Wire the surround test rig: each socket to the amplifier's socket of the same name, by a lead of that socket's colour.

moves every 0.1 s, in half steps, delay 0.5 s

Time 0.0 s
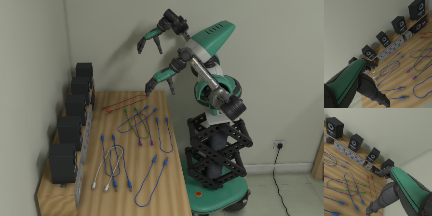C530 R486668691500600499400500496096t515488623i521606624m504606625r487607622l472604602e527653769 L502681597500600500600500503096t515512623i521394624m504394625r487393622l472396602e585691585

hold
R503492500 L503492500
R506476500e491492498 L506476500e497486497
R507456501500500503500e488478495 L507458501500500503500e498468496
R507442501e493466493 L506444500e506448497
R504446501e497464492 L503444500e509438502
R500452500e500464492 L500450500e509438502
R494458500e500464494 L496456502e509442502
R493468499500500497500e497468497 L493466502e506452500
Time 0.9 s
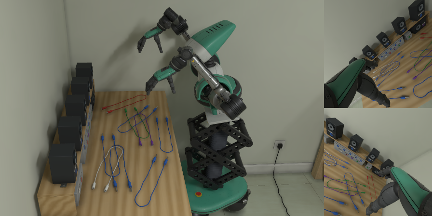C530 R486664691500600500400500496096t515488623i521606624m504606625r487607622l472604602e527653769 L502678597500600500600500503096t515512623i521394624m504394625r487393622l472396602e585690585

R493482499e494476500 L494480500500500497500e501470496
R496496499e493492502 L494496500
hold
hold
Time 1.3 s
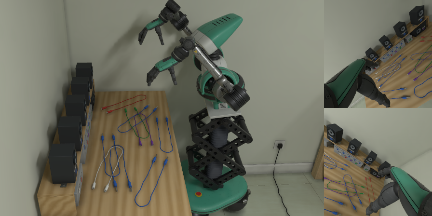C530 R487652691499600500400499496096t515488623i521606624m504606625r487607622l472604602e526644767 L503666597499600500600501503096t515512623i521394624m504394625r487393622l472396602e587676586

L500496500
hold
hold
Li499500500m500507500r500502500
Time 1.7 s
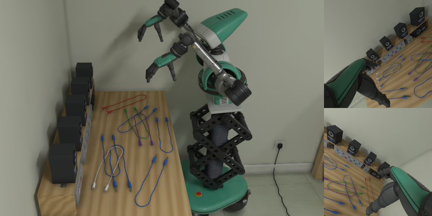C530 R486651691500600500400500496096t515488623i521606624m504606625r487607622l472604602e525641767 L502664597501600500600499503096t515512623i521394624m504394625r487393622l472396602e587672585

Li497500500m500533494r500520501l501508504
Li495500500m501556473r501552487l503537506
Li495500500m502552457r502563458l507561486
Lm502529460r502543447l507555457
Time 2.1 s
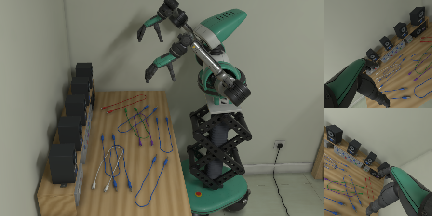C530 R486650691500600500400500496096t515488623i521606624m504606625r487607622l472604602e525641767 L502664597501600500600499503096t515512623i521394624m504394625r487393622l472396602e587671585

Lr502516459l505528453
Lm501502491r501502485l501504471
Lm500501494r500500498l500500493
Lm500500496r500500498l500500498
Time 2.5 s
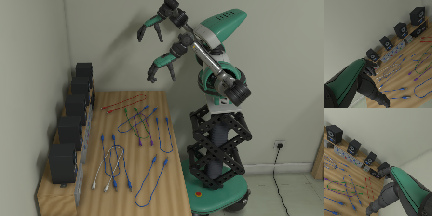C530 R486650691500600500400500496096t515488623i521606624m504606625r487607622l472604602e525641767 L502664597501600500600499503080t515512623i517395624m505439610r488431617l473419609e587671585

Rm500497500 Lr500500498l500500498
Ri498500500m500480498r500487501l500497502 Lr500500498l500500498
Ri496500500m501453483r500460494l502476507 Lr500500498l500500499
Ri495500500m502444459r502439468l506444494
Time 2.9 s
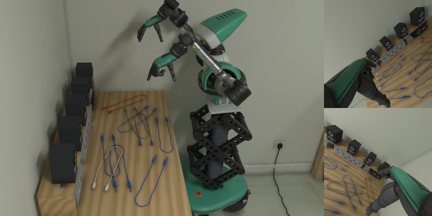C530 R486650691500600500400500496096t515488623i521606624m504606625r487607622l472604602e525641767 L502664597501600500600499503072t515512623i515395624m506457577r490461569l479461562e587671585

Rm502460454r503448451l507439465 Lr500499499
Ri498500500m502483466r502474452l505461454
Rr501495473l502489464
Rl500500487
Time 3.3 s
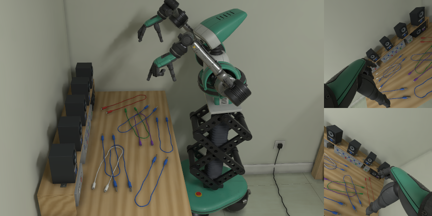C530 R486650691500600500400500496096t515488623i520606624m504594625r487599622l472603603e525641767 L502664597501600500600499503072t515512623i515395624m506456575r490460567l479462560e587671585

Rm500500499r500500498l501500497
Rr500500499l501500498 B500502500
B502509501
B505519503
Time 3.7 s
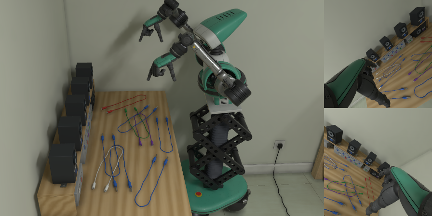C530 R486650691500600500400500496071t515488623i516604624m506544577r490540572l479538569e525641767 L502663597501600500600499503072t515512623i515395624m506456575r490460566l479462560e587671585

B508530505
Rl500501499 B510541507
B512550508
B513556509
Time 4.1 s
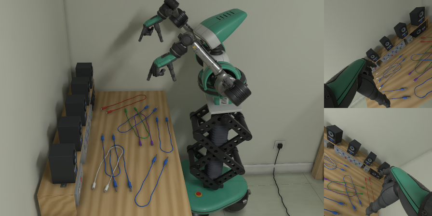C530 R486650690500600499400500496071t515488623i516605624m507543575r490540566l479538561e525641766 L502663596501600499600499503072t515512623i515395624m506456575r490460566l479462560e587671584

B514560510
B514563510
B515564510
B515562510
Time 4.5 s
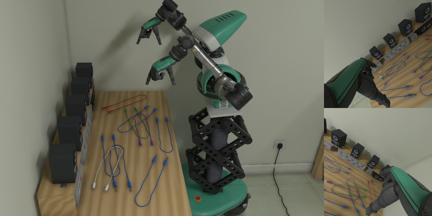C530 R483650677500600499400500495071t515488623i516605624m507543575r490540566l479539560e522641755 L501663583501600499600499505072t515512623i515395624m506456575r490460566l479462560e586671574

B514558510
B512552509
B510545507
B509536505
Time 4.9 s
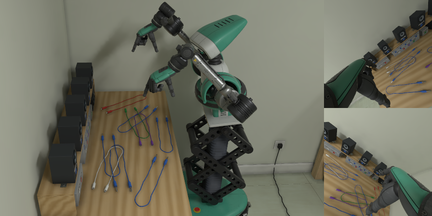C530 R479650645500600499400500492071t515488623i516605624m507543575r490540566l479539560e515641723 L499663552501600500600499508072t515512623i515395624m506456575r490460566l479462560e585671544

B506525504
B503514503
hold
hold
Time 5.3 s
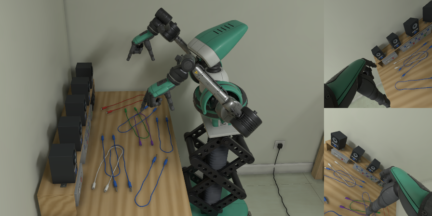C530 R476651622500600500401500490071t515488623i516605624m507543575r490540566l479539560e511641704 L499664529501600500599499510072t515512623i515395624m506456575r490460566l479462560e584671527

hold
hold
R498500496
hold
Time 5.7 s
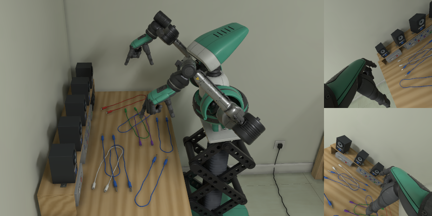C530 R476651611500600500401500489071t515488623i516605624m507543575r490540566l479539560e509641691 L499664519501600500599499511072t515512623i515395624m506456575r490460566l479462560e585671515

hold
hold
hold
hold
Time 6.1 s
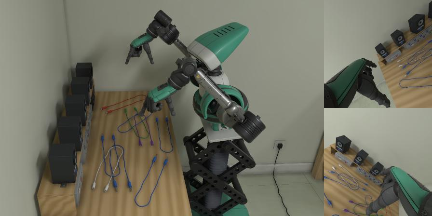C530 R476650613500600499401500489071t515488623i516605624m507543575r490540566l479539560e509641691 L499663520501600500599499511072t515512623i515395624m506456575r490460566l479462560e585671515

Rt500501500i500499500 L482532505504486501500t500499500i500505501
Rt500506502i499494502 L462566511510470501500t500494502i500512502
Rt500511501i500489501 L447594516514458502500t500489501i500517497
Rt500514501i500485499 L441602519514454505500t500486501i500514494e431610480
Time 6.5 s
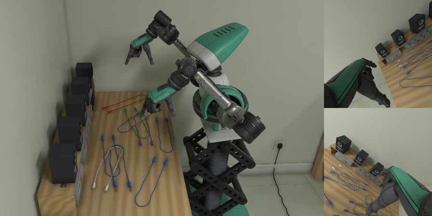C530 R476650612500600499401500489071t515488623i516605624m507543575r490540566l479539560e509641691 L499663520501600500599499511072t515512623i515395624m506456575r490460566l479462560e585671515

Rt500512498i500488496 L439610522514452508500t500488498i500512487e417630489
Rt500509493i500490489 L439612522514452508500t500491493i501511485e436608501
Rt500510487i501489484 L440612521514452508500t500490487i501511489e466574507
Rt501510485i501489487 L441608522513452509500t500489484i501510495e486550506
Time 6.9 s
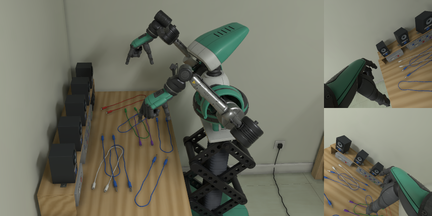C530 R476650612500600499401500489063t515493624i515600625m507543575r490540566l479539560e509641691 L493674522499600505596499528061t515507624i515407625m506456575r490460566l479462560e581679513

Rt501510488i501490493 L441610522512452511500t501489488i501510499e485540508
Rt501513493i501491498 L439608522510452512500t501488494i501512500e474538511
Rt500509496i501494497m500500499r500500499l500500499 L439610522510454512500t501490498i501510500e462552517
Rt500502499i500498499m499500500r501500500l500500499 L437610521509454514500t501489499i501505500
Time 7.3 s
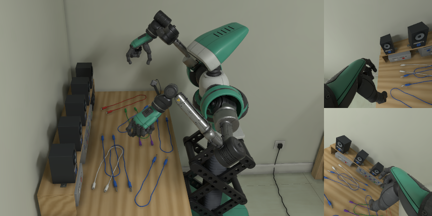C530 R476650612500600500401500489039t516509618i516582615m507543575r490540566l479539560e509641691 L480696526491599514582499557037t516492618i516424609m506456575r490460566l479462560e569701512

Rt500501500i500499500r500500501l500499500 L437610521508454512500i501503500
Rt500500501r500500501l500500501 L436610522506454514500t501494500i500502500
Rt500503500i500499501 L436608522505454515500t500497500i500503499l500499499
Rt501510497i502490497m501500498r500500498l500501499 L437610521505454515500t501492496i502513494m500500498r500500498l501499498
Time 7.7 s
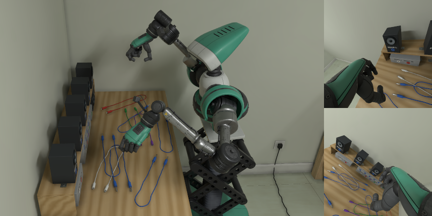C530 R476650612500600499401500489021t517521607i517571608m507543575r490540566l479539560e509641691 L469716530480597516562500578019t516479607i517435608m506456575r490460566l479462560e566707513

Rt500501500i500499500m501500500r500500499l501500500 L436608520503454514500t500499500i500501500m500500499r500501500l501500500
L436604520501454514500t500497498i500503499r500501500
Ri499505502r500500501 L443590518499460513500t500501502i499493503m500500501r500500501l500500501
L455570513499470510500
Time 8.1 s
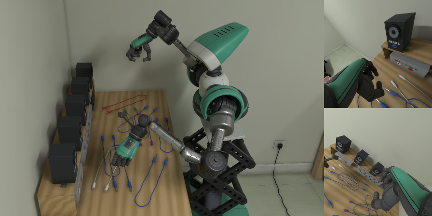C530 R476650612500600500401500489017t517524606i517569607m506543574r490540566l478539560e509641691 L454741535465593512531500595006t518469607i518440608m506456574r490460566l478461560e554725522

L475540504500482506500
L492514500
hold
hold
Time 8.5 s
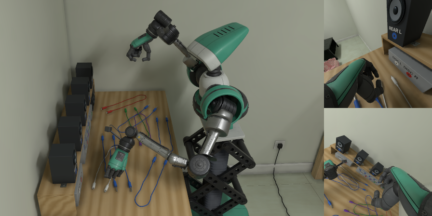C530 R476650612500600500401500489015t517525606i517568607m507543574r490540566l479539560e509641691 L441761539454589501502500600000t518465605i519444606m506456574r490460566l479461560e542737535

hold
hold
L477504498
L455510499
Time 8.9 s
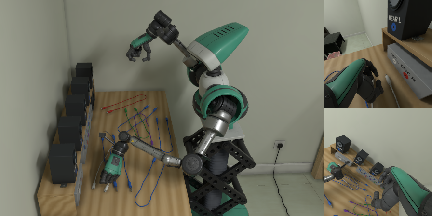C530 R476650612500600500401500489016t517525606i517569608m507543574r490540566l479539560e509641691 L438766539452588497494500600003t518466606i518440608m506456574r490460566l479461560e539739540

L441516500
L442522501
L453528500
L469534501
L484532499
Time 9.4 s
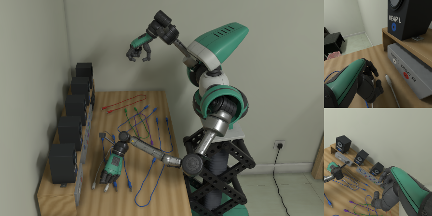C530 R476650612500600499401500489016t517525606i517569608m507543574r490540566l479539560e509641691 L437766539452588497494500600003t518466606i518440608m506456574r490460566l479461560e538739540

L497526500
L516514501
L534506501
L545502501
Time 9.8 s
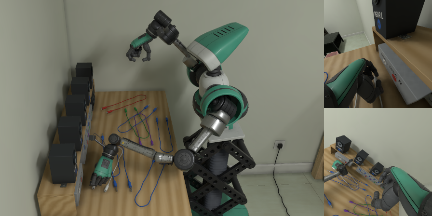C530 R476650612500600500401500489016t517525606i517569608m507543574r490540566l479539560e509641691 L426771539453588497494500600003t518466606i518440608m506456574r490460566l479461560e530738547

L544496502e536508473
L526478502e516498480
L503460500e497488489
L492450500
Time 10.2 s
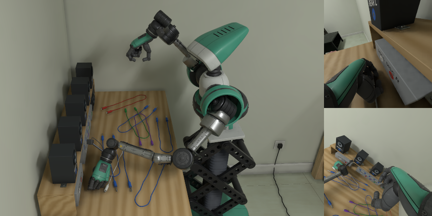C530 R476650612500600499401500489016t517525606i517569608m507543574r490540566l479539560e509641691 L425776539452588497494500600003t518466606i518440608m506456574r490460566l479461560e530739549

L490454499
L494470500
hold
hold
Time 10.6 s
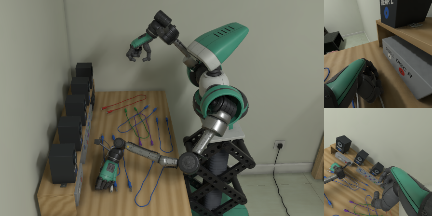C530 R476650612500600499401500489016t517525606i517569608m507543574r490540566l479539560e509641691 L432774539452588497494500600003t518466606i518440608m506456574r490460566l479461560e535740544

hold
L525480517499510507500t499506501i499495500
L551460536501520514500t499510502i498491500
L577444555501532520500i499492500
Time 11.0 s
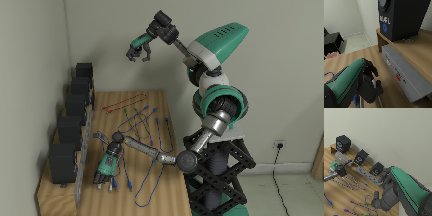C530 R476650612500600499401500489016t517525606i517569608m507543574r490540566l479539560e509641691 L431766539452588497494500600003t518466606i518440608m506456574r490460566l479461560e533738544

L585438564502538524500t500505500e594492437
L587440574504544525500t500501499e598480435
L584442580508546527500t500500498e597470439
L580448584511548526500e595460444
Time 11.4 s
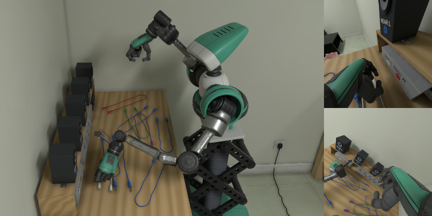C530 R475650612500600499401500489016t517525606i517569608m507543574r490540566l479539560e509641691 L435763543448586500500500600010t517471607i518436608m506456574r490460566l479461560e539739540

L576450583511546526500e588446445
L565458571511540524500e573442456
L552466556509532517500
L530480533506520508500
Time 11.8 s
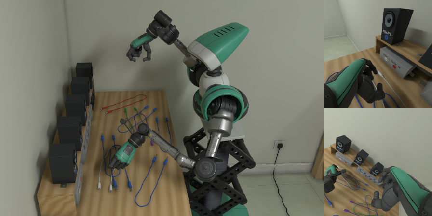C530 R476650612500600499401500489016t517525606i517569608m507543574r490540566l479539560e509641691 L451750557437576518528500596016t517475607i517431608m506456574r490460566l479461560e557736528

hold
L500500503
hold
hold
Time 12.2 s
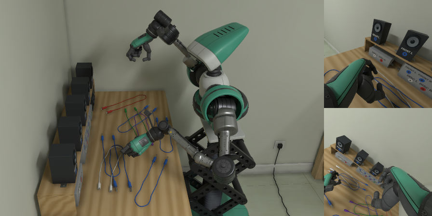C530 R476650612500600499401500489016t517525606i517569608m507543574r490540566l479539560e509641691 L462742571434564538551501586016t517475606i517431608m506456574r490460566l479461560e569729521

B500500504
B500500515
B500500531
B500500547
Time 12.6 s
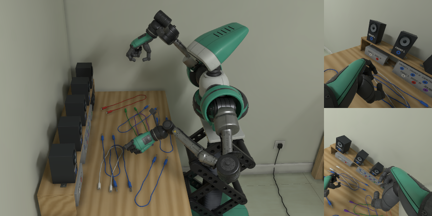C530 R476650612500600499401500489016t517525606i517569608m507543574r490540566l479539560e509641691 L465741574435562543556500583016t517475606i517431608m506456574r490460566l479461560e573725519

B500500560
B500500569
B500500575
B500500576
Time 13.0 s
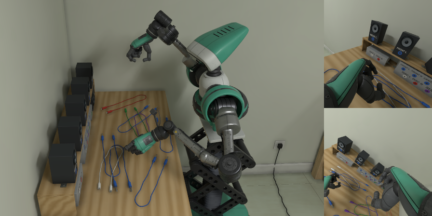C530 R477650609500600499401500485016t517525606i517569608m507543574r490540566l479539560e507641689 L467741570433562541552500585016t517475606i517431608m506456574r490460566l479461560e578725518

B500500573
B500500565
B500500554
B500500540
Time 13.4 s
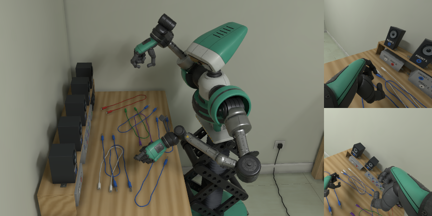C530 R484650590500600499406500467016t517525606i517569608m507543574r490540566l479539560e499641675 L482741550427562528536500593016t517475606i517431608m506456574r490460566l479461560e600724520

B500500524
hold
hold
hold
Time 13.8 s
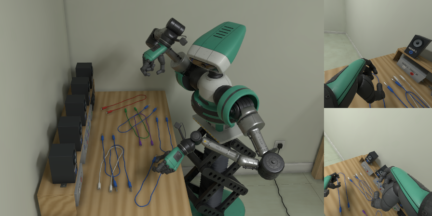C530 R496650574500600500413500450016t517525606i517569608m507543574r490540566l479539560e495641659 L501741534423562514518500598016t517475606i517431608m506456574r490460566l479461560e622724526

hold
hold
R483532495497504497500t501502500i500498500e489502517
R461568492493508496500t500503499i500497499l500500499e471514528
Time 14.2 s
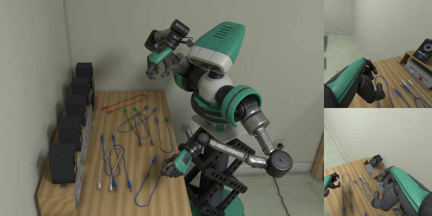C530 R499650570500600500416500446016t517525606i517569608m507543574r490540566l479539560e494641655 L505741531423562511514500599016t517475606i517431608m506456574r490460566l479461560e627724528

R444598490491512495500t501513495i502488494m500500498r500500498l500500498
R440608488490514493500t500503500i500498500m499500500r499500500l500500499
R437614486488516495500t501509497i501491497m500500499r500500499l500500499
R437614486488516495500t500495502i499504503m500500501r500500501l500500501
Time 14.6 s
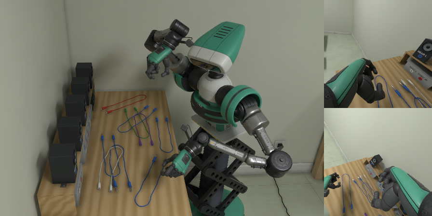C530 R498650570500600499415500447016t517525606i517569608m507543574r490540566l479539560e494641656 L505741531423562511514500599016t517475606i517431608m506456574r490460566l479461560e627725528

R440614485488514495500t500496502
R439614487488514495500
R439614487487514496500t500498501
R439612487487514496500
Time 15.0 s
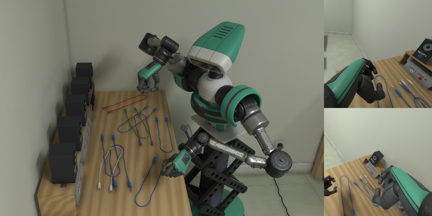C530 R486673567504600492410500455005t517532605i518562606m506543573r490540565l479539559e484649661 L505741531423562511514500599016t517475606i517431608m506456574r490460566l479461560e627725528

R440612485487514496500
R440614485487514496500
R437614486487514496500
R437614486489514498500
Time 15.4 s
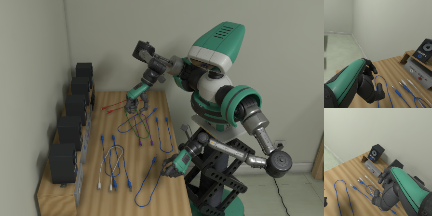C530 R474696564506598483407500464010t517529606i518564607m506543574r490540566l479539560e476660664 L505741531423562511514500599016t517475606i517431608m506456574r490460566l479461560e627725528

R439612487489514498500
R440612485487512499500e492552488
R437612486487514499500
R438612484487514499500
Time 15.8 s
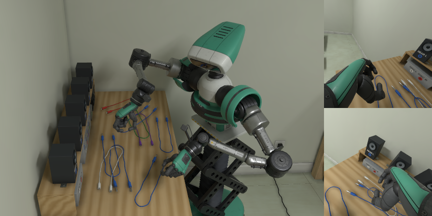C530 R463716561507597476404500472010t517529606i518565607m506543574r490540566l479539560e472669665 L505741531423562511514500599016t517475606i517431608m506456574r490460566l479461560e627725528

R437614486487514499500
R440608485487514499500
R447594487489512500500
R460572490490510502500
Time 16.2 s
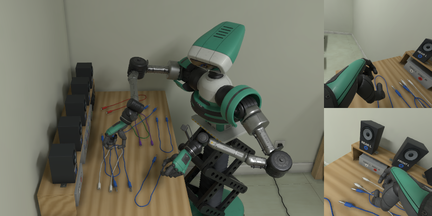C530 R451739557507594467402500481010t517529606i518565607m506543574r490540566l479539560e470681663 L505741531423562511514500599016t517475606i517431608m506456574r490460566l479461560e627725528

R476540494
hold
hold
R500498500
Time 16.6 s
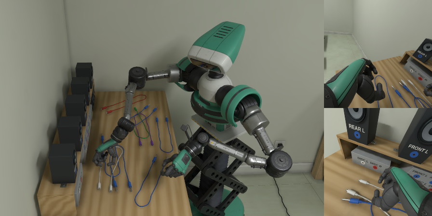C530 R437763554505591459400501491010t517529606i518565607m506543574r490540566l479539560e471696658 L505741531423562511514500599016t517475606i517431608m506456574r490460566l479461560e627724528

hold
R501502490500498500500
R502506472500494500500
R502510456499490499500
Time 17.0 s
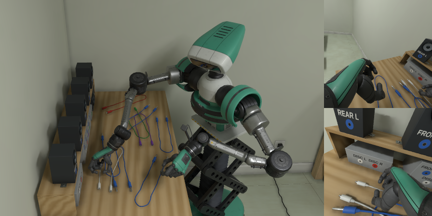C530 R434768553503590457400500493010t517529606i518565607m506543574r490540566l479539560e472700656 L505741531423562511514500599016t517475606i517431608m506456574r490460566l479461560e627724528

R504514449500490500500
R504518455500490500500
R504524463500492500500
R499524477t500505500i500495500
R501524490499498501500
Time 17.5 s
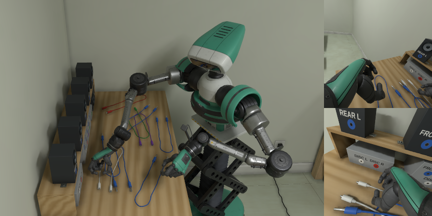C530 R434769549504590457400500491010t517529606i518565607m506543574r490540566l479539560e473701652 L505741531423562511514500599016t517475606i517431608m506456574r490460566l479461560e627724528

R500516497
Rt500502500i500495500
Ri501495500
Rt500499500i500499500
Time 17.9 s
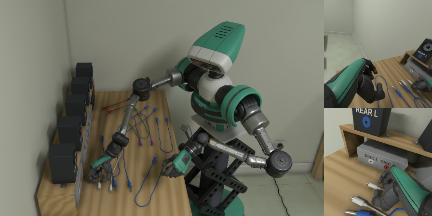C530 R435774541507590457401501484010t517529606i518564607m506543574r490540566l479539560e478705644 L505741531423562511514500599016t517475606i517431608m506456574r490460566l479461560e627724528

Rt500503497i501496497m500500499r500500499l500500499
Rt501509495i502492494m500500497r500500497l500500497
Rt502513493i503488492l501500497
Rt501510495i502490495m500500497r500500497
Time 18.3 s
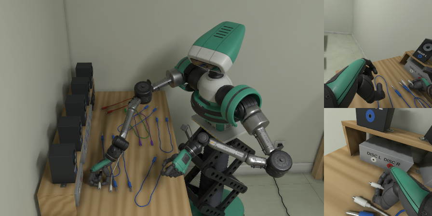C530 R435776540507590457401500484003t518534606i518560608m506543574r490540566l479539560e479707643 L505740531423562511514500599016t517475606i517431608m506456574r490460566l479461560e627724528

Rt500507498i500492498m500500497r500500497l501501497
Rt500505499i499494499m500500497
Rt501506498i500494497m500500497r500500497
Rt501508496i501492496m500500497r500500497l500500498
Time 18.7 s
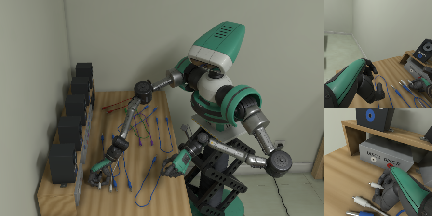C530 R435776540507590457401500484001t518535605i519557606m506543572r490540564l478539558e479707643 L505741531423562511514500599016t517475606i517431608m506456574r490460566l479461560e627724528

R502486507501508496500t502510495i502491495m500500497l500500498 L473504503510504493500
R506462517502520491500t501511494i502489494m500500497r500501498l500500498 L438510508520508481500
R514440535501536487500t501510495i502491495m500500497r500501498l500501498 L400514514530516470500
R522436553501550482500t501511494i502490494m500501498 L378518521535520465500
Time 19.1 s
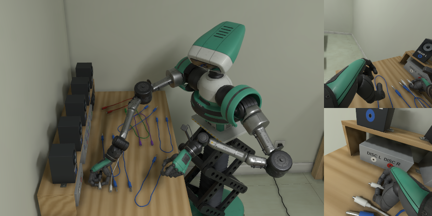C530 R435776540507590457401500484000t517535606i519557607m507543569r490540561l479540555e479707643 L505741531423562511514500599016t517475606i517431608m506456574r490460566l479461560e627724528

R528444570498558479500t502513493i503488493r499501499 L365518523538524462500
R529454575498560479500t502514493m500502499l500501499 L364518524538528462500
R524470577496556480500r499502499 L371518522534528463500
R520478570496552480500t502515492i503486492 L382518519531526466500
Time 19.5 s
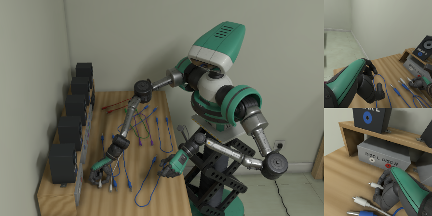C530 R436773541507590457401502490000t518535605i519557607m507543565r490540558l479540553e478705644 L500742531426566517516493598016t517475606i517431608m506456574r490460566l479461560e620729528

R517488570494550480500 L393518516527524468500
R514494573491554481500 L407516512523520472500
R509500579489558482500 L427514511516516480500
R503506582488560484500 L459510506509508490500
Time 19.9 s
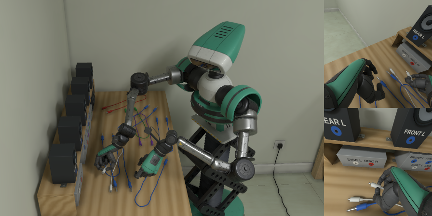C530 R440762553502589454405515526001t518535605i519557607m507545563r490541557l478541551e473697652 L475746537449574545526463589016t517475606i517431608m506456574r490460566l479461560e585735530

R498512582485560484500 L487504499503502497500
R490520578482560487500 L501502496
R480526574481560488500
R466534572481560491500t501512494i502488494
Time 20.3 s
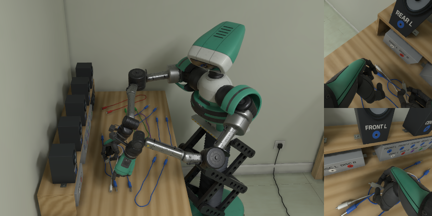C530 R444759567496586450422529556001t518535606i519557607m507546563r490542556l478542551e470696661 L454749541476571567529440574016t517475606i517431608m506456574r490460566l479461560e555725538

R455538564481556494500t501507497i501492497r500501499e499516543
R447536546484548496500t501506497i500493496
R450528530489534498500 L501500499
R469514513494518497500t502507496
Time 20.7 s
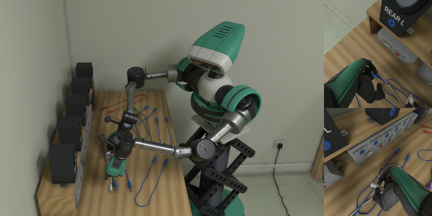C530 R442761583483582445454543578001t518535606i519557607m507546563r490542556l478542551e467698672 L450750542482569570530436570016t517475606i517431608m506456574r490460566l479461560e548720542

Rt501507497i501494497
R500500500
hold
hold
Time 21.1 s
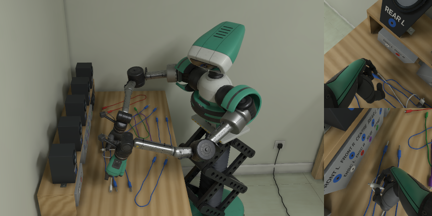C530 R432769596464575445491556582001t518534606i519556608m507546563r490543555l478542550e467703681 L449750542482569570529436571016t517475606i517431608m506456574r490460566l479461560e548720542

hold
hold
hold
R486500501499498501500
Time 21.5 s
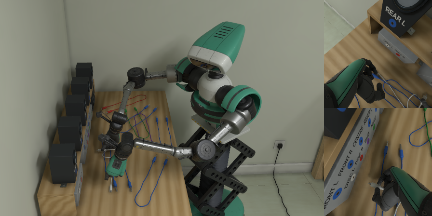C530 R429770597462575446496557582001t518534606i518557608m507546563r490543555l478542550e467703681 L450750542482569570529436571016t517475606i517431608m506456574r490460566l479461560e548720542

R470500500499494504500
R462500500
R460500499500496503500
R460500499500496503500
R465500497
R473500497499498501500
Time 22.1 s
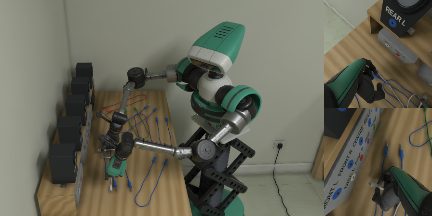C530 R428770597462574445494558582001t518534606i518557608m507546563r490543555l478542550e467703681 L450750542482569570529436571016t517475606i517431608m506456574r490460566l479461560e548720542

R483498498
R487498499
R490498499
hold
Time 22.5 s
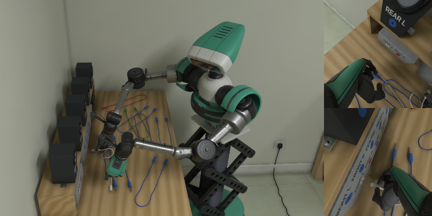C530 R420770597463574444491557582001t518534606i518557608m507546563r490543555l478542550e467703680 L450750542482569570529436571016t517475606i517431608m506456574r490460566l479461560e548720542

Rt501508497i502492496
R497500500t501509496i502491495
Rt501511495i502490494
Rt501512494i502488493
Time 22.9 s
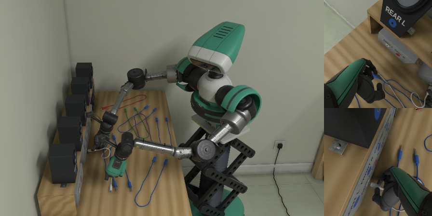C530 R416770596463573443490558581001t518534606i518557608m507546563r490543555l478542550e467704678 L450750542482569570529436571016t517475606i517431608m506456574r490460566l479461560e548720542

Rt502514493i503486492
R494500500t503520488i504481487r500500501l500500501
R492500500499498501500t503522486i505480485
R487500499i505479485
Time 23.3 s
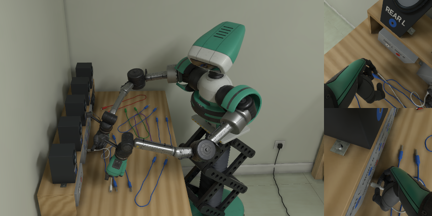C530 R416770596463573443490558581001t518535606i519557608m507546563r490543555l478542550e468704678 L450750542482569570529436571016t517475606i517431608m506456574r490460566l479461560e548720542

R484498499
R482498499r500500499
R479498499
R476498500
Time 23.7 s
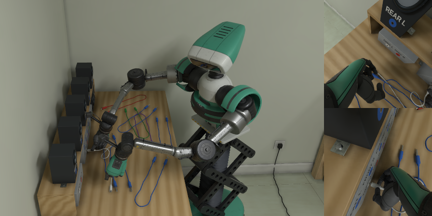C530 R415770596463573443489558581001t517535606i519557608m507546563r490543556l478542551e468704678 L450750542482569570529436571016t517475606i517431608m506456574r490460566l479461560e548720542

R473496500
R473496500
hold
hold
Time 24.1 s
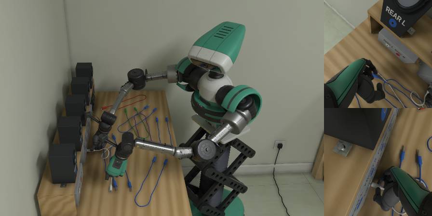C530 R414771596463573443489558581000t516536605i518557608m507546563r490543556l478542551e468704677 L450750542481569570529436571016t517475606i517431608m506456574r490460566l479461560e548720542

R490498499
R499498501
R504498501
R507498501
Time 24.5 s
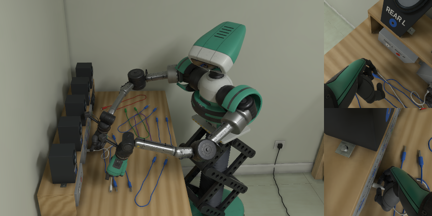C530 R413771596463573443489558581000t513536605i518557608m507546563r490543556l478542551e468704677 L450750542481569570530436571016t517475606i517431608m506456574r490460566l479461560e548720542

hold
Rt505520488i505480486l501500499
Rt504516490i504483489
Rt504518488i504481487
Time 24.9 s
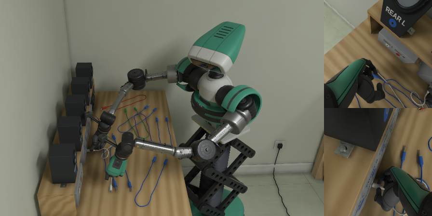C530 R414771596463573442489558581000t514536605i518557608m507546563r490543556l478542551e467704678 L449750542482569570529436571016t517475606i517431608m506456574r490460566l479461560e548720542

R504500501t505521487i505480486
R501500501t502511494i502489493
R500498500t499500500i500499500
R499498501t500499500i500501500
Rt501498500i500501500
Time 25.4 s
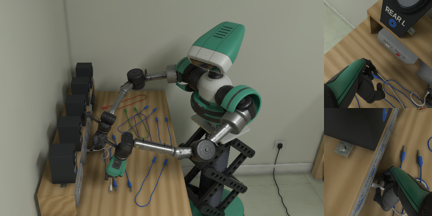C530 R414770596463573442489558581000t515536606i518557608m507546563r490543556l478542551e467704678 L449751542482569570529436571016t517475606i517431608m506456574r490460566l479461560e548720542

R499498501t501498500i500501499
Rt501497500i500502499
R507486510501500501500t501491500i499510499m500499504r500499504l500498502
R522470520503500500500t501489502i499510500m500498507r500499503l500498505
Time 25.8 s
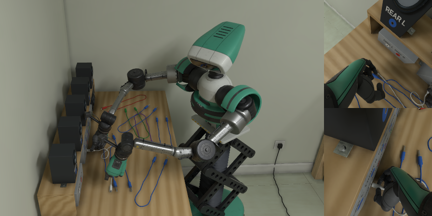C530 R414770596463573443489558581001t515535606i518558609m507546563r490543556l478542550e468704678 L450750542482569570529436571016t517475606i517431608m506456574r490460566l479461560e548720542

R542454534507500501500t501493501m500498507r500498507l500499504
R567444537513500501500t501499500m500499507r500499504l501499506
R586440536519500503500m500500505r500500504
R599444529524500503500r500500502l501499504
R597454522526500502500r500500502
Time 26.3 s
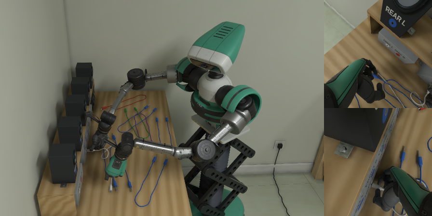C530 R414770597463573443489558581008t516530606i518562608m507545563r490543556l478541551e467703679 L450751542482569570529436571016t517475606i517431608m506456574r490460566l479461560e548720542

R588464513524500503500r500500502
R563478509517500502500m500500501r500500502
R533490503510500501500r500499501e499488486
Rr500499501
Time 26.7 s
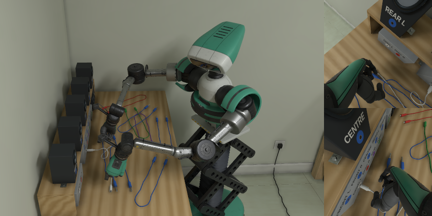C530 R426759604462577448488551585016t517524606i517569608m507543572r490541563l479539557e467698686 L450750542482569570529436571016t517475606i517431608m506456574r490460566l479461560e548720542

hold
hold
R505490513509484502500 L513500498486496498500t500498500i500503500
R510480525517470505500 L525502496470490497500t500495500i500505500
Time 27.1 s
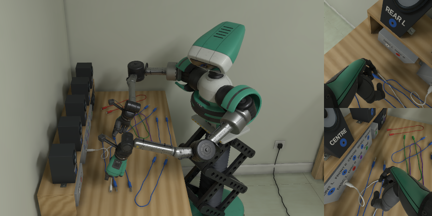C530 R443752608460582460487538592016t517525606i517569608m507543574r490541565l479539559e467695685 L450750542482569570529436571016t517475606i517431608m506456574r490460566l479461560e548720542

R511470538524456509500 L538508494457484496500
R513468545527450512500 L544514494452480493500i501505500
R513464548529448516500 L545524492449478488500i501505500
R512466546528450517500 L544532491448476485500t500499500
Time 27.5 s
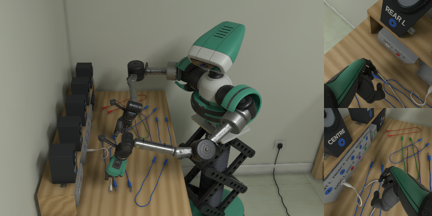C530 R444752608460583462487536592016t517525606i517569608m507543574r490540566l479539559e467694685 L450751542482569570529436571016t517475606i517431608m506456574r490460566l479461560e549720541

R510472539522456518500 L544540491450474481500t500498500i500502500e499504501
R507478531515466514500 L541546491454474479500t501497500e490504507
R504488517509480508500 L532546494464478480500t500499500i500503499e486506515
L525542496474482484500t501493497i501508496m500500498r500500498l500500498e487508518
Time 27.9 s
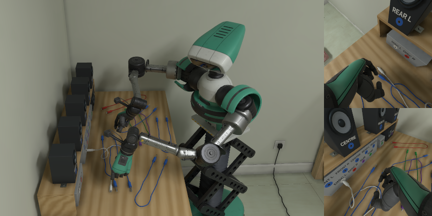C530 R446747615465586464461521589016t517525606i517569608m507543574r490540566l479539559e467690691 L456753540478585548520456587009t517471606i518436608m506456574r490460566l479461560e554724538

L514526497484490491500t500499500i500501500m500500501r499500500l500500499
R501500499 Li500497501m500500501r500500501l500500501
Lr500500501l500500501
hold
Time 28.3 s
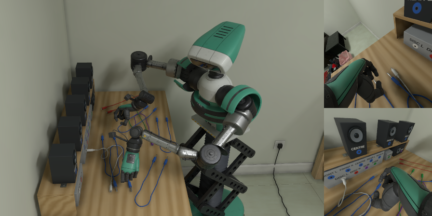C530 R448742623465588467434502575016t517525606i517569608m507543574r490540566l479539559e470687701 L465761537484598513500487599005t517468606i518439608m506456574r490460566l479461560e555726538

hold
L479504497501494499500
L454508493500490500500
L440514491500488500500
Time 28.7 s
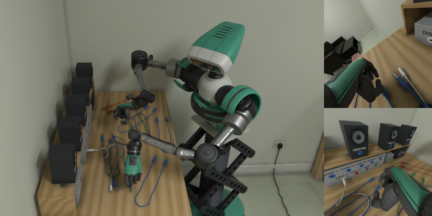C530 R448741624465588467431500573016t517525606i517569608m507543574r490540566l479539559e470686703 L468766535491600499492500600002t518466606i518441607m506457574r490460566l479461560e553727541

L440518491500490500500
L453524492500490500500
L466528496
L483530498499496501500
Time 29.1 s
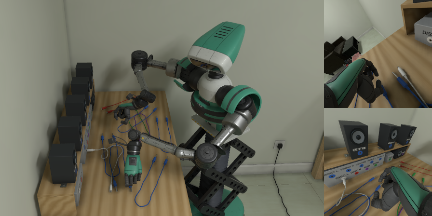C530 R448741624465588467431500573016t517525606i517569608m507543574r490540566l479539559e470686702 L467767535491600499490500600004t518466606i519439608m506456575r490460566l478461560e552726542

L493526499
L497518500
L496512499
L496512499
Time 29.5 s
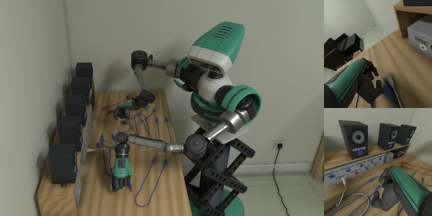C530 R448741624465588467431500573016t517525606i517569608m507543574r490540566l479539559e470686702 L455771533492600499482500598004t518466606i519439608m506456575r490460566l478461560e540721554

L496512499500502500500t499500501
L489506498500514500500
L479502497499528501500t499500501
L472498496499538501500
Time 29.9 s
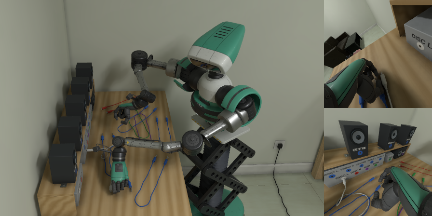C530 R448741624465588467431500573016t517525606i517569608m507543574r490540566l479539559e470686702 L454775533491600498481500598003t518466606i519439608m506456575r490460566l478461560e539721556

L470500497500542500500
L469500498500542500500
L469498501501542501500t501500500
L469498504500542503500
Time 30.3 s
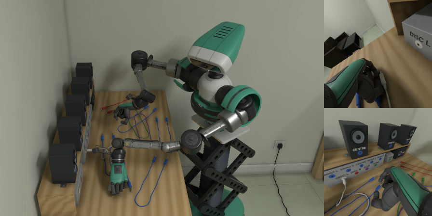C530 R448741624465588467431500573016t517525606i517569608m507543574r490540566l479539559e470686702 L452777533491600499484500599003t517466606i519440608m506456575r490460566l478461560e538721557

L469500504499542501500
L469500507499540501500e500490494
L469498510500540500500
L471498511500540500500
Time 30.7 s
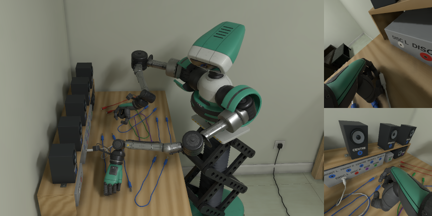C530 R448741624465588467431500573016t517525606i517569608m507543574r490540566l479539559e470686703 L446777532492600501512500599003t517466607i519440608m506456575r490460566l478461560e539721555

L471500514501542501500
L474498514500540503500
L478496515500534503500
L489486509499512501500
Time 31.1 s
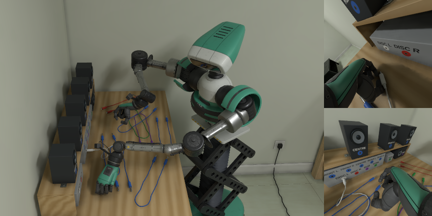C530 R448741624465588467431500573016t517525606i517569608m507543574r490540566l479539559e470686703 L440777533492600503539500592003t518466606i519440608m506456575r490460566l478461560e540721554

L500474500500488500500
L507464495500472500500
L511464494500468500500
L510466495500470500500
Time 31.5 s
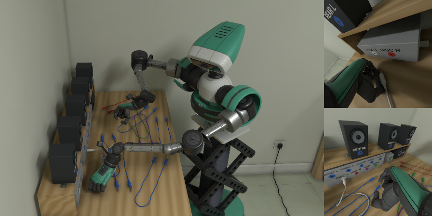C530 R448741624465588467431500573016t517525606i517569608m507543574r490540566l479539559e470686702 L434777536493600506566500575003t518466606i519439608m506456575r490460566l478461560e539719554

L508470494500474500500
L504480498501484499500
hold
hold
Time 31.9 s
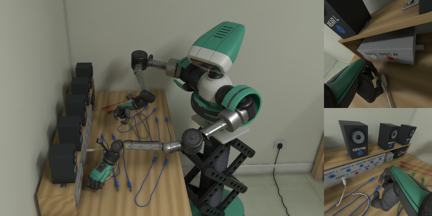C530 R448741624465588467431500573016t517525606i517569608m507543574r490540566l479539559e470686702 L433773536493600506562500578003t518466606i519439608m506456575r490460566l478461560e538718554

L501500499
hold
L514492497502500504500t500505500i499496500
L538478497506500511500
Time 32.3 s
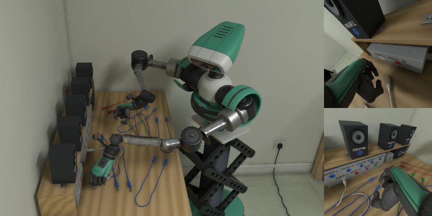C530 R448741624465588467431500573016t517525606i517569608m507543574r490540566l479539559e470686702 L435767535492600504548500588003t518466606i519439608m506456575r490460566l478461560e537715555

L566466493511502518500i499496500e585536402
L589456492514502524500
L604454490515502528500
L614454491517502529500
L619456492520504529500
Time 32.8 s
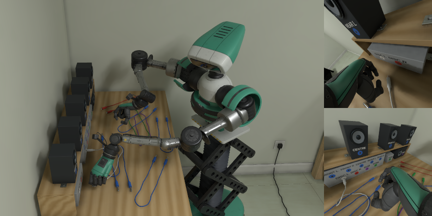C530 R448741624465588467431500573016t517525606i517569608m507543574r490540566l479539559e470686702 L436766535490599505547500588006t518468606i518438608m506456575r490460566l478461560e541718550

L620460491520504529500
L621464489520504529500e661488452
L623466491520502529500e665468462
L621466492521502530500e669442473
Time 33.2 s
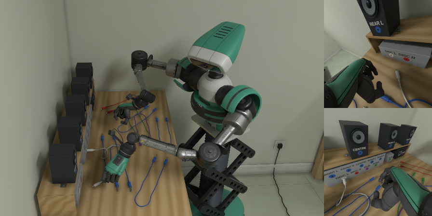C530 R448741623465588467431500573016t517525606i517569608m507543574r490540566l479539559e470686703 L453758534473595513548501588010t518471606i517435608m506456575r490460566l478461560e565725531

L620470494518504530500
L613470493518504528500
L596474496517504523500
L571480497513504518500
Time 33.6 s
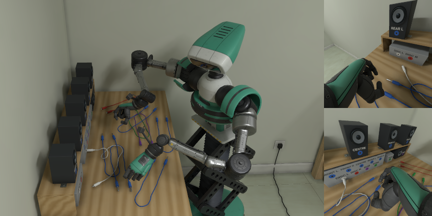C530 R448741623465588467431500573016t517525606i517569608m507543574r490540566l479539559e470686703 L476749533455586525550501587010t518471606i517435608m506456575r490460566l478461560e596724521

L538490500
L514496499
hold
hold
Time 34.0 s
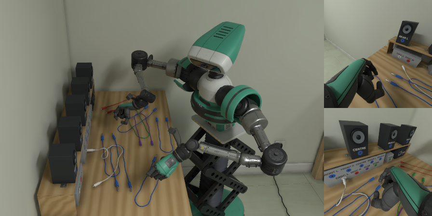C530 R448741623465588467431500573016t517525606i517569608m507543574r490540566l479539559e470686703 L499743532439572535550501586010t518471606i517435608m506456575r490460566l478461560e626703520

hold
B499498495
B497491481
B494483462
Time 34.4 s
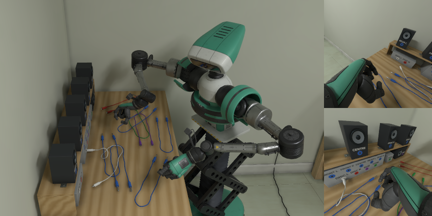C530 R448741624465588467431500573016t517525606i517569608m507543574r490540566l479539559e470686703 L505741532436566539552500586010t518471606i517435608m506456575r490460566l478461560e631693522

L499498507500500500500 B491475445
B489471435
B489469432
B490472436
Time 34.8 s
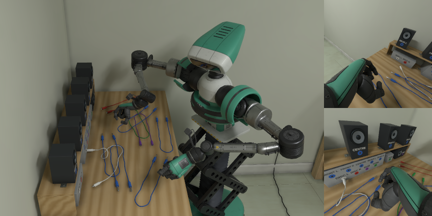C530 R448741624465588467432500573016t517525606i517569608m507543574r490540566l479539559e470686703 L505741532436566539552500585010t518471606i517435608m506456575r490460566l478461560e631693522

B491477446
B494484462
B497492481
hold
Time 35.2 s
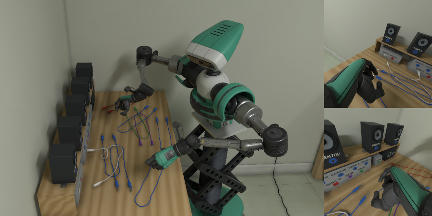C530 R445741651461588472442500581016t517525606i517569608m507543574r490540566l479539559e478686726 L489741552442566548563500578010t518471606i517435608m506456575r490460566l478461560e613692525

hold
hold
hold
hold
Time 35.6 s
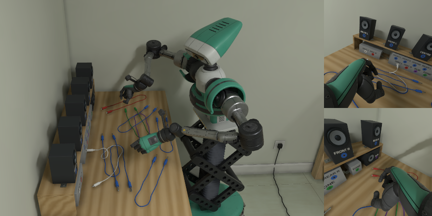C530 R447741682457588478455500589016t517525606i517569608m507543574r490540566l479539559e490686751 L475741578450566556574500567010t518471606i517435608m506456575r490460566l478461560e593693532

hold
hold
hold
L490508491497482497500
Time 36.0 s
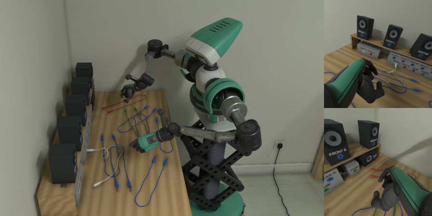C530 R447741682457588479456500590016t517525606i517569608m507543574r490540566l479539559e491686752 L474741578450566556575500566010t518471606i517435608m506456575r490460566l478461560e592692532

L477518481493464493500
L465524473493450490500
L460524466492442488500
L459524465492438488500
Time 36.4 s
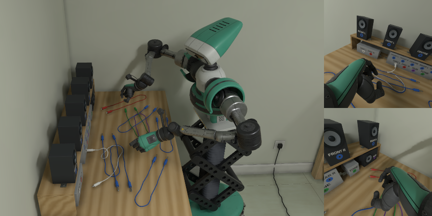C530 R447741683457588479456500590016t517525606i517569608m507543574r490540566l479539559e491686752 L474741578450566556575500566010t518471606i517435608m506456575r490460566l478461560e592692532

L459524465492438485500
L458524466495438485500
L456522465496438483500e391566557
L455524466498436485500e391548560
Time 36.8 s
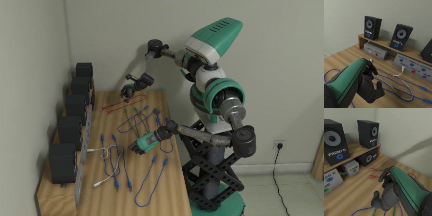C530 R447741683457588479456500590016t517525606i517569608m507543574r490540566l479539559e491686752 L469744574442570540556500583010t518471606i517435608m506456575r490460566l478461560e583710533

L453526465499436483500e392532564
L453532465502438483500e397524568
L452536464502438483500e401510569
L452546464504438484500
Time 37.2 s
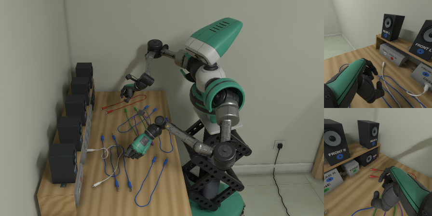C530 R447741683457588479456500590016t517525606i517569608m507543574r490540566l479539559e491686752 L461749565438578512518499598010t518471606i517435608m506456575r490460566l478461560e564729542

L450550465505440486500
L458554469505450488500
L465552476504460493500
L481534485503476497500
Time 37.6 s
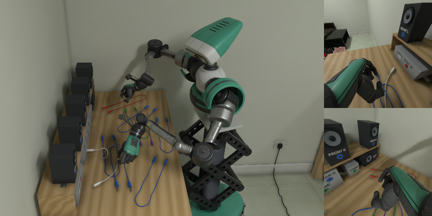C530 R447741683457588479456500590016t517525606i517569608m507543574r490540566l479539559e491686752 L454754558446584490480499598010t518471606i517435608m506456575r490460566l478461560e549733552

L493514493
hold
hold
hold
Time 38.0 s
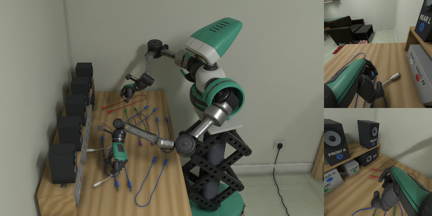C530 R447741683457588479456500590016t517525606i517569608m507543574r490540566l479539559e491686752 L445764551462589474444500583010t518471606i517435608m506456575r490460566l478461560e531732567

L485504489
L471510479
L462514470
L463518472
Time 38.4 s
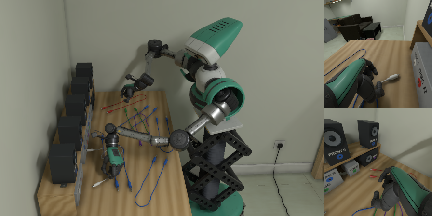C530 R447741683457588479456500590016t517525606i517569608m507543574r490540566l479539559e491686752 L443769549466590471435500576010t518471606i517435608m506456575r490460566l478461560e526730572

L472524477500500500500
L481528485t500497500i500503500
L491526492t500495500i501505500
L497520497i501505500
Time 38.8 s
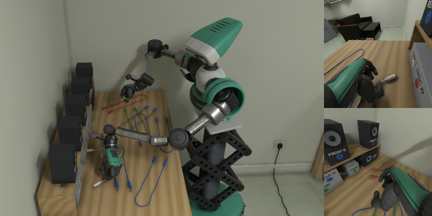C530 R447741683457588479456500590016t517525606i517569608m507543574r490540566l479539559e491686752 L439770546466590471435500576010t518471606i517435608m506456575r490460566l478461560e522727575

L500512500i501505500
Li500505500
L500506500i500502500
Lt500498498i501504498m500500499r500500499l501500499
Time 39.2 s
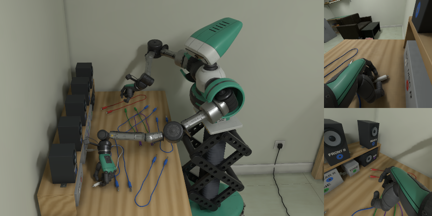C530 R447741683457588479456500590016t517525606i517569608m507543574r490540566l479539559e491686752 L434775542467590472435500576008t518469606i518436608m506456575r490460566l478461560e517723581

Lt501492495i502509495m500500497r500500497l501500497
Lt501487492i502513492
Li502511493m500500497r500500497
Lt501486494i500513493m500500497r500500497l501500498
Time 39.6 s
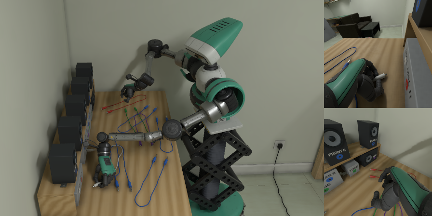C530 R447741683457588479456500590016t517525606i517569608m507543574r490540566l479539559e491686752 L434777542466590471435500576003t518466607i518441608m506456575r490460566l478461560e517723581

Lm500500497l501500498
Lm500500497r500500497l500500498
Lm500500497r500500497l500500498
hold
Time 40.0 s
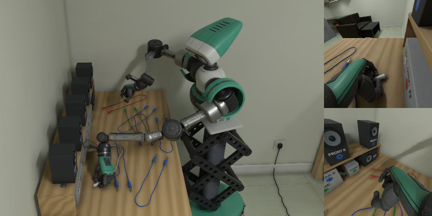C530 R447741683457588479456500590016t517525606i517569608m507543574r490540566l479539559e491686752 L433777542466590471435500576000t518465605i523443607m506456572r490460563l479461557e517723581

L503492500m500500497r500499497l500499498
L503478500
L500464500t503488493i500512493m500500497l500499498
L500462500t503492496i499508496m500499498r500499499
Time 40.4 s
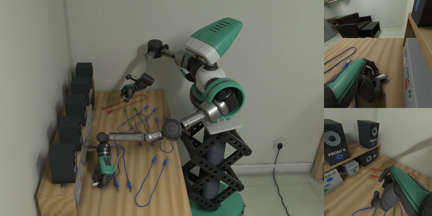C530 R447741683457588479456500590016t517525606i517569608m507543574r490540566l479539559e491686752 L433777542466590471435500576000t518465605i521443607m506456569r490460561l479461555e517723581

L501472499t503495497i499505497m500499498l500499499
Lr499499499l500499499
Lr499499499
Lr499499499
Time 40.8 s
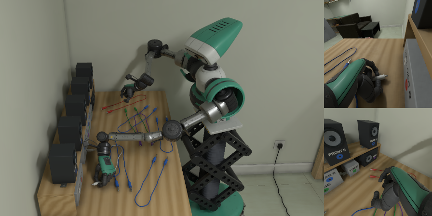C530 R447741683457588479456500590016t517525606i517569608m507543574r490540566l479539559e491686752 L434775542466590472435500576000t517465606i521443607m507456565r490460558l479460553e517723580

hold
L503488500
L507466498501506501500
L521448492504512501500e539512440
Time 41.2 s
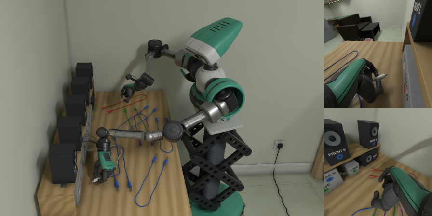C530 R447741683457588479456500590016t517525606i517569608m507543574r490540566l479539559e491686752 L434770542466590472435500576001t519465606i519443607m507455563r490459557l478459551e518722578

L545440484506520503500t501493497i501506497r500499500
L564438478507526504500t501492496i501508496
L587448471510532504500t500490495i501509495
L603458467513538504500t501489495i502511495
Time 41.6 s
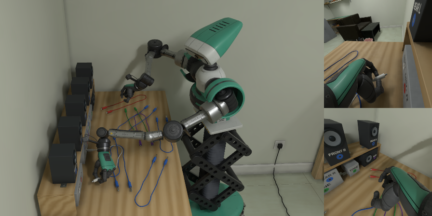C530 R447741683457588479456500590016t517525606i517569608m507543574r490540566l479539559e491686752 L434770542466590471435500576001t519465605i519443607m507455563r490458556l478458551e518722578

L615474464514542502500t501487494i502512494
L613486463514544502500t501486493i502513493e652486412
L582498467511540500500i500513491
L543506474508534500500t503484492i498514491
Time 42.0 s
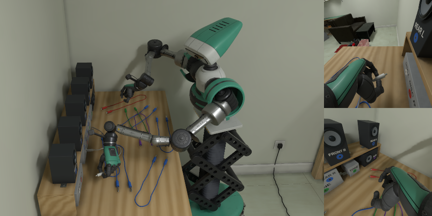C530 R447741683457588479456500590016t517525606i517569608m507543574r490540566l479539559e491686752 L443757539460590481447495585001t519465605i519443607m507455563r490457556l478458551e534728559

L512508487507520498500
L503504494t503488494i502510495
Lt501493497i501506497
Lt501493497
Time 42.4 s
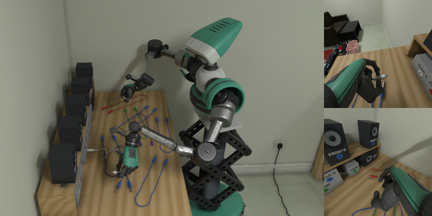C530 R447741683457588479456500590016t517525606i517569608m507543574r490540566l479539559e491686752 L462753534456590498469487594000t518465606i524444608m507455563r490457556l478458551e556729545

hold
hold
hold
B503500500
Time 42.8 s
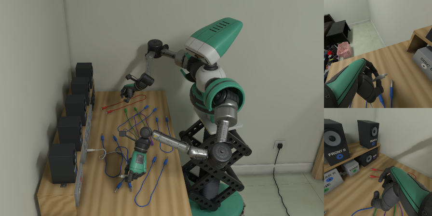C530 R447741683457588479456500590016t517525606i517569608m507543574r490540566l479539559e491686752 L467754531457590509484483597000t519465606i519443608m507455563r490457556l478458551e566725540

B511498500
B520497500
B527496500
B527496500
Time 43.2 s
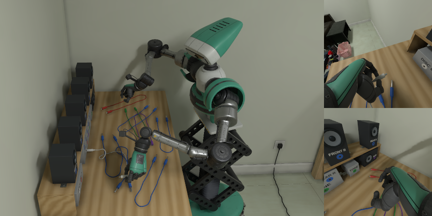C530 R447741683457588479456500590016t517525606i517569608m507543574r490540566l479539559e491686752 L467754530457590509484483597001t519465606i518443608m507455563r490457556l478458551e566725540

B523497500
B513498500
hold
L508494500500500503500
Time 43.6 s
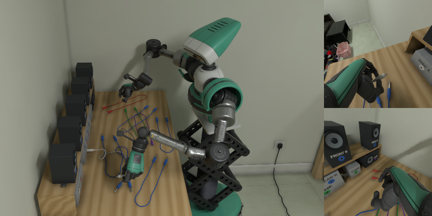C530 R441741682457588479456500590016t517525606i517569608m507543574r490540566l479539559e484686751 L461753530457590509484483597001t519465606i518443608m507455563r490457556l478458551e560725539

hold
L500500500
hold
hold
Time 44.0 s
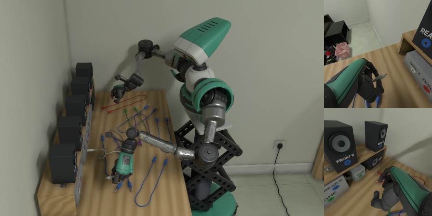C530 R433742681457588479456500590016t517525606i517569608m507543574r490540566l479539559e478686751 L454754529458590509484483597001t519465606i518443608m507455563r490457556l478458551e553725539

hold
hold
R516504471490498493500 L477512498
R526512439477494487500 L447532495
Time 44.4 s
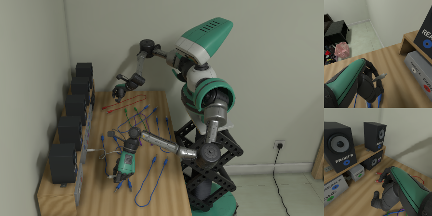C530 R434741682457588479456500590016t517525606i517569608m507543574r490540566l479539559e478686751 L454754529457590509484482597001t519465606i518443608m507455563r490457556l478458551e554725539

R532520407465490479500 L428554493
R530522394461490475500 L428568493t500491496i502509495
R526522386459490473500 L443568497t500489495i502510494
R519522382459488473500 L463556499t500488494i502512493
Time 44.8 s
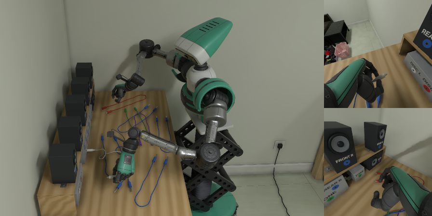C530 R435741680458588477456502590016t517525606i517569608m507543574r490540566l479539559e478686750 L453754529456590509484483597001t519465606i518443608m507455563r490457556l478458551e553726539

R506522381459488473500e478522456 L483532498t501487493i502513492
R495522384462488473500e480522454 Lt502485492i502514491
R485518402468490476500 Lt503489495i497510494
R479514426475492483500 Lt503493497i498507496
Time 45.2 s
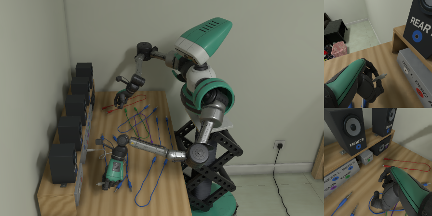C530 R441745662472585456453527584016t517525606i517569608m507543574r490540566l479539559e475689746 L441765528457590510484482597001t519465606i519443608m507455563r490457556l478458551e544730544

R483508460484494491500
R492502485
hold
hold
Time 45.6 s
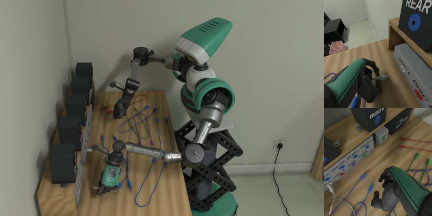C530 R442749636493573432455558568016t517525606i517569608m507543574r490540566l479539559e469694734 L438771527457590509484482597000t517465606i520444608m507455563r490457556l478458551e540732547

L500500500
L491500498500502497500
L477502495500502494500
L466500493501504493500
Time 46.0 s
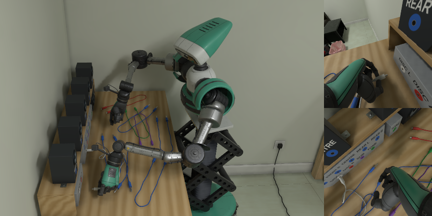C530 R440750630498569427456565563016t517525606i517569608m507543574r490540566l479539559e469696732 L438771527457590509484483597001t518465607i519444608m507455563r490457556l478458551e540732547

L459500492500504494500
L459500492500502494500
L462500494t502491495
L469498496500500497500t502492496i501507497
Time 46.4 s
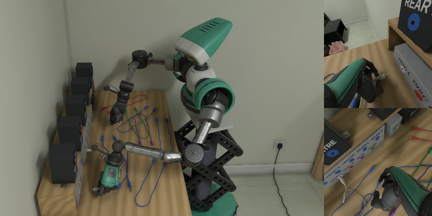C530 R440750630498569427456565562016t517525606i517569608m507543574r490540566l479539559e469696732 L436771527458590510485483597001t518466607i519444608m507455563r490457556l478458551e537732548

L479498497
L484500499
L489500498i500507496
L492498500
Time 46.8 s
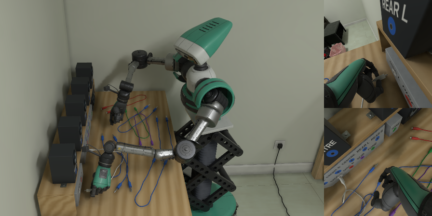C530 R440750630498569427456565563016t517525606i517569608m507543574r490540566l479539559e469696732 L429772526462592511486483597001t518466607i519444608m507455563r490457556l478458551e530730552

hold
Lt502490495i502509495
L496500499t502488494i502510494
Lt502487493i502512493
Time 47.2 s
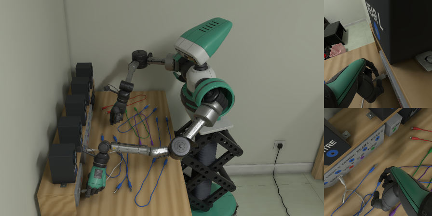C530 R440750630498569427456565562016t517525606i517569608m507543574r490540566l479539559e469696732 L425772525463592511486483597001t519466607i519443608m507455563r490457556l478458551e524728555

Lt503486492i503513492
Lt503484491i501515490
Li498516489
Li502514491
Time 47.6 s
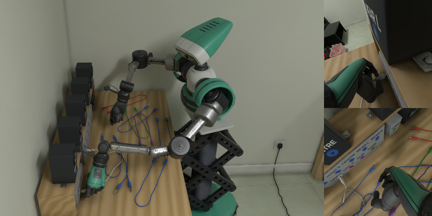C530 R441750630498569427456565562016t517525606i517569608m507543574r490540566l479539559e469696732 L424772525463592511486483597001t518465606i518443608m507455563r490457556l478458551e523728555

L504498501
L513498501
L516500501500504497500t504487493i503512493e515498487
L508500500501508496500t503492497i502508496
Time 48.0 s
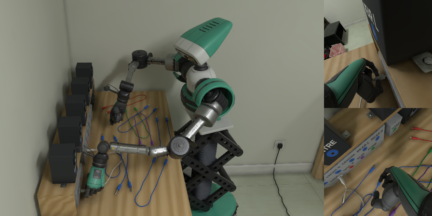C530 R440750630498569427456565562016t517525606i517569608m507543574r490540566l479539559e469696732 L424772525463592511486483597000t517465606i520444608m507455563r490457556l478458551e523728555

L499498501501508496500t502493497i501506496
L492498500
L489498500i501507496
L489500498
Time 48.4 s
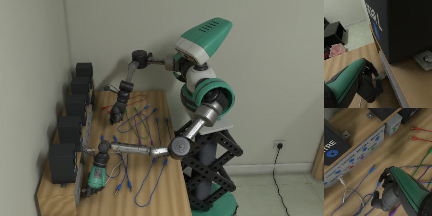C530 R440750630498569427456565562016t517525606i517569608m507543574r490540566l479539559e469696732 L426772525463592511486483598000t518465606i518444608m507455563r490457556l478458551e525728554

L493500499
Li501508496
Lt502491496i502510495
Lt502489495i502511494
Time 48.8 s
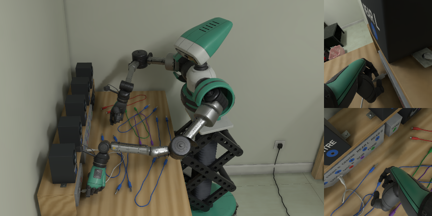C530 R440750630498569427456565562016t517525606i517569608m507543574r490540566l479539559e469696732 L424771525466593513490483598001t519465606i518443608m507455563r490457556l478458551e524727554

Lt502488494i503512493
Lt502485493i503514491
L501498501t502485492
L510498504i503515490
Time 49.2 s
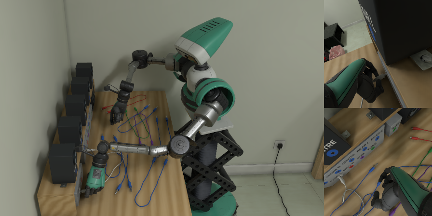C530 R441750630498569427456565562016t517525606i517569608m507543574r490540566l479539559e469696732 L424771525466593513489483598001t519465606i518443608m507455563r490457556l478458551e523726555

L511500502500504500500
L507500501499508501500t501489495i502512493
L499498499t501494497i501508495
L493498499501504501500t501494498
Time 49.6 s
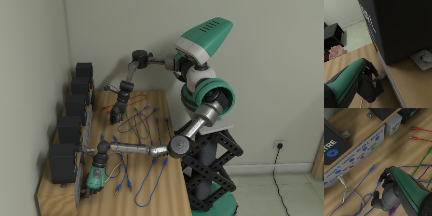C530 R441750630498569427456565562016t517525606i517569608m507543574r490540566l479539559e469696732 L424771525466593512489483598000t519464606i518443608m507455563r490457556l478458551e523726555

L489498500
L489498500
L492498500
Lt501491496i501509495
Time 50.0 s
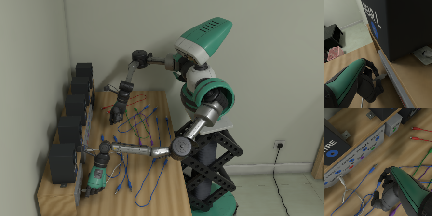C530 R440750630498569427456565562016t517525606i517569608m507543574r490540566l479539559e469696732 L425771525465593513493483598000t519465606i520443608m507455563r490457556l478458551e526727553

Lt502489495i501510494
L497500500t502488494i502511493
Lt503486493i503513492
L497500500t503482490i504517489
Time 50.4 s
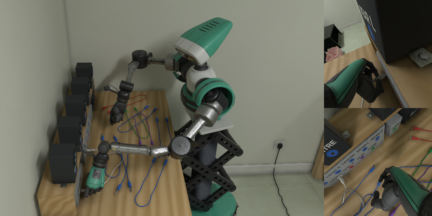C530 R440750630498569427456565562016t517525606i517569608m507543574r490540566l479539559e469696732 L424771525465593514494483598001t518465607i519443608m507455563r490457556l478458551e524727554

L493500502499498501500t504478487i505520486
L487500502500498503500i505520485
L485500502500498503500
L482498502i505521485
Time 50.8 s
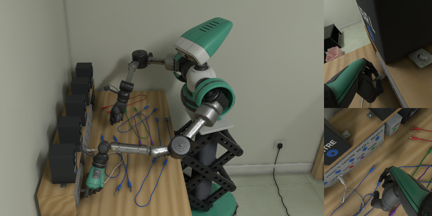C530 R440750630498569427456565562016t517525606i517569608m507543574r490540566l479539559e469696732 L424771525465593514494483598001t518465606i518443608m507455563r490457556l478458551e524727554

L479498502
L476498502
L475498504t504479486
L473498505
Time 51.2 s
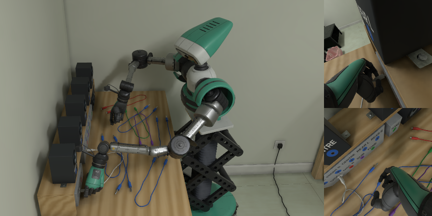C530 R441750630498569427456565562016t517525606i517569608m507543574r490540566l479539559e469696732 L423771525464592514493483598000t518464606i519443608m507455563r490457556l478458551e523727555

hold
hold
hold
L503498508t507481489i504520486
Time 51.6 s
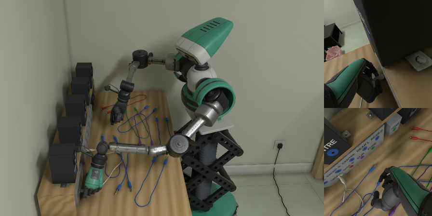C530 R441750630497569427456564562016t517525606i517569608m507543574r490540566l479539559e469696732 L422772525464592513492483598000t515464605i518443608m507455563r490457556l478458551e522726556

L527498512500500503500t507482490i504519487
L551500512500496503500t506483491i504518488
L570498510500494503500t503484491
L574494505499490507500i503517489e573516462
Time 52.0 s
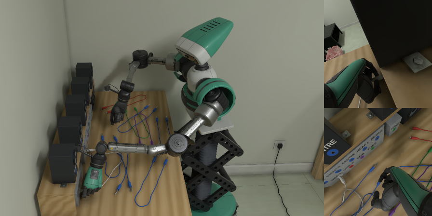C530 R441750630497569427456564562016t517525606i517569608m507543574r490540566l479539559e469696732 L421772525464592513491483598000t513463604i518443608m507455563r490457556l478458551e521726557

L565496503500488508500t503485491
L541500503500490506500i503516490
L516500501
Lt503487493i502514491
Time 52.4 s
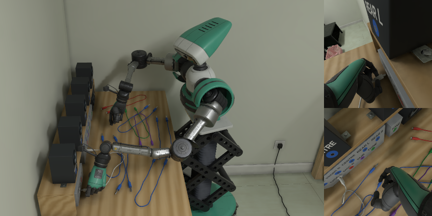C530 R440751630498569427456565563016t517525606i517569608m507543574r490540566l479539559e469696732 L426772527462592512490483598000t515464605i519443608m507455563r490457556l478458551e527729553

Lt503492496i502510494m500499499r500499499
Lt503494497i501508495
hold
Li499507496
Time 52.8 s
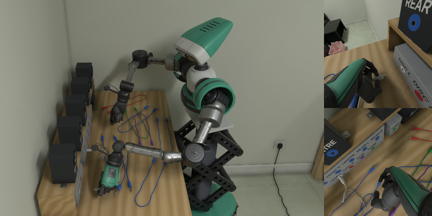C530 R440750630498569427456565562016t517525606i517569608m507543574r490540566l479539559e469696732 L438771527457590509484483597000t515464605i519443608m507455563r490457556l478458551e540732547

Lt502493497m500500501
hold
L489500498500498497500
L472500496500496494500
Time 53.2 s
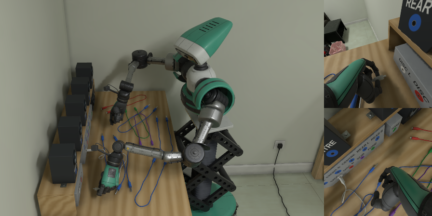C530 R440750630498569427456565562016t517525606i517569608m507543574r490540566l479539559e469696732 L438771527457590509484483597001t515465605i520443608m506454562r490456555l478458551e540732547

L459500495501496493500
L456502495501498493500
L459500495500498494500
L460498496498498496500i501508496
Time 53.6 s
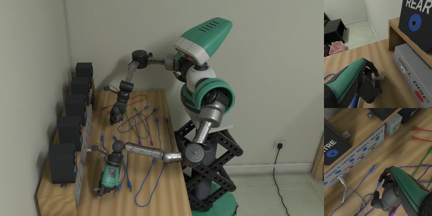C530 R440750630498569427456565562016t517525606i517569608m507543574r490540566l479539559e469696732 L437771527457590509484483597001t515465605i519443608m506454563r490456555l478458551e539732548

L467498497
L477498498
L487500499t501493497
L491500498
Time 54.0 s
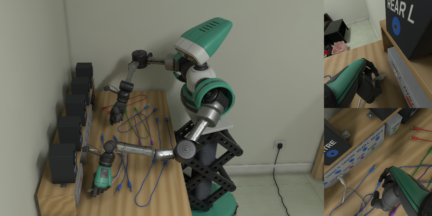C530 R440750630498569427456565563016t517525606i517569608m507543574r490540566l479539559e469696732 L429772526462592509481483597001t515465606i519443608m506454563r490456555l478458551e528729553

L493498499
hold
hold
Lt503492496i501509495
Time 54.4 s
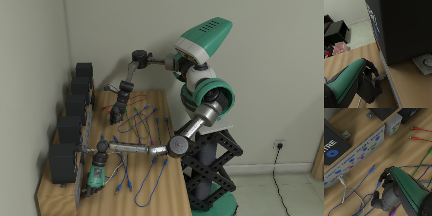C530 R440750630498569427456565562016t517525606i517569608m507543574r490540566l479539559e469696732 L424771525463592508480483597001t515465606i519443609m506454563r490456555l478458551e522727556

Lt503490495i501510494
L503500500t503488494i502512492
L510500501t503486493i502514491
L516500501500500497500t503489495i502511494
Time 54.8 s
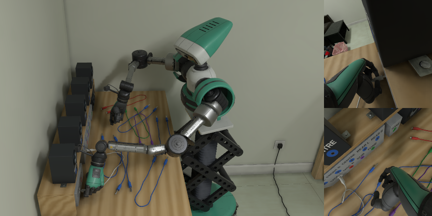C530 R440750630498569427456565562016t517525606i517569608m507543574r490540566l479539559e469696732 L423771525463592508480483597001t514465605i519443608m506454563r490456555l478458551e521727557

L510500501502498491500t502493497i501507496
L503500500502498486500i501507496
L497500500502498483500
L497500500501500484500
L494498500
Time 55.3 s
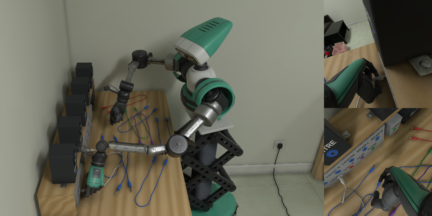C530 R440750630498569427456565562016t517525606i517569608m507543574r490540566l479539559e469696732 L424771525462592508480484597001t514465605i519444608m506454563r490456555l478458551e522727556

L490498499
L487498499
L490498499
L494498500
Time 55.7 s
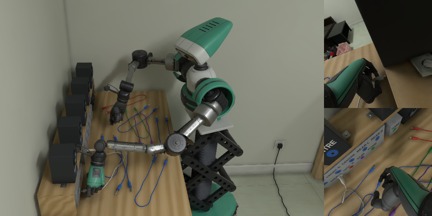C530 R440750630498569427456565563016t517525606i517569608m507543574r490540566l479539559e469696732 L425772525471595509478484596001t514465606i519443608m506454563r490456555l478458551e517724559

Lt503491496i501510495
Lt504489495i502511494
Lt504488493i503512492
Lt504485492i503515490r500500501
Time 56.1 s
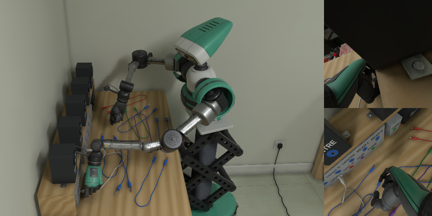C530 R440750630498569427456565563016t517525606i517569608m507543574r490540566l479539559e469696732 L423772525474596509478484596001t514465606i519443608m506454563r490456555l478458551e515722561

L493500502t506479487i505520485m500501500
L489500500i505521485
L485498502t506478486
L482498502
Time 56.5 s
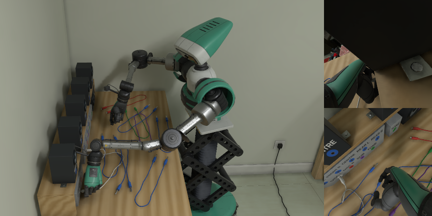C530 R441750630498569427456565562016t517525606i517569608m507543574r490540566l479539559e469696732 L423772525473596509478485596001t513465605i518443608m506454563r490456555l478458551e514722561

L478498504
L475498507
L473496508
L475496510
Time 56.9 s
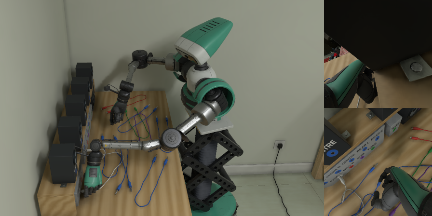C530 R441750630498569427456565562016t517525606i517569608m507543574r490540566l479539559e469696732 L423772525474596509477485596000t512464605i518443608m506455563r490457556l478458551e514722562

Lt512481489i505521485r500500499
L479496511
hold
hold
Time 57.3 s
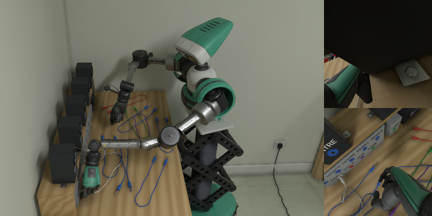C530 R441750630497569427456564562016t517525606i517569608m507543574r490540566l479539559e469696732 L421772524474596509477485596000t509462604i519444608m506455563r490456556l478458551e511720564

L492496509
L502496507
L506498505500502500500
L507496504
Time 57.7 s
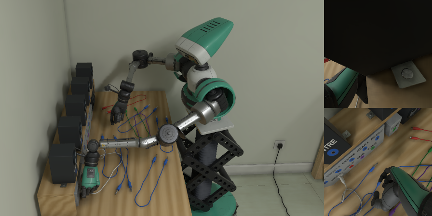C530 R441750630497569427456564562016t517525606i517569608m507543574r490540566l479539559e469696732 L420772524474596509476485596000t508462604i519444608m506455563r490457556l478458551e510718565

hold
hold
Lt508481489i505520486
Lt506485492i503516490m500499499l500499500
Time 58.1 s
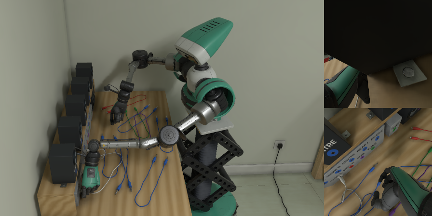C530 R441750630497569427456564563016t517525606i517569608m507543574r490540566l479539559e469696732 L421772524473596509477485596000t509462604i519444608m506455563r490457556l478458551e512720563

Lt506489495i503512493m500499498r500499499l500499499
Lt505491496i502511494m500499499r500500499
hold
L501498499t505490495l501500501
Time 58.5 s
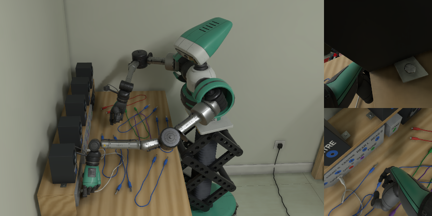C530 R440750630497569427456565563016t517525606i517569608m507543574r490540566l479539559e469696732 L422772525473596509477485596000t512463605i519444608m506455563r490457556l478458551e513721562

hold
hold
hold
L523500502500500503500
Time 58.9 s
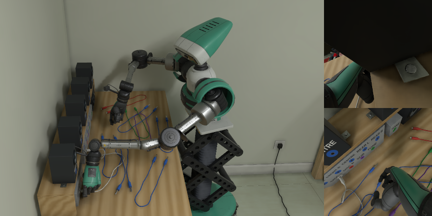C530 R440750630498569427456565563016t517525606i517569608m507543574r490540566l479539559e469696732 L422772525473596509477485596000t512464605i518444609m506454561r490456555l478458550e513721562

L545500504499500504500t504491496i502509494m500501501r500500501e559532454
L565500506499502510500
L565498509499504516500t504489495i502511493
L560498509499506521500t504488494i502512493
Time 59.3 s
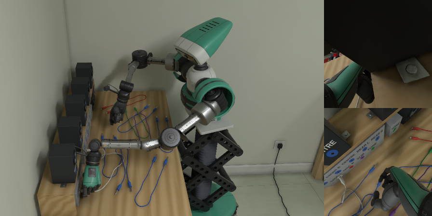C530 R440750630498569427456565562016t517525606i517569608m507543574r490540566l479539559e469696732 L422771524473596509478485596000t512464605i518444609m506454562r490457555l478458551e513721562

L547498511500506524500t504487493i502513492
L527498509501504517500t504486492i503514490
L510498504t505487493i503513491
Lt504492496i501508495r499500499
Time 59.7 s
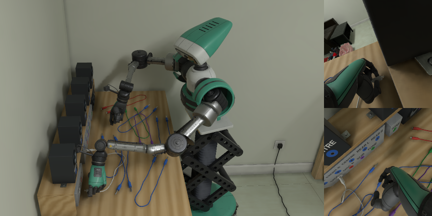C530 R440750630498569427456565562016t517525606i517569608m507543574r490540566l479539559e469696732 L429771525470595508478485596000t512464605i519444608m506455562r490457556l478458551e523726555

Lt505494498i501507497
Li501507496
Li500507496
hold
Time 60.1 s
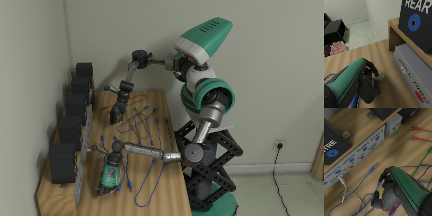C530 R440750630498569427456565562016t517525606i517569608m507543574r490540566l479539559e469696732 L438771527457590509484483597000t511464605i520444608m506455562r490457556l478458551e540732547

L503498511497500500500
L504496528494498500500
L508494551492496500500
L507492569489496500500
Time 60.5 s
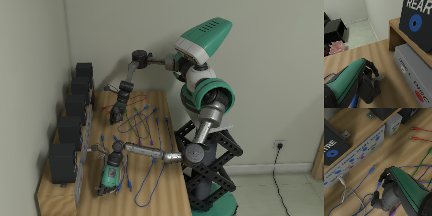C530 R440750630498569427456565562016t517525606i517569608m507543574r490540566l479539559e469696732 L438771527457590509484483597000t512464606i519444609m506455562r489457555l478458551e540732547

L509496585486496501500
L509500593484494499500t503491496i502509495
L508510592486494498500t503492496e479518529
L506518582487496499500t503490495i502510494
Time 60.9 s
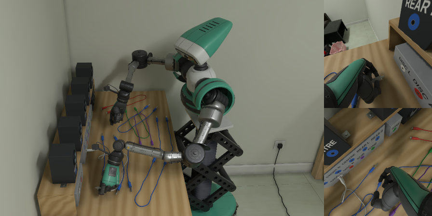C530 R440750630498569427456565563016t517525606i517569608m507543574r490540566l479539559e469696732 L438770530457590507483485597000t512465606i518443609m506455562r489457555l478458551e540733548

L504526558492498500500t503492496i501508495
L504532534496498499500t503493497i501507496
L503526514t504493497
hold
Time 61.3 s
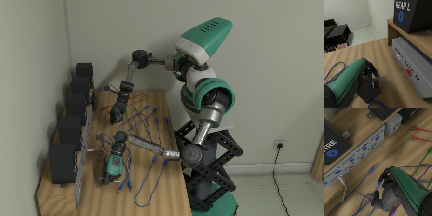C530 R440750630498569427456565562016t517525606i517569608m507543574r490540566l479539559e469696732 L440770544457590498480493598000t512465606i518444609m506455562r489457555l478458551e538736551

hold
L500500500t503492496i502508495
Lt502493497i501507496
Lt501498499i500502499
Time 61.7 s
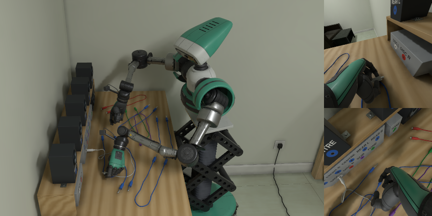C530 R440750630498569427456565562016t517525606i517569608m507543574r490540566l479539559e469696732 L441774556457590491478500598000t512464605i518444609m506455562r489457555l478458551e535739557

Lt500501500i499499500
Lt500502500i499499500
Lt500503500i500498500
L500500500t500503500i500498500
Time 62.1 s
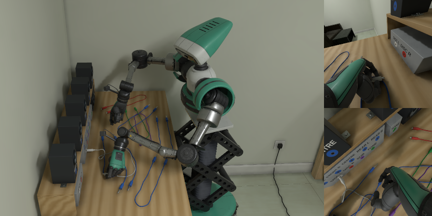C530 R440750630498569427456565562016t517525606i517569608m507543574r490540566l479539559e469696732 L441776557458590491478500598000t513465606i519444608m506455562r489457555l478458551e535740557

L500494500t501506500i500493500m500501502r500501501l500501501
L503472500t502510501i498489499m500501506r501503503l501502504
L507448501t503507501i498491499m500502507r500501505l500501503
L520434505t504503501m500501507r500503505l501502506
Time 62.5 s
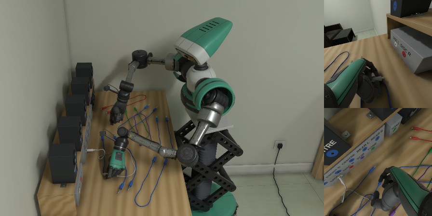C530 R440750630498569427456565562016t517525606i517569608m507543574r490540566l479539559e469696732 L441776557458590491478500598003t512466606i519442608m506455562r489457555l478458551e535740557

L533434509i500499500m500500506r500501506l500501503e509484478
L550446511l500500503
L560458512m500499503r500499503l500500502
L564474513500500500500r500500502e536494476
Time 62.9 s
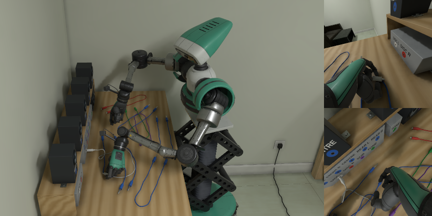C530 R440750630498569427456565562016t517525606i517569608m507543574r490540566l479539559e469696732 L441773557458590491478500598015t513474606i518433608m507456566r490459557l478459553e535739556

L557486512r500500502e531478466
L536496508l501500501e517476472
L514500502
hold
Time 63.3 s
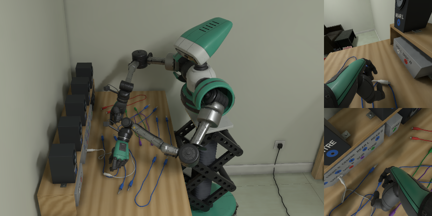C530 R440750630498569427456565562016t517525606i517569608m507543574r490540566l479539559e469696732 L447762559457590491478500598017t517476607i517431608m506457573r490460563l478460557e537737553

Ll500501501
hold
hold
L497494492500516500500t500497500i500503500
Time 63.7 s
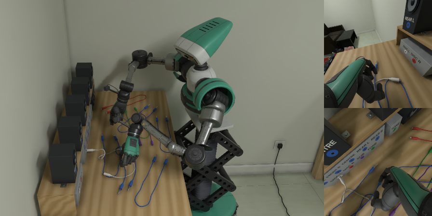C530 R440750630498569427456565562016t517525606i517569608m507543574r490540566l479539559e469696732 L458758561457590490478500598017t517475607i517431608m506456574r490460566l479460559e543734547

L492494482500532500500t500498499i500502499
L489512471500548500500t501493498i501506498m500500498r500500498l501499498
L489538468500554500500t500498500i500501500m499500500r500499500l501500500
L489552471499548501500t501496499i501505499m500500499r500500499l500500499
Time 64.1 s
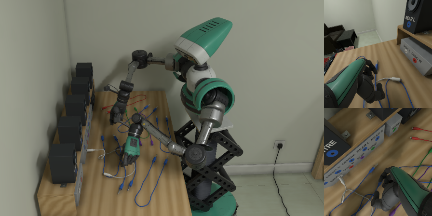C530 R440750630498569427456565562016t517525606i517569608m507543574r490540566l479539559e469696732 L458758561457590490478500598017t517475607i517431608m506456574r490460566l479461560e543734547

L492552479500536503500t500502501i500500501m500500501r500500501l500500501e546474477
L497536489501522501500t500499499i500503499l500499500
Lt500501501i499498501l500500501
hold
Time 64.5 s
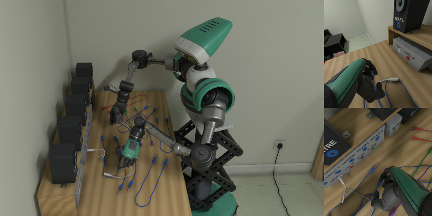C530 R440750630498569427456565562016t517525606i517569608m507543574r490540566l479539559e469696732 L456761557457590503506500600010t517470606i518435606m506456573r490460565l479461559e553729541

L500498500
hold
L490502502
L472506507
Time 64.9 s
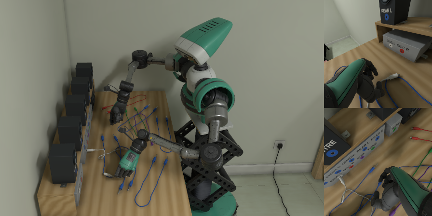C530 R440750630498569427456565562016t517525606i517569608m507543574r490540566l479539559e469696732 L455768554457590511524500597009t517470606i518437607m506456574r490460566l479461559e559725538

L458512510
L454518512
L459524512
L471526508499498501500
L485526505t500495500i501505500
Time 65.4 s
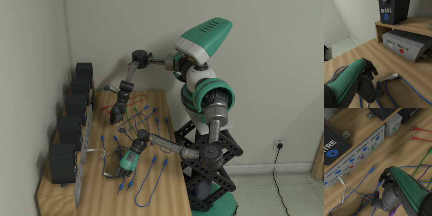C530 R440750630498569427456565562016t517525606i517569608m507543574r490540566l479539559e469696732 L454768554457590511524500597010t518471607i517435608m506456574r490460566l478461560e558725538

L493524502
L497516500500500500500
L500508500i500505500
Li500505500
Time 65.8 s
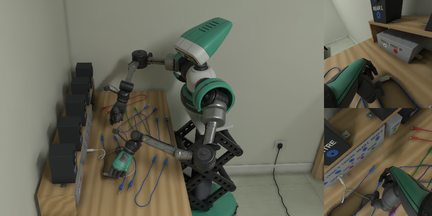C530 R440750630498569427456565563016t517525606i517569608m507543574r490540566l479539559e469696732 L446772556458590511524500597010t518471607i517435608m506456574r490460566l478461560e551731542

Lt500504500i500502500
Lt500496497i501506497m500500499r500500499l500500499
Lt501489494i502511494m500500497r500500497l501500497
Lt502484492i503514492
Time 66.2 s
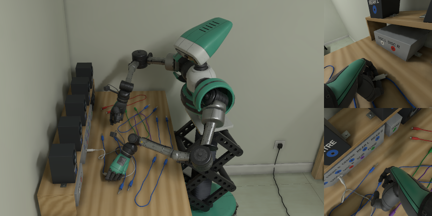C530 R440750630498569427456565562016t517525606i517569608m507543574r490540566l479539559e469696732 L443777556457590510523500597003t518466607i518439608m506456574r490460566l478461560e549733545

Lt502485493i503514492m500500497r500500497l501499497
Lt501488494i502512493m500500497r500500497l501499497
Lt501492497i502508496m500500497r500500497
Lt500494498i499507497m500500497r500500497l500500498
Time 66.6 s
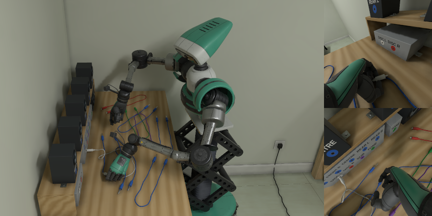C530 R440750630498569427456565562016t517525606i517569608m507543574r490540566l479539559e469696732 L443777557457590510523500597002t518467606i518443607m506456573r490460566l478461560e549733545

Lm500500497r500500497l500500498
L501496499i499508496m500500497l500500498
L501486499t502491496i502509495m500500497r500499497l500499498
L500472500t502490495i502510494m500500497l500499498
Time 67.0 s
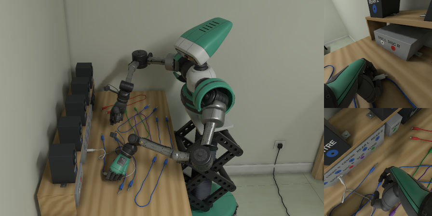C530 R440750630498569427456565562016t517525606i517569608m507543574r490540566l479539559e469696732 L443777557457590510523500597000t518464605i523443608m506456569r490460562l479460556e549733545

L500462500t501493497i501508496m500499498
L501462501m500499498r499499499l500499499
L500476500
Lr499498499
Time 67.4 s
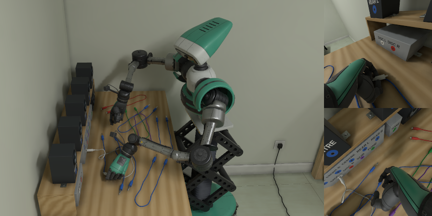C530 R440750630498569427456565562016t517525606i517569608m507543574r490540566l479539559e469696732 L443777557457590510523500597001t517465606i518443608m507456566r490460559l479460553e549733545

hold
hold
hold
hold
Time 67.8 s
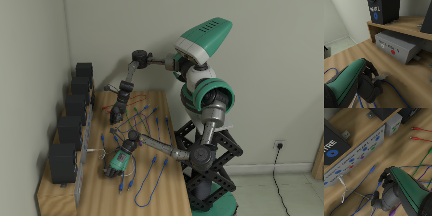C530 R440750630498569427456565562016t517525606i517569608m507543574r490540566l479539559e469696732 L443770556457590510523500597001t517465606i518443608m506455563r490459557l478459551e549731543

L501500501
hold
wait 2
L501472493501496499500e495486493
L503448479504490498500e491478489
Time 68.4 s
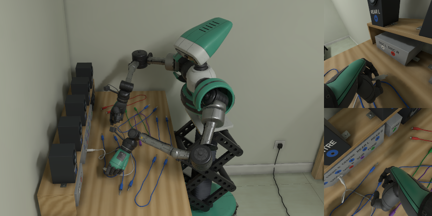C530 R440750630498569427456565562016t517525606i517569608m507543574r490540566l479539559e469696732 L443769556457590510523500597001t517465606i518443608m507455562r490457556l478458551e549732544

L508444442511476497500t502492496e497474486
L510472406517464494500t501493497e500482489
L498510384518458495500e493492499
L483544389517462496500e479506511
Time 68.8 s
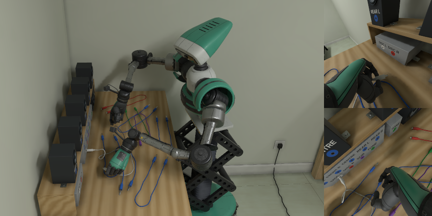C530 R440750630498569427456565562016t517525606i517569608m507543574r490540566l479539559e469696732 L443768556457590510522500598001t517465606i518443608m507455562r490457556l478458551e548731543

L465554414513470498500t501492497e461512521
L459544444510478498500t501490496i502510495
L469524474t501488495i502511494
L486508492t502487493i503512492
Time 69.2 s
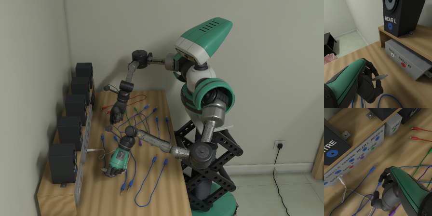C530 R440750630498569427456565562016t517525606i517569608m507543574r490540566l479539559e469696732 L444762540458590510501490599001t517465606i518443608m507455562r490457556l478458551e548727541

Lt501488494i502511493
L501498501499500501500t501493497i502508496
hold
hold
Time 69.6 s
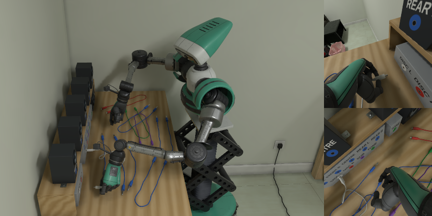C530 R440750630498569427456565563016t517525606i517569608m507543574r490540566l479539559e469696732 L438771527457590510485482597001t517465606i518443608m507455562r490457556l478458551e542729544

hold
hold
L497500500500498500500
L486502498500496497500
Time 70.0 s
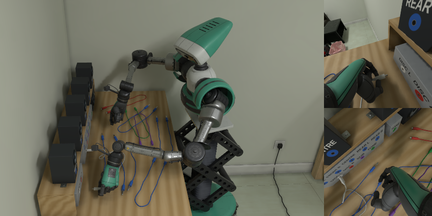C530 R440750630498569427456565562016t517525606i517569608m507543574r490540566l479539559e469696732 L438771527457590509485483597001t517465606i519443608m507455562r490457556l478458551e540729545

L470502497501492496500
L460502496501490496500
L459502497501492496500
L462502494498494496500
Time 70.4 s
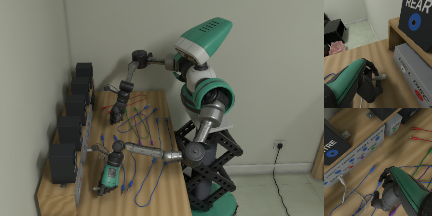C530 R440750630498569427456565562016t517525606i517569608m507543574r490540566l479539559e469696732 L438771527457590509485483597001t517465606i519443608m507455562r490457556l478458551e540729545

L464500494
L473498497499496499500
L482498499500498500500
L487500499
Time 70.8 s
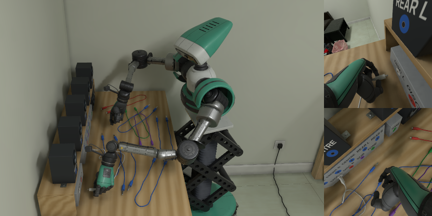C530 R440750630498569427456565563016t517525606i517569608m507543574r490540566l479539559e469696732 L432772526459591508479482596001t517465606i519443608m507455562r490457556l478458551e533729549

L490500499
L493498499
Lt502491495i501509495
Lt502489495i501510494
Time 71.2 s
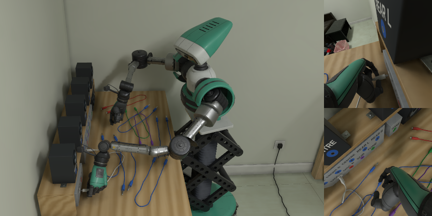C530 R440750630498569427456565563016t517525606i517569608m507543574r490540566l479539559e469696732 L425772526460592506476483596001t517465606i519443608m507455562r490457556l478458551e523727555

Lt503488494i502512493
Lt503487493i502513492
L497498500t504483490i504516489
L493498499500502497500t504479487i504520486
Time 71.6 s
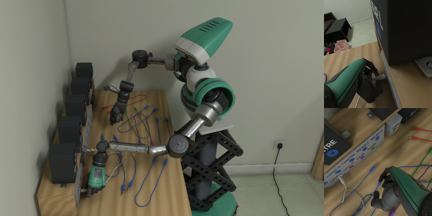C530 R441750630498569427456565562016t517525606i517569608m507543574r490540566l479539559e469696732 L424772525460592506476483596001t517465606i519443608m507455562r490457556l478458551e522726556

L487498499500504494500t504478487
L486498501
L483498504i504521486
L480498504
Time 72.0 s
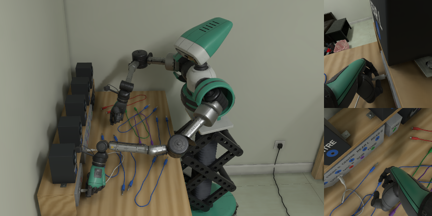C530 R440750630498569427456565562016t517525606i517569608m507543574r490540566l479539559e469696732 L424772525460592506476483596000t517464605i519443608m507455562r490457556l478458551e522726556

L476498505
L473498505
L473498508
hold
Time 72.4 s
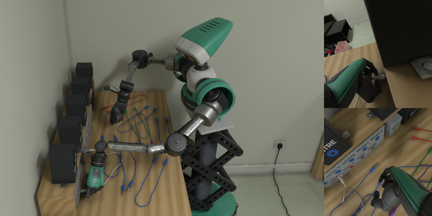C530 R441750630498569427456564562016t517525606i517569608m507543574r490540566l479539559e469696732 L423772525463593507477484596000t515463605i519443608m507455562r490457556l478458551e520725557

L482494505t508483491i505522484
hold
hold
Lt508482490i505522483
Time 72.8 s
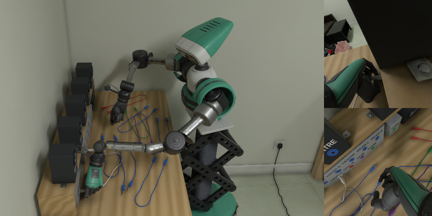C530 R441750630497569427456564562016t517525606i517569608m507543574r490540566l479539559e469696731 L421772525463593507476484596000t512461603i519443608m507455562r490457556l478458551e518724558

L485492505
L492492503
L501492501
L506492500
L507492498
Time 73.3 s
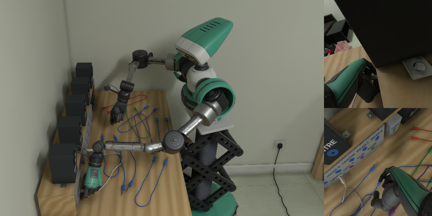C530 R441750630497569427456564562016t517525606i517569608m507543574r490540566l479539559e469696732 L421773525463593506476484596000t512460603i518444609m506455562r490457556l478458551e517724559

L507492498
hold
hold
hold
L501494499i505522482
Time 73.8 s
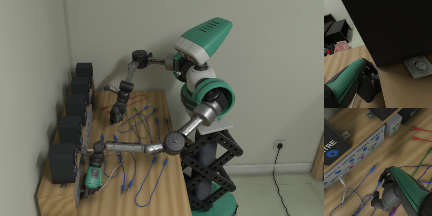C530 R440750630498569427456565563016t517525606i517569608m507543574r490540566l479539559e469696732 L421773525463593507477484596000t513460603i519444609m507455562r490457556l478458551e519725558

L499494499t506487493i504516487m500500502r500500502l500501501
Lt504500500i500501495m500501507r500502506l501501504
L500492500t503511504i499489498m500501508r500502505l501502507
L501492499t503512502i499487498m500501510r500502508l500501504
L504490498t503514502i499488499m500500508
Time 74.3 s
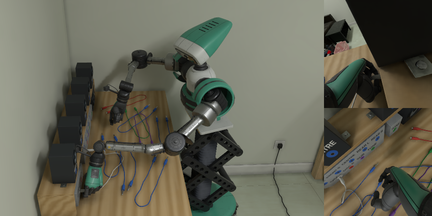C530 R440750630498569427456565563016t517525606i517569608m507543574r490540566l479539559e469696732 L422773525463593507477484596000t514461604i519444609m507455562r490457556l478458551e519725558

L515476498t501507500i499494500l500500502
L531456499t500502500i500499500e533496465
L559440500497500500500
L585436502496500499500
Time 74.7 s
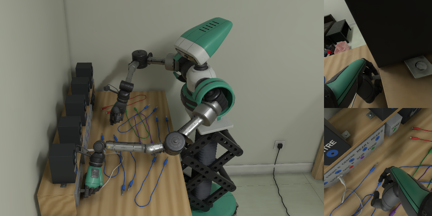C530 R440750630498569427456565562016t517525606i517569608m507543574r490540566l479539559e469696732 L422772525463593507477484596005t516467606i518438607m507456568r490459561l479460556e519724558

L601440506494500497500i500501500l501500501
L605450507494500497500
L598464509494500497500
L582476508l500501501
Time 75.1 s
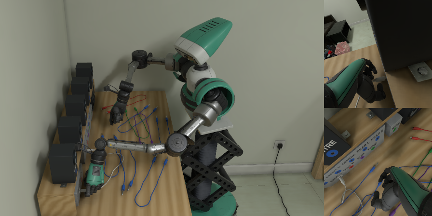C530 R440750630498569427456565562016t517525606i517569608m507543574r490540566l479539559e469696732 L425766524462592506477484596018t517476606i517430607m507456575r490460566l478460558e525724552

L551488506
L521496503500500497500e517490491
hold
hold
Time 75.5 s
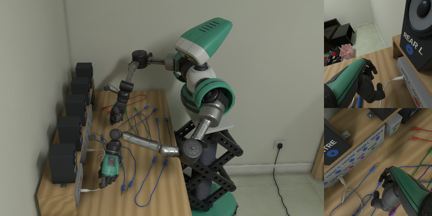C530 R440750630498569427456565562016t517525606i517569608m507543574r490540566l479539559e469696732 L442755525463593502477488597017t517475606i517431607m507456575r490460566l479460559e538725543

hold
hold
L477508498500504503500
L455516496503506506500
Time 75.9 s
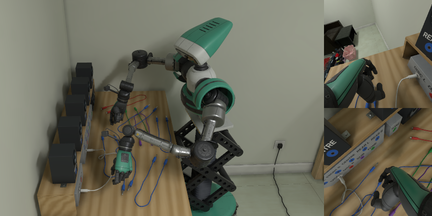C530 R440750630498569427456565562016t517525606i517569608m507543574r490540566l479539559e469696732 L454752526464593501477490597016t517475606i517431607m507456575r490460566l478461560e548722539

L438524497503508508500
L435524494503508508500
L436528496500508508500
L438530497500508508500
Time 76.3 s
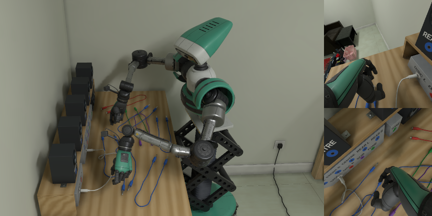C530 R440750630498569427456565562016t517525606i517569608m507543574r490540566l479539559e469696732 L452753526463593501477490597016t517475606i517431607m507456575r490460566l478461560e547723539

L438536500502506507500
L441538500502506507500
L452540502
L462538503500504506500
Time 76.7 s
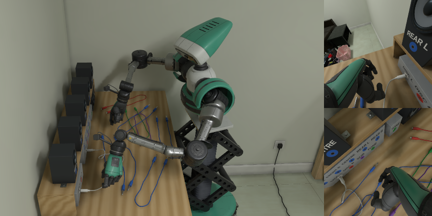C530 R440750630498569427456565563016t517525606i517569608m507543574r490540566l479539559e469696732 L441757525460591505483487598016t517475606i517431607m507456575r490460566l478461560e541725542

L473532503
L485526502
L492514503
hold
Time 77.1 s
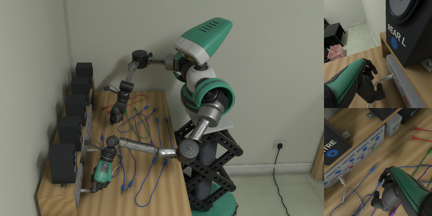C530 R440750630498569427456565563016t517525606i517569608m507543574r490540566l479539559e469696732 L429764525456590508488485598016t517475606i517431607m507456575r490460566l478461560e533727548

hold
Lt500497500i500502500
Lt500495500i500504500
Li500504500
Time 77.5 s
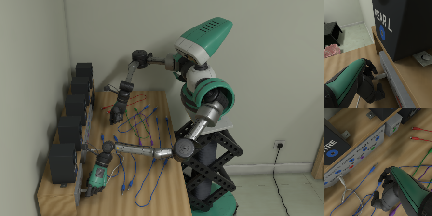C530 R440750630498569427456565562016t517525606i517569608m507543574r490540566l479539559e469696732 L424770526455589509490485598017t517475606i517431607m507456575r490460566l478461560e529728552

Li500504500
Li500504500
Lt500499500i500504500
Lt500498500i500505500
Lt500497500i500505500
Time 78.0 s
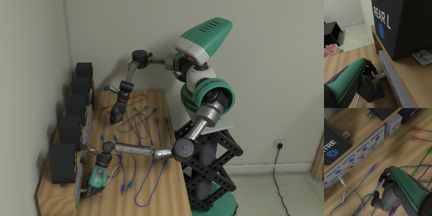C530 R440750630498569427456565562016t517525606i517569608m507543574r490540566l479539559e469696732 L424771526455589509489485598012t517472606i517434607m507456575r490460566l478461560e528729552

Lt500497500i500505500
Lt500497500i500499500
L500500500t501497500
Lt501497500
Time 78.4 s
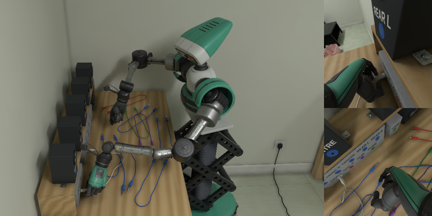C530 R440750630498569427456565562016t517525606i517569608m507543574r490540566l479539559e469696732 L424771526455589509489485598007t517469606i518439608m507456575r490460566l478461560e528729552

Lt500497500
Lt500501500i500501500
Lt500496497i501506497m500501498r500499499l501499498
Lt501492495i502510495m500500497r500500497l501500497
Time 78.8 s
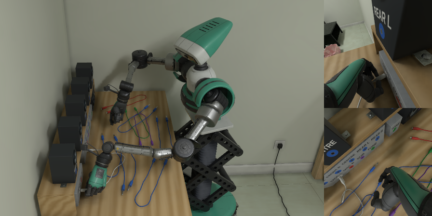C530 R440750630498569427456565562016t517525606i517569608m507543574r490540566l479539559e469696732 L424771526455589509489485598003t517466606i518441608m507456575r490460566l478461560e528729552

Lt501495497i501506497
Lt501494497i501506497m500500497r500500497l501500497
Lm500500497r500500497
Lm500500497l501500497
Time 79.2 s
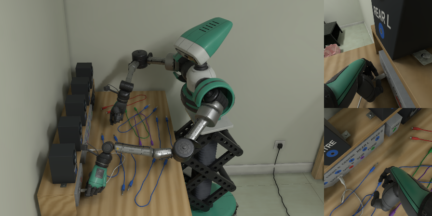C530 R440750630498569427456565562016t517525606i517569608m507543574r490540566l479539559e469696732 L424771526455589509489485598002t518465607i518440608m507456575r490460566l478461560e528729552

L500498500m500500497r500500497l500500498
hold
Lm500500497r500499497l500500498
hold
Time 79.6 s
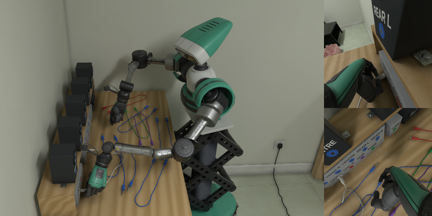C530 R440750630498569427456565562016t517525606i517569608m507543574r490540566l479539559e469696732 L424771526455589509489485598000t518464606i518441607m507456571r490460563l479461556e528729552

Li501507497m500500497r500499498l500499498
hold
Lm500500497r500499499
hold
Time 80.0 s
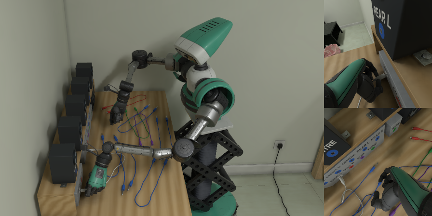C530 R440750630498569427456565562016t517525606i517569608m507543574r490540566l479539559e469696732 L424771526455589509489485598000t518464606i518441607m507456567r490460559l479461554e528729552

L496498502t501491495i502509495m500499499r500499499l500499499
L485498502t501490495r500499499
L478498504t501489494i502511494l500499499
L476498505t502487493i502513493r499499499e476488511
L479498505t503485491i503515491e480488506
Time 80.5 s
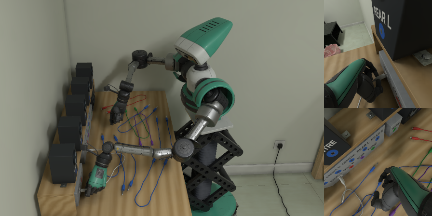C530 R440750630498569427456565562016t517525606i517569608m507543574r490540566l479539559e469696732 L424771526455589509489485598000t518464606i518441607m507456564r490459557l478460552e528729552

L483494506t504483490i504517489
L486494506t504482488i504519487r500499500
Lt505480487i505521485
L490496507
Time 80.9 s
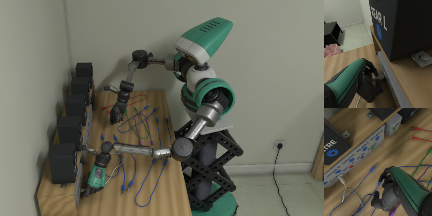C530 R441750630498569427456564562016t517525606i517569608m507543574r490540566l479539559e469696732 L422771526455589509489485598001t517464606i518441608m507455563r490458556l478459551e526728553

L492502509
L492504509
L492504509
L492500506
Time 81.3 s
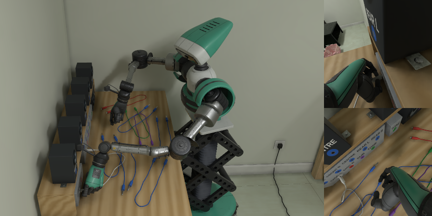C530 R441750630498569427456564562016t517525606i517569608m507543574r490540566l479539559e469696732 L420771525455589508488485598000t516463605i518441608m507455563r490457556l478458551e524727554

L492498506
hold
hold
L497498503t502490495i502512494
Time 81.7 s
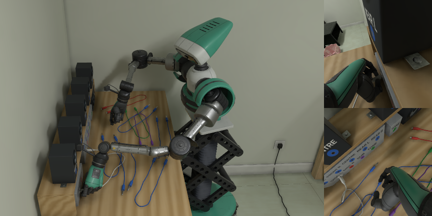C530 R441750630497569427456564562016t517525606i517569608m507543574r490540566l479539559e469696732 L420771525455589508489485598000t517462605i518441608m507455563r490457556l478458551e524727554

L501498501t500499500i500501500
L504498501t500501500i500499500
Lt500502500i500498500
L514500502t500503500i500498499
L524500503t500503500i500498500
L523500502t500505500i499496499m500501504r500502503l500501503
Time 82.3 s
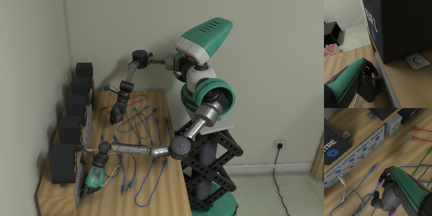C530 R440750630498569427456565563016t517525606i517569608m507543574r490540566l479539559e469696732 L420771525455589508489485598000t517463606i518441608m507455563r490457556l478458551e525727554

Lt501505501m500502507r500503504
Li500498500m500502508r500502507l501502506
Lm499500506
Lt500495500i500505500m499499505r500500506l501501505
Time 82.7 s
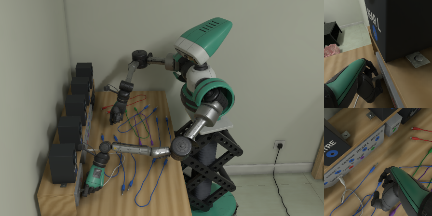C530 R440750630498569427456565563016t517525606i517569608m507543574r490540566l479539559e469696732 L422771526455589509490485598003t516465606i518438608m507455563r490457556l478458551e526727553

Lt500495500i500505500
Li500505500m500500502
Li500505500l500500501
Li501505500
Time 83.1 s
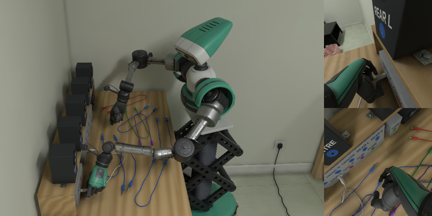C530 R440750630498569427456565562016t517525606i517569608m507543574r490540566l479539559e469696732 L424771526455589509489485598009t517470606i518434608m507457571r490460562l478461556e529728551

Lt500499500i500501500
Lt500502500i500501499
Lt501490494i502512493m500500498r500500498l501500499
Lt503479486i505522485m500500497r500500497l501500497
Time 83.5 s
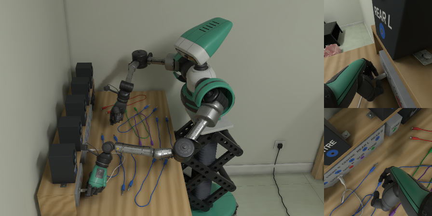C530 R440750630498569427456565562016t517525606i517569608m507543574r490540566l479539559e469696732 L424771526455589509489485598002t517465606i518439608m506457574r490460566l479461559e529728551

Lt505473479i507526478m500500497
Lm500500497r500500497l501500497
Lt505472478i507528477m500500497r500500497l501500497
Lm500500497
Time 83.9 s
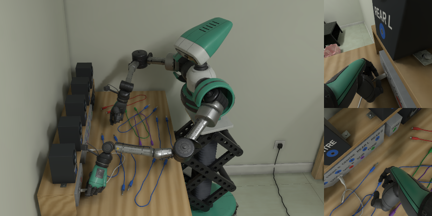C530 R440750630498569427456565562016t517525606i517569608m507543574r490540566l479539559e469696732 L424771526455589509489485598002t517466607i518441608m506457574r490460566l478461560e529728551

Lt504475481i506526480m500500497r500500497l500500498
Lt505473478i507529476m500500497l500500498
Lm500500497r500499497
Lt505473477m500500497l500499498
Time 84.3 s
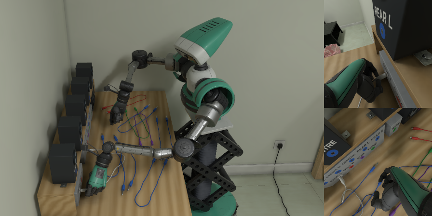C530 R440750630498569427456565562016t517525606i517569608m507543574r490540566l479539559e469696732 L424771526455589509489485598000t517464606i518441608m506457570r490460562l479461556e529728551

Lr500499498
Lm500499498
hold
Lm500499499r499499499l500499499
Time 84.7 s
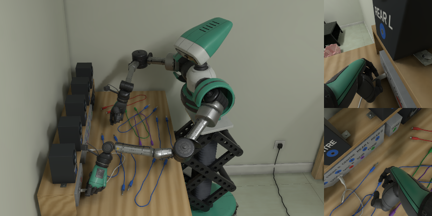C530 R440750630498569427456565562016t517525606i517569608m507543574r490540566l479539559e469696732 L424771526455589509489485598000t517463606i518441608m506457567r490460559l479461553e529728551

hold
L492500503
L486500503i507529475r500499499l500499500
L479498505
L476496505t505475479
L475496507
L475494507
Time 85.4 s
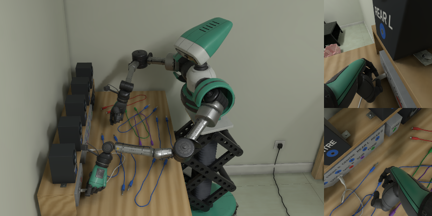C530 R440750630498569427456565562016t517525606i517569608m507543574r490540566l479539559e469696732 L424771526455589509489485598000t517463606i518441608m506456563r490458557l478459551e529728551

L480496506
hold
hold
L478496507
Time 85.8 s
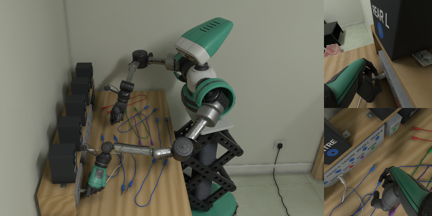C530 R441750630498569427456564562016t517525606i517569608m507543574r490540566l479539559e469696731 L423771526455589508488485598000t515462605i518441608m506455563r490457556l478458551e527728553

L473496508
hold
hold
hold
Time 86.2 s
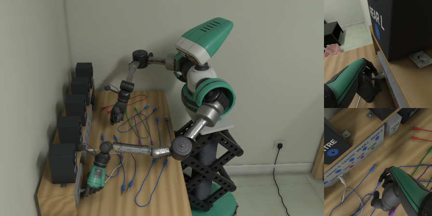C530 R441750630497569427456564562016t517525606i517569608m507543574r490540566l479539559e469696732 L422771526455589508488485598000t515461604i518440608m506455563r490457556l478458551e526727554

L492498503
L500498500
L506498500
L508498500
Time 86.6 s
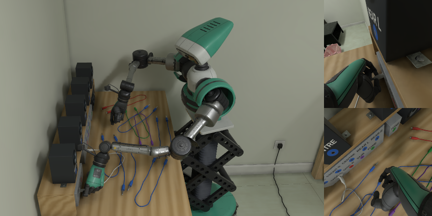C530 R441750630497569427456564562016t517525606i517569608m507543574r490540566l479539559e469696732 L421771526455589508488485598000t514460604i518439608m506455563r490457556l478458551e525727554

hold
hold
hold
L501498501t503486491i503517490
L499498501t499500500i500501500
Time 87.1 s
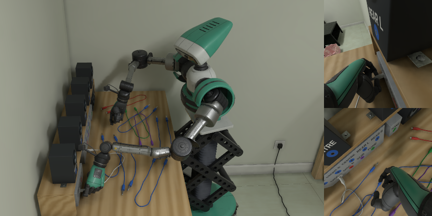C530 R440750630497569427456565563016t517525606i517569608m507543574r490540566l479539559e469696732 L422771526455589508489485598000t515461604i518440608m506455563r490457556l478458551e527728553

Lt500501500i500499500
L500498500t500501500i499498500
L503498500t500502499i499498499
L504494498t500503499i499498499
L515476498t500511501i499492499m500501504r500500503l501502502
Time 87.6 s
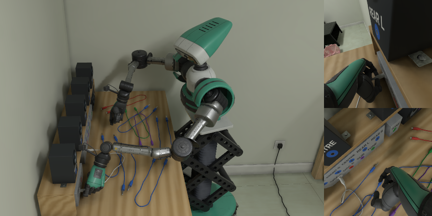C530 R440750630498569427456565563016t517525606i517569608m507543574r490540566l479539559e469696732 L422771526455589509489485598000t516461604i519440608m506455563r490457556l478458551e527728553

L532458497t501511502m500500506r500501504l500501503
L559442498497500500500i499496500m500500506r500502507l501502506
L582436499496500499500m500500506l500500504e572486449
L598442503494500497500i500501500m500501505r500500504l500500502e586480446
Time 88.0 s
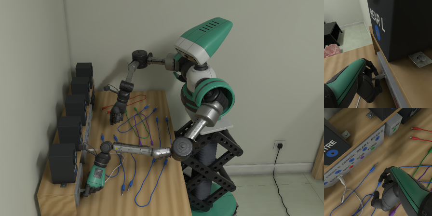C530 R440750630498569427456565562016t517525606i517569608m507543574r490540566l479539559e469696732 L422770526455589509489485598002t516463604i518437608m506455563r490457556l478458551e527728552

L601452506494500497500r500500502l500500502e590476450
L594468507496500499500m500500502r500500502
L578478507496500499500
L547488505r500500502l500500501
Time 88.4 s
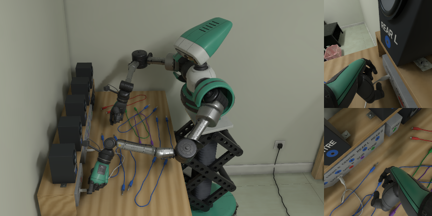C530 R440750630498569427456565562016t517525606i517569608m507543574r490540566l479539559e469696732 L430762525454589507489486598016t516474606i517431608m506456569r490459561l478460555e537727545

L519494503
Ll501500501
hold
Ll501501501
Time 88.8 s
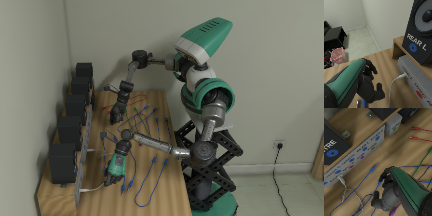C530 R440750630498569427456565562016t517525606i517569608m507543574r490540566l479539559e469696732 L447754526455589504489490599016t517475606i517431608m506457573r490459564l478460558e550723538

hold
B500501500
B501509500
B503523500
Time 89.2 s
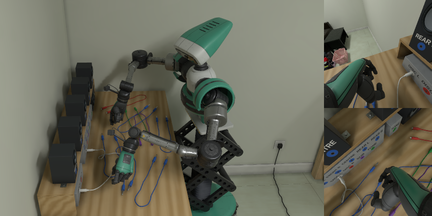C530 R440750630498569427456565562016t517525606i517569608m507543574r490540566l479539559e469696732 L453752527455589503489491599016t517475606i517431608m506456574r490459566l478460559e555721536

B505537500
B506544500
B506541500
B504529500
hold
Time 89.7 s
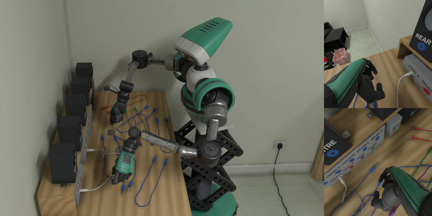C530 R440750630498568427456565562016t517525606i517569608m507543574r490540566l479539559e469696731 L453752527455589503489491599016t517475606i517431608m506456574r490459566l479461560e555721536

hold
hold
hold
hold
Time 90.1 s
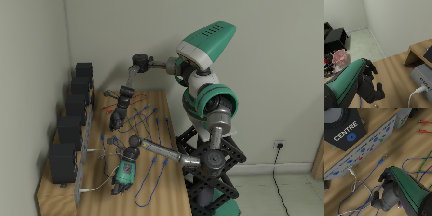C530 R443750613498569428456564563016t517525606i517569608m507543574r490540566l479539559e471696715 L455753509455589503489491599016t517475606i517431608m506456574r490459566l479461560e557721520

hold
hold
hold
hold
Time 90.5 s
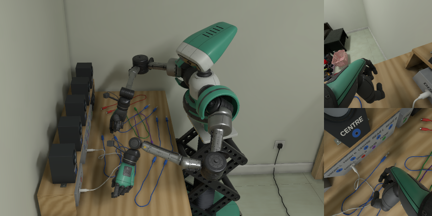C530 R443750612497568427456565562016t517525606i517569608m507543574r490540566l479539559e471696712 L455752508455589503489491599016t517475606i517431608m506456574r490459566l479461560e557721517

hold
R502500491510512507500
R505500486520524513500
R509498478532536519500
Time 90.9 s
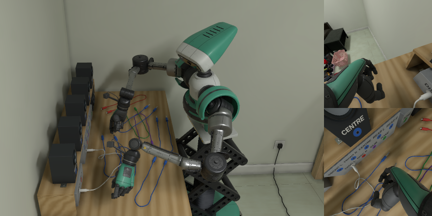C530 R443750610498569427456564563016t517525606i517569608m507543574r490540566l479539559e471696712 L456752507455589503489491599016t517475606i517431608m506456574r490459566l479461560e557721517

R510498477538542518500
R512498473542544517500
R509500473542544514500
R508500477534538510500
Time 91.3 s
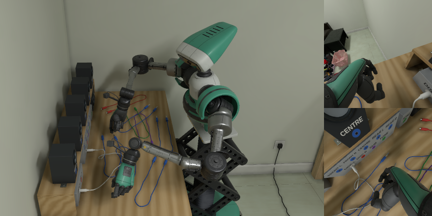C530 R443750610493571430458561567016t517525606i517569608m507543574r490540566l479539559e470695707 L455752508455589503489491599016t517475606i517431608m506456574r490459566l479461560e557721517

R506500484527528506500e515490413
R504500493514516502500e511488450
hold
hold
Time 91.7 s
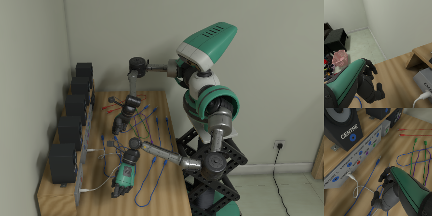C530 R444751606467584456474537589016t517525606i517569608m507543574r490540566l479539559e468692683 L455752507455589503489491599016t517475606i517431608m506456574r490459566l479461560e557721517

R500500500500500500500
hold
hold
R479508497497500500500
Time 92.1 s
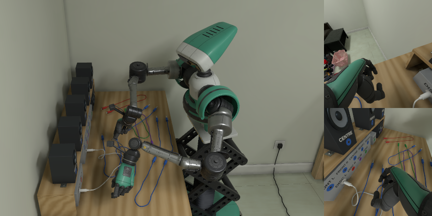C530 R445751604458588476490521597016t517525606i517569608m507543574r490540566l479539559e470691672 L455752507455589503489491599016t517475606i517431608m506456574r490459566l479461560e557721517

R454518493493500499500
R439528490490500499500
R437532488490498499500
R437534488490498499500
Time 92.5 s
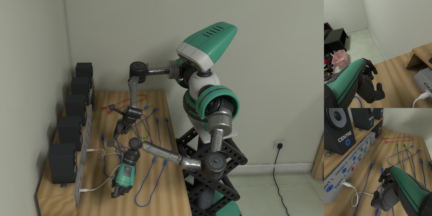C530 R444751604458588477490521597016t517525606i517569608m507543574r490540566l479539559e470691671 L455752507455589503489491599016t517475606i517431608m506456574r490459566l479461560e557721517

R439534487490500499500
R440536485490500499500
R444538484492500500500
R453540484493500502500
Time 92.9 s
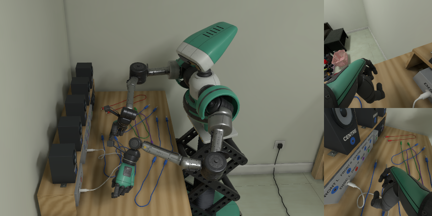C530 R437754603459587473490525596016t517525606i517569608m507543574r490540566l479539559e470692671 L455752507455589503489491599016t517475606i517431608m506456574r490459566l479461560e557721517

R463538485
R474530487497500500500
R483522489
R491512495e505516491
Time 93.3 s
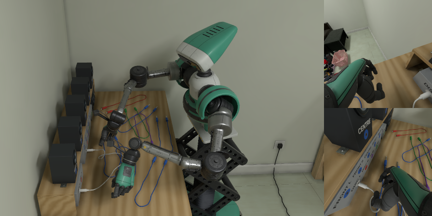C530 R425762600460586468490531595016t517525606i517569608m507543574r490540566l479539559e471697669 L455752507455589503489491599016t517475606i517431608m506456574r490459566l479461560e557721517

hold
R500500500
Rt500503500i500497499
Rt500505500i500495499
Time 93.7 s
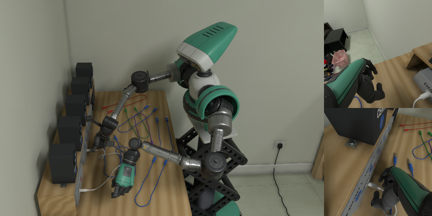C530 R417769597460585465490534594016t517525606i517569608m507543574r490540566l479539559e474701663 L455752507455589503489491599016t517475606i517431608m506456574r490459566l479461560e557721517

Ri500495500
Ri501495500e500508503
Ri500495500
Rt501501500i501495500
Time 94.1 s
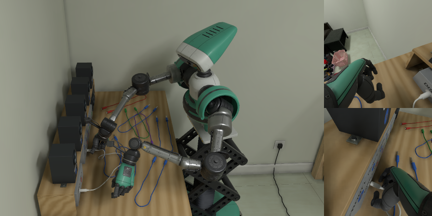C530 R415771596460585465490534594016t517525606i517569608m507543574r490540566l479539559e475703661 L455752508455589503489491599016t517475606i517431608m506456574r490459566l479461560e557721517

Rt500502500i500495500
R500500500t500503500i500495500
Rt500504500i501495500
Ri500500499
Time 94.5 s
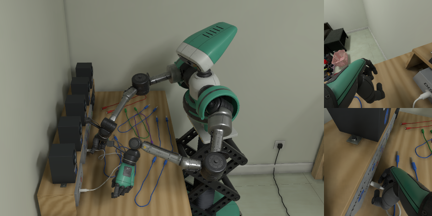C530 R415771596460585465490534593009t517530606i518564608m507543574r490540566l479539559e475704661 L455752507455589503489491599016t517475606i517431608m506456574r490459566l479461560e557721517

Rt501504498i501495497m500500499r500500499l500500499
Rt501510494i502490493m500500497r500500497l500500498
Rt502514492i503485491l501500497
Rm500500497r500500497
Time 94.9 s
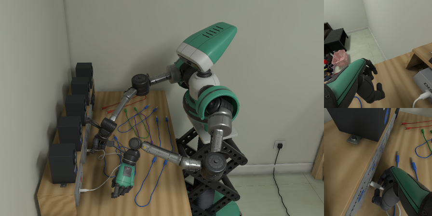C530 R415771596460585465490534594003t517532606i518558608m507543574r490540566l479539559e475705661 L455752507455589503489491599016t517475606i517431608m506456574r490459566l479461560e557721517

Rt502514493i503486492m500500497r500500497l501501497
Rm500500497r500500497e502506504
Rt501514493m500500497r500500497l500500498
R500498500i503485492m500500497r500500497l500500498
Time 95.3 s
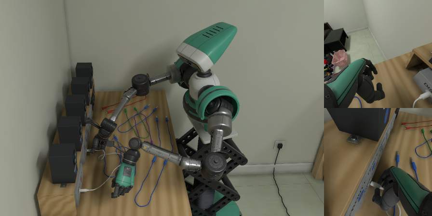C530 R415771596460585465490534594001t518534606i519557607m507544573r490540565l479539559e475705661 L455752507455589503489491599016t517475606i517431608m506456574r490459566l479461560e557721517

hold
Rm500500497r500501498l500501498
hold
Rm500500497r500501498
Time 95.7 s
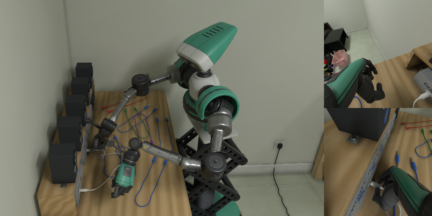C530 R415771596460585465490534593000t518535605i519556607m507544569r490540561l479540555e475705662 L455752507455589503489491599016t517475606i517431608m506456574r490459566l479461560e557721517

hold
Rm500501498r499501499l500501499
Rt503522486i505479484m500501500r499502500
R496498499t504528480i507474478r499502500
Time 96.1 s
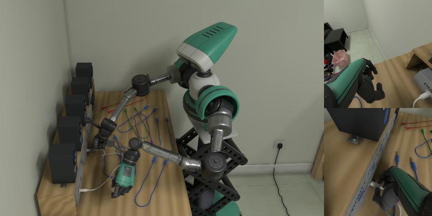C530 R415771596460585465490534594000t518535606i519556608m507544566r490540558l479540553e475705662 L455752508455589503489491599016t517475606i517431608m506456574r490459566l479461560e557721517

R490498499t504528479i507473477m500501500r500501499e504510496
R486498498t504528479r500501499e508512494
R480498498t504527480i507472477e509510490
R474498498
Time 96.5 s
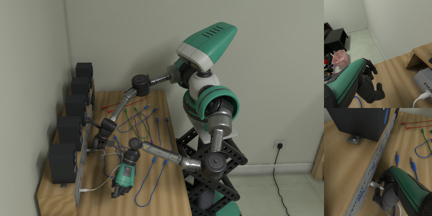C530 R415771596460585465490534593000t518535606i519556608m507544563r490542557l478541551e475705662 L455752508455589503489491599016t517475606i517431608m506456574r490459566l479461560e557721517

R472500498
R470498500t506524484
R470498500
R473496503
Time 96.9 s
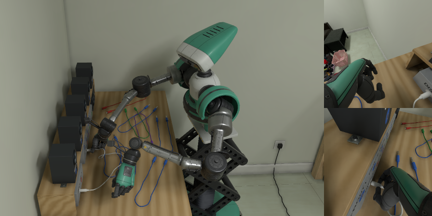C530 R415771596460585465491534594000t517538603i518558607m507545563r490543556l478541551e476707660 L456752508455589503489491599016t517475606i517431608m506456574r490459566l479461560e557721517

Ri508468473
hold
hold
R490492507
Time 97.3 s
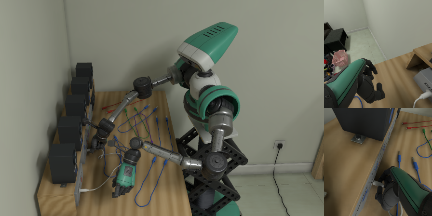C530 R413771595460585465491534593000t514541601i518560609m507546562r490543556l478541551e477708658 L456752507455589503489491599016t517475606i517431608m506456574r490459566l479461560e557721517

R498492509
R503494508
R506494508
R506494508
hold
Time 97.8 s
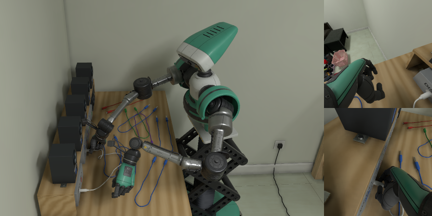C530 R412772595460585465491534593000t514542601i518560609m507546562r490543556l478541551e477708657 L456752507455589503489491599016t517475606i517431608m506456574r490459566l479461560e557721517

hold
hold
R500494506t505520487i507471476m500499501
R496492504t503508498i504484488m500500503r500498504l500499501
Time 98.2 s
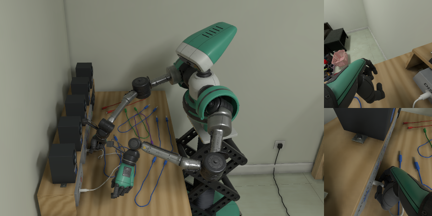C530 R413772595460585465490534593000t516541602i518560609m507546562r490543556l478541551e476708660 L455752507455589503489491599016t517475606i517431608m506456574r490459566l479461560e557721517

Rt501491503i500502496m500496507r500496505l501498505
R497492506499500501500t501485505i499510498m499498510r500498505l501498508
R499492504t501485503i499511497m499499510r500499504
R504492504t500488502i499509499r500500503
R517478508t500496500i500503500
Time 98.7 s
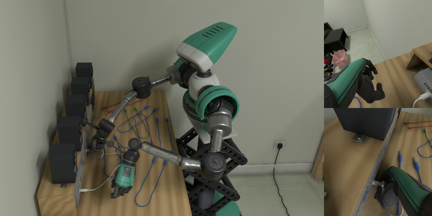C530 R413772595460585465490534593000t516541602i518559610m507545563r490543557l478541551e476708659 L455752507455589503489491599016t517475606i517431608m506456574r490459566l479461560e557721517

R533460517503500500500i500499500r500500502l500500501
R556444525507500501500t500501500i500498501r500500502
R580438528510500501500t500501500r500500502
R599442523513500501500
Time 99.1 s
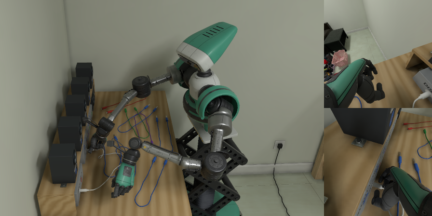C530 R413770596460584464490535593014t517527606i517569607m506543573r490540562l479539558e476707661 L455752508455589503489491599016t517475606i517431608m506456574r490459566l479461560e557721517

R604452520514500499500e491462519
R597464513516500501500e496448502
R581474512513502501500e500444492
R550488508508502500500e501466490
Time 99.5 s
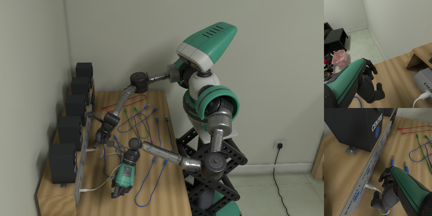C530 R423760600459585467489531594016t517524606i517569608m506543575r490540565l479539560e471703670 L455752508455589503489491599016t517475606i517431608m506456574r490459566l479461560e557721517

hold
R503502500
hold
hold
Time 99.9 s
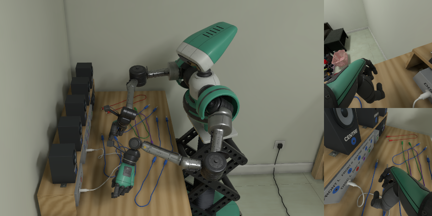C530 R442753604458587475489523597016t517525606i517569608m506543575r490540566l479539560e470694672 L456752507455589503489491599016t517475606i517431608m506456574r490459566l479461560e557721517

hold
hold
R503498500
hold
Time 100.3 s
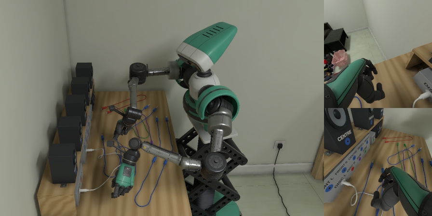C530 R444752604458588477490521597016t517525606i517569608m506543575r490540566l479539560e470692671 L455752507455589503489491599016t517475606i517431608m506456574r490459566l479461560e557721517

hold
hold
R500500500 B499499497
B494496488
B487492474
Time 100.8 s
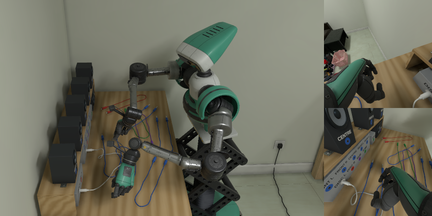C530 R445752604458588477490521597016t517525606i517569608m506543575r490540566l479539560e470692671 L455752507455589503489491599016t517475606i517431608m506456574r490459566l479461560e557721517

B479488459
B473485446
B467482435
B463480427
B460478422
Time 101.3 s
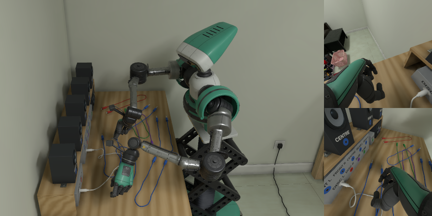C530 R445753609458588478493521598016t517525606i517569608m506543575r490540566l479539560e473692676 L453753512456590505492491599016t517475606i517431608m506456574r490459566l479461560e555721519

B459478420
B459478419
B461479422
B464480428
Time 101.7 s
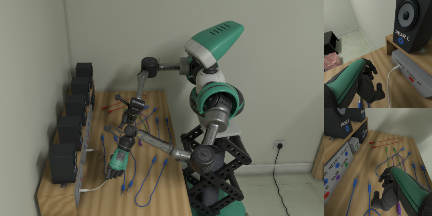C530 R451752636455588484507521598016t517525606i517569608m506543575r490540566l479539560e485692694 L444752539457589511507491599016t517475606i517431608m506456574r490459566l479461560e548721528

B468482437
B473485447
B480489460
B487493474
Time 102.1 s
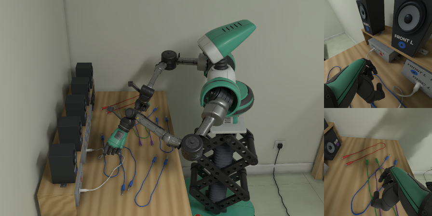C530 R469752678452588496531521593016t517525606i517569608m506543575r490540566l479539560e520692729 L439752586461589521531491595016t517475606i517431608m506456574r490459566l479461560e536721552

B495496488
hold
hold
hold
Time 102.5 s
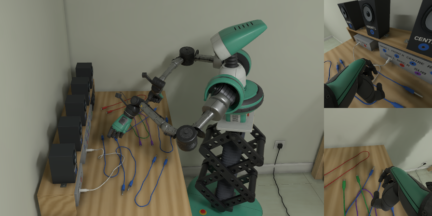C530 R486752701452588503545521587016t517525606i517569608m506543575r490540566l479539560e544692743 L442752615464589527545491589016t517475606i517431608m506456574r490459566l479461560e532721566

hold
hold
L492498500499514501500t500499500
L480502501497530503500t501496499i501504498r500500499l500500499
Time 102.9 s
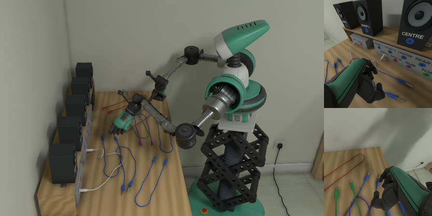C530 R488752704452588504546521586016t517525606i517569608m506543575r490540566l479539560e547692745 L442752618465589528547491588016t517475606i517431608m506456574r490459566l479461560e532721569

L470506503496546504500t500498500i500502500l500499500
L466514504496552504500t500498499i500503499l500500499
L463522504496556504500t501493498i501507498m500500498r500500498l500500498
L463532504496558504500t500501500i500501500m500500501r500501500l500500501
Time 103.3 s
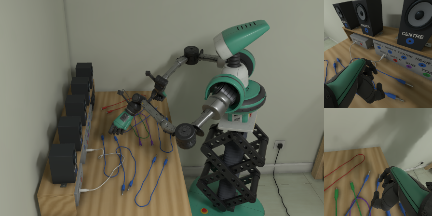C530 R488752704452588504546521586016t517525606i517569608m506543575r490540566l479539560e547692745 L442752618465589528547491588016t517475606i517431608m506456574r490459566l479461560e532721568

L463544504497558506500t501496499i501505499m500500499r500500499l500500499
L463552504499554507500t500502502i499498502m500500502r500500501l500500502
L468552503499544507500m500500501r500500501
L476546502499534507500
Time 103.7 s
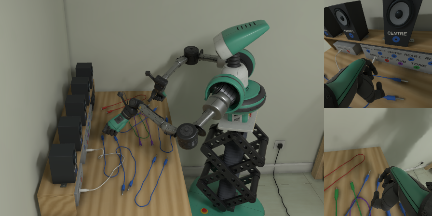C530 R488752704452588504546521586016t517525606i517569608m506543575r490540566l479539560e547692745 L437754619473590535572495569012t517472605i517434607m506456574r490459566l479461559e534719566

L487528502499520504500
Lt500501500i500499500
hold
hold
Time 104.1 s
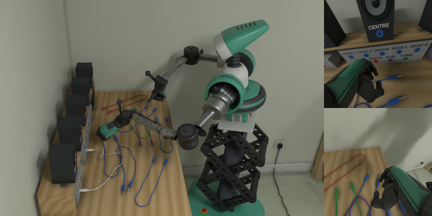C530 R488752704452588504546521586016t517525606i517569608m506543575r490540566l479539560e547692745 L429765620487590542594498534008t518470606i518436607m506457574r490460566l478461559e534721566

L495504517500500500500
L490510534500502500500
L488518546500504500500
L489520544500504500500
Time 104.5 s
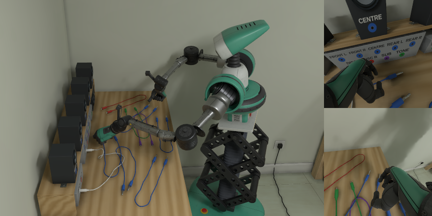C530 R488752704452588504547521586016t517525606i517569608m506543575r490540566l479539560e547692745 L428768620489590542597500525010t517471606i518435608m506457574r490460566l478461560e533722568

L491526533
L494528521t500497500i500503500
L498526511t500495500i500505500e496506510
L499522504
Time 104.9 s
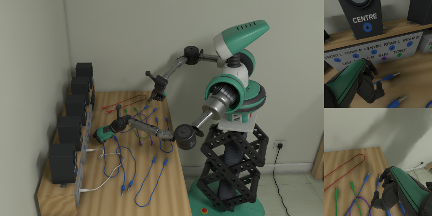C530 R488752704452588504547521586016t517525606i517569608m506543575r490540566l479539560e547692745 L426770626490590542597500524010t517471606i518435608m506457574r490460566l478461560e531724571

Li501505500
Li501505500
Lt500503500i500501500
Lt501497498i501505497m500500498r500500499l501500498
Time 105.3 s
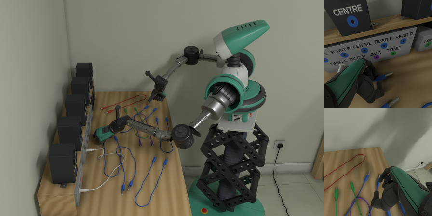C530 R488752704452588504546521586016t517525606i517569608m506543575r490540566l479539560e547692745 L425776631490590542597500523007t517469606i518437608m506457574r490460566l478461560e529727576

Lt501491495i502509494m500500497r500500497l501500497
Lt501486493i502512492m500500497
Lm500500497r500500497l501500497
L500500500t501490496i502509496m500500497r500500497
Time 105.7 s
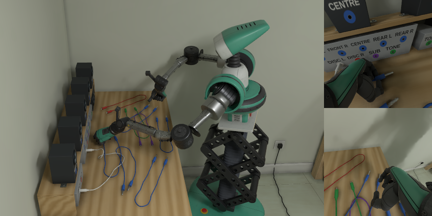C530 R488752704452588504546521586016t517525606i517569608m506543575r490540566l479539560e547692745 L425777631490590543597500523003t518467606i518441608m506457574r490460566l478461560e529727576

Lt500495499i501506499m500500497l501500498
Lt500495498m500500497r500500497l500500498
Li501507497m500500497l500500498
R488496495499492501500 L503488497501494499500t501491495i502509495m500500497r500499497l500500498
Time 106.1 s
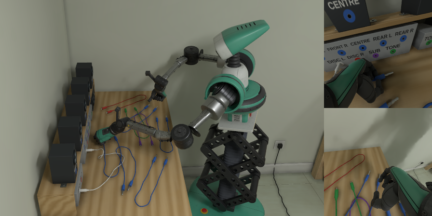C530 R488752704452588504547521586016t517525606i517569608m506543575r490540566l479539560e547692745 L425777631490590542597500523001t518465605i518442606m506457571r490460563l479461557e529727576

R471488484497476500500 L509464490501484496500t501490495i502510494m500500497l500499498
R451478474496458502500 L518442478503468494500t501491495i501509495m500500497r500499498l500499498
R438472467493446502500 L530432465504454490500t501493497i501507497m500499498r499499498
R431470463492442503500 L538438453505444486500t501491496i501508496l500499499
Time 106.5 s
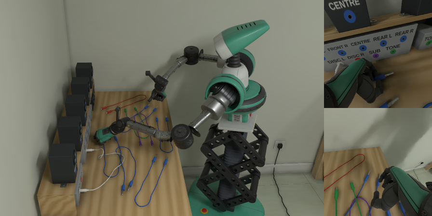C530 R488752704452588504546521586016t517525606i517569608m506543575r490540566l479539560e547692745 L425777631490590542597500523001t518466606i519442608m506457568r490460560l479461555e529727576

R426468462492440500500 L539448446505440486500t501490495i502510495m500499499r500499499
R425468461492438500500 L537462442507438487500t501488494i502511494r500498499l500499499
R422466461492438500500 L533470441509438487500t502487493i503513493e508480480
R423466459492438500500 L529478439511438488500t502486492i503513492
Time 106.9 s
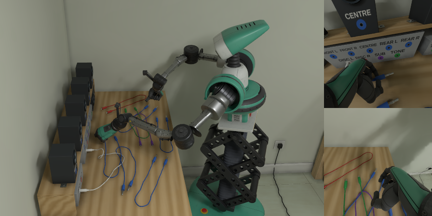C530 R481750700452588493529523593016t517525606i517569608m506543575r490540566l479539560e547691744 L427770628486590542593497537001t518465605i518442607m506456564r490459558l479460552e530726574

R423466459493440499500 L522482438512438490500t502485492i503514492
R429470465493446499500 L514490437512438490500
R441476470493454499500 L507496436514440491500
R461484480494468500500 L497502438512440492500
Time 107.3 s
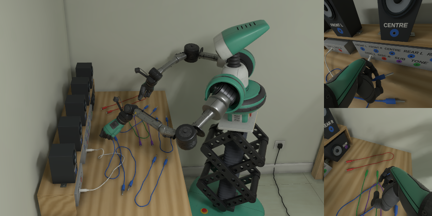C530 R465743690462586467484529594016t517525606i517569608m506543575r490540566l479539560e546687742 L435759616476589538565486575001t518465606i518443607m506455563r490457556l478459551e533721567

R481492491 L486506438513440495500t502486493i503513493
L474510446513444498500t501488494i502511494
L466514458510454498500t501489495i502510495
L469512474507468498500t501492496i501508496
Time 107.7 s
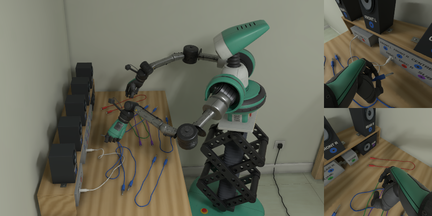C530 R452737682479585452452534581016t517525606i517569608m506543575r490540566l479539560e545688735 L438757603466588533528476593001t518465606i518443607m506455563r490457556l478459551e534720566

L483506489
Lt501493497i501507497
L500498500
hold
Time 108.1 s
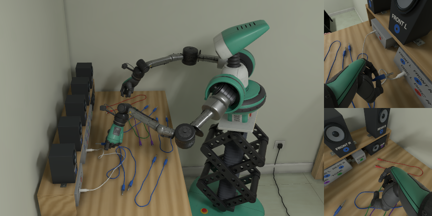C530 R450736681482584450446534577016t517525606i517569608m506543575r490540566l479539560e544688733 L433759592456586526491467594001t518465606i518443608m506455563r490457556l478459551e530722571

hold
hold
R499498501
R499498501
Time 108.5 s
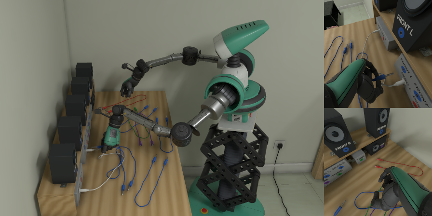C530 R450736681481584450446534577016t517525606i517569608m506543575r490540566l479539560e544688733 L431760590455586524485466593002t518466606i518443608m506455563r490457556l478459551e528723574

L500498500
hold
R500500500
hold
L499500501
L487498499500500503500
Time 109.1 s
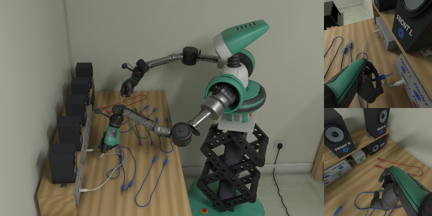C530 R449736681481584450446534577016t517525606i517569608m506543575r490540566l479539560e544688733 L431760590455586524485466593002t518466606i518443608m506455563r490457556l478459551e528723574

L476498497500498503500
L469498496
L470498497499498501500
L476498497
L483498498
L489498498
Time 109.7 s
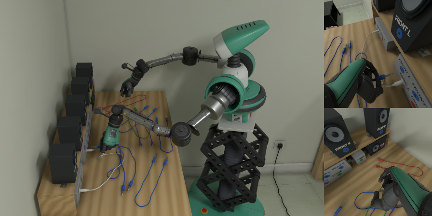C530 R449736681481584450446534577016t517525606i517569608m506543575r490540566l479539560e544688733 L429760590454585524486466593002t518466606i518443608m506455563r490457556l478459551e527723575

L490498499
hold
hold
hold
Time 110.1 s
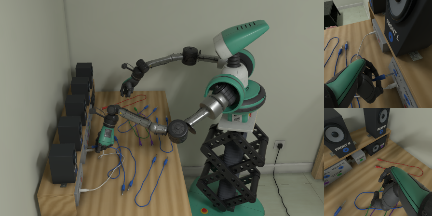C530 R449736681481584450446534577016t517525606i517569608m506543575r490540566l479539560e544688733 L423760590453585523485466593002t518466606i518443608m506455563r490457556l478459551e523722580

L493498499t502491496i502509495
L487498499t502486493i503513492m500500501l500500501
L480500501t502485492i503514491
L480500501t502484492i503515491
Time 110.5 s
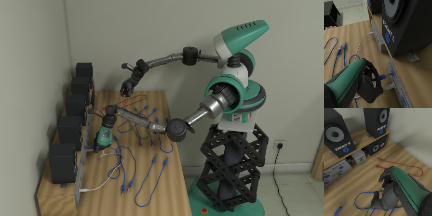C530 R449736681481584450446534577016t517525606i517569608m506543575r490540566l479539560e544688733 L422759589453585523485466593002t518466606i518443608m506455563r490457556l478459551e522722581

L477498498t503483491i504516490
L476498500t504480489i504519488m500500499l501500499
L477498501t504478486i505521485
L477498501t506475483i506523482
L472500501t507473481i507526479
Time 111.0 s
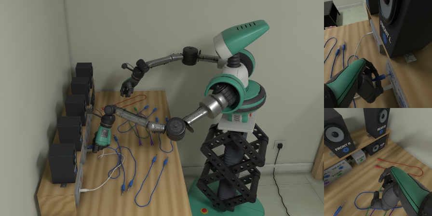C530 R449736681481584450446534577016t517525606i517569608m506543575r490540566l479539560e544688733 L419760589453585523484466593001t517465606i518443608m506455563r490457556l478459551e520721584

L467500500t507471478i507528476
L472498501
L479498502t507472479
L480498501
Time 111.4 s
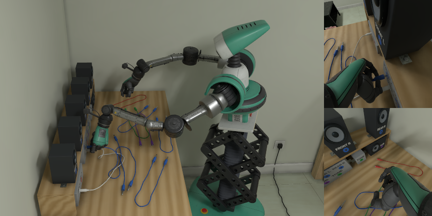C530 R450735681481584450446534577016t517525606i517569608m506543575r490540566l479539560e544688733 L417759589453585523484466593001t516465606i518442608m506455563r490457556l478459551e518720586

L480498501
hold
hold
hold
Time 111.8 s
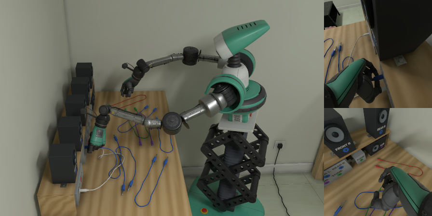C530 R450735681481584450446534577016t517525606i517569608m506543575r490540566l479539560e544688733 L414759589453586523484466593000t514462605i518441608m506455563r490457556l478459551e516718590

L493500499
L500500497
L507500495
L511500497
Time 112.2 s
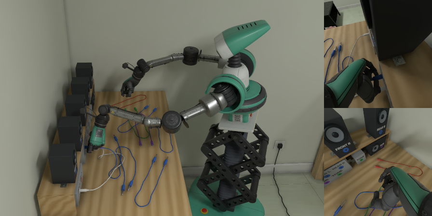C530 R450735681481584450446534577016t517525606i517569608m506543575r490540566l479539560e544688733 L413759589453585523484466593000t512462604i518440608m506455563r490457556l478459551e515718591

hold
hold
hold
L501498499t503485491i503517490
L499498499t499500500i500501500
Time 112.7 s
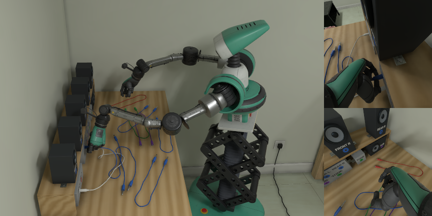C530 R449736681481584450446534577016t517525606i517569608m506543575r490540566l479539560e544688733 L414759589453585523484466593000t513462605i518441608m506455563r490457556l478459551e516719589

Lt500501500i500499500
L501498499t501501500i500498500
L501498499t501501499i500498499
L503494497t501502499i500498499
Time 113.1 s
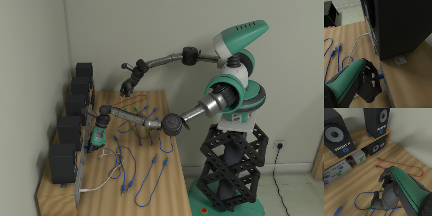C530 R449736681481584450447534577016t517525606i517569608m506543575r490540566l479539560e544688733 L414760589453585523485466593000t515463605i519441608m506455563r490457556l478459551e517719588

L517478494499500499500t501509500i499492499m500501504r500501504l500500502e508492477
L534462490t502512503m500502507l500501503
L563450488496500499500t502508502i499495500m500501509r500502507l501502506
L586450492493500499500l500501504
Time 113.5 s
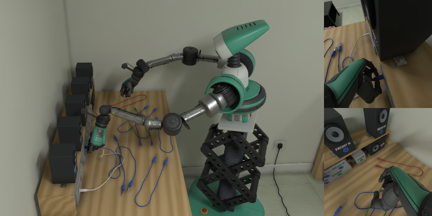C530 R449736681481584450446534577016t517525606i517569608m506543575r490540566l479539560e544688733 L414759589453585523485466593003t514465606i519439609m506455563r490457556l478459551e517719588

L603460497489500498500t501499499m500499505r500500503
L606474503487500496500r500500502l500500502
L598488506486500495500r500500502
L581494507487502496500e541482453
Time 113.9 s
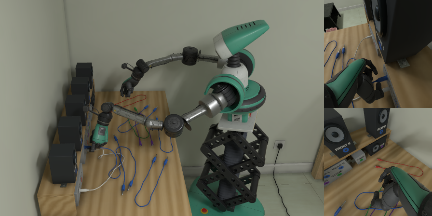C530 R449736681482584450446534577016t517525606i517569608m506543575r490540566l479539560e544688733 L420753587453586522484468593016t516476607i518431608m506457569r490458560l478460554e520718581

L550498505r500500502l500500502
Lr500501501
hold
Ll501501501
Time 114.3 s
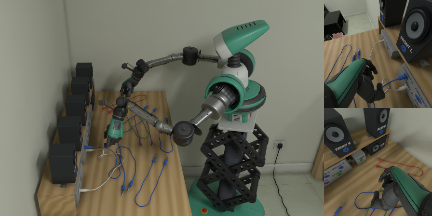C530 R449736681481584450446534577016t517525606i517569608m506543575r490540566l479539560e544688733 L438747587454588515484475595016t517475606i517431608m506456574r490459564l478460557e529719570

hold
L502502507499508499500t500499500
L504506520496524499500t500496499i500504498m500500499r500500499l500500499
L506508532493542502500t500498500i500502500m500500501r500499500l500499500
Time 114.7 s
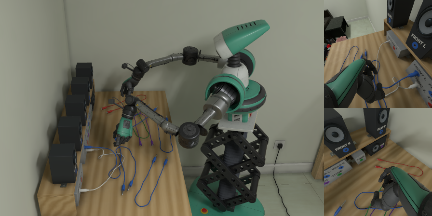C530 R450736681481584450446534577016t517525606i517569608m506543575r490540566l479539560e544688733 L447747588455589511484480597016t517475606i517431608m506456574r490460566l478460559e535716563

L507510542492554503500t500497499i500503499m500501500
L508512548492560503500t501492498i501507498m500500498r500499498l500500498
L505514551492560503500t500501500i500501500m499500500r500501500l500501500
L502514551492560503500t501496499i501505499m500500499r500500499l500500499
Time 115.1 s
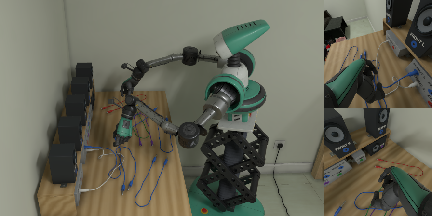C530 R449736681481584450446534577016t517525606i517569608m506543575r490540566l479539560e544688733 L447748589457589514491481598015t517474606i517432607m506456574r490460566l479461560e535716563

L502516551492560506500t500503502i500497502m500500502r500500502l500500501
L499520551493562507500r500500501
L499526551493562507500i499497501
L496536551493560507500
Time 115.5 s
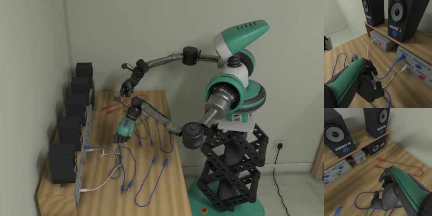C530 R449736681481584450446534577016t517525606i517569608m506543575r490540566l479539560e544688733 L448750599462589524529487595006t518468605i518438606m506457573r490459565l479461559e540713558

L496548551495560509500e503496497
L495556547498554509500
L496558537499544507500
L497546524500530506500
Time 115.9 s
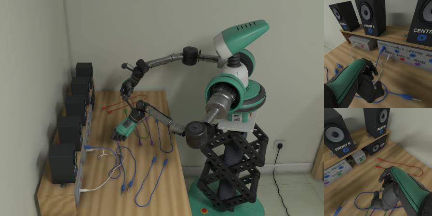C530 R449736681481584450446534577016t517525606i517569608m506543575r490540566l479539560e544688733 L448754608470590532562493578009t518470606i518435608m506457574r490460566l478461559e542710556

L498524511500514503500
L500506503
hold
hold
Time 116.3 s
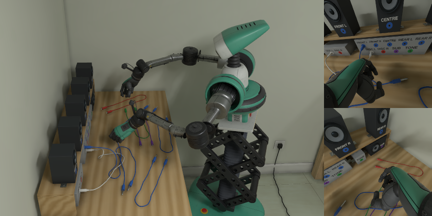C530 R449736681481584450446534577016t517525606i517569608m506543575r490540566l479539560e544688733 L447765619481590539589499546010t518471606i517435607m506457574r490460566l478461559e543711555

hold
L491504516500502500500
L483510533
L481516545500504500500
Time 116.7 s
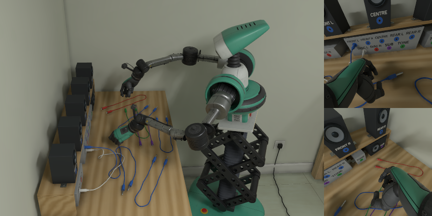C530 R449736681481584450446534577016t517525606i517569608m506543575r490540566l479539560e544688733 L447768620482590540592500540010t518471606i517435607m506457574r490460566l478461559e543712556

L482520540500504500500
L487526532
L492530520t500497500i500502500
L496528510t500495500i501505500
L499522504
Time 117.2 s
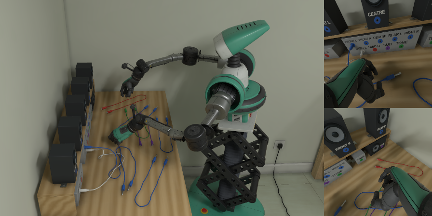C530 R449736681481584450446534577016t517525606i517569608m506543575r490540566l479539560e544688733 L445770624483590541592500539010t518471606i517435607m506457574r490460566l478461559e541718560

L500512500i501505500
Li500505500
Lt500501499i500502499
Lt500495496i501507496m500500497r500500498l501500498
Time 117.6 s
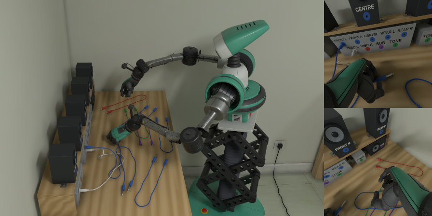C530 R449736681481584450446534577016t517525606i517569608m506543575r490540566l479539560e544688733 L443775630484590541593500537008t518470606i518436608m506457574r490460566l478461559e539724564

Lt501489493i502511493r500500497
Lm500500497l501500497
Lt500493498i501507498m500500497r500500497
Lt500495499i501505499m500500497r500500497l501500497
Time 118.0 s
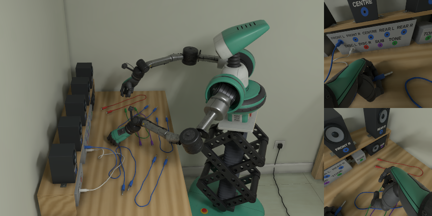C530 R450736681481584450446534577016t517525606i517569608m506543575r490540566l479539560e544688733 L443777630483590541593500537003t518466606i518440608m506457574r490460566l478461559e539725565

Lm500500497r500500497
Lt500493497i501507497m500500497r500500497l500500498
Lt501492496i502509495m500500497r500500497l500500498
R499504504493500499500 L501488496501496499500t501489495i502511494m500500497l500500498
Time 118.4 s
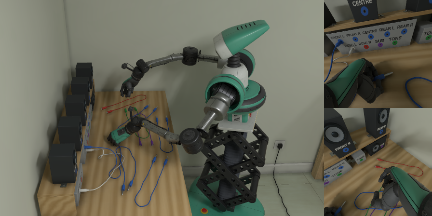C530 R449736681481584450446534577016t517525606i517569608m506543575r490540566l479539560e544688733 L443777630483590541593500537001t518465605i519442606m506457571r490460563l479461557e539725565

R499512510480504498500 L502466489501488496500t501488494i502512493m500500497r499499498l500499498
R498524520467508497500 L505434474503476494500t501489495i502511494m500500497
R500530524456512495500 L508410459502462491500t501494497i502507497m500499498r500499498l500499499
R498536531452514493500 L512402437505452488500i501506497r500499499l500499499
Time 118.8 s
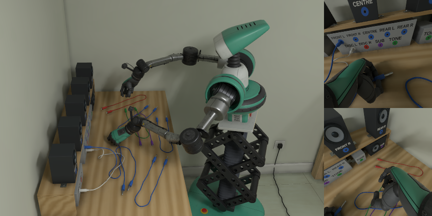C530 R449736681481584450446534577016t517525606i517569608m506543575r490540566l479539560e544688733 L443777630483590541593500537001t518465605i519442607m506456568r491460560l479461554e539725565

R500536530449516494500 L512404424508446488500t501493497i500508496m500499499
R498538531450518492500 L511412415509444487500t501491496i500509495r500498499l500499499
R498536528451518491500 L508422412509442487500t502489495i502511494e502456483
R497532527459518492500 L503432408511442488500t501488494i502512493e501462487
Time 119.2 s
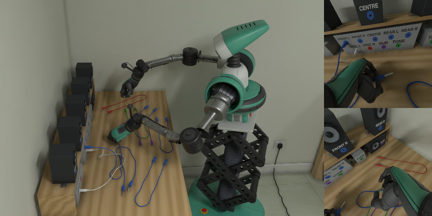C530 R449738682481578441449544574016t517525606i517569608m506543575r490540566l479539560e545691737 L443771628482590540589498545001t518465605i518442607m507456564r490460558l479460552e539723563

R499526521469516493500 L499440407512442490500t502486493i503513492
R501518514479510494500 L493450407514442491500r499499500
L486458406514442494500t502485493i503514492
R499500501497502500500 L475472406513442495500
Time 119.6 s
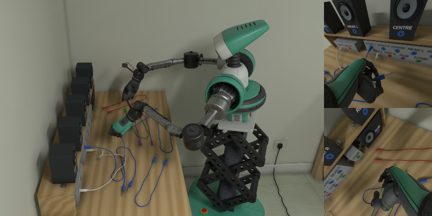C530 R448744688477555420459569559016t517525606i517569608m506543575r490540566l479539560e548701747 L445753614475589537568489573002t518465606i519442607m506455563r490459557l478459551e540714559

R501500499 L461482410514442497500t502487494i503513493
L453496424513450498500t501489495i502511494
R500500500 L445506444510460498500t502488494i503513493
L456510468506474500500t502486493i503514492
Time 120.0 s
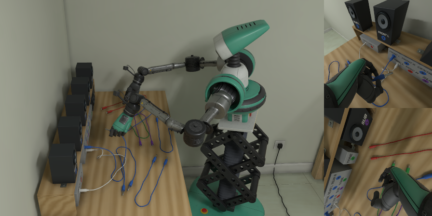C530 R448749692470536412469584544016t517525606i517569608m506543575r490540566l479539560e551709750 L445739593466588533529477593001t518465606i518442607m506455562r490457556l478458551e540708557

L475506488t502485492i503515491
hold
Lt501490495i502511494
Lt501494497i501507496r500500499
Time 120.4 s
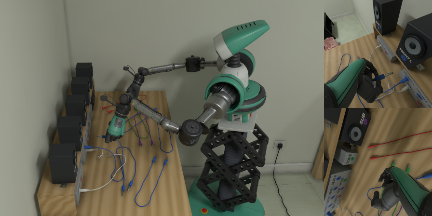C530 R448749692469536412469584545016t517525606i517569608m506543575r490540566l479539560e552709751 L438736577457586527496468595001t518465606i518442608m506455562r490457556l478458551e535711561

hold
hold
L486498498499502499500
L473496497500502497500
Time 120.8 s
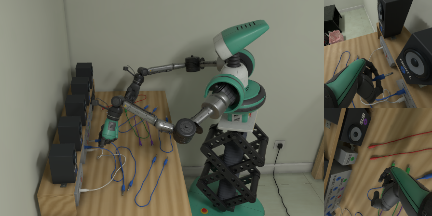C530 R448749692470536412469584545016t517525606i517569608m506543575r490540566l479539560e552709751 L432738573455586525485466593001t518465606i519442608m506455562r490457556l478458551e530713566

L467498497500502497500
L469498498500502497500
L476498497
L483498498
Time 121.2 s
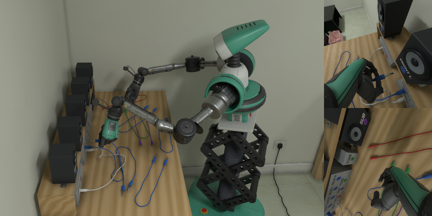C530 R448749692470536412469584545016t517525606i517569608m506543575r490540566l479539560e552709751 L432738573454586524485466593002t518466606i519442608m506455562r490457556l478458551e530713566

L489500498
L490500499
hold
L497498500
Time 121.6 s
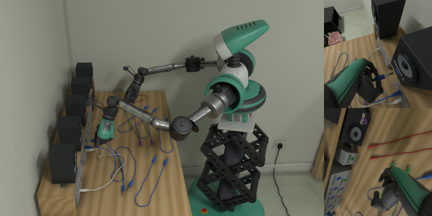C530 R448749692470536412469584545016t517525606i517569608m506543575r490540566l479539560e552709751 L426737572457587525486466593002t518466606i519442608m506455562r490457556l478458550e524712573

hold
hold
hold
L494500500t501489495i501511493m500500501r500500501l500500501
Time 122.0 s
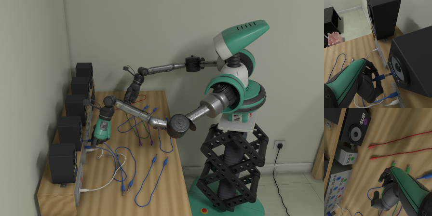C530 R448749692470536412469584545016t517525606i517569608m506543575r490540566l479539560e552709751 L424738572457587525486466593002t518466606i519442608m506455562r490457556l478458550e522712574

L487500499t502486493i503514491
L482498499t502485493i503514491
L480498498
L479498499t502484492i503516490m500500499r500500499
L477500501t503481489i504518487
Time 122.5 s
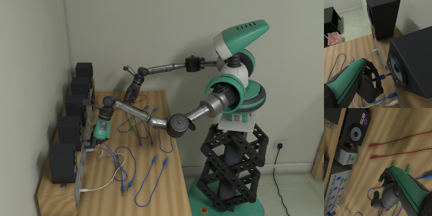C530 R448749692470536412469584545016t517525606i517569608m506543575r490540566l479539560e552709751 L423738572457587525486466593002t518466606i519442608m506455562r490457556l478458551e522711575

L477498501499500501500t503478487i504521485
L476498502t505476484i505523482
L475500501t506474482i506525479
L475500501t507471479i507527476
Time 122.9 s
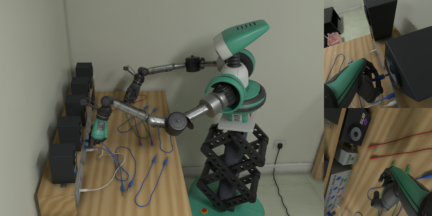C530 R448749692470536412469584545016t517525606i517569608m506543575r490540566l479539560e552709751 L420737572457587525486466593001t518465606i519443608m506455563r490457557l478458551e520710578

L476498502
L476498502t506472479i507528477
hold
hold
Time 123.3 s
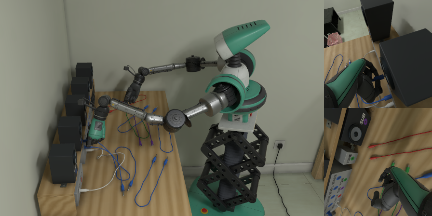C530 R448749692469536412469584545016t517525606i517569608m506543575r490540566l479539560e552709751 L417737571457587524486467593001t516464606i518442608m506455562r490457556l478458551e517709581

hold
hold
L491502498
L501502496
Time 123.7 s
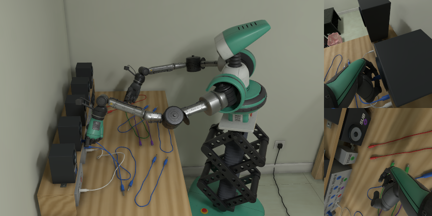C530 R449749692469535412469584545016t517525606i517569608m506543575r490540566l479539560e552709751 L415737572457587524485467593000t514462605i518440608m507455562r490457556l478458551e515707585

L507502495
L510502495
L508500497
hold
L506500497
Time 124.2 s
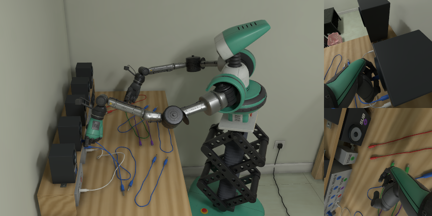C530 R448749692469536412469584545016t517525606i517569608m506543575r490540566l479539560e552709751 L415737572456587524486467593000t513461604i518440608m507455562r490457556l478458551e516708583

hold
hold
L503500497t503485491i503517490
L500500497t499500500i500501500
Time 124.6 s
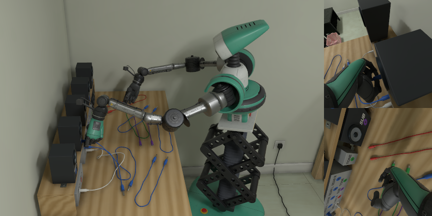C530 R447750692469536412469584545016t517525606i517569608m506543575r490540566l479539560e552709751 L416737572456587525487467593000t515462605i518440608m507455562r490457556l478458551e516709582

L500498497t500501500i500499500
Lt500501500i499498500
L500498497t501501499i500498499
L504494496t501502499i500497499
L515478492t501509500i499492499m500501504r500502503l500500501
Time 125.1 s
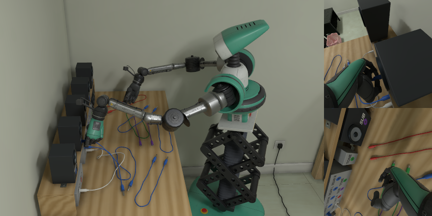C530 R448749692470536412469584545016t517525606i517569608m506543575r490540566l479539560e552709751 L416737572457587525487467593000t515463605i519441608m507455562r490457556l478458551e517709582

L535462489t502513502m500501506r500503504l501503503
L562450489496500499500t502508502i499495500m500499507r500501505l501502505e539500440
L587450491490500499500t501502500m500500506r500501503l501501503
L603462497489500498500m500500506r500500502l500500502
L609474503487500496500r500500502l500500502
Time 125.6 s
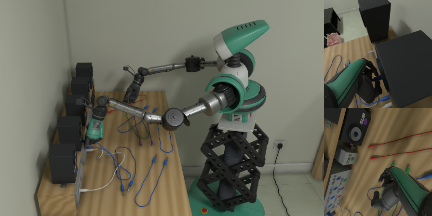C530 R448749692470536412469584545016t517525606i517569608m506543575r490540566l479539560e552709751 L416737571457587524486467593004t515466605i518438608m506455562r490457556l478458551e516708582

L602488507487500496500t501500500r500500502
L582494508490500496500r500500502
L548500507494502497500r500500502l501500502
L519500503r500500502
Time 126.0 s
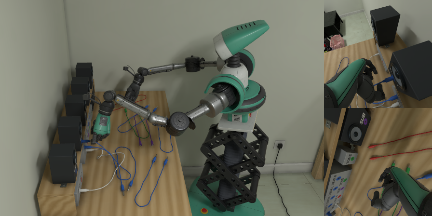C530 R448749692470536412469584544016t517525606i517569608m506543575r490540566l479539560e551709751 L427729569456587521486470594018t517476607i517431608m507455570r490459561l478461555e523709572

L504502501500500497500r500500502
L500500500l500500501
hold
hold
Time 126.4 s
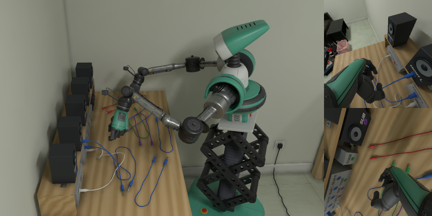C530 R448749692470536412469584544016t517525606i517569608m506543575r490540566l479539560e552709751 L447725570457590513485479597017t517475606i517431608m506456574r490459563l478461557e538705557

B500501504
B499505514
B498510530
B496514547
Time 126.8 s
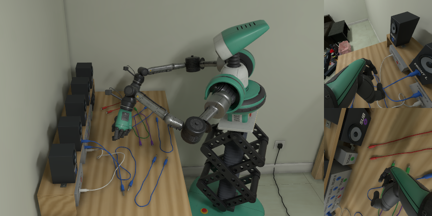C530 R448749692470536412469584545016t517525606i517569608m506543575r490540566l479539560e552709751 L448725570458590512485480597017t517475606i517431608m506456574r490459566l479461559e538705557

B494518561
B493521570
B493523575
B493523576
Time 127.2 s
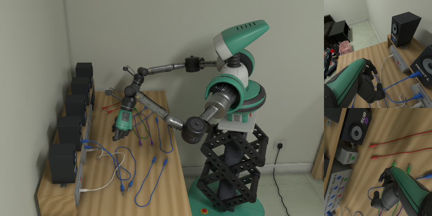C530 R447749688472535411468584544016t517525606i517569608m506543575r490540566l479539560e548709747 L451725566458590511483480597017t517475606i517431608m506456574r490459566l478461559e542705553

B493522574
B494519566
B495516556
B496512542
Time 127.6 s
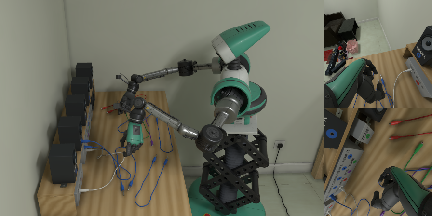C530 R445749651487536407461584538016t517525606i517569608m506543575r490540566l479539560e534709726 L470725532457590504467480592017t517475606i517431608m506456574r490459566l478461559e564705534

B498508526
hold
hold
hold
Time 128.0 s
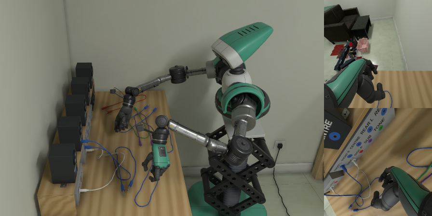C530 R451749610506536407454584530016t517525606i517569608m506543575r490540566l479539560e524709702 L498726498457590496449479584017t517475606i517431608m506456574r490459566l478461559e589705519

hold
hold
hold
hold
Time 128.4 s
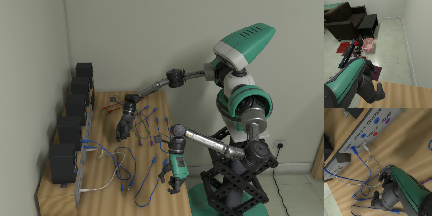C530 R455749598511536407453584527016t517525606i517569608m506543575r490540566l479539560e522709696 L509725488457590493444479580017t517475606i517431608m506456574r490459566l478461559e595705516

hold
hold
R497498506501500501500
R490498523506500505500
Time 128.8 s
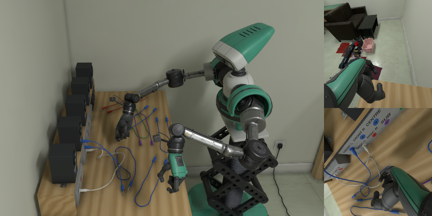C530 R454749598511536407453584526016t517525606i517569608m506543575r490540566l479539560e522709697 L509725489457590493444480580017t517475606i517431608m506456574r490459566l478461559e595705516

R478498553515500514500
R464498589524502522500
R454496621531502528500
R450494652537502531500e503460585
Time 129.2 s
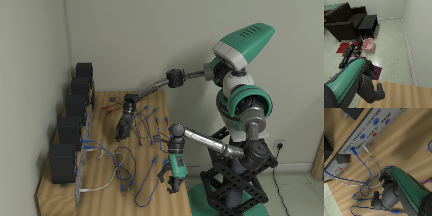C530 R454749598511536407453584526016t517525606i517569608m506543575r490540566l479539560e522709696 L509725489457590493444480580017t517475606i517431608m506456574r490459566l478461559e595705516

R451490678544504532500e512454596
R457488697548506533500e524452604
R470486706549506532500e534454608
R485484712548506528500e547456608
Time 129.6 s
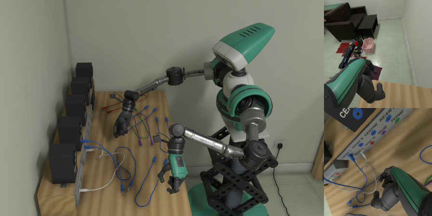C530 R449750611506547412444575536016t517525606i517569608m506543575r490540566l479539560e522706706 L509725489457590493444480580017t517475606i517431608m506456574r490459566l478461559e595705516

R500486707545508522500e555462602
R514484692540508518500e565464595
R527492669536506514500e561478581
R533494642530506512500e564482570
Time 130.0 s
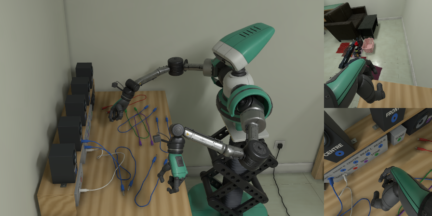C530 R439749647490571430432546557016t517525606i517569608m506543575r490540566l479539560e526696726 L509725489457590493444480580017t517475606i517431608m506456574r490459566l478461559e595704516

R534498613523506508500e557488556
R529494584516504506500
R522502553511502502500
R511502526
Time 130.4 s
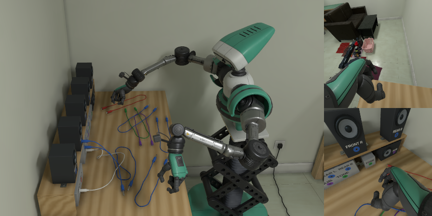C530 R439746688475585455430516569016t517525606i517569608m506543575r490540566l479539560e538690746 L509725489457590493444480580017t517475606i517431608m506456574r490459566l478461559e595705516

hold
hold
hold
hold
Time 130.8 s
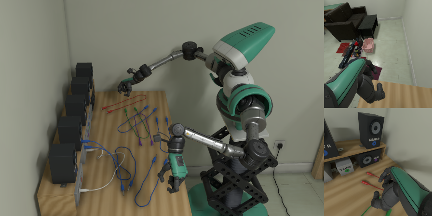C530 R444746709469589467432503573016t517525606i517569608m506543575r490540566l479539560e546688754 L509725489457590493444480580017t517475606i517431608m506456574r490459566l478461559e595704517

hold
R483524498t500501500i500498500
R463550499501500501500m500500499
R450578498t500506498i501494497m500500498r500501499l500500498
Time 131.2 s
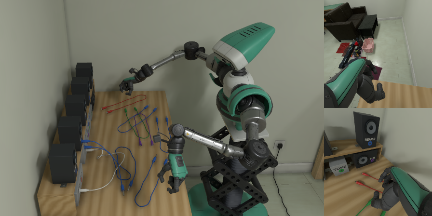C530 R445746712468590470432500573016t517525606i517569608m506543575r490540566l479539560e548689756 L509725489457590493444480580017t517475606i517431608m506456574r490459566l478461559e595704516

R446588499t500503500i500497500m501500500r500500501l501500500
R455580499t501505498i501495498m500500499r500500499l500500499e456528457
R467560500500502503500t500499501i500500501m500500501r500500501l500500501e467520465
R483532501t500501499i500497499r500500499
Rt500507498i501493497m500500498r500501498l500501498
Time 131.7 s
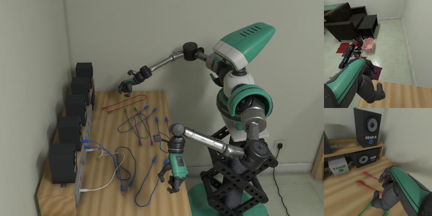C530 R441753712468590470432500573014t517526606i517567608m506543574r490540566l479539560e543691751 L509725489457590493444480580017t517475606i517431608m506456574r490459566l478461559e595704517

R501502501500500500500t500500501i500501501m500500501r500500501l501500500
R500500500r500500501
Rl500500501
Rl500500501
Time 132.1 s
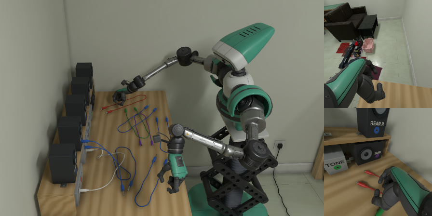C530 R432767712468590470432500573009t517530605i518564607m506543574r490540566l479539559e537696744 L508725489457590493444480580017t517475606i517431608m506456574r490459566l478461559e595704516

R494500492t500499500
R482506481
R470512470
R466518466500502500500
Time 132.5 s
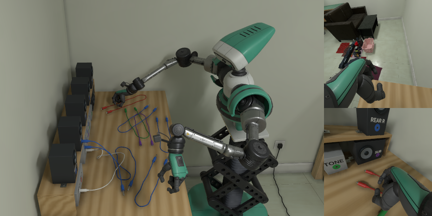C530 R432768712467590470432500573008t517530606i518564607m506543574r490540566l479539559e536696744 L509725489457590493444480580017t517475606i517431608m506456574r490459566l478461559e595704516

R470522470
R478526477
R487524488t500505500i500495500
R494522495
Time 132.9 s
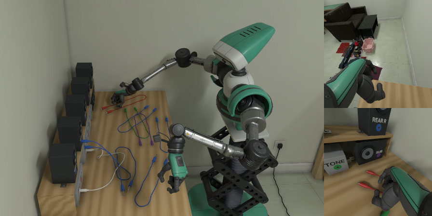C530 R430769710468590470432500573009t517529606i518565608m506543575r490540566l479539560e534697740 L509725489457590493444480580017t517475606i517431608m506456574r490459566l478461559e595704516

R499514499i500495500
Ri501495500
Rt500501500i501495500
Rt500499500i500498499
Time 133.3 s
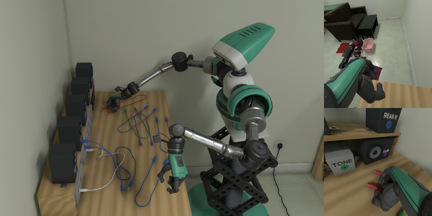C530 R424774704468590470433500574009t517529606i518564608m506543575r490540566l479539560e529700733 L509725489457590493444480580017t517475606i517431608m506456574r490459566l478461559e595705516

Rt501505497i501494496m500500497r500500498l500500498
Rt501511493i502489492r500500497
R500502500t502513493i503488493m500500497l501500497
Rt501509496i502490496m500500497r500500497l501501497
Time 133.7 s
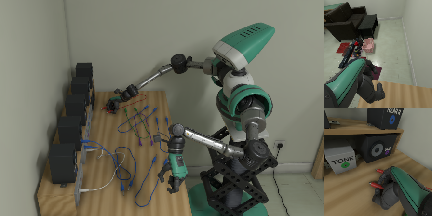C530 R424776704467590471433500574002t517534606i518559608m506543575r490540566l479539560e529701732 L509725489457590493444480580017t517475606i517431608m506456574r490459566l478461559e595704516

Rt500505498i499494498m500500497r500500497
Rt501507497i495493497m500500497l500500498
Rt501509496i499491496m500500497r500500497l500500498
Rt502510495i502490495m500500497l500500498
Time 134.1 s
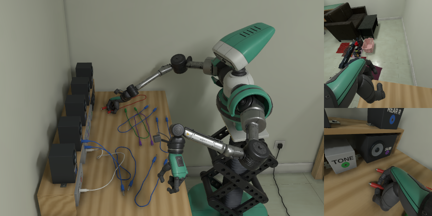C530 R424776704467590470433500574000t518535605i519557607m506543572r490540564l479539558e529701732 L509725489457590493444480580017t517475606i517431608m506456574r490459566l478461559e595705516

R506492497500502500500t502512494i502489494m500500497r500501497l500501498
R512470490499506499500t502513493i503488493m500500497l500501498
R527446473497512497500r500501498l500501498
R548432454496518496500t501510495i502491495m500501498l500501498
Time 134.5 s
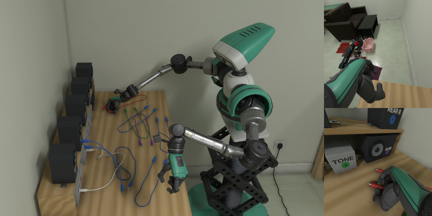C530 R424776704467590470433500574000t518535605i519557607m506543569r490540561l479540555e529701732 L509725489457590493444480580017t517475606i517431608m506456574r490459566l478461559e595704516

R567432439494522495500t501512494i502489494r499501499
R579438429493522493500t502513493i503488493m500501499
R586446424493522493500t502514492i503487492m500501499r500501499
R590456423493522493500t502515492i503486492r500501499e495472493
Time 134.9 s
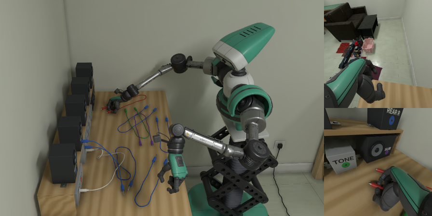C530 R425774703467590471434500575000t518535605i518557607m506543565r490541558l479541553e529700733 L509725489457590493444480580017t517475606i517431608m506456574r490459566l478461559e595705516

R592464421493524493500
R593470420493524493500
R596476417493522493500
R597480418493522493500
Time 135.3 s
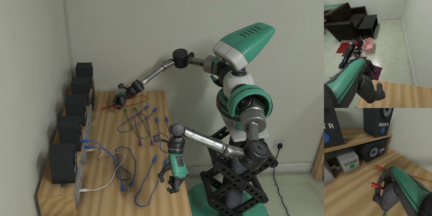C530 R437761692466590472445505583000t518535606i518557607m506544563r490542557l478542551e531694736 L509725489457590493444480580017t517475606i517431608m506456574r490459566l478461559e595704516

R597484418491524495500
R596490417491524495500
R593496414491524495500
R590502411491524495500e473506426
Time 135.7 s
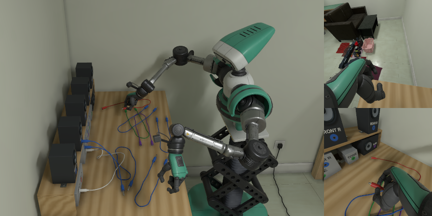C530 R457753675464589473461512591001t518535606i519556608m506545563r490543556l478542551e529689733 L509725489457590493444480580017t517475606i517431608m506456574r490459566l478461559e595705516

R572510416491524498500e476496420
R540518430491522498500e481494426
R511518450494518497500
R500510476t502514493i503487493
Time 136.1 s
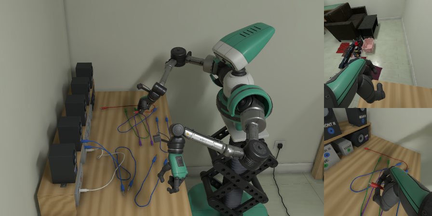C530 R476750659463589473476519595001t518535606i519556608m506545563r490543556l478542551e525690724 L509725489457590493444480580017t517475606i517431608m506456574r490459566l478461559e595705516

Rt502510495i502490495r500501499
Rt501507497i501493497
hold
hold
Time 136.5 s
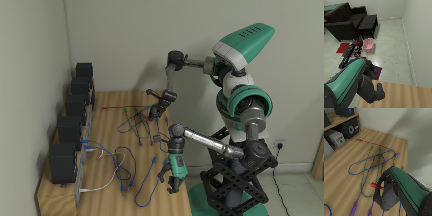C530 R487752643460588475492524597001t518535606i519556608m506545563r490543556l478542551e521689710 L509725489457590493444480580017t517475606i517431608m506456574r490459566l478461559e595705516

B501501500
B506503500
B513506500
B521509500
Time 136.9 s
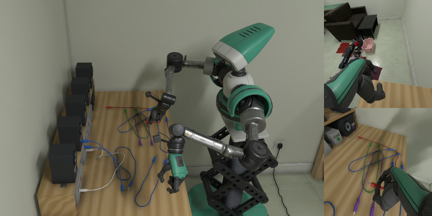C530 R488753642460588475494525597001t518535606i518557608m506545563r490543555l478542551e521690709 L509725489457590493444480580017t517475606i517431608m506456574r490459566l478461559e595705516

B527512500
B532514500
B536516499
B539517499
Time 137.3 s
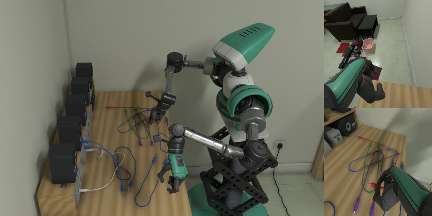C530 R487753641460588475494525597001t518535606i518557608m506545563r490543555l478542551e519690708 L508725488457590493444480580017t517475606i517431608m506456574r490459566l478461559e593705515

B540518499
R499500499 B540518500
B540518500
B538517500
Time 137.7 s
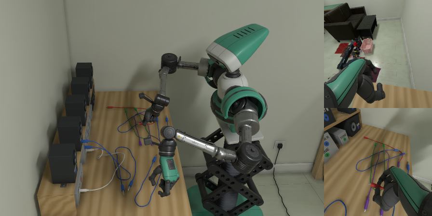C530 R478753636460588475494525597001t518535606i518557608m506545563r490543555l478542551e511690703 L499725483457590493444480580017t517475606i517431608m506456574r490459566l478461559e585705511

B534515499
B529513499
R503498503499500501500 B523510500
B517507500
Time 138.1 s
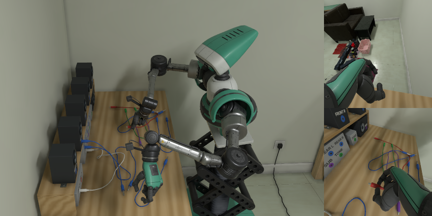C530 R462753627460588475495525597001t518535606i518557608m506545563r490543555l478542551e496690694 L483725474457590493444480581017t517475606i517431608m506456574r490459566l478461559e570705502

R504498501 B510504500
hold
hold
hold
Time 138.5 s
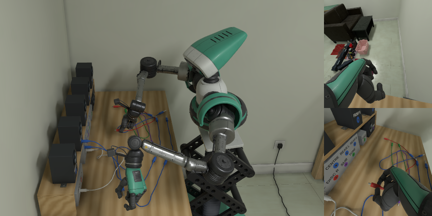C530 R449754620461588475495525597001t518535606i518557608m506545563r490543555l478542551e483690687 L469726467457590493444480581017t517475606i517431608m506456574r490459566l478461559e557705494

hold
hold
hold
hold
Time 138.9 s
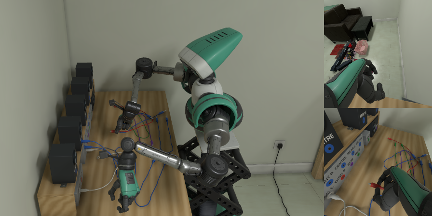C530 R444754617460588475495525597001t518535606i518557608m506545563r490543555l478542551e478690684 L465725464457590493444480581017t517475606i517431608m506456574r490459566l478461559e552705492

hold
R474512498 L497512533506516505500
R447530495 L491528568513532509500
R429554494 L488540598520546510500
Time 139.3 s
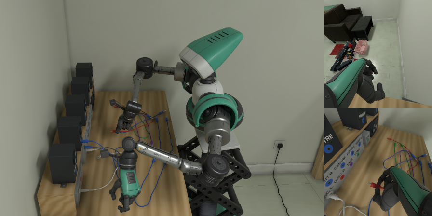C530 R445753617460588475494525597001t518535606i518557608m506545563r490543555l478542551e478690684 L466725464457590493444480581017t517475606i517431608m506456574r490459566l478461559e552705492

R429566494t502509496i502491494 L486544615525552512500
R442568495t502510495i502490493 L484548624527554512500e542408498
R462556497t502512495i503488493 L482548625529554507500e521448501
R482534499t502513493i503487492 L478546621530554506500
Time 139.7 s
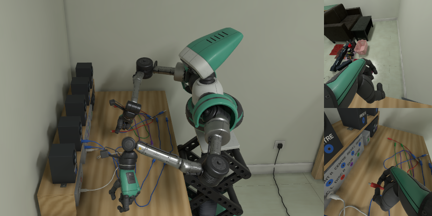C530 R442755617460588475495526597001t518535606i518557608m506545563r490543555l478542551e478691683 L465727468455589498450477584017t517475606i517431608m506456574r490459566l478461559e556702491

R493512499t502515493i503486492 L475548618530554503500
Rt501510495i502490494 L468548617528554502500
Rt501507497i501493496 L462546615525552499500e445620515
R500500500 L460538596521544498500e436606525
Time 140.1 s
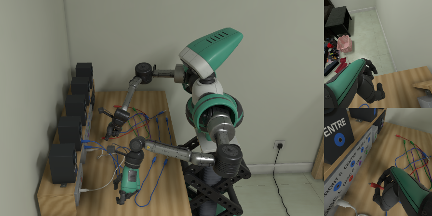C530 R430766616460588475495525597001t518535606i519556608m506545563r490543555l478542551e478696678 L462735488452585523478463590017t517475606i517431608m506456574r490459566l478461559e564690490

L462528577517532496500
L478516545510518498500
hold
hold
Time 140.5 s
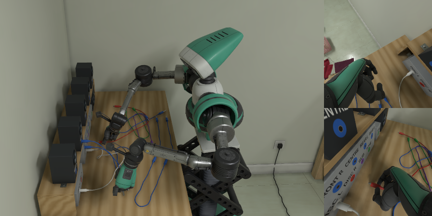C530 R428770616460588475495525597001t518535606i518556608m506545563r490543555l478542551e478698677 L457745516468575558515444581017t517475606i517431608m506456574r490459566l478461559e558706491

hold
hold
hold
R484500499499500499500
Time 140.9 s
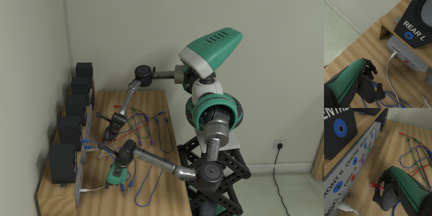C530 R427770616460588475495525597001t518535606i518557608m506545563r490543555l478542551e478698677 L451750530482569570528436571017t517475606i517431608m506456574r490459566l478461559e550716495

R470500500
R462500497
R460500496
R460500496
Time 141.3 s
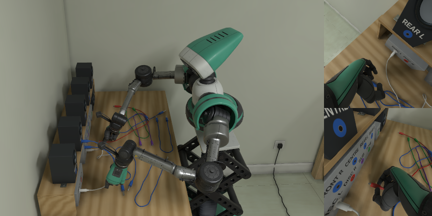C530 R427770616460588475495525597001t518535606i518557608m506545563r490543555l478542551e478698677 L451750530482569570529436571017t517475606i517431608m506456574r490459566l478461559e550716495

R463500496501500499500
R472500498
R483500498
R489500500
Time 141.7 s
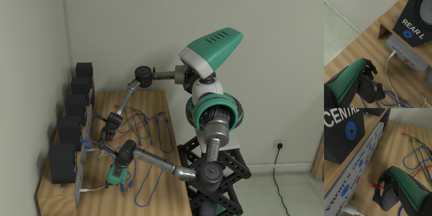C530 R421771615461588474495526596001t518535606i518557608m506545563r490543555l478542551e478699674 L451750530482569570529436571017t517475606i517431608m506456574r490459566l478461559e550716495

R491498498499500501500
R493498499
Ri502492496
Rt502509496i502490495
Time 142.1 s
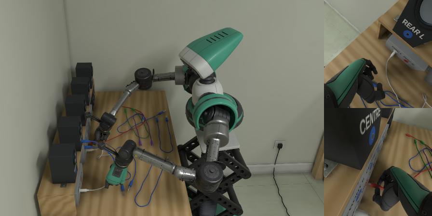C530 R415771615462589475495525597001t518535606i518557608m506545563r490543555l478542551e478700670 L451750530482569570529436571017t517475606i517431608m506456574r490459566l478461559e550716495

Rt502511495i502489494
Rt502512494i502488493
R496498499t503520488i504481487m500500501r500500501l500500501
R492498500499500499500t505529479i507474478
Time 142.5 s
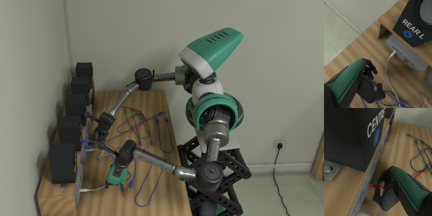C530 R414771614461588474495526596001t517535606i518557608m506545563r490543555l478542551e478700669 L451750530482569570529436571017t517475606i517431608m506456574r490459566l478461559e550716495

R487498499t505529478i507474477
R484498499t506529478i507473476
R482500499500500500500m500500499l501500499
R476498500r500500499 L497500500
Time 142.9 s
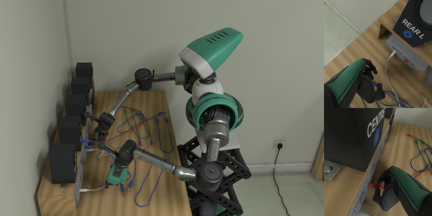C530 R414771614461588474495526596001t517535606i519556608m506545563r490543555l478542551e478700669 L451750530482569570529436571017t517475606i517431608m506456574r490459566l478461559e550716495

R472498501
R473498500
R473500500
hold
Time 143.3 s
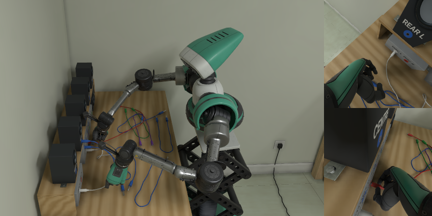C530 R412771614462589474495526596000t517537606i518557608m506545563r490543556l478542551e478700668 L452750530482569570529436571017t517475606i517431608m506456574r490459566l478461559e550716495

hold
Rt507526480
hold
R480498504
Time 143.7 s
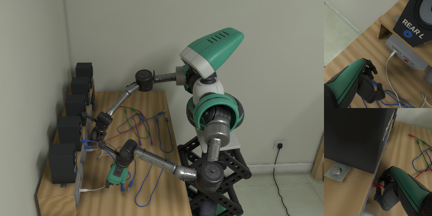C530 R411771613462589474495526596000t515538605i518559608m506545562r490543556l479542551e478701667 L452750530481569570529436571017t517475606i517431608m506456574r490459566l478461559e550716495

R490500505
R502500507
R507500507
R510500507
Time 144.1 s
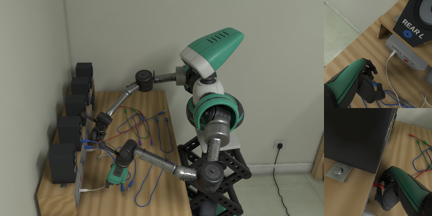C530 R410771613462589474495526596000t513538604i518559608m506545562r490543556l478542551e478701666 L452750530481569570529436571017t517475606i517431608m506456574r490459566l478461559e550716495

R510500507
R509500505501500499500
hold
hold
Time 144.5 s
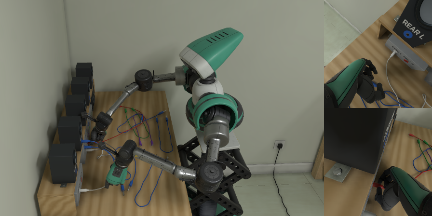C530 R411771614461588474495527596000t514538605i518559608m506545562r490543556l478542551e478700667 L451750530482569570529436571017t517475606i517431608m506456574r490459566l478461559e550716495

hold
R502498504t505523484i505475483
R497498503t502510495i502489495
Rt500499500i500500501
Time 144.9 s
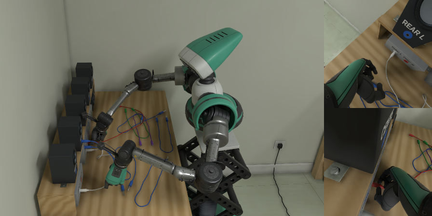C530 R411771614462589474494526596000t515538605i519558608m506545562r490543556l478542551e478700668 L451750530482569570529436571017t517475606i517431608m506456574r490459566l478461559e550716495

R500498503i500502500
R500498503t501499499i499502499
R503494503t501499500i500502499
R513476509t501495500i499505499m500500501r500499501l500500501
R530456514t502488500i499509499m500499505r500498504l500499503
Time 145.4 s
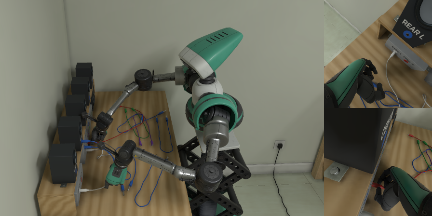C530 R411771614462589474495526596000t514537605i519558608m506545562r490543556l478542551e478700668 L451750530482569570529436571017t517475606i517431608m506456574r490459566l478461559e550716495

R556440519503500500500t502490501i499507500m500499506l501497504
R582436521508500500500t501494501m500500506r500499507l501498505
R598444520511500500500t501499501m500500506r500499505l500499503
R605454516511500500500m500500505r500499504
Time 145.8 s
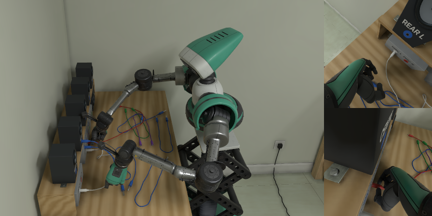C530 R412770614462589474495526596002t515535605i518560608m506545562r490543556l479542551e478700668 L451750530482569570529436571017t517475606i517431608m506456574r490459566l478461559e550716495

R597468513511500500500m500499504r500500502l500500502e504470522
R581476509508500500500r500500502e503462508
R548488507507500498500e503468500
R520496502l500500502
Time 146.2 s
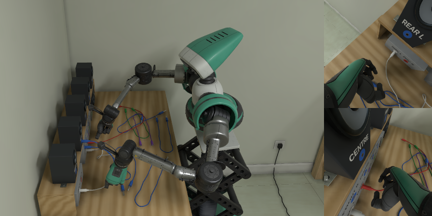C530 R421760618462589476495524597016t516524606i517568608m506544568r490541560l479539555e478693677 L451750530482569570529436571017t517475606i517431608m506456574r490459566l478461559e550716495

hold
hold
R500500500500500500500
R490504499497500503500
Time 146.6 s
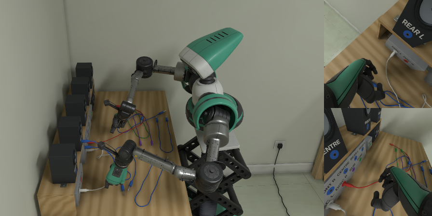C530 R442752621461590482494517598016t517525607i517568608m506543574r490540565l479539558e478685683 L451750530482569570529436571017t517475606i517431608m506456574r490459566l478461559e550716495

R469514496490500507500
R450524492486500512500
R440530491485498513500
R439532490485498513500
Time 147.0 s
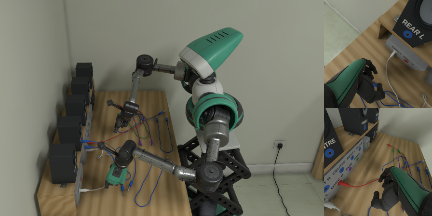C530 R443752621462591483494516599016t517525607i517568608m506543574r490540566l478539559e479685682 L451750530482569570529436571017t517475606i517431608m506456574r490459566l478461559e550716495

R439532490486500512500
R441536487486500512500
R443538485488500510500
R447538484489500509500
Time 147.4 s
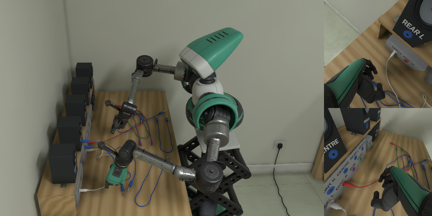C530 R437755620458588479494520598016t517525607i517568608m506543574r490540566l478539559e478686683 L451750530482569570529436571017t517475606i517431608m506456574r490459566l478461559e550716495

R454536485492500506500
R466532487495500506500
R477526490
R487516493
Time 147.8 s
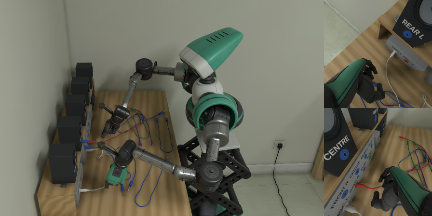C530 R425761618451582471492529595016t517525607i517568608m506543574r490540566l478539559e478691682 L451750530482569570529436571017t517475606i517431608m506456574r490459566l478461559e550716495

R496506496
hold
R500500500r499500501
R500500500t500505500i500495500r500500501
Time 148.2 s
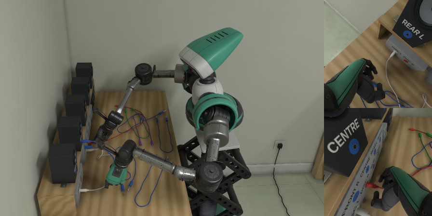C530 R414769614447578466490534594016t517525607i517568608m506543574r490540566l478539559e478697676 L451750530482569570529436571017t517475606i517431608m506456574r490459566l478461559e550716495

hold
Ri500495500
Rt501503500i501495500
R500500500i501495500
Rt500502500i500495500
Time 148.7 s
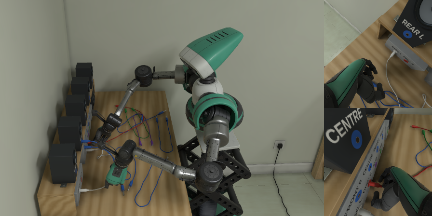C530 R413771614447577466490534593016t517525607i517568608m506543574r490540566l478539559e478698675 L451750530482569570529436571017t517475606i517431608m506456574r490459566l478461559e550716495

Rt500503500i500500499
Rt500503500
Rt500504500
Ri500501500
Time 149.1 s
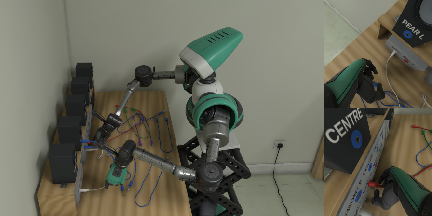C530 R413771614447577466490534593007t517530607i518562608m506543574r490540566l478539559e478698675 L451750530482569570529436571017t517475606i517431608m506456574r490459566l478461559e550716495

Rt500503499
hold
Rt500500498i500498499
Rt501506496i501492496m500500498r500500498l501500498
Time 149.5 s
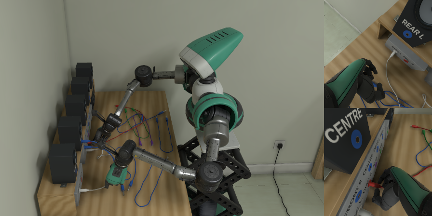C530 R413771614447577466490534593003t518534607i518562607m506543574r490540566l478539559e478698675 L451750530482569570529436571017t517475606i517431608m506456574r490459566l478461559e550716495

Rt501511493i502487493m500500497r500500497
Rt502513493i503486493m500500497l501500497
Rm500500497r500500497
Rm500500497r500500497l501500497
Rt501513493m500500497
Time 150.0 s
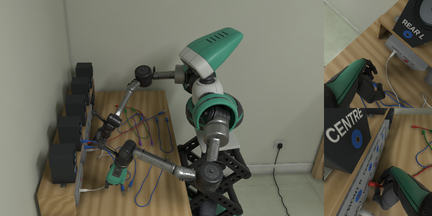C530 R413771614447577466490534593001t518536605i518561607m506543573r490540566l479539559e478698675 L451750530482569570529436571017t517475606i517431608m506456574r490459566l478461559e550716495

Ri499486492m500500497r500500497l500500498
Rt501514492m500500497l500500498
Rm500500497r499500497l500500498
hold
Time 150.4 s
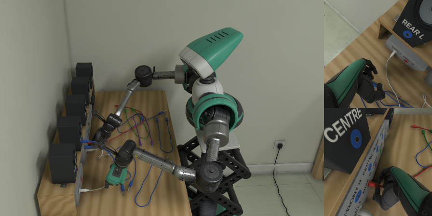C530 R413771614447578466490534593000t519537605i522560607m506543570r491540563l479539556e478698675 L451750530482569570529436571017t517475606i517431608m506456574r490459566l478461559e550716495

Rm500501498r500501498l500501498
hold
hold
R494498497t502521486i500479486r499501499l500501500
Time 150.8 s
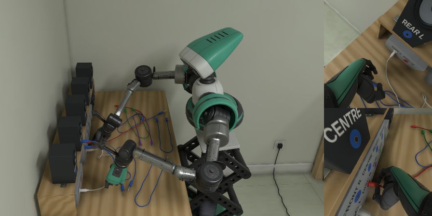C530 R414771614447578466490534593000t519537606i522560608m506543566r491540560l479539554e478698675 L451750530482569570529436571017t517475606i517431608m506456574r490459566l478461559e550716495

R491498498t503527479i502474479
R487498496t504528478i503473478m500501499r499501499l500501500
R483500495r500501499
R479500497l500501499
R473498497r500501499
R470498497
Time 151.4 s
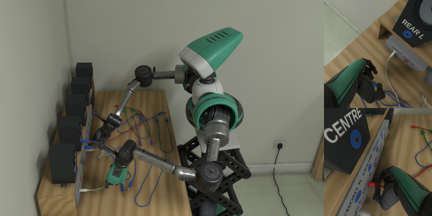C530 R413771614447578466490534594000t517537605i521560608m506544564r490541557l479541552e478698675 L451750530482569570529436571017t517475606i517431608m506456574r490459566l478461559e550716495

R470498497
R472498498
Rt508525482
hold
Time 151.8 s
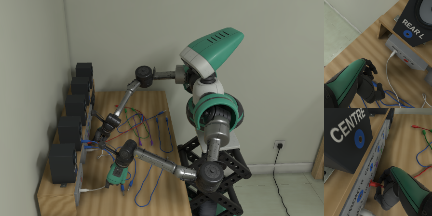C530 R412771613447578466490534593000t515539604i518561607m506545563r490542556l478542551e478698674 L452750530482569570529436571017t517475606i517431608m506456574r490459566l478461559e550716495

hold
R489498503
R500498506
R506498505
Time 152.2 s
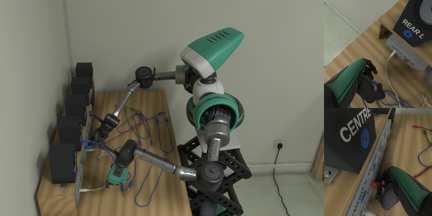C530 R411771612447578466491534594000t514540603i518561607m506545563r490543556l478542551e478699673 L452750530482569570529436571017t517475606i517431608m506456574r490459566l478461559e550716495

R509498505
R509498505
hold
hold
R503498503t507525480i506472479
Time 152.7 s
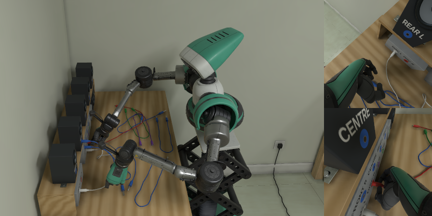C530 R411771613447577466490534593000t515540604i518561607m506545563r490543556l478542551e478698674 L451750530482569570529436571017t517475606i517431608m506456574r490459566l478461559e550716495

R499498501t505518488i504479486m500499502r500499502l500499501
Rt503500498i501494496m500498507r500498507l501498505
R500496503t502488502i499507500m500500508r500498506l501498506
Rt501486503i498509501m500501507l501498507
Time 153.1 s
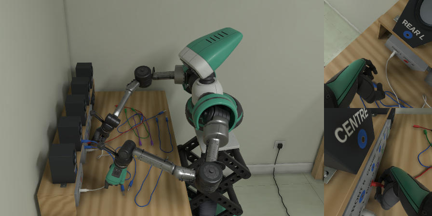C530 R411771613447577466490534593000t515540604i519561607m506545563r490543556l478542551e478698675 L451750529482569570529436571017t517475606i517431608m506456574r490459566l478461559e550716495

R506492503t501485503i498511501m500500506r500500503
R519480509t500493501i499505501r500500504
R535462516t500499499i500501500
R559446522506500500500l500500501
R580440525508500500500i500499500r500500501
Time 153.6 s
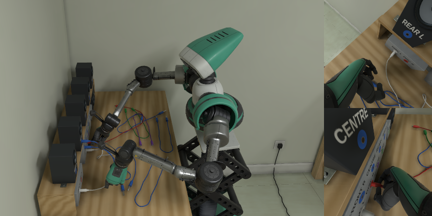C530 R411771613447578466490534593001t516536605i519561607m506544569r490541561l478540555e478698674 L451750530482569570529436571017t517475606i517431608m506456574r490459566l478461559e550716495

R596442523513500501500
R600450519516500501500
R591460513516500501500
R575472510513500501500
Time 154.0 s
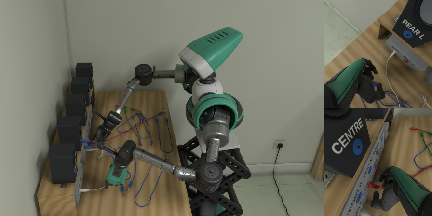C530 R416765616446577466490534594017t517524607i517570608m506544574r490540565l479539559e478694680 L451750530482569570529436571017t517475606i517431608m506456574r490459566l478461559e550716495

R545484504
R520496502
hold
R500500500501500499500
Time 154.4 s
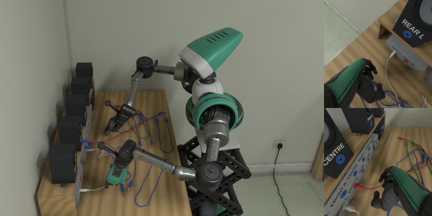C530 R432756620446579472489527596016t517525606i517569608m506544574r490540566l478539560e479688686 L451750530482569570529436571017t517475606i517431608m506456574r490459566l478461559e550716495

hold
hold
R502498540503504500500t501504500i501496500
R505498580506506497500t501503499i501496498m500500499r500500499l500500499e515484557
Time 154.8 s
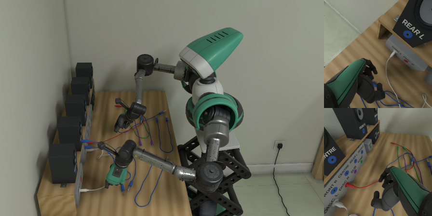C530 R442752621445580476489522597016t517525606i517569608m506544574r490540566l478539560e479686686 L451750530482569570529436571017t517475606i517431608m506456574r490459566l478461559e550716495

R505496616507508495500t500501500i500498500m499500500r500499500l501500500
R507496629508510494500t499500500i500498500m499500500r500499500
R507498634508510494500t500506498i501493498m500500498r500500498l500500498
R508502636510510493500t500501500i500499500m501500500r500501500l500501500
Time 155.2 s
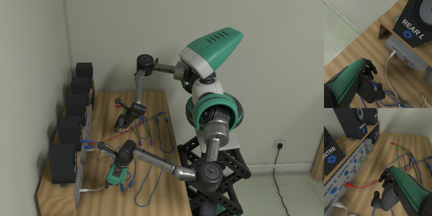C530 R442752621446581477489521597016t517525606i517569608m506544574r490540566l478539560e479686688 L451750530482569570529436571017t517475606i517431608m506456574r490459566l478461559e550716495

R508506636511510494500t501505499i501495498m501500499r500501499l500500499
R507508634511512494500t500498502i499503502m500500502r500500501l500500501
R507512634508512494500r500500501
R505516633508510494500e577510576
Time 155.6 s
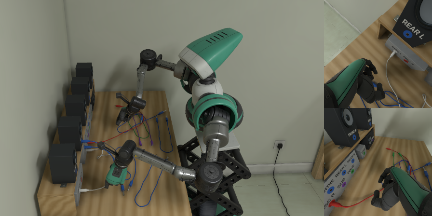C530 R443752641447583483495517598012t517527606i517566607m506543574r490540566l479539560e484683701 L451750530482569570529436571017t517475606i517431608m506456574r490459566l478461559e550716495

R507522631508510494500e578514566
R508528630508510494500e577518558
R508538627508510494500e576534548
R508548621508510494500
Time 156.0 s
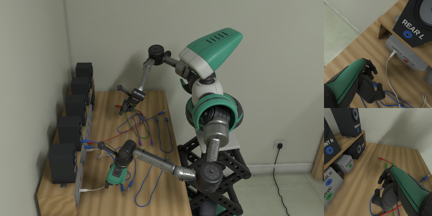C530 R445753669450586492502511599006t517531605i518562606m507543573r490540565l479539559e496684721 L451750530482569570529436571017t517475606i517431608m506456574r490459566l478461559e550716495

R506548603507508495500
R503546579506506497500e530522514
R502528542e517518508
hold
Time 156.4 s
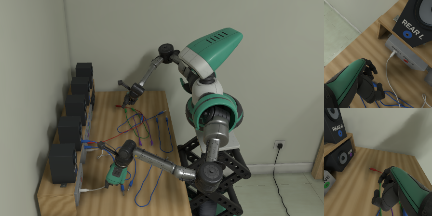C530 R446758699453588500510505599010t517529607i517565608m506543575r490540566l478539559e515689737 L451750530482569570529436571017t517475606i517431608m506456574r490459566l478461559e550716495

R500496500500502500500
R500498500
hold
hold
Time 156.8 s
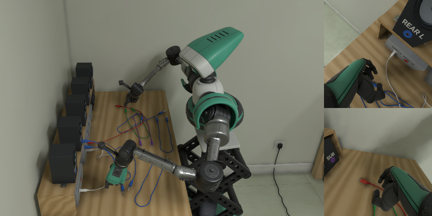C530 R447767717456590506514501599010t517529607i517565608m506543575r490540566l478539559e522692741 L451750530482569570529436571017t517475606i517431608m506456574r490459566l478461559e550716495

R482504502500498500500
R463510507500496500500
R452516510500494500500
R455520510500494500500
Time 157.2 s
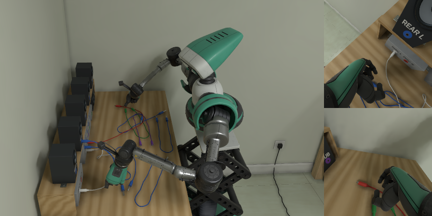C530 R447768719457590507516500599010t517529607i517565608m506543575r490540566l478539559e523694741 L451750530482569570529436571017t517475606i517431608m506456574r490459566l478461559e550716495

R465524509
R476528505500496500500t500503500i500497500
R489526503t501505500i501495500
R496520502i501494500
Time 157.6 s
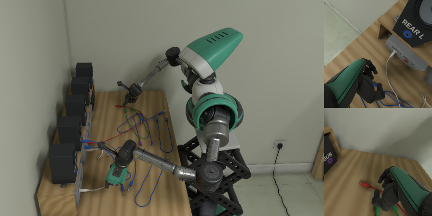C530 R442769720457590506514500599010t517529607i517565608m506543575r490540566l478539559e519693739 L451750530482569570529436571017t517475606i517431608m506456574r490459566l478461559e550716495

R500512500t500503500i501494500
Ri501495500
Rt500497500i500499500
R500506500500500500500t500503497i501495496m500500498r500500499l501500499
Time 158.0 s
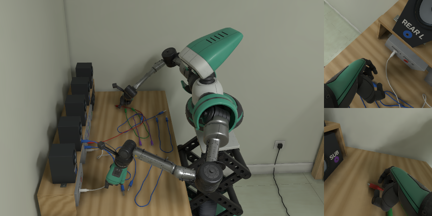C530 R436775721457590505511500599008t517530607i518564608m506543575r490540566l478539559e515694737 L451750530482569570529436571017t517475606i517431608m506456574r490459566l478461559e550716495

R500504500t500509495i501490494m500500497r500500497l501500497
Rt501514493i502487492m500500497
R501502501t501512494i502489494m500500497r500500497
Rt501514494i502487494m500500497r500500497l501500498
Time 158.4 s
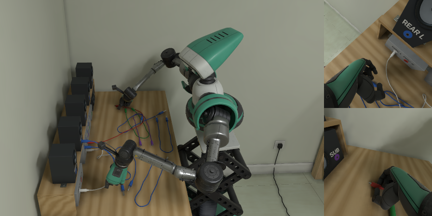C530 R435776721457590505511500599002t518534607i519558608m506543575r490540566l478539559e514695737 L451750530482569570529436571017t517475606i517431608m506456574r490459566l478461559e550716495

Ri501486493m500500497l501500498
Rm500500497r500500497l500500498
Rt501514493m500500497r500500497l500500498
R501500499
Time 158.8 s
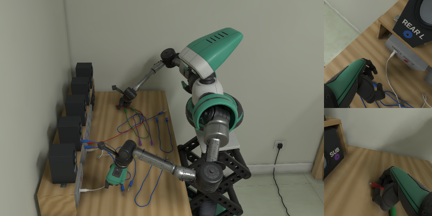C530 R435776721456590505510500599001t518534605i519557606m506543572r490540564l479539557e514695737 L451750530482569570529436571017t517475606i517431608m506456574r490459566l478461559e550716495

R505478491497504500500m500500497r500501497l500501498
R509450481492510500500
R518416462487516502500t502513493i502488493m500500497l500501498
R527398444483520504500t501510494i501490494m500501498r499501499l500501499
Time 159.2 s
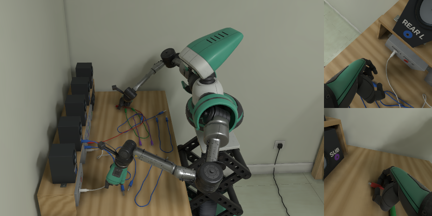C530 R435776721456590505510500599000t518535606i519556607m506543568r490540560l479539554e514695737 L451750530482569570529436571017t517475606i517431608m506456574r490459566l478461559e550716495

R534394428482522502500t502512494i502489493
R536396419480524504500t502513493i503487492m500501499r500502499l500501499e491470495
R535402412480526504500t502514492
R532406407480526506500
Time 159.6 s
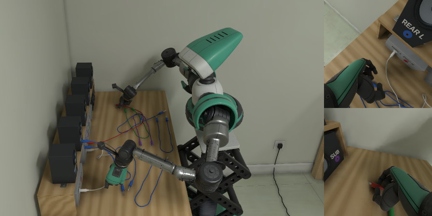C530 R437770719457590503515504599000t518535606i519556608m506544565r490541557l479540552e517693738 L451750530482569570529436571017t517475606i517431608m506456574r490459566l478461559e550716495

R527414397479526508500
R521420392478528509500
R511430385478530509500
R501440378476530511500e437448436
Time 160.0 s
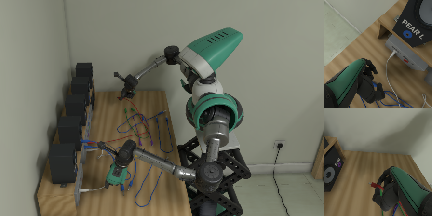C530 R442752707455589499527515595001t518535606i519556608m506545563r490542556l478541551e517690738 L451750530482569570529436571017t517475606i517431608m506456574r490459566l478461559e550716495

R485456375478530512500e432448424
R468470375478532515500e433458416
R444496383479530514500e433480411
R424516397481526515500
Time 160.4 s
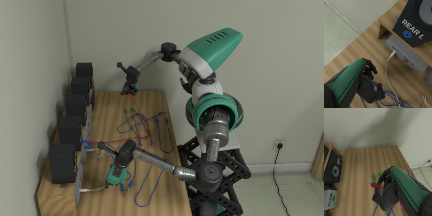C530 R448734687449586495543530585001t518535606i519556608m506545563r490543556l478542551e510683733 L451750530482569570529436571017t517475606i517431608m506456574r490459566l478461559e550716495

R416532426486518512500
R424534452491512510500
R450524478495506506500
hold
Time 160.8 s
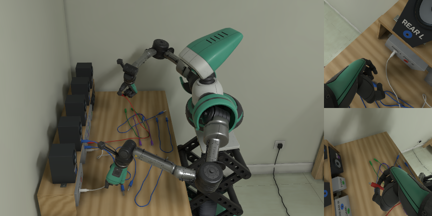C530 R445725663441581495556546569001t518535606i519556608m506545563r490543556l478542551e497674719 L451750530482569570529436571017t517475606i517431608m506456574r490459566l478461559e550716495

Rt501512494i503488493
Rt501508496i502492495r499501499
Rt500505498i501494497
B500500502
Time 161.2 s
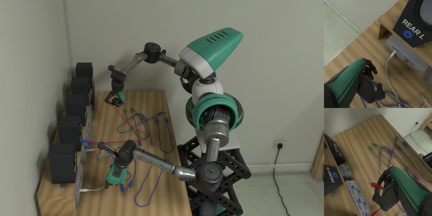C530 R429730646434575496561557555001t518535606i519556608m506545563r490543556l478542551e486676702 L451750530482569570529436571017t517475606i517431608m506456574r490459566l478461559e550716495

B499499509
B497498519
B495497531
R503498500 B493495541
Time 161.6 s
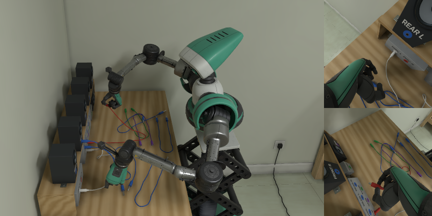C530 R428730646434575496561557555001t518535606i519556608m506545563r490543556l478542551e486676702 L451750530482569570529436571017t517475606i517431608m506456574r490459566l478461559e550716495

B492494552
B490493561
B489493569
B488491575
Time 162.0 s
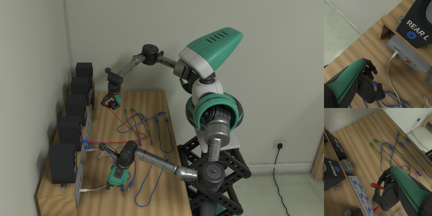C530 R427731641434575493559557557001t518534606i518557608m506545563r490543555l478542550e483676699 L455750526479569569526436572017t517475606i517431608m506456574r490459566l478461559e556716495

B488491581
B488490584
B487490586
B487490587
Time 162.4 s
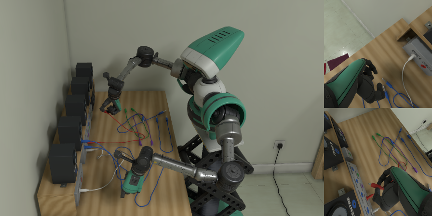C530 R428731626435575485552557564001t518534606i518557608m506545563r490543555l478542550e477676691 L470750515471569566517436575017t517475606i517431608m506456574r490459566l478461559e573716497

B487490587
B487490584
B487491579
B489492573
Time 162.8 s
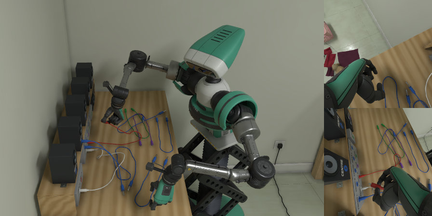C530 R436731596441575470534557574001t518534606i518557608m506545563r490543555l478542550e466676668 L504750499455569557498436577017t517475606i517431608m506456574r490459566l478461559e612716508

B490493566
B491493559
B492495549
B494496539
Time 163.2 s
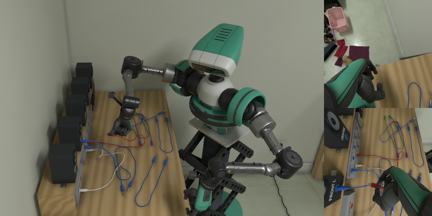C530 R448731572448575458518557580001t518534606i518557608m506545563r490543555l478542550e462676652 L535750492444569546482436574017t517475606i517431608m506456574r490459566l478461559e635716521

B496497528
B497498517
hold
hold
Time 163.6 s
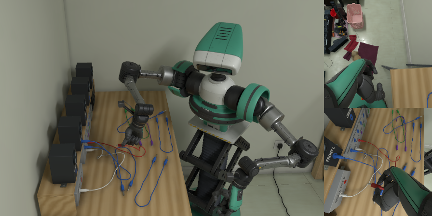C530 R464731552458575448501557582001t518534606i518557608m506545563r490543555l478542550e462676632 L566750492436569534467436569017t517475606i517431608m506456574r490459566l478461559e659716543

hold
hold
R484518499 L467500521493504502500
R465540497 L432500544486508503500
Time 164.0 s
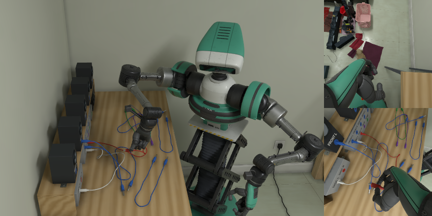C530 R471730547462575445495557582001t518534606i518557608m506545563r490543555l478542550e463676627 L576750493434569529463436567017t517475606i517431608m506456574r490459566l478461559e665716548

R442570495 L402500562482510505500
R428588493 L391500568480512506500
R420602492t501506497i501493496 L385502571481512509500
R418604492t501508496i502491495 L385502571479512511500
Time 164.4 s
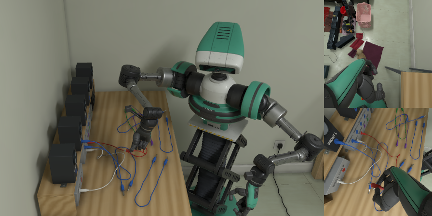C530 R471731547462575445495557582001t518534606i518557608m506545563r490543555l478542550e463676627 L576750493434569529463436567017t517475606i517431608m506456574r490459566l478461559e664717548

R416600494t501510495i502490494 L387502573481514512500
R416594494t501511494i502489493 L387502573481514512500
R422574493t502513493i503488492 L387506573482514513500e422540496
R435550494t502514492i503486491 L388508571482514513500e421536500
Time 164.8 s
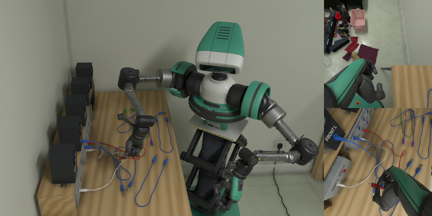C530 R461743545462575446495557582001t518534606i518557608m506545563r490543555l478542550e461682628 L559751503434570526469443576017t517475606i517431608m506456574r490459566l478461559e658722547

R462522494t502514493 L390510570484514515500e421536506
R486506498t502515492i503485491 L394514568484514515500e420536513
Rt502513493i503487492 L408516559486512515500e433530514
Rt501509496i502491495 L427516547489510512500e448522515
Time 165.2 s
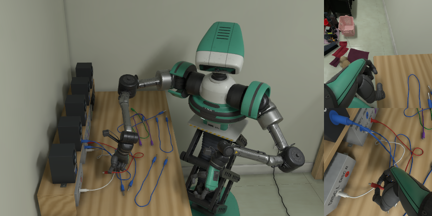C530 R442765543462575446495557582001t518535606i519556608m506545563r490543555l478542550e461693627 L533751519430568522482453586017t517475606i517431608m506456574r490459566l478461559e640734545

Rt500507497i501493496 L460512526
hold
hold
Rt501507497
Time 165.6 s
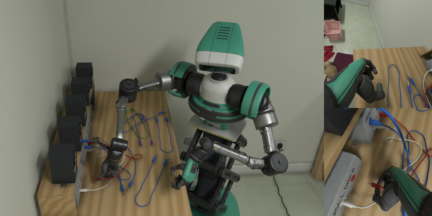C530 R435770543462575446495557582001t518535606i519556608m506545563r490543555l478542550e461695626 L514753531427565522493461592017t517475606i517431608m506456574r490459566l478461559e628740546

L500500500
R492500500
R477502498
R465502497499502501500
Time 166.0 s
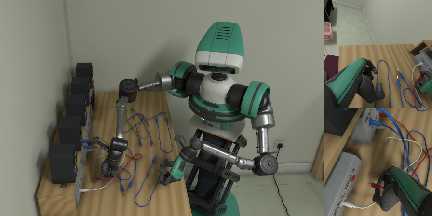C530 R435770543462575445495557582001t518534606i518556608m506545563r490543555l478542550e461695626 L503756537425562522499466594017t517475606i517431608m506456574r490459566l478461559e621743548

R460500496
R460500496
R463498496
R469500496501500501500
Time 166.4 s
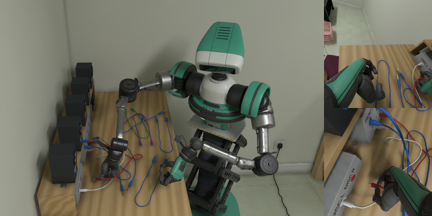C530 R435770543462575445495557582001t518534606i519556608m506545563r490543555l478542550e461695626 L504756537425562522499466594017t517475606i517431608m506456574r490459566l478461559e621743548

R477498498
R484500499
R489498500
R492500500
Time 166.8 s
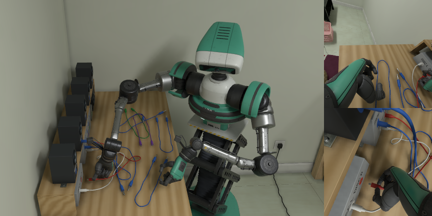C530 R426770542461574445496558582001t518534606i519556608m506545563r490543555l478542550e462697624 L504756537425562522499466594017t517475606i517431608m506456574r490459566l478461559e621743548

Rt501508497i502491496
Rt501509496i502490495
Rt501511495i502488494
Rt501512494i502487493
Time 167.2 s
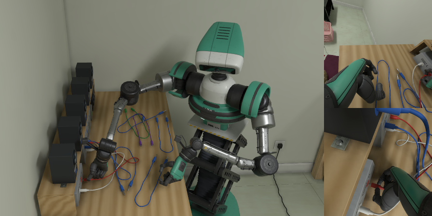C530 R422770541461574446495557582001t518534606i518556608m506545563r490543555l478542550e463697623 L504756537425562522499466594017t517475606i517431608m506456574r490459566l478461559e621743548

Rt502517491i502483489m500500501r500500501l500500501
R493498499500498500500t504525483i503475479r500499501
R492498500500494500500t506529478i506473475
R487498502i506472475
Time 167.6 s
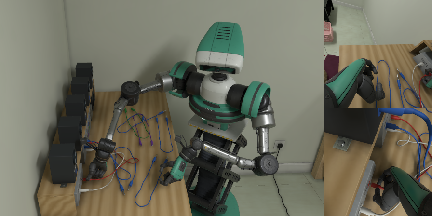C530 R421770541461574446495557582001t517535606i519556608m506545563r490543555l478542550e463697622 L504756537425562522499466594017t517475606i517431608m506456574r490459566l478461559e621743548

R482498502t506529478i507472475m500500499r500501499
R477500501
R473500500
R470498500
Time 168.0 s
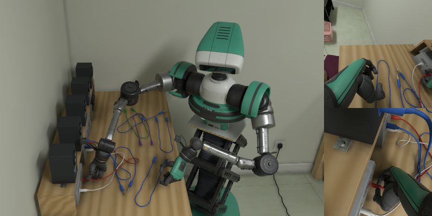C530 R421770541461575446495557582000t516535606i519556608m506545563r490543556l478542551e463698623 L504756537425562522499466594017t517475606i517431608m506456574r490459566l478461559e621743548

R469498501 L497500500
R470498503
hold
hold
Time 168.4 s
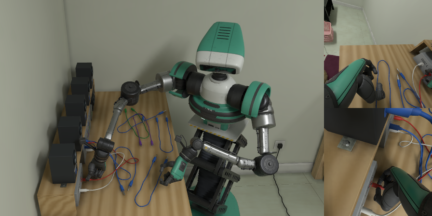C530 R420770541463575445493557582000t515537605i518557608m506545563r490543556l478542551e464698622 L504755537425562522499466594017t517475606i517431608m506456574r490459566l478461559e621743548

R489500503
R500502503
R506502503
R509502502
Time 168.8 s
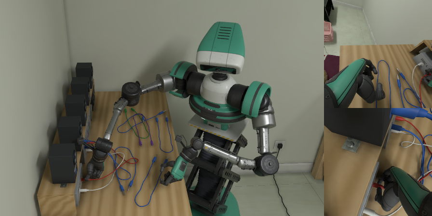C530 R418770541463575445493557582000t513538605i518558608m506545562r490543556l478542551e464698622 L504755537425562522499466594017t517475606i517431608m506456574r490459566l478461559e621743548

hold
R506502503
hold
hold
R503500503t505522484i505476483
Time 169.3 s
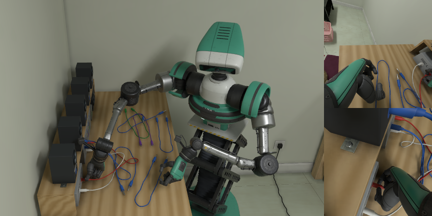C530 R419770541462574445493557582000t514537605i518558608m506545562r490543556l478542551e463698622 L503756537425562522499466594017t517475606i517431608m506456574r490459566l478461559e621743548

R499500501t502508496i502491496
Rt500499500i500501500
R500498503t500499500
Rt500498500i499502500
R502496504t500498499i499502499
R515480514t500494501i499505500m500500502r500499501l500499501
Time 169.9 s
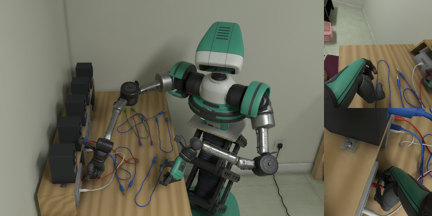C530 R419770541462574445493557582000t515537606i519557608m506545562r490543556l478542551e463698622 L503756537425562522499466594017t517475606i517431608m506456574r490459566l478461559e621743548

R532462527503500500500t501489501i499510499m500499506r500500503l500500503e480468533
R557446536510500501500t501491502i499508500m500498507r500499505l501498505e482456535
R578440539516500501500t501496500m500499507r500497505l501499503e487458526
R596442531523500502500t501500500m500500506r500498506l501498504e499462507
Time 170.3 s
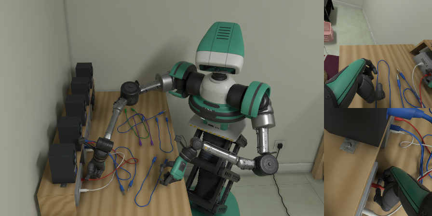C530 R419770541462574445493557582003t515534606i519559609m506545562r490543556l478542551e463697623 L504756537425562522499466594017t517475606i517431608m506456574r490459566l478461559e621743548

R602450526526500502500t501501499r500500503l501499504e508468486
R596462517526500502500r500500502l501499503
R580472511523500502500m500500501r500500502
R548484504514502499500m500500501l500500501
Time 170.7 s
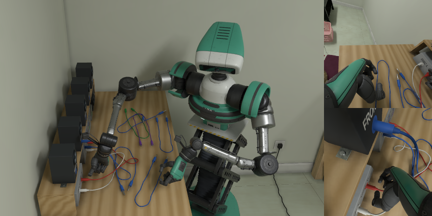C530 R427762547462576448493554584016t516524607i517568608m506543569r490542560l478540555e460690630 L504755537425562522499466594017t517475606i517431608m506456574r490459566l478461559e621743548

R521494501
hold
hold
hold
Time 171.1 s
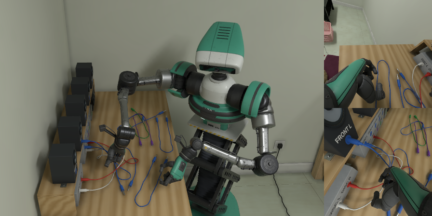C530 R446753552460583460492540591016t517525606i517569608m506543573r490541564l479539559e461685627 L504756537425562522499466594017t517475606i517431608m506456574r490459566l478461559e621743548

R510494509506482503500t500501500i500499499
R519488518513464504500t501504499i501495498m500500499l500500499
R528480526516450506500t500502500i500497500m500501500l501500500
R530478530517444508500t500503499i500497499m500500499
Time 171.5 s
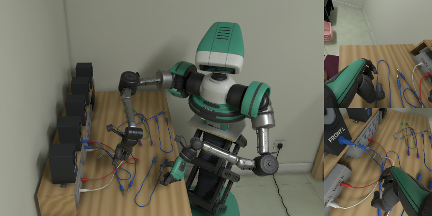C530 R450752553460585464493536593016t517525606i517569608m506543574r490541565l478539560e462685625 L504756537425562522499466594017t517475606i517431608m506456574r490459566l478461559e621743548

R532478530517440511500t501508498i501493498m500500498r500500498l501501498
R532480530516440512500t500500501i500500501m500500501r500499501l500501500
R532480530513440515500t501503499i501495499m500500499r500500499l500500499
R534478531513440515500t500497502i500503502m500500502r500500501l500500501
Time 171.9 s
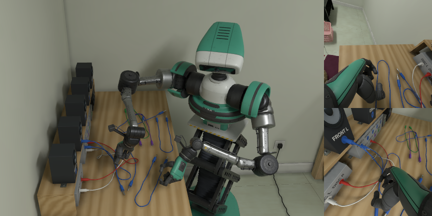C530 R452751555465586463478531592012t517527606i518566607m506543574r490541565l478539559e461683628 L504756537425562522499466594017t517475606i517431608m506456574r490459566l478461559e621743548

R534478531512442516500t500498501i500502501r500500501e492476541
R532478530509444517500i499503501l500500501e492476547
R528482526506450514500
R522490520503462511500
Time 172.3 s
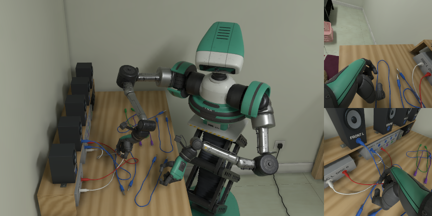C530 R459747561474588460440518578007t518531605i518563607m506543573r490540565l479539559e458678636 L504756537425562522499466594017t517475606i517431608m506456574r490459566l478461559e621743548

R510490509502478507500
R504496504
hold
hold
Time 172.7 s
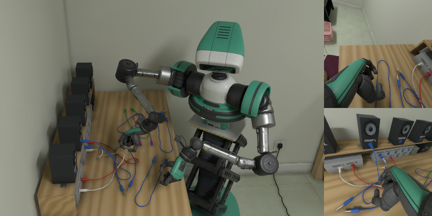C530 R465742566479588457415506552010t518529607i518565608m506543574r490540566l479539559e457675642 L504755537425562522499466594017t517475606i517431608m506456574r490459566l478461559e621742548

hold
B499498499
B495494494
B488488488
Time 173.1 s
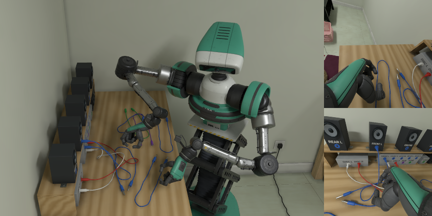C530 R468741569483588455407500536010t518529607i517565608m506543574r490540566l479539560e456674647 L504755537425562522499466594017t517475606i517431608m506456574r490459566l478461559e621743548

B481481481
B475474475
B470469470
B466466466
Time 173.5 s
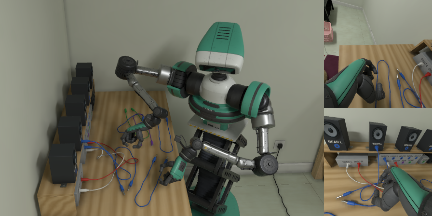C530 R468741569483588455407500536010t518529607i517565608m506543574r490540566l479539560e456674648 L503756537425562522499465594017t517475606i517431608m506456574r490459566l478461559e621743548

B463464463
B462462461
B462462461
B463462462
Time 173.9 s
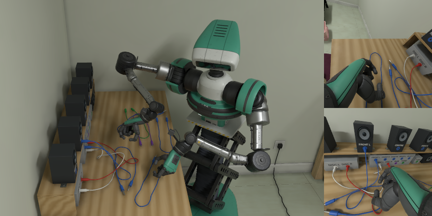C530 R460741590480588457409500542010t518529607i517565608m506543574r490540566l479539560e454674670 L493756556426562527506466594017t517475606i517431608m506456574r490459566l478461559e611743559

B464464465
B468468468
B473473472
B479478477
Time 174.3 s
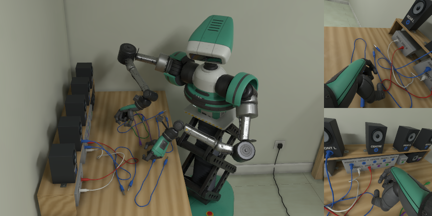C530 R452741619476588459414500551010t518529607i517565608m506543574r490540566l479539560e453674695 L482756582429562534514466593017t517475606i517431608m506456574r490459566l478461559e601743572

B484484484
B491491491
hold
L501500496
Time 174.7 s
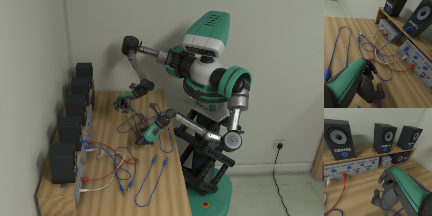C530 R447741651472588461419500559010t518529607i517565608m506543574r490540566l479539560e455674727 L473755612433562540523466591017t517475606i517431608m506456574r490459566l478461559e590743590

hold
hold
hold
R518514487500484500500 L525490482493502502500
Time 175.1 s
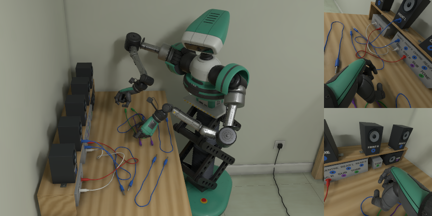C530 R446741665470588462421500562010t518529607i517565608m506543574r490540566l479539560e457674743 L470755624434562543527466590017t517475606i517431608m506456574r490459566l478461559e585743599

R535528465501466499500 L551484457489504503500
R556540445503450497500 L574478432485504505500
R564540437504444498500 L583472424483504506500e603456459
R568544432503440500500 L587470423482506508500e614442461
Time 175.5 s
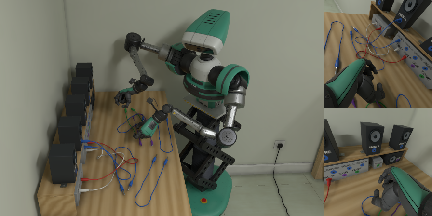C530 R446741664470588462421500562010t518529607i517565608m506543574r490540566l479539560e457674742 L470755623434562543527466590017t517475606i517431608m506456574r490459566l478461559e585743599

R568548432501440499500 L587470423482506505500e619430468
R567560434501440499500 L587472423482506505500e621416478
R564570437503444500500 L586472421483506506500
R552572450503456500500 L587474423483506506500
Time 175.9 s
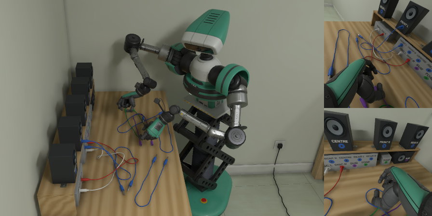C530 R455748654483589457407500536010t518529607i517565608m506543574r490540566l479539560e456676738 L483752612434564539530475592017t517475606i517431608m506456574r490459566l478461559e601738593

R535562465501470499500 L583472424483506506500
R516538482499484499500 L571476438486504506500
L553480454490504505500
L532488475493502502500
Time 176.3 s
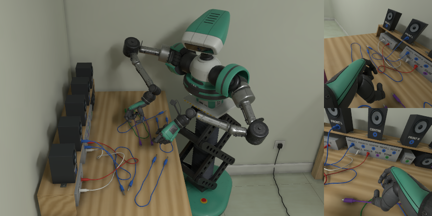C530 R469760641501590456400500497010t518529607i517565608m506543574r490540566l479539560e456679728 L500746596432566533535488593017t517475606i517431608m506456574r490459566l478461559e625721588

R499498501500500500500
R500500500 L501502499500500500500
hold
hold
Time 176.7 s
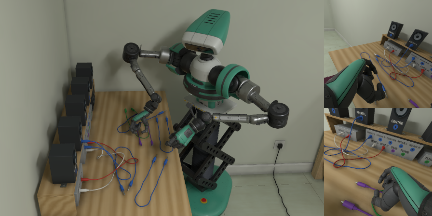C530 R474768636508590457402500483010t518529607i517565608m506543574r490540566l479539560e456683723 L514741583431566529538499592017t517475606i517431608m506456574r490459566l478461559e641696590

hold
hold
L501498499
hold
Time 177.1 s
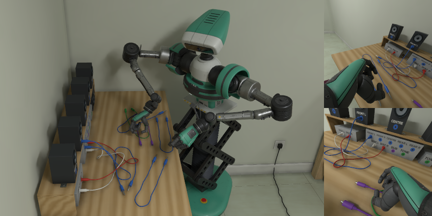C530 R474768636508590457402500483010t518529607i517565608m506543574r490540566l479539560e456683723 L516741582431566529538500592017t517475606i517431608m506456574r490459566l478461559e642693591

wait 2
R503504481500498500500
R507510463500496500500e506504464
R509516451500494500500e509506451
R508518453500494500500
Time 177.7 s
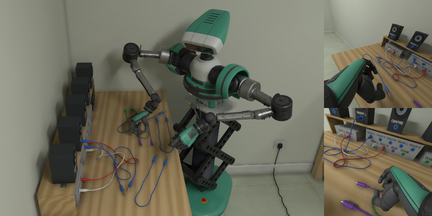C530 R474768636508590457402500483010t518529607i517565608m506543574r490540566l479539560e456683723 L516740582431566529538500592017t517475606i517431608m506456574r490459566l478461559e642692591

R507524463500494500500
R505526474t500503500i500497500
R504526487t500505500i501495500
R503520494
R501512499t500503500i501495500
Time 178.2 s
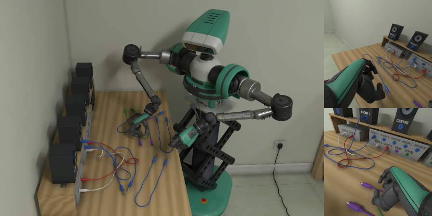C530 R476771629509590457402500480010t518529607i517565608m506543574r490540566l479539560e457685715 L516741582431566529538500592017t517475606i517431608m506456574r490459566l478461559e642692591

Ri500495500
Rt500501500i500497500
Rt500502498i500496498m500500499r500500499l500500499
Rt501508495i502491494m500500497r500500497l501500497
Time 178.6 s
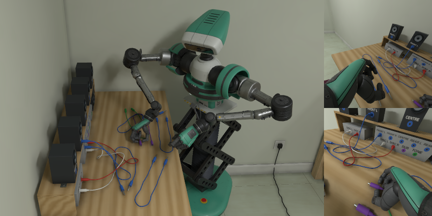C530 R476775624510590457402500478007t518531607i518563608m506543574r490540566l479539560e458688711 L516740582431566529538500592017t517475606i517431608m506456574r490459566l478461559e642692591

Rt502513493i503487492 L500500500
Ri502488493m500500497r500500497
Rt501514494i502487494m500500497r500500497l501500498
Rm500500497l501500498
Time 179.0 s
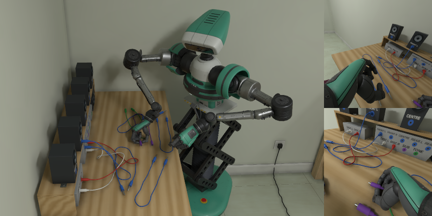C530 R477776624510590457402500478002t518533606i518558608m506543574r490540566l479539560e458688711 L516740582431566529538500592017t517475606i517431608m506456574r490459566l478461559e642692591

Ri497487493m500500497r500500497l500500498
Rt502514493m500500497r500500497l500500498
hold
Rm500500497r500501497l500501498
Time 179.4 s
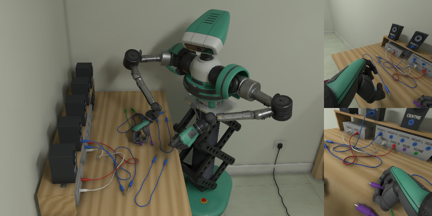C530 R477776624510590457402500478000t518535605i523557607m506543571r490540563l479539557e458689711 L516740582431566529538500592017t517475606i517431608m506456574r490459566l478461559e642692591

R497494503501504499500 L486498498503496497500
R490472505503516494500 L453494492512488487500e451602479
R479450505501530490500t502513493i502488493m500501498r499501499l500501499 L419490491523484475500e395654469
R469444507501542484500t502508496i502492496r499501499l500501499 L396488494530484468500e343650467
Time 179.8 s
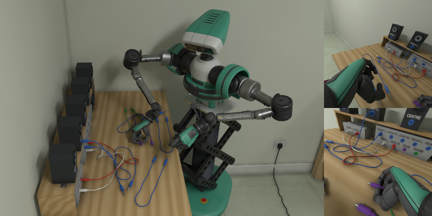C530 R477776624510590457402500478000t517535606i519556607m506544568r490540560l479539554e458689711 L516741582431566529538500592017t517475606i517431608m506456574r490459566l478461559e642692591

R461450507501548482500t501505497i500494497m500501498 L388490498533484465500e312604474
R452456510501554482500t502506497i497493496m500501499r500501499l500501499 L378488496535484465500e298556486
R448464512498558482500t502508496r500502499 L368486495537484466500e296514500
R448474512496560480500t502510495i502491495 L368486495540484469500
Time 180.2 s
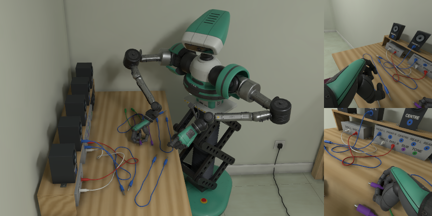C530 R476773625509590457401502485000t518535606i519556607m507544565r490541557l479540552e458686712 L511740581433568529533493594017t517475606i517431608m506456574r490459566l478461559e633709587

R448484512494560480500t501509496 L372488494539486473500
R445492512491560481500t501511494i502490494 L389490493534488477500
R445498512489560482500t502512494i502489493 L411492494528492485500
R445504512488560484500t502510495i502490494 L447496495517494491500
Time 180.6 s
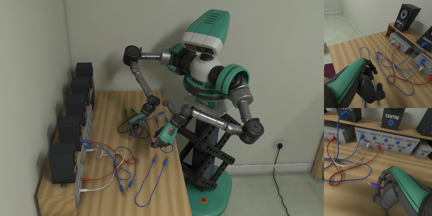C530 R467763626505589455403515519001t518535606i518557608m507545563r490542556l478542551e458683714 L489738580446574540518464592017t517475606i517431608m506456574r490459566l478461559e595723584

R445508512487560485500t502512494i502489493 L479500497
R445516512484562488500
R442522512483562489500i499488493
R438528511481560491500t503513493i499487492e499520501
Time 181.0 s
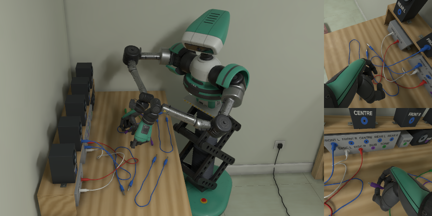C530 R456760628497586450422529555001t518535606i519557608m507545562r490543556l478542551e457686716 L465736579456571555503440580017t517475606i517431608m506456574r490459566l478461559e564714590

R431532510480560492500t503510495i498490494
R432534506481552497500
R436528501484542499500t503509496i500492496
R458518502490526499500t502511494i500490494 L501498499
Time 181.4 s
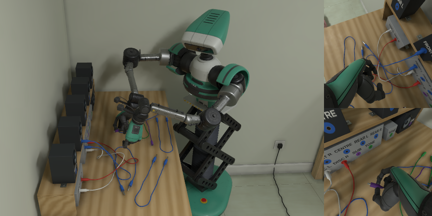C530 R446762630486583446450541576001t518535606i522556607m507545562r490543556l478542551e457689716 L460735579457569558500436577017t517475606i517431608m506456574r490459566l478461559e560712592

hold
R497500500t500507497i501493497
hold
hold
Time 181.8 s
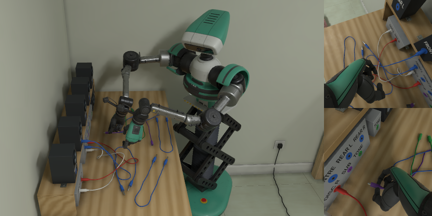C530 R432768632468577445485554583001t518535606i520556607m507545562r490543556l478542551e457694716 L460735579456569557499436577017t517475606i517431608m506456574r490459566l478461559e560713592

hold
hold
R503498500
hold
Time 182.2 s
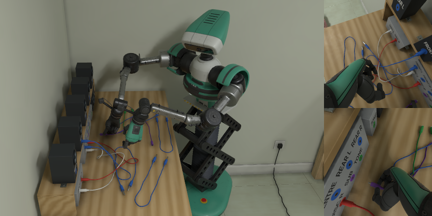C530 R426770632462575445495558582001t518535606i518557608m507545562r490543556l478542551e457696715 L460735579456569557499436577017t517475606i517431608m506456574r490459566l478461559e560713592

hold
hold
R486500501
R472500498500502500500
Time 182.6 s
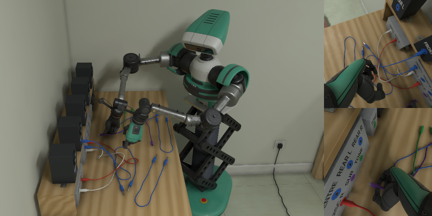C530 R426770632462575445495558582001t518534606i518557608m507545562r490543556l478542551e457696715 L460735579456569557499436577017t517475606i517431608m506456574r490459566l478461559e560713592

R462500497
R460498496
R459498497
R462498497500502500500
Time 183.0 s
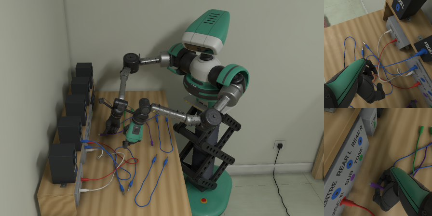C530 R425770632462575445495557582001t518534606i518557608m507545562r490543556l478542551e457696715 L460735579456569557499436577017t517475606i517431608m506456574r490459566l478461559e560713592

R472500498
R483500498
R487500499
R490498499
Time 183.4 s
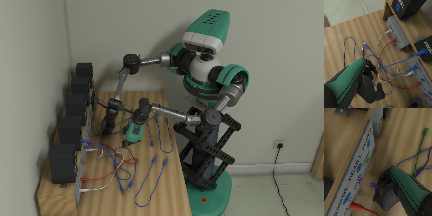C530 R418770631462575446496558582001t518534606i518557608m507545562r490543556l478542551e457697713 L460735579456569557499436577017t517475606i517431608m506456574r490459566l478461559e560713592

hold
R497498500
Rt501509496i502490495
Rt501511495i502489494
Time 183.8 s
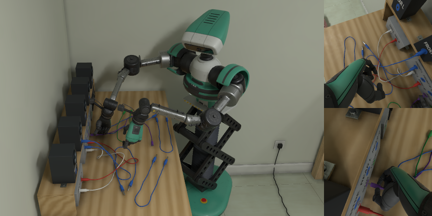C530 R413770631461575446497557582001t518534606i518557608m507545562r490543556l478542551e458698711 L460735579456569557499436577017t517475606i517431608m506456574r490459566l478461559e560713592

Rt501512494i502488493
R496500499t503519488i504481487m500500501r500500501l501500501
R493500499500498503500t505528480i506474478
R489496498t505529478i502472475
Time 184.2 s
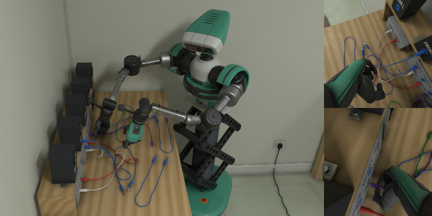C530 R412770631461575446497557582001t517535606i519557608m507545562r490543556l478542551e458698711 L460735579456569557499436577017t517475606i517431608m506456574r490459566l478461559e560713592

R487496499500498503500t506529478i505472475r500500499
R483498501i507472476l500500499
R479498499i507471475m500500499
R474498498t508528478
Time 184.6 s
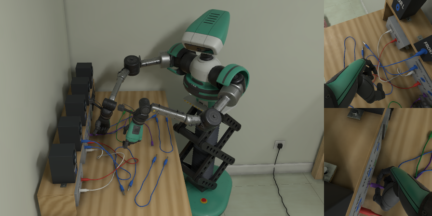C530 R412771631461575446496557582000t516536606i520557608m507545563r490543557l478542551e458698711 L460735579456569557499436577017t517475606i517431608m506456574r490459566l478461559e560713592

R472496498
R476498500
hold
hold
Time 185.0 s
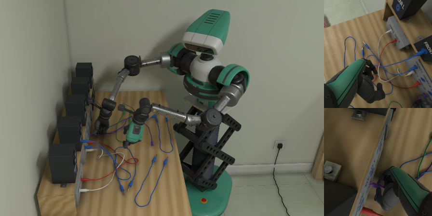C530 R410771631461574446495557582000t514537605i518558608m506545563r490543556l478542551e459698710 L461735579456569557500436577017t517475606i517431608m506456574r490459566l478461559e560713592

hold
R490498502
R503500503
R509500502
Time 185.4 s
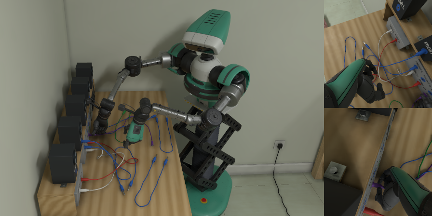C530 R409770630461574446495557582000t513538605i518558608m507545562r490543556l478542551e459699709 L461735579456569557500436577017t517475606i517431608m506456574r490459566l478461559e560713592

R511500502
hold
R509500502
hold
hold
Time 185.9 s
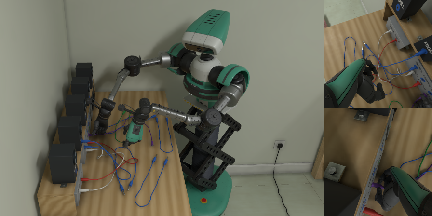C530 R410770630460574446495557582000t514538605i518558608m507545562r490543556l478542551e459698710 L460735579456569557499436577017t517475606i517431608m506456574r490459566l478461559e560713592

R504500501i507471476
R501500501t506521486i505478484m500499503r500499502l500499501
R503498503t503503497i501495496m500498507r500499503l501499503
Rt502490500i499509499m500499507r500498508l501498507
R503496503t501488501i498512500m500499508r500499505l500498505
R504494504t501487502i498513500m500500506
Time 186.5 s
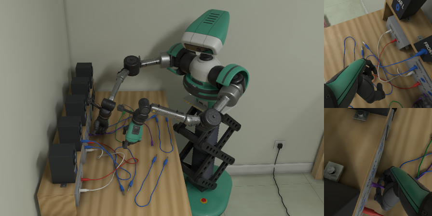C530 R410770630461574446495557582000t515538606i519558608m507545562r490543556l478542551e458698710 L460735579456569557499436577017t517475606i517431608m506456574r490459566l478461559e560713592

R516478515501500501500t500494501i499506501r500500502l500500502
R531462526504500501500i500501500
R555446535510500501500t500501499r500500502
R578440536516500501500t500501500i500499500r500500502l501500501
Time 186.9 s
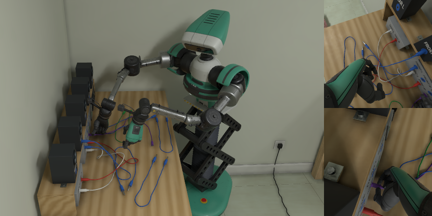C530 R410770631461574446495557582001t516535605i519559607m507543568r490541559l479541554e459698711 L460735579456569557499436577017t517475606i517431608m506456574r490459566l478461559e560713592

R595442533521500501500i500499500
R600450524524500500500r500499501l500500501e504462493
R594462516526500502500
R578470510523500502500
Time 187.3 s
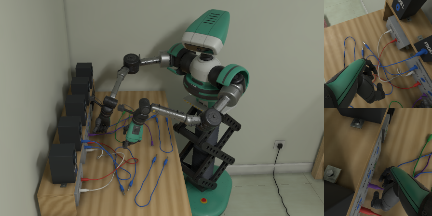C530 R414765634460575447494556583017t517524607i517570608m507543574r490541564l478540558e457694716 L460735579456569557499436577017t517475606i517431608m506456574r490459566l478461559e560713592

R548484507514500499500
hold
hold
hold
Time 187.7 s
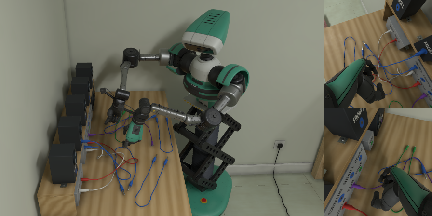C530 R432755641460581458494544590016t517525607i517569608m507543574r490540566l479539559e457686717 L460735579456569557499436577017t517475606i517431608m506456574r490459566l478461559e560712592

hold
R514498529507504498500t501505500i501495500
R529496562514510497500
R541496592520514494500i500495500e492486541
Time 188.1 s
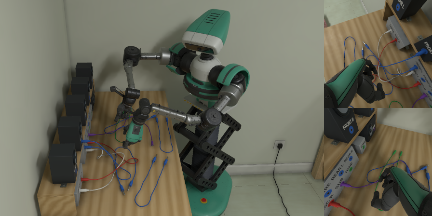C530 R441752642459584464494536593016t517525607i517569608m507543574r490540566l478540559e457685715 L460735579456569557499436577017t517475606i517431608m506456574r490459566l478461559e560712592

R544498606521516492500i500495500e493474548
R547502614522518491500t500501500e496466551
R549506615521518489500t500502500e498472555
R548514613521518489500t499503500e498488552
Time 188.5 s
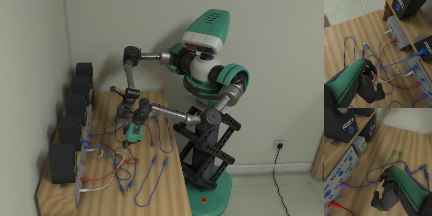C530 R442752646459585468496534594013t517527607i518566608m507543574r490540566l478540559e457685717 L460735579456569557499436577017t517475606i517431608m506456574r490459566l478461559e560712592

R548524613519518488500t500500499i500498499
R546538610519518488500t500505497i501493497m500500498r500501499l501500499
R542544602519516488500t500501500i500499500m499500500r500500501l501500500
R535550584515514489500t501506498i501495498m500500499r500500499l500500499
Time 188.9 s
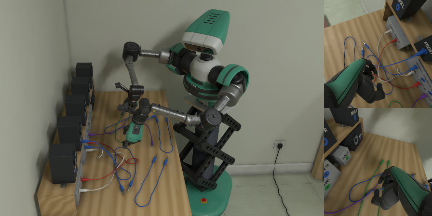C530 R451752667461591484507521598007t518530607i518561608m507543574r490540566l478540559e456680728 L460735579456569557499436577017t517475606i517431608m506456574r490459566l478461559e560712592

R527544560511510494500t500500502i499504502m500500501r500500501l500499501
R514528532506506497500t500499501
hold
hold
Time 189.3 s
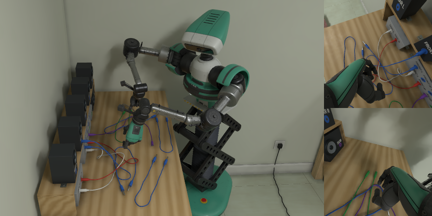C530 R460758689467594499519508598001t518533605i519557606m507543573r490540565l479540559e455683739 L460735579456569557499436577017t517475606i517431608m506456574r490459566l478461559e560713592

hold
R479504505501498499500
R456510509
R441518514500496500500
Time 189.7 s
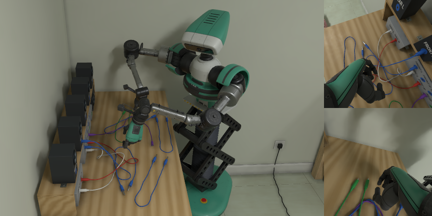C530 R465765700471595507525501597002t518535606i518560608m506543574r490540566l479539560e455686742 L460735579456569557499436577017t517475606i517431608m506456574r490459566l478461559e560713592

R442522512
R454528512500496500500e502504504
R469532507e500504494
R485532505
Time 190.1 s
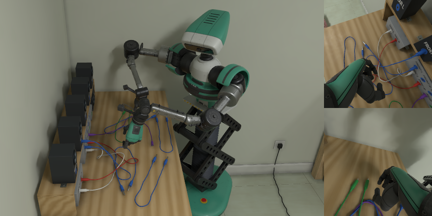C530 R462766700471596507525500597003t518534607i518560608m506543574r490540566l479539560e455686744 L460735579456569557499436577017t517475606i517431608m506456574r490459566l478461559e560713592

R494528503499496501500
R489514503499486501500
R483504506500476500500
R476498508500468500500
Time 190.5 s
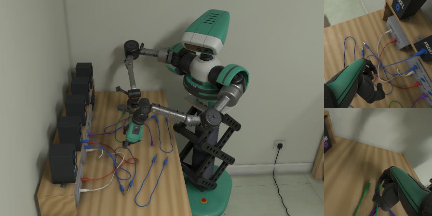C530 R452770702472596507523500597003t518534607i518560608m506543574r490540566l479539560e455687746 L460735579456569557499436577017t517475606i517431608m506456574r490459566l478461559e560713592

R473498508500464500500
R473500508500462500500
R473500505500462500500
R473500503500464500500e507510537
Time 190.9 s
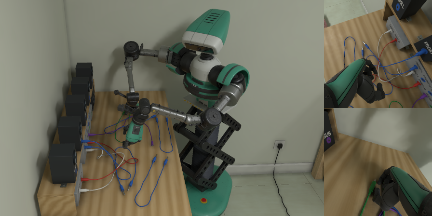C530 R449776703471595505516500599003t518534607i518560608m506543574r490540566l479539560e455688746 L460735579456569557499436577017t517475606i517431608m506456574r490459566l478461559e560712592

R472498501500464500500e509516541
R472500501500464500500e512522543
R472498498500462500500e513516542
R472500498499462501500e516518542
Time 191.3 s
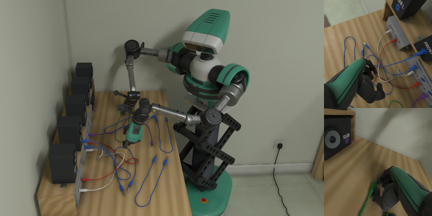C530 R444776704471596497492500600003t518534607i518560608m506543574r490540566l479539560e456687751 L460735579456569557499436577017t517475606i517431608m506456574r490459566l478461559e560712592

R472500496499464501500
R473500494500466500500
R477496492500468500500e514510532
R491478498500478500500
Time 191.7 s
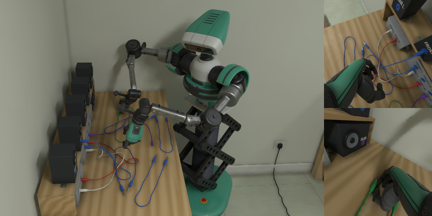C530 R438776704473596490467500594003t518534607i518560608m506543574r490540566l479539560e459691759 L460735579456569557499436577017t517475606i517431608m506456574r490459566l478461559e560712592

R506458503
R513448504
R514456505
R509472505
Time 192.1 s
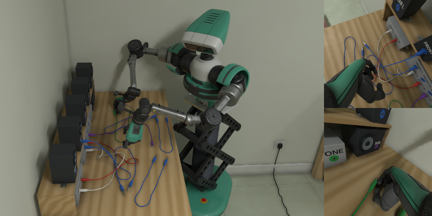C530 R433775703475596485447500585003t518534607i518560608m506543574r490540566l479539560e460692764 L460735579456569557499436577017t517475606i517431608m506456574r490459566l478461559e560712592

R503488506
L502496507500500500500
hold
hold
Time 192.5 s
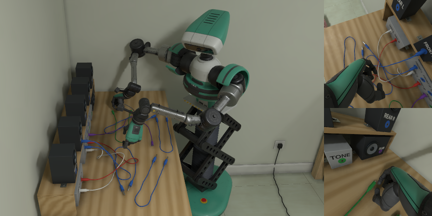C530 R433768703477596482438500579003t518534607i518560608m506543574r490540566l479539560e464692771 L460735579456569557499436577017t517475606i517431608m506456574r490459566l478461559e560713592

B501503497
B502512491
B505526481
B508539471
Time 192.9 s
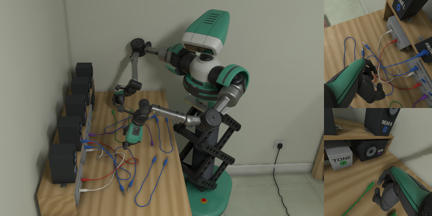C530 R434765703477596482439500579003t518534607i518560608m506543574r490540566l479539560e464692771 L460736578456569558499436576017t517475606i517431608m506456574r490459566l478461559e560713592

B512551464
R505498491500500500500 B514559459
R501500493 B516565455
B517566452
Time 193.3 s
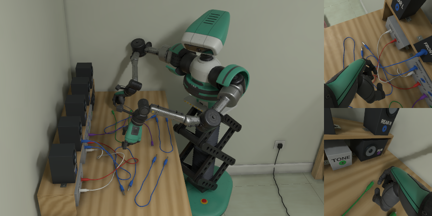C530 R435766704477596483441500581003t518534607i518560608m506543574r490540566l479539560e468692770 L459736578458569558501436577017t517475606i517431608m506456574r490459566l478461559e560713588

B517565453
R499500501 B515560456
B512552462
B510542469
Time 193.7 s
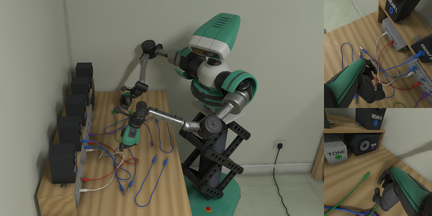C530 R448766698475596485450500587003t518534607i518560608m506543574r490540566l479539560e487692761 L457735570464569563510436576017t517475606i517431608m506456574r490459566l478461559e557713570

B507530478
B504516488
hold
hold
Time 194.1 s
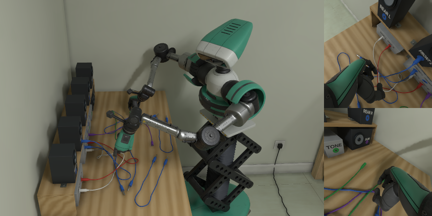C530 R459765690473596489461500592003t518534607i518560608m506543574r490540566l479539560e506692749 L453735563472569567519436574017t517475606i517431608m506456574r490459566l478461559e552713550

hold
hold
hold
hold
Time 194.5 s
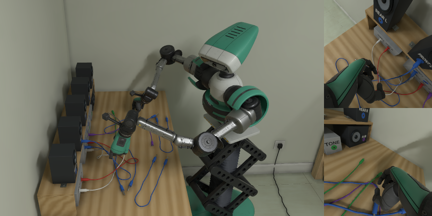C530 R463765687472596490465500594003t518534607i518560608m506543574r490540566l479539560e512692744 L451736560475569568522435573017t517475606i517431608m506456574r490459566l478461559e550713544

hold
hold
R489484500500518503500t500497500i500503500
R476468500499538504500t500495501i500505500
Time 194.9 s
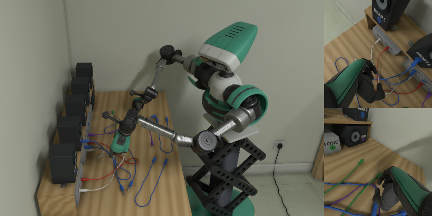C530 R462766688473596489465500594003t518534607i518560608m506543574r490540566l479539560e512692744 L450735561475569568522436573017t517475606i517431608m506456574r490459566l478461559e550713544

R465460497500554506500t500496500
R460464499500560506500
R456470500502564507500
R455476502502566507500
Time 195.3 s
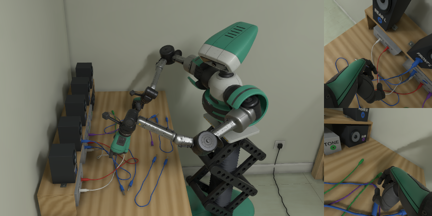C530 R462766688472596490466500594003t518534607i518560608m506543574r490540566l479539560e512692744 L450735561475569568522436573017t517475606i517431608m506456574r490459566l478461559e550713544

R456484500503564508500
R456492500503564508500e462490435
R456504500503564508500e462488427
R453514500505564507500e464492421
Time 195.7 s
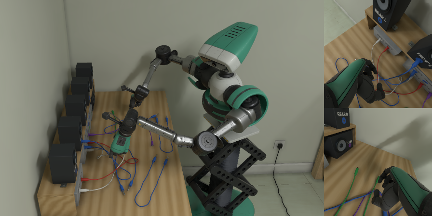C530 R455758688467594501502500600010t518529607i518565608m506543574r490540566l479539560e505690737 L450735561475569568522436573017t517475606i517431608m506456574r490459566l478461559e550713544

R453530500506564505500e468510416
R452542502506562505500e472528412
R459550503503554506500
R468550503503542506500
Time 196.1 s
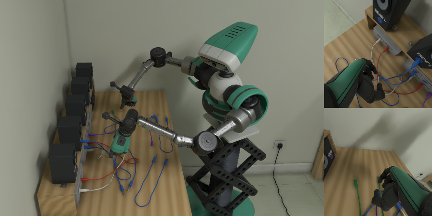C530 R446756689466592518546500589010t518529606i518565608m506543574r490540566l479539560e497689725 L450735561475569568522436573017t517475606i517431608m506456574r490459566l478461559e550713544

R482532502502524504500
hold
hold
hold
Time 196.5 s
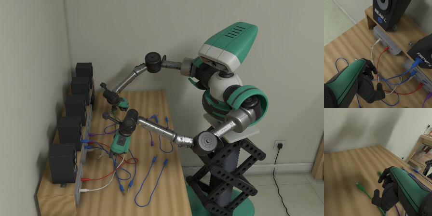C530 R436764690476590535582499557010t518529606i518565608m506543574r490540566l479539560e489693703 L450735561475569568522436573017t517475606i517431608m506456574r490459566l478461559e550713544

hold
R500500503
hold
R500498503
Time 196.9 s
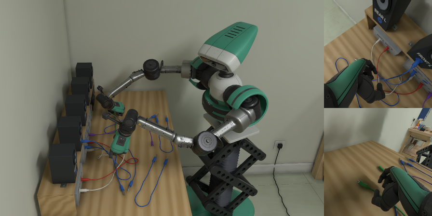C530 R434768690479590539588500548010t518529606i518565608m506543574r490540566l479539560e488697698 L450735561475569568522436573017t517475606i517431608m506456574r490459566l478461559e550713544

hold
hold
hold
R491506516
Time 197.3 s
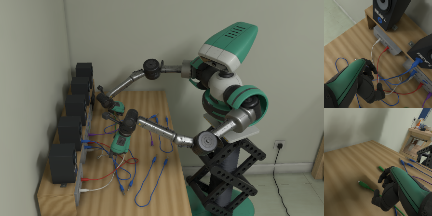C530 R434768690479590538588500548010t518529606i518565608m506543574r490540566l479539560e488697698 L450735561475569568522436573017t517475606i517431608m506456574r490459566l478461559e550713544

R483512533500498500500
R476518543
R478520542500498500500
R483526530500498500500
R490528520t500503500i500497500
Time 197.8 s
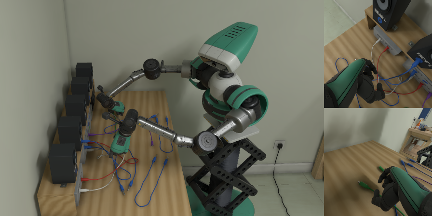C530 R434768691478590538588500548010t518529606i518565608m506543574r490540566l479539560e488697698 L450735561475569568522436573017t517475606i517431608m506456574r490459566l478461559e550713544

R495528509t500505500i500495500
R497522503i500495500
R500512500i501495500
Ri501495500
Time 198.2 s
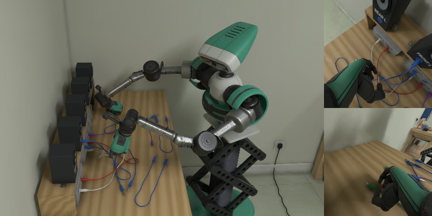C530 R429773699478590538587500549010t518529606i518565608m506543574r490540566l479539560e488701697 L450735561475569568522436573017t517475606i517431608m506456574r490459566l478461559e550713544

Rt499500500i500497500
Rt499502498i500496498m500500499r500500499l500501499
Rt500509495i501491494m500500497r500500497l501500497
Rt501513492i502487492
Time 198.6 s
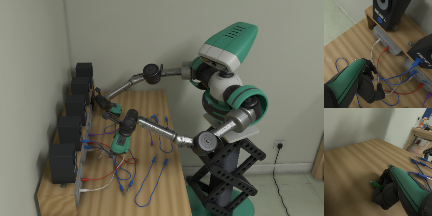C530 R429776700478590538587500550003t518534606i518561608m506543574r490540566l479539560e489704695 L451735561475569568522436573017t517475606i517431608m506456574r490459566l478461559e550713544

Ri502489493m500500497r500500497l501500497
Rt502514494i501487493m500500497r500500497l501500497
Rm500500497r500500497
Rm500500497r500500497l500500498
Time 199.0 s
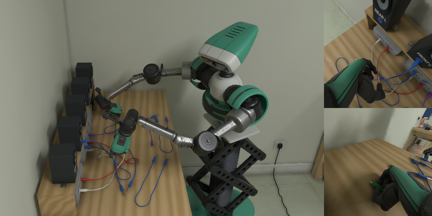C530 R429777701478590538587500550002t518534606i518558607m506543573r490540566l479539559e489704696 L451735561475569568522436573017t517475606i517431608m506456574r490459566l478461559e550713544

Rm500500497r500500497l500500498
R501490496499496501500 L501504517503506500500
R505468488497488503500m500500497r500501497l500501498 L506514546508514497500
R510444474493474507500t502511494i502489494m500500497 L512524579514524494500
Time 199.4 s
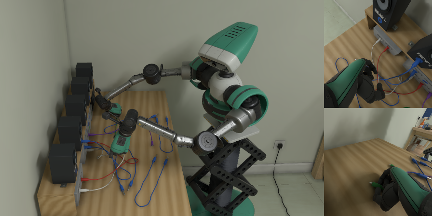C530 R429777701478590538587500550000t518535604i519557606m507543569r490540562l480539555e489704696 L451735561475569568522436573017t517475606i517431608m506456574r490459566l478461559e550713544

R519430453489460512500t502512494i502488493 L517530603517530494500
R526434434485450513500t502513493i503487493m500501498r499501499l500501499 L517532614518534492500
R526452421484446512500 L516534618518534489500
R522474414482446511500i498487492r499501499l500501499 L515536617516534488500
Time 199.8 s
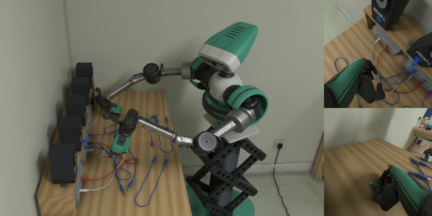C530 R429776700477590537586501551000t518536605i519557607m507543566r491540559l479539553e489703696 L451736563477568569524435572017t517475606i517431608m506456574r490459566l478461559e550713544

R513490412482446511500 L513536616516532488500
R506504411479446508500 L513532604515530489500
R498516411479444505500t503512494i501488493m500501500r500502499l500501500e501492501 L511526586511524491500
R486528411478444504500t503510495i500490494 L508516556507516493500
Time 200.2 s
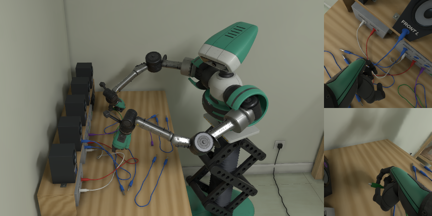C530 R432763689461590521567512573000t517536605i521557607m507544563r490541557l479540552e491691710 L454742584496560580534426558017t517475606i517431608m506456574r490459566l478461559e547717550

R470536412478446504500t503511494i500489493 L504506525
R459540424480452501500t503513493i503488493
R451536444484462499500i502487492 L500500500
R459524468490476499500
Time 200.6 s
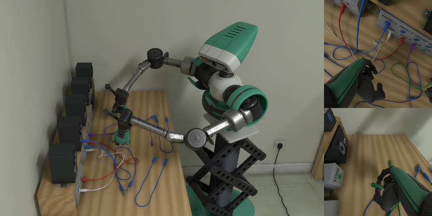C530 R434762671452587493535527590000t517535605i521557607m507545563r490542556l478541551e492687715 L458748606518551584538417541017t517475606i517431608m506456574r490459566l478461559e542720561

R478512488494488500500
R493502499
Rt502510495i502491495
Rt502505498i501495498
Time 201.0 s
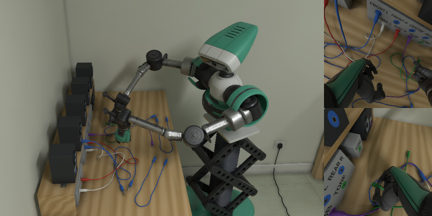C530 R426769652459584463499540592001t518535605i518557607m507545563r490543556l478542551e491690711 L458750611524549584538416538017t517475606i517431608m506456574r490459566l478461559e540719566

R499500501t501505498
R486500501500498503500i500494497
R472498498500494503500
R460498496500492503500
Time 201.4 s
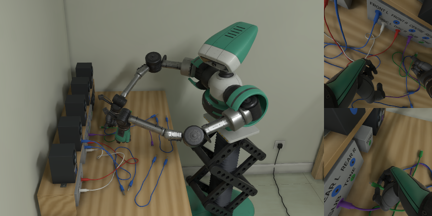C530 R424771650462583459494543590001t518535605i519557607m507545563r490543556l478542551e490691710 L458750611523549584538416538017t517475606i517431608m506456574r490459566l478461559e540719566

R457498496500492503500
R459498497500494503500
R462498497
R473498497500498500500
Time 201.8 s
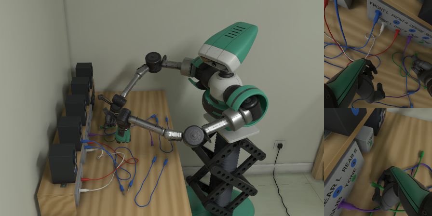C530 R422771650461582458493542590001t518535606i519557608m507545563r490543556l478542551e490691709 L458750611523549584538416538017t517475606i517431608m506456574r490459566l478461559e540719566

R481498497
R489498498
R490500499
hold
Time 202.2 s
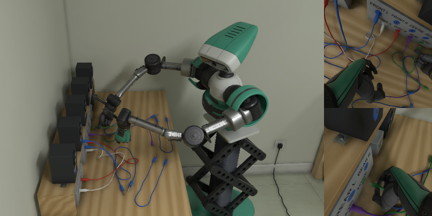C530 R413771649462582457488542590001t518535606i519557608m507545563r490543556l478542551e489693705 L458750611523549584538416538017t517475606i517431608m506456574r490459566l478461559e540719566

R497498500
Rt502507497i501493496
Rt502509496i501491495
Rt503510495i502490494
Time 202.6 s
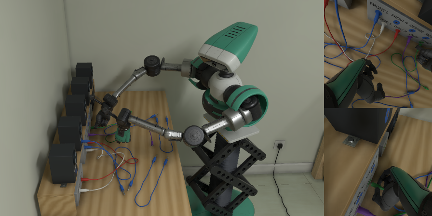C530 R410770649463582456488542590001t518535606i519557608m507545563r490543556l478542551e489694702 L458750611523549584538416538017t517475606i517431608m506456574r490459566l478461559e540719566

R497500500499502501500t502519489i504482488m500499501r500499501
R493500499500506503500t503527481i506475480l501499501
R490500499t504529479i507473478
R487498496501504501500i507473477r500501500
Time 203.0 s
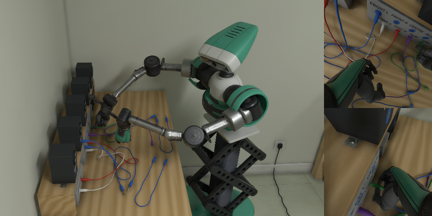C530 R409770649462582456488542590001t518535606i518557608m507545563r490543556l478542551e489694702 L458750611523549584538416538017t517475606i517431608m506456574r490459566l478461559e540719566

R484498496m500501499l500500499
R479498497
R476498497
R476498497
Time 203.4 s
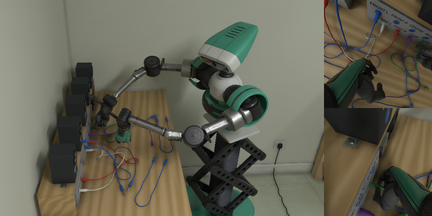C530 R409771649460581457489542590000t517536605i518557608m507544563r490542557l478541552e489694701 L459750611523549584538416538017t517475606i517431608m506456574r490459566l478461559e540719566

R474498498
hold
hold
hold
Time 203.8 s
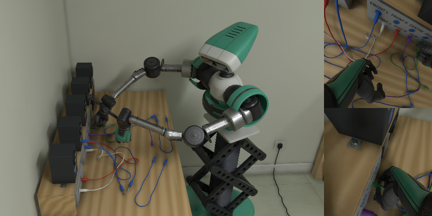C530 R407770648460582458490542590000t516537605i518558608m507545563r490543556l478541551e488695699 L459749611523549584538416538017t517475606i517431608m506456574r490459566l478461559e540719566

R490500502
R499500504
R504500504
R509500505
R507500504
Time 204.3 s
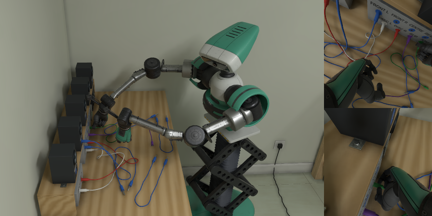C530 R406770648460582458491542590000t513538604i518559608m507545563r490543556l478541551e488695697 L459749611523549584538416538017t517475606i517431608m506456574r490459566l478461559e540719566

hold
hold
R501500501t503515490i503483490
R499500501t499500500i500499500
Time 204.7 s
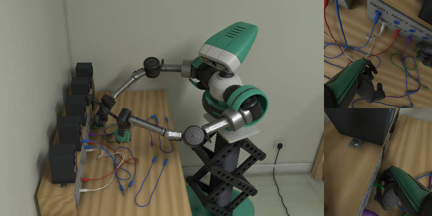C530 R407770648460581458490542590000t515538605i518558608m507545563r490543556l478541551e488695700 L458750611523549584538416538017t517475606i517431608m506456574r490459566l478461559e540719565

R497498503t500499500i500501500
R499498501t500499500i499502500
R500498503t501499499i500502499
R504494504t501498499i500503499
R516478512t501491500i499508499m500499504r500498503l500500502
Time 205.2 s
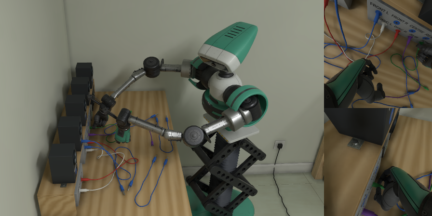C530 R407770648460581458490542590000t515537605i519558608m507545563r490543556l478541551e488695700 L458750611523549584538416538017t517475606i517431608m506456574r490459566l478461559e540719566

R532458521503500500500t502488502i499508500m500498507r500499503l500499503
R558444529507500501500t502492502i499506500m500498508r500498506l501498506
R582438529511500500500m500499507l500499504e520452564
R599444526516500501500t500501500m500500505r500500504l500500502
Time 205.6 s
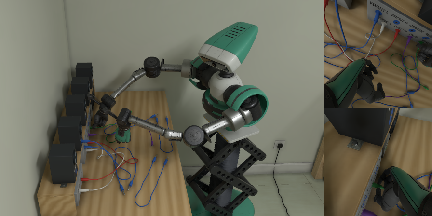C530 R407770649460581458490542590003t515535605i518561608m507545563r490543556l478541551e488694700 L458750611523549584538416538017t517475606i517431608m506456574r490459566l478461559e540719566

R604452520518500501500r500500502l500500502
R597466516518500501500r500500502
R580476511514500499500
R550486505508500500500r500500502l501500502
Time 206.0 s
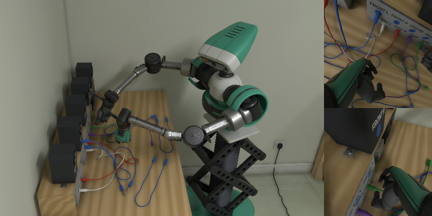C530 R413763652459582460490540591016t517524607i517568608m507543569r490542560l478540554e490690707 L458750611523549584538416538017t517475606i517431608m506456574r490459566l478461559e540719566

Rr500499501
Rr500499501
hold
R500500500
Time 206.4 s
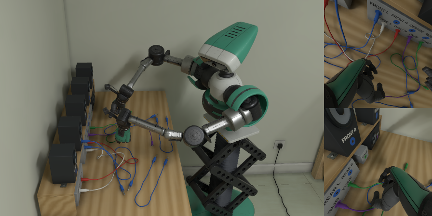C530 R434753658458586470489528595016t517525607i517569608m507543574r490541564l478539558e495682719 L458750611523548584538416538017t517475606i517431608m506456574r490459566l478461559e540719566

hold
hold
R501500499
hold
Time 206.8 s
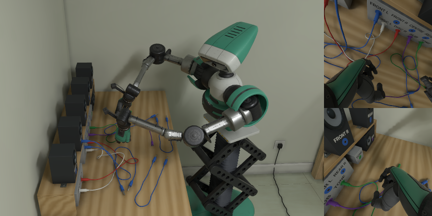C530 R439752658458587472489526596016t517525607i517569608m507543574r490540566l479539559e495682720 L458750611523549584538416538017t517475606i517431608m506456574r490459566l478461559e540719566

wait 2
R506498511503518500500t501502500i500498500
R511496521506536500500t500504499i500496499
R515496528508552500500t501502500i500498500
R517498532510560498500t500502499i500498499e487496467
R517500535510564498500t501507497i501493497m500500498r500500498l500500498
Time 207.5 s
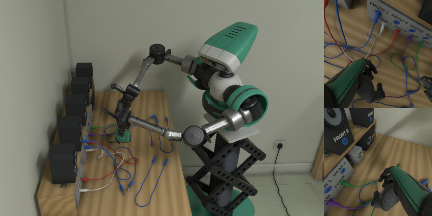C530 R439752658458587472489526596016t517525607i517569608m507543574r490540566l479539559e495682720 L458750611523549584538416538017t517475606i517431608m506456574r490459566l478461559e540719566

R516498536510564498500t500499500i500499500m500500501r500500501l500499500
R516500536508562497500t501504499i501495499m500500499r500500499l500500499
R516502536508562494500t500497502i500503502m500500502r500500501l500500501
R517506538507562493500i500502501e494504480
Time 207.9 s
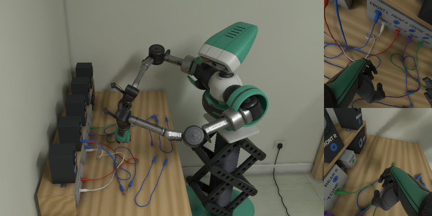C530 R441752663453588487515522596012t517528606i517566607m507543574r490540566l479539559e493682715 L458750611523549584538416538017t517475606i517431608m506456574r490459566l478461559e540719566

R516508536507562493500e495500482
R516512536505562494500e497506489
R517516538505564494500e495516493
R516520539504564493500e497524500
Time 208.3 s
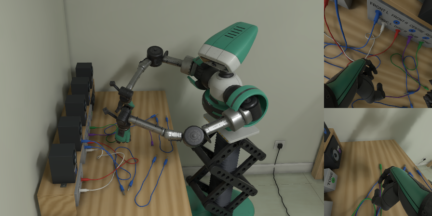C530 R443752670454588510551517585008t518530605i518563606m507543574r490540566l479539559e492683711 L458750611523549584538416538017t517475606i517431608m506456574r490459566l478461559e540719566

R514528540502562491500
R514536540502562491500
R516544539502560491500
R516548533501552493500
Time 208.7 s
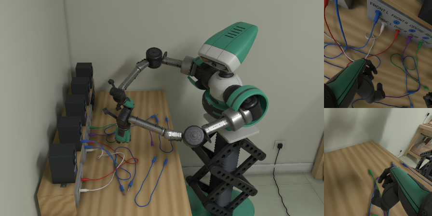C530 R447754678468589531582510556010t518529606i518565607m507543575r490540566l479539559e490684708 L458750611523549584538416538017t517475606i517431608m506456574r490459566l478461559e540719566

R511546526500540494500
R506530517499524499500
hold
hold
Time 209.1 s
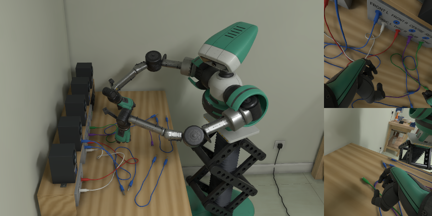C530 R451759686489590543599504516010t518529607i518565607m507543575r490540566l479539559e490690709 L458750611523549584538416538017t517475606i517431608m506456574r490459566l478461559e540719566

hold
hold
R504508520500496500500
R507518542499492499500
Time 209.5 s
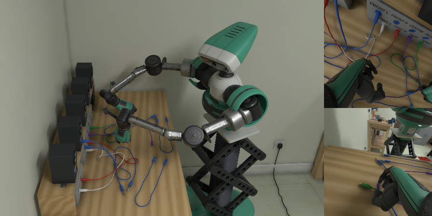C530 R454768692506590544599500486010t518529607i518565607m507543575r490540566l479539559e491696710 L458750611523549584538416538017t517475606i517431608m506456574r490459566l478461559e540719566

R509528549499492499500
R507532539500494500500t500503500i500498501
R505532521t500505500i500496501
R502526507500498500500i500495500
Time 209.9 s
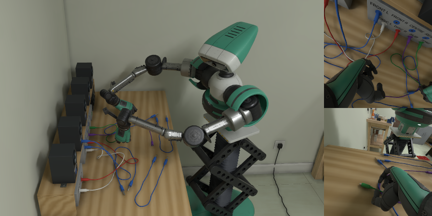C530 R454768692506590544599501486010t518529607i518565607m507543575r490540566l479539559e491696710 L458750611523549584538416538017t517475606i517431608m506456574r490459566l478461559e540719566

R500516500500498500500i500495500
R500506500i501495500
Rt500501500i501495500
Rt499498500i500499500
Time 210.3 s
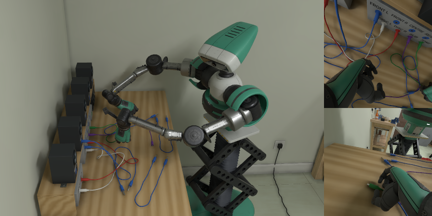C530 R455774701504590543600500490008t518530607i518564608m507543575r490540566l479539559e492698715 L458750611523549584538416538017t517475606i517431608m506456574r490459566l478461559e540719566

Rt500505497i501494496m500500498r500500499l500500499
Rt501512494i502488493m500500497r500500497l500500497
Rt501516492i503485491m500500497l501500497
Ri503486492m500500497r500500497
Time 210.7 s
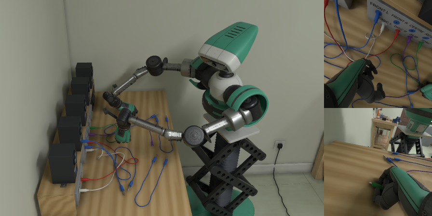C530 R455776701504590544600500491003t518534606i518559608m507543575r490540566l479539559e492699714 L459750611523549584538416538017t517475606i517431608m506456574r490459566l478461559e540719566

Rm500500497r500500497l501501498
Rm500500497l501501498
Ri503486492m500500497r500500497l500500498
R500500500m500500497r500500497l500500498
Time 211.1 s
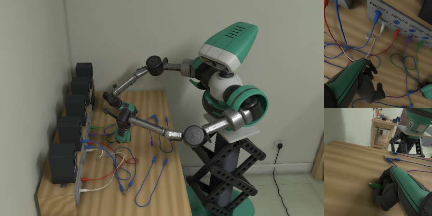C530 R455777701504590543600500491001t518534606i519557607m507543573r490540565l478539558e492699714 L458750611523549584538416538017t517475606i517431608m506456574r490459566l478461559e540719566

R496482499500490503500
R490460496500476508500t502515492m500500497r500501497l500501498
R481444494498460514500t501512494i502488493m500500497l500501498
R474442490497450519500t501507497i502492496m500500497
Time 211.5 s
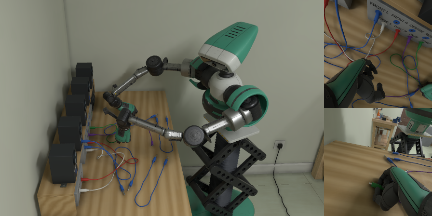C530 R455777701504590543600500492000t518535606i519557607m507543569r490540561l479540555e492699714 L458750611523549584538416538017t517475606i517431608m506456574r490459566l478461559e540719566

R468452487495442520500t501506497m500501498r499501498l500501499e509456519
R466464487495440520500i497493497l500501499e512464522
R466478487492438520500r500501499e514474526
R464488489489440517500
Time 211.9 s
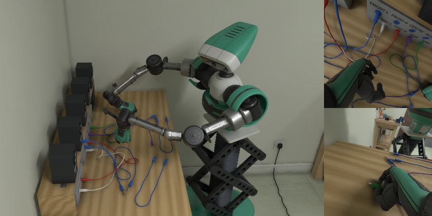C530 R453772701496590543600504502000t518535606i519557608m507544565r490541558l479541552e493694717 L458750611523549584538416538017t517475606i517431608m506456574r490459566l478461559e540719566

R463492487485440516500
R463498487485440516500t500507496i501492495m500501500r499501500
R463504487484438515500
R463510487484438512500t500508496
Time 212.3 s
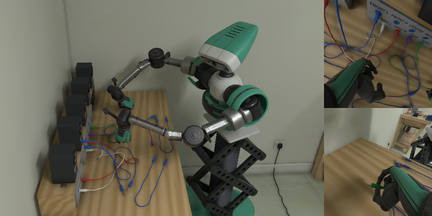C530 R447763698471589535592516536001t517534606i520556608m507544563r490542556l478542551e495688721 L458749611523549584538416538017t517475606i517431608m506456574r490459566l478461559e540719566

R461516489481440509500t500509495i502490494
R460520487479440508500t501511495i503489493
R456524489478440507500t501512494i503487492
R453526489478440504500t502514493
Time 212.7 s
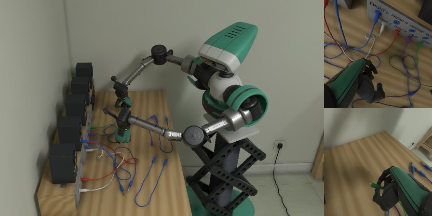C530 R438762694449586506563533571001t517534606i519556608m507545563r490542556l478542551e500686730 L458750611523549584538416538017t517475606i517431608m506456574r490459566l478461559e540719566

R451526491479446502500t503515491
R453522492483456501500i502486491e494506495
R467514497489474500500e495498493
R484504499t503515492e494500495
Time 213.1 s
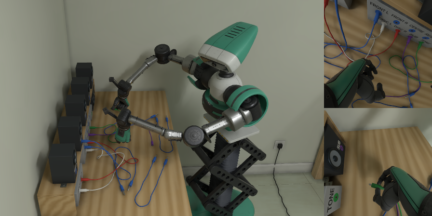C530 R429765690448581473527546585001t516535606i524555607m507545563r489543556l478542551e505689737 L458750611523549584538416538017t517475606i517431608m506456574r490459566l478461559e540719566

Rt503514492 Le500496494
Rt502510495i502490494m500500499r500501499
Rt501507497i501493496
hold
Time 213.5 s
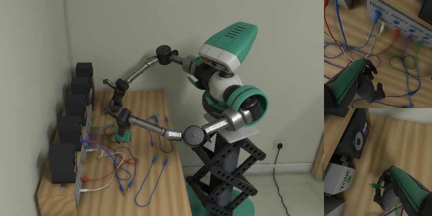C530 R420770687461575447497556582001t515535606i519556608m507545563r489543556l478542551e505690737 L458750611523549584538416538017t517475606i517431608m506456574r490459566l478461559e540719566

hold
R484500499501502499500
R470498497501506496500
R459498495500506494500
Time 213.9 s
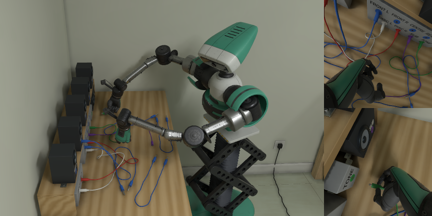C530 R419770687462574445495558582001t515535606i519556608m507545562r490543556l478542551e505690737 L458749611523549584538416538017t517475606i517431608m506456574r490459566l478461559e540719565

R457498496501506496500
R459500497
R462498497501504499500
R472498498
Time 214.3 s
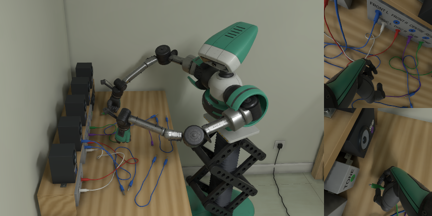C530 R419770687462575446496557582001t515534606i519556608m507545562r490543555l478542551e504690736 L458750611523549584538416538017t517475606i517431608m506456574r490459566l478461559e540719565

R481498497
R487498499
R490498499
hold
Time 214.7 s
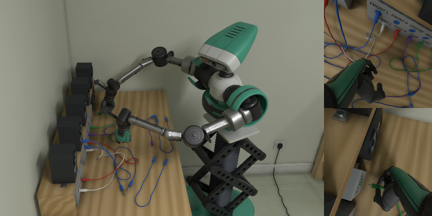C530 R409770686462576448501557582001t515534606i519556608m507545562r490543555l478542551e498691727 L458750611523549584538416538017t517475606i517431608m506456574r490459566l478461559e540719565

Rt501508496i502491495m500500501
Rt501510495i502489494
Rt502512494i503488493
Rt502513493i503487492
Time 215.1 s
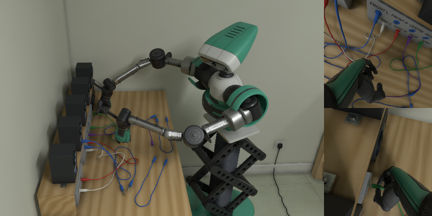C530 R406770686462577448502557582001t515534606i519556608m507545562r490543555l478542551e496691724 L458750611523549584538416538017t517475606i517431608m506456574r490459566l478461559e540719565

R496498499499500499500t504521487i505480485r500500501l500499501
R491498498501502496500t506529479i507474477
R487496496t506529478i506473476
R486496495i507473476l501500500
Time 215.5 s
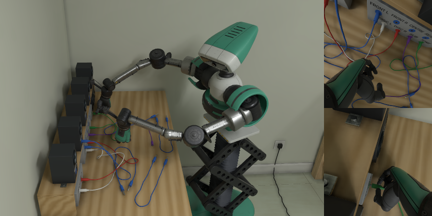C530 R405770686462577448502557582001t514535606i519556608m507545563r490543555l478542551e496691724 L458750611523549584538416538017t517475606i517431608m506456574r490459566l478461559e540719565

R481494494500500500500t508527479i507472475r500500499
R478494491t509527480
R476494491
R474492490t511524483
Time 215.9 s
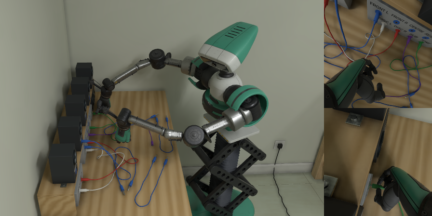C530 R405770686463577448503557582000t513535606i519556607m507545563r490543556l478541551e495692723 L459750611523549584538416538017t517475606i517431608m506456574r490459566l478461559e540719565

R475492488t514525482i507471478
hold
hold
hold
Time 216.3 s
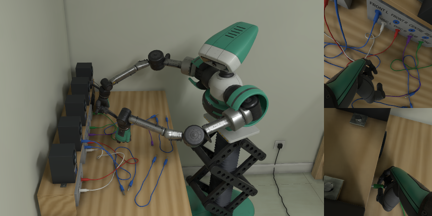C530 R403770686464578450505556583000t509539604i519557607m507545563r490543556l478541551e494692720 L459749612523549584538416538017t517475606i517431608m506456574r490459566l478461559e540719565

R505492491t514521486i506474481l500501500
R530492495t514518490i505476485
R554496498499494504500t513517490i505477486
R571498503500492506500t510517490i504478486
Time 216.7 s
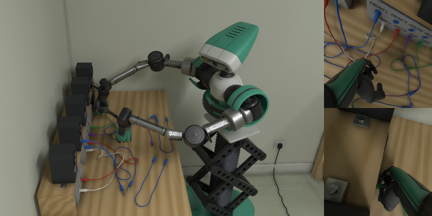C530 R402771686464578450506556583000t506541602i519557607m507545563r490543556l478541551e493693718 L459749612523549584538416538017t517475606i517431608m506456574r490459566l478461559e540719565

R575498510499490507500t510516491i504482488
R566498511498490509500
R541502508
hold
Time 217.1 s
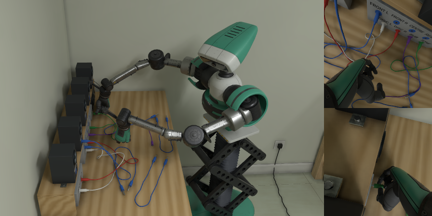C530 R406770685463577449503556583000t509538605i519556609m507545563r490543556l478542551e496691724 L458750611523548584538416538017t517475606i517431608m506456574r490459566l478461559e540719565

Rt508513494i503486491m500500499
Rt508508497i502491495l500500499
Rt508507497
Rt507508497
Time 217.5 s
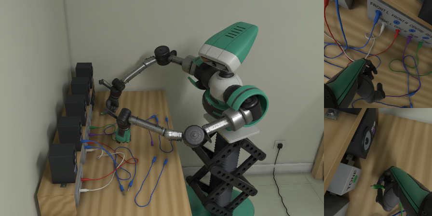C530 R419770687461575446496557582000t510537605i518556609m507545563r490543556l478542551e505691737 L459750611523549584538416538017t517475606i517431608m506456574r490459566l478461559e540719565

Rl501500500
hold
R491498498499498499500
R476496497500496497500t502509496m500500501
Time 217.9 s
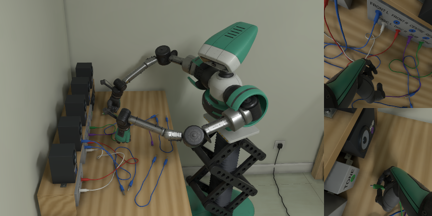C530 R419770687462575446496557582001t513535606i519556609m507545562r490543556l478542550e505691737 L458750611523549584538416538017t517475606i517431608m506456574r490459566l478461559e540719565

R463496496500496497500
R457496496500498497500
R455496496500498497500e471498460
R456496495500498497500e473498459
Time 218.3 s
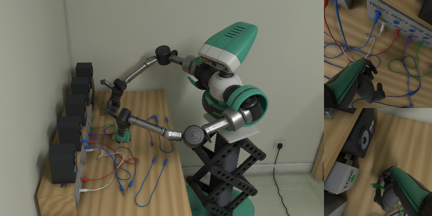C530 R419770687462575446496557582001t514535606i519556609m507545562r490543556l478542550e505691737 L458750611523549584538416538017t517475606i517431608m506456574r490459566l478461559e540719565

R463498496
R477500498
R484498499
R489498500
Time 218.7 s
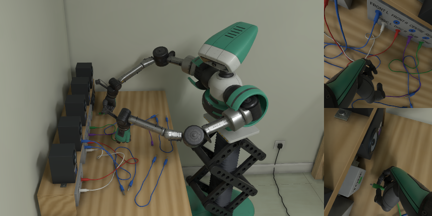C530 R411769686465576445495557582001t513535606i519556609m507545563r490543556l478542550e500691730 L458750611523549584538416538017t517475606i517431608m506456574r490459566l478461559e540719565

R492498500
hold
Rt502510495i501489493l500500501
Rt503512494i502487492
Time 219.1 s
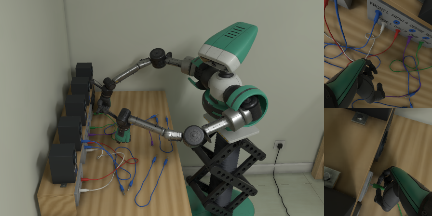C530 R406769686466576444495558582001t513535606i519556609m507545563r490543556l478542550e497691725 L458750611523549584538416538017t517475606i517431608m506456574r490459566l478461559e540719565

Rt503513494i503486491
Rt504517491i504482488
R494496497500498497500t506526483i506475479m500499501r500500501l501499501
R491496498t508530478i507471473
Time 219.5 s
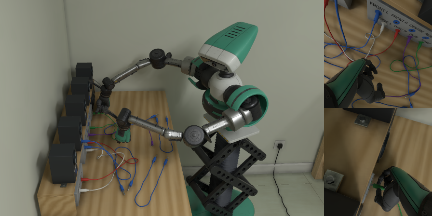C530 R405769686466576445495557582001t513535606i519557609m507545563r490543556l478542550e496691724 L459750611523549584538416538017t517475606i517431608m506456574r490459566l478461559e540719565

R488494495
R484494491t510528479m500500499r500500499l500500499
R480492490t511526480
R477492487t512525481
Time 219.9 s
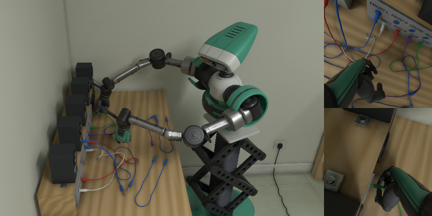C530 R404769686466576445495557582000t512536606i518556609m507545563r490543556l478542551e496691724 L458750611523549584538416538017t517475606i517431608m506456574r490459566l478461559e540719565

R475490485t515525480i507470475
R475488483
R478488482t516524482
hold
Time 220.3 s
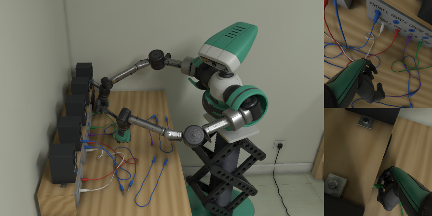C530 R403770687468577445496557582000t508540604i519558608m507544563r490543556l478541551e495692722 L459750612523549584538416538017t517475606i517431608m506456574r490459566l478461559e540719565

hold
hold
hold
R489488482t516521486i506473480l500501500
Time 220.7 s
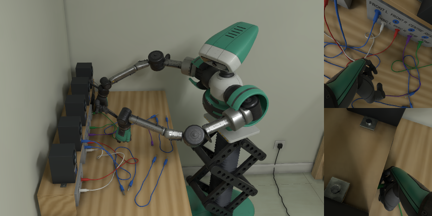C530 R402770687468577445497557582000t505542602i519557608m507545563r490543557l478541551e494693720 L459749612523549584538416538017t517475606i517431608m506456574r490459566l478461559e540719565

R496488483t515518489i505475483
R505488486t515516491i505477485
R511490488t514514492i504478486
R514492488i504479487
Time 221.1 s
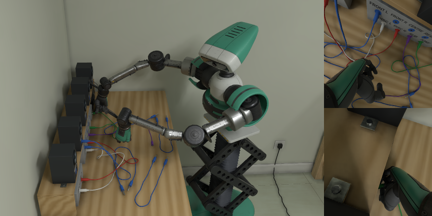C530 R401770687468577445496557582000t504542602i519557608m507545562r490543557l478541551e494693719 L459749612523549584538416538017t517475606i517431608m506456574r490459566l478461559e540719565

R517494491t512515491
R524496495i504479487
R534498499t509516491
R546500507t508513493i503484490m500501500
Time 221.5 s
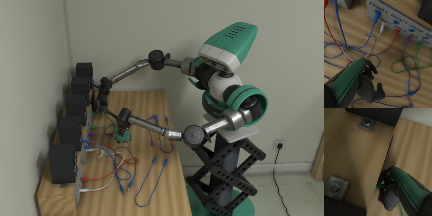C530 R403769687467577445496557582000t507540604i519557609m507545563r490543556l478542551e495692722 L458750611523549584538416538017t517475606i517431608m506456574r490459566l478461559e540719565

R546500507t507508497i502489494m500501499
R531498504499500499500
hold
Rm500500501
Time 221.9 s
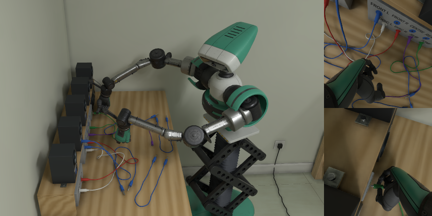C530 R407769685467576444495557582000t511537605i519556610m507545563r490543556l478542551e497691726 L458750611523548584538416538017t517475606i517431608m506456574r490459566l478461559e540719565

hold
hold
hold
hold
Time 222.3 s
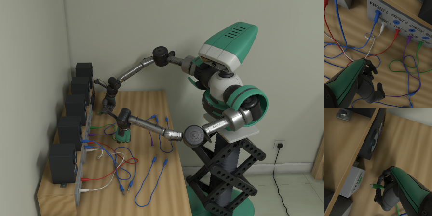C530 R414769687468576444496558581001t514535607i519557610m507546562r490543556l478542551e501690732 L459750611523549584538416538017t517475606i517431608m506456574r490459566l478461559e540719565

hold
Rt502510495i501490494
hold
hold
hold
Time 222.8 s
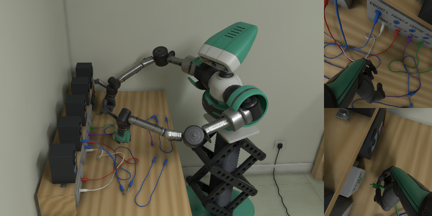C530 R414769687468576444496558581001t515535607i519557610m507546563r490543556l478542551e501690732 L458750611523549584538416538017t517475606i517431608m506456574r490459566l478461559e540719565

hold
hold
hold
hold
hold
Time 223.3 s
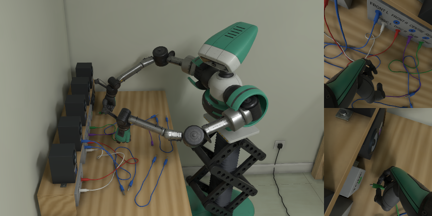C530 R414769687468576444496558581001t514535606i519557610m507546563r490543556l478542551e501690732 L458750611523549584538416538017t517475606i517431608m506456574r490459566l478461559e540719565

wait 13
R489502498500506500500
R476504494500512500500
R466502493500514500500
R467502494500510500500
R473500497500506500500
R483500498
R487498499
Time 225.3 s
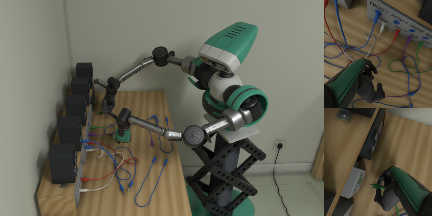C530 R412769687466576445498558581001t513535606i519557610m507546563r490543556l478542551e500690731 L458750611523549584538416538017t517475606i517431608m506456574r490459566l478461559e540719565

R490498499
R493498499
Rt502510495i502488493
Rt502511495i502487492
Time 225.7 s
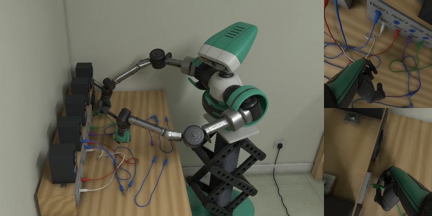C530 R406770686463576447503558581001t513535606i519557610m507546563r490543556l478542551e496692725 L458750611523549584538416538017t517475606i517431608m506456574r490459566l478461559e540719565

Rt503513494i503485491
R499498499t503514493i502484490
Rt504514492
Rt505516491i501482488
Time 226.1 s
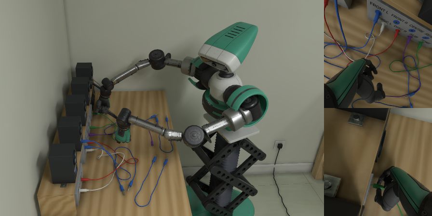C530 R404770686463577447503558581001t513536606i518557610m507546563r490543556l478542551e495692723 L459750611523549584538416538017t517475606i517431608m506456574r490459566l478461559e540719565

hold
R498496496t507522486i504475481m500499501l501499501
R497496492t509528479i506470473
R495494490t510529478i507470472
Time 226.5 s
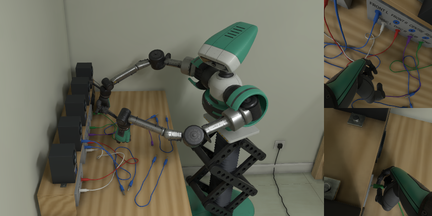C530 R404770686463576447503558581000t511537606i520557610m507546563r490543556l478542551e495692723 L458750611523549584538416538017t517475606i517431608m506456574r490459566l478461559e540719565

Rm500500499
Rt510527479l500501500
hold
Rt510525481
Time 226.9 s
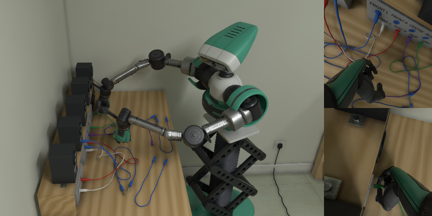C530 R404770686463577447504558581000t510538605i519557609m507545563r490543556l478541551e495692722 L458750611523549584538416538017t517475606i517431608m506456574r490459566l478461559e540719565

hold
R498494490
R497494489
R497494489
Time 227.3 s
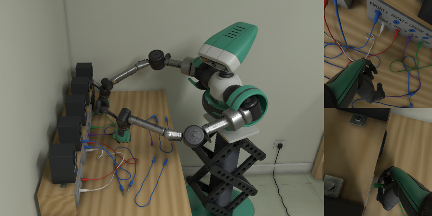C530 R404770685463577447504558581000t510540604i518559609m507545563r490543556l478542551e495692722 L458750611523549584538416538017t517475606i517431608m506456574r490459566l478461559e540719565

hold
hold
R494492489
R490492488
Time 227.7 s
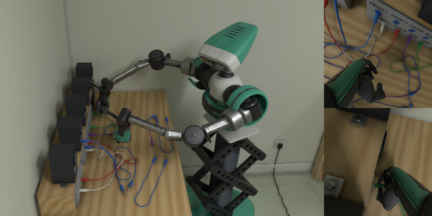C530 R404770685463577447504558581000t510541604i518559609m507545563r490543556l478542551e495692721 L458750611523549584538416538017t517475606i517431608m506456574r490459566l478461559e540719565

hold
R491494489500498503500
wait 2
R492492488
R490492488t511523483i508465472
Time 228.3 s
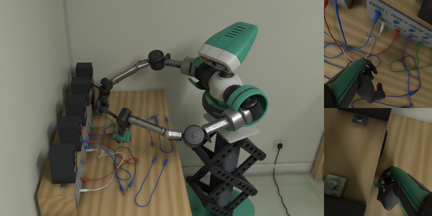C530 R403770685463577447504558582000t509542604i518560609m507545563r490543556l478542551e495692721 L459750612523549584538416538017t517475606i517431608m506456574r490459566l478461559e540719565

R485492486
R484490485
hold
Rt513523482i508466474
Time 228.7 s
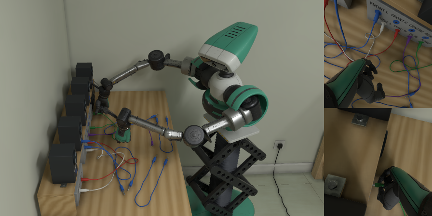C530 R403770685463577448504558582000t509542603i518561608m507545563r490543556l478542551e494692721 L459750612523549584538416538017t517475606i517431608m506456574r490459566l478461559e540719565

hold
hold
R478492488
R473494488
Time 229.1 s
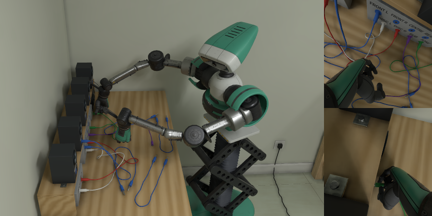C530 R403770685463577448504557582000t508543603i518561609m507545563r490543556l478542551e494693720 L459749612523549584538416538017t517475606i517431608m506456574r490459566l478461559e540719565

R474492490
L497502497
hold
hold
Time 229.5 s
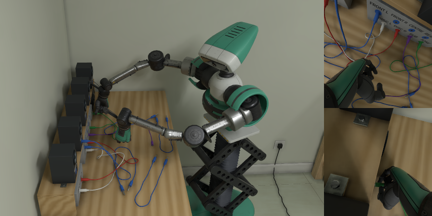C530 R402770685463577448504557582000t508544603i518562609m507545563r490543556l478542551e494693719 L459749612523549584538416538017t517475606i517431608m506456574r490459566l478461559e540719565

R483492495
R480494495
R480494495
hold
hold
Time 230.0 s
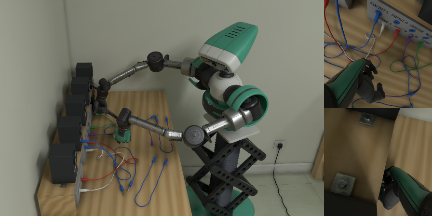C530 R401770684463577448504558582000t509544603i518562609m507545562r490543556l478542551e493694717 L459749611523549584538416538017t517475606i517431608m506456574r490459566l478461559e540719565

R492494500
R500494503e505486510
R507496504
R509496505
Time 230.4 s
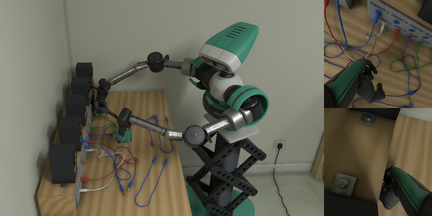C530 R400770684463577448504557582000t509544602i518561609m507545562r490543556l478542551e493694716 L459749611523549584538416538017t517475606i517431608m506456574r490459566l478461559e540719565

R507496504
hold
Ri508465472
hold
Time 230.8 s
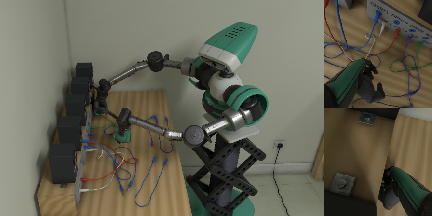C530 R401770684463577447503558582000t509544602i518561609m507545562r490543556l478542551e493693717 L458750611523549584538416538017t517475606i517431608m506456574r490459566l478461559e540719565

hold
hold
R499498501t511522483i507468474
R499500501t510513492i505475483m500499503r500499502l500499501
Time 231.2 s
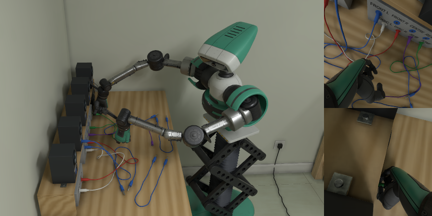C530 R401770684463576447503558582000t510543603i518561610m507545562r490543556l478542551e494692719 L458750611523549584538416538017t517475606i517431608m506456574r490459566l478461559e540719565

Rt506497501i501492494m500499507r500499504l501498505
Rt506487504i499504498m500498509r500498509
R506496503502496504500t506487505i499506498m499500509
R516498504503494508500t506489503i499507499m499499505r500499505
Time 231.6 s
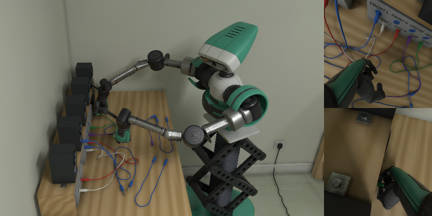C530 R402770684463577447503558582000t510543603i518561610m507545562r490543556l478542551e494692719 L458750611523549584538416538017t517475606i517431608m506456574r490459566l478461559e540719565

R523500505502492510500t503495500m500500503r500500502l500500502
R521498506500492511500t501500499i500500501m500500501
R514498505i500499501r500500501
Rl500500501
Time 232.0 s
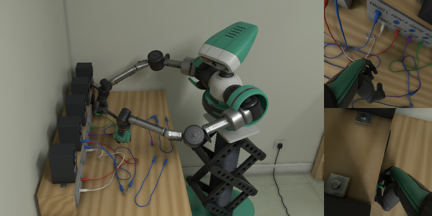C530 R402770684463576447502558582005t516532606i518563607m507543571r490541564l478540556e494692720 L458750611523549584538416538017t517475606i517431608m506456574r490459566l478461559e540719565

hold
hold
R510498501510506507500l501500501
R520494502519510512500
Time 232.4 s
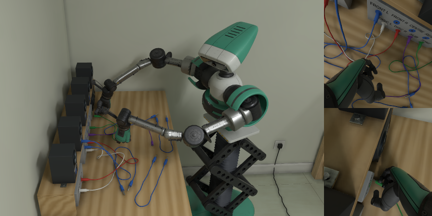C530 R405770685460574446494557582011t518528607i517566608m506543574r490541565l478540558e497691725 L458750611523549584538416538017t517475606i517431608m506456574r490459566l478461559e540719565

R521492503527512514500e500500503
R516492504533514511500l500499501
R512496505537512510500
R506492503540510507500e480502463
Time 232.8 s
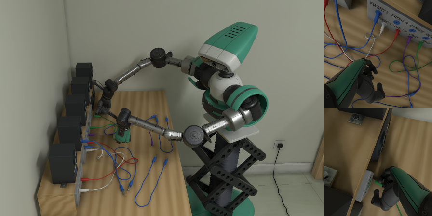C530 R406770685459575448494555583010t518529606i517565608m506543574r490541566l478540558e497690726 L458750611523549584538416538017t517475606i517431608m506456574r490459566l478461559e540719565

R503498503540510504500e478512456
R499500501540508501500
R493508502537506498500
R489510500532504497500
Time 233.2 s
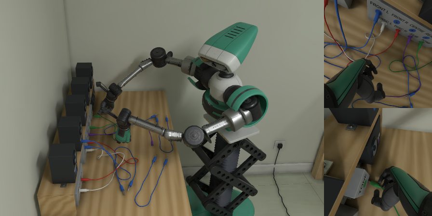C530 R409769687449579466498538592010t518529606i517565608m506543574r490541566l479539559e497690726 L459750611523549584538416538017t517475606i517431608m506456574r490459566l478461559e540719565

R492508500521504498500
R497502500
hold
hold
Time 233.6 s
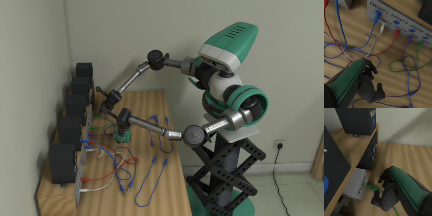C530 R409769689446584494503509600010t518529606i517565608m506543574r490541566l478539560e492692715 L459750611523549584538416538017t517475606i517431608m506456574r490459566l478461559e540719565

hold
R497516500500502500500
R494530500500504500500t500503500i501497500
R496534499t500505500i501495500
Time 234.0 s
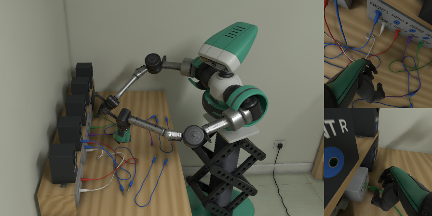C530 R408771689447585503504500600010t518529606i517565608m506543574r490541566l478539560e490693710 L458750611523549584538416538017t517475606i517431608m506456574r490459566l478461559e540719565

R497524497i501495500
R500514500i500495500
Ri500495500
R500506500500500500500t499501500i500495500
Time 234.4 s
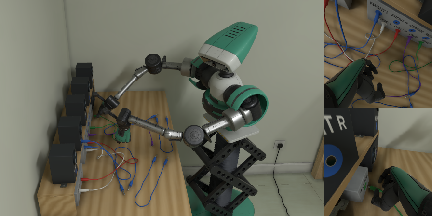C530 R407773689447585503505500600010t518529606i517565608m506543574r490541566l478539560e490694709 L458750611523549584538416538017t517475606i517431608m506456574r490459566l478461559e540719565

Rt499498500i500499500
Rt500504497i501495497m500500499r500500499l501500499
Rt501510494i502490494m500500497r500500497l501500497
Rt501514493i502487492
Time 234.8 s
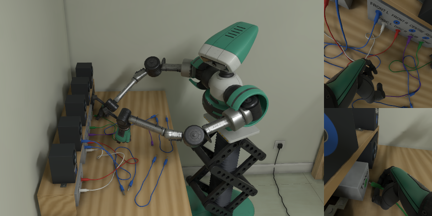C530 R407776689447585504506500600003t518533606i519560608m506543574r490541566l478539560e490697706 L459749611523549584538416538017t517475606i517431608m506456574r490459566l478461559e540719565

Rm500500497r500500497
Rt501514493i501486492m500500497r500500497l501500497
Rm500500497r500500497
Rm500500497r500500497
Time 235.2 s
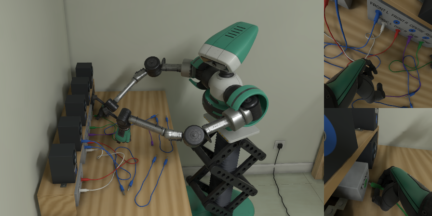C530 R407776689447585504507500600002t518533605i519557607m506543574r490541566l479539559e490697706 L459750611523549584538416538017t517475606i517431608m506456574r490459566l478461559e540719565

R503504500i500486492m500500497r500500497l500500498
R508492500492498500500
R514478499482496499500t502513493m500500497r500501497l500501498
R518472501470492500500t502512494i502488493m500500497
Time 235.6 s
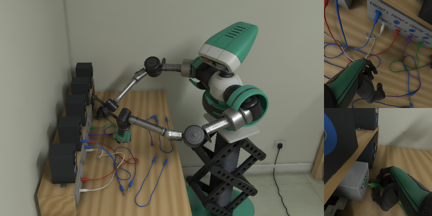C530 R407776689447585504507500600000t518535605i522557607m506543570r490541562l479539556e490697706 L459750611523549584538416538017t517475606i517431608m506456574r490459566l478461559e540719565

R521474501463490499500t502508497i502492496r500501498l500501498
R521484501460490499500t502506498i501493497m500501498l500501499
R517488499460490499500t502508496i501492495r499501499
R517494499462492497500t501508496i500492495m500502499r499501499l500501499
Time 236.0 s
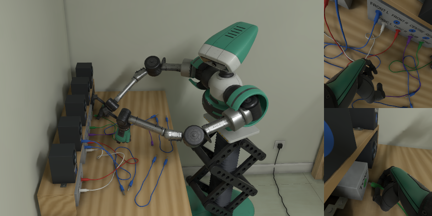C530 R408775689447585498505505600000t518535605i519556607m506543566r490540559l479539553e491695710 L458750611523548584538416538017t517475606i517431608m506456574r490459566l478461559e540719565

R517494499460492496500t501507497i501493496
R516498501462492497500t501506497i501494497r500501499
R513502501466494499500t501507497
R507502501477498498500t501506497
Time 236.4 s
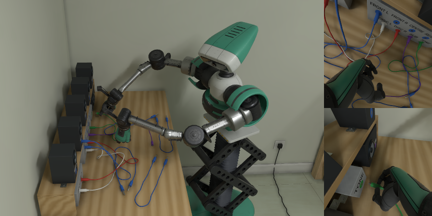C530 R412771688448581473499531595001t519534606i519557608m506544563r490541557l479541551e497692725 L458750611523549584538416538017t517475606i517431608m506456574r490459566l478461559e540719565

Rr500501500
hold
hold
R490498499501492499500
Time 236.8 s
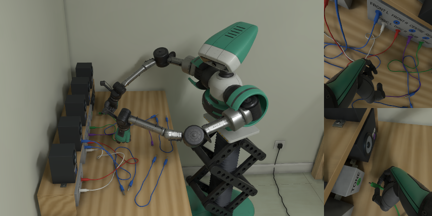C530 R415770687451572451495554584001t519534606i519557608m506545562r490542556l478541551e503693735 L458750611523549584538416538017t517475606i517431608m506456574r490459566l478461559e540719565

R479496497501484496500
R466496496501480496500
R460498496501482496500
R467498497
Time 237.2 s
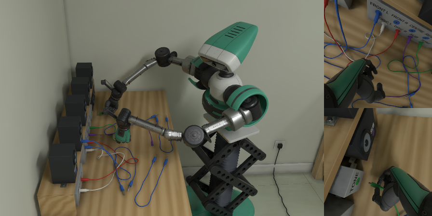C530 R415770687452570448496558582001t519534606i519557608m506545562r490543556l478541551e504693736 L458750611523549584538416538017t517475606i517431608m506456574r490459566l478461559e540719565

R480498498
R489498500500500500500
R490498499
hold
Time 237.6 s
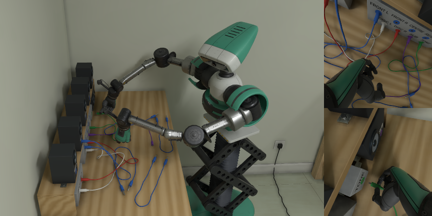C530 R409770686460572443488557581001t519534606i519557608m506545562r490543556l478541551e501693732 L458750611523549584538416538017t517475606i517431608m506456574r490459566l478461559e540719565

Rt501507497i501493496
Rt501508496i502492495
Rt501510495i502490494
Rt501511494i502489493
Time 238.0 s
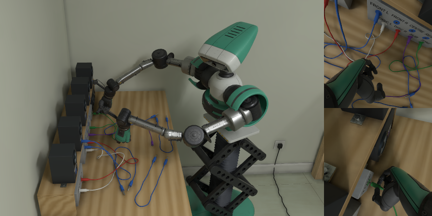C530 R406770686462572443487557581001t519534606i519557608m506545562r490543556l478541551e500694730 L458750611523549584538416538017t517475606i517431608m506456574r490459566l478461559e540719565

R496498499t502518490i503483489m500500501l500500501
R494498497t503522487i505480486
R491496495i505479485
R488496495t504522486i505478484
R488496495m500500499
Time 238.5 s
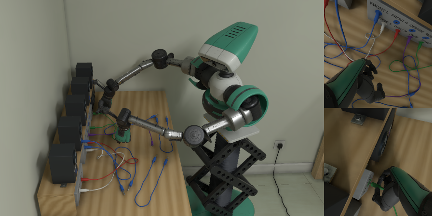C530 R406770686462572443487557581001t518535606i519557608m506545562r490543556l478541551e500694730 L458750611523549584538416538017t517475606i517431608m506456574r490459566l478461559e540719565

hold
hold
R490494496t504525483i506475480
R487492496t505527480i507473477
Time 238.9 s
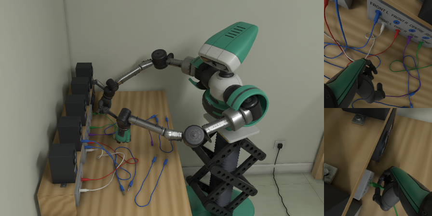C530 R406770685462573443487557581000t518536605i518557608m506545563r490543556l478542551e499694729 L459750611523549584538416538017t517475606i517431608m506456574r490459566l478461559e540719565

R483490495t505528480
R479490494i507472476
R476490494
R476492491
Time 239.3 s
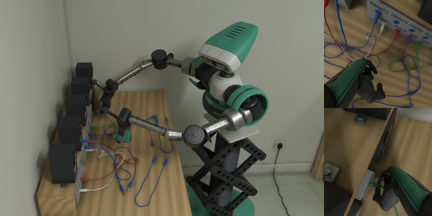C530 R405770685462573443487557581000t518536605i518557608m506545562r490543556l478542551e499694728 L459749611523549584538416538017t517475606i517431608m506456574r490459566l478461559e540719565

hold
hold
R481494497
hold
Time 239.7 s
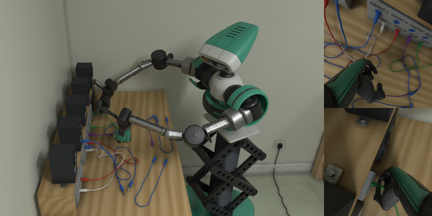C530 R404769685462573443487557581000t517538605i518559608m506545562r490543556l478542551e498694727 L459749611523549584538416538017t517475606i517431608m506456574r490459566l478461559e540719565

hold
R491496498
R500500503
R507500504e508490512
R510500504
R507500504t505526479
hold
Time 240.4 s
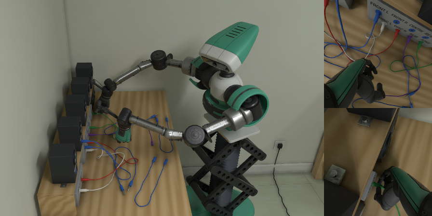C530 R403769685462573443488557581000t516538605i518559608m506545562r490543556l478542551e498694726 L459749611523549584538416538017t517475606i517431608m506456574r490459566l478461559e540719565

hold
R503498503t502515491i504483490
R500498503t500500499i500499500
Rt500499500i500501500
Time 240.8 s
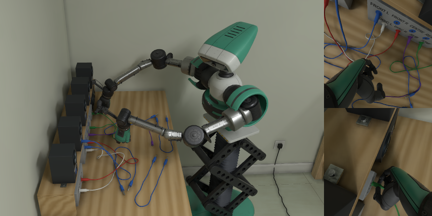C530 R404769685461572443487557581000t518538605i518559608m506545562r490543556l478542551e498693728 L458750611523549584538416538017t517475606i517431608m506456574r490459566l478461559e540719565

Rt500499500i500502500
R501498501t500499499i500502499
R503494506t500498499i500502499
R515480516t500491500i499508499m500499504r500498503l500499501
R529462527503500500500t500489502m500498507r500499503l501497503
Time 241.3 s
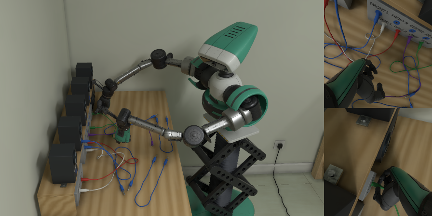C530 R404769685462572443487557581001t517536606i518559609m506545562r490543556l478542551e498693728 L458750611523549584538416538017t517475606i517431608m506456574r490459566l478461559e540719565

R555448535510500501500t500492502m500499508r500498506l501498505
R578442536516500504500t500497500m500499507l501499503
R596446531521500503500m500500505l500500502
R602454526524500503500r500500502l500500502
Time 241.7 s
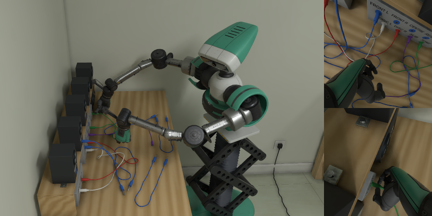C530 R404769686462572443487557581004t517534605i518562608m506545562r490543556l478542551e500693730 L458750611523549584538416538017t517475606i517431608m506456574r490459566l478461559e540719565

R594464516524498503500m500500502r500500502
R578474512520498502500r500500502
R547486505513500501500r500500502l501500502
hold
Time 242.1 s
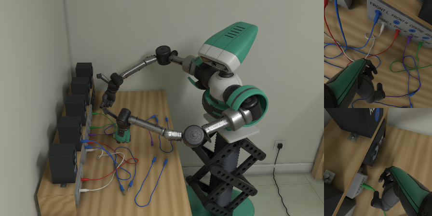C530 R414760692461575447486552584016t517525607i517569608m506544571r490541562l479539556e507690739 L458750611524548584538416538017t517475606i517431608m506456574r490459566l478461559e540719565

R501500499
Rr500499501l500500501
hold
hold
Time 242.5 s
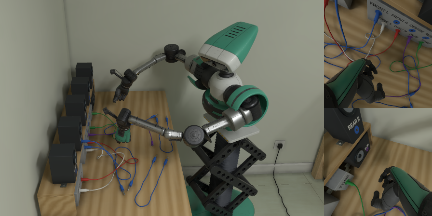C530 R432753697459581459485538591016t517525606i517569608m506543574r490541564l478539557e518692749 L458750611523548584538416538017t517475606i517431608m506456574r490459566l478461559e540719565

R503500500497504500500
R503500500492510500500
R506502500487516499500
R507502501483524501500
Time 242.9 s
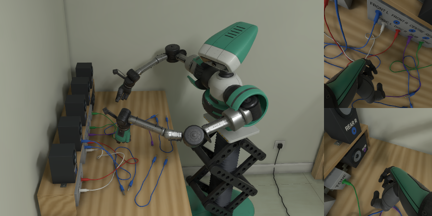C530 R434752697459582461485536592016t517525606i517569608m506543574r490540566l479539559e519692750 L458750611523549584538416538017t517475606i517431608m506456574r490459566l478461559e540719565

R510504501477530501500
R510504501472538501500
R513504504466546499500
R516504504463554496500
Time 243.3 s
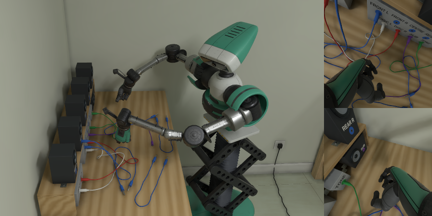C530 R435752697456580460491540591016t517525606i517569608m506543574r490540566l479539560e519692750 L458750611523549584538416538017t517475606i517431608m506456574r490459566l478461559e540719565

R519504503462560494500
R521506506459566495500
R524504509457572493500
R527504509456578489500
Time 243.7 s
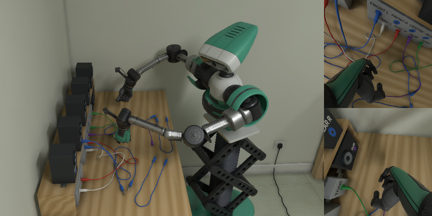C530 R436753697446573458513556582016t517525606i517569608m506543574r490540566l479539560e521693751 L458750611523549584538416538017t517475606i517431608m506456574r490459566l478461559e540719565

R531504507454584485500
R533504506454588482500
R536502506455590478500
R540498504455592475500
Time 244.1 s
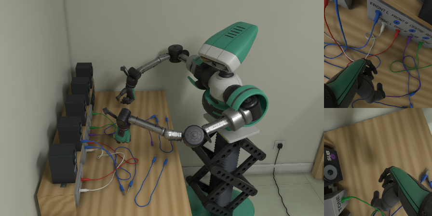C530 R440754699431564467545574549016t517525606i517569608m506543574r490540566l479539560e525694754 L458750611523549584538416538017t517475606i517431608m506456574r490459566l478461559e540719565

R543496501456594471500
R545494498459596468500
R544490494459594465500
R544486491460594463500e527492512 Le501500499
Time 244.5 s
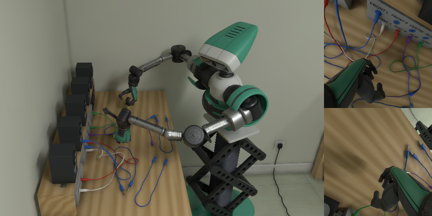C530 R445755701425565487566575498016t517525606i517569608m506543574r490540566l479539560e528694755 L458750611523549584538416538017t517475606i517431608m506456574r490459566l478461559e540719565

R542482487462590459500
R539478484464586456500
R535474483466582458500
R532472483467578456500
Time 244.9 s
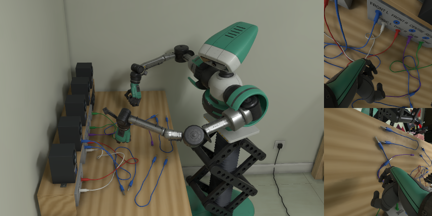C530 R455754702443581512553548430016t517525606i517569608m506543574r490540566l479539560e535695758 L458750611523549584538416538017t517475606i517431608m506456574r490459566l478461559e540719565

R528468482469572457500
R523466481471566457500e519486503
R520466481474560460500
R516468482477554463500
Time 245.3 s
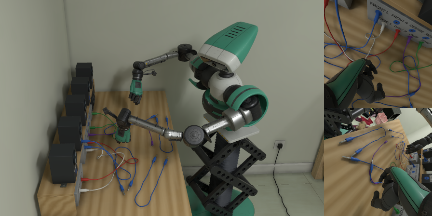C530 R464751699478597514509516402016t517525606i517569608m506543574r490540566l479539560e540693760 L458750611523549584538416538017t517475606i517431608m506456574r490459566l478461559e540719565

R511468485479546467500
R509472490482540470500
R507476493483534474500
R504480493486526479500
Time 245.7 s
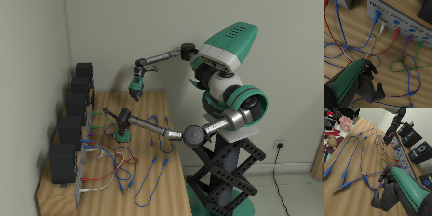C530 R471745695510599496466500406016t517525606i517569608m506543574r490540566l479539560e544691761 L458750611523549584538416538017t517475606i517431608m506456574r490459566l478461559e540719565

R501484493491518483500
R501490496494512489500
hold
R503498500499502499500
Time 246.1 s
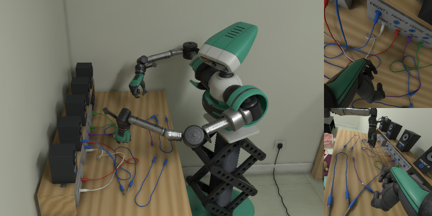C530 R473739692527594478440499420016t517525606i517569608m506543574r490540566l479539560e547691762 L458750611523549584538416538017t517475606i517431608m506456574r490459566l478461559e540719565

hold
hold
hold
R490526499t500503500i500498500
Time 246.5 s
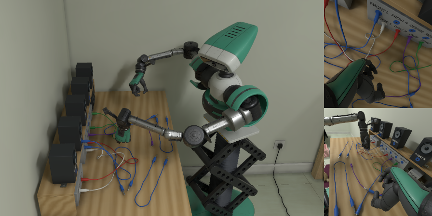C530 R474736690532590470432500426016t517525606i517569608m506543574r490540566l479539560e548690762 L458750611523549584538416538017t517475606i517431608m506456574r490459566l478461559e540719565

R482554499t500504499i501496499m500500499r500500499l500500499
R474580498t500502500i500498500m500501500r499500500l501500500
R469592498t500501499i500498499r500501500
R469600498501500501500t500507498i501493497m500500498r500501498l500501498
R470596500t500499500i500499500m500500501r501500500l500500501
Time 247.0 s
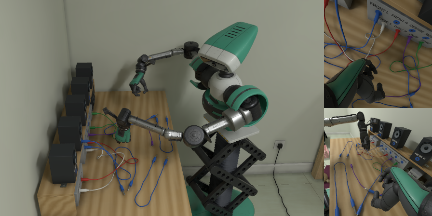C530 R474736690532590470432500426016t517525606i517569608m506543574r490540566l479539560e548690762 L458750611523549584538416538017t517475606i517431608m506456574r490459566l478461559e540719565

R476578500t501504499i501495499m500500499r500500499l500500499
R482558499t500497502i499503502m500500502r500499501l500500501
R490532499m500500501
Rr500500501l500500501
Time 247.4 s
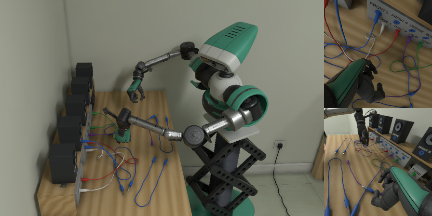C530 R468753690533590470432500426011t517528605i517566607m506544574r490540566l479539559e539692760 L458750611523549584538416538017t517475606i517431608m506456574r490459566l478461559e540719565

hold
hold
hold
hold
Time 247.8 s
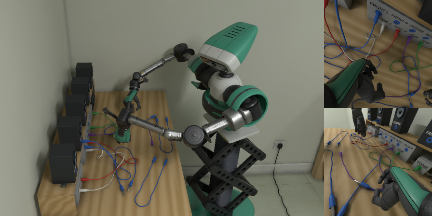C530 R464766690533590471432500426007t518531605i518562606m506544573r490540565l479539559e533693757 L458750611523549584538416538017t517475606i517431608m506456574r490459566l478461559e540719565

R499498499
hold
hold
hold
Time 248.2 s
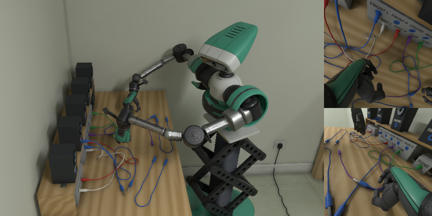C530 R463768690532590471432500426010t517529606i517565608m506543574r490540566l479539560e532694757 L458750611523549584538416538017t517475606i517431608m506456574r490459566l478461559e540719565

R514504488500502500500
R526510475
R534516466500502500500
R533520468500502500500
R526524475
R518528484500502500500t500503500i500497500
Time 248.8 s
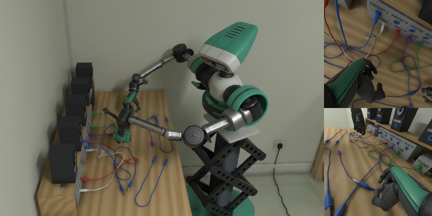C530 R463768690532590471432500427010t517529606i517565608m506543574r490540566l479539560e532694757 L458750611523549584538416538017t517475606i517431608m506456574r490459566l478461559e540719565

R509526490t500505500i500495500
R504520496i501495500
R501510499i501495500
Rt500502500i501495500
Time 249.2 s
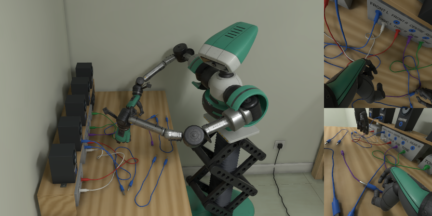C530 R470772683532590470431500428010t517529606i517565608m506543574r490540566l479539560e533693758 L458750611523549584538416538017t517475606i517431608m506456574r490459566l478461559e540719565

Rt500499500i500499500
Rt501503497i501495497m500500499r500500499l500500499
R501502501t501509495i502491494m500500497r500500497l501500497
Rt501511494i502489493
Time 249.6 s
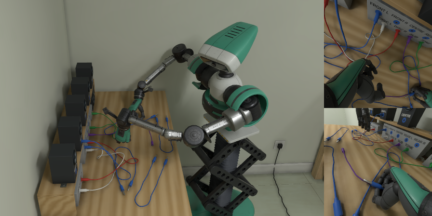C530 R471776682531590470431500428004t517533607i518561608m506543574r490540566l479539560e532694757 L458750611523549584538416538017t517475606i517431608m506456574r490459566l478461559e540719565

Rt501510496i502490496m500500497r500500497
Ri501490496m500500497r500500497l501500497
Rm500500497
Rt500506497i499493497m500500497r500500497
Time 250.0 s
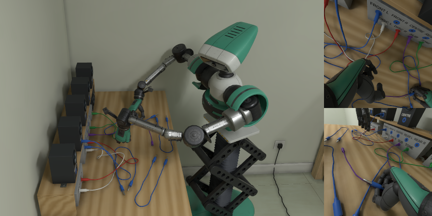C530 R471776682531590470431500428003t518533606i519558607m506543574r490540566l478539559e532694757 L458750611523549584538416538017t517475606i517431608m506456574r490459566l478461559e540719565

Rm500500497r500500497l500500498
R495498506t501509496i502491496m500500497l500500498
R482494516t501511495i502489495m500500497r500501497
R471486525t501510496i502490495m500500497l500501498
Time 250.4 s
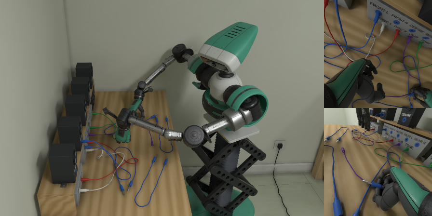C530 R471776682531590470431500428001t518534606i520557607m506544570r490540562l479539556e532694757 L458750611523549584538416538017t517475606i517431608m506456574r490459566l478461559e540719565

R469476528t501507497i501493496r499501498
R475466524m500501498r499501499
R485460516l500501499
R493464507m500501499r500502499
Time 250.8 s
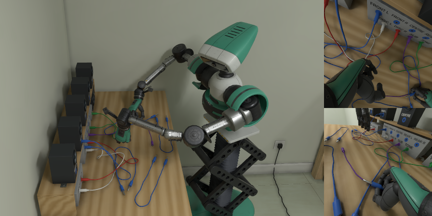C530 R471776682531590470431500428001t518534606i519557608m506544566r491540559l479539553e532694757 L458750611523549584538416538017t517475606i517431608m506456574r490459566l478461559e540719565

R497480503
hold
hold
hold
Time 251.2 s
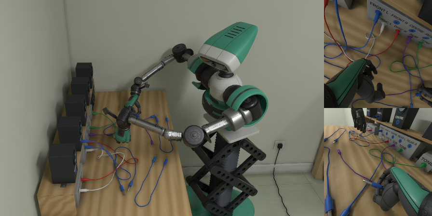C530 R465770688531590470431500428002t517534606i518557608m506545563r490541557l479540551e532693757 L458750611523549584538416538017t517475606i517431608m506456574r490459566l478461559e540719565

hold
R497486497501486499500
R493474496501468499500
R487468491504452498500t501508496i502492496l500501500
R482470487504444498500t501507497
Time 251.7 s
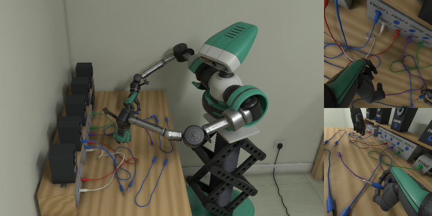C530 R464768688531590470431500428002t517534606i518557608m506545562r490543556l478541551e533693757 L458750611523549584538416538017t517475606i517431608m506456574r490459566l478461559e540719565

R480472484504438498500
R480474484504436498500e421508447
R481480482507436498500
R480480484506438500500
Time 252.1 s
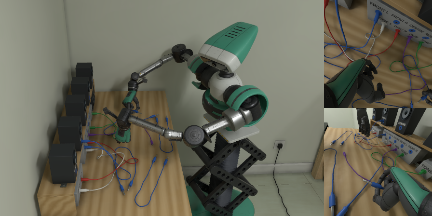C530 R464764688536590475441501419002t517534606i518557608m506545562r490543556l478541551e530694756 L459750611523549584538416538017t517475606i517431608m506456574r490459566l478461559e540719565

R481486482506438500500
R481486482506438500500
R481488480507438501500t501508496
R482490481506438503500t501507497
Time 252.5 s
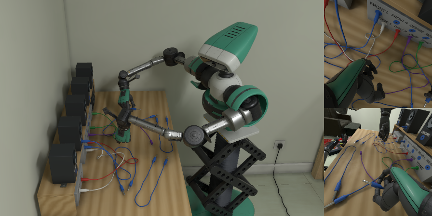C530 R460759685543590498485505401002t517534606i520557608m506545562r490543556l478542551e513697745 L458750611523549584538416538017t517475606i517431608m506456574r490459566l478461559e540719565

R482492481506436503500t501509496i500491495
R481492482504436504500t501507497i500492496
R482492481504438504500t501509496i501491495
R482494481504438504500t501508496i501492496
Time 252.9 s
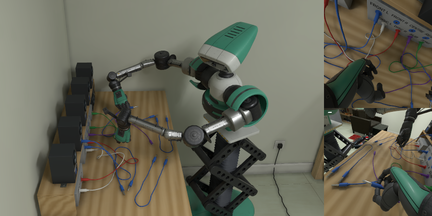C530 R456757683540590517522508403002t517534606i520557608m506545562r490543556l478542551e503698734 L458750611523549584538416538017t517475606i517431608m506456574r490459566l478461559e540719565

R482496481504436504500t501509496i502491496
R482496481503436506500t501507496i502492496
R482496481503438506500t501507497e490478452
R482496484502438504500e493468458
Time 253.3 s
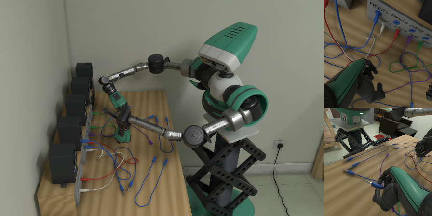C530 R451755679524590536565513425002t517534606i518557608m506545562r490543556l478542551e493697716 L458750611523549584538416538017t517475606i517431608m506456574r490459566l478461559e540719565

R482496484500438506500e493464466
R484500485500438506500e496474478
R482500484500438506500
R482498484499438504500
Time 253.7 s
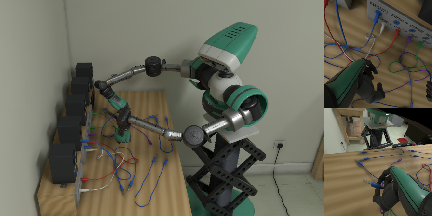C530 R447754676503589545590517460002t517534606i519557608m506545562r490543556l478542551e489696705 L458750611523549584538416538017t517475606i517431608m506456574r490459566l478461559e540719565

R482502484497438506500
R482502484497436506500
R482502484497436506500
R482502487497438503500
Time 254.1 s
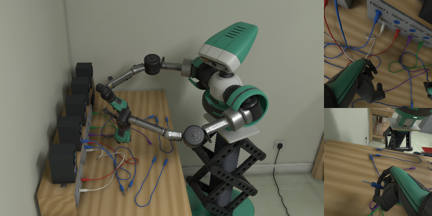C530 R442754673481589542598520501002t517534606i519557608m506545562r490543556l478542551e488690700 L458750611523549584538416538017t517475606i517431608m506456574r490459566l478461559e540718565

R481502485496438504500
R480504487496438504500
R480506487496438504500
R477506487494438503500
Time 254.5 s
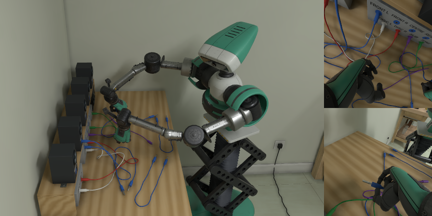C530 R438754669464588530589524538002t517534606i519557608m506545562r490543556l478542551e489688700 L458750611523549584538416538017t517475606i517431608m506456574r490459566l478461559e540718565

R475504485493438502500
R474506487494438500500
R471510487496438502500
R467510489494440500500
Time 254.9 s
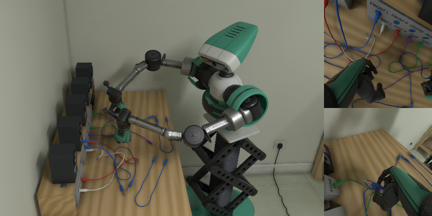C530 R433755665452587506561528574002t517534606i519557608m506545562r490543556l478542551e490686705 L458750611523549584538416538017t517475606i517431608m506456574r490459566l478461559e540718565

R466510490494446500500t502508496
R469508493494458500500t502509495i501490494
R480506495499474501500t502511494i501489493
Rt501510495i501490494
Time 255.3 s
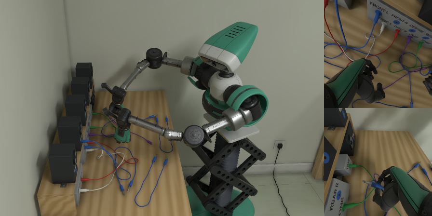C530 R428757661453587482524531592002t517534606i519557608m506545562r490543556l478542551e491685711 L458750611523549584538416538017t517475606i517431608m506456574r490459566l478461559e540718565

Rt501507497i501493496
hold
hold
R487502499499496501500
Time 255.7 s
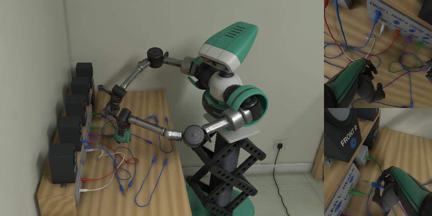C530 R422758659461586467495534594002t518534606i518557608m506545562r490543556l478542551e492686714 L458750611523549584538416538017t517475606i517431608m506456574r490459566l478461559e540718565

R477504498499492501500
R470504497499492501500
R470502497500494503500
R476500497500496503500
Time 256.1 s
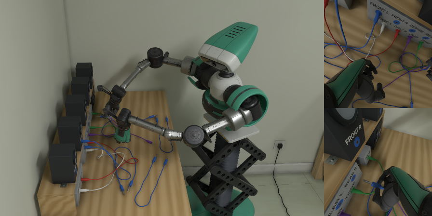C530 R422758659461586467494534594002t518534606i518557608m506545562r490543556l478542551e492686714 L458750611523549584538416538017t517475606i517431608m506456574r490459566l478461559e540718565

R483500498
R487500499
R490500499
R494498500
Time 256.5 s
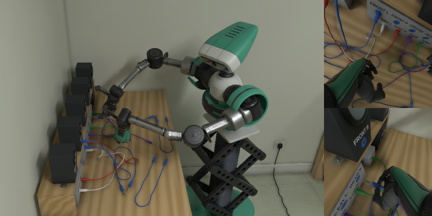C530 R418759658462585464490534593002t518534606i518557608m506545562r490543556l478542551e492687713 L458750611523549584538416538017t517475606i517431608m506456574r490459566l478461559e540718565

hold
R500498500
hold
hold
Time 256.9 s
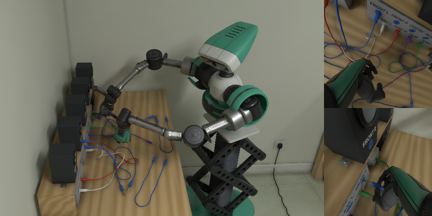C530 R414759658462585464488534593002t518534606i518557608m506545562r490543556l478542551e491687711 L458750611523549584538416538017t517475606i517431608m506456574r490459566l478461559e540718565

R496500499499502501500t501511495i502489494m500500501
R489500498499506501500t501514492i503486491
R481500497t501515492
R480498495t502515492i503485491
R479498497m500500499
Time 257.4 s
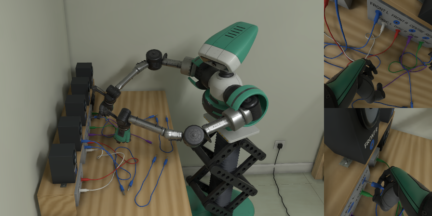C530 R414759658461585464488534593002t518534606i518557608m506545562r490543556l478542551e491688710 L458750611523549584538416538017t517475606i517431608m506456574r490459566l478461559e540718565

R479496497t503518490i503483489
R480498495t503521488i504480487
R479498494t504523486i504478484
R476498494t505525484i505476482
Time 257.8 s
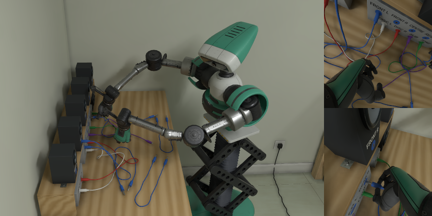C530 R412760658460585465491535593001t517534606i519557607m506545563r490543556l478542551e490688708 L458750611523549584538416538017t517475606i517431608m506456574r490459566l478461559e540718565

R474498495t505527481i506474479
R477498495t506528480i507473478
R477496495t506528480
hold
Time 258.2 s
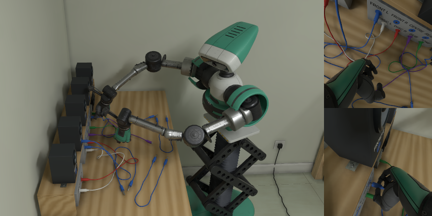C530 R409759657460585465491534593001t517535605i519557607m506545562r490543556l478542551e490689706 L459749611523549584538416538017t517475606i517431608m506456574r490459566l478461559e540718565

hold
hold
hold
R489498500
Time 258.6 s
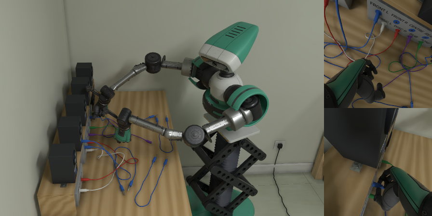C530 R406759657460585465491534593000t515537604i518558607m506545562r490543556l478542551e489690702 L459749611523549584538416538017t517475606i517431608m506456574r490459566l478461559e540718565

R497500503
R502500504
R504500504
R504500504
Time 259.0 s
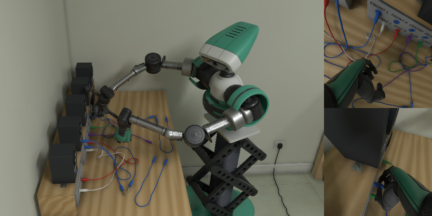C530 R405759656460585465492534594000t513538604i518559607m506545562r490543556l478542551e489690702 L459749611523549584538416538017t517475606i517431608m506456574r490459566l478461559e540718565

hold
hold
R499500501t505521486i505477484
R496498502t502508496i502491496
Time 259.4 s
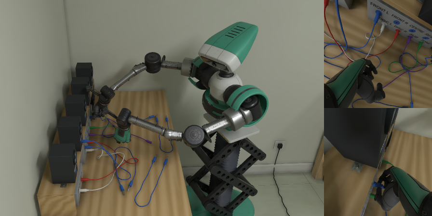C530 R406759657460584465491535593000t515538604i518559607m506545562r490543556l478542551e489689704 L458750611523549584538416538017t517475606i517431608m506456574r490459566l478461559e540718565

Rt500499500i500500501
Rt500499500i499501500
R497498503t500499499i499501499
R502494504t501498500i500502499
R515478511t501495500i500505499m500499502r500499502l500499501
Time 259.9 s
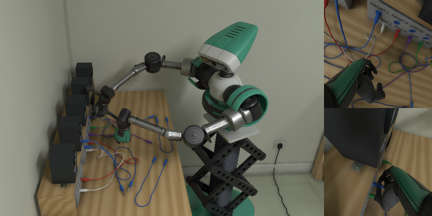C530 R406759657460585465491534593000t515537604i519558607m506545562r490543556l478542551e489689704 L458750611523549584538416538017t517475606i517431608m506456574r490459566l478461559e540718565

R532460519501500501500t502489502i499509500m500499506r500497503
R559450524504500501500i499507500m500499509r500498506l501498505
R585452526508500500500t501495501m500499507r500499504l501499503e524466563
R600462524513500501500m500500506r500500503l501499506e527468560
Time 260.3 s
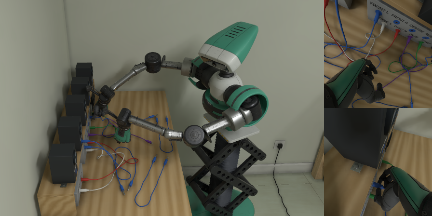C530 R406759657460585465491535593003t514535605i518561608m506545562r490543556l478542551e489689704 L458750611523549584538416538017t517475606i517431608m506456574r490459566l478461559e540718565

R605474518516500501500r500500502l500499504
R598486514514500499500r500500502l500499504
R581494509513500498500r500500502l500500502
R548498507508500500500r500500502
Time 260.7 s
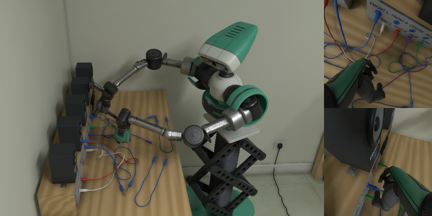C530 R414752661459585466491533594017t516524607i517569608m506543569r490540560l478540554e493684715 L458750611523549584538416538017t517475606i517431608m506456574r490459566l478461559e540718565

R520500502r500500502
Rr500500502
hold
hold
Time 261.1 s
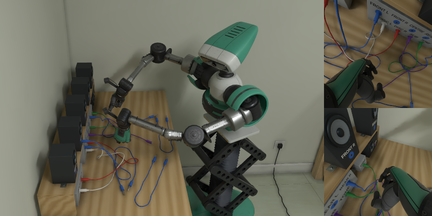C530 R433747665458587474490524597016t516525606i517569608m506544574r490540563l478539559e497681724 L458750611523548584538416538017t517475606i517431608m506456574r490459566l478461559e540719565

hold
L521494471493494513500
L544490440485488525500
L567486412480484536500
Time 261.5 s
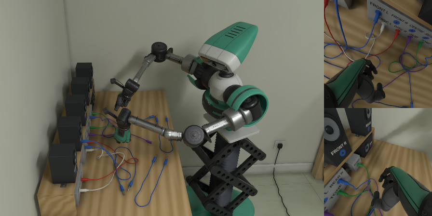C530 R437747666458588477490521597016t516525606i517569608m506544574r490540565l478539559e497681724 L458750611523549584538416538017t517475606i517431608m506456574r490459566l478461559e540719565

L577482405478484539500
L582484402478484542500
L581484403478484542500
L579484402478486542500
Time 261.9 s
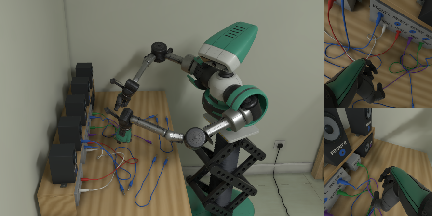C530 R437747666458588477490521597016t516525606i517569608m506544574r490540566l479539559e497681724 L462749606516554582543421544017t517475606i517431608m506456574r490459566l478461559e546724557

L579482399478488542500
L579484399478490542500
L578486401479490540500e665454445
L578486401479490540500e669418452
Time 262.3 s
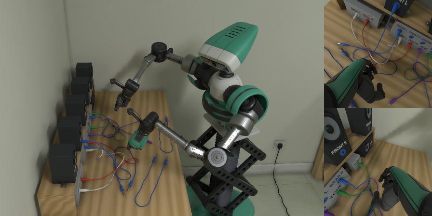C530 R438747665458588477490521597016t516525606i517569608m506544574r490540566l479539559e497681724 L476747586489568573556444561017t517475606i517431608m506456574r490459566l478461559e570732537

L575486404479492540500
L562488421483494533500
L546490442487498526500
L527494468492500514500
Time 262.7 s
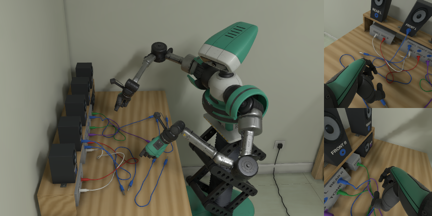C530 R438747665458588477490521597016t516525606i517569608m506544574r490540566l479539559e497681724 L491744565463571560563472572017t517475606i517431608m506456574r490459566l478461559e601729524

L512500490
L503500497
hold
hold
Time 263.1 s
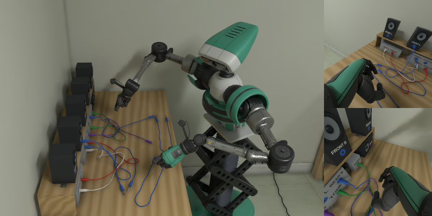C530 R438747665458588477490521597016t516525606i517569608m506544574r490540566l479539559e497681724 L502741550445567550563495577017t517475606i517431608m506456574r490459566l478461559e623710519

hold
hold
B504500495
B512498483
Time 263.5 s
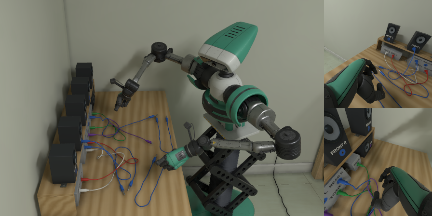C530 R437747666458588477490521597016t516525606i517569608m506544574r490540566l479539559e497681724 L504741547442566548564500577017t517475606i517431608m506456574r490459566l478461559e627691518

B522496469
L494502500500500500500 B528495460
B530495457
B527495462
B518497474
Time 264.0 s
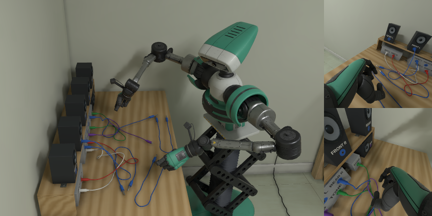C530 R438747666458588477490521597016t516525606i517569608m506544574r490540566l479539559e497681724 L504740547443566548564500577017t517475606i517431608m506456574r490459566l478461559e627691518

B507499489
hold
hold
hold
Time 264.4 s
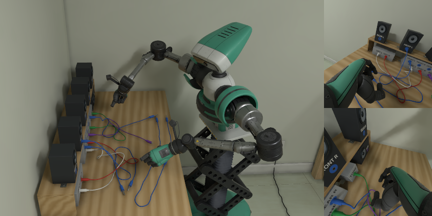C530 R430747679456588481500521598016t516525606i517569608m506544574r490540566l479539559e496681731 L485741554447566553571500570017t517475606i517431608m506456574r490459566l478461559e604690513

hold
L494502500
hold
hold
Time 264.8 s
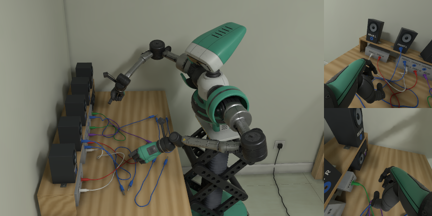C530 R427747686456588483505521598016t516525606i517569608m506544574r490540566l479539559e495681735 L476741559450566556574500567017t517475606i517431608m506456574r490459566l478461559e593690512

R514500488501480501500t501501500i500499500
R525504476503460500500
R535508467506444500500t501505499i501496499m500500499r500500499l500500499
R538508462504438501500t500502500i500498500m500500501r499500500l501500500
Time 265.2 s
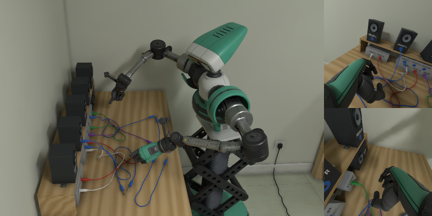C530 R428747686456588483505521598016t516525606i517569608m506544574r490540566l479539559e496681735 L476741558450566556574500567017t517475606i517431608m506456574r490459566l478461559e594691512

R541508459504436501500t500502499i500498499
R541506459504436501500t500507498i501493498m500500498r500500498l500500499
R541506459503434503500t500500501i500500501m499500500r500500501l500500501
R539506460503434503500t501504499i501495499m500500499r500500499l500500499e532508533
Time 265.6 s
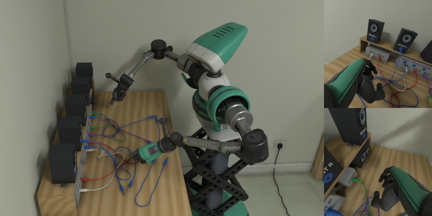C530 R431748682459588477488520597015t517525606i517568608m506544574r490540566l479539559e498682738 L476741558450566556574500567017t517475606i517431608m506456574r490459566l478461559e594691512

R541508459503434503500t500497501i499502501m500500502r500500501l500500501e531506528
R539508457502436504500
R541508456502436504500
R541510456502436504500e526524522
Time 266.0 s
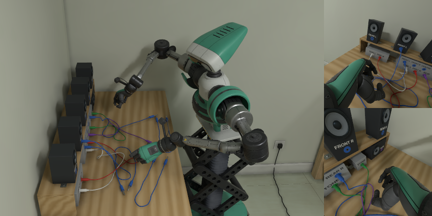C530 R439749674471589465447516583007t517531605i518563606m506544573r490540565l479539559e504684744 L476741558450566556574500567017t517475606i517431608m506456574r490459566l478461559e594691512

R541510456502434504500
R541512456499434504500
R542512454499434504500
R542514454499436504500
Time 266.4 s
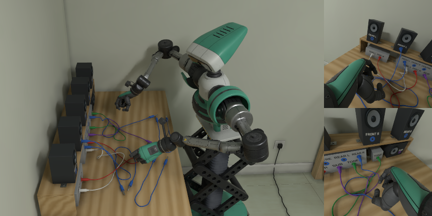C530 R448751665486589457415512552009t517529606i518564607m506543574r490540566l478539559e509686749 L476740558450566556574500567017t517475606i517431608m506456574r490459566l478461559e594691512

R542518454499436504500
R541520453497436506500
R541524453496434504500
R539526455496434504500
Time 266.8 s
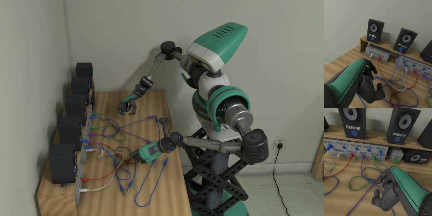C530 R457753656504590456401509509010t517529606i518565607m506543575r490540566l478539559e513689752 L476740558450566556574500567017t517475606i517431608m506456574r490459566l478461559e594691512

R542534454497434503500e463510472
R542538454496436504500
R537542460496444502500
R527536468496456504500
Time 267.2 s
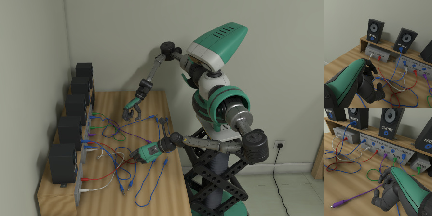C530 R466757647519590461406505465010t517529606i518565607m506543575r490540566l478539560e510689750 L476741558450566556574500567017t517475606i517431608m506456574r490459566l478461559e594691512

R516522480497474503500
R507508493
hold
R500500503500500500500
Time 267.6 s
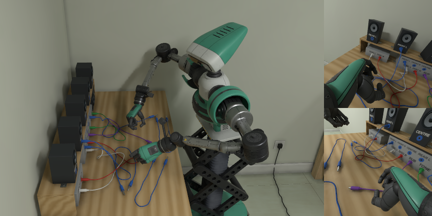C530 R474763639531590469427502432010t517529606i518565607m506543575r490540566l478539560e504691745 L476741558450566556574500567017t517475606i517431608m506456574r490459566l478461559e594691512

hold
hold
hold
hold
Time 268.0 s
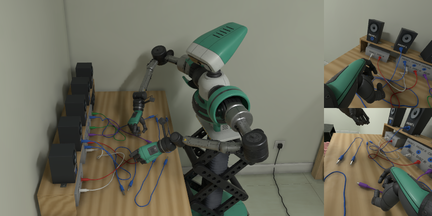C530 R478768634536590475443500418010t517529606i518565607m506543575r490540566l478539560e499692741 L476741558450566556574500567017t517475606i517431608m506456574r490459566l478461559e594691512

hold
R501500501
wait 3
R514504491500498500500
R529510480500496500500
R540516474500496500500
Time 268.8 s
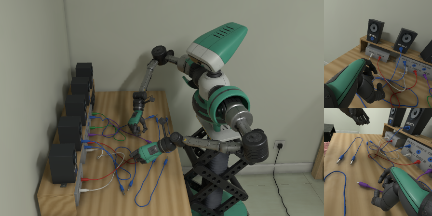C530 R478768635536590475443500418010t517529606i518565607m506543575r490540566l478539560e500693741 L476741558450566556574500567017t517475606i517431608m506456574r490459566l478461559e594691512

R537520474500496500500
R529524480500496500500
R521526486t500502500i500498500e485504481
R511524494t500505500i500496500
R506518497i500496500
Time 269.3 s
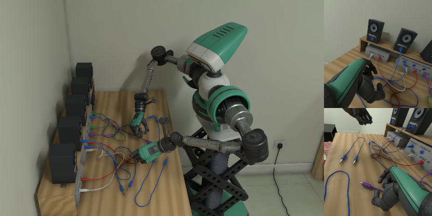C530 R481769633536590475444500417010t517529606i518565607m506543575r490540566l478539560e499693740 L476740558450566556574500567017t517475606i517431608m506456574r490459566l478461559e594691512

R501512501i500495500
Rt500502500i500495500
hold
Rt500498500i500499500
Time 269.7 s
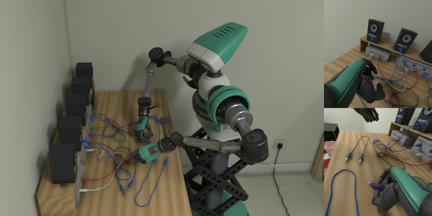C530 R487775629537590476446500416008t517530606i518563607m506543575r490540566l478539560e495694735 L476740558450566556574500567017t517475606i517431608m506456574r490459566l478461559e594691512

Rt501504497i501495497m500500498r500500499l501500499
Rt501510495i502490494m500500497r500500497l501500497
R500500500t502515493i503486492m500500497
Rt501510496i502490496m500500497r500500497
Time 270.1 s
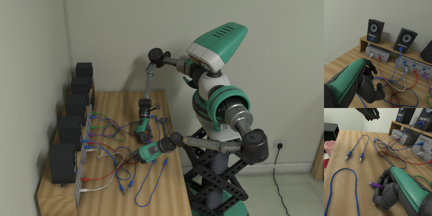C530 R487776629537590476446500416002t517534606i518559608m506543575r490540566l478539560e495694735 L476740558450566556574500567017t517475606i517431608m506456574r490459566l478461559e594691512

Rt500505498i501494498m500500497r500500497l501500498
Rm500500497l501500498
Rm500500497r500500497l500500498
R496490507500508500500m500500497r500500497l500500498 L499500499502500491500
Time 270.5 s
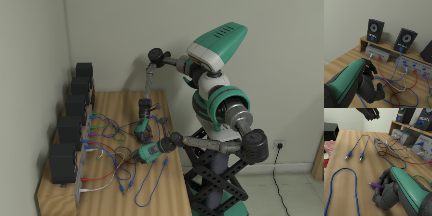C530 R487776629537590476446500416000t518535605i519557607m506543572r490540563l479539557e495694735 L476741558450566556574500567017t517475606i517431608m506456574r490459566l478461559e594691512

R488470519500520500500 L497498497508498477500
R475452539499538501500t501506497m500500497r500501498l500501498 L498498496514498464500
R463444561500552503500 L501498499518502454500
R455448581500562503500m500501497r500501498l500501498 L502498504521506448500
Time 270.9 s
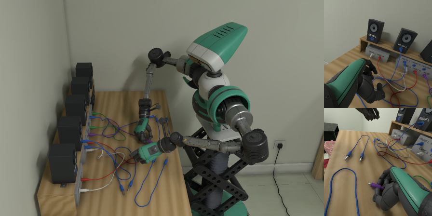C530 R487776629537590476446500416001t518534606i519557607m506543569r490540561l479540555e495694735 L476740558450566556574500567017t517475606i517431608m506456574r490459566l478461559e594691512

R449454591499564501500t501508496i502493496r500501499 L500498506522508444500
R443464597499564501500t501509495i502491495l500501499 L499500504523508445500
R443472600501564501500t501511494i502490494r499502499 L499500501522510447500
R443478603501566501500t501512493i501489493m500501500 L500500500523512448500
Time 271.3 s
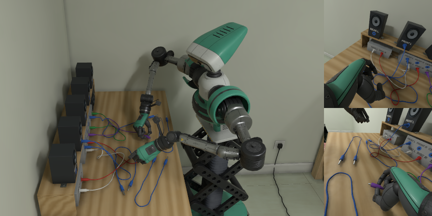C530 R482768636529590468428499431001t518534606i519557607m507544565r490540558l478540553e504695745 L477741557464570561571478567017t517475606i517431608m506456574r490459566l478461559e591706513

R443482603500566503500t502513493i502487492 L500500497523512448500
R442488604500566503500t502514492 L499500499524512454500
R442494604501564501500t502515492i503486492 L500500500520512464500
R441498606504564501500 L500500500513508477500
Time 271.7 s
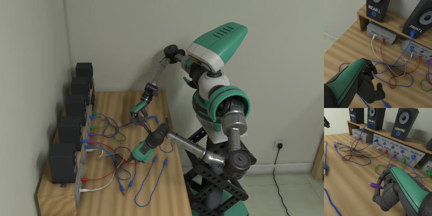C530 R472761652514590459407497463001t518534606i520557607m507544563r490541557l478541551e518695755 L478740559490568573562447558017t517475606i517431608m506456574r490459566l478461559e580717515

R442502607504564501500 L501500499505504488500
R442504607503566503500e500504497
R441508606503566503500e486504495
R439512604504566501500e473502491
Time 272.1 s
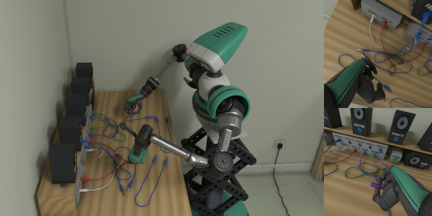C530 R458758675491590458401496513001t518535606i519556607m507545563r490543556l478542551e534695762 L479740559519552583542419541017t517475606i517431608m506456574r490459566l478461559e561722520

R438516603503564500500
R438522603503564500500
R436526602504566501500
R433528596506566500500
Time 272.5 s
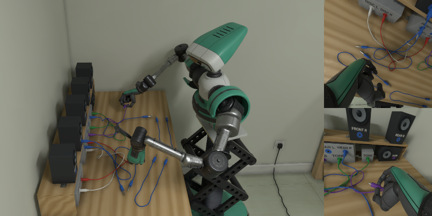C530 R447758694474590466414495550001t518535606i519556607m507545563r490543556l478542551e535695762 L479740559523549584539416538017t517475606i517431608m506456574r490459566l478461559e558722521

R427530591506566500500
R425532575503560500500e412496448
R429530557503550500500
R445518533503534500500
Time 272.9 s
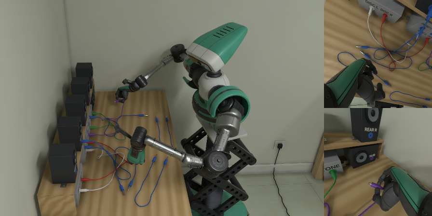C530 R433762719461590483449493586001t518535606i519556607m507545563r490543556l478542551e526695759 L479740559523549584539416538017t517475606i517431608m506456574r490459566l478461559e559722521

R472510512
hold
R501500499500500500500t500511495i502489494m500500499r500501499 L501498501
Rt500506497i502493496l500500499
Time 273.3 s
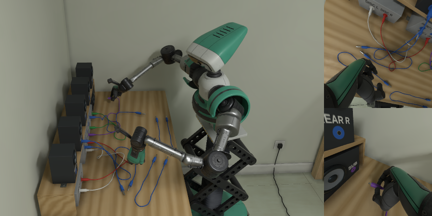C530 R420768734458591500483492598001t518535606i519556607m507545563r490543556l478542551e513695752 L479740559523549584539416538017t517475606i517431608m506456574r490459566l478461559e559722521

hold
Rt500507497
Ri500493496 L500500500
L500500500
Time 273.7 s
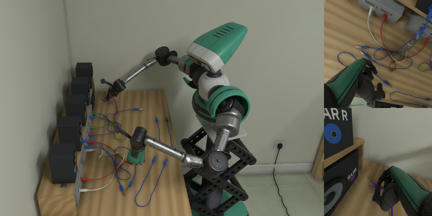C530 R415770737458591506494491599001t518535606i519556607m507545563r490543556l478542551e505696746 L479740559523549584539416538017t517475606i517431608m506456574r490459566l478461559e559722521

hold
hold
R484500499500500503500 L500500500
R469500498500502503500
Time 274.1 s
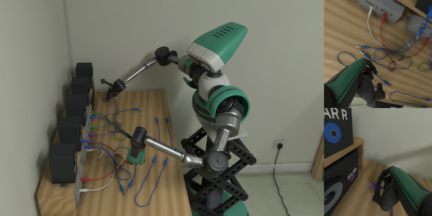C530 R415770737458591506494491599001t517534606i520556608m507545562r490543555l478542550e505696746 L479740559523549584539416538017t517475606i517431608m506456574r490459566l478461559e559722521

R459500497499502504500
R459500497499502504500
R462498497502502504500
R463498496
R473498497
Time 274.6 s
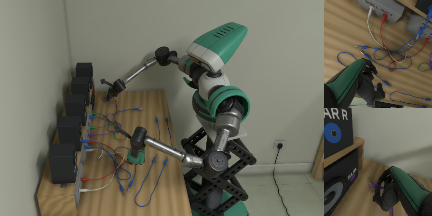C530 R414770737458591506494491599001t517534606i519556608m507545562r490543555l478542550e504696746 L479740559523549584539416538017t517475606i517431608m506456574r490459566l478461559e558722521

R482500499499500501500
R487498499
R490498499
R493498499
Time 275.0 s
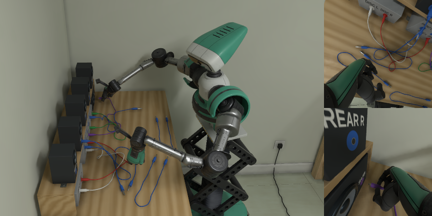C530 R405770736456589506496491600001t517534606i519556608m507545562r490543555l478542550e499697740 L479740559523549584539416538017t517475606i517431608m506456574r490459566l478461559e558722521

R496500499t502509496i502492496m500500501l501500501
Rt502510495i502490495
Rt502512494i502489494
Rt502513493i502487492
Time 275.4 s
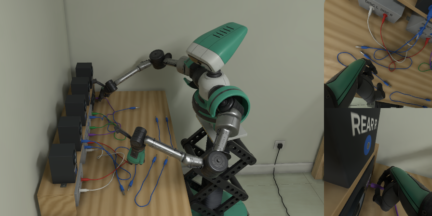C530 R401770736455589506496492600001t517534606i519556608m507545562r490543555l478542550e496698737 L479740559523549584539416538017t517475606i517431608m506456574r490459566l478461559e558722521

R500498500t503515492i503486491
R507498501
R510498501500498503500
R510500501499496507500t502511494i502489494m500500499
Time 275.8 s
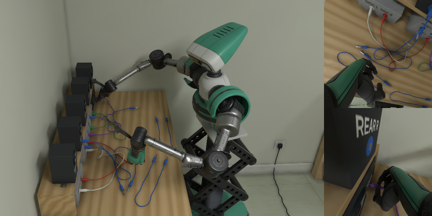C530 R401770736455589506497492600001t517535606i519556608m507545563r490543555l478542551e496698736 L479740559523549584539416538017t517475606i517431608m506456574r490459566l478461559e558722521

R506500500499494510500t501507497i501493497
R504500501499494513500
R500500500499496510500i499493496
R494500500
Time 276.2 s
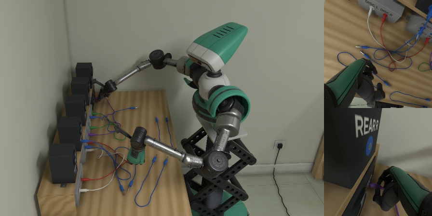C530 R401770735455589506496492600001t517535606i519556608m507545563r490543556l478542551e496698737 L479740559523549584539416538017t517475606i517431608m506456574r490459566l478461559e558722521

R489500498
R489500498
R492498500
R493498499t502509496i502491495m500500501
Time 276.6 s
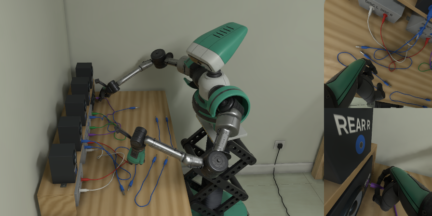C530 R402770735448586504493492599001t518535606i519557608m507545562r490543556l478542551e500698741 L479740559523549584539416538017t517475606i517431608m506456574r490459566l478461559e558722521

Rt502510495i502490494
Rt502512494i502489493
Rt503513493i503487492
Rt503515492i503485490
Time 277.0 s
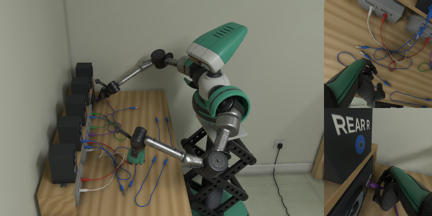C530 R400770736448585503493492599001t517535606i518557608m507545562r490543556l478542551e499698739 L479740559523549584539416538017t517475606i517431608m506456574r490459566l478461559e558722521

R494498497500498500500t504522486i505479484
R491498498500496497500t504523485
R487498496t504524485i505478483
R486498495
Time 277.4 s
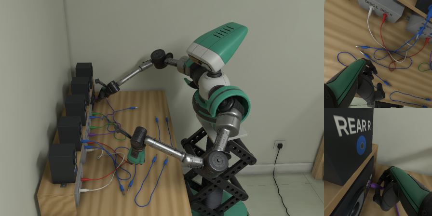C530 R400770736448585503493492599001t517535606i518557608m507545563r490543556l478542551e498698739 L479740559523549584539416538017t517475606i517431608m506456574r490459566l478461559e558722521

R487498493
hold
hold
R488498495
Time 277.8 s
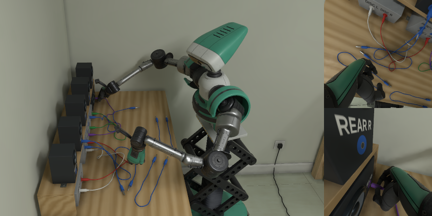C530 R400770735448585503492492599001t517535606i519557608m507545563r490543556l478542551e498698739 L479740559523549584539416538017t517475606i517431608m506456574r490459566l478461559e558722521

R484498494t506527480i507473477
R480498492500498500500t506529478i507472475
R476496491
R478498491t507528479
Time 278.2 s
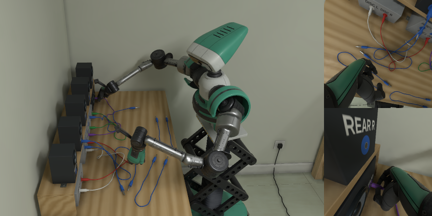C530 R399770735449586503492492599000t516536606i518557608m507545563r490543556l478542551e498698739 L479740559523549584539416538017t517475606i517431608m506456574r490459566l478461559e558722521

R478498491
hold
hold
hold
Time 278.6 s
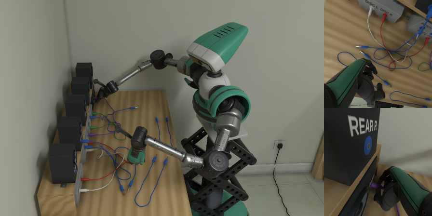C530 R398770735449586503491492599000t516537605i518558608m507545563r490543556l478542551e497698738 L479740559523549584539416538017t517475606i517431608m506456574r490459566l478461559e558722521

R491498498
R502498504
R507500507
R510500507
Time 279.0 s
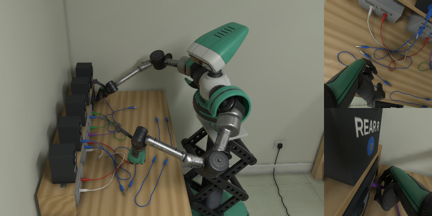C530 R398770735449586503492492599000t515538605i518559608m507545563r490543556l478542551e496699737 L479739560523549584539416538017t517475606i517431608m506456574r490459566l478461559e558722521

R509498505
Rt505525481i507473479m500500499
Rt505527477i507471475
hold
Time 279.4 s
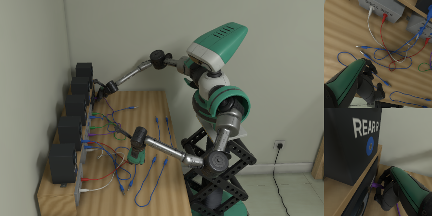C530 R398770735449586502490492599000t516537605i518558608m507545563r490543556l478542551e498698738 L479740559523549584539416538017t517475606i517431608m506456574r490459566l478461559e559722521

hold
R504498504t502516490i503483489
R500498503t500499500i500499500
Ri500501500
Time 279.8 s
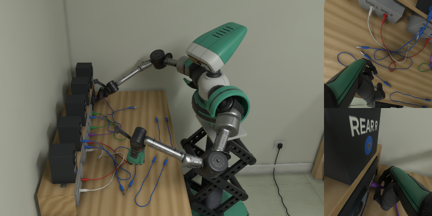C530 R398770735449586502490492599000t517537606i518558609m507545563r490543556l478542551e498698739 L478740559523549584539416538017t517475606i517431608m506456574r490459566l478461559e559722521

R501498501t500498500i499502500
R501498501t500499500i499503500
R504494501t500498499i499503499
R518478501t500492499i499507499m500499505r500498504l500499503
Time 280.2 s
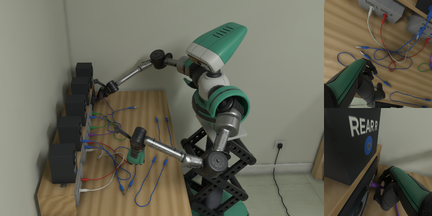C530 R398770735449586502490492599000t517537606i519558609m507545562r490543556l478542551e498698739 L479740559523549584539416538017t517475606i517431608m506456574r490459566l478461559e558722521

R535460500t500488501i499508499m500499506
R561444502t500492502r500498507l501498506
R581440504497500500500t500497501m500500506r500500504
R597446507496500499500m500500506r500500504l500500503
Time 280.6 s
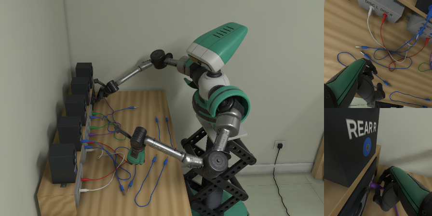C530 R399770735449586502491492599004t517534606i518561609m507545562r490543556l478542551e498698739 L479740559523549584539416538017t517475606i517431608m506456574r490459566l478461559e558722521

R601456509496500499500t500501499r500500502l500500502
R594468507496500499500m500499503r500500502l500500502
R577478505r500500502
R545488504
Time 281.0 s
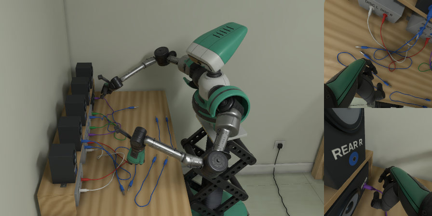C530 R407761736449586502491492599017t517524607i517569608m507544568r490541561l478540556e504695745 L479740559523549584539416538017t517475606i517431608m506456574r490459566l478461559e558722521

Rr500499501
hold
hold
hold
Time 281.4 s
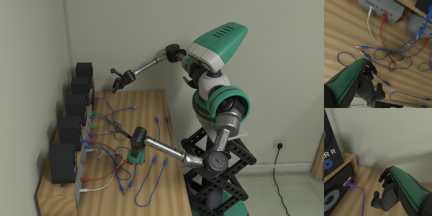C530 R428753737449586500491495599016t517525606i517569608m507543574r490541565l478539559e523694758 L479740559523549584539416538017t517475606i517431608m506456574r490459566l478461559e558722521

hold
R503502500496506502500
R506504503489514503500
R507506507482522505500
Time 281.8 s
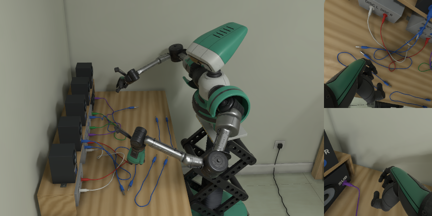C530 R430752737449586500491495599016t517525606i517569608m507543574r490540566l478539559e525694759 L479740559523549584539416538017t517475606i517431608m506456574r490459566l478461559e558722521

R510508509476532505500
R516510509470544505500
R519512509465554509500
R524514509462564509500
R529514507459572509500
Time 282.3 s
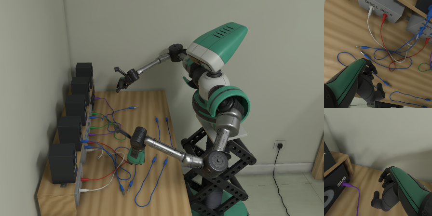C530 R431753738447585498499501600016t517525606i517569608m507543574r490540566l478539559e525694759 L479740559523549584539416538017t517475606i517431608m506456574r490459566l478461559e558722521

R534512504459580506500
R538510500461588504500
R545508492460594502500
R549504485465598497500
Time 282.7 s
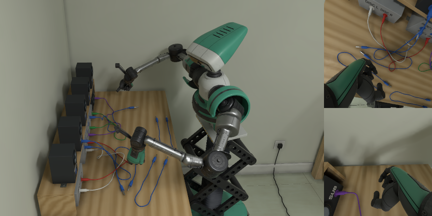C530 R433755740443582498527521594016t517525606i517569608m507543574r490540566l478539559e525694759 L479740559523549584539416538017t517475606i517431608m506456574r490459566l478461559e558722521

R552498479467602491500
R551490471471602487500
R552484464474602481500
R551476460478598477500e491492498
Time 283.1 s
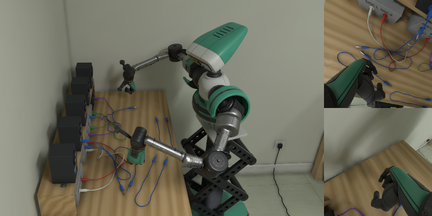C530 R442758740442580511574547548016t517525606i517569608m507543574r490540566l478539559e523694758 L479740559523549584539416538017t517475606i517431608m506456574r490459566l478461559e558722521

R549468456480592471500e491492498
R543460453484584467500e493492499
R539458455487576464500e493496496
R532452456490568464500
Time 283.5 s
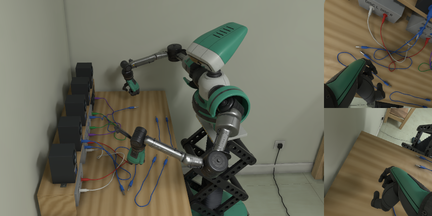C530 R451757736458587526588546487016t517525606i517569608m507543574r490540566l478539559e522694758 L479740559523549584539416538017t517475606i517431608m506456574r490459566l478461559e558722521

R528452461491558465500
R523454467493548466500
R517458472495540470500
R513464477496532475500
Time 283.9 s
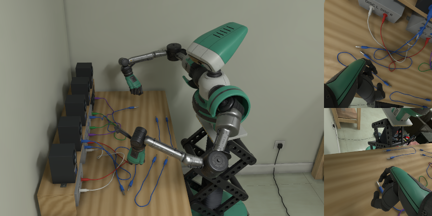C530 R463750727500596529566521428016t517525606i517569608m507543574r490540566l478539559e521692757 L479740559523549584539416538017t517475606i517431608m506456574r490459566l478461559e558722521

R509472481496522480500
R505480488498514487500
hold
R501496499500502497500
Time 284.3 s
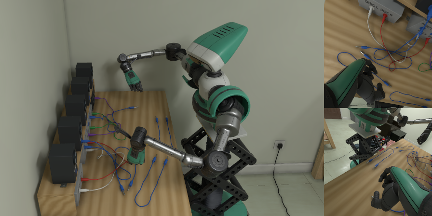C530 R469742720528594519542506409016t517525606i517569608m507543574r490540566l478539559e520692756 L479740559523549584539416538017t517475606i517431608m506456574r490459566l478461559e558722521

hold
hold
hold
R477524498t500503500i500498500
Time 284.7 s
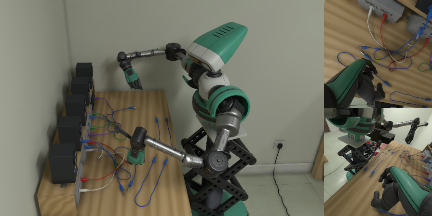C530 R471736716542590513528500404016t517525606i517569608m507543574r490540566l478539559e519691756 L479740559523549584539416538017t517475606i517431608m506456574r490459566l478461559e558722521

R455552496t501504499i501496498m500500499
R432578494t500502500i500498500m499500500
R421588495t500501499i500498499
R416594494t501507498i501493498m500500498r500500498l501500498
R421592495t500501500i500500501m500500501r500500501l501500501e417528418
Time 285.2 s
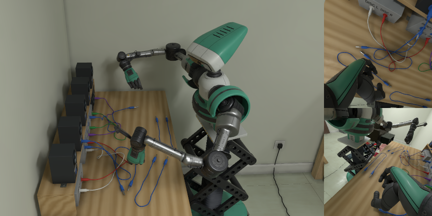C530 R471736716542590512528500404016t517525606i517569608m507543574r490540566l478539559e519691756 L479740559523549584539416538017t517475606i517431608m506456574r490459566l478461559e558722521

R436580496t501504499i501495499m500500499r500500499l501500500
R452562496502500504500t500497502i500502502m500501502r500500501l500500501
R476536497
hold
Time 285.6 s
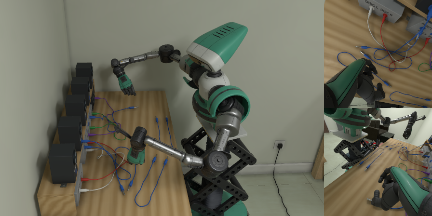C530 R459749715543590512528499404012t517528606i517566607m506543574r490540566l478539559e508693748 L479740559523549584539416538017t517475606i517431608m506456574r490459566l478461559e558722521

hold
hold
hold
hold
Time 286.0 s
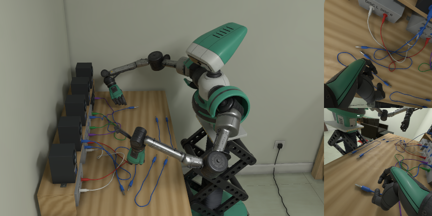C530 R445767714543590512528500404007t518531606i518563607m506543574r490540565l479539559e493701731 L479740559523549584539416538017t517475606i517431608m506456574r490459566l478461559e558722521

R516506506
R532512513
R543518518
R543522515
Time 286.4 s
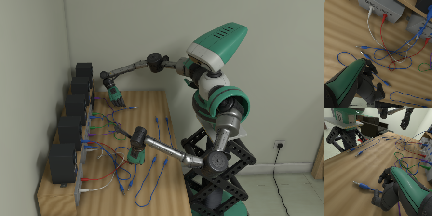C530 R445767714542590513528500404010t517529607i518565608m506544575r490540566l479539559e493701731 L479740559523549584539416538017t517475606i517431608m506456574r490459566l478461559e558722521

R533528511
R520530508t500503500i500497500
R510526504t500505500i500495500
R504520501i500494500
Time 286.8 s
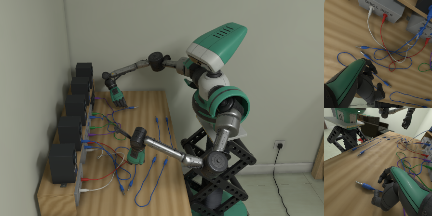C530 R450770716542590513528500404010t517529607i518565608m506544575r490540566l479539559e497700737 L479740559523549584539416538017t517475606i517431608m506456574r490459566l478461559e558722521

R501510501500498500500i500494500
R501504501t500502500i501494500
Rt500500498i501497498m500500499
Rt501506496i502493495m500500497r500500498l500500498
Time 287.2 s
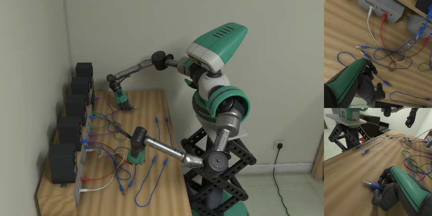C530 R455775718542590513528500404007t517531607i518562608m506544575r490540566l479539559e500701740 L479740559523549584539416538017t517475606i517431608m506456574r490459566l478461559e558722521

Rt501512493i502488492r500500497
Ri501490494m500500497l501500497
Rt501508496i502492496m500500497r500500497
Rt501507497i502493497m500500497r500500497l501501498
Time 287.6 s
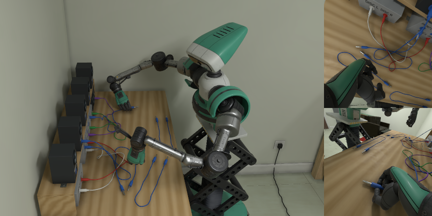C530 R455776718542590513529500404003t518533607i518558609m506544575r490540566l479539559e499702740 L479740559523549584539416538017t517475606i517431608m506456574r490459566l478461559e558722521

Rt501503498i501496498m500500497l501501498
Rm500500497r500500497l500500498
Rt500503498m500500497l500500498
R497490500501494501500t500504498i501493497m500500497r500501497l500500498 L495502520501500501500
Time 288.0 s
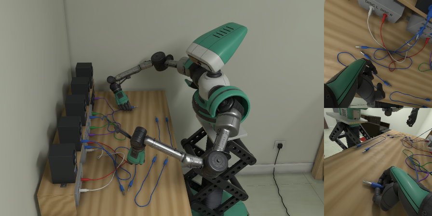C530 R455777718542590513529500404001t518534605i519557607m506544571r490540563l479539556e499702740 L479740559523549584539416538017t517475606i517431608m506456574r490459566l478461559e558722521

R494470500504480501500t500503499i501495498m500500497l500501498 L488504554504502504500
R489450500506462503500m500500497r500501498l500501498 L480508590509504505500
R483438504509448505500t500504498i500494497m500501498r500501498 L476508611510506507500
R479438505510440507500t500506497i500493496l500501499 L474510620510506507500
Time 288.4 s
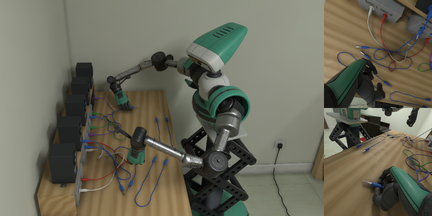C530 R455777718542590513529500404001t519534605i519558607m506544567r490540560l479540554e499702740 L479740559523549584539416538017t517475606i517431608m506456574r490459566l478461559e558722521

R478440507512436508500t500507496i501491495r499501499 L472510621509504508500
R478444507510436509500t501509495i502490494r499502499 L472510621512504508500
R476448508509436511500t501510495i502489494e490466488 L474510623512504508500
R476454508507436510500t501512494i502488493 L474510623512504505500
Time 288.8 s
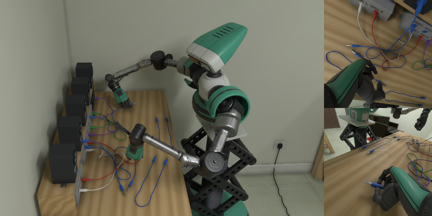C530 R453768719535590525550505413002t518534606i519558607m506544563r490541557l478541551e497699738 L475741574524546586542416533017t517475606i517431608m506456574r490459566l478461559e554726525

R476456508506436511500t501510495i502489494 L472508621512504505500
R478462509505438513500t501506497i501493497m500500499 L472510621512504505500
R476462511502438513500t500503498i499496498 L471510623512504505500
R478464512502436513500 L473510624512504505500
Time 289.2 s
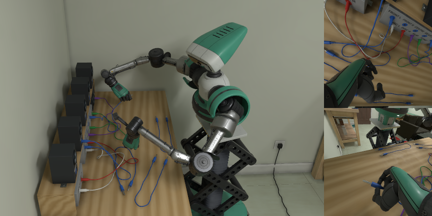C530 R448758721517590541578513439002t518534605i519558607m506545563r490543556l478542551e495694735 L470743596525541588547416526017t517475606i517431608m506456574r490459566l478461559e547731532

R476466511499436513500t500503498 L471510623513504504500
R476470511499438513500 L472510621511504502500
R476472511496438513500 L472510621511504502500
R478476512495436512500 L472510621511504502500
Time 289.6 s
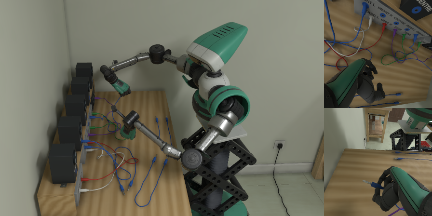C530 R442750723489588546595523479002t518534606i518557607m506545562r490543556l478542551e495689735 L464745621526535590551416518017t517475606i517431608m506456574r490459566l478461559e538735544

R476478514495436512500 L471512620513504501500e467488583
R476480514493438510500e543498536 L473510611510502501500e468478574
R475480512491438510500e545500536 L478508594510502501500e468468555
R475482512489436509500 L486504563e477472533
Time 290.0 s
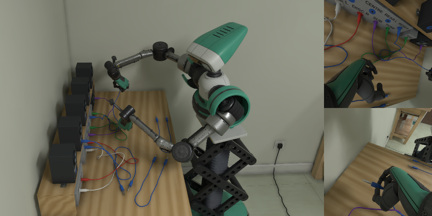C530 R435743724460586533591532526002t518534606i518558607m506545562r490543556l478542551e501685742 L458747648530528591553416508017t517475606i517431608m506456574r490459566l478461559e528737563

R472486512489436509500 L491504527e488484513
R471488511488436508500
R471490511487436505500
R468494511487436505500t500504497i501493496m500500501
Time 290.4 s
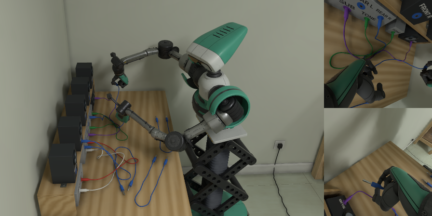C530 R430739726446583511573540556002t518534606i518558607m506545562r490543556l478542551e507685747 L454749669532521592554416501017t517475606i517431608m506456574r490459566l478461559e522735576

R464500513487436505500t500503498i501494497
R461502510487442502500t500504497i501493496
R462504506489452500500t501506497i502492496
R469504501493466502500t501508496i502491495
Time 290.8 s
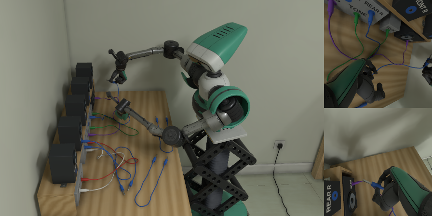C530 R424736727444579475535549580002t518534605i518558607m506545562r490543556l478542551e517688755 L452749675533520592554416499017t517475606i517431608m506456574r490459566l478461559e519731580

Rt501509495i502489494
R497500500499494501500t500508496i501490495
Rt500503498i501495497m500500499
R501498501500500500500i501495498
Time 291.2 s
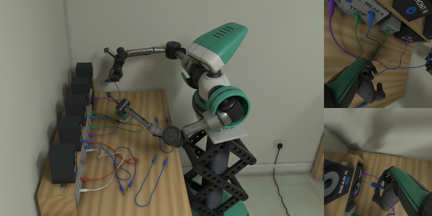C530 R418736728457576452505556583002t518534605i518558607m506545563r490543556l478542551e519689756 L452749675532520593554416499017t517475606i517431608m506456574r490459566l478461559e519731580

hold
hold
R489500498500496497500
R477500495501494496500
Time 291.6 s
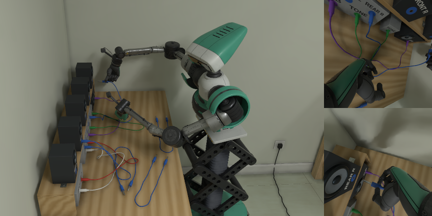C530 R415737728462574445495558581001t518534605i518558607m506545563r490543556l478542551e518689755 L452749675532520593554416499017t517475606i517431608m506456574r490459566l478461559e519731580

R467500494501492496500
R469500496500494497500
R476498497
R484498499
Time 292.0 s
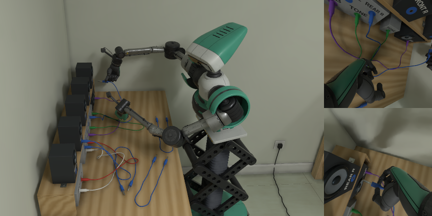C530 R415737728462575445495558582002t518534605i518558608m506545562r490543556l478542551e518689755 L452749675532520593554416499017t517475606i517431608m506456574r490459566l478461559e519731580

R490498499
R490498499e490490493
hold
R497498500
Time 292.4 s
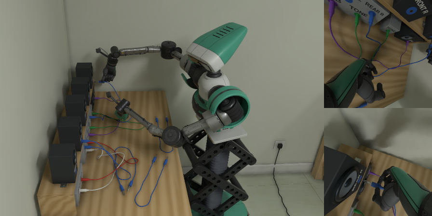C530 R409737727467575443493558581002t518534605i518558608m506545562r490543556l478542551e511687750 L452749674532520593554416499017t517475606i517431608m506456574r490459566l478461559e519731580

Rt500502499i501494496m500500501
hold
hold
hold
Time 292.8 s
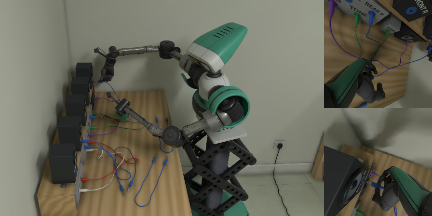C530 R406736727467575443493558581002t518534605i518558608m506545562r490543556l478542551e509686749 L452749675532520593554416499017t517475606i517431608m506456574r490459566l478461559e519731580

R494500500500498500500t500504498i502493496
R487500499500496500500t500509495i502489493r500500501
R483500498t501511495i503488493
R480500495t501513494i503486492
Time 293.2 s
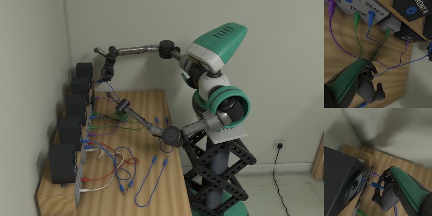C530 R406737727467575444493558581002t518534605i518558607m506545563r490543556l478542551e509686749 L452749675532520593554416499017t517475606i517431608m506456574r490459566l478461559e519731580

R479498494t501514493i502484491
R474494493t503517491i498481486r500500499
R477496492t504520489i503479485
R480498492t505523486i505477482
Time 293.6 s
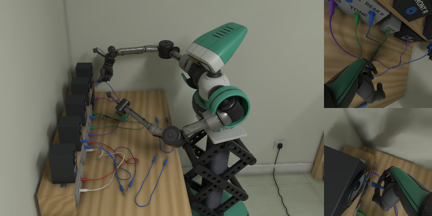C530 R405737727468576443491558581001t518535605i520558607m506545563r490543556l478542551e507685748 L452749675532520593554416499017t517475606i517431608m506456574r490459566l478461559e519731580

R477498492t506525484i506475480
R473498491t507527481i507473477
R471498490i507473478
R468498490
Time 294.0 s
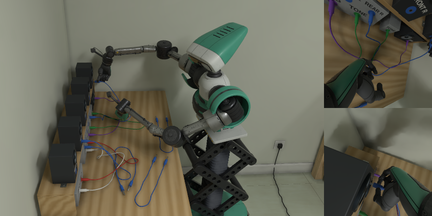C530 R402737727468576443492558581001t516535605i519557607m506545563r490543556l478542551e505685745 L452749675532520593554416499017t517475606i517431608m506456574r490459566l478461559e519731580

hold
hold
hold
hold
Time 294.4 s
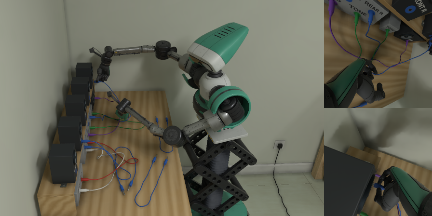C530 R400736726467576443492558581000t514536604i518558608m506545563r490543556l478542551e502685742 L453749675532520592554416499017t517475606i517431608m506456574r490459566l478461559e519731580

R493500496
R497500500
R503500503
R506500503
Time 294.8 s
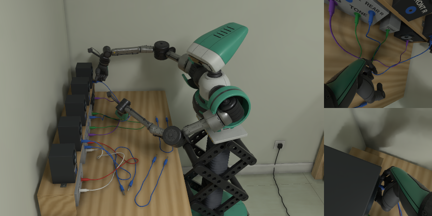C530 R398736726467576443492558581000t514537604i518558608m506545563r490543556l478542551e500685741 L453749675532520593554416499017t517475606i517431608m506456574r490459566l478461559e519731580

R506500503
Rt506525482i507474479
Rt505522485i506477483m500500499
Rt505523484i506476482
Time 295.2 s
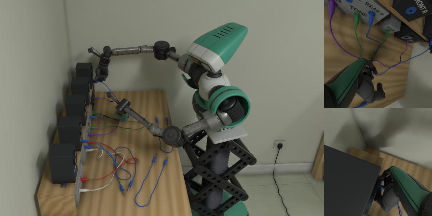C530 R398737726467576443492558581000t515537605i518558608m506545563r490543556l478542551e501685742 L452749674532520593554416499017t517475606i517431608m506456574r490459566l478461559e519731580

Rt505525481i506474479
R501500501t502514492i503485491
R499500501t500500501i500499500m500500501
R497500500t500499500i499500500
R497500500t500498500i499501500
R499500501t501498499i500501499
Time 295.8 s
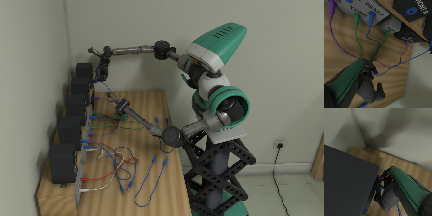C530 R398737726468575443491558581000t516536605i518558608m506545562r490543556l478542551e502685743 L452749674532520593554416499017t517475606i517431608m506456574r490459566l478461559e519731580

Rt501497500i500502499
R509488508t501491500i499509499m500499504r500499504l500499503
R521472522503500500500t501489502i499509500m500500506
R544456532507500501500t501493501m500500506r500498507l501498506
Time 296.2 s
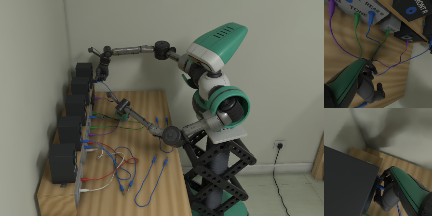C530 R398736726468576443491558581002t515535606i518559609m506545563r490543556l478542551e502685742 L452749675532520593554416499017t517475606i517431608m506456574r490459566l478461559e519731580

R571452538513500501500t501499500m500500506r500500504l500499503
R592456536519500503500m500499505r500501503l500500503
R606466530523500502500t500501500m500499504r500500502l500500502
R603478521524500500500
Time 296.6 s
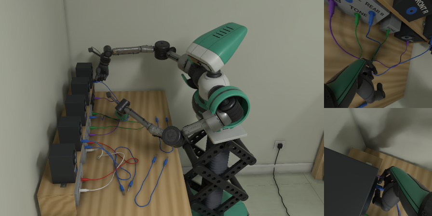C530 R400734728468576444491557582014t516526606i517567607m506544566r490542559l478541553e503684744 L452749674532520593554416499017t517475606i517431608m506456574r490459566l478461559e519731580

R591486513523498502500m500500501
R565494506517498502500r500499501l501500501
R534496501508500500500
Rr500499501
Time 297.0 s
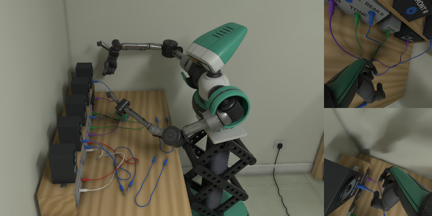C530 R413727735466580451491549587016t517525606i517569608m506544572r490542563l478540557e514685752 L452749675532520593554416499017t517475606i517431608m506456574r490459566l478461559e519731580

Rr500500501l500499501
Rr500500501
R500500500 L503498494500500503500
L510496463499496510500e509502446
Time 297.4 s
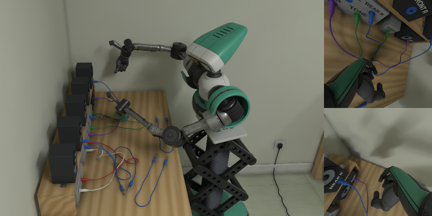C530 R430724738465586463490536593016t517525606i517569608m506544574r490541565l479540559e529692760 L452749675532520593554416499017t517475606i517431608m506456574r490459566l478461559e519731580

L517494426497490519500e523510404
L524490394493486526500
L531490381491486530500e560528387
L530488376490486532500
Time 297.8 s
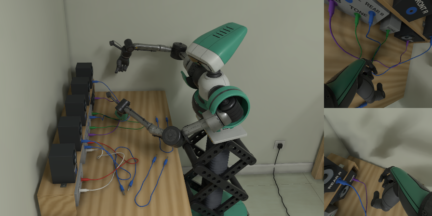C530 R430724738465586463490536593016t517525606i517569608m506544574r490540566l478539560e528692760 L452749674532520593555416499017t517475606i517431608m506456574r490459566l478461559e519731580

L530488376488484530500
L530488376487484529500
L530488376484484529500
L530490376483484528500
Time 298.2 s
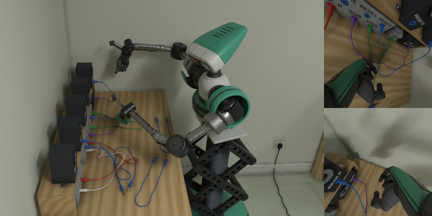C530 R430724738465586463490536593016t517525606i517569608m506544574r490540566l478539560e528692760 L455748659522527594565424506017t517475606i517431608m506456574r490459566l478461559e524733565

L529488377481484526500
L529490377481484523500e590462423
L528488379481482523500e593452428
L528490379480482522500
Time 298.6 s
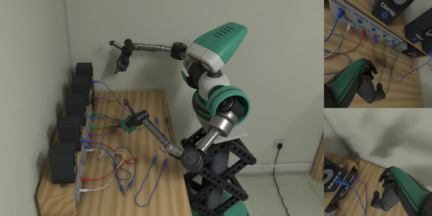C530 R430724738465586463490536593016t517525606i517569608m506544574r490540566l478539560e528692760 L461746634505538592578441520017t517475606i517431608m506456574r490459566l478461559e539736544

L528488379477482522500
L529490377475480521500
L529490380477480519500
L529490383477480519500
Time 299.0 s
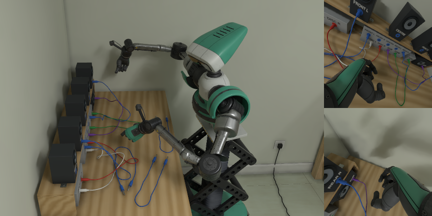C530 R430724738465586463490536593016t517525606i517569608m506544574r490540566l478539560e528692760 L466745609487549586583459536017t517475606i517431608m506456574r490459566l478461559e556731527

L528490384477480517500
L524490400479482514500
L519492420482486511500
L511496456489492506500
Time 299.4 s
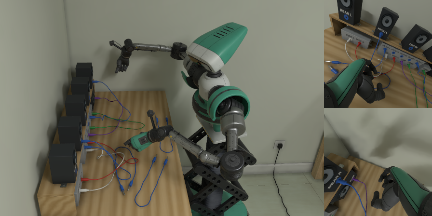C530 R430724738465586463490536593016t517525606i517569608m506544574r490540566l478539560e528692760 L472743581466560572582481555017t517475606i517431608m506456574r490459566l478461559e581715514

L503500481
R500500500
hold
hold
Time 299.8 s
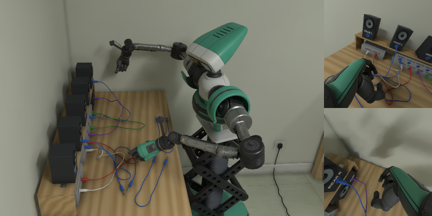C530 R430724738465586463490536593016t517525606i517569608m506544574r490540566l478539560e528692760 L476741562452565559576496565017t517475606i517431608m506456574r490459566l478461559e592699512

hold
R501500493497502500500
R499502480496506499500
R500504465493510499500
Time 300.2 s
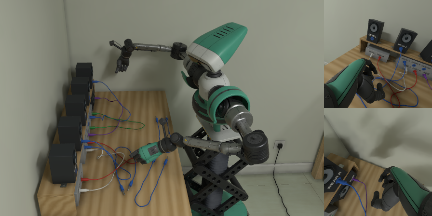C530 R430724738465586463490536593016t517525606i517569608m506544574r490540566l478539560e528692760 L477741558450566556575500567017t517475606i517431608m506456574r490459566l478461559e595692512

R499506450489514498500
R503510438486518495500
R507514425484524494500
R511518415484528491500
R519522406484532488500e460478479
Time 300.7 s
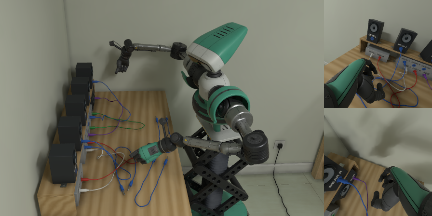C530 R430725735464585462494539592016t517525606i517569608m506544574r490540566l478539560e527691760 L477741558450566556575500567017t517475606i517431608m506456574r490459566l478461559e594693512

R529526401484536485500e458478475
R540530398487540482500e455476472 Le500502500
R550538399491544478500
R560538400495546476500
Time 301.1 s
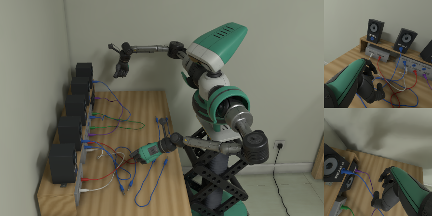C530 R431728720461583459510548587016t517525606i517569608m506544574r490540566l478539560e521688757 L477741558450566556575500567017t517475606i517431608m506456574r490459566l478461559e594693512

R570538404499548475500 L500498500
R581536412505550474500
R592534421512550473500
R598532429517550472500e453488451
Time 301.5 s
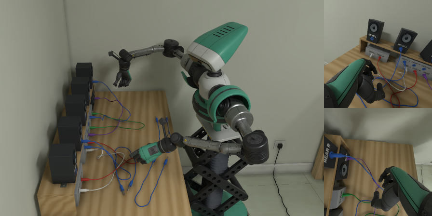C530 R438734700460584462538553576016t517525606i517569608m506544574r490540566l478539560e512684751 L477741558450566556575500567017t517475606i517431608m506456574r490459566l478461559e594693512

R601528441523548475500
R600522451529544478500
R599516461532540480500
R594508469533536482500
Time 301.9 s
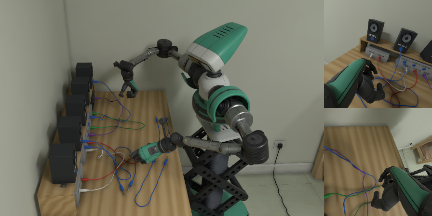C530 R454742683465591477570541559016t517525606i517569608m506544574r490540566l478539560e502682743 L477741558450566556575500567017t517475606i517431608m506456574r490459566l478461559e595693512

R588504478533532484500
R579500485532526489500
R567498489532522492500
R556496492528518493500e483508474
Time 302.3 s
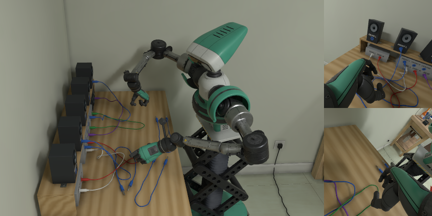C530 R474747673477597505590520539016t517525606i517569608m506544574r490540566l478539560e494681733 L477741558450566556575500567017t517475606i517431608m506456574r490459566l478461559e595693512

R545494495522514496500e488510481
R532494497515508498500
R520496499510504498500
hold
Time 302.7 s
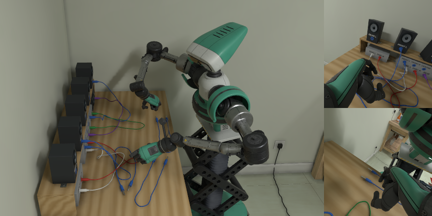C530 R491747671488595530597505524016t517525606i517569608m506544574r490540566l478539560e489681724 L477741558450566556575500567017t517475606i517431608m506456574r490459566l478461559e594693512

R503500500501502499500
hold
hold
R500524503t500501500i500499500
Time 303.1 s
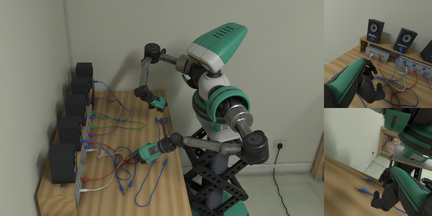C530 R498746671492590542598501518016t517525606i517569608m506544574r490540566l478539560e487682721 L477741558450566556575500567017t517475606i517431608m506456574r490459566l478461559e595693512

R502552504
R503578506t501505499i501495499m500500499r500500499l501500499
R503586506t500502500i500498500m500500501r500500501l501500500
R502578504t500503499i500497499m500500501r500500499
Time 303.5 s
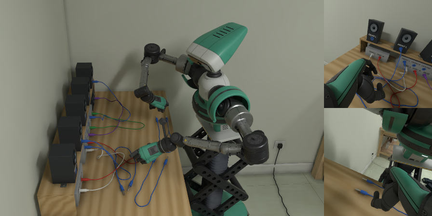C530 R499746671493590543599500517016t517525606i517569608m506544574r490540566l478539560e487682721 L477741558450566556575500567017t517475606i517431608m506456574r490459566l478461559e595693512

R502558504t500508497i501493497m500500498r500500498l500501498
R501532501t500501500i500499500m499500500r500500501l500501500
Rt501503499i501495499m500500499r500500499l500500499
R500500500t500496502i499503502m500500502r500500501l500500501
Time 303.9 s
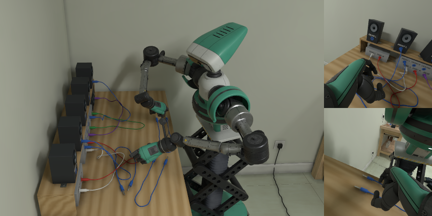C530 R499757671493590543599500517013t517527606i518566607m506544573r490540566l479539559e486686720 L477741558450566556575500567017t517475606i517431608m506456574r490459566l478461559e595693512

hold
Rm500500501r500500501l500500501
hold
R500500503
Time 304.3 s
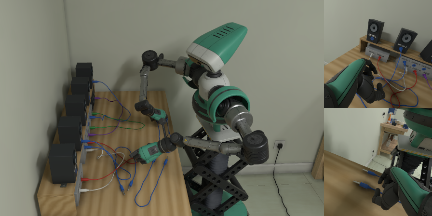C530 R499768672493590543599500517006t518531605i518563607m506543573r490540566l479540559e485692718 L477741558450566556575500567017t517475606i517431608m506456574r490459566l478461559e595693512

R498504517
R494510533
R492518541500502500500
R492522541
R494526533500502500500
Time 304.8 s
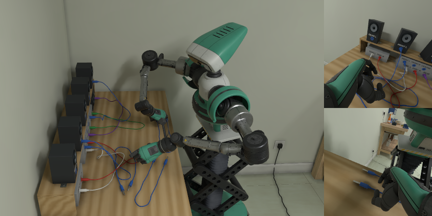C530 R499768672493590543599500517010t517529606i518565608m506543574r490540566l478539559e485692718 L477741558450566556575500567017t517475606i517431608m506456574r490459566l478461559e595693512

R497526521t500503500i500497500
R499524510t500505500i501495500
R499520504
R500512500i501495500
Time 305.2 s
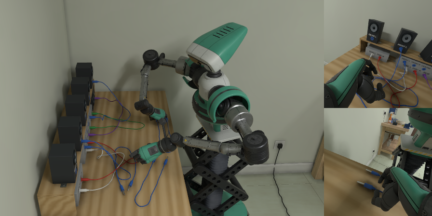C530 R498770677493590543599500517010t517529606i518565608m506543574r490540566l478539559e487692722 L477741558450566556575500567017t517475606i517431608m506456574r490459566l478461559e595693512

Rt500502500i500495500
Rt500497500i500499500
Rt500503498i501495497m500500498r500500499l500500499
Rt501510494i502490493m500500497r500500497l501500497
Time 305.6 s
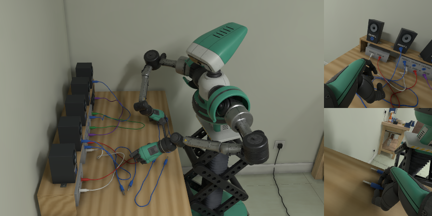C530 R497775682493590543599500516007t517531606i518563608m506543574r490540566l478539559e489694725 L477741558450566556575500567017t517475606i517431608m506456574r490459566l478461559e595693512

Ri502491495m500500497
Rt501506497i501494498m500500497r500500497
Rm500500497r500500497l501500498
Rt500506498m500500497l501500498
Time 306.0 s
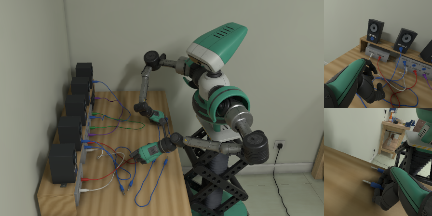C530 R497776682493590543599500516003t518533607i518559608m506543574r490540566l478539559e488695725 L477741558450566556575500567017t517475606i517431608m506456574r490459566l478461559e595693512

Rm500500497r500500497l500500498
Rm500500497r500500497l500500498
R496488496500496503500 L488504489498500493500
R490466488499488504500m500500497r500501497l500501498e494476489 L466510469498498482500
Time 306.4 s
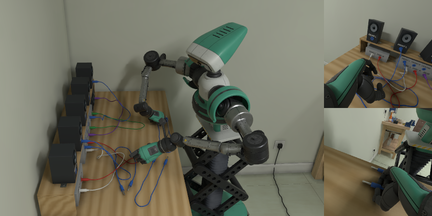C530 R497777682493590543599500516001t518534605i519557607m506543571r490540563l479539557e488695725 L477741558450566556575500567017t517475606i517431608m506456574r490459566l478461559e595693512

R473442470499476507500 L441518449496498469500
R457424452498466509500 L424526435494498459500
R442422436495458512500m500501498r499501499l500501499 L415528430494502454500
R435428426493454513500 L412530430495504452500
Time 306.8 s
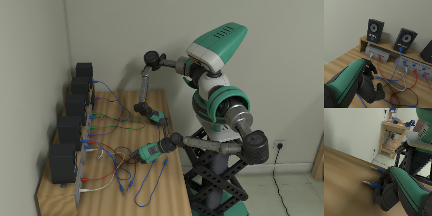C530 R497776682493590543599500516001t518534606i519558608m506543567r490540560l479539554e488695725 L477741558450566556575500567017t517475606i517431608m506456574r490459566l478461559e595693512

R432436421493452513500t501507497i501492496r500501499l500501499e483444421 L423526439495504458500
R430444417492452512500t501505497i501494496m500501500r500502499e490434417 L437520453494504468500
R430452414491452510500e498430417 L459512468496502480500
R427460411491452510500t501506497i501493496e500450426 L481506482497500492500
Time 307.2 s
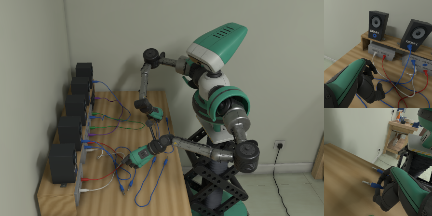C530 R491764675481590539594506533001t517534606i519558608m506543564r490541557l479540552e485687718 L465745547466577554572485568017t517475606i517431608m506456574r490459566l478461559e578712513

R426468410488450510500t501508496i502492496e500472438
R424478408486448509500t501509495i502490495
R423484407485448508500t501511495i502489494
R421496408486448506500t502512494i502488493
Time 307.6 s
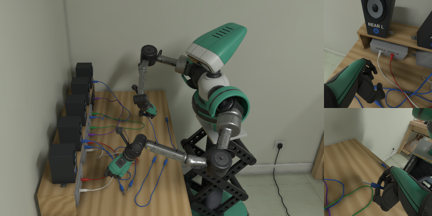C530 R476752658463589525578515561002t518534606i518558607m506545563r490542556l478542551e483675702 L452750536490584554568467565017t517475606i517431608m506456574r490459566l478461559e557718520

R420508410486450506500t502514493i503487492
R417518410485450505500 L501498499
R416532414483450504500t502515492i503486492
R413544423485452502500
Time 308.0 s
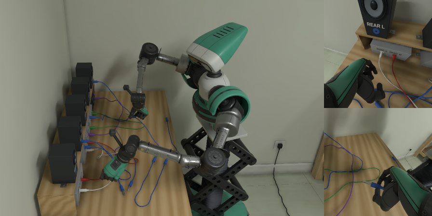C530 R463746641453588506555524580002t518534606i519557607m506545563r490543556l478542551e483672693 L451751535491584553567466566017t517475606i517431608m506456574r490459566l478461559e556718520

R420552440486460501500
R432552459489470500500
R452542478493482502500
R477522492496492502500
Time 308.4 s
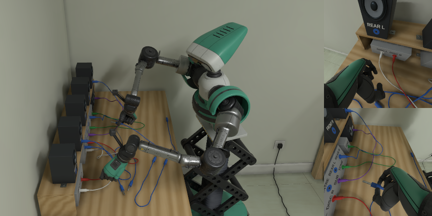C530 R445747620453586478520534592001t518535606i518557607m506545563r490543556l478542551e483676681 L451751535491585553567466566017t517475606i517431608m506456574r490459566l478461559e556718520

hold
R500502503t501511495i502489494m500500499
Rt501506497i501493497
hold
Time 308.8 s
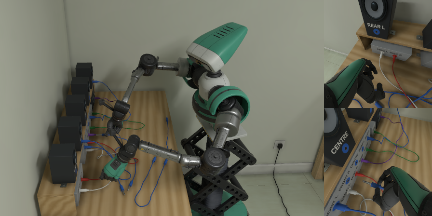C530 R431756608460583462498541591001t518534606i518557607m506545563r490543556l478542551e482683676 L451751535491585553567466566017t517475606i517431608m506456574r490459566l478461559e556718520

hold
hold
hold
hold
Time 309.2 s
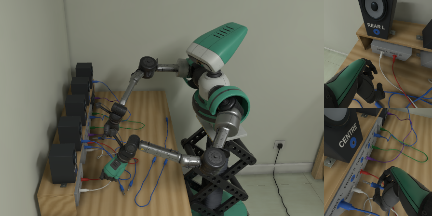C530 R428758607461582459495542590001t517534606i518557607m506545562r490543556l478542551e482685676 L451751535491585553567466566017t517475606i517431608m506456574r490459566l478461559e556718520

R489500500500500503500
R476500497499498504500
R469500496499498504500
R469500496
R476500497500500503500
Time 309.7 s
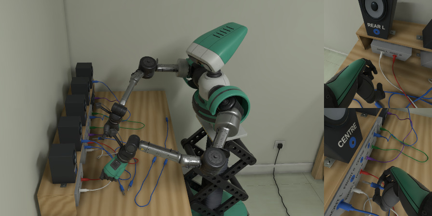C530 R428759607461582459495543590002t518534606i518557608m506545562r490543556l478542551e482685676 L451751535491585553567466566017t517475606i517431608m506456574r490459566l478461559e556718520

R483498498
R490498499
R490498499
R494500500
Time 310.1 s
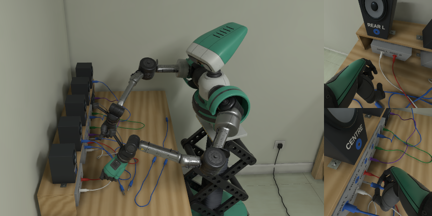C530 R424759606460581458493543590002t518534606i518557608m506545562r490543556l478542551e482686674 L451751535491585553567466566017t517475606i517431608m506456574r490459566l478461559e556718520

hold
hold
hold
hold
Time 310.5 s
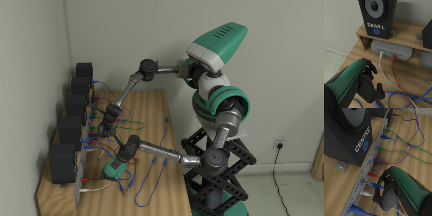C530 R420759606459581458493543590002t518534606i518557608m506545562r490543556l478542551e483687672 L451751535491585553567466566017t517475606i517431608m506456574r490459566l478461559e556718520

hold
R500498500
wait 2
R494496500501500499500
R487496502500498497500t501510495i502489493m500500501
R482498499t501514493i503486491
R479500499
R480498498t502516492i503484490
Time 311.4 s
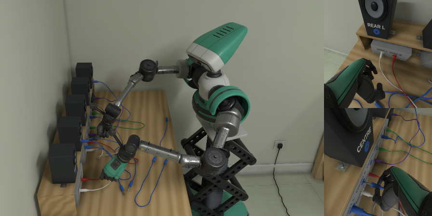C530 R420759606459581458493543590002t518534606i518557608m506545562r490543556l478542551e483688672 L451751535491585553567466566017t517475606i517431608m506456574r490459566l478461559e556718520

R477498498t503519489i504481487
R477498498t504522487i505479485
R477496498t505524484i505476481
R474496498t506527482i506474479
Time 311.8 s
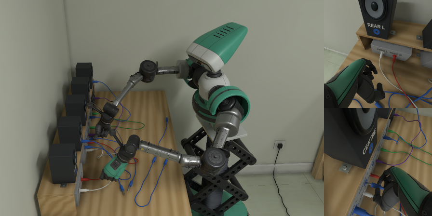C530 R417759606460582458493543590001t517534606i518557608m506545563r490543556l478542551e483689670 L451751535491585553567466566017t517475606i517431608m506456574r490459566l478461559e556718520

R473496500t506529479i507472476
R475496501
R477496501t507528479
Rt507527478
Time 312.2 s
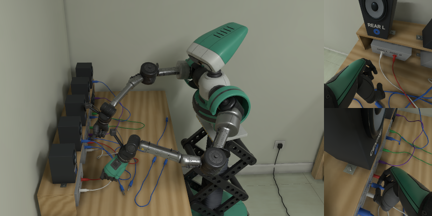C530 R414759605461582458493543590001t516535606i518557608m506545563r490543556l478542551e484691667 L451751535491585553567466566017t517475606i517431608m506456574r490459566l478461559e556718520

hold
hold
R490498505
R500500506
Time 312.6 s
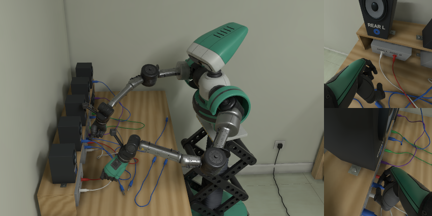C530 R412758605461582458493543590000t515537606i518559608m506545563r490543556l478542551e485692665 L451751535491585553567466566017t517475606i517431608m506456574r490459566l478461559e556718520

R506500505
R510500507
hold
hold
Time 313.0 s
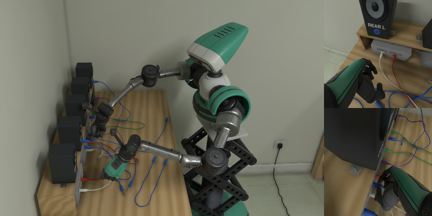C530 R412758604460582458493543590000t514538605i518559608m506545563r490543556l478542551e485692665 L451751535491585553567466566017t517475606i517431608m506456574r490459566l478461559e556718520

hold
R503498506t503515490i504483490
R499498504t499500500i500499500
Rt500499500i500501500
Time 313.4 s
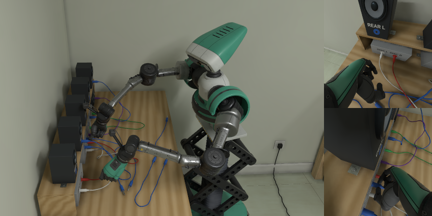C530 R412758605460581458492543590000t516537606i518559608m506545563r490543556l478542551e484691667 L450751535491585553567466566017t517475606i517431608m506456574r490459566l478461559e556718520

R500496503t500499500i500503500
Rt501499499i500503499
R503494506t501499499i500503500
R515480514t501492500i499507500m500499504r500499504l500499503e490486529
R529464521503500500500t501488502i499507500m500500506
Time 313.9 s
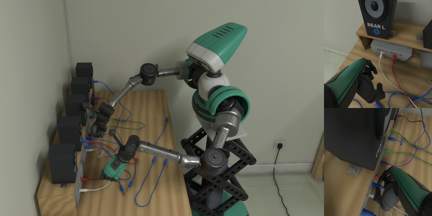C530 R412758605460582458493543590001t516536606i518558608m506545563r490543556l478542551e484691667 L451751535491585553567466566017t517475606i517431608m506456574r490459566l478461559e556718520

R556452527507500501500t500491502m500500506r500498507l501498506
R582452529513500501500t500497500m500500506r500500504
R599460526516500501500t500501499m500499505r500501503l500500503
R603472521518500501500m500499504r500500502l500500502
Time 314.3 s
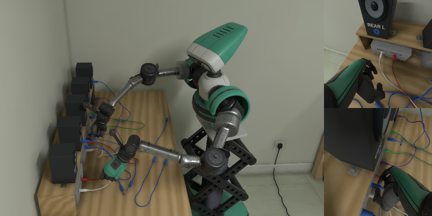C530 R413758606460582458493543590005t516533606i518562608m506545563r490543556l478542551e484690669 L451751535491585553567466566017t517475606i517431608m506456574r490459566l478461559e556718520

R594486516517500499500l500500502
R578494512517500499500m500500501
R548498507r500499501
Rr500499501
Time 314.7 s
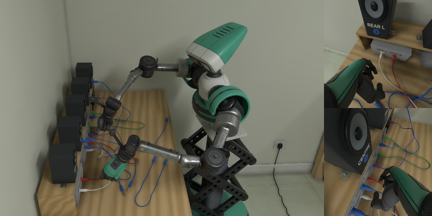C530 R425749611459583463492537592018t517524607i517569608m506544571r490541563l479539557e482680679 L451751535491585553567466566017t517475606i517431608m506456574r490459566l478461559e556718520

hold
Rr500500501
Rr500500501
hold
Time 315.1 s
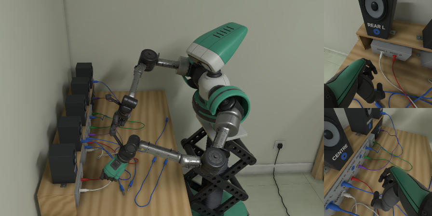C530 R441746615459586471492528596017t517524607i517569608m506544574r490541564l478539559e483676681 L451751535491585553567466566017t517475606i517431608m506456574r490459566l478461559e556718520

B500500501
B503499510
B508498526
B513496545
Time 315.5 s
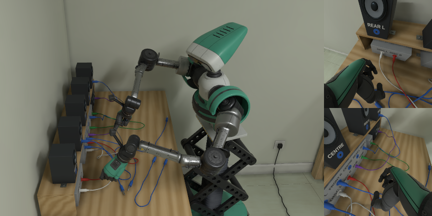C530 R443746615459587473492526596016t517525607i517569608m506544574r490540565l478539559e483676681 L451751535491585553567466566017t517475606i517431608m506456574r490459566l478461559e556718520

B517496559
B519495566
B520495567
B517495561
B514497549
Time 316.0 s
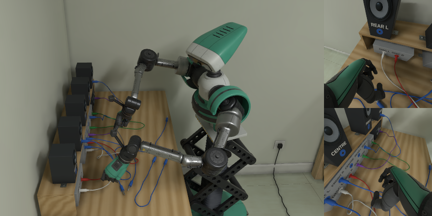C530 R443746611460587471489526596016t517525607i517569608m506544574r490540566l478540559e480676678 L453751532489585552565466568017t517475606i517431608m506456574r490459566l478461559e558718520

B509498532
hold
hold
hold
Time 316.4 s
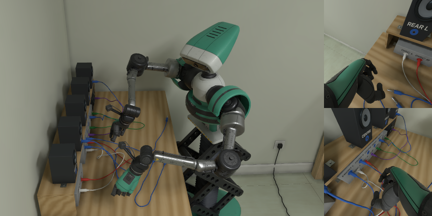C530 R443746584466587464471526592016t517525607i517569608m506544574r490540566l478540559e466676655 L468751508480585549551466579017t517475606i517431608m506456574r490459566l478461559e575718517

hold
hold
hold
hold
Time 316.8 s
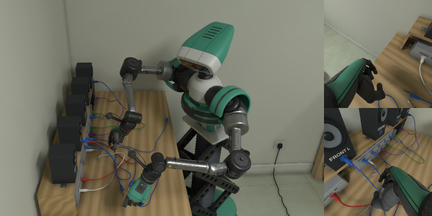C530 R444746574469587462464526589016t517525607i517569608m506544574r490540566l478540559e463676649 L475751500476584548544466583017t517475606i517431608m506456574r490459566l478461559e580718517

R503500500499504499500
R507502501494512497500
R514504499490524493500
R521506501487536491500
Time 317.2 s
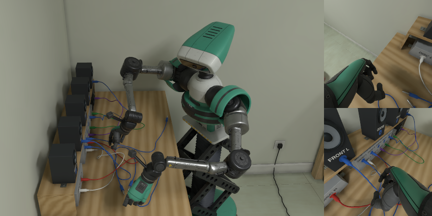C530 R444746574469587462464526589016t517525607i517569608m506544574r490540566l478540559e463676649 L475751500476585548544466583017t517475606i517431608m506456574r490459566l478461559e580718517

R528506499484548488500e501512493
R535508500481558485500e502510489
R543508501481568482500e501512493
R551508501484578479500e501518490
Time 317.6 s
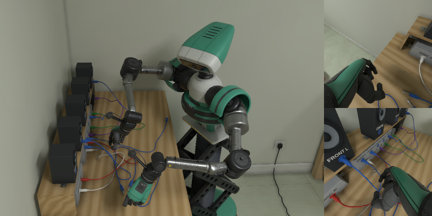C530 R445746574468587461469529591016t517525607i517569608m506544574r490540566l478540559e462677649 L475751500476585548544466583017t517475606i517431608m506456574r490459566l478461559e580718517

R557504503488584478500
R565502503495590476500
R568496503502592474500
R574490503507592474500
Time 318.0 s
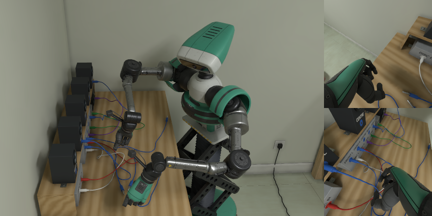C530 R451748574463585464504541591016t517525607i517569608m506544574r490540566l478540559e463679647 L475751500476585548544466583017t517475606i517431608m506456574r490459566l478461559e580718517

R575482501513590474500
R574476500520584472500
R569472499523578472500e501526493
R562470497527570473500
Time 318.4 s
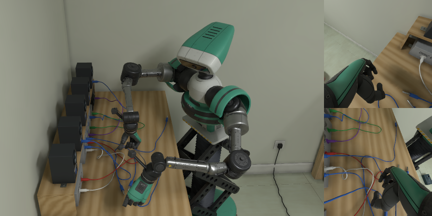C530 R461749575459589478553543573016t517525607i517569608m506544574r490540566l478540559e463682646 L475751500476585548544466583017t517475606i517431608m506456574r490459566l478461559e580718517

R555468496529562475500
R546468494527550479500
R538470494525540482500e503516497
R528476496519530485500
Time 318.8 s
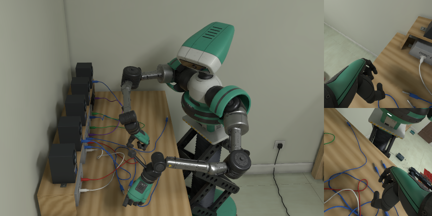C530 R478745577475596512595521524016t517525607i517569608m506544574r490540566l478540559e464687643 L475751500476585548544466583017t517475606i517431608m506456574r490459566l478461559e580718517

R517484499512520490500
R508490500507510495500
hold
hold
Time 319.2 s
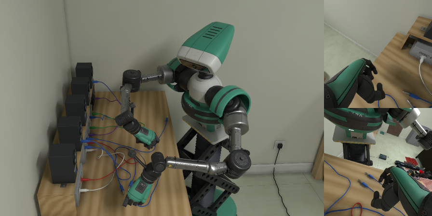C530 R488740577498594533599506490016t517525607i517569608m506544574r490540566l478540559e464690642 L475751500476585548544466583017t517475606i517431608m506456574r490459566l478461559e580718517

hold
R500526500t501504500i501496500
R500554500t501504499i501496498r500500499
R501582501t500502500i500498500r499500500
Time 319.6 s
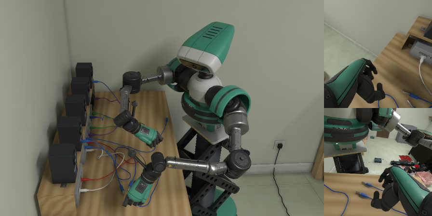C530 R493736577511590542597500475016t517525607i517569608m506544574r490540566l478540559e464692642 L475751500476585548544466583017t517475606i517431608m506456574r490459566l478461559e580718517

R501594501t500501499i500497499r499500500
R503602503t500506497i501493497m500500498r500500498l501500498
R501598501t500501500i500499500m500500501r501500500l501500500
R501580501499500499500t501504499i501496499m500500499r501500499l501500499
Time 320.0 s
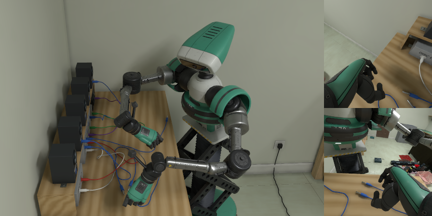C530 R493739577511590543597500475014t517526607i518567608m506544574r490540566l478540559e464692642 L475751500476585548544466583017t517475606i517431608m506456574r490459566l478461559e580718517

R501558501t500498502i499504502m500500501r500500501l500500501
R501530501m500500501
R500512500
R500500500r500500501
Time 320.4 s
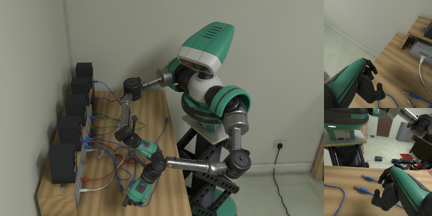C530 R493760577511590543597500475006t517531604i518561606m506544573r490540565l479540558e466703640 L475751500476585548544466583017t517475606i517431608m506456574r490459566l478461559e580718517

hold
hold
R505504518
R509510535
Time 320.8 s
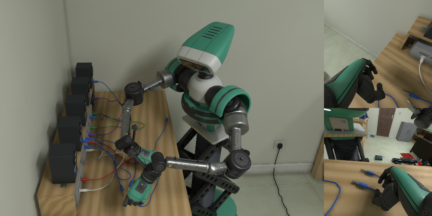C530 R493768577512590542597499474009t517530606i518565607m506544574r490540566l479540559e467707640 L475751500476585548544466583017t517475606i517431608m506456574r490459566l478461559e580718517

R510516548500498500500
R510520545
R509524535
R505528524t500503500i500498500
R505526513t500505500i501495500
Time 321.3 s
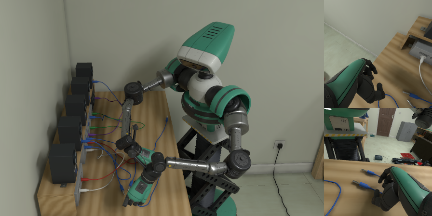C530 R494769580511590542597500475010t517529606i518565608m506544574r490540566l479540559e465707643 L475751500476584548544466583017t517475606i517431608m506456574r490459566l478461559e580718517

R503522506
Ri501495500
Ri500495500
Rt499498500i499500500
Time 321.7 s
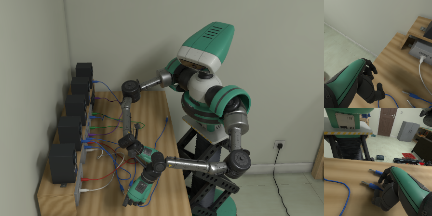C530 R496773587511590542597500475010t517529606i518565608m506544574r490540566l479540559e463708648 L475751500476585548544466583017t517475606i517431608m506456574r490459566l478461559e580718517

R499504501t500503498i501496498m500500498r500500499l500500499
Rt501509495i502491495m500500497r500500497l500500497
R499504501t501513493i502487493m500500497
Rt501512494m500500497r500500497l501501497
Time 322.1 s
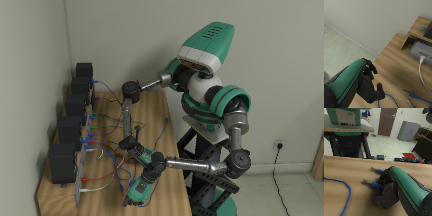C530 R496776588511590542597500475003t518534606i519560608m506544574r490540566l479540559e463710649 L475751500476585548544466583017t517475606i517431608m506456574r490459566l478461559e580718517

Rt501514494i503487494m500500497r500500497l501501498
Rm500500497r500500497l501501498
Rm500500497r500500497l500500498
Rm500500497r500500497l500500498
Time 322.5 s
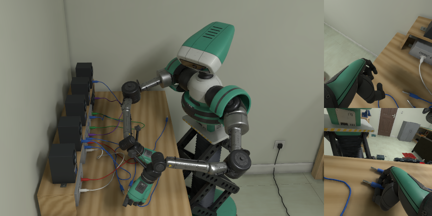C530 R496777588511590542597500475001t518535605i519558606m506544572r490540564l478540557e463710649 L475751500476585548544466583017t517475606i517431608m506456574r490459566l478461559e580718517

R494490503502494504500 L496500513503506497500
R485468508502482510500m500500497r500501497l500501498 L490500534507518495500
R471446517502466515500t501512494i502488494m500500497 L483500557514532491500
R454434529501452523500t501507496i502493496l500501498 L479498576516542488500
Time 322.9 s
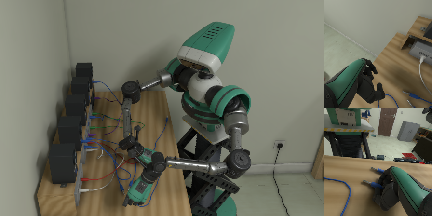C530 R496776588511590542597499475001t518535605i518557607m507544569r490540561l479541555e463710649 L475751500476585548544466583017t517475606i517431608m506456574r490459566l478461559e580718517

R442436536500442527500t501508495i502492495m500501498r499501499 L474498587518548484500
R435444541497440527500t501510494i502490494 L473498595516550482500
R432454544495440526500t502512494i502489494r499502499 L473500595515548481500
R431462548493440526500t502513493i502488493 L474500593513548480500
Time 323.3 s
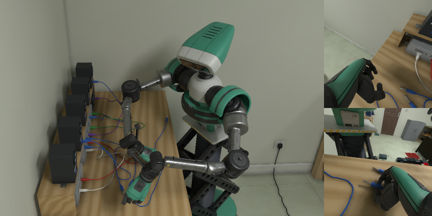C530 R493771589501590543599505487001t518535606i518557607m507544565r490541557l478541552e462706648 L474751506484583554552461576017t517475606i517431608m506456574r490459566l478461559e576718518

R431470548490440526500t502514492i502487492 L475500583511542483500
R431476548488440525500t501515492i500485492 L480500569508534486500
R431480548485440522500t502515492 L488500546504522490500
R430484550482440519500
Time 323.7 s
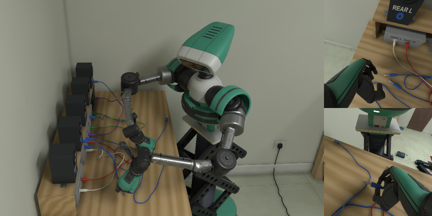C530 R481761596472589537596521521001t518535605i519557607m507545563r490541556l478542551e461696648 L470751522510577563566448553017t517475606i517431608m506456574r490459566l478461559e566719520

R431492551481442518500t503514493i501488493
R430496550479442516500t503512494i501489494 L501500499500500500500
R427502550476442514500t502511495i501491495
R424506550474440511500t501507497i500494497e513496640
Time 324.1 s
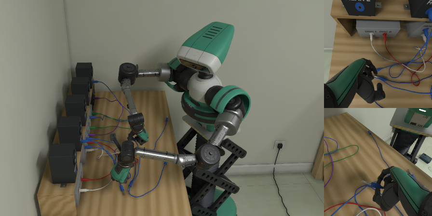C530 R464755605444583509571542557001t517535606i520557608m507545563r490543556l478542551e457685661 L466751538537569562571436529017t517475606i517431608m506456574r490459566l478461559e549717528

R423512548473440508500i500494497e526510643
R420516546473440505500t502509496i501492496
R419520537476446502500t502511495i502490495
R419522526479456502500t502512494i502489494
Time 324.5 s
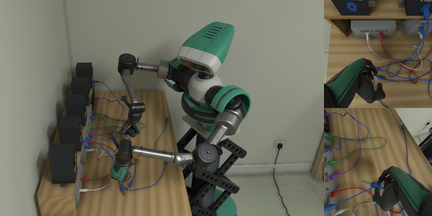C530 R452753612438575477542556571001t518534606i519557608m507545563r490543556l478542551e455682677 L466751539538569562571436528017t517475606i517431608m506456574r490459566l478461559e548717528

R437518515486470501500t501514493i502488493
R468510506t502515492i503486492
R492502500t502515491i503486491
R501500499500500500500t501511494i502489494
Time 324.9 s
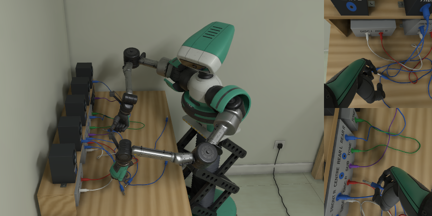C530 R434756621454563438506572569001t518534606i519557608m507545563r490543556l478542551e461686711 L466751539538569562571436528017t517475606i517431608m506456574r490459566l478461559e548717528

Rt500507497i501493497
hold
Rt501507497
Ri501493496
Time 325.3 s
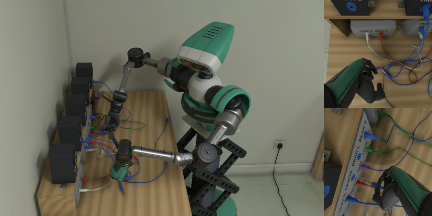C530 R426758622463559428497576564001t518535606i518557608m507545563r490543556l478542551e464688717 L466751539538569562571436528017t517475606i517431608m506456574r490459566l478461559e548717528

R500498500 L501498501
hold
hold
hold
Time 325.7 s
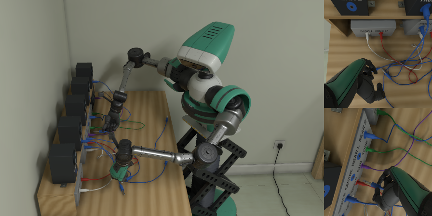C530 R426758622463559428497577564001t518534606i518558609m507545563r490543556l478542551e464688717 L466751539538569562571436528017t517475606i517431608m506456574r490459566l478461559e548717528

R490498502500494500500
R479498502500488500500
R468496503501486499500
R467498500500488497500
R473498500
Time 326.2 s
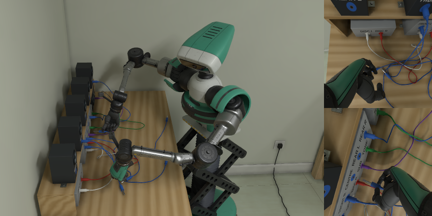C530 R426758622463559428497576564002t518534606i518557608m507545563r490543556l478542551e464688717 L466750539538569562571436528017t517475606i517431608m506456574r490459566l478461559e548717528

R483500501
R487498499
R490498499
hold
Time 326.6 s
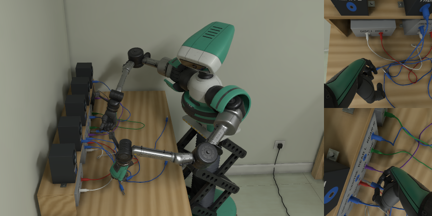C530 R422758623469559426492576564002t518534606i518557608m507545563r490543556l478542551e464688718 L466750539538569562571436528017t517475606i517431608m506456574r490459566l478461559e548717528

hold
R500500500
hold
hold
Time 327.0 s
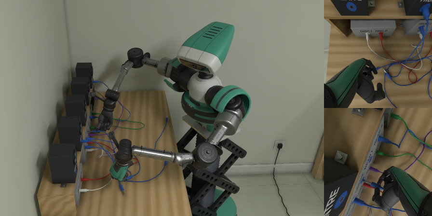C530 R418758622470559425492576564002t518534606i518557608m507545563r490543556l478542551e464688717 L466750539538569562571436528017t517475606i517431608m506456574r490459566l478461559e548717528

R494500500500498503500t501511494i502489493l500500501
R487500502t501515492i503486491
R482500499500498503500
R480498498t502515492i503486491
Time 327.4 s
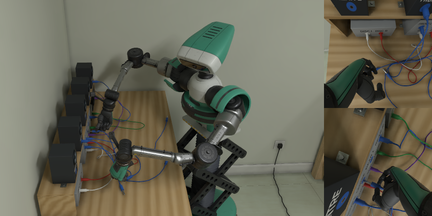C530 R418758622470559425492576564002t518534606i518557608m507545563r490543556l478542551e464688716 L466750539538569562571436528017t517475606i517431608m506456574r490459566l478461559e548717528

R479498497t502515492l501500500
R477498498t503518490i504483489
R477498498t503521487i504480486
R477498498t504524485i505478484
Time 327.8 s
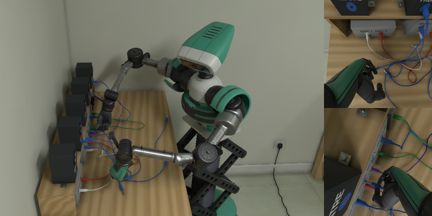C530 R416758622470559425490576564001t518535606i518557608m507545563r489543556l478542551e464688716 L466750539538569562571436528017t517475606i517431608m506456574r490459566l478461559e548717528

R474498498t504526482i506476481
R472498498t505528479i507474478e495492490
R473496497t505529478i507473477
R476496500
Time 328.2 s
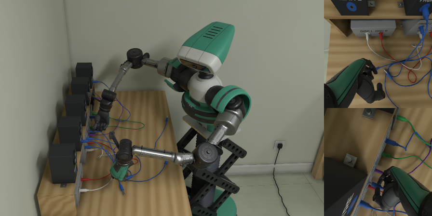C530 R413758622471559425490576564001t517535606i518557608m507545563r489543556l478542551e463688715 L467750539538569562571436528017t517475606i517431608m506456574r490459566l478461559e548717528

R476498500
hold
hold
hold
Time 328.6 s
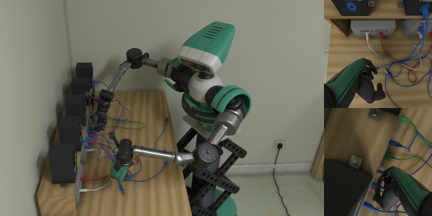C530 R411758621471559425490576564000t517536605i518558608m507545563r489543556l478542551e462688713 L467750539538569562571436528017t517475606i517431608m506456574r490459566l478461559e548717528

R489500503
R499500504
R504502504
R509502505
hold
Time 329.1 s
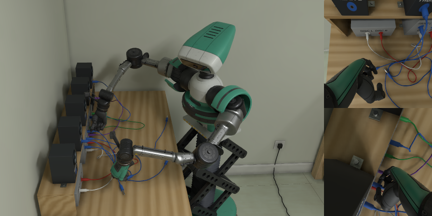C530 R410758621470559425490576564000t515537605i518559608m507545563r489543556l478542551e462687713 L467750539538569562571436528017t517475606i517431608m506456574r490459566l478461559e548717528

hold
hold
R502500504t503520487i505479487
R499500504t500505498i501494498
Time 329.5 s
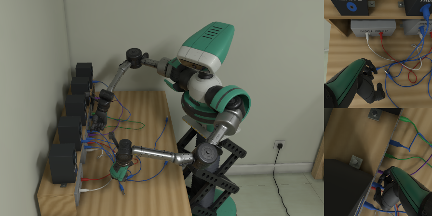C530 R411758621470559425489576564000t517537605i518558608m507545563r489543556l478542551e462688714 L466751539538569562571436528017t517475606i517431608m506456574r490459566l478461559e548717528

Rt500499500i500501500
Rt500499500
R500500503t501499499i500502499
R502496507t501498499i500502499
R514484521501500501500t500494500i499507499m500499503r500499502l500499501
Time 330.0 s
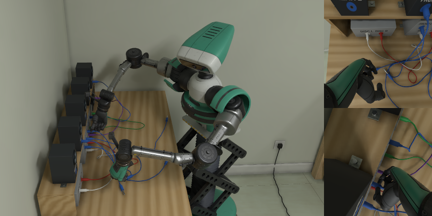C530 R411758621470559425489576564000t517536606i518558608m507545563r489543556l478542551e462688714 L466751539538569562571436528017t517475606i517431608m506456574r490459566l478461559e548717528

R527470536504500501500t500489501i499509500m500499507r500500504l500500503
R553458546511500502500t500492501i499507500m500498507r500499504l500499504
R578456548521500503500t500497500m500499507r500498506
R596460540531500504500m500500505r500498505l501497504
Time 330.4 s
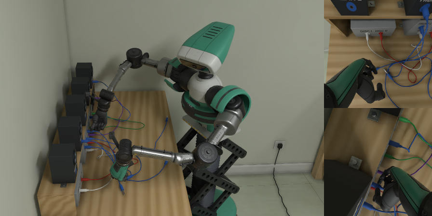C530 R411758622470559425490576564004t517534606i518560608m507545563r489543556l478542551e463688714 L466750539538569562571436528017t517475606i517431608m506456574r490459566l478461559e548717528

R600466530536500506500r500499504l501498503e501482501
R594476519536500506500l501499503
R578484512531500504500r500500502
R548492507520500502500m500500501l500500502
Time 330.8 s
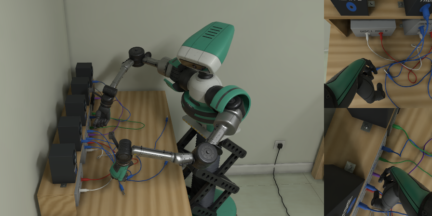C530 R418752629469563428489572568017t517524607i517569608m507543569r490542560l478541554e468687723 L466750539538569562571436528017t517475606i517431608m506456574r490459566l478461559e548717528

R520496502
hold
hold
hold
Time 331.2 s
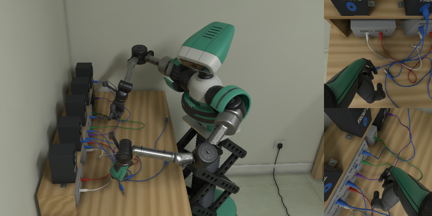C530 R435747636467574442487557581016t517525606i517569608m507543573r490540565l478539558e468685723 L466750539538569562571436528017t517475606i517431608m506456574r490459566l478461559e548717528

hold
hold
R503502497
hold
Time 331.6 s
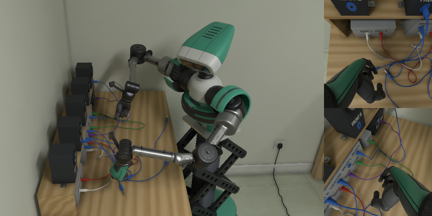C530 R441746637466579449486550586016t517525606i517569608m507543574r490540566l478539560e467684720 L466750539538569562571436528017t517475606i517431608m506456574r490459566l478461559e548717528

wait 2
B499500501
B494504510
B485510526
B475516545
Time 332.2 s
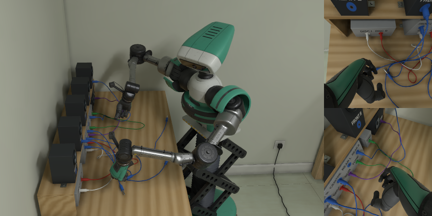C530 R441746636466579449486550586016t517525606i517569608m507543574r490540566l478539560e466683720 L466750539538569562571436528017t517475606i517431608m506456574r490459566l478461559e548717528

B467520559
B462523567
B462523567
B466520560
B475516547
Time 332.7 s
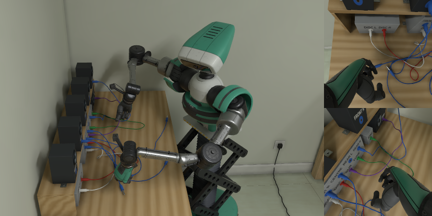C530 R446747628470579447481550584016t517525606i517569608m507543574r490540566l478539560e467684714 L478751533535569564569435533017t517475606i517431608m506456574r490459566l478461559e561717527

B485510529
hold
hold
hold
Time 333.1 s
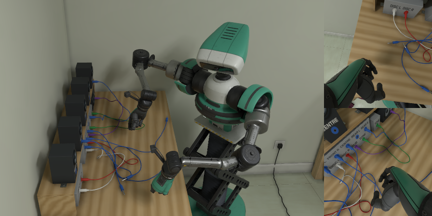C530 R470746608479579442466550580016t517525606i517569608m507543574r490540566l478539560e473683695 L518750519521569569562436545017t517475606i517431608m506456574r490459566l478461559e599717528

hold
R504496501
hold
hold
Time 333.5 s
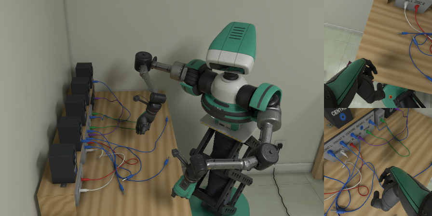C530 R476746603482579441462550578016t517525606i517569608m507543574r490540566l478539560e475683690 L528750517518569570560436548017t517475606i517431608m506456574r490459566l478461559e610717530

hold
hold
hold
R504508463512492508500t500502500i500498500
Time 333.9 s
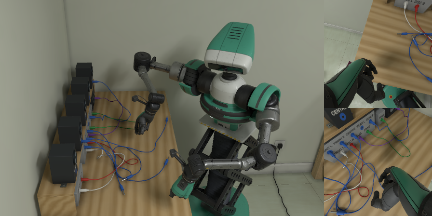C530 R475746603482579441462550578016t517525606i517569608m507543574r490540566l478539560e475684690 L527750517518569570560436548017t517475606i517431608m506456574r490459566l478461559e609717530

R505520423526484516500i500498499l501500500
R507532386538476524500t500507498i501494498m500500498r500500498l501500498
R507542371541474527500t500502500i500499500m499500500r501500500l501500500
R510554371538474530500t500504498i501495498m500500499r500500499l500500499
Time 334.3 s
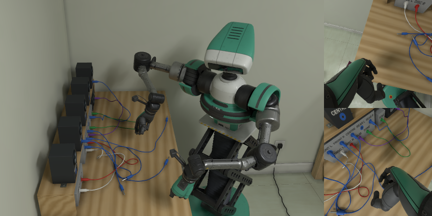C530 R475746603482579441462550578016t517525606i517569608m507543574r490540566l478539560e475684690 L527750517518569570560436548017t517475606i517431608m506456574r490459566l478461559e609717530

R512566383532476530500t500498501i500500501m500500501r500500501l500500501
R511568412524480525500t500501500i500497500
R505562439515486516500t501507498i501492498m500500498r500501498l500501498e544534410
R500540470506492508500t500499501i500501501m500500501r500500501l501500500
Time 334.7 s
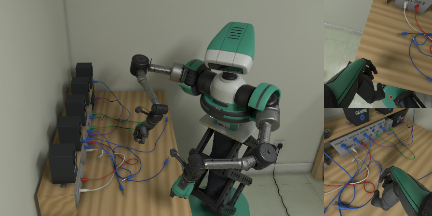C530 R476751587479586454448530580010t517529606i518565606m507543573r490540565l479539559e472679668 L527750517518569570560436548017t517475606i517431608m506456574r490459566l478461559e609717530

Rr500500501l500500501
Rt500495502
R499498501500500500500
R500498500
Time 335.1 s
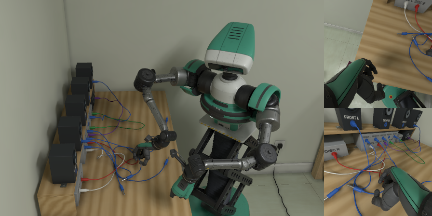C530 R478766565468590470433501574006t517531605i518562607m506543574r490540566l479539559e483685630 L527750517518569570560436548017t517475606i517431608m506456574r490459566l478461559e609717530

hold
R493502493
R479506481500502500500
R469514469500504500500
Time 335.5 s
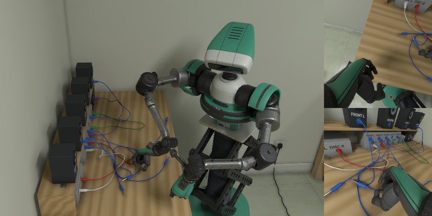C530 R478768564468590470432500573010t517529607i518565608m506543575r490540566l478539560e484686628 L527750517518569570560436548017t517475606i517431608m506456574r490459566l478461559e609717530

R466518463500504500500
R470524467500504500500
R478526477
R485528486t500505500i500495500
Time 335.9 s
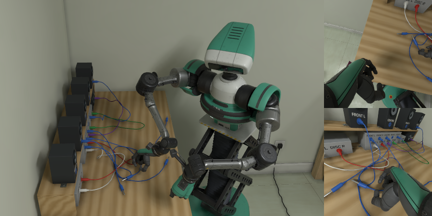C530 R476769563468590471432500574010t518529607i518565608m506543575r490540566l478539560e485687627 L527750517518569570560436548017t517475606i517431608m506456574r490459566l478461559e609717530

R493524493
R499516499i501495500
R500506500t500502500i501495500
R499506501i501495500
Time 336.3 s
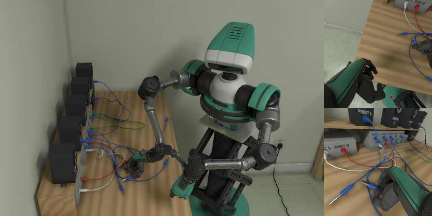C530 R470772557467590472434499575010t518529607i518565608m506543575r490540566l478539560e487690624 L527751517518569570560436548017t517475606i517431608m506456574r490459566l478461559e609717530

Rt500498500i500499500
Rt500505497i501494497m500500498r500500498l501500499
Rt501512494i502489494m500500497r500500497l501500497
Rt501516492i503485491m500500497
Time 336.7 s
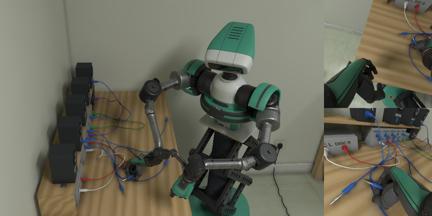C530 R469776555467590471434500575003t518533607i519560608m506543575r490540566l478539560e489694622 L527750517518569570560436548017t517475606i517431608m506456574r490459566l478461559e609717530

Rm500500497r500500497l501500497
Rm500500497r500500497l501500497
Rm500500497
Rm500500497r500500497l500500498
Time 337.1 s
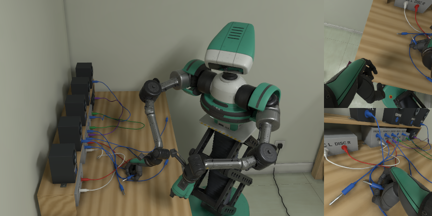C530 R469776555467590471434500575002t518534605i519558607m506543573r490540565l479539559e489694622 L527750517518569570560436548017t517475606i517431608m506456574r490459566l478461559e609717530

Ri503485492m500500497r500500497l500500498
hold
R510500509m500500497r500501497l500501498
R523496519
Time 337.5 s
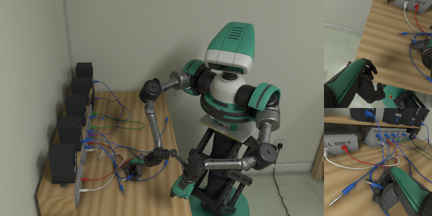C530 R469776555467590471434500575001t518535605i518558607m507543570r490540562l479539556e489694622 L527750517518569570560436548017t517475606i517431608m506456574r490459566l478461559e609717530

R531488526
R532476530t501514493m500501498r499501499l500501499
R526464524t500510496i502489494
R518458516t500506498i501491496r500501499l500501499
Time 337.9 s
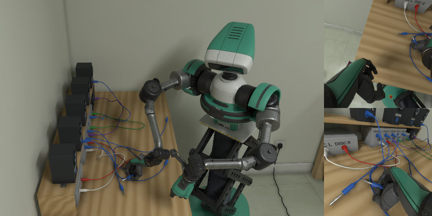C530 R469776556467590471434500575000t518535605i519558608m507543566r490540558l479539553e489694622 L527750517518569570560436548017t517475606i517431608m506456574r490459566l478461559e609717530

R509468505t500507497i501491495m500501499r500501499l500501499
R501484501t501507497i501492496
R500496500t501507497r500502499
hold
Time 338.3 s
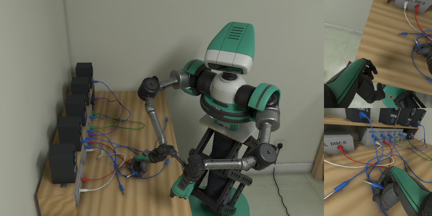C530 R475772561467590471434500575001t518535605i519558608m507544563r490541557l478541552e486690625 L527750517518569570560436548017t517475606i517431608m506456574r490459566l478461559e609717530

hold
R495474512497506497500 L472486518497494503500
R485446525494510495500 L444472538493486507500
R471416546491514492500t501508496i502491495 L417456557491480510500
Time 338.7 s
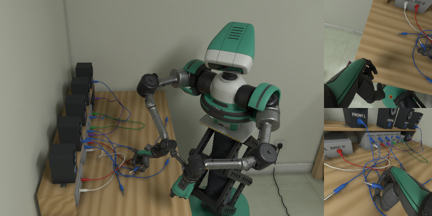C530 R476768562467590471434500575002t517534606i518558609m507545563r490542556l478542551e486688626 L527750517518569570560436548017t517475606i517431608m506456574r490459566l478461559e609717530

R460406567490518491500 L408452565489478512500
R455404581487520491500 L402450568489476512500
R451410588487520491500t501509496i502490494 L402452568489476512500
R449418594487522491500t501511495i502488493 L402452565488476510500
R446426600487522491500t502513494i502487492e484480627 L401450566488478510500e433468528
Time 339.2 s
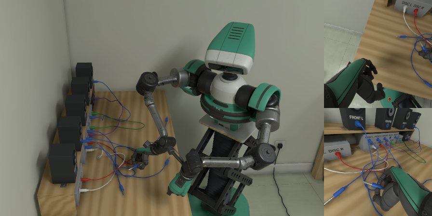C530 R475763563467590471437502578002t517534606i518558609m507545563r490544555l478542551e484685629 L522748520514571570559438551017t517475606i517431608m506456574r490459566l478461559e607717531

R444438608485524489500t502514492i502486491e493492632 L401450566488478510500e431462534
R442448613484524491500t502516491i502485490 L401450566486476509500e428458543
R441464617483526492500 L401452566486476509500e423454554
R440482619483526492500t502515492i503485491 L405454565488478508500e426444560
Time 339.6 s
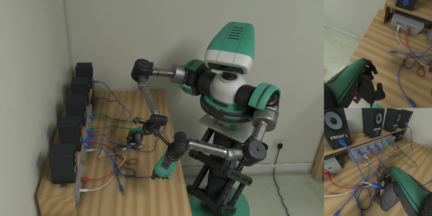C530 R465743580469589466449514585002t517534606i519557608m507545563r490544555l478542551e475675656 L500738534496577564553448567017t517475606i517431608m506456574r490459566l478461559e594714535

R438504617483524492500 L419460556489482506500e439432555
R437524613483524495500t502514493i502487492 L438470544490484505500e455438546
R436548605484524496500t502512494i502488493 L466482523e477460528
R439568593484522496500t501507496i501492496 L488492508497496503500
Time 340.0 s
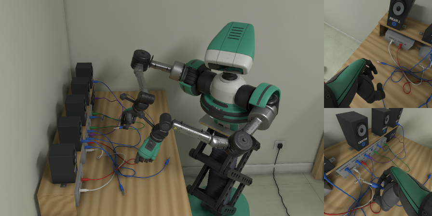C530 R455732599470588462462525589001t517535606i518557608m507545563r490544555l478542551e474674676 L482729545483581556546456577017t517475606i517431608m506456574r490459566l478461559e583707541

R439588575486518498500t501509496 L500498497
R444600557489516498500t501510495i502490495
R452598537492512500500t501512494i502488493
R461584521494508500500t502514493i503487492
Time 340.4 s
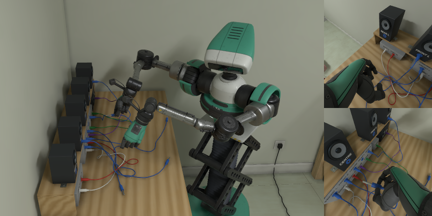C530 R441732625467583456481540590001t517535606i519557608m507545563r490544555l478542551e481688706 L463721557472585546536465586017t517475606i517431608m506456574r490459566l478461559e569694553

R476550508t502515492i503486491
R492518500t502516491i503485490
Ri503485491
Rt501511494i502489494
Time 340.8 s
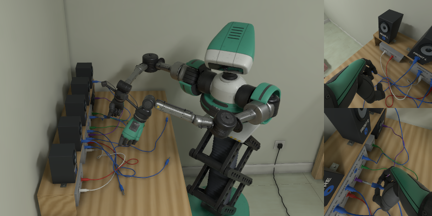C530 R430747638463580453492548587002t518534606i519557608m507545563r490544555l478542551e486694713 L463721557471585545536466587017t517475606i517431608m506456574r490459566l478461559e569693553

Rt501507497i501493497
R500500500
hold
R499500499i501492495
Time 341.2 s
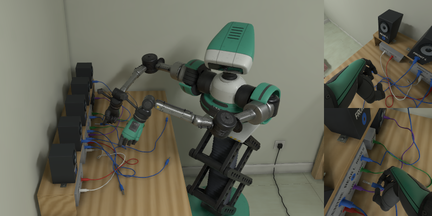C530 R424759640462579452495550586001t518535606i519557608m507545563r490544555l478542551e485694713 L463721557471585545536466587017t517475606i517431608m506456574r490459566l478461559e569693553

hold
hold
hold
R489496503501500496500
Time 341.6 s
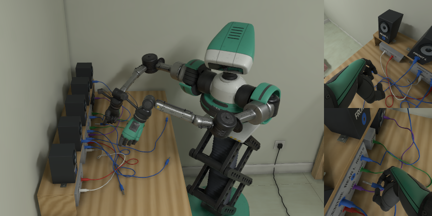C530 R425759640462579452495550586002t518534606i519557609m507545563r490544555l478542551e485694713 L463721557471585545536466587017t517475606i517431608m506456574r490459566l478461559e569693553

R475494504501500490500
R465496503501500490500
R466498501500498492500
R475498501t501509496
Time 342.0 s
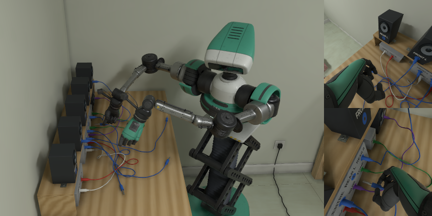C530 R424759640462579452495550586002t518534606i518557608m507545563r490544555l478542551e485694712 L463721557471585545536466587017t517475606i517431608m506456574r490459566l478461559e569693553

R484498499501500499500t501508496i501493496
R489498498
R490498499
R493500499
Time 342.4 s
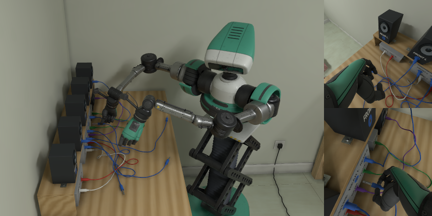C530 R419759641466581453497550587002t518534606i518557608m507545563r490544555l478542551e483693709 L463721557471585545536466587017t517475606i517431608m506456574r490459566l478461559e569693553

R497500500
hold
hold
hold
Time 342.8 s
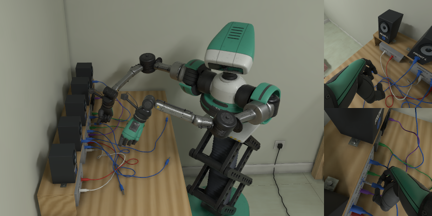C530 R416758641467582453498549587002t518534606i518557608m507545563r490544555l478542551e482692707 L463721557471585545536466587017t517475606i517431608m506456574r490459566l478461559e569693553

hold
R494500500t502509495i502491495r500500501
R487500499500500503500t502514492i503487492m500500501l500500501
R482500499t502516491i503486491
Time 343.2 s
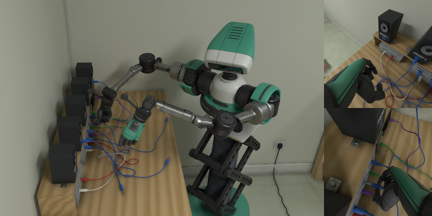C530 R415758641468582453498549587002t518534606i518557608m507545563r490544555l478542551e481692707 L463721557471585545536466587017t517475606i517431608m506456574r490459566l478461559e569693553

R480498498i503485491
R477498498t503517490i504484490
R476498497t504520488i504481488m500500499
R477498498t505523486i505479486r499500499
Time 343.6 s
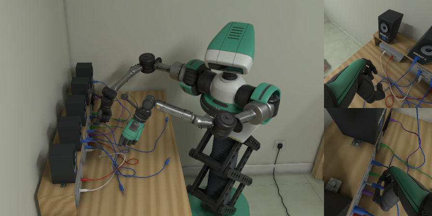C530 R414758640467582453497549587002t518534606i518557608m507545563r490543556l478542551e481691706 L463721557471585545536466587017t517475606i517431608m506456574r490459566l478461559e569693553

R477496498t505525483i505477483l501500499
R472496498t506527480i506475480
R467498497t507529478i507472476
R467498497
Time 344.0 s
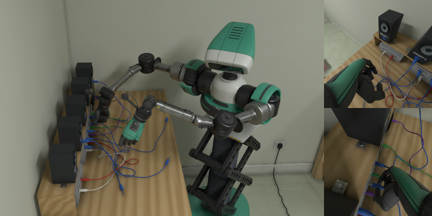C530 R411759640467582453497549587001t516535606i518557608m507545563r490544556l478542551e480691704 L463721557471585545536466587017t517475606i517431608m506456574r490459566l478461559e569693553

R474498498t508528479i507472476
hold
hold
R482498499499500501500
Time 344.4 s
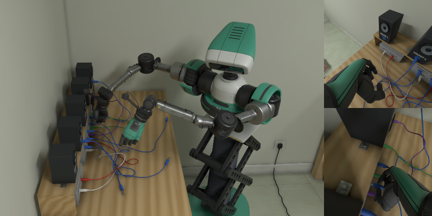C530 R408758640467582453498549587000t514536605i518557608m507545562r489543556l478542551e479690702 L463721557471584545536466587017t517475606i517431608m506456574r490459566l478461559e569693553

hold
hold
R490498502
R496498504
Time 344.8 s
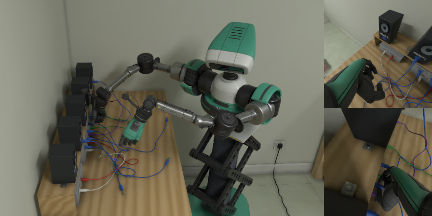C530 R407758639467582453498549587000t513537605i518558608m507545562r489543556l478542551e478690701 L464720557471584545536466587017t517475606i517431608m506456574r490459566l478461559e569693553

R503500506
R506500505
R506498505
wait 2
R499498504t505522484i505477483
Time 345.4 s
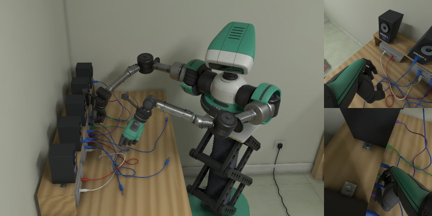C530 R407758639466581453498549587000t514537605i518558608m507545562r489543556l478542551e479690702 L463721556471584545536466587017t517475606i517431608m506456574r490459566l478461559e569693553

R496498504t502508496i502491496
Rt500499500i500500501
Rt500499500i499501500
R497498503t500498499i499502499
R500494506t501498499i500502499
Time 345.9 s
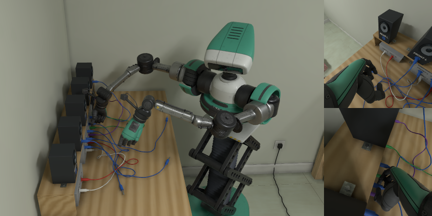C530 R408758639466581453497549587000t515536606i519558608m507545562r489543556l478542551e479690702 L463721556471585545536466587017t517475606i517431608m506456574r490459566l478461559e569693553

R513478515t501495500i500506499m500499502r500499501l500499501
R532462524503500500500t502489500i499510499m500499506r500499502l501497503
R559452530508500500500t502492500r500498506l500499504
R582450532514500499500i499504500m500500506r500499504l500499503
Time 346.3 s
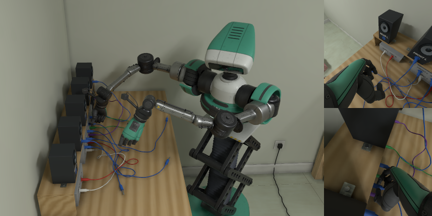C530 R408758640466581453497549587002t514534607i519559609m507545562r489543556l478542551e479690702 L463721557471584545536466587017t517475606i517431608m506456574r490459566l478461559e569693553

R602460528518500501500t501500500m500500506r500499506l501500506
R607474523521500501500r500499505l501499504
R600486516521500501500m500500504l501500504
R583492511518500501500
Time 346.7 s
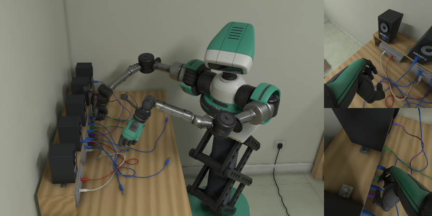C530 R411753643466582454497548588014t516526606i518567608m507544566r490542557l478540552e482692709 L463721557471585545536466587017t517475606i517431608m506456574r490459566l478461559e569693553

R550496505511500500500r500500501
R520500502
hold
hold
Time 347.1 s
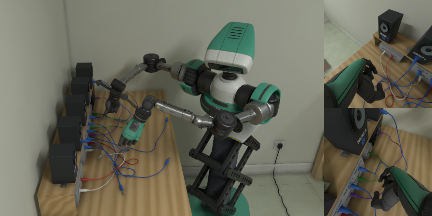C530 R428747649465586463497538592017t517524606i517569608m507544572r490541564l479539558e487695715 L463721557471585545536466587017t517475606i517431608m506456574r490459566l478461559e569693553

hold
R522502476503516500500t500504501i500496500 L538506483497496506500e540516450
R542506452507534501500t500503500i500496499m500500499 L578514466495494512500e584536409
R558508428510550501500t500501500i500498500m499500500e437456406 L614526447495490517500e623552390
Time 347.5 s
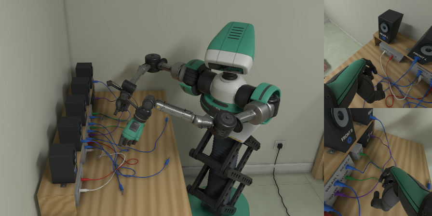C530 R439746651465589470497531595016t517525606i517569608m507544574r490540566l479539559e489696717 L463721557471585545536466587017t517475606i517431608m506456574r490459566l478461559e569693553

R566508419510556501500t500501499i500498499e439450386 L626528442497490519500
R570508418510560501500t500506498i501493497m500500498r500500498l500500498 L632528445494490519500
R572510419511560500500t500501500i500499500m501500500r500500501l500499500 L632528448492492517500
R570510418510560498500t501505499i501495499m500500499r500500499l500500499 L630528448492492517500
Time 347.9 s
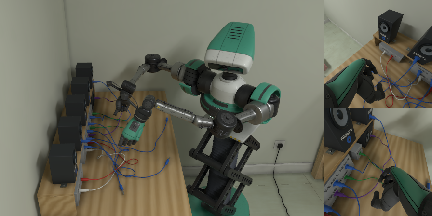C530 R440746650465589472501530595016t517525606i517568608m507544574r490540566l479539559e488695716 L464721556470585544536467587017t517475606i517431608m506456574r490459566l478461559e571694550

R570510415508560497500t500498501i499503502m500500502r500500501l500500501 L629530445494492519500e660526474
R573512412507560495500e491496389 L629528445494492519500e665514489
R571512411507560495500m500500501e499502395 L629528445492492517500e669502506
R571514411505562494500e505508404 L629526445492492517500e668488524
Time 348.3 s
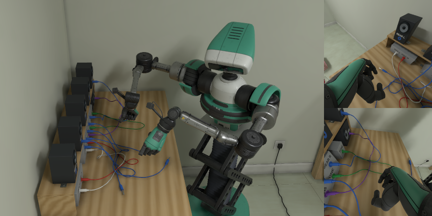C530 R455749633457590496540523589008t517530605i518562606m506544573r490540565l479539558e474685688 L491727544455581537533477592017t517475606i517431608m506456574r490459566l478461559e604707529

R571516414505562491500 L628528447492494517500e669470541
R571520414504560493500 L627528448492494517500
R573522412504560493500 L624526448492494517500
R573528412502560491500 L608524453495494514500
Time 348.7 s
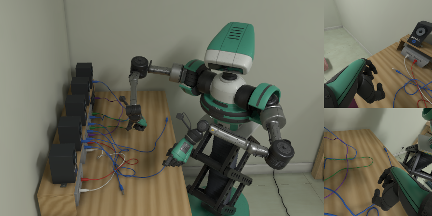C530 R469751617462590519573517567009t517529606i518564608m506544574r490540566l478539559e472684665 L516732533443576529530486594017t517475606i517431608m506456574r490459566l478461559e637710526

R573532412501562490500 L586518463495496512500
R570540412501560490500 L549512480
R567546415500558492500 L520504494
R558548428498550493500
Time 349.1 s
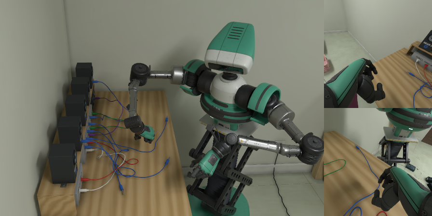C530 R484754601477590537594510532010t517529606i517565608m506544574r490540566l478539559e474688649 L541737522432570522526495596017t517475606i517431608m506456574r490459566l478461559e669702536

R542542446497540494500
R523526469496524496500
hold
hold
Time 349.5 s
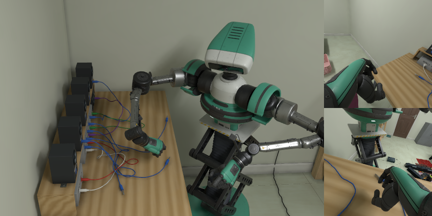C530 R498760586497590544600505497010t517529606i517565608m506544574r490540566l478539559e477693641 L555740516427566518524500597017t517475606i517431608m506456574r490459566l478461559e679694544

hold
R500500500500500500500
R500502503
R506506517
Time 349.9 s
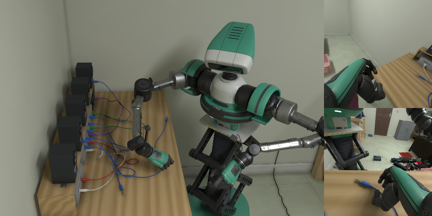C530 R508768574514590542595500469010t517529606i517565608m506544574r490540566l478539559e479699636 L556741516427566518524500597017t517475606i517431608m506456574r490459566l478461559e679694544

R513510533
R517516543500498500500
R516520542
R514526532500498500500
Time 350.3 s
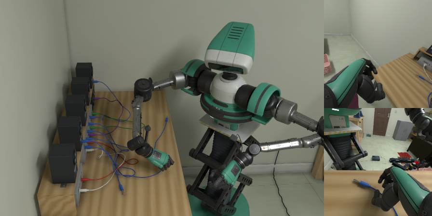C530 R508768574514590542595500469010t517529606i517565608m506544574r490540566l478539559e479699637 L556741516427566518524500597017t517475606i517431608m506456574r490459566l478461559e679694544

R509528519t500502500i500497500
R505526510t500505500i500495500
R502520504i501495500
Ri501495500
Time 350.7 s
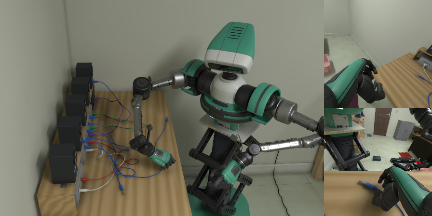C530 R511770580513590542595500470010t517529606i517565608m506544574r490540566l478539559e477699641 L555740516427566518524500597017t517475606i517431608m506456574r490459566l478461559e679694544

R500504500t500502500i500495500
Rt500499500i500498499l501500500
Rt501505497i501493496m500500498r500500498l501500498
Rt501511494i502489493m500500497r500500497
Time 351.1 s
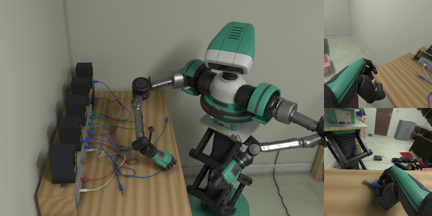C530 R512776584513590542595500470004t517532606i518561608m506544574r490540566l478539559e476702644 L555741516427566518524500597017t517475606i517431608m506456574r490459566l478461559e679694544

Rt502513493i503488493m500500497l501500497
Rt501513493i502487493m500500497r500500497
Rt501514494m500500497r500500497l501501498
Ri496487493m500500497l500500498
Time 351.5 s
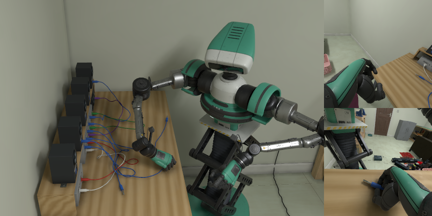C530 R512776584513590542595500470003t517533606i518558608m506544574r490540566l479539559e476702644 L556740516427566518524500597017t517475606i517431608m506456574r490459566l478461559e679694544

Rt502513494m500500497r500500497l500500498
hold
Rt503513493m500500497r500501497l500501498
hold
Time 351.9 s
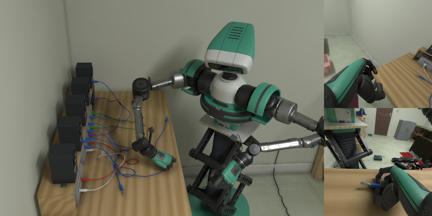C530 R512777584513590542595500470000t518535605i525557607m506544570r490540562l479539556e476702644 L555741516427566518524500597017t517475606i517431608m506456574r490459566l478461559e679694544

R494492503500494500500m500500497r500501498l500501498 L487500502504498498500
R485470508502482504500 L457504512515496489500
R469442515502468510500m500501498r500501498l500501499e500456489 L422508523528494482500
R447422525501454514500t503510495i500490494l500501499 L397512533536492476500e380576430
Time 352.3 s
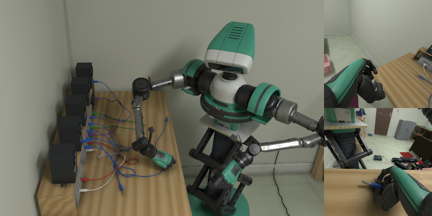C530 R512776584513590542595500470001t517535605i521557607m506544567r490540559l479540554e476702644 L556741516427566518524500597017t517475606i517431608m506456574r490459566l478461559e679694544

R428416537501444517500t503511494i500488493m500501499r500501499 L386514539541492473500e354568434
R418418544499440518500t503513493i500487492r499502499 L380514542541494473500e339554447
R414426549498438520500i500486492 L380516545543496474500e339542466
R412434552497438519500t502514493 L380514542543498477500e342528482
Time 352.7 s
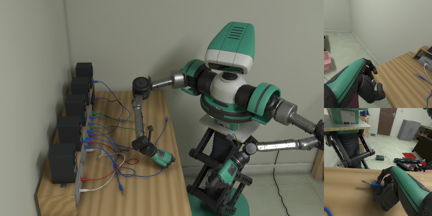C530 R510773585508590543597502478001t518535605i521557607m506544564r490541557l478541552e476701644 L550741518430568521522493597017t517475606i517431608m506456574r490459566l478461559e676697542

R410440553495438517500i502487492 L381512540542498478500
R410446553492438517500 L381514540542498481500
R409450555489438517500 L381514540540500483500
R409456558488438516500 L381516537542500484500
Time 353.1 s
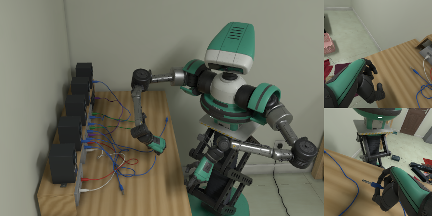C530 R493756594478590538597516520001t519535605i519557607m506545563r490543556l478542551e475687646 L525745527442571541513458590017t517475606i517431608m506456574r490459566l478461559e641712527

R409460558488438513500 L390514534539500487500
R407466556486438512500 L408512529534500490500
R406472555485438511500 L434508521524500495500
R406478555482438511500e515516617 L466504510
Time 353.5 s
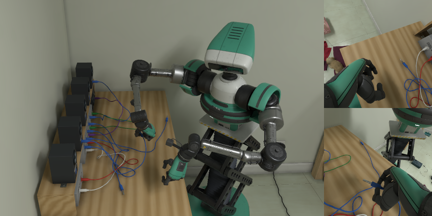C530 R474745603454587518578529556001t518535605i518557607m506545563r489543555l478542551e473679657 L502748535451563561505432574017t517475606i517431608m506456574r490459566l478461559e611715529

R405484553482438508500e523524619
R400490549482438505500
R398498542483442504500
R405508532485452502500 L501502499500500500500
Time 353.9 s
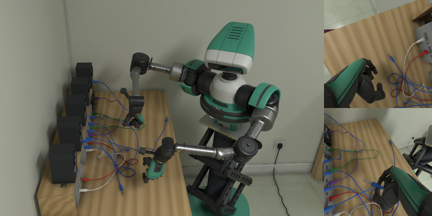C530 R455738613446583488546541579001t518535605i518557607m506545563r489543555l478542551e473679678 L483749542456550575500417555017t517475606i517431608m506456574r490459566l478461559e587713539

R424512520487464502500
R458508510
hold
Rt502513494i503487493 L501498499
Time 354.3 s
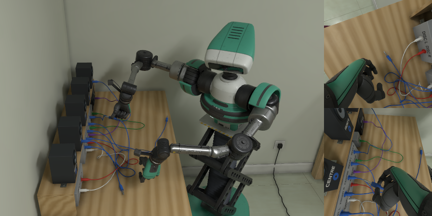C530 R436735621455578456509553584001t518535605i518557607m506545563r489543555l478542551e478685699 L482749542456549575499416554017t517475606i517431608m506456574r490459566l478461559e586713540

Rt501508496i501492496
R500500500t501505497i501494497
hold
hold
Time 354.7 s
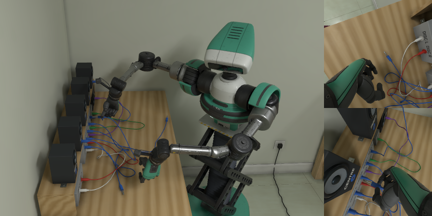C530 R426737623462575445495557582001t518535605i518557607m506545563r489543555l478542551e480688704 L482750542456549575499416554017t517475606i517431608m506456574r490459566l478461559e586713540

R492498500500492500500t500505498
R482498499500486500500
R472498498500484500500
R467500497500486500500
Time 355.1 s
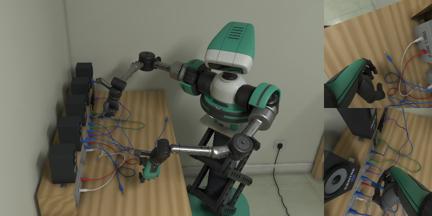C530 R426737623462575446496557582002t519534606i518558608m506545563r489543555l478542551e480688704 L482750542456549575499416554017t517475606i517431608m506456574r490459566l478461559e586713540

R472500498
R480500498
R489498498
R491498498
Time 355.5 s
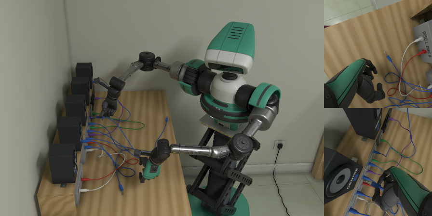C530 R424737623465575443491557581002t518534606i518558608m506545563r489543555l478542551e480688704 L482750542456549575499416554017t517475606i517431608m506456574r490459566l478461559e586713540

R494498500
hold
hold
hold
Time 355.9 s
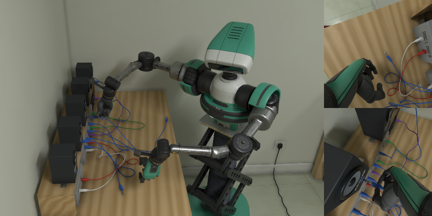C530 R419737623468575442487557581002t518534606i518558608m506545563r489543555l478542551e479687703 L482750542456549575499416554017t517475606i517431608m506456574r490459566l478461559e586713540

hold
hold
hold
hold
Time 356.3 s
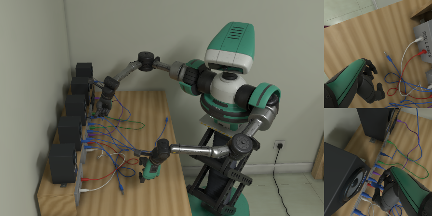C530 R418737623468575442487557581002t518534606i518558608m506545563r489543555l478542551e479687702 L482750542456549575499416554017t517475606i517431608m506456574r490459566l478461559e586713540

hold
R504498501
R507498501500498503500
R507498501499498510500
R503500500498500514500
R497500500498500511500
R492500500
R487500499
R486498498t501507497i501492496
Rt500506497i501493496
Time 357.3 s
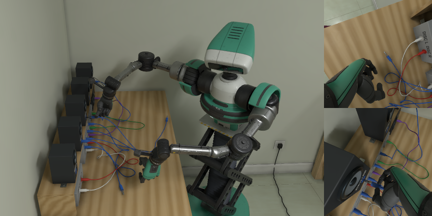C530 R418736623466574442485557581002t518534606i518558608m506545563r489543555l478542551e480688703 L482750542456549575499416554017t517475606i517431608m506456574r490459566l478461559e586713540

Rt500506497
R500498500
hold
hold
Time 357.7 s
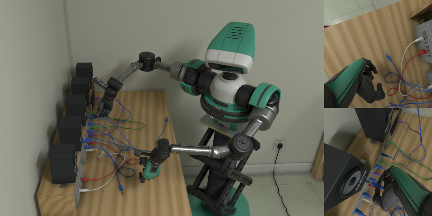C530 R417736623462571441482557580002t518534606i518558608m506545563r489543555l478542551e480688704 L482750542456549575499416554017t517475606i517431608m506456574r490459566l478461559e586713540

R496500499t501511494i502489494m500500501r500499501
R490498499500498500500t501514493i503487492
R483498498t501515492i503485491
R477498498t502518490i504482489r500501500
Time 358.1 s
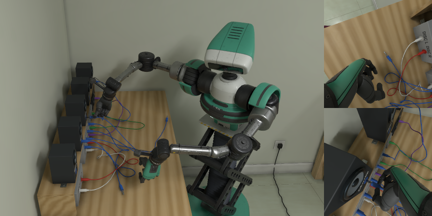C530 R416736622463571441482557580002t518534606i518558608m506545563r489543555l478542551e480688703 L482750542456549575499416554017t517475606i517431608m506456574r490459566l478461559e586713540

R474498495t503520488i505480486m500500499
R476498497t503523485i505477482
R474496495t504525483i506475480
R472498496t505527481i507473478
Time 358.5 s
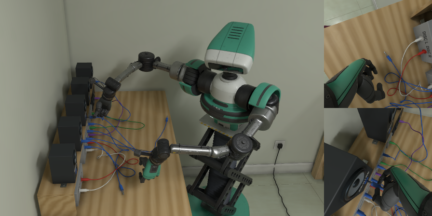C530 R415736622463571441482557580001t518535606i518558608m506545563r490542556l478542551e479688703 L482750542456549575499416554017t517475606i517431608m506456574r490459566l478461559e586713540

R469498496i507473477
R472496496t505526481
R472496498
R467496497
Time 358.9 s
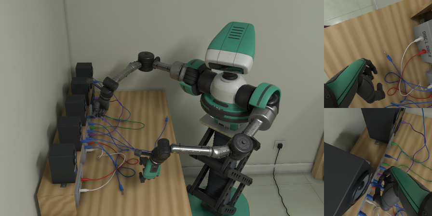C530 R413736622463572441482557580001t517536605i518558608m506545563r490543556l478542551e479687701 L482749542456549575500416554017t517475606i517431608m506456574r490459566l478461559e586713540

hold
hold
hold
hold
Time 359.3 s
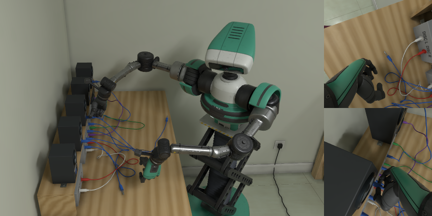C530 R410736621463572441482557580000t516537604i518559608m506545563r490543556l478542551e478686699 L483749542456549575500416554017t517475606i517431608m506456574r490459566l478461559e586713540

R490500502t504513493i504483491
R502500504t500499500i500499500
R503500503i500501500
Rt499499500i500502500
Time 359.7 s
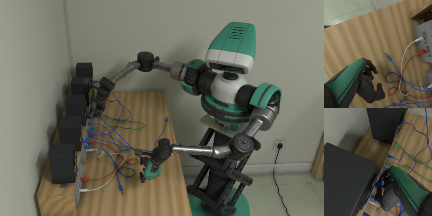C530 R409736621463572441482557580000t514538603i518560608m506545563r490543556l478542551e478686698 L483749542456549575500416554017t517475606i517431608m506456574r490459566l478461559e586713540

R504500501t500498499i500501499
R509500502t500497500i500502499
Rt501494501i499504499m500499504r500498503l500499503
R504500501t502494502m500499506r500499503
Rt503495502i500502500r500498506l501498506
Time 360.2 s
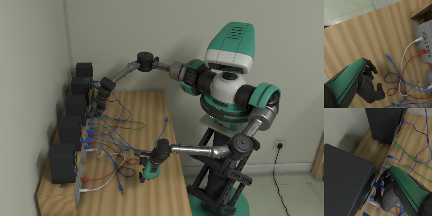C530 R409736621463571440482557580002t515536604i518561609m506545563r490543556l478542551e478687700 L482750542456549575499416554017t517475606i517431608m506456574r490459566l478461559e586713540

Rt503503502i501495500m500500508r500498508l501498507
Rt501504501
Rm500500505
Rt500503500i500495500
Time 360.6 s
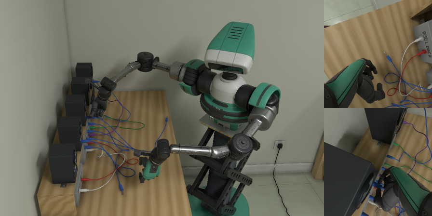C530 R410736622463571441481557580008t515531604i518565608m506544564r490542558l478541552e478687701 L482750542456549575499416554017t517475606i517431608m506456574r490459566l478461559e586713540

Ri499500500
Rt500502500
Rt501500498i501497498r500500499l500500499
Rt501506496i502490495m500500497r500500497l501500498
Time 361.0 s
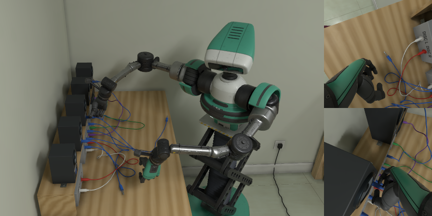C530 R410736622463571440481557580006t518531607i518562608m506544572r490540565l478539559e478687701 L482750542456549575499416554017t517475606i517431608m506456574r490459566l478461559e586713540

Rt502512493i503485492l501500497
Rt501513493m500500497r500500497
Rt501514493i503486493m500500497r500500497l501501497
Rm500500497r500500497
Rm500500497r500500497l501501498
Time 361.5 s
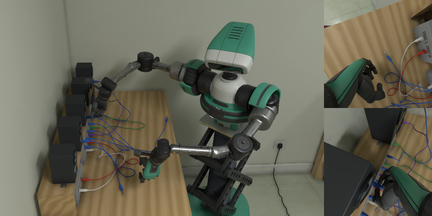C530 R411736622463571440481557580003t518534607i518561608m506544574r490540566l478539560e478687701 L482750542456549575499416554017t517475606i517431608m506456574r490459566l478461559e586713540

Ri503486492m500500497r500500497l500500498
hold
Rm500500497r500501497l500500498
hold
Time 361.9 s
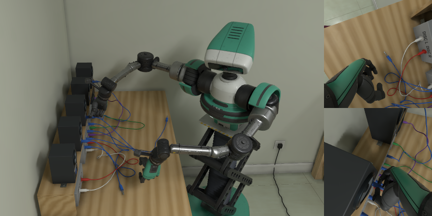C530 R410736622463571441482557580001t518535605i518558607m507544570r490540562l479539556e478687701 L482750542456549575499416554017t517475606i517431608m506456574r490459566l478461559e586713540

Rm500500497l500501498
hold
Ri503485491m500501498r500501499l500501499
hold
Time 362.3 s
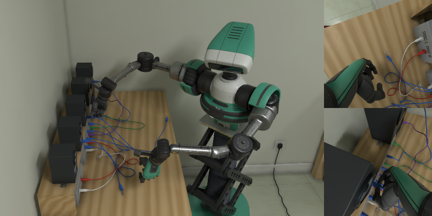C530 R410736622463571441482557580001t518535605i518558608m507544567r490540559l479540554e478687701 L482750542456549575499416554017t517475606i517431608m506456574r490459566l478461559e586713540

R500498500t502516491i504483489m500501500r500502499l500501500
R499498501500500500500t503524483i506475480
R496498502t503527481i506473478
R492498500t504528480i507472477
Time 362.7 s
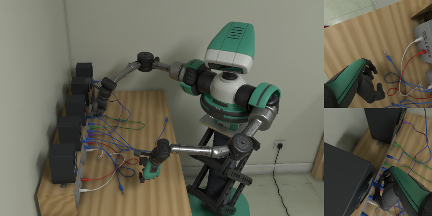C530 R411736622463571441482557580001t518535605i519558608m507545563r490541557l478541551e478687701 L482750542456549575499416554017t517475606i517431608m506456574r490459566l478461559e586713540

R486498501
R479498499t504527481i507472476l500500499
R473498500
R470498500e495488487 Le499500499
R467498500
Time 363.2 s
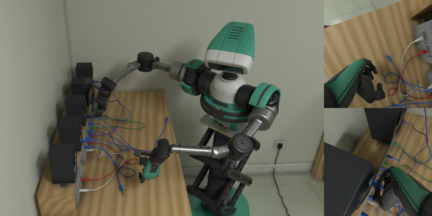C530 R410736622463572441482557580000t518536605i518558608m507545563r490543556l478542551e478687700 L482750542456549575499416554017t517475606i517431608m506456574r490459566l478461559e586713540

hold
hold
hold
hold
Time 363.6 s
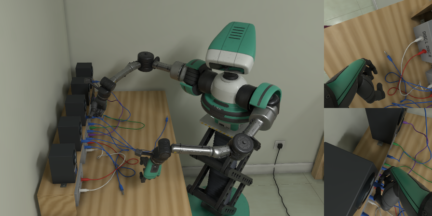C530 R410736621463572441482557580000t515537604i518559608m507545563r490543556l478542551e478686699 L483749542456549575500416554017t517475606i517431608m506456574r490459566l478461559e586713540

R490500502t504514492i504482490
R500500503t501500500i500499500
R503500503t500499500i500501500
Rt500499500i500502500
R506502503t500498500i500502499
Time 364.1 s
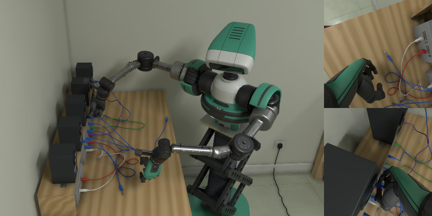C530 R409736621463572441482557580000t514538604i518560608m507545563r490543556l478542551e478685698 L483749542456549575500416554017t517475606i517431608m506456574r490459566l478461559e586713540

R510502504t500497501i500502499
Rt501494501i500504499m500499504r500500503l501499503
Rt502493502i500503500m500498507r500499504l500499503
Rt503495501i500501500m500498508r500497505l501498506
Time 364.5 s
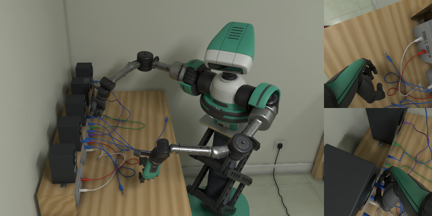C530 R409736621463571440482557580002t514536605i518561609m507545563r490543556l478542551e478686700 L481750542456549575499416554017t517475606i517431608m506456574r490459566l478461559e586713540

Rt502504501i500495500m500500508r500498508l501498507
Rt501505500
Ri500495500
Rt500502500i500495500
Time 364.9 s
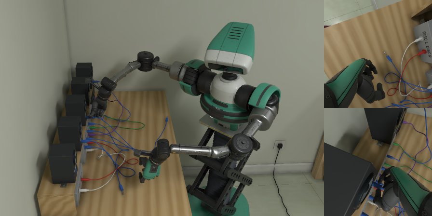C530 R410736622463571441482557580008t515531605i518565608m507544565r490543557l478541552e478686700 L482750542456549575499416554017t517475606i517431608m506456574r490459566l478461559e586713540

Ri501495500
Rt500499500i500499500
R501498499t501503497i501495497m500500499r500500499l500501499
Rt501510494i502490493m500500497r500500497l500500497
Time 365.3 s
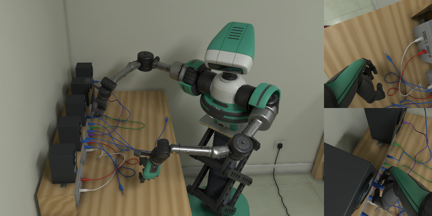C530 R410736622463571441482557580004t517533607i518561608m507544574r490540566l479539560e478686700 L482750542456549575499416554017t517475606i517431608m506456574r490459566l478461559e586713540

Rt502514492i503486491l501500497
Rm500500497r500500497l501500497
Rt501514494i503485492m500500497r500500497l501501497
Rt501513494m500500497
Rm500500497r500500497l500500498
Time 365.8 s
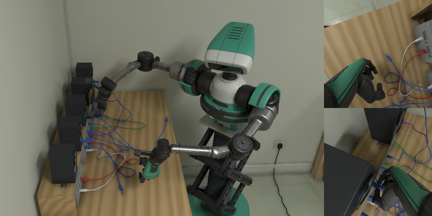C530 R410736622463571441482557580004t517532606i518559608m507544574r490540566l479539560e478686701 L482750542456549575499416554017t517475606i517431608m506456574r490459566l478461559e586713540

Rm500500497r500500497l500500498
hold
Rm500500497r499501497l500501498
hold
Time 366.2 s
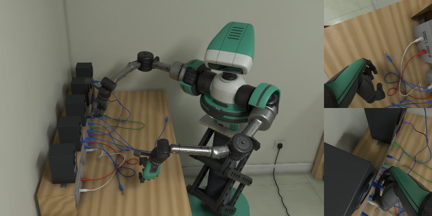C530 R410736622463571441482557580001t518535605i518558607m507544570r490540562l479539556e478686700 L482750542456549575499416554017t517475606i517431608m506456574r490459566l478461559e586713540

Rm500500497
Rm500501498r500501499l500501499
hold
hold
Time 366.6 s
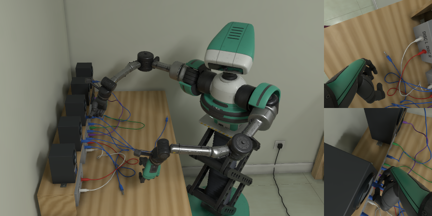C530 R410736622463571441482557580001t518535605i518558608m507544567r491540559l479540553e478686700 L482750542456549575499416554017t517475606i517431608m506456574r490459566l478461559e586713540

R497500500t502521487i505479484r500501500
R494500500t504527481i507473477
R490498499r500501499
R484498499t504528481i507472476
R479498499
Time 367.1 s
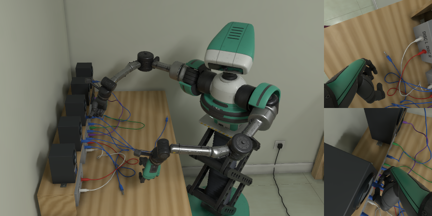C530 R410736622463571441482557580001t518535605i518558608m507545563r490542557l478541551e478686700 L482750542456549575499416554017t517475606i517431608m506456574r490459566l478461559e586713540

R474498498
R469498498
R467498497
R469500498
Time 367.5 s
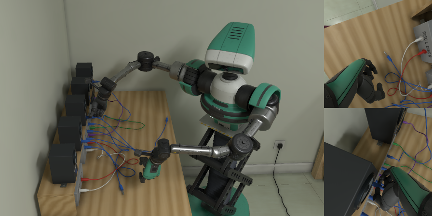C530 R410736622464572441482557580000t518536605i518558608m507545563r490543556l478541551e478686700 L482749542456549575499416554017t517475606i517431608m506456574r490459566l478461559e586713540

R473500500
hold
hold
R487500502
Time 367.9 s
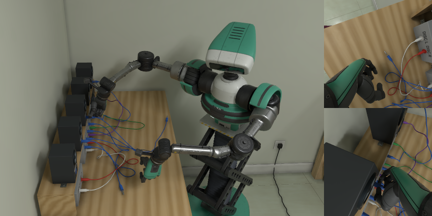C530 R409736621463572441482557580000t514538604i518560608m507545563r490543556l478541551e478686698 L483749542456549575500416554017t517475606i517431608m506456574r490459566l478461559e586713540

R497500503
R504500504
R507500504
R507500504
hold
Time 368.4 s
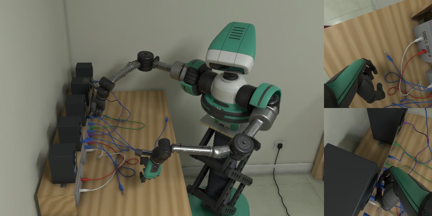C530 R408736621463572441482557580000t514538604i518560608m507545563r490543556l478541551e477685698 L483749542456549575500416554017t517475606i517431608m506456574r490459566l478461559e586713540

L501498501
hold
hold
R500500503t502514492i503482490
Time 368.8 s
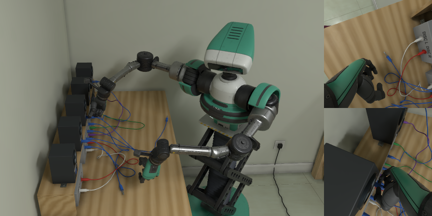C530 R409736621463571440482557580000t516538605i518559608m507545563r490543556l478541551e478686700 L481750542456549575499416554017t517475606i517431608m506456574r490459566l478461559e586713540

R497500503t499500500i500499500
Rt500499500i500501500
R499500501t500499500i499502499
R500500503t501499500i500502499
R503496506t501498501i500502499
R515482516t501491501i499508499m500499504r500500503l500500502
R531466528504500501500t501488502m500500506r500499504l500499503
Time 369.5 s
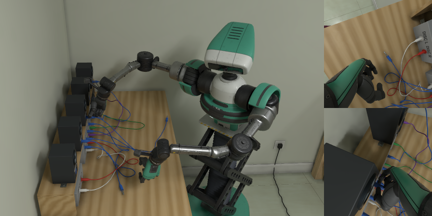C530 R409736622463572441482557580001t516536605i519559609m507545563r490543556l478541551e478686700 L482750542456549575499416554017t517475606i517431608m506456574r490459566l478461559e586713540

R558454537509500502500t500491501i499505499m500500506r500498507l501498506
R584452539516500504500t500497500m499500506
R602460534521500503500t500501499m499499505r500500504l500500503
R607470525526500505500r500500502l500500502
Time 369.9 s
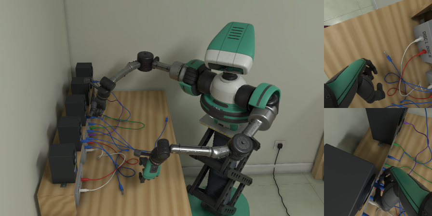C530 R409736622463571441482557580004t516534606i518562608m507545563r490543556l478541551e478686700 L482750542456549575499416554017t517475606i517431608m506456574r490459566l478461559e586713540

R598480517526500505500m500500502r500500502l500500502
R583488511521500503500
R550496505513500501500r500499502
R520498502
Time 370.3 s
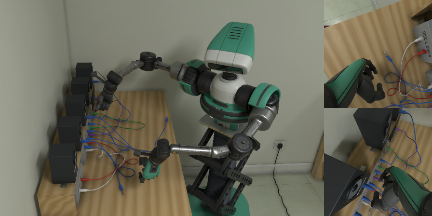C530 R422727630462575446481551584017t517524607i517569607m506544571r490541563l479539557e483690709 L482750542456549575499416554017t517475606i517431608m506456574r490459566l478461559e586713540

hold
R500500500
hold
hold
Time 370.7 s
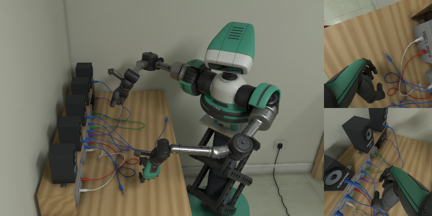C530 R440724634459581458479537591016t517525606i517569607m506544574r490541565l479540559e484690711 L482750542456549575499416554017t517475606i517431608m506456574r490459566l478461559e586713540

B500500501
B501499508
B502496522
B504494540
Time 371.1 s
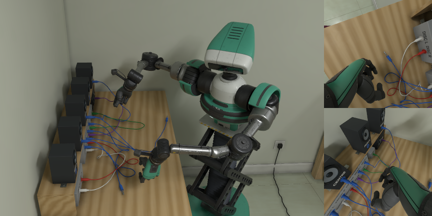C530 R441724634459581459480536591016t517525606i517569607m506544574r490540566l479540559e484690710 L482750542456549575499416554017t517475606i517431608m506456574r490459566l478461559e586713540

B506491555
B508490566
B509488573
B509488576
B509488575
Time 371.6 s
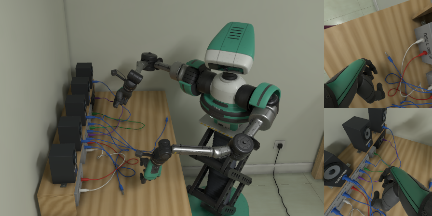C530 R441724631460581458477536591016t517525606i517569607m506544574r490540566l479540559e482690708 L484749540454549574498416554017t517475606i517431608m506456574r490459566l478461559e588713540

B508490570
B507491561
B505493548
B504495533
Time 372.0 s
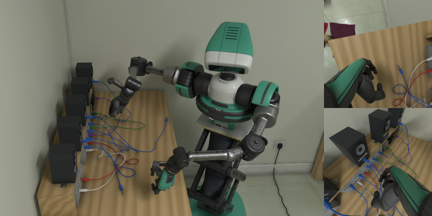C530 R440724605468581452462536585016t517525606i517569607m506544574r490540566l479540559e467690688 L498750522442549565489416553017t517475606i517431608m506456574r490459566l478461559e601713541

B502498516
hold
hold
hold
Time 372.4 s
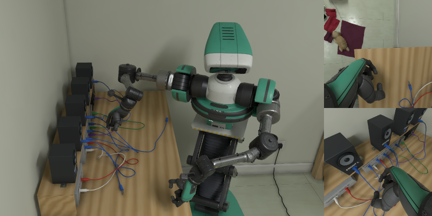C530 R446724573479582446445536575016t517525606i517569607m506544574r490540566l479540559e454690658 L520750505430549552478416549017t517475606i517431608m506456574r490459566l478461559e617713545

hold
hold
R504518493503484503500t500504500i500496500
R508536486509466505500t500503499i500497499r500500499
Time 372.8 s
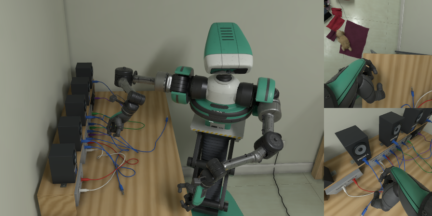C530 R448724567481582445442536573016t517525606i517569607m506544574r490540566l479540559e453690654 L524750502427549548476416548017t517475606i517431608m506456574r490459566l478461559e619713546

R510552480512452508500t500501500i500499500r500501500
R512556475512446511500t501500500i500499500
R512562473510442512500t501506498i501493498m500500498r500501498l500500499
R513562471509440514500t500501500i500500501m500500501r499500500l500499501
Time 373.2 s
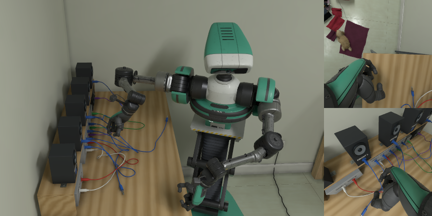C530 R448724567481581445441536573016t517525606i517569607m506544574r490540566l479540559e453690654 L524750502427549548476416548017t517475606i517431608m506456574r490459566l478461559e619713546

R510562471509440514500t500505499i501495499m500500499r500500499l500500499
R510564471506440514500t500498502i500502502m500500502r500499501l500500501
R510566471505440515500m500500501
R512568470502440515500i499502501r500500501
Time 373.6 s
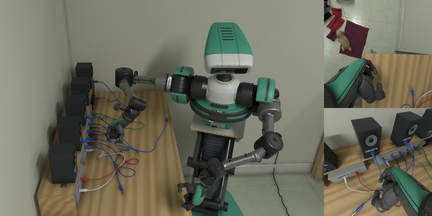C530 R450733563492584447421528555013t517527606i517567607m506544574r490540566l479540559e453692655 L524750502427549548476416548017t517475606i517431608m506456574r490459566l478461559e619713546

R510570468501442517500
R507572469499444516500
R507566474498452514500
R503554481498462511500
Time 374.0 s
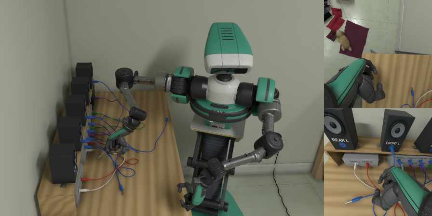C530 R453748556506588453402515515008t518531606i518564607m506543574r490540566l478539559e453694657 L524750502427549548476416548017t517475606i517431608m506456574r490459566l478461559e619713546

R504532490497478506500
R501512496
hold
hold
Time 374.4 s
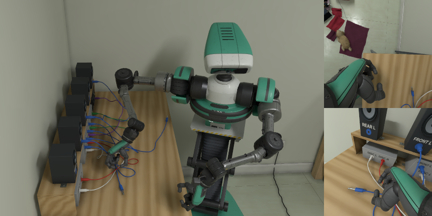C530 R455760551513590458402505480010t518529607i517565608m506543574r490540566l478539560e453695657 L524750502427549548476416548017t517475606i517431608m506456574r490459566l478461559e619713546

hold
R506504484
R513510466
R517516455
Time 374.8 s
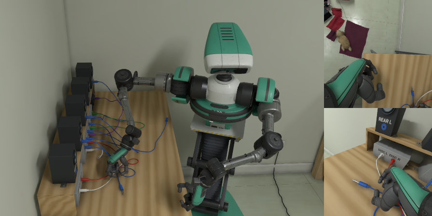C530 R456768548516590459407500463010t518529607i517565608m506543574r490540566l478539560e453696655 L524750502427549548476416548017t517475606i517431608m506456574r490459566l478461559e619713546

R515520457
R514524467
R510526477t500503500i501497500
R505524488t500505500i501495500
R501520496i501495500
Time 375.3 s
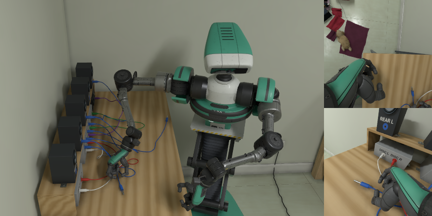C530 R457769544516590459407500463010t518529607i517565608m506543574r490540566l478539560e452695648 L524750502427549548476416549017t517475606i517431608m506456574r490459566l478461559e619713546

Ri500495500
Ri500495500
Rt500499499i500497499
Rt500505496i501493495m500500497r500500497l501500498
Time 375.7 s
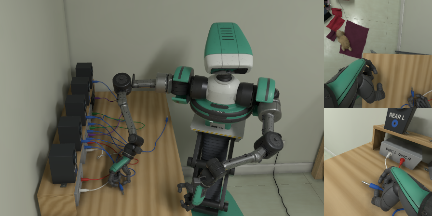C530 R460774538516590459407500463009t518529607i518565608m506543574r490540566l478539560e452695641 L524750502428549548476416548017t517475606i517431608m506456574r490459566l478461559e619713546

R501504501t501512493i502488492
Rt501514493m500500497r500500497l501500497
Rt501510496i502491496m500500497r500500497
Rt501508497i502492497m500500497r500500497l501500498
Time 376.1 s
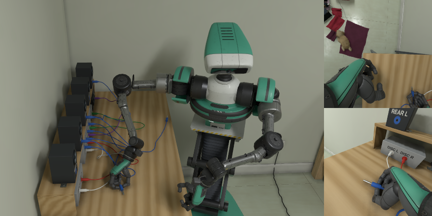C530 R460776537516590459407500463003t518533607i518559608m506543574r490540566l478539560e452695639 L525750502427549548476416549017t517475606i517431608m506456574r490459566l478461559e619713546

Rt500506498i501494498m500500497r500500497l500500498
Rt501507497i501492497m500500497r500500497l500500498
Rt501509496i501490496m500500497l500500498
R499488499501506499500t501511494i502488494m500500497r500501497l500501498 L485496505490496499500
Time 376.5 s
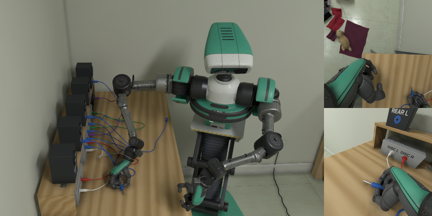C530 R460776537516590459407500463001t518534605i519557606m506544571r490540564l479539558e452695639 L524750502427549548476416548017t517475606i517431608m506456574r490459566l478461559e619713546

R497464497503518494500t501513493i502487493m500500497l500501498 L457488515476490497500
R493438490502534491500t501512494i502488493l500501498 L426480524459484497500
R487420488504548487500t501510495i501490494m500501498r499501498l500501498 L405472532446482499500
R485416484503556481500t501508496i497492495 L394470535439482501500
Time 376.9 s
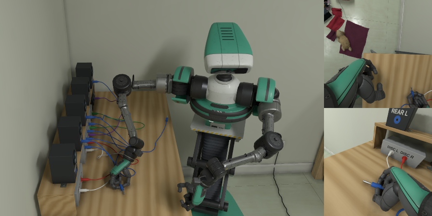C530 R460776538516590459407500463001t518534605i519558607m506544568r490540560l479540555e452695639 L524750502427549548476416549017t517475606i517431608m506456574r490459566l478461559e619713546

R485420481502558480500t503510495i497491495m500501499r499501499l500501499e505472459 L390470537438482503500e433476514
R484430479501560482500t503512494i502489494r500502499e508472453 L398472534442486504500e430468517
R482436478499560483500t502513493i502488493e511474450 L416476529451490506500e436464517
R482444478498560482500t502514492i500487492 L446484518466494504500e457474515
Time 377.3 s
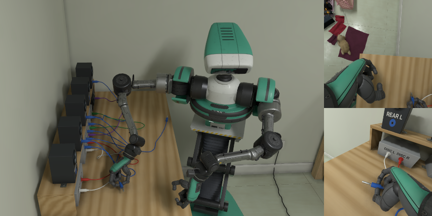C530 R459768537514590458402505479001t517534606i524556607m506544564r490541557l479541552e452693637 L514748504425558532470427562017t517475606i517431608m506456574r490459566l478461559e616712546

R482450478495560482500t503516491i496486491 L476492508e478488509
R482454478491560483500i495487492 L494498500e494498503
R481458477489560485500 L501500499499500501500
R481466477489560485500
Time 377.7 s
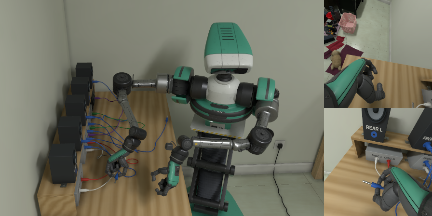C530 R455753533508589454403518518001t518534606i524557608m506545563r490543556l478542551e454688629 L494742509423564499464457583017t517475606i517431608m506456574r490459566l478461559e603706549

R481470477488560486500
R479474478485558489500
R476478478484558491500
R474484478483558492500t504514493i502487493
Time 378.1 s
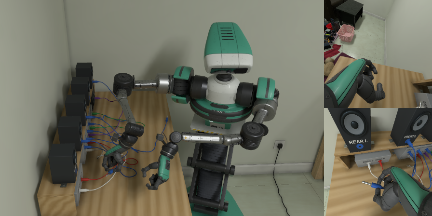C530 R451743528499586449422531554001t517535606i519557608m506545563r490543555l478542551e456685620 L488740511422562491463465586017t517475606i517431608m506456574r490459566l478461559e600705550

R472490477481558494500t504512494i501489494
R471498481483554495500t504510495i502491495
R468500484484544496500t502507497i501493497
R476502491490530499500
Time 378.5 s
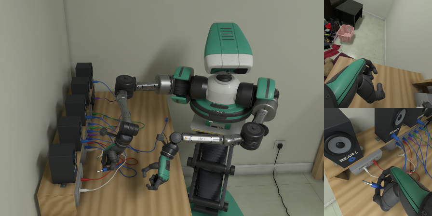C530 R447738524487583445449542575001t517535606i520557608m506545563r490543555l478542551e459685614 L488741511422562491463466586017t517475606i517431608m506456574r490459566l478461559e600705550

R487500496494514500500
hold
hold
hold
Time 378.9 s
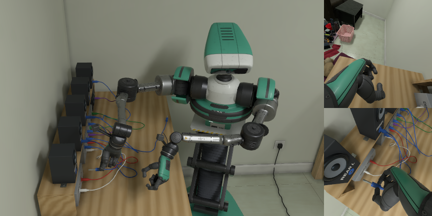C530 R440736519467577445487554583001t519534606i519557608m506545563r490543555l478542551e463685606 L489741511422562491463466586017t517475606i517431608m506456574r490459566l478461559e600705550

hold
hold
hold
hold
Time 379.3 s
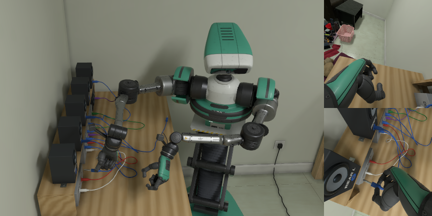C530 R438736519462575445495557582002t519534606i518557609m506545563r490543555l478542551e463686605 L488741511422562491463466586017t517475606i517431608m506456574r490459566l478461559e600705550

R489502500500494500500
R476502502500488500500
R466504501501488501500
R465502500499490501500 L500500500
R473500500499494501500i502492495
R482498499
R490498499
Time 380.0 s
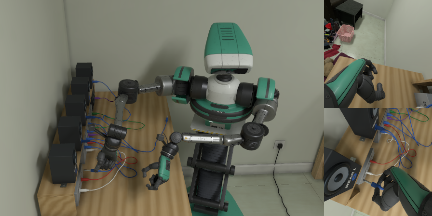C530 R436737519464575444492557582002t519534606i518557609m506545563r490543555l478542551e463686606 L489741511422562491463466586017t517475606i517431608m506456574r490459566l478461559e600705550

R491500498
hold
R497498500
hold
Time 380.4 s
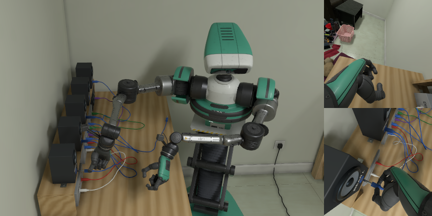C530 R430737518466574442488558581002t519534606i519557609m506545563r490543555l478542551e462686607 L488741510422562491463466586017t517475606i517431608m506456574r490459566l478461559e600705550

hold
Rt500507497
Rt500509497i501490494r500500501
R494500500t501513494i502486491
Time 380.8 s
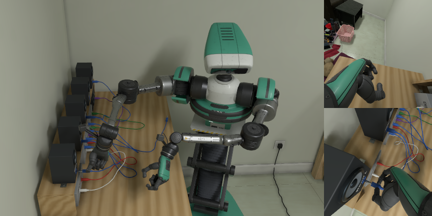C530 R429737518466574442488558581002t519534606i519557608m506545563r490543555l478542551e462686607 L489741510422562491463466586017t517475606i517431608m506456574r490459566l478461559e600705550

R487500499500498500500t501515493i503485490e503492497
R482500499t502515492
R480496498r500500499
R477498501t502516492i503483489
R474498498t502519489i504481486
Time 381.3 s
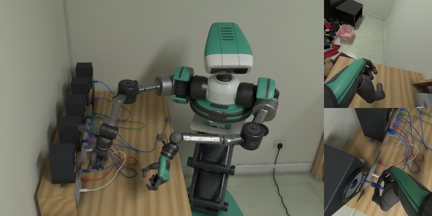C530 R429737518466574442488558581002t519534606i519557608m506545563r490543556l478542551e462686607 L489741510422562491463466586017t517475606i517431608m506456574r490459566l478461559e600705550

R477500498t503522487i505478484
R476500500t504524485i506476481
R472500501t505527482i507474478
R470500500t505529479i507472475
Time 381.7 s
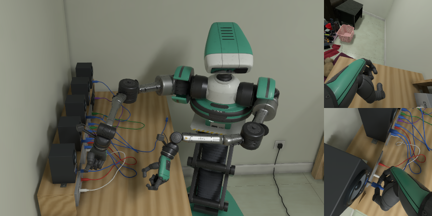C530 R426737518467574442487558581001t518535606i519557608m506545563r490543556l478542551e463686606 L489741511422562491463466586017t517475606i517431608m506456574r490459566l478461559e600705550

R472500501
R476500502
R475500504t505528479i507471476
hold
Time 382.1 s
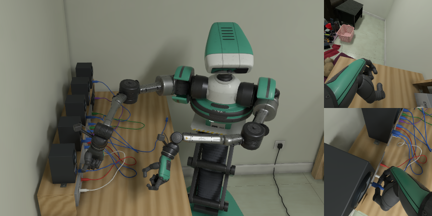C530 R423737518467574442487558581001t518535606i518557608m506545563r490543556l478542551e464686605 L489740511422562491463466586017t517475606i517431608m506456574r490459566l478461559e600705550

hold
hold
hold
R487504505
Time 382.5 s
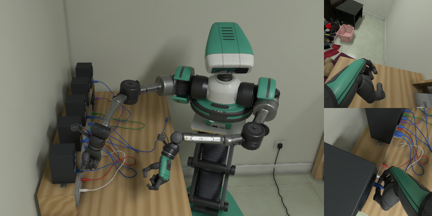C530 R422736517467574442487557581000t517537605i518559608m506545563r490543556l478542551e464686604 L490740510422561491463466586017t517475606i517431608m506456574r490459566l478461559e600705550

R499504504
R504504504
R507504504
hold
R504504504
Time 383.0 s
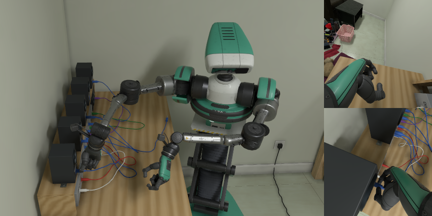C530 R421736517467574442487558581000t515538605i518559608m506545563r490543556l478542551e464686604 L489740510422562491463466586017t517475606i517431608m506456574r490459566l478461559e600705550

hold
hold
R500504503t503522484i505476483
R497504503t501508496i502491496
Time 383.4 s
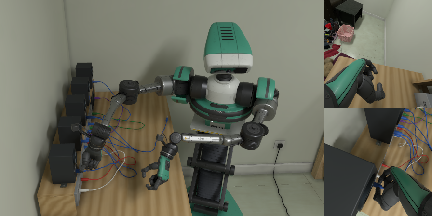C530 R422736517466574442487558581000t517537606i518559608m506545563r490543556l478542551e464686604 L488741510422562491463466586017t517475606i517431608m506456574r490459566l478461559e600705550

R499502504t500499500i500500501
Rt500499500i499501500
Rt500499500i499502500
R502498504t500499499i499503499
R512482516501500501500t500495500i500506499m500500502r500499501l500499501
R528466529504500501500t500489501i499509499m500499506r500499502
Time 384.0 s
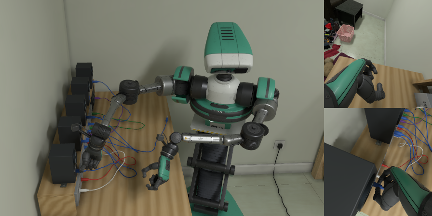C530 R422736517467574442487558581000t517536606i519559609m506545563r490543556l478542551e464686604 L489741511422562491463466586017t517475606i517431608m506456574r490459566l478461559e600705550

R555454537510500501500r500498506l501498505
R581452539516500501500t500495500i500503500m500500506r500499504l501499504
R599460534521500503500m500500506l501498504
R606470527526500505500r500498503l500499505
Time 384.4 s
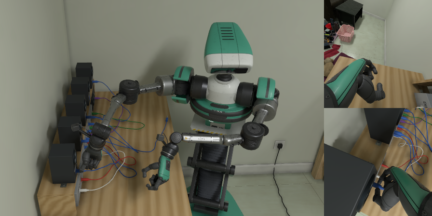C530 R422736518467574442487557581004t517533606i518562609m506545563r490543556l478542551e463685606 L489741510422562491463466586017t517475606i517431608m506456574r490459566l478461559e600705550

R598482517526500505500t500501500r500498503
R581488509523500502500m500500501r500499503e521482468
R550494505m500500501r500500502e516484477
R519498503506502500500e507492493
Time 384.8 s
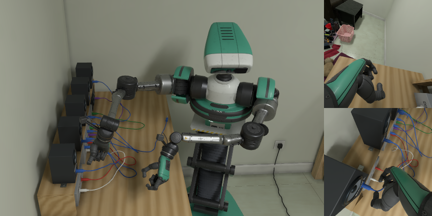C530 R431729525466577446486553584018t517524607i517569608m506544569r490541560l479540555e461682611 L488741511422562491463466586017t517475606i517431608m506456574r490459566l478461559e600705550

Ri499500500r500501502e501498499
hold
hold
L541498500497502497500
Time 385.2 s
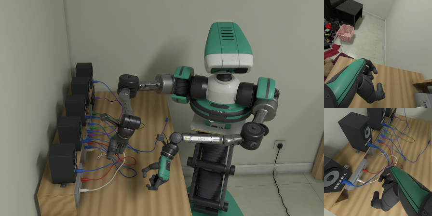C530 R452725529464584460485537592016t517525607i518569608m506544574r490539564l478539559e464678606 L489741510422562491463466586017t517475606i517431608m506456574r490459566l478461559e600705550

L585498499493504496500e586502465
L620500496490506496500e623502461
L632500499490508496500e633500470
L637500499490508496500e639498482
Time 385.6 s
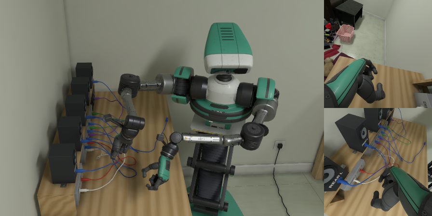C530 R452725530463585461485536592016t517525607i517569608m506544574r490540566l478539560e464678606 L488741511422562491463466586017t517475606i517431608m506456574r490459566l478461559e600705550

L636502500488508495500e640496493
L636502500488506495500e639496506
L636500500490508496500e640492520
L639500500490508496500e640490534
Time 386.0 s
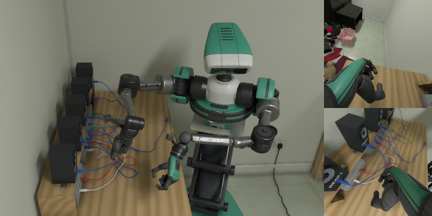C530 R452725530463585461485536592016t517525607i517569608m506544574r490540566l478539560e464678606 L502741510423563490464470588017t517475606i517431608m506456574r490459566l478461559e614705545

L639500500487508496500e638488548
L639500500487506496500e633486563
L636500500490506496500e626482576
L634500499490508496500e621480590
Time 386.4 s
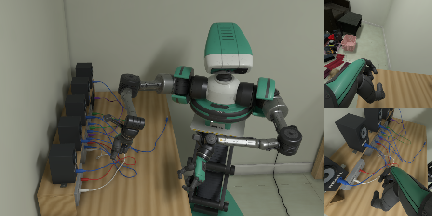C530 R452725530463585461485536592016t517525607i517569608m506544574r490540566l478539560e464678606 L532741510424564488468479592017t517475606i517431608m506456574r490459566l478461559e648704544

L634500499490508496500e610480602
L634500499489508498500e599478613
L632498499489506498500e584476618
L616500498490506499500
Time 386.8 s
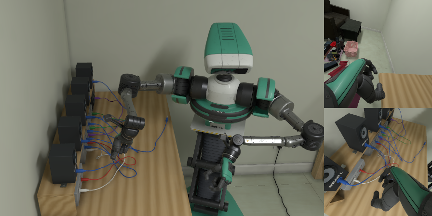C530 R452725530463585461485536592016t517525607i517569608m506544574r490540566l478539560e464678606 L560741510425565486472488595017t517475606i517431608m506456574r490459566l478461559e675702556

L593498499493504499500
L554500501496502499500
hold
hold
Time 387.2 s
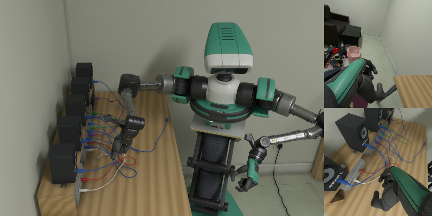C530 R452725530463585461485536592016t517525607i517569608m506544574r490540566l478539560e464678606 L583741510426566486476494597017t517475606i517431608m506456574r490459566l478461559e691698572

hold
hold
B499500497
B496501489
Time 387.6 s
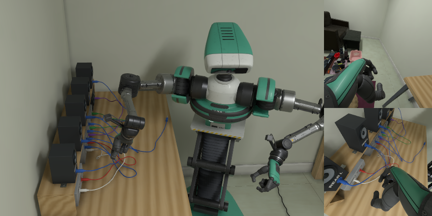C530 R453725530463585461485536592016t517525607i517569608m506544574r490540566l478539560e464678606 L602741510426566484479500598017t517475606i517431608m506456574r490459566l478461559e701694590

B492502477
B488503464
B484504452
B481506441
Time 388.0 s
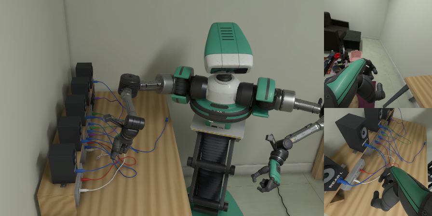C530 R452725530463585461485536592016t517525607i517569608m506544574r490540566l478539560e464678606 L602741510427566484479500598017t517475606i517431608m506456574r490459566l478461559e701694590

B478507432
B476508425
R503498500 B474508420
B473509417
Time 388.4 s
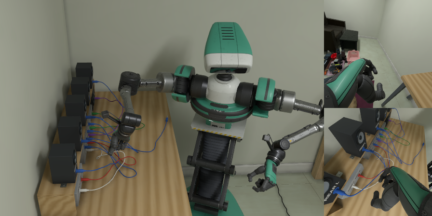C530 R448725539461585464491536593016t517525607i517569608m506544574r490540566l478539560e464678615 L596741511426566488485500599017t517475606i517431608m506456574r490459566l478461559e699694586

B472509415
B472509416
B474508419
B476508425
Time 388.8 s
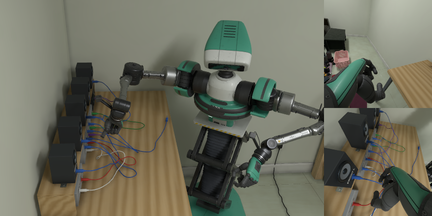C530 R435725578455585472510536593016t517525607i517569608m506544574r490540566l478539560e468678653 L575741520425566504506500600017t517475606i517431608m506456574r490459566l478461559e690694569

B478507431
B480506440
B484504450
B488503462
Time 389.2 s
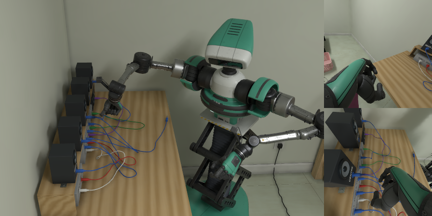C530 R431725618450585482529536589016t517525607i517569608m506544574r490540566l478539560e477678680 L556741533427566519526500597017t517475606i517431608m506456574r490459566l478461559e680694558

B492502475
B496501488
hold
hold
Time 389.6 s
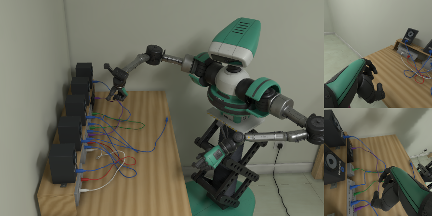C530 R435725655447585492546536581016t517525607i517569608m506544574r490540566l478539560e492678708 L541741548433566533544500590017t517475606i517431608m506456574r490459566l478461559e667694549

hold
hold
hold
hold
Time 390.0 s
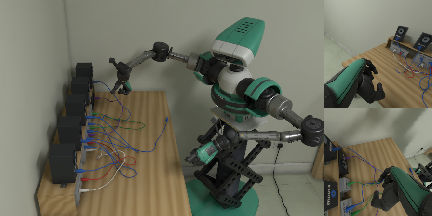C530 R439725670447585496552536578016t517525607i517569608m506544574r490540566l478539560e499678718 L535741555435566538551500586017t517475606i517431608m506456574r490459566l478461559e662694545

R507504498499504499500
R520512496494510497500
R537522493491520495500e502502510
R556528492488528492500e502500513
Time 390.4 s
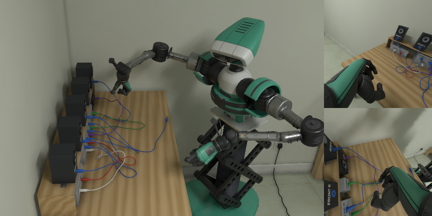C530 R438725670447585496552536578016t517525607i517569608m506544574r490540566l478539560e499678718 L535741554435566538551500586017t517475606i517431608m506456574r490459566l478461559e662694545

R576534488488538489500e504504517
R593538491488546486500e502506518
R610538493492554482500e505504524
R624534498498558476500e505506524
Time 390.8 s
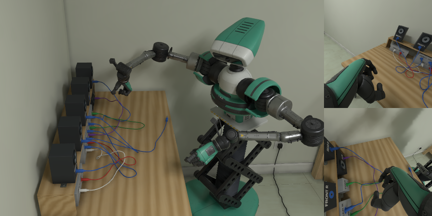C530 R441726670448585497556537574016t517525607i517569608m506544574r490540566l478539560e499679719 L535741554435566538551500586017t517475606i517431608m506456574r490459566l478461559e662694545

R633528503503560473500e505506524
R636518506510560471500
R633508509517558470500
R625498512520554469500
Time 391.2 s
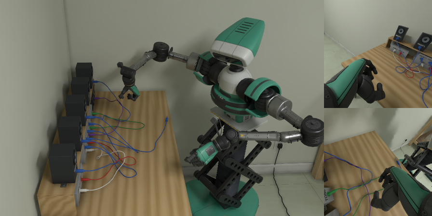C530 R457733668454589503576537553016t517525607i517569608m506544574r490540566l478539560e500679723 L535741554435566538551500586017t517475606i517431608m506456574r490459566l478461559e662694545

R610492514523546472500
R592488512522536476500e505502515
R570488510519528482500
R546490507514518488500
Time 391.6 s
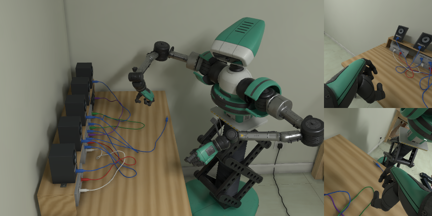C530 R480738669472594519594524523016t517525607i517569608m506544574r490540566l478539560e501680726 L535741554435566538551500586017t517475606i517431608m506456574r490459566l478461559e662694545

R521494503507510493500
R507498501
hold
hold
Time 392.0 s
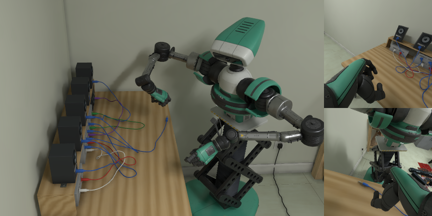C530 R506737672500592539600504492016t517525607i517569608m506544574r490540566l478539560e502682731 L535741554435566538551500586017t517475606i517431608m506456574r490459566l478461559e662694545

R501524501t500503500i500496500
R501554501t500503499i501497499
R500582503t500508497i501493497m500500497r500500498l501501498
R499594501t500501500i500499500m500499500r499500500l501500500
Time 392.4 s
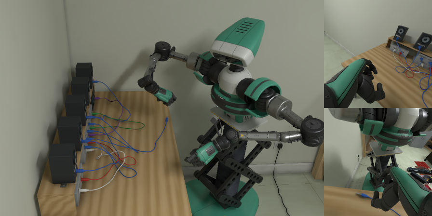C530 R510736673506590543599500485016t517525607i517569608m506544574r490540566l478539560e502682731 L535741554435566538551500586017t517475606i517431608m506456574r490459566l478461559e662694545

R499600501500498500500t500504499i501495499m500500499r500500499l500500499
R501596501t500497502i500502502m500500502r500500501l500500501e491526478
R501578501t500499501i500501501
R500558500
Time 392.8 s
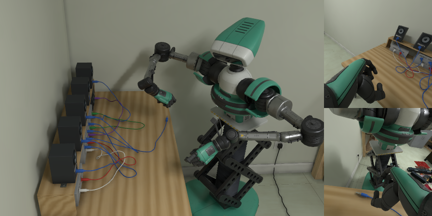C530 R510741673506590543599500485013t517527606i517566608m506544574r490540566l478539560e502684731 L535741554435566538551500586017t517475606i517431608m506456574r490459566l478461559e662694545

R499532501
hold
hold
hold
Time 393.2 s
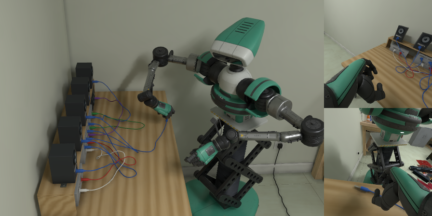C530 R510762674506590544599500486008t517530606i518563607m506543574r490540565l479539559e499691726 L535741554435566538551500586017t517475606i517431608m506456574r490459566l478461559e662694545

R505504515500498500500
R508510532500496500500
R510518545500494500500
R509520544500494500500
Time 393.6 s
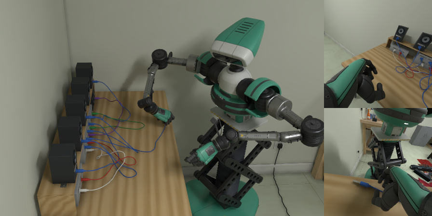C530 R510768674506590544599500486010t517529607i518565608m506543574r490540566l479539559e499692725 L535741554435566538551500586017t517475606i517431608m506456574r490459566l478461559e662694545

R507526534500494500500
R505526521t500503500i500497500
R503526511t500505500i500495500
R500520506i500495500
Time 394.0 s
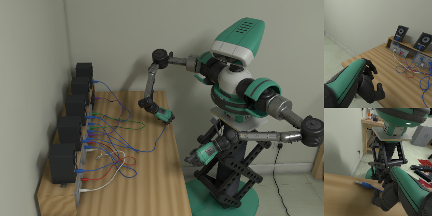C530 R511769676506590544599500487010t517529607i518565608m506543574r490540566l479539559e500693728 L535741554435566538551500586017t517475606i517431608m506456574r490459566l478461559e662694545

R500512503i501495500
R500504500t500502500
Rt500500499i501497498m500500499
Rt500506496i501492495m500500497r500500497l500500498
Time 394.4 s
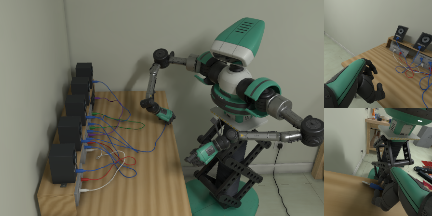C530 R512775684504590544600500491008t517530607i518563608m506543574r490540566l479539559e502695732 L535741554435566538551500586017t517475606i517431608m506456574r490459566l478461559e662694546

Rt501512493i502488492
Rt501513493i502488493m500500497r500500497l501500497
Rt501514494i502487494m500500497r500500497
Rm500500497r500500497l501501498
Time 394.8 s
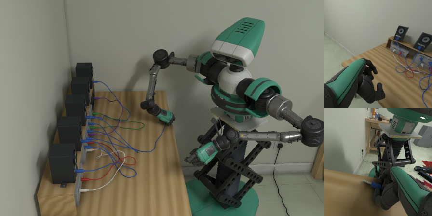C530 R512776684504590544600500491003t518533607i519559608m506543574r490540566l479539559e501695732 L535741554435566538551500586017t517475606i517431608m506456574r490459566l478461559e662694545

Rm500500497r500500497l500500498
Ri498487492m500500497r500500497l500500498
hold
R496494499500496500500i498487492m500500497r500501497l500501498 L493500507504502498500
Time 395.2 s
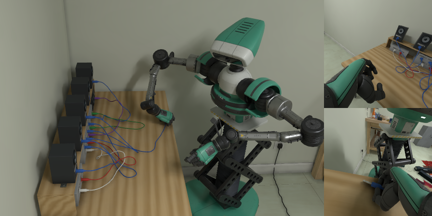C530 R512777684504590544600500491001t518534605i519557606m506544571r490540563l479539557e501695732 L535741554435566538551500586017t517475606i517431608m506456574r490459566l478461559e662694545

R484470499500484503500 L472504531514508497500
R466442496499472510500t502513493i502488493m500500497l500501498 L446508556525516493500
R439418495499456516500t502509496i502492496m500501498r499501498l500501498e495458485 L427512577534522490500
R416410494497446519500t502508496m500501498 L417512587539524487500
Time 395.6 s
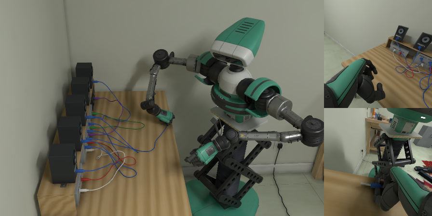C530 R512777684504590544600500491001t518535606i522557607m506544567r490540559l479540554e502695732 L535741554435566538551500586017t517475606i517431608m506456574r490459566l478461559e662694545

R402412494495440520500t503510495i498490495m500501499r499501499l500501499 L416512591539522484500
R395422493492438520500t503512494i500489494r500502500 L416512594538522483500e376516487
R391430495491438522500t502513493i501487492 L416512594536520482500
R389436496490438520500t502514492r500501500 L415512593535518480500
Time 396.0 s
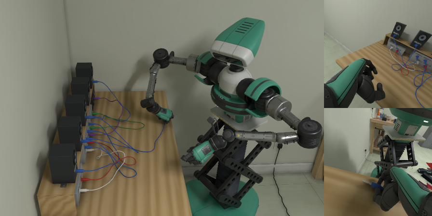C530 R509771684497590543600503501001t518535606i519557607m507544565r490541557l479541552e501693732 L530742560439564547555491583017t517475606i517431608m506456574r490459566l478461559e656696543

R389444496487436518500 L415514593534518477500
R388450495485436516500t502516492i502485491e514480526 L413512594533518476500
R385456495484436515500e514484526 L413512594532516475500
R384462496482438513500e515492531 L413512594527516473500
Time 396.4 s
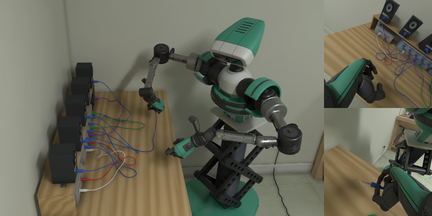C530 R487753682466589530588519543001t519534606i520557608m506545563r490543556l478542551e501683730 L512744582457551574566462565017t517475606i517431608m506456574r490459566l478461559e627701538

R384472496479436511500e516502533 L416512594526514472500
R381480496476436508500e514508532 L419512591524514471500
R375488497478436507500 L430510576520510475500
R377496495479440505500 L447508557513508482500
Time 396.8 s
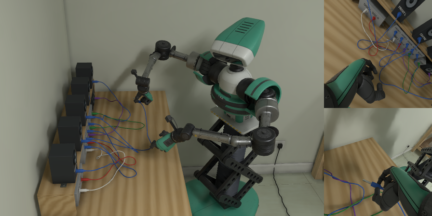C530 R464741680448586503560533573001t519535606i519557608m506545563r490543556l478542551e504679734 L495746601474537589565438544017t517475606i517431608m506456574r490459566l478461559e601707544

R391506495482450502500 L471506528507502490500
R415510495487464502500
R453508498492482503500
R484502499
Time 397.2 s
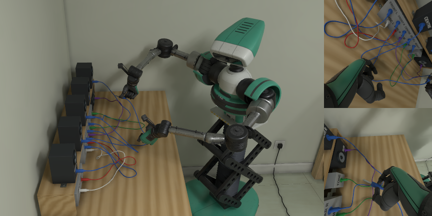C530 R441736677449580468523548585001t519535606i519557608m506545563r490543556l478542551e506680739 L479748619491523597555420524017t517475606i517431608m506456574r490459566l478461559e578712560

R499500501499500501500t502514492
Rt501510495i502489494
Rt500506497i501492496r500500499
R492500500499496501500
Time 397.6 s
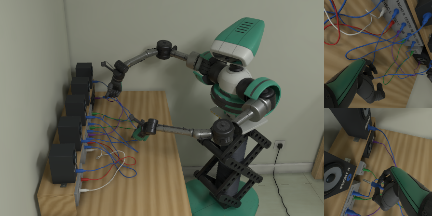C530 R421737675462576447496556583001t519535606i519557608m506545563r490543556l478542551e504682736 L474749625494519598550416520017t517475606i517431608m506456574r490459566l478461559e574712566

R483498501500490503500
R475498501500488503500t501507497
R469498498499488501500
R472500498
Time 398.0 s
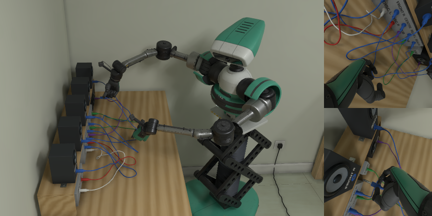C530 R420737675462575446495557582001t519535606i519557608m506545563r490543556l478542551e504682736 L474749625494519598550416520017t517475606i517431608m506456574r490459566l478461559e574712566

R480500498
R487498499501500501500
R490498499
R493498499
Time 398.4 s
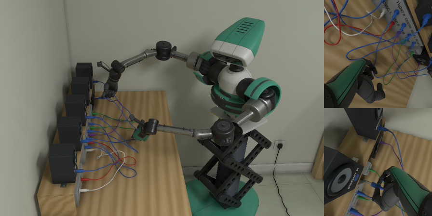C530 R417737675464574443489557581002t519534606i518557608m506545563r490543555l478542551e503683734 L474749625494519598550416520017t517475606i517431608m506456574r490459566l478461559e574712566

R497500500
hold
hold
hold
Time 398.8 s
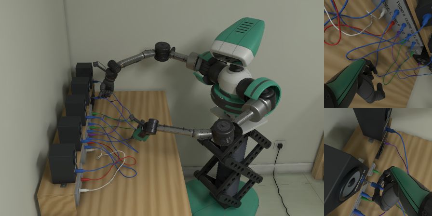C530 R413737675465574442487557581002t519534606i518557608m506545563r490543555l478542551e502683731 L474749625494519598550416520017t517475606i517431608m506456574r490459566l478461559e574712566

R494498500500498497500t500509496i502491495r500500501
R487498499t501514493i503487492m500500501
R483500498500498497500t501515493i503485491
R480500498
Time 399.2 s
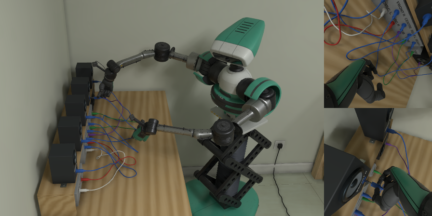C530 R412737675465574443487557581002t519534606i518557608m506545563r490543555l478542551e502683731 L474749625494519598550416520017t517475606i517431608m506456574r490459566l478461559e574712566

R479498497t502516492i504484490m500500499
R474498495t503519489i504481487
R477500495t503522486i505479484r500500499
R477498495t505524484i506476482
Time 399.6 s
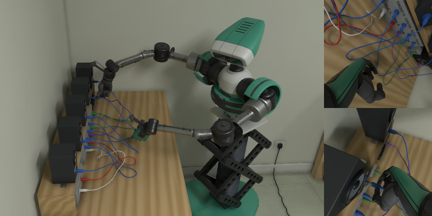C530 R410737675467575442487557581001t518535606i518557608m506545563r490543556l478542551e501683728 L474749625494519598550416520017t517475606i517431608m506456574r490459566l478461559e574712566

R474498495500500500500t506527482i507474479 L497502500
R473500494t506529479i507472476
R476498497
R476498497t505528479
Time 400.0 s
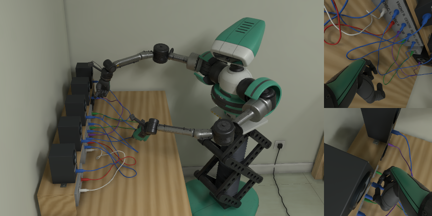C530 R407737675467575442488557581001t517535605i518557608m506545562r490543556l478542551e500683724 L474749625494519598551416520017t517475606i517431608m506456574r490459566l478461559e574712566

hold
hold
hold
hold
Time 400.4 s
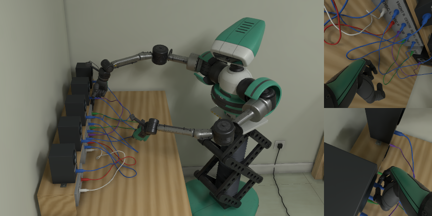C530 R405736674468575443488557581000t516537605i518558608m506545562r490543556l478542551e498684720 L475749625494519598551416520017t517475606i517431608m506456574r490459566l478461559e574712566

R490502502
R499504504
R504504504
R509504505
hold
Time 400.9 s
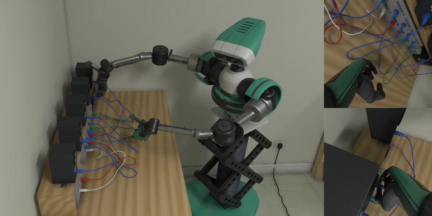C530 R404736674468575443489557581000t514538604i518559608m506545562r490543556l478542551e498684719 L475749625493519598551416520017t517475606i517431608m506456574r490459566l478461559e574712566

hold
hold
R500502503t503515491i504483490
R497502503t499500500i500499500
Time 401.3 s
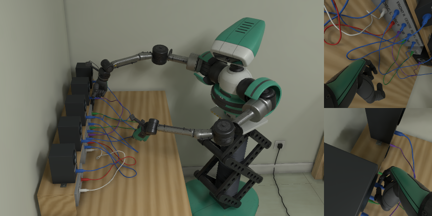C530 R405736674467575442488557581000t515538605i518559608m506545562r490543556l478542551e499683722 L474749625493519598550416520017t517475606i517431608m506456574r490459566l478461559e574712566

Rt500499500i500501500
R500500503t500499500i500502500
Rt501499499i500502499
R502496507t501498499i500502499
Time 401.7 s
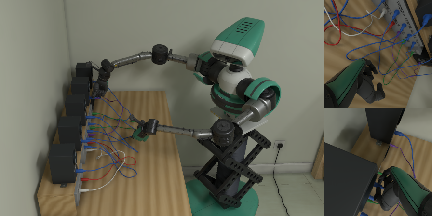C530 R405736674467575442487557581000t516537605i518559608m506545562r490543556l478542551e499683722 L474749625494519598550416520017t517475606i517431608m506456574r490459566l478461559e574712566

R512482516501500501500t501491501i499508499m500499504r500499504l500499503
R528466529504500501500t501489501i499508500m500499506e515480543
R557454536510500501500i499506500m500501507r500498507l501498506e527474568
R581452539516500501500t501497500m500500506l500499503e537476578
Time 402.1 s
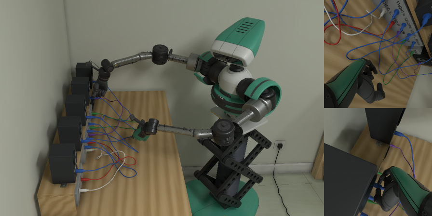C530 R405736674468575442488557581002t515535606i518560609m506545562r490543556l478542551e499684721 L474749625494519598550416520017t517475606i517431608m506456574r490459566l478461559e574712566

R599458534521500503500t500501500m500500505r500500504l500500503
R606472527524500503500m500499504r500500502l500500502
R598484517524500503500t500501500r500500502
R580490511521500501500
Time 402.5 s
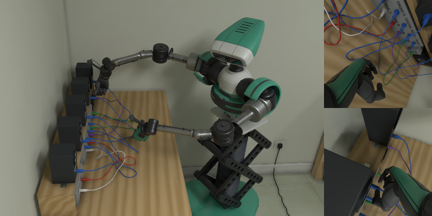C530 R407733677467575443487556582013t516527606i517567608m506544566r490542559l478541553e500682726 L474749625494519598550416520017t517475606i517431608m506456574r490459566l478461559e574712566

R547496505514500499500m500500501r500500502l501500501
R520498502
hold
R500500500l500499501
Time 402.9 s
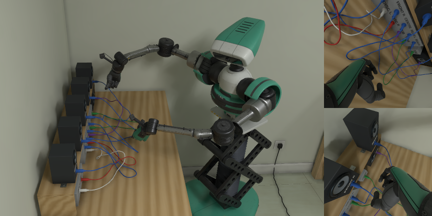C530 R425726685465581454486545588017t517524606i517569608m506544573r490541564l478540557e508679741 L474749625494519598550416520017t517475606i517431608m506456574r490459566l478461559e574712566

hold
hold
R532506494504500501500t500497500i500503500 L500494500490508507500t499503500i499497500
R565514486507500501500t499492501i499508500 L500488500481516518500t498508501i499492500
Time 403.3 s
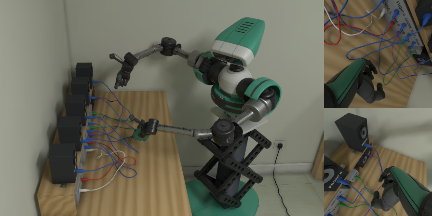C530 R436724686464585462486535593016t517525606i517569608m506544574r490541566l479540559e510680746 L474749625494519598550416520017t517475606i517431608m506456574r490459566l478461559e574712566

R591528472510500504500t498486507i498513507 L500478500470522527500t497514507i498487507
R600540459514500505500t498485513i498516515 L500472500463524531500t498515513i498484515e495462490
R600552448517500505500t499484516i499517516e482490472 L500466500460524531500t499516516i499482516e497454489
R590556441516500504500t500482512i500517510 L500466500460522531500t501518511i500483510e498454490
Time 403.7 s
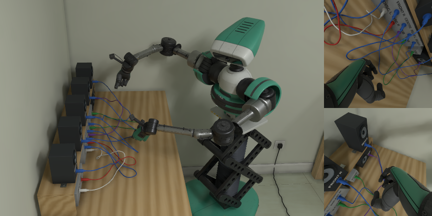C530 R436725686464585462486535593016t517525606i517569608m506544574r490541566l479539559e510680746 L474749625494519598550416520017t517475606i517431608m506456574r490459566l478461559e574712566

R571548443513500504500t501482504i501514502 L500468500466518525500t502518504i501486502
R555542455511500502500t500487499i501511498 L500474500471512520500t501513500i501490499
R532524475t500492498 L500486500482506511500t499508499
R512510490 Li500497499
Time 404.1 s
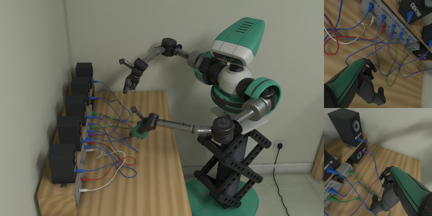C530 R454731681461587469485527595040t515510616i515586619m506544574r490541566l479539559e510681746 L474745624503540592568432527040t515490616i515414619m506456574r490459566l478461559e572705565

hold
hold
hold
hold
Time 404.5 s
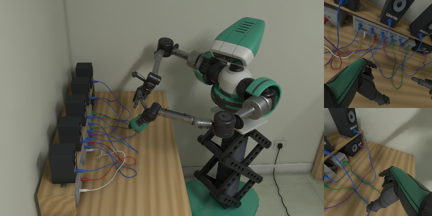C530 R466740671459588477485519597065t516492624i515601625m506544574r490541566l479539559e506678738 L474741624505559581580450532067t516509624i515397625m506456574r490459566l478461559e572700564

hold
hold
hold
hold
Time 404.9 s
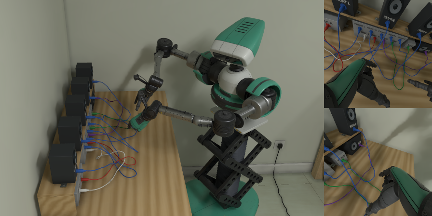C530 R468741670459588477485518597070t515487623i516602625m506544574r490541566l479539559e505678736 L474740624504562579582452533072t515512623i515395624m506456574r490459566l478461559e572699564

hold
hold
hold
hold
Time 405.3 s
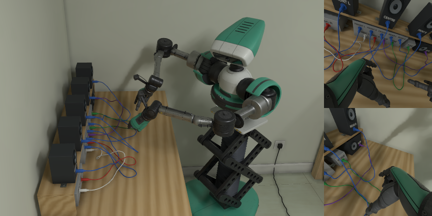C530 R468741670459588477485518597070t515487623i516602625m506544574r490541566l479539559e505678736 L474740624504561579582452533072t515512623i515394624m506456574r490459566l478461559e572699564

hold
hold
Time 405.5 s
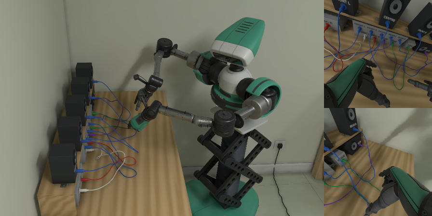C530 R468741670459588477485518597070t515487623i516602625m506544574r490541566l479539559e505678736 L474740624504561579582452533072t515512623i515394624m506456574r490459566l478461559e572699564

hold
hold
hold
hold
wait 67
done
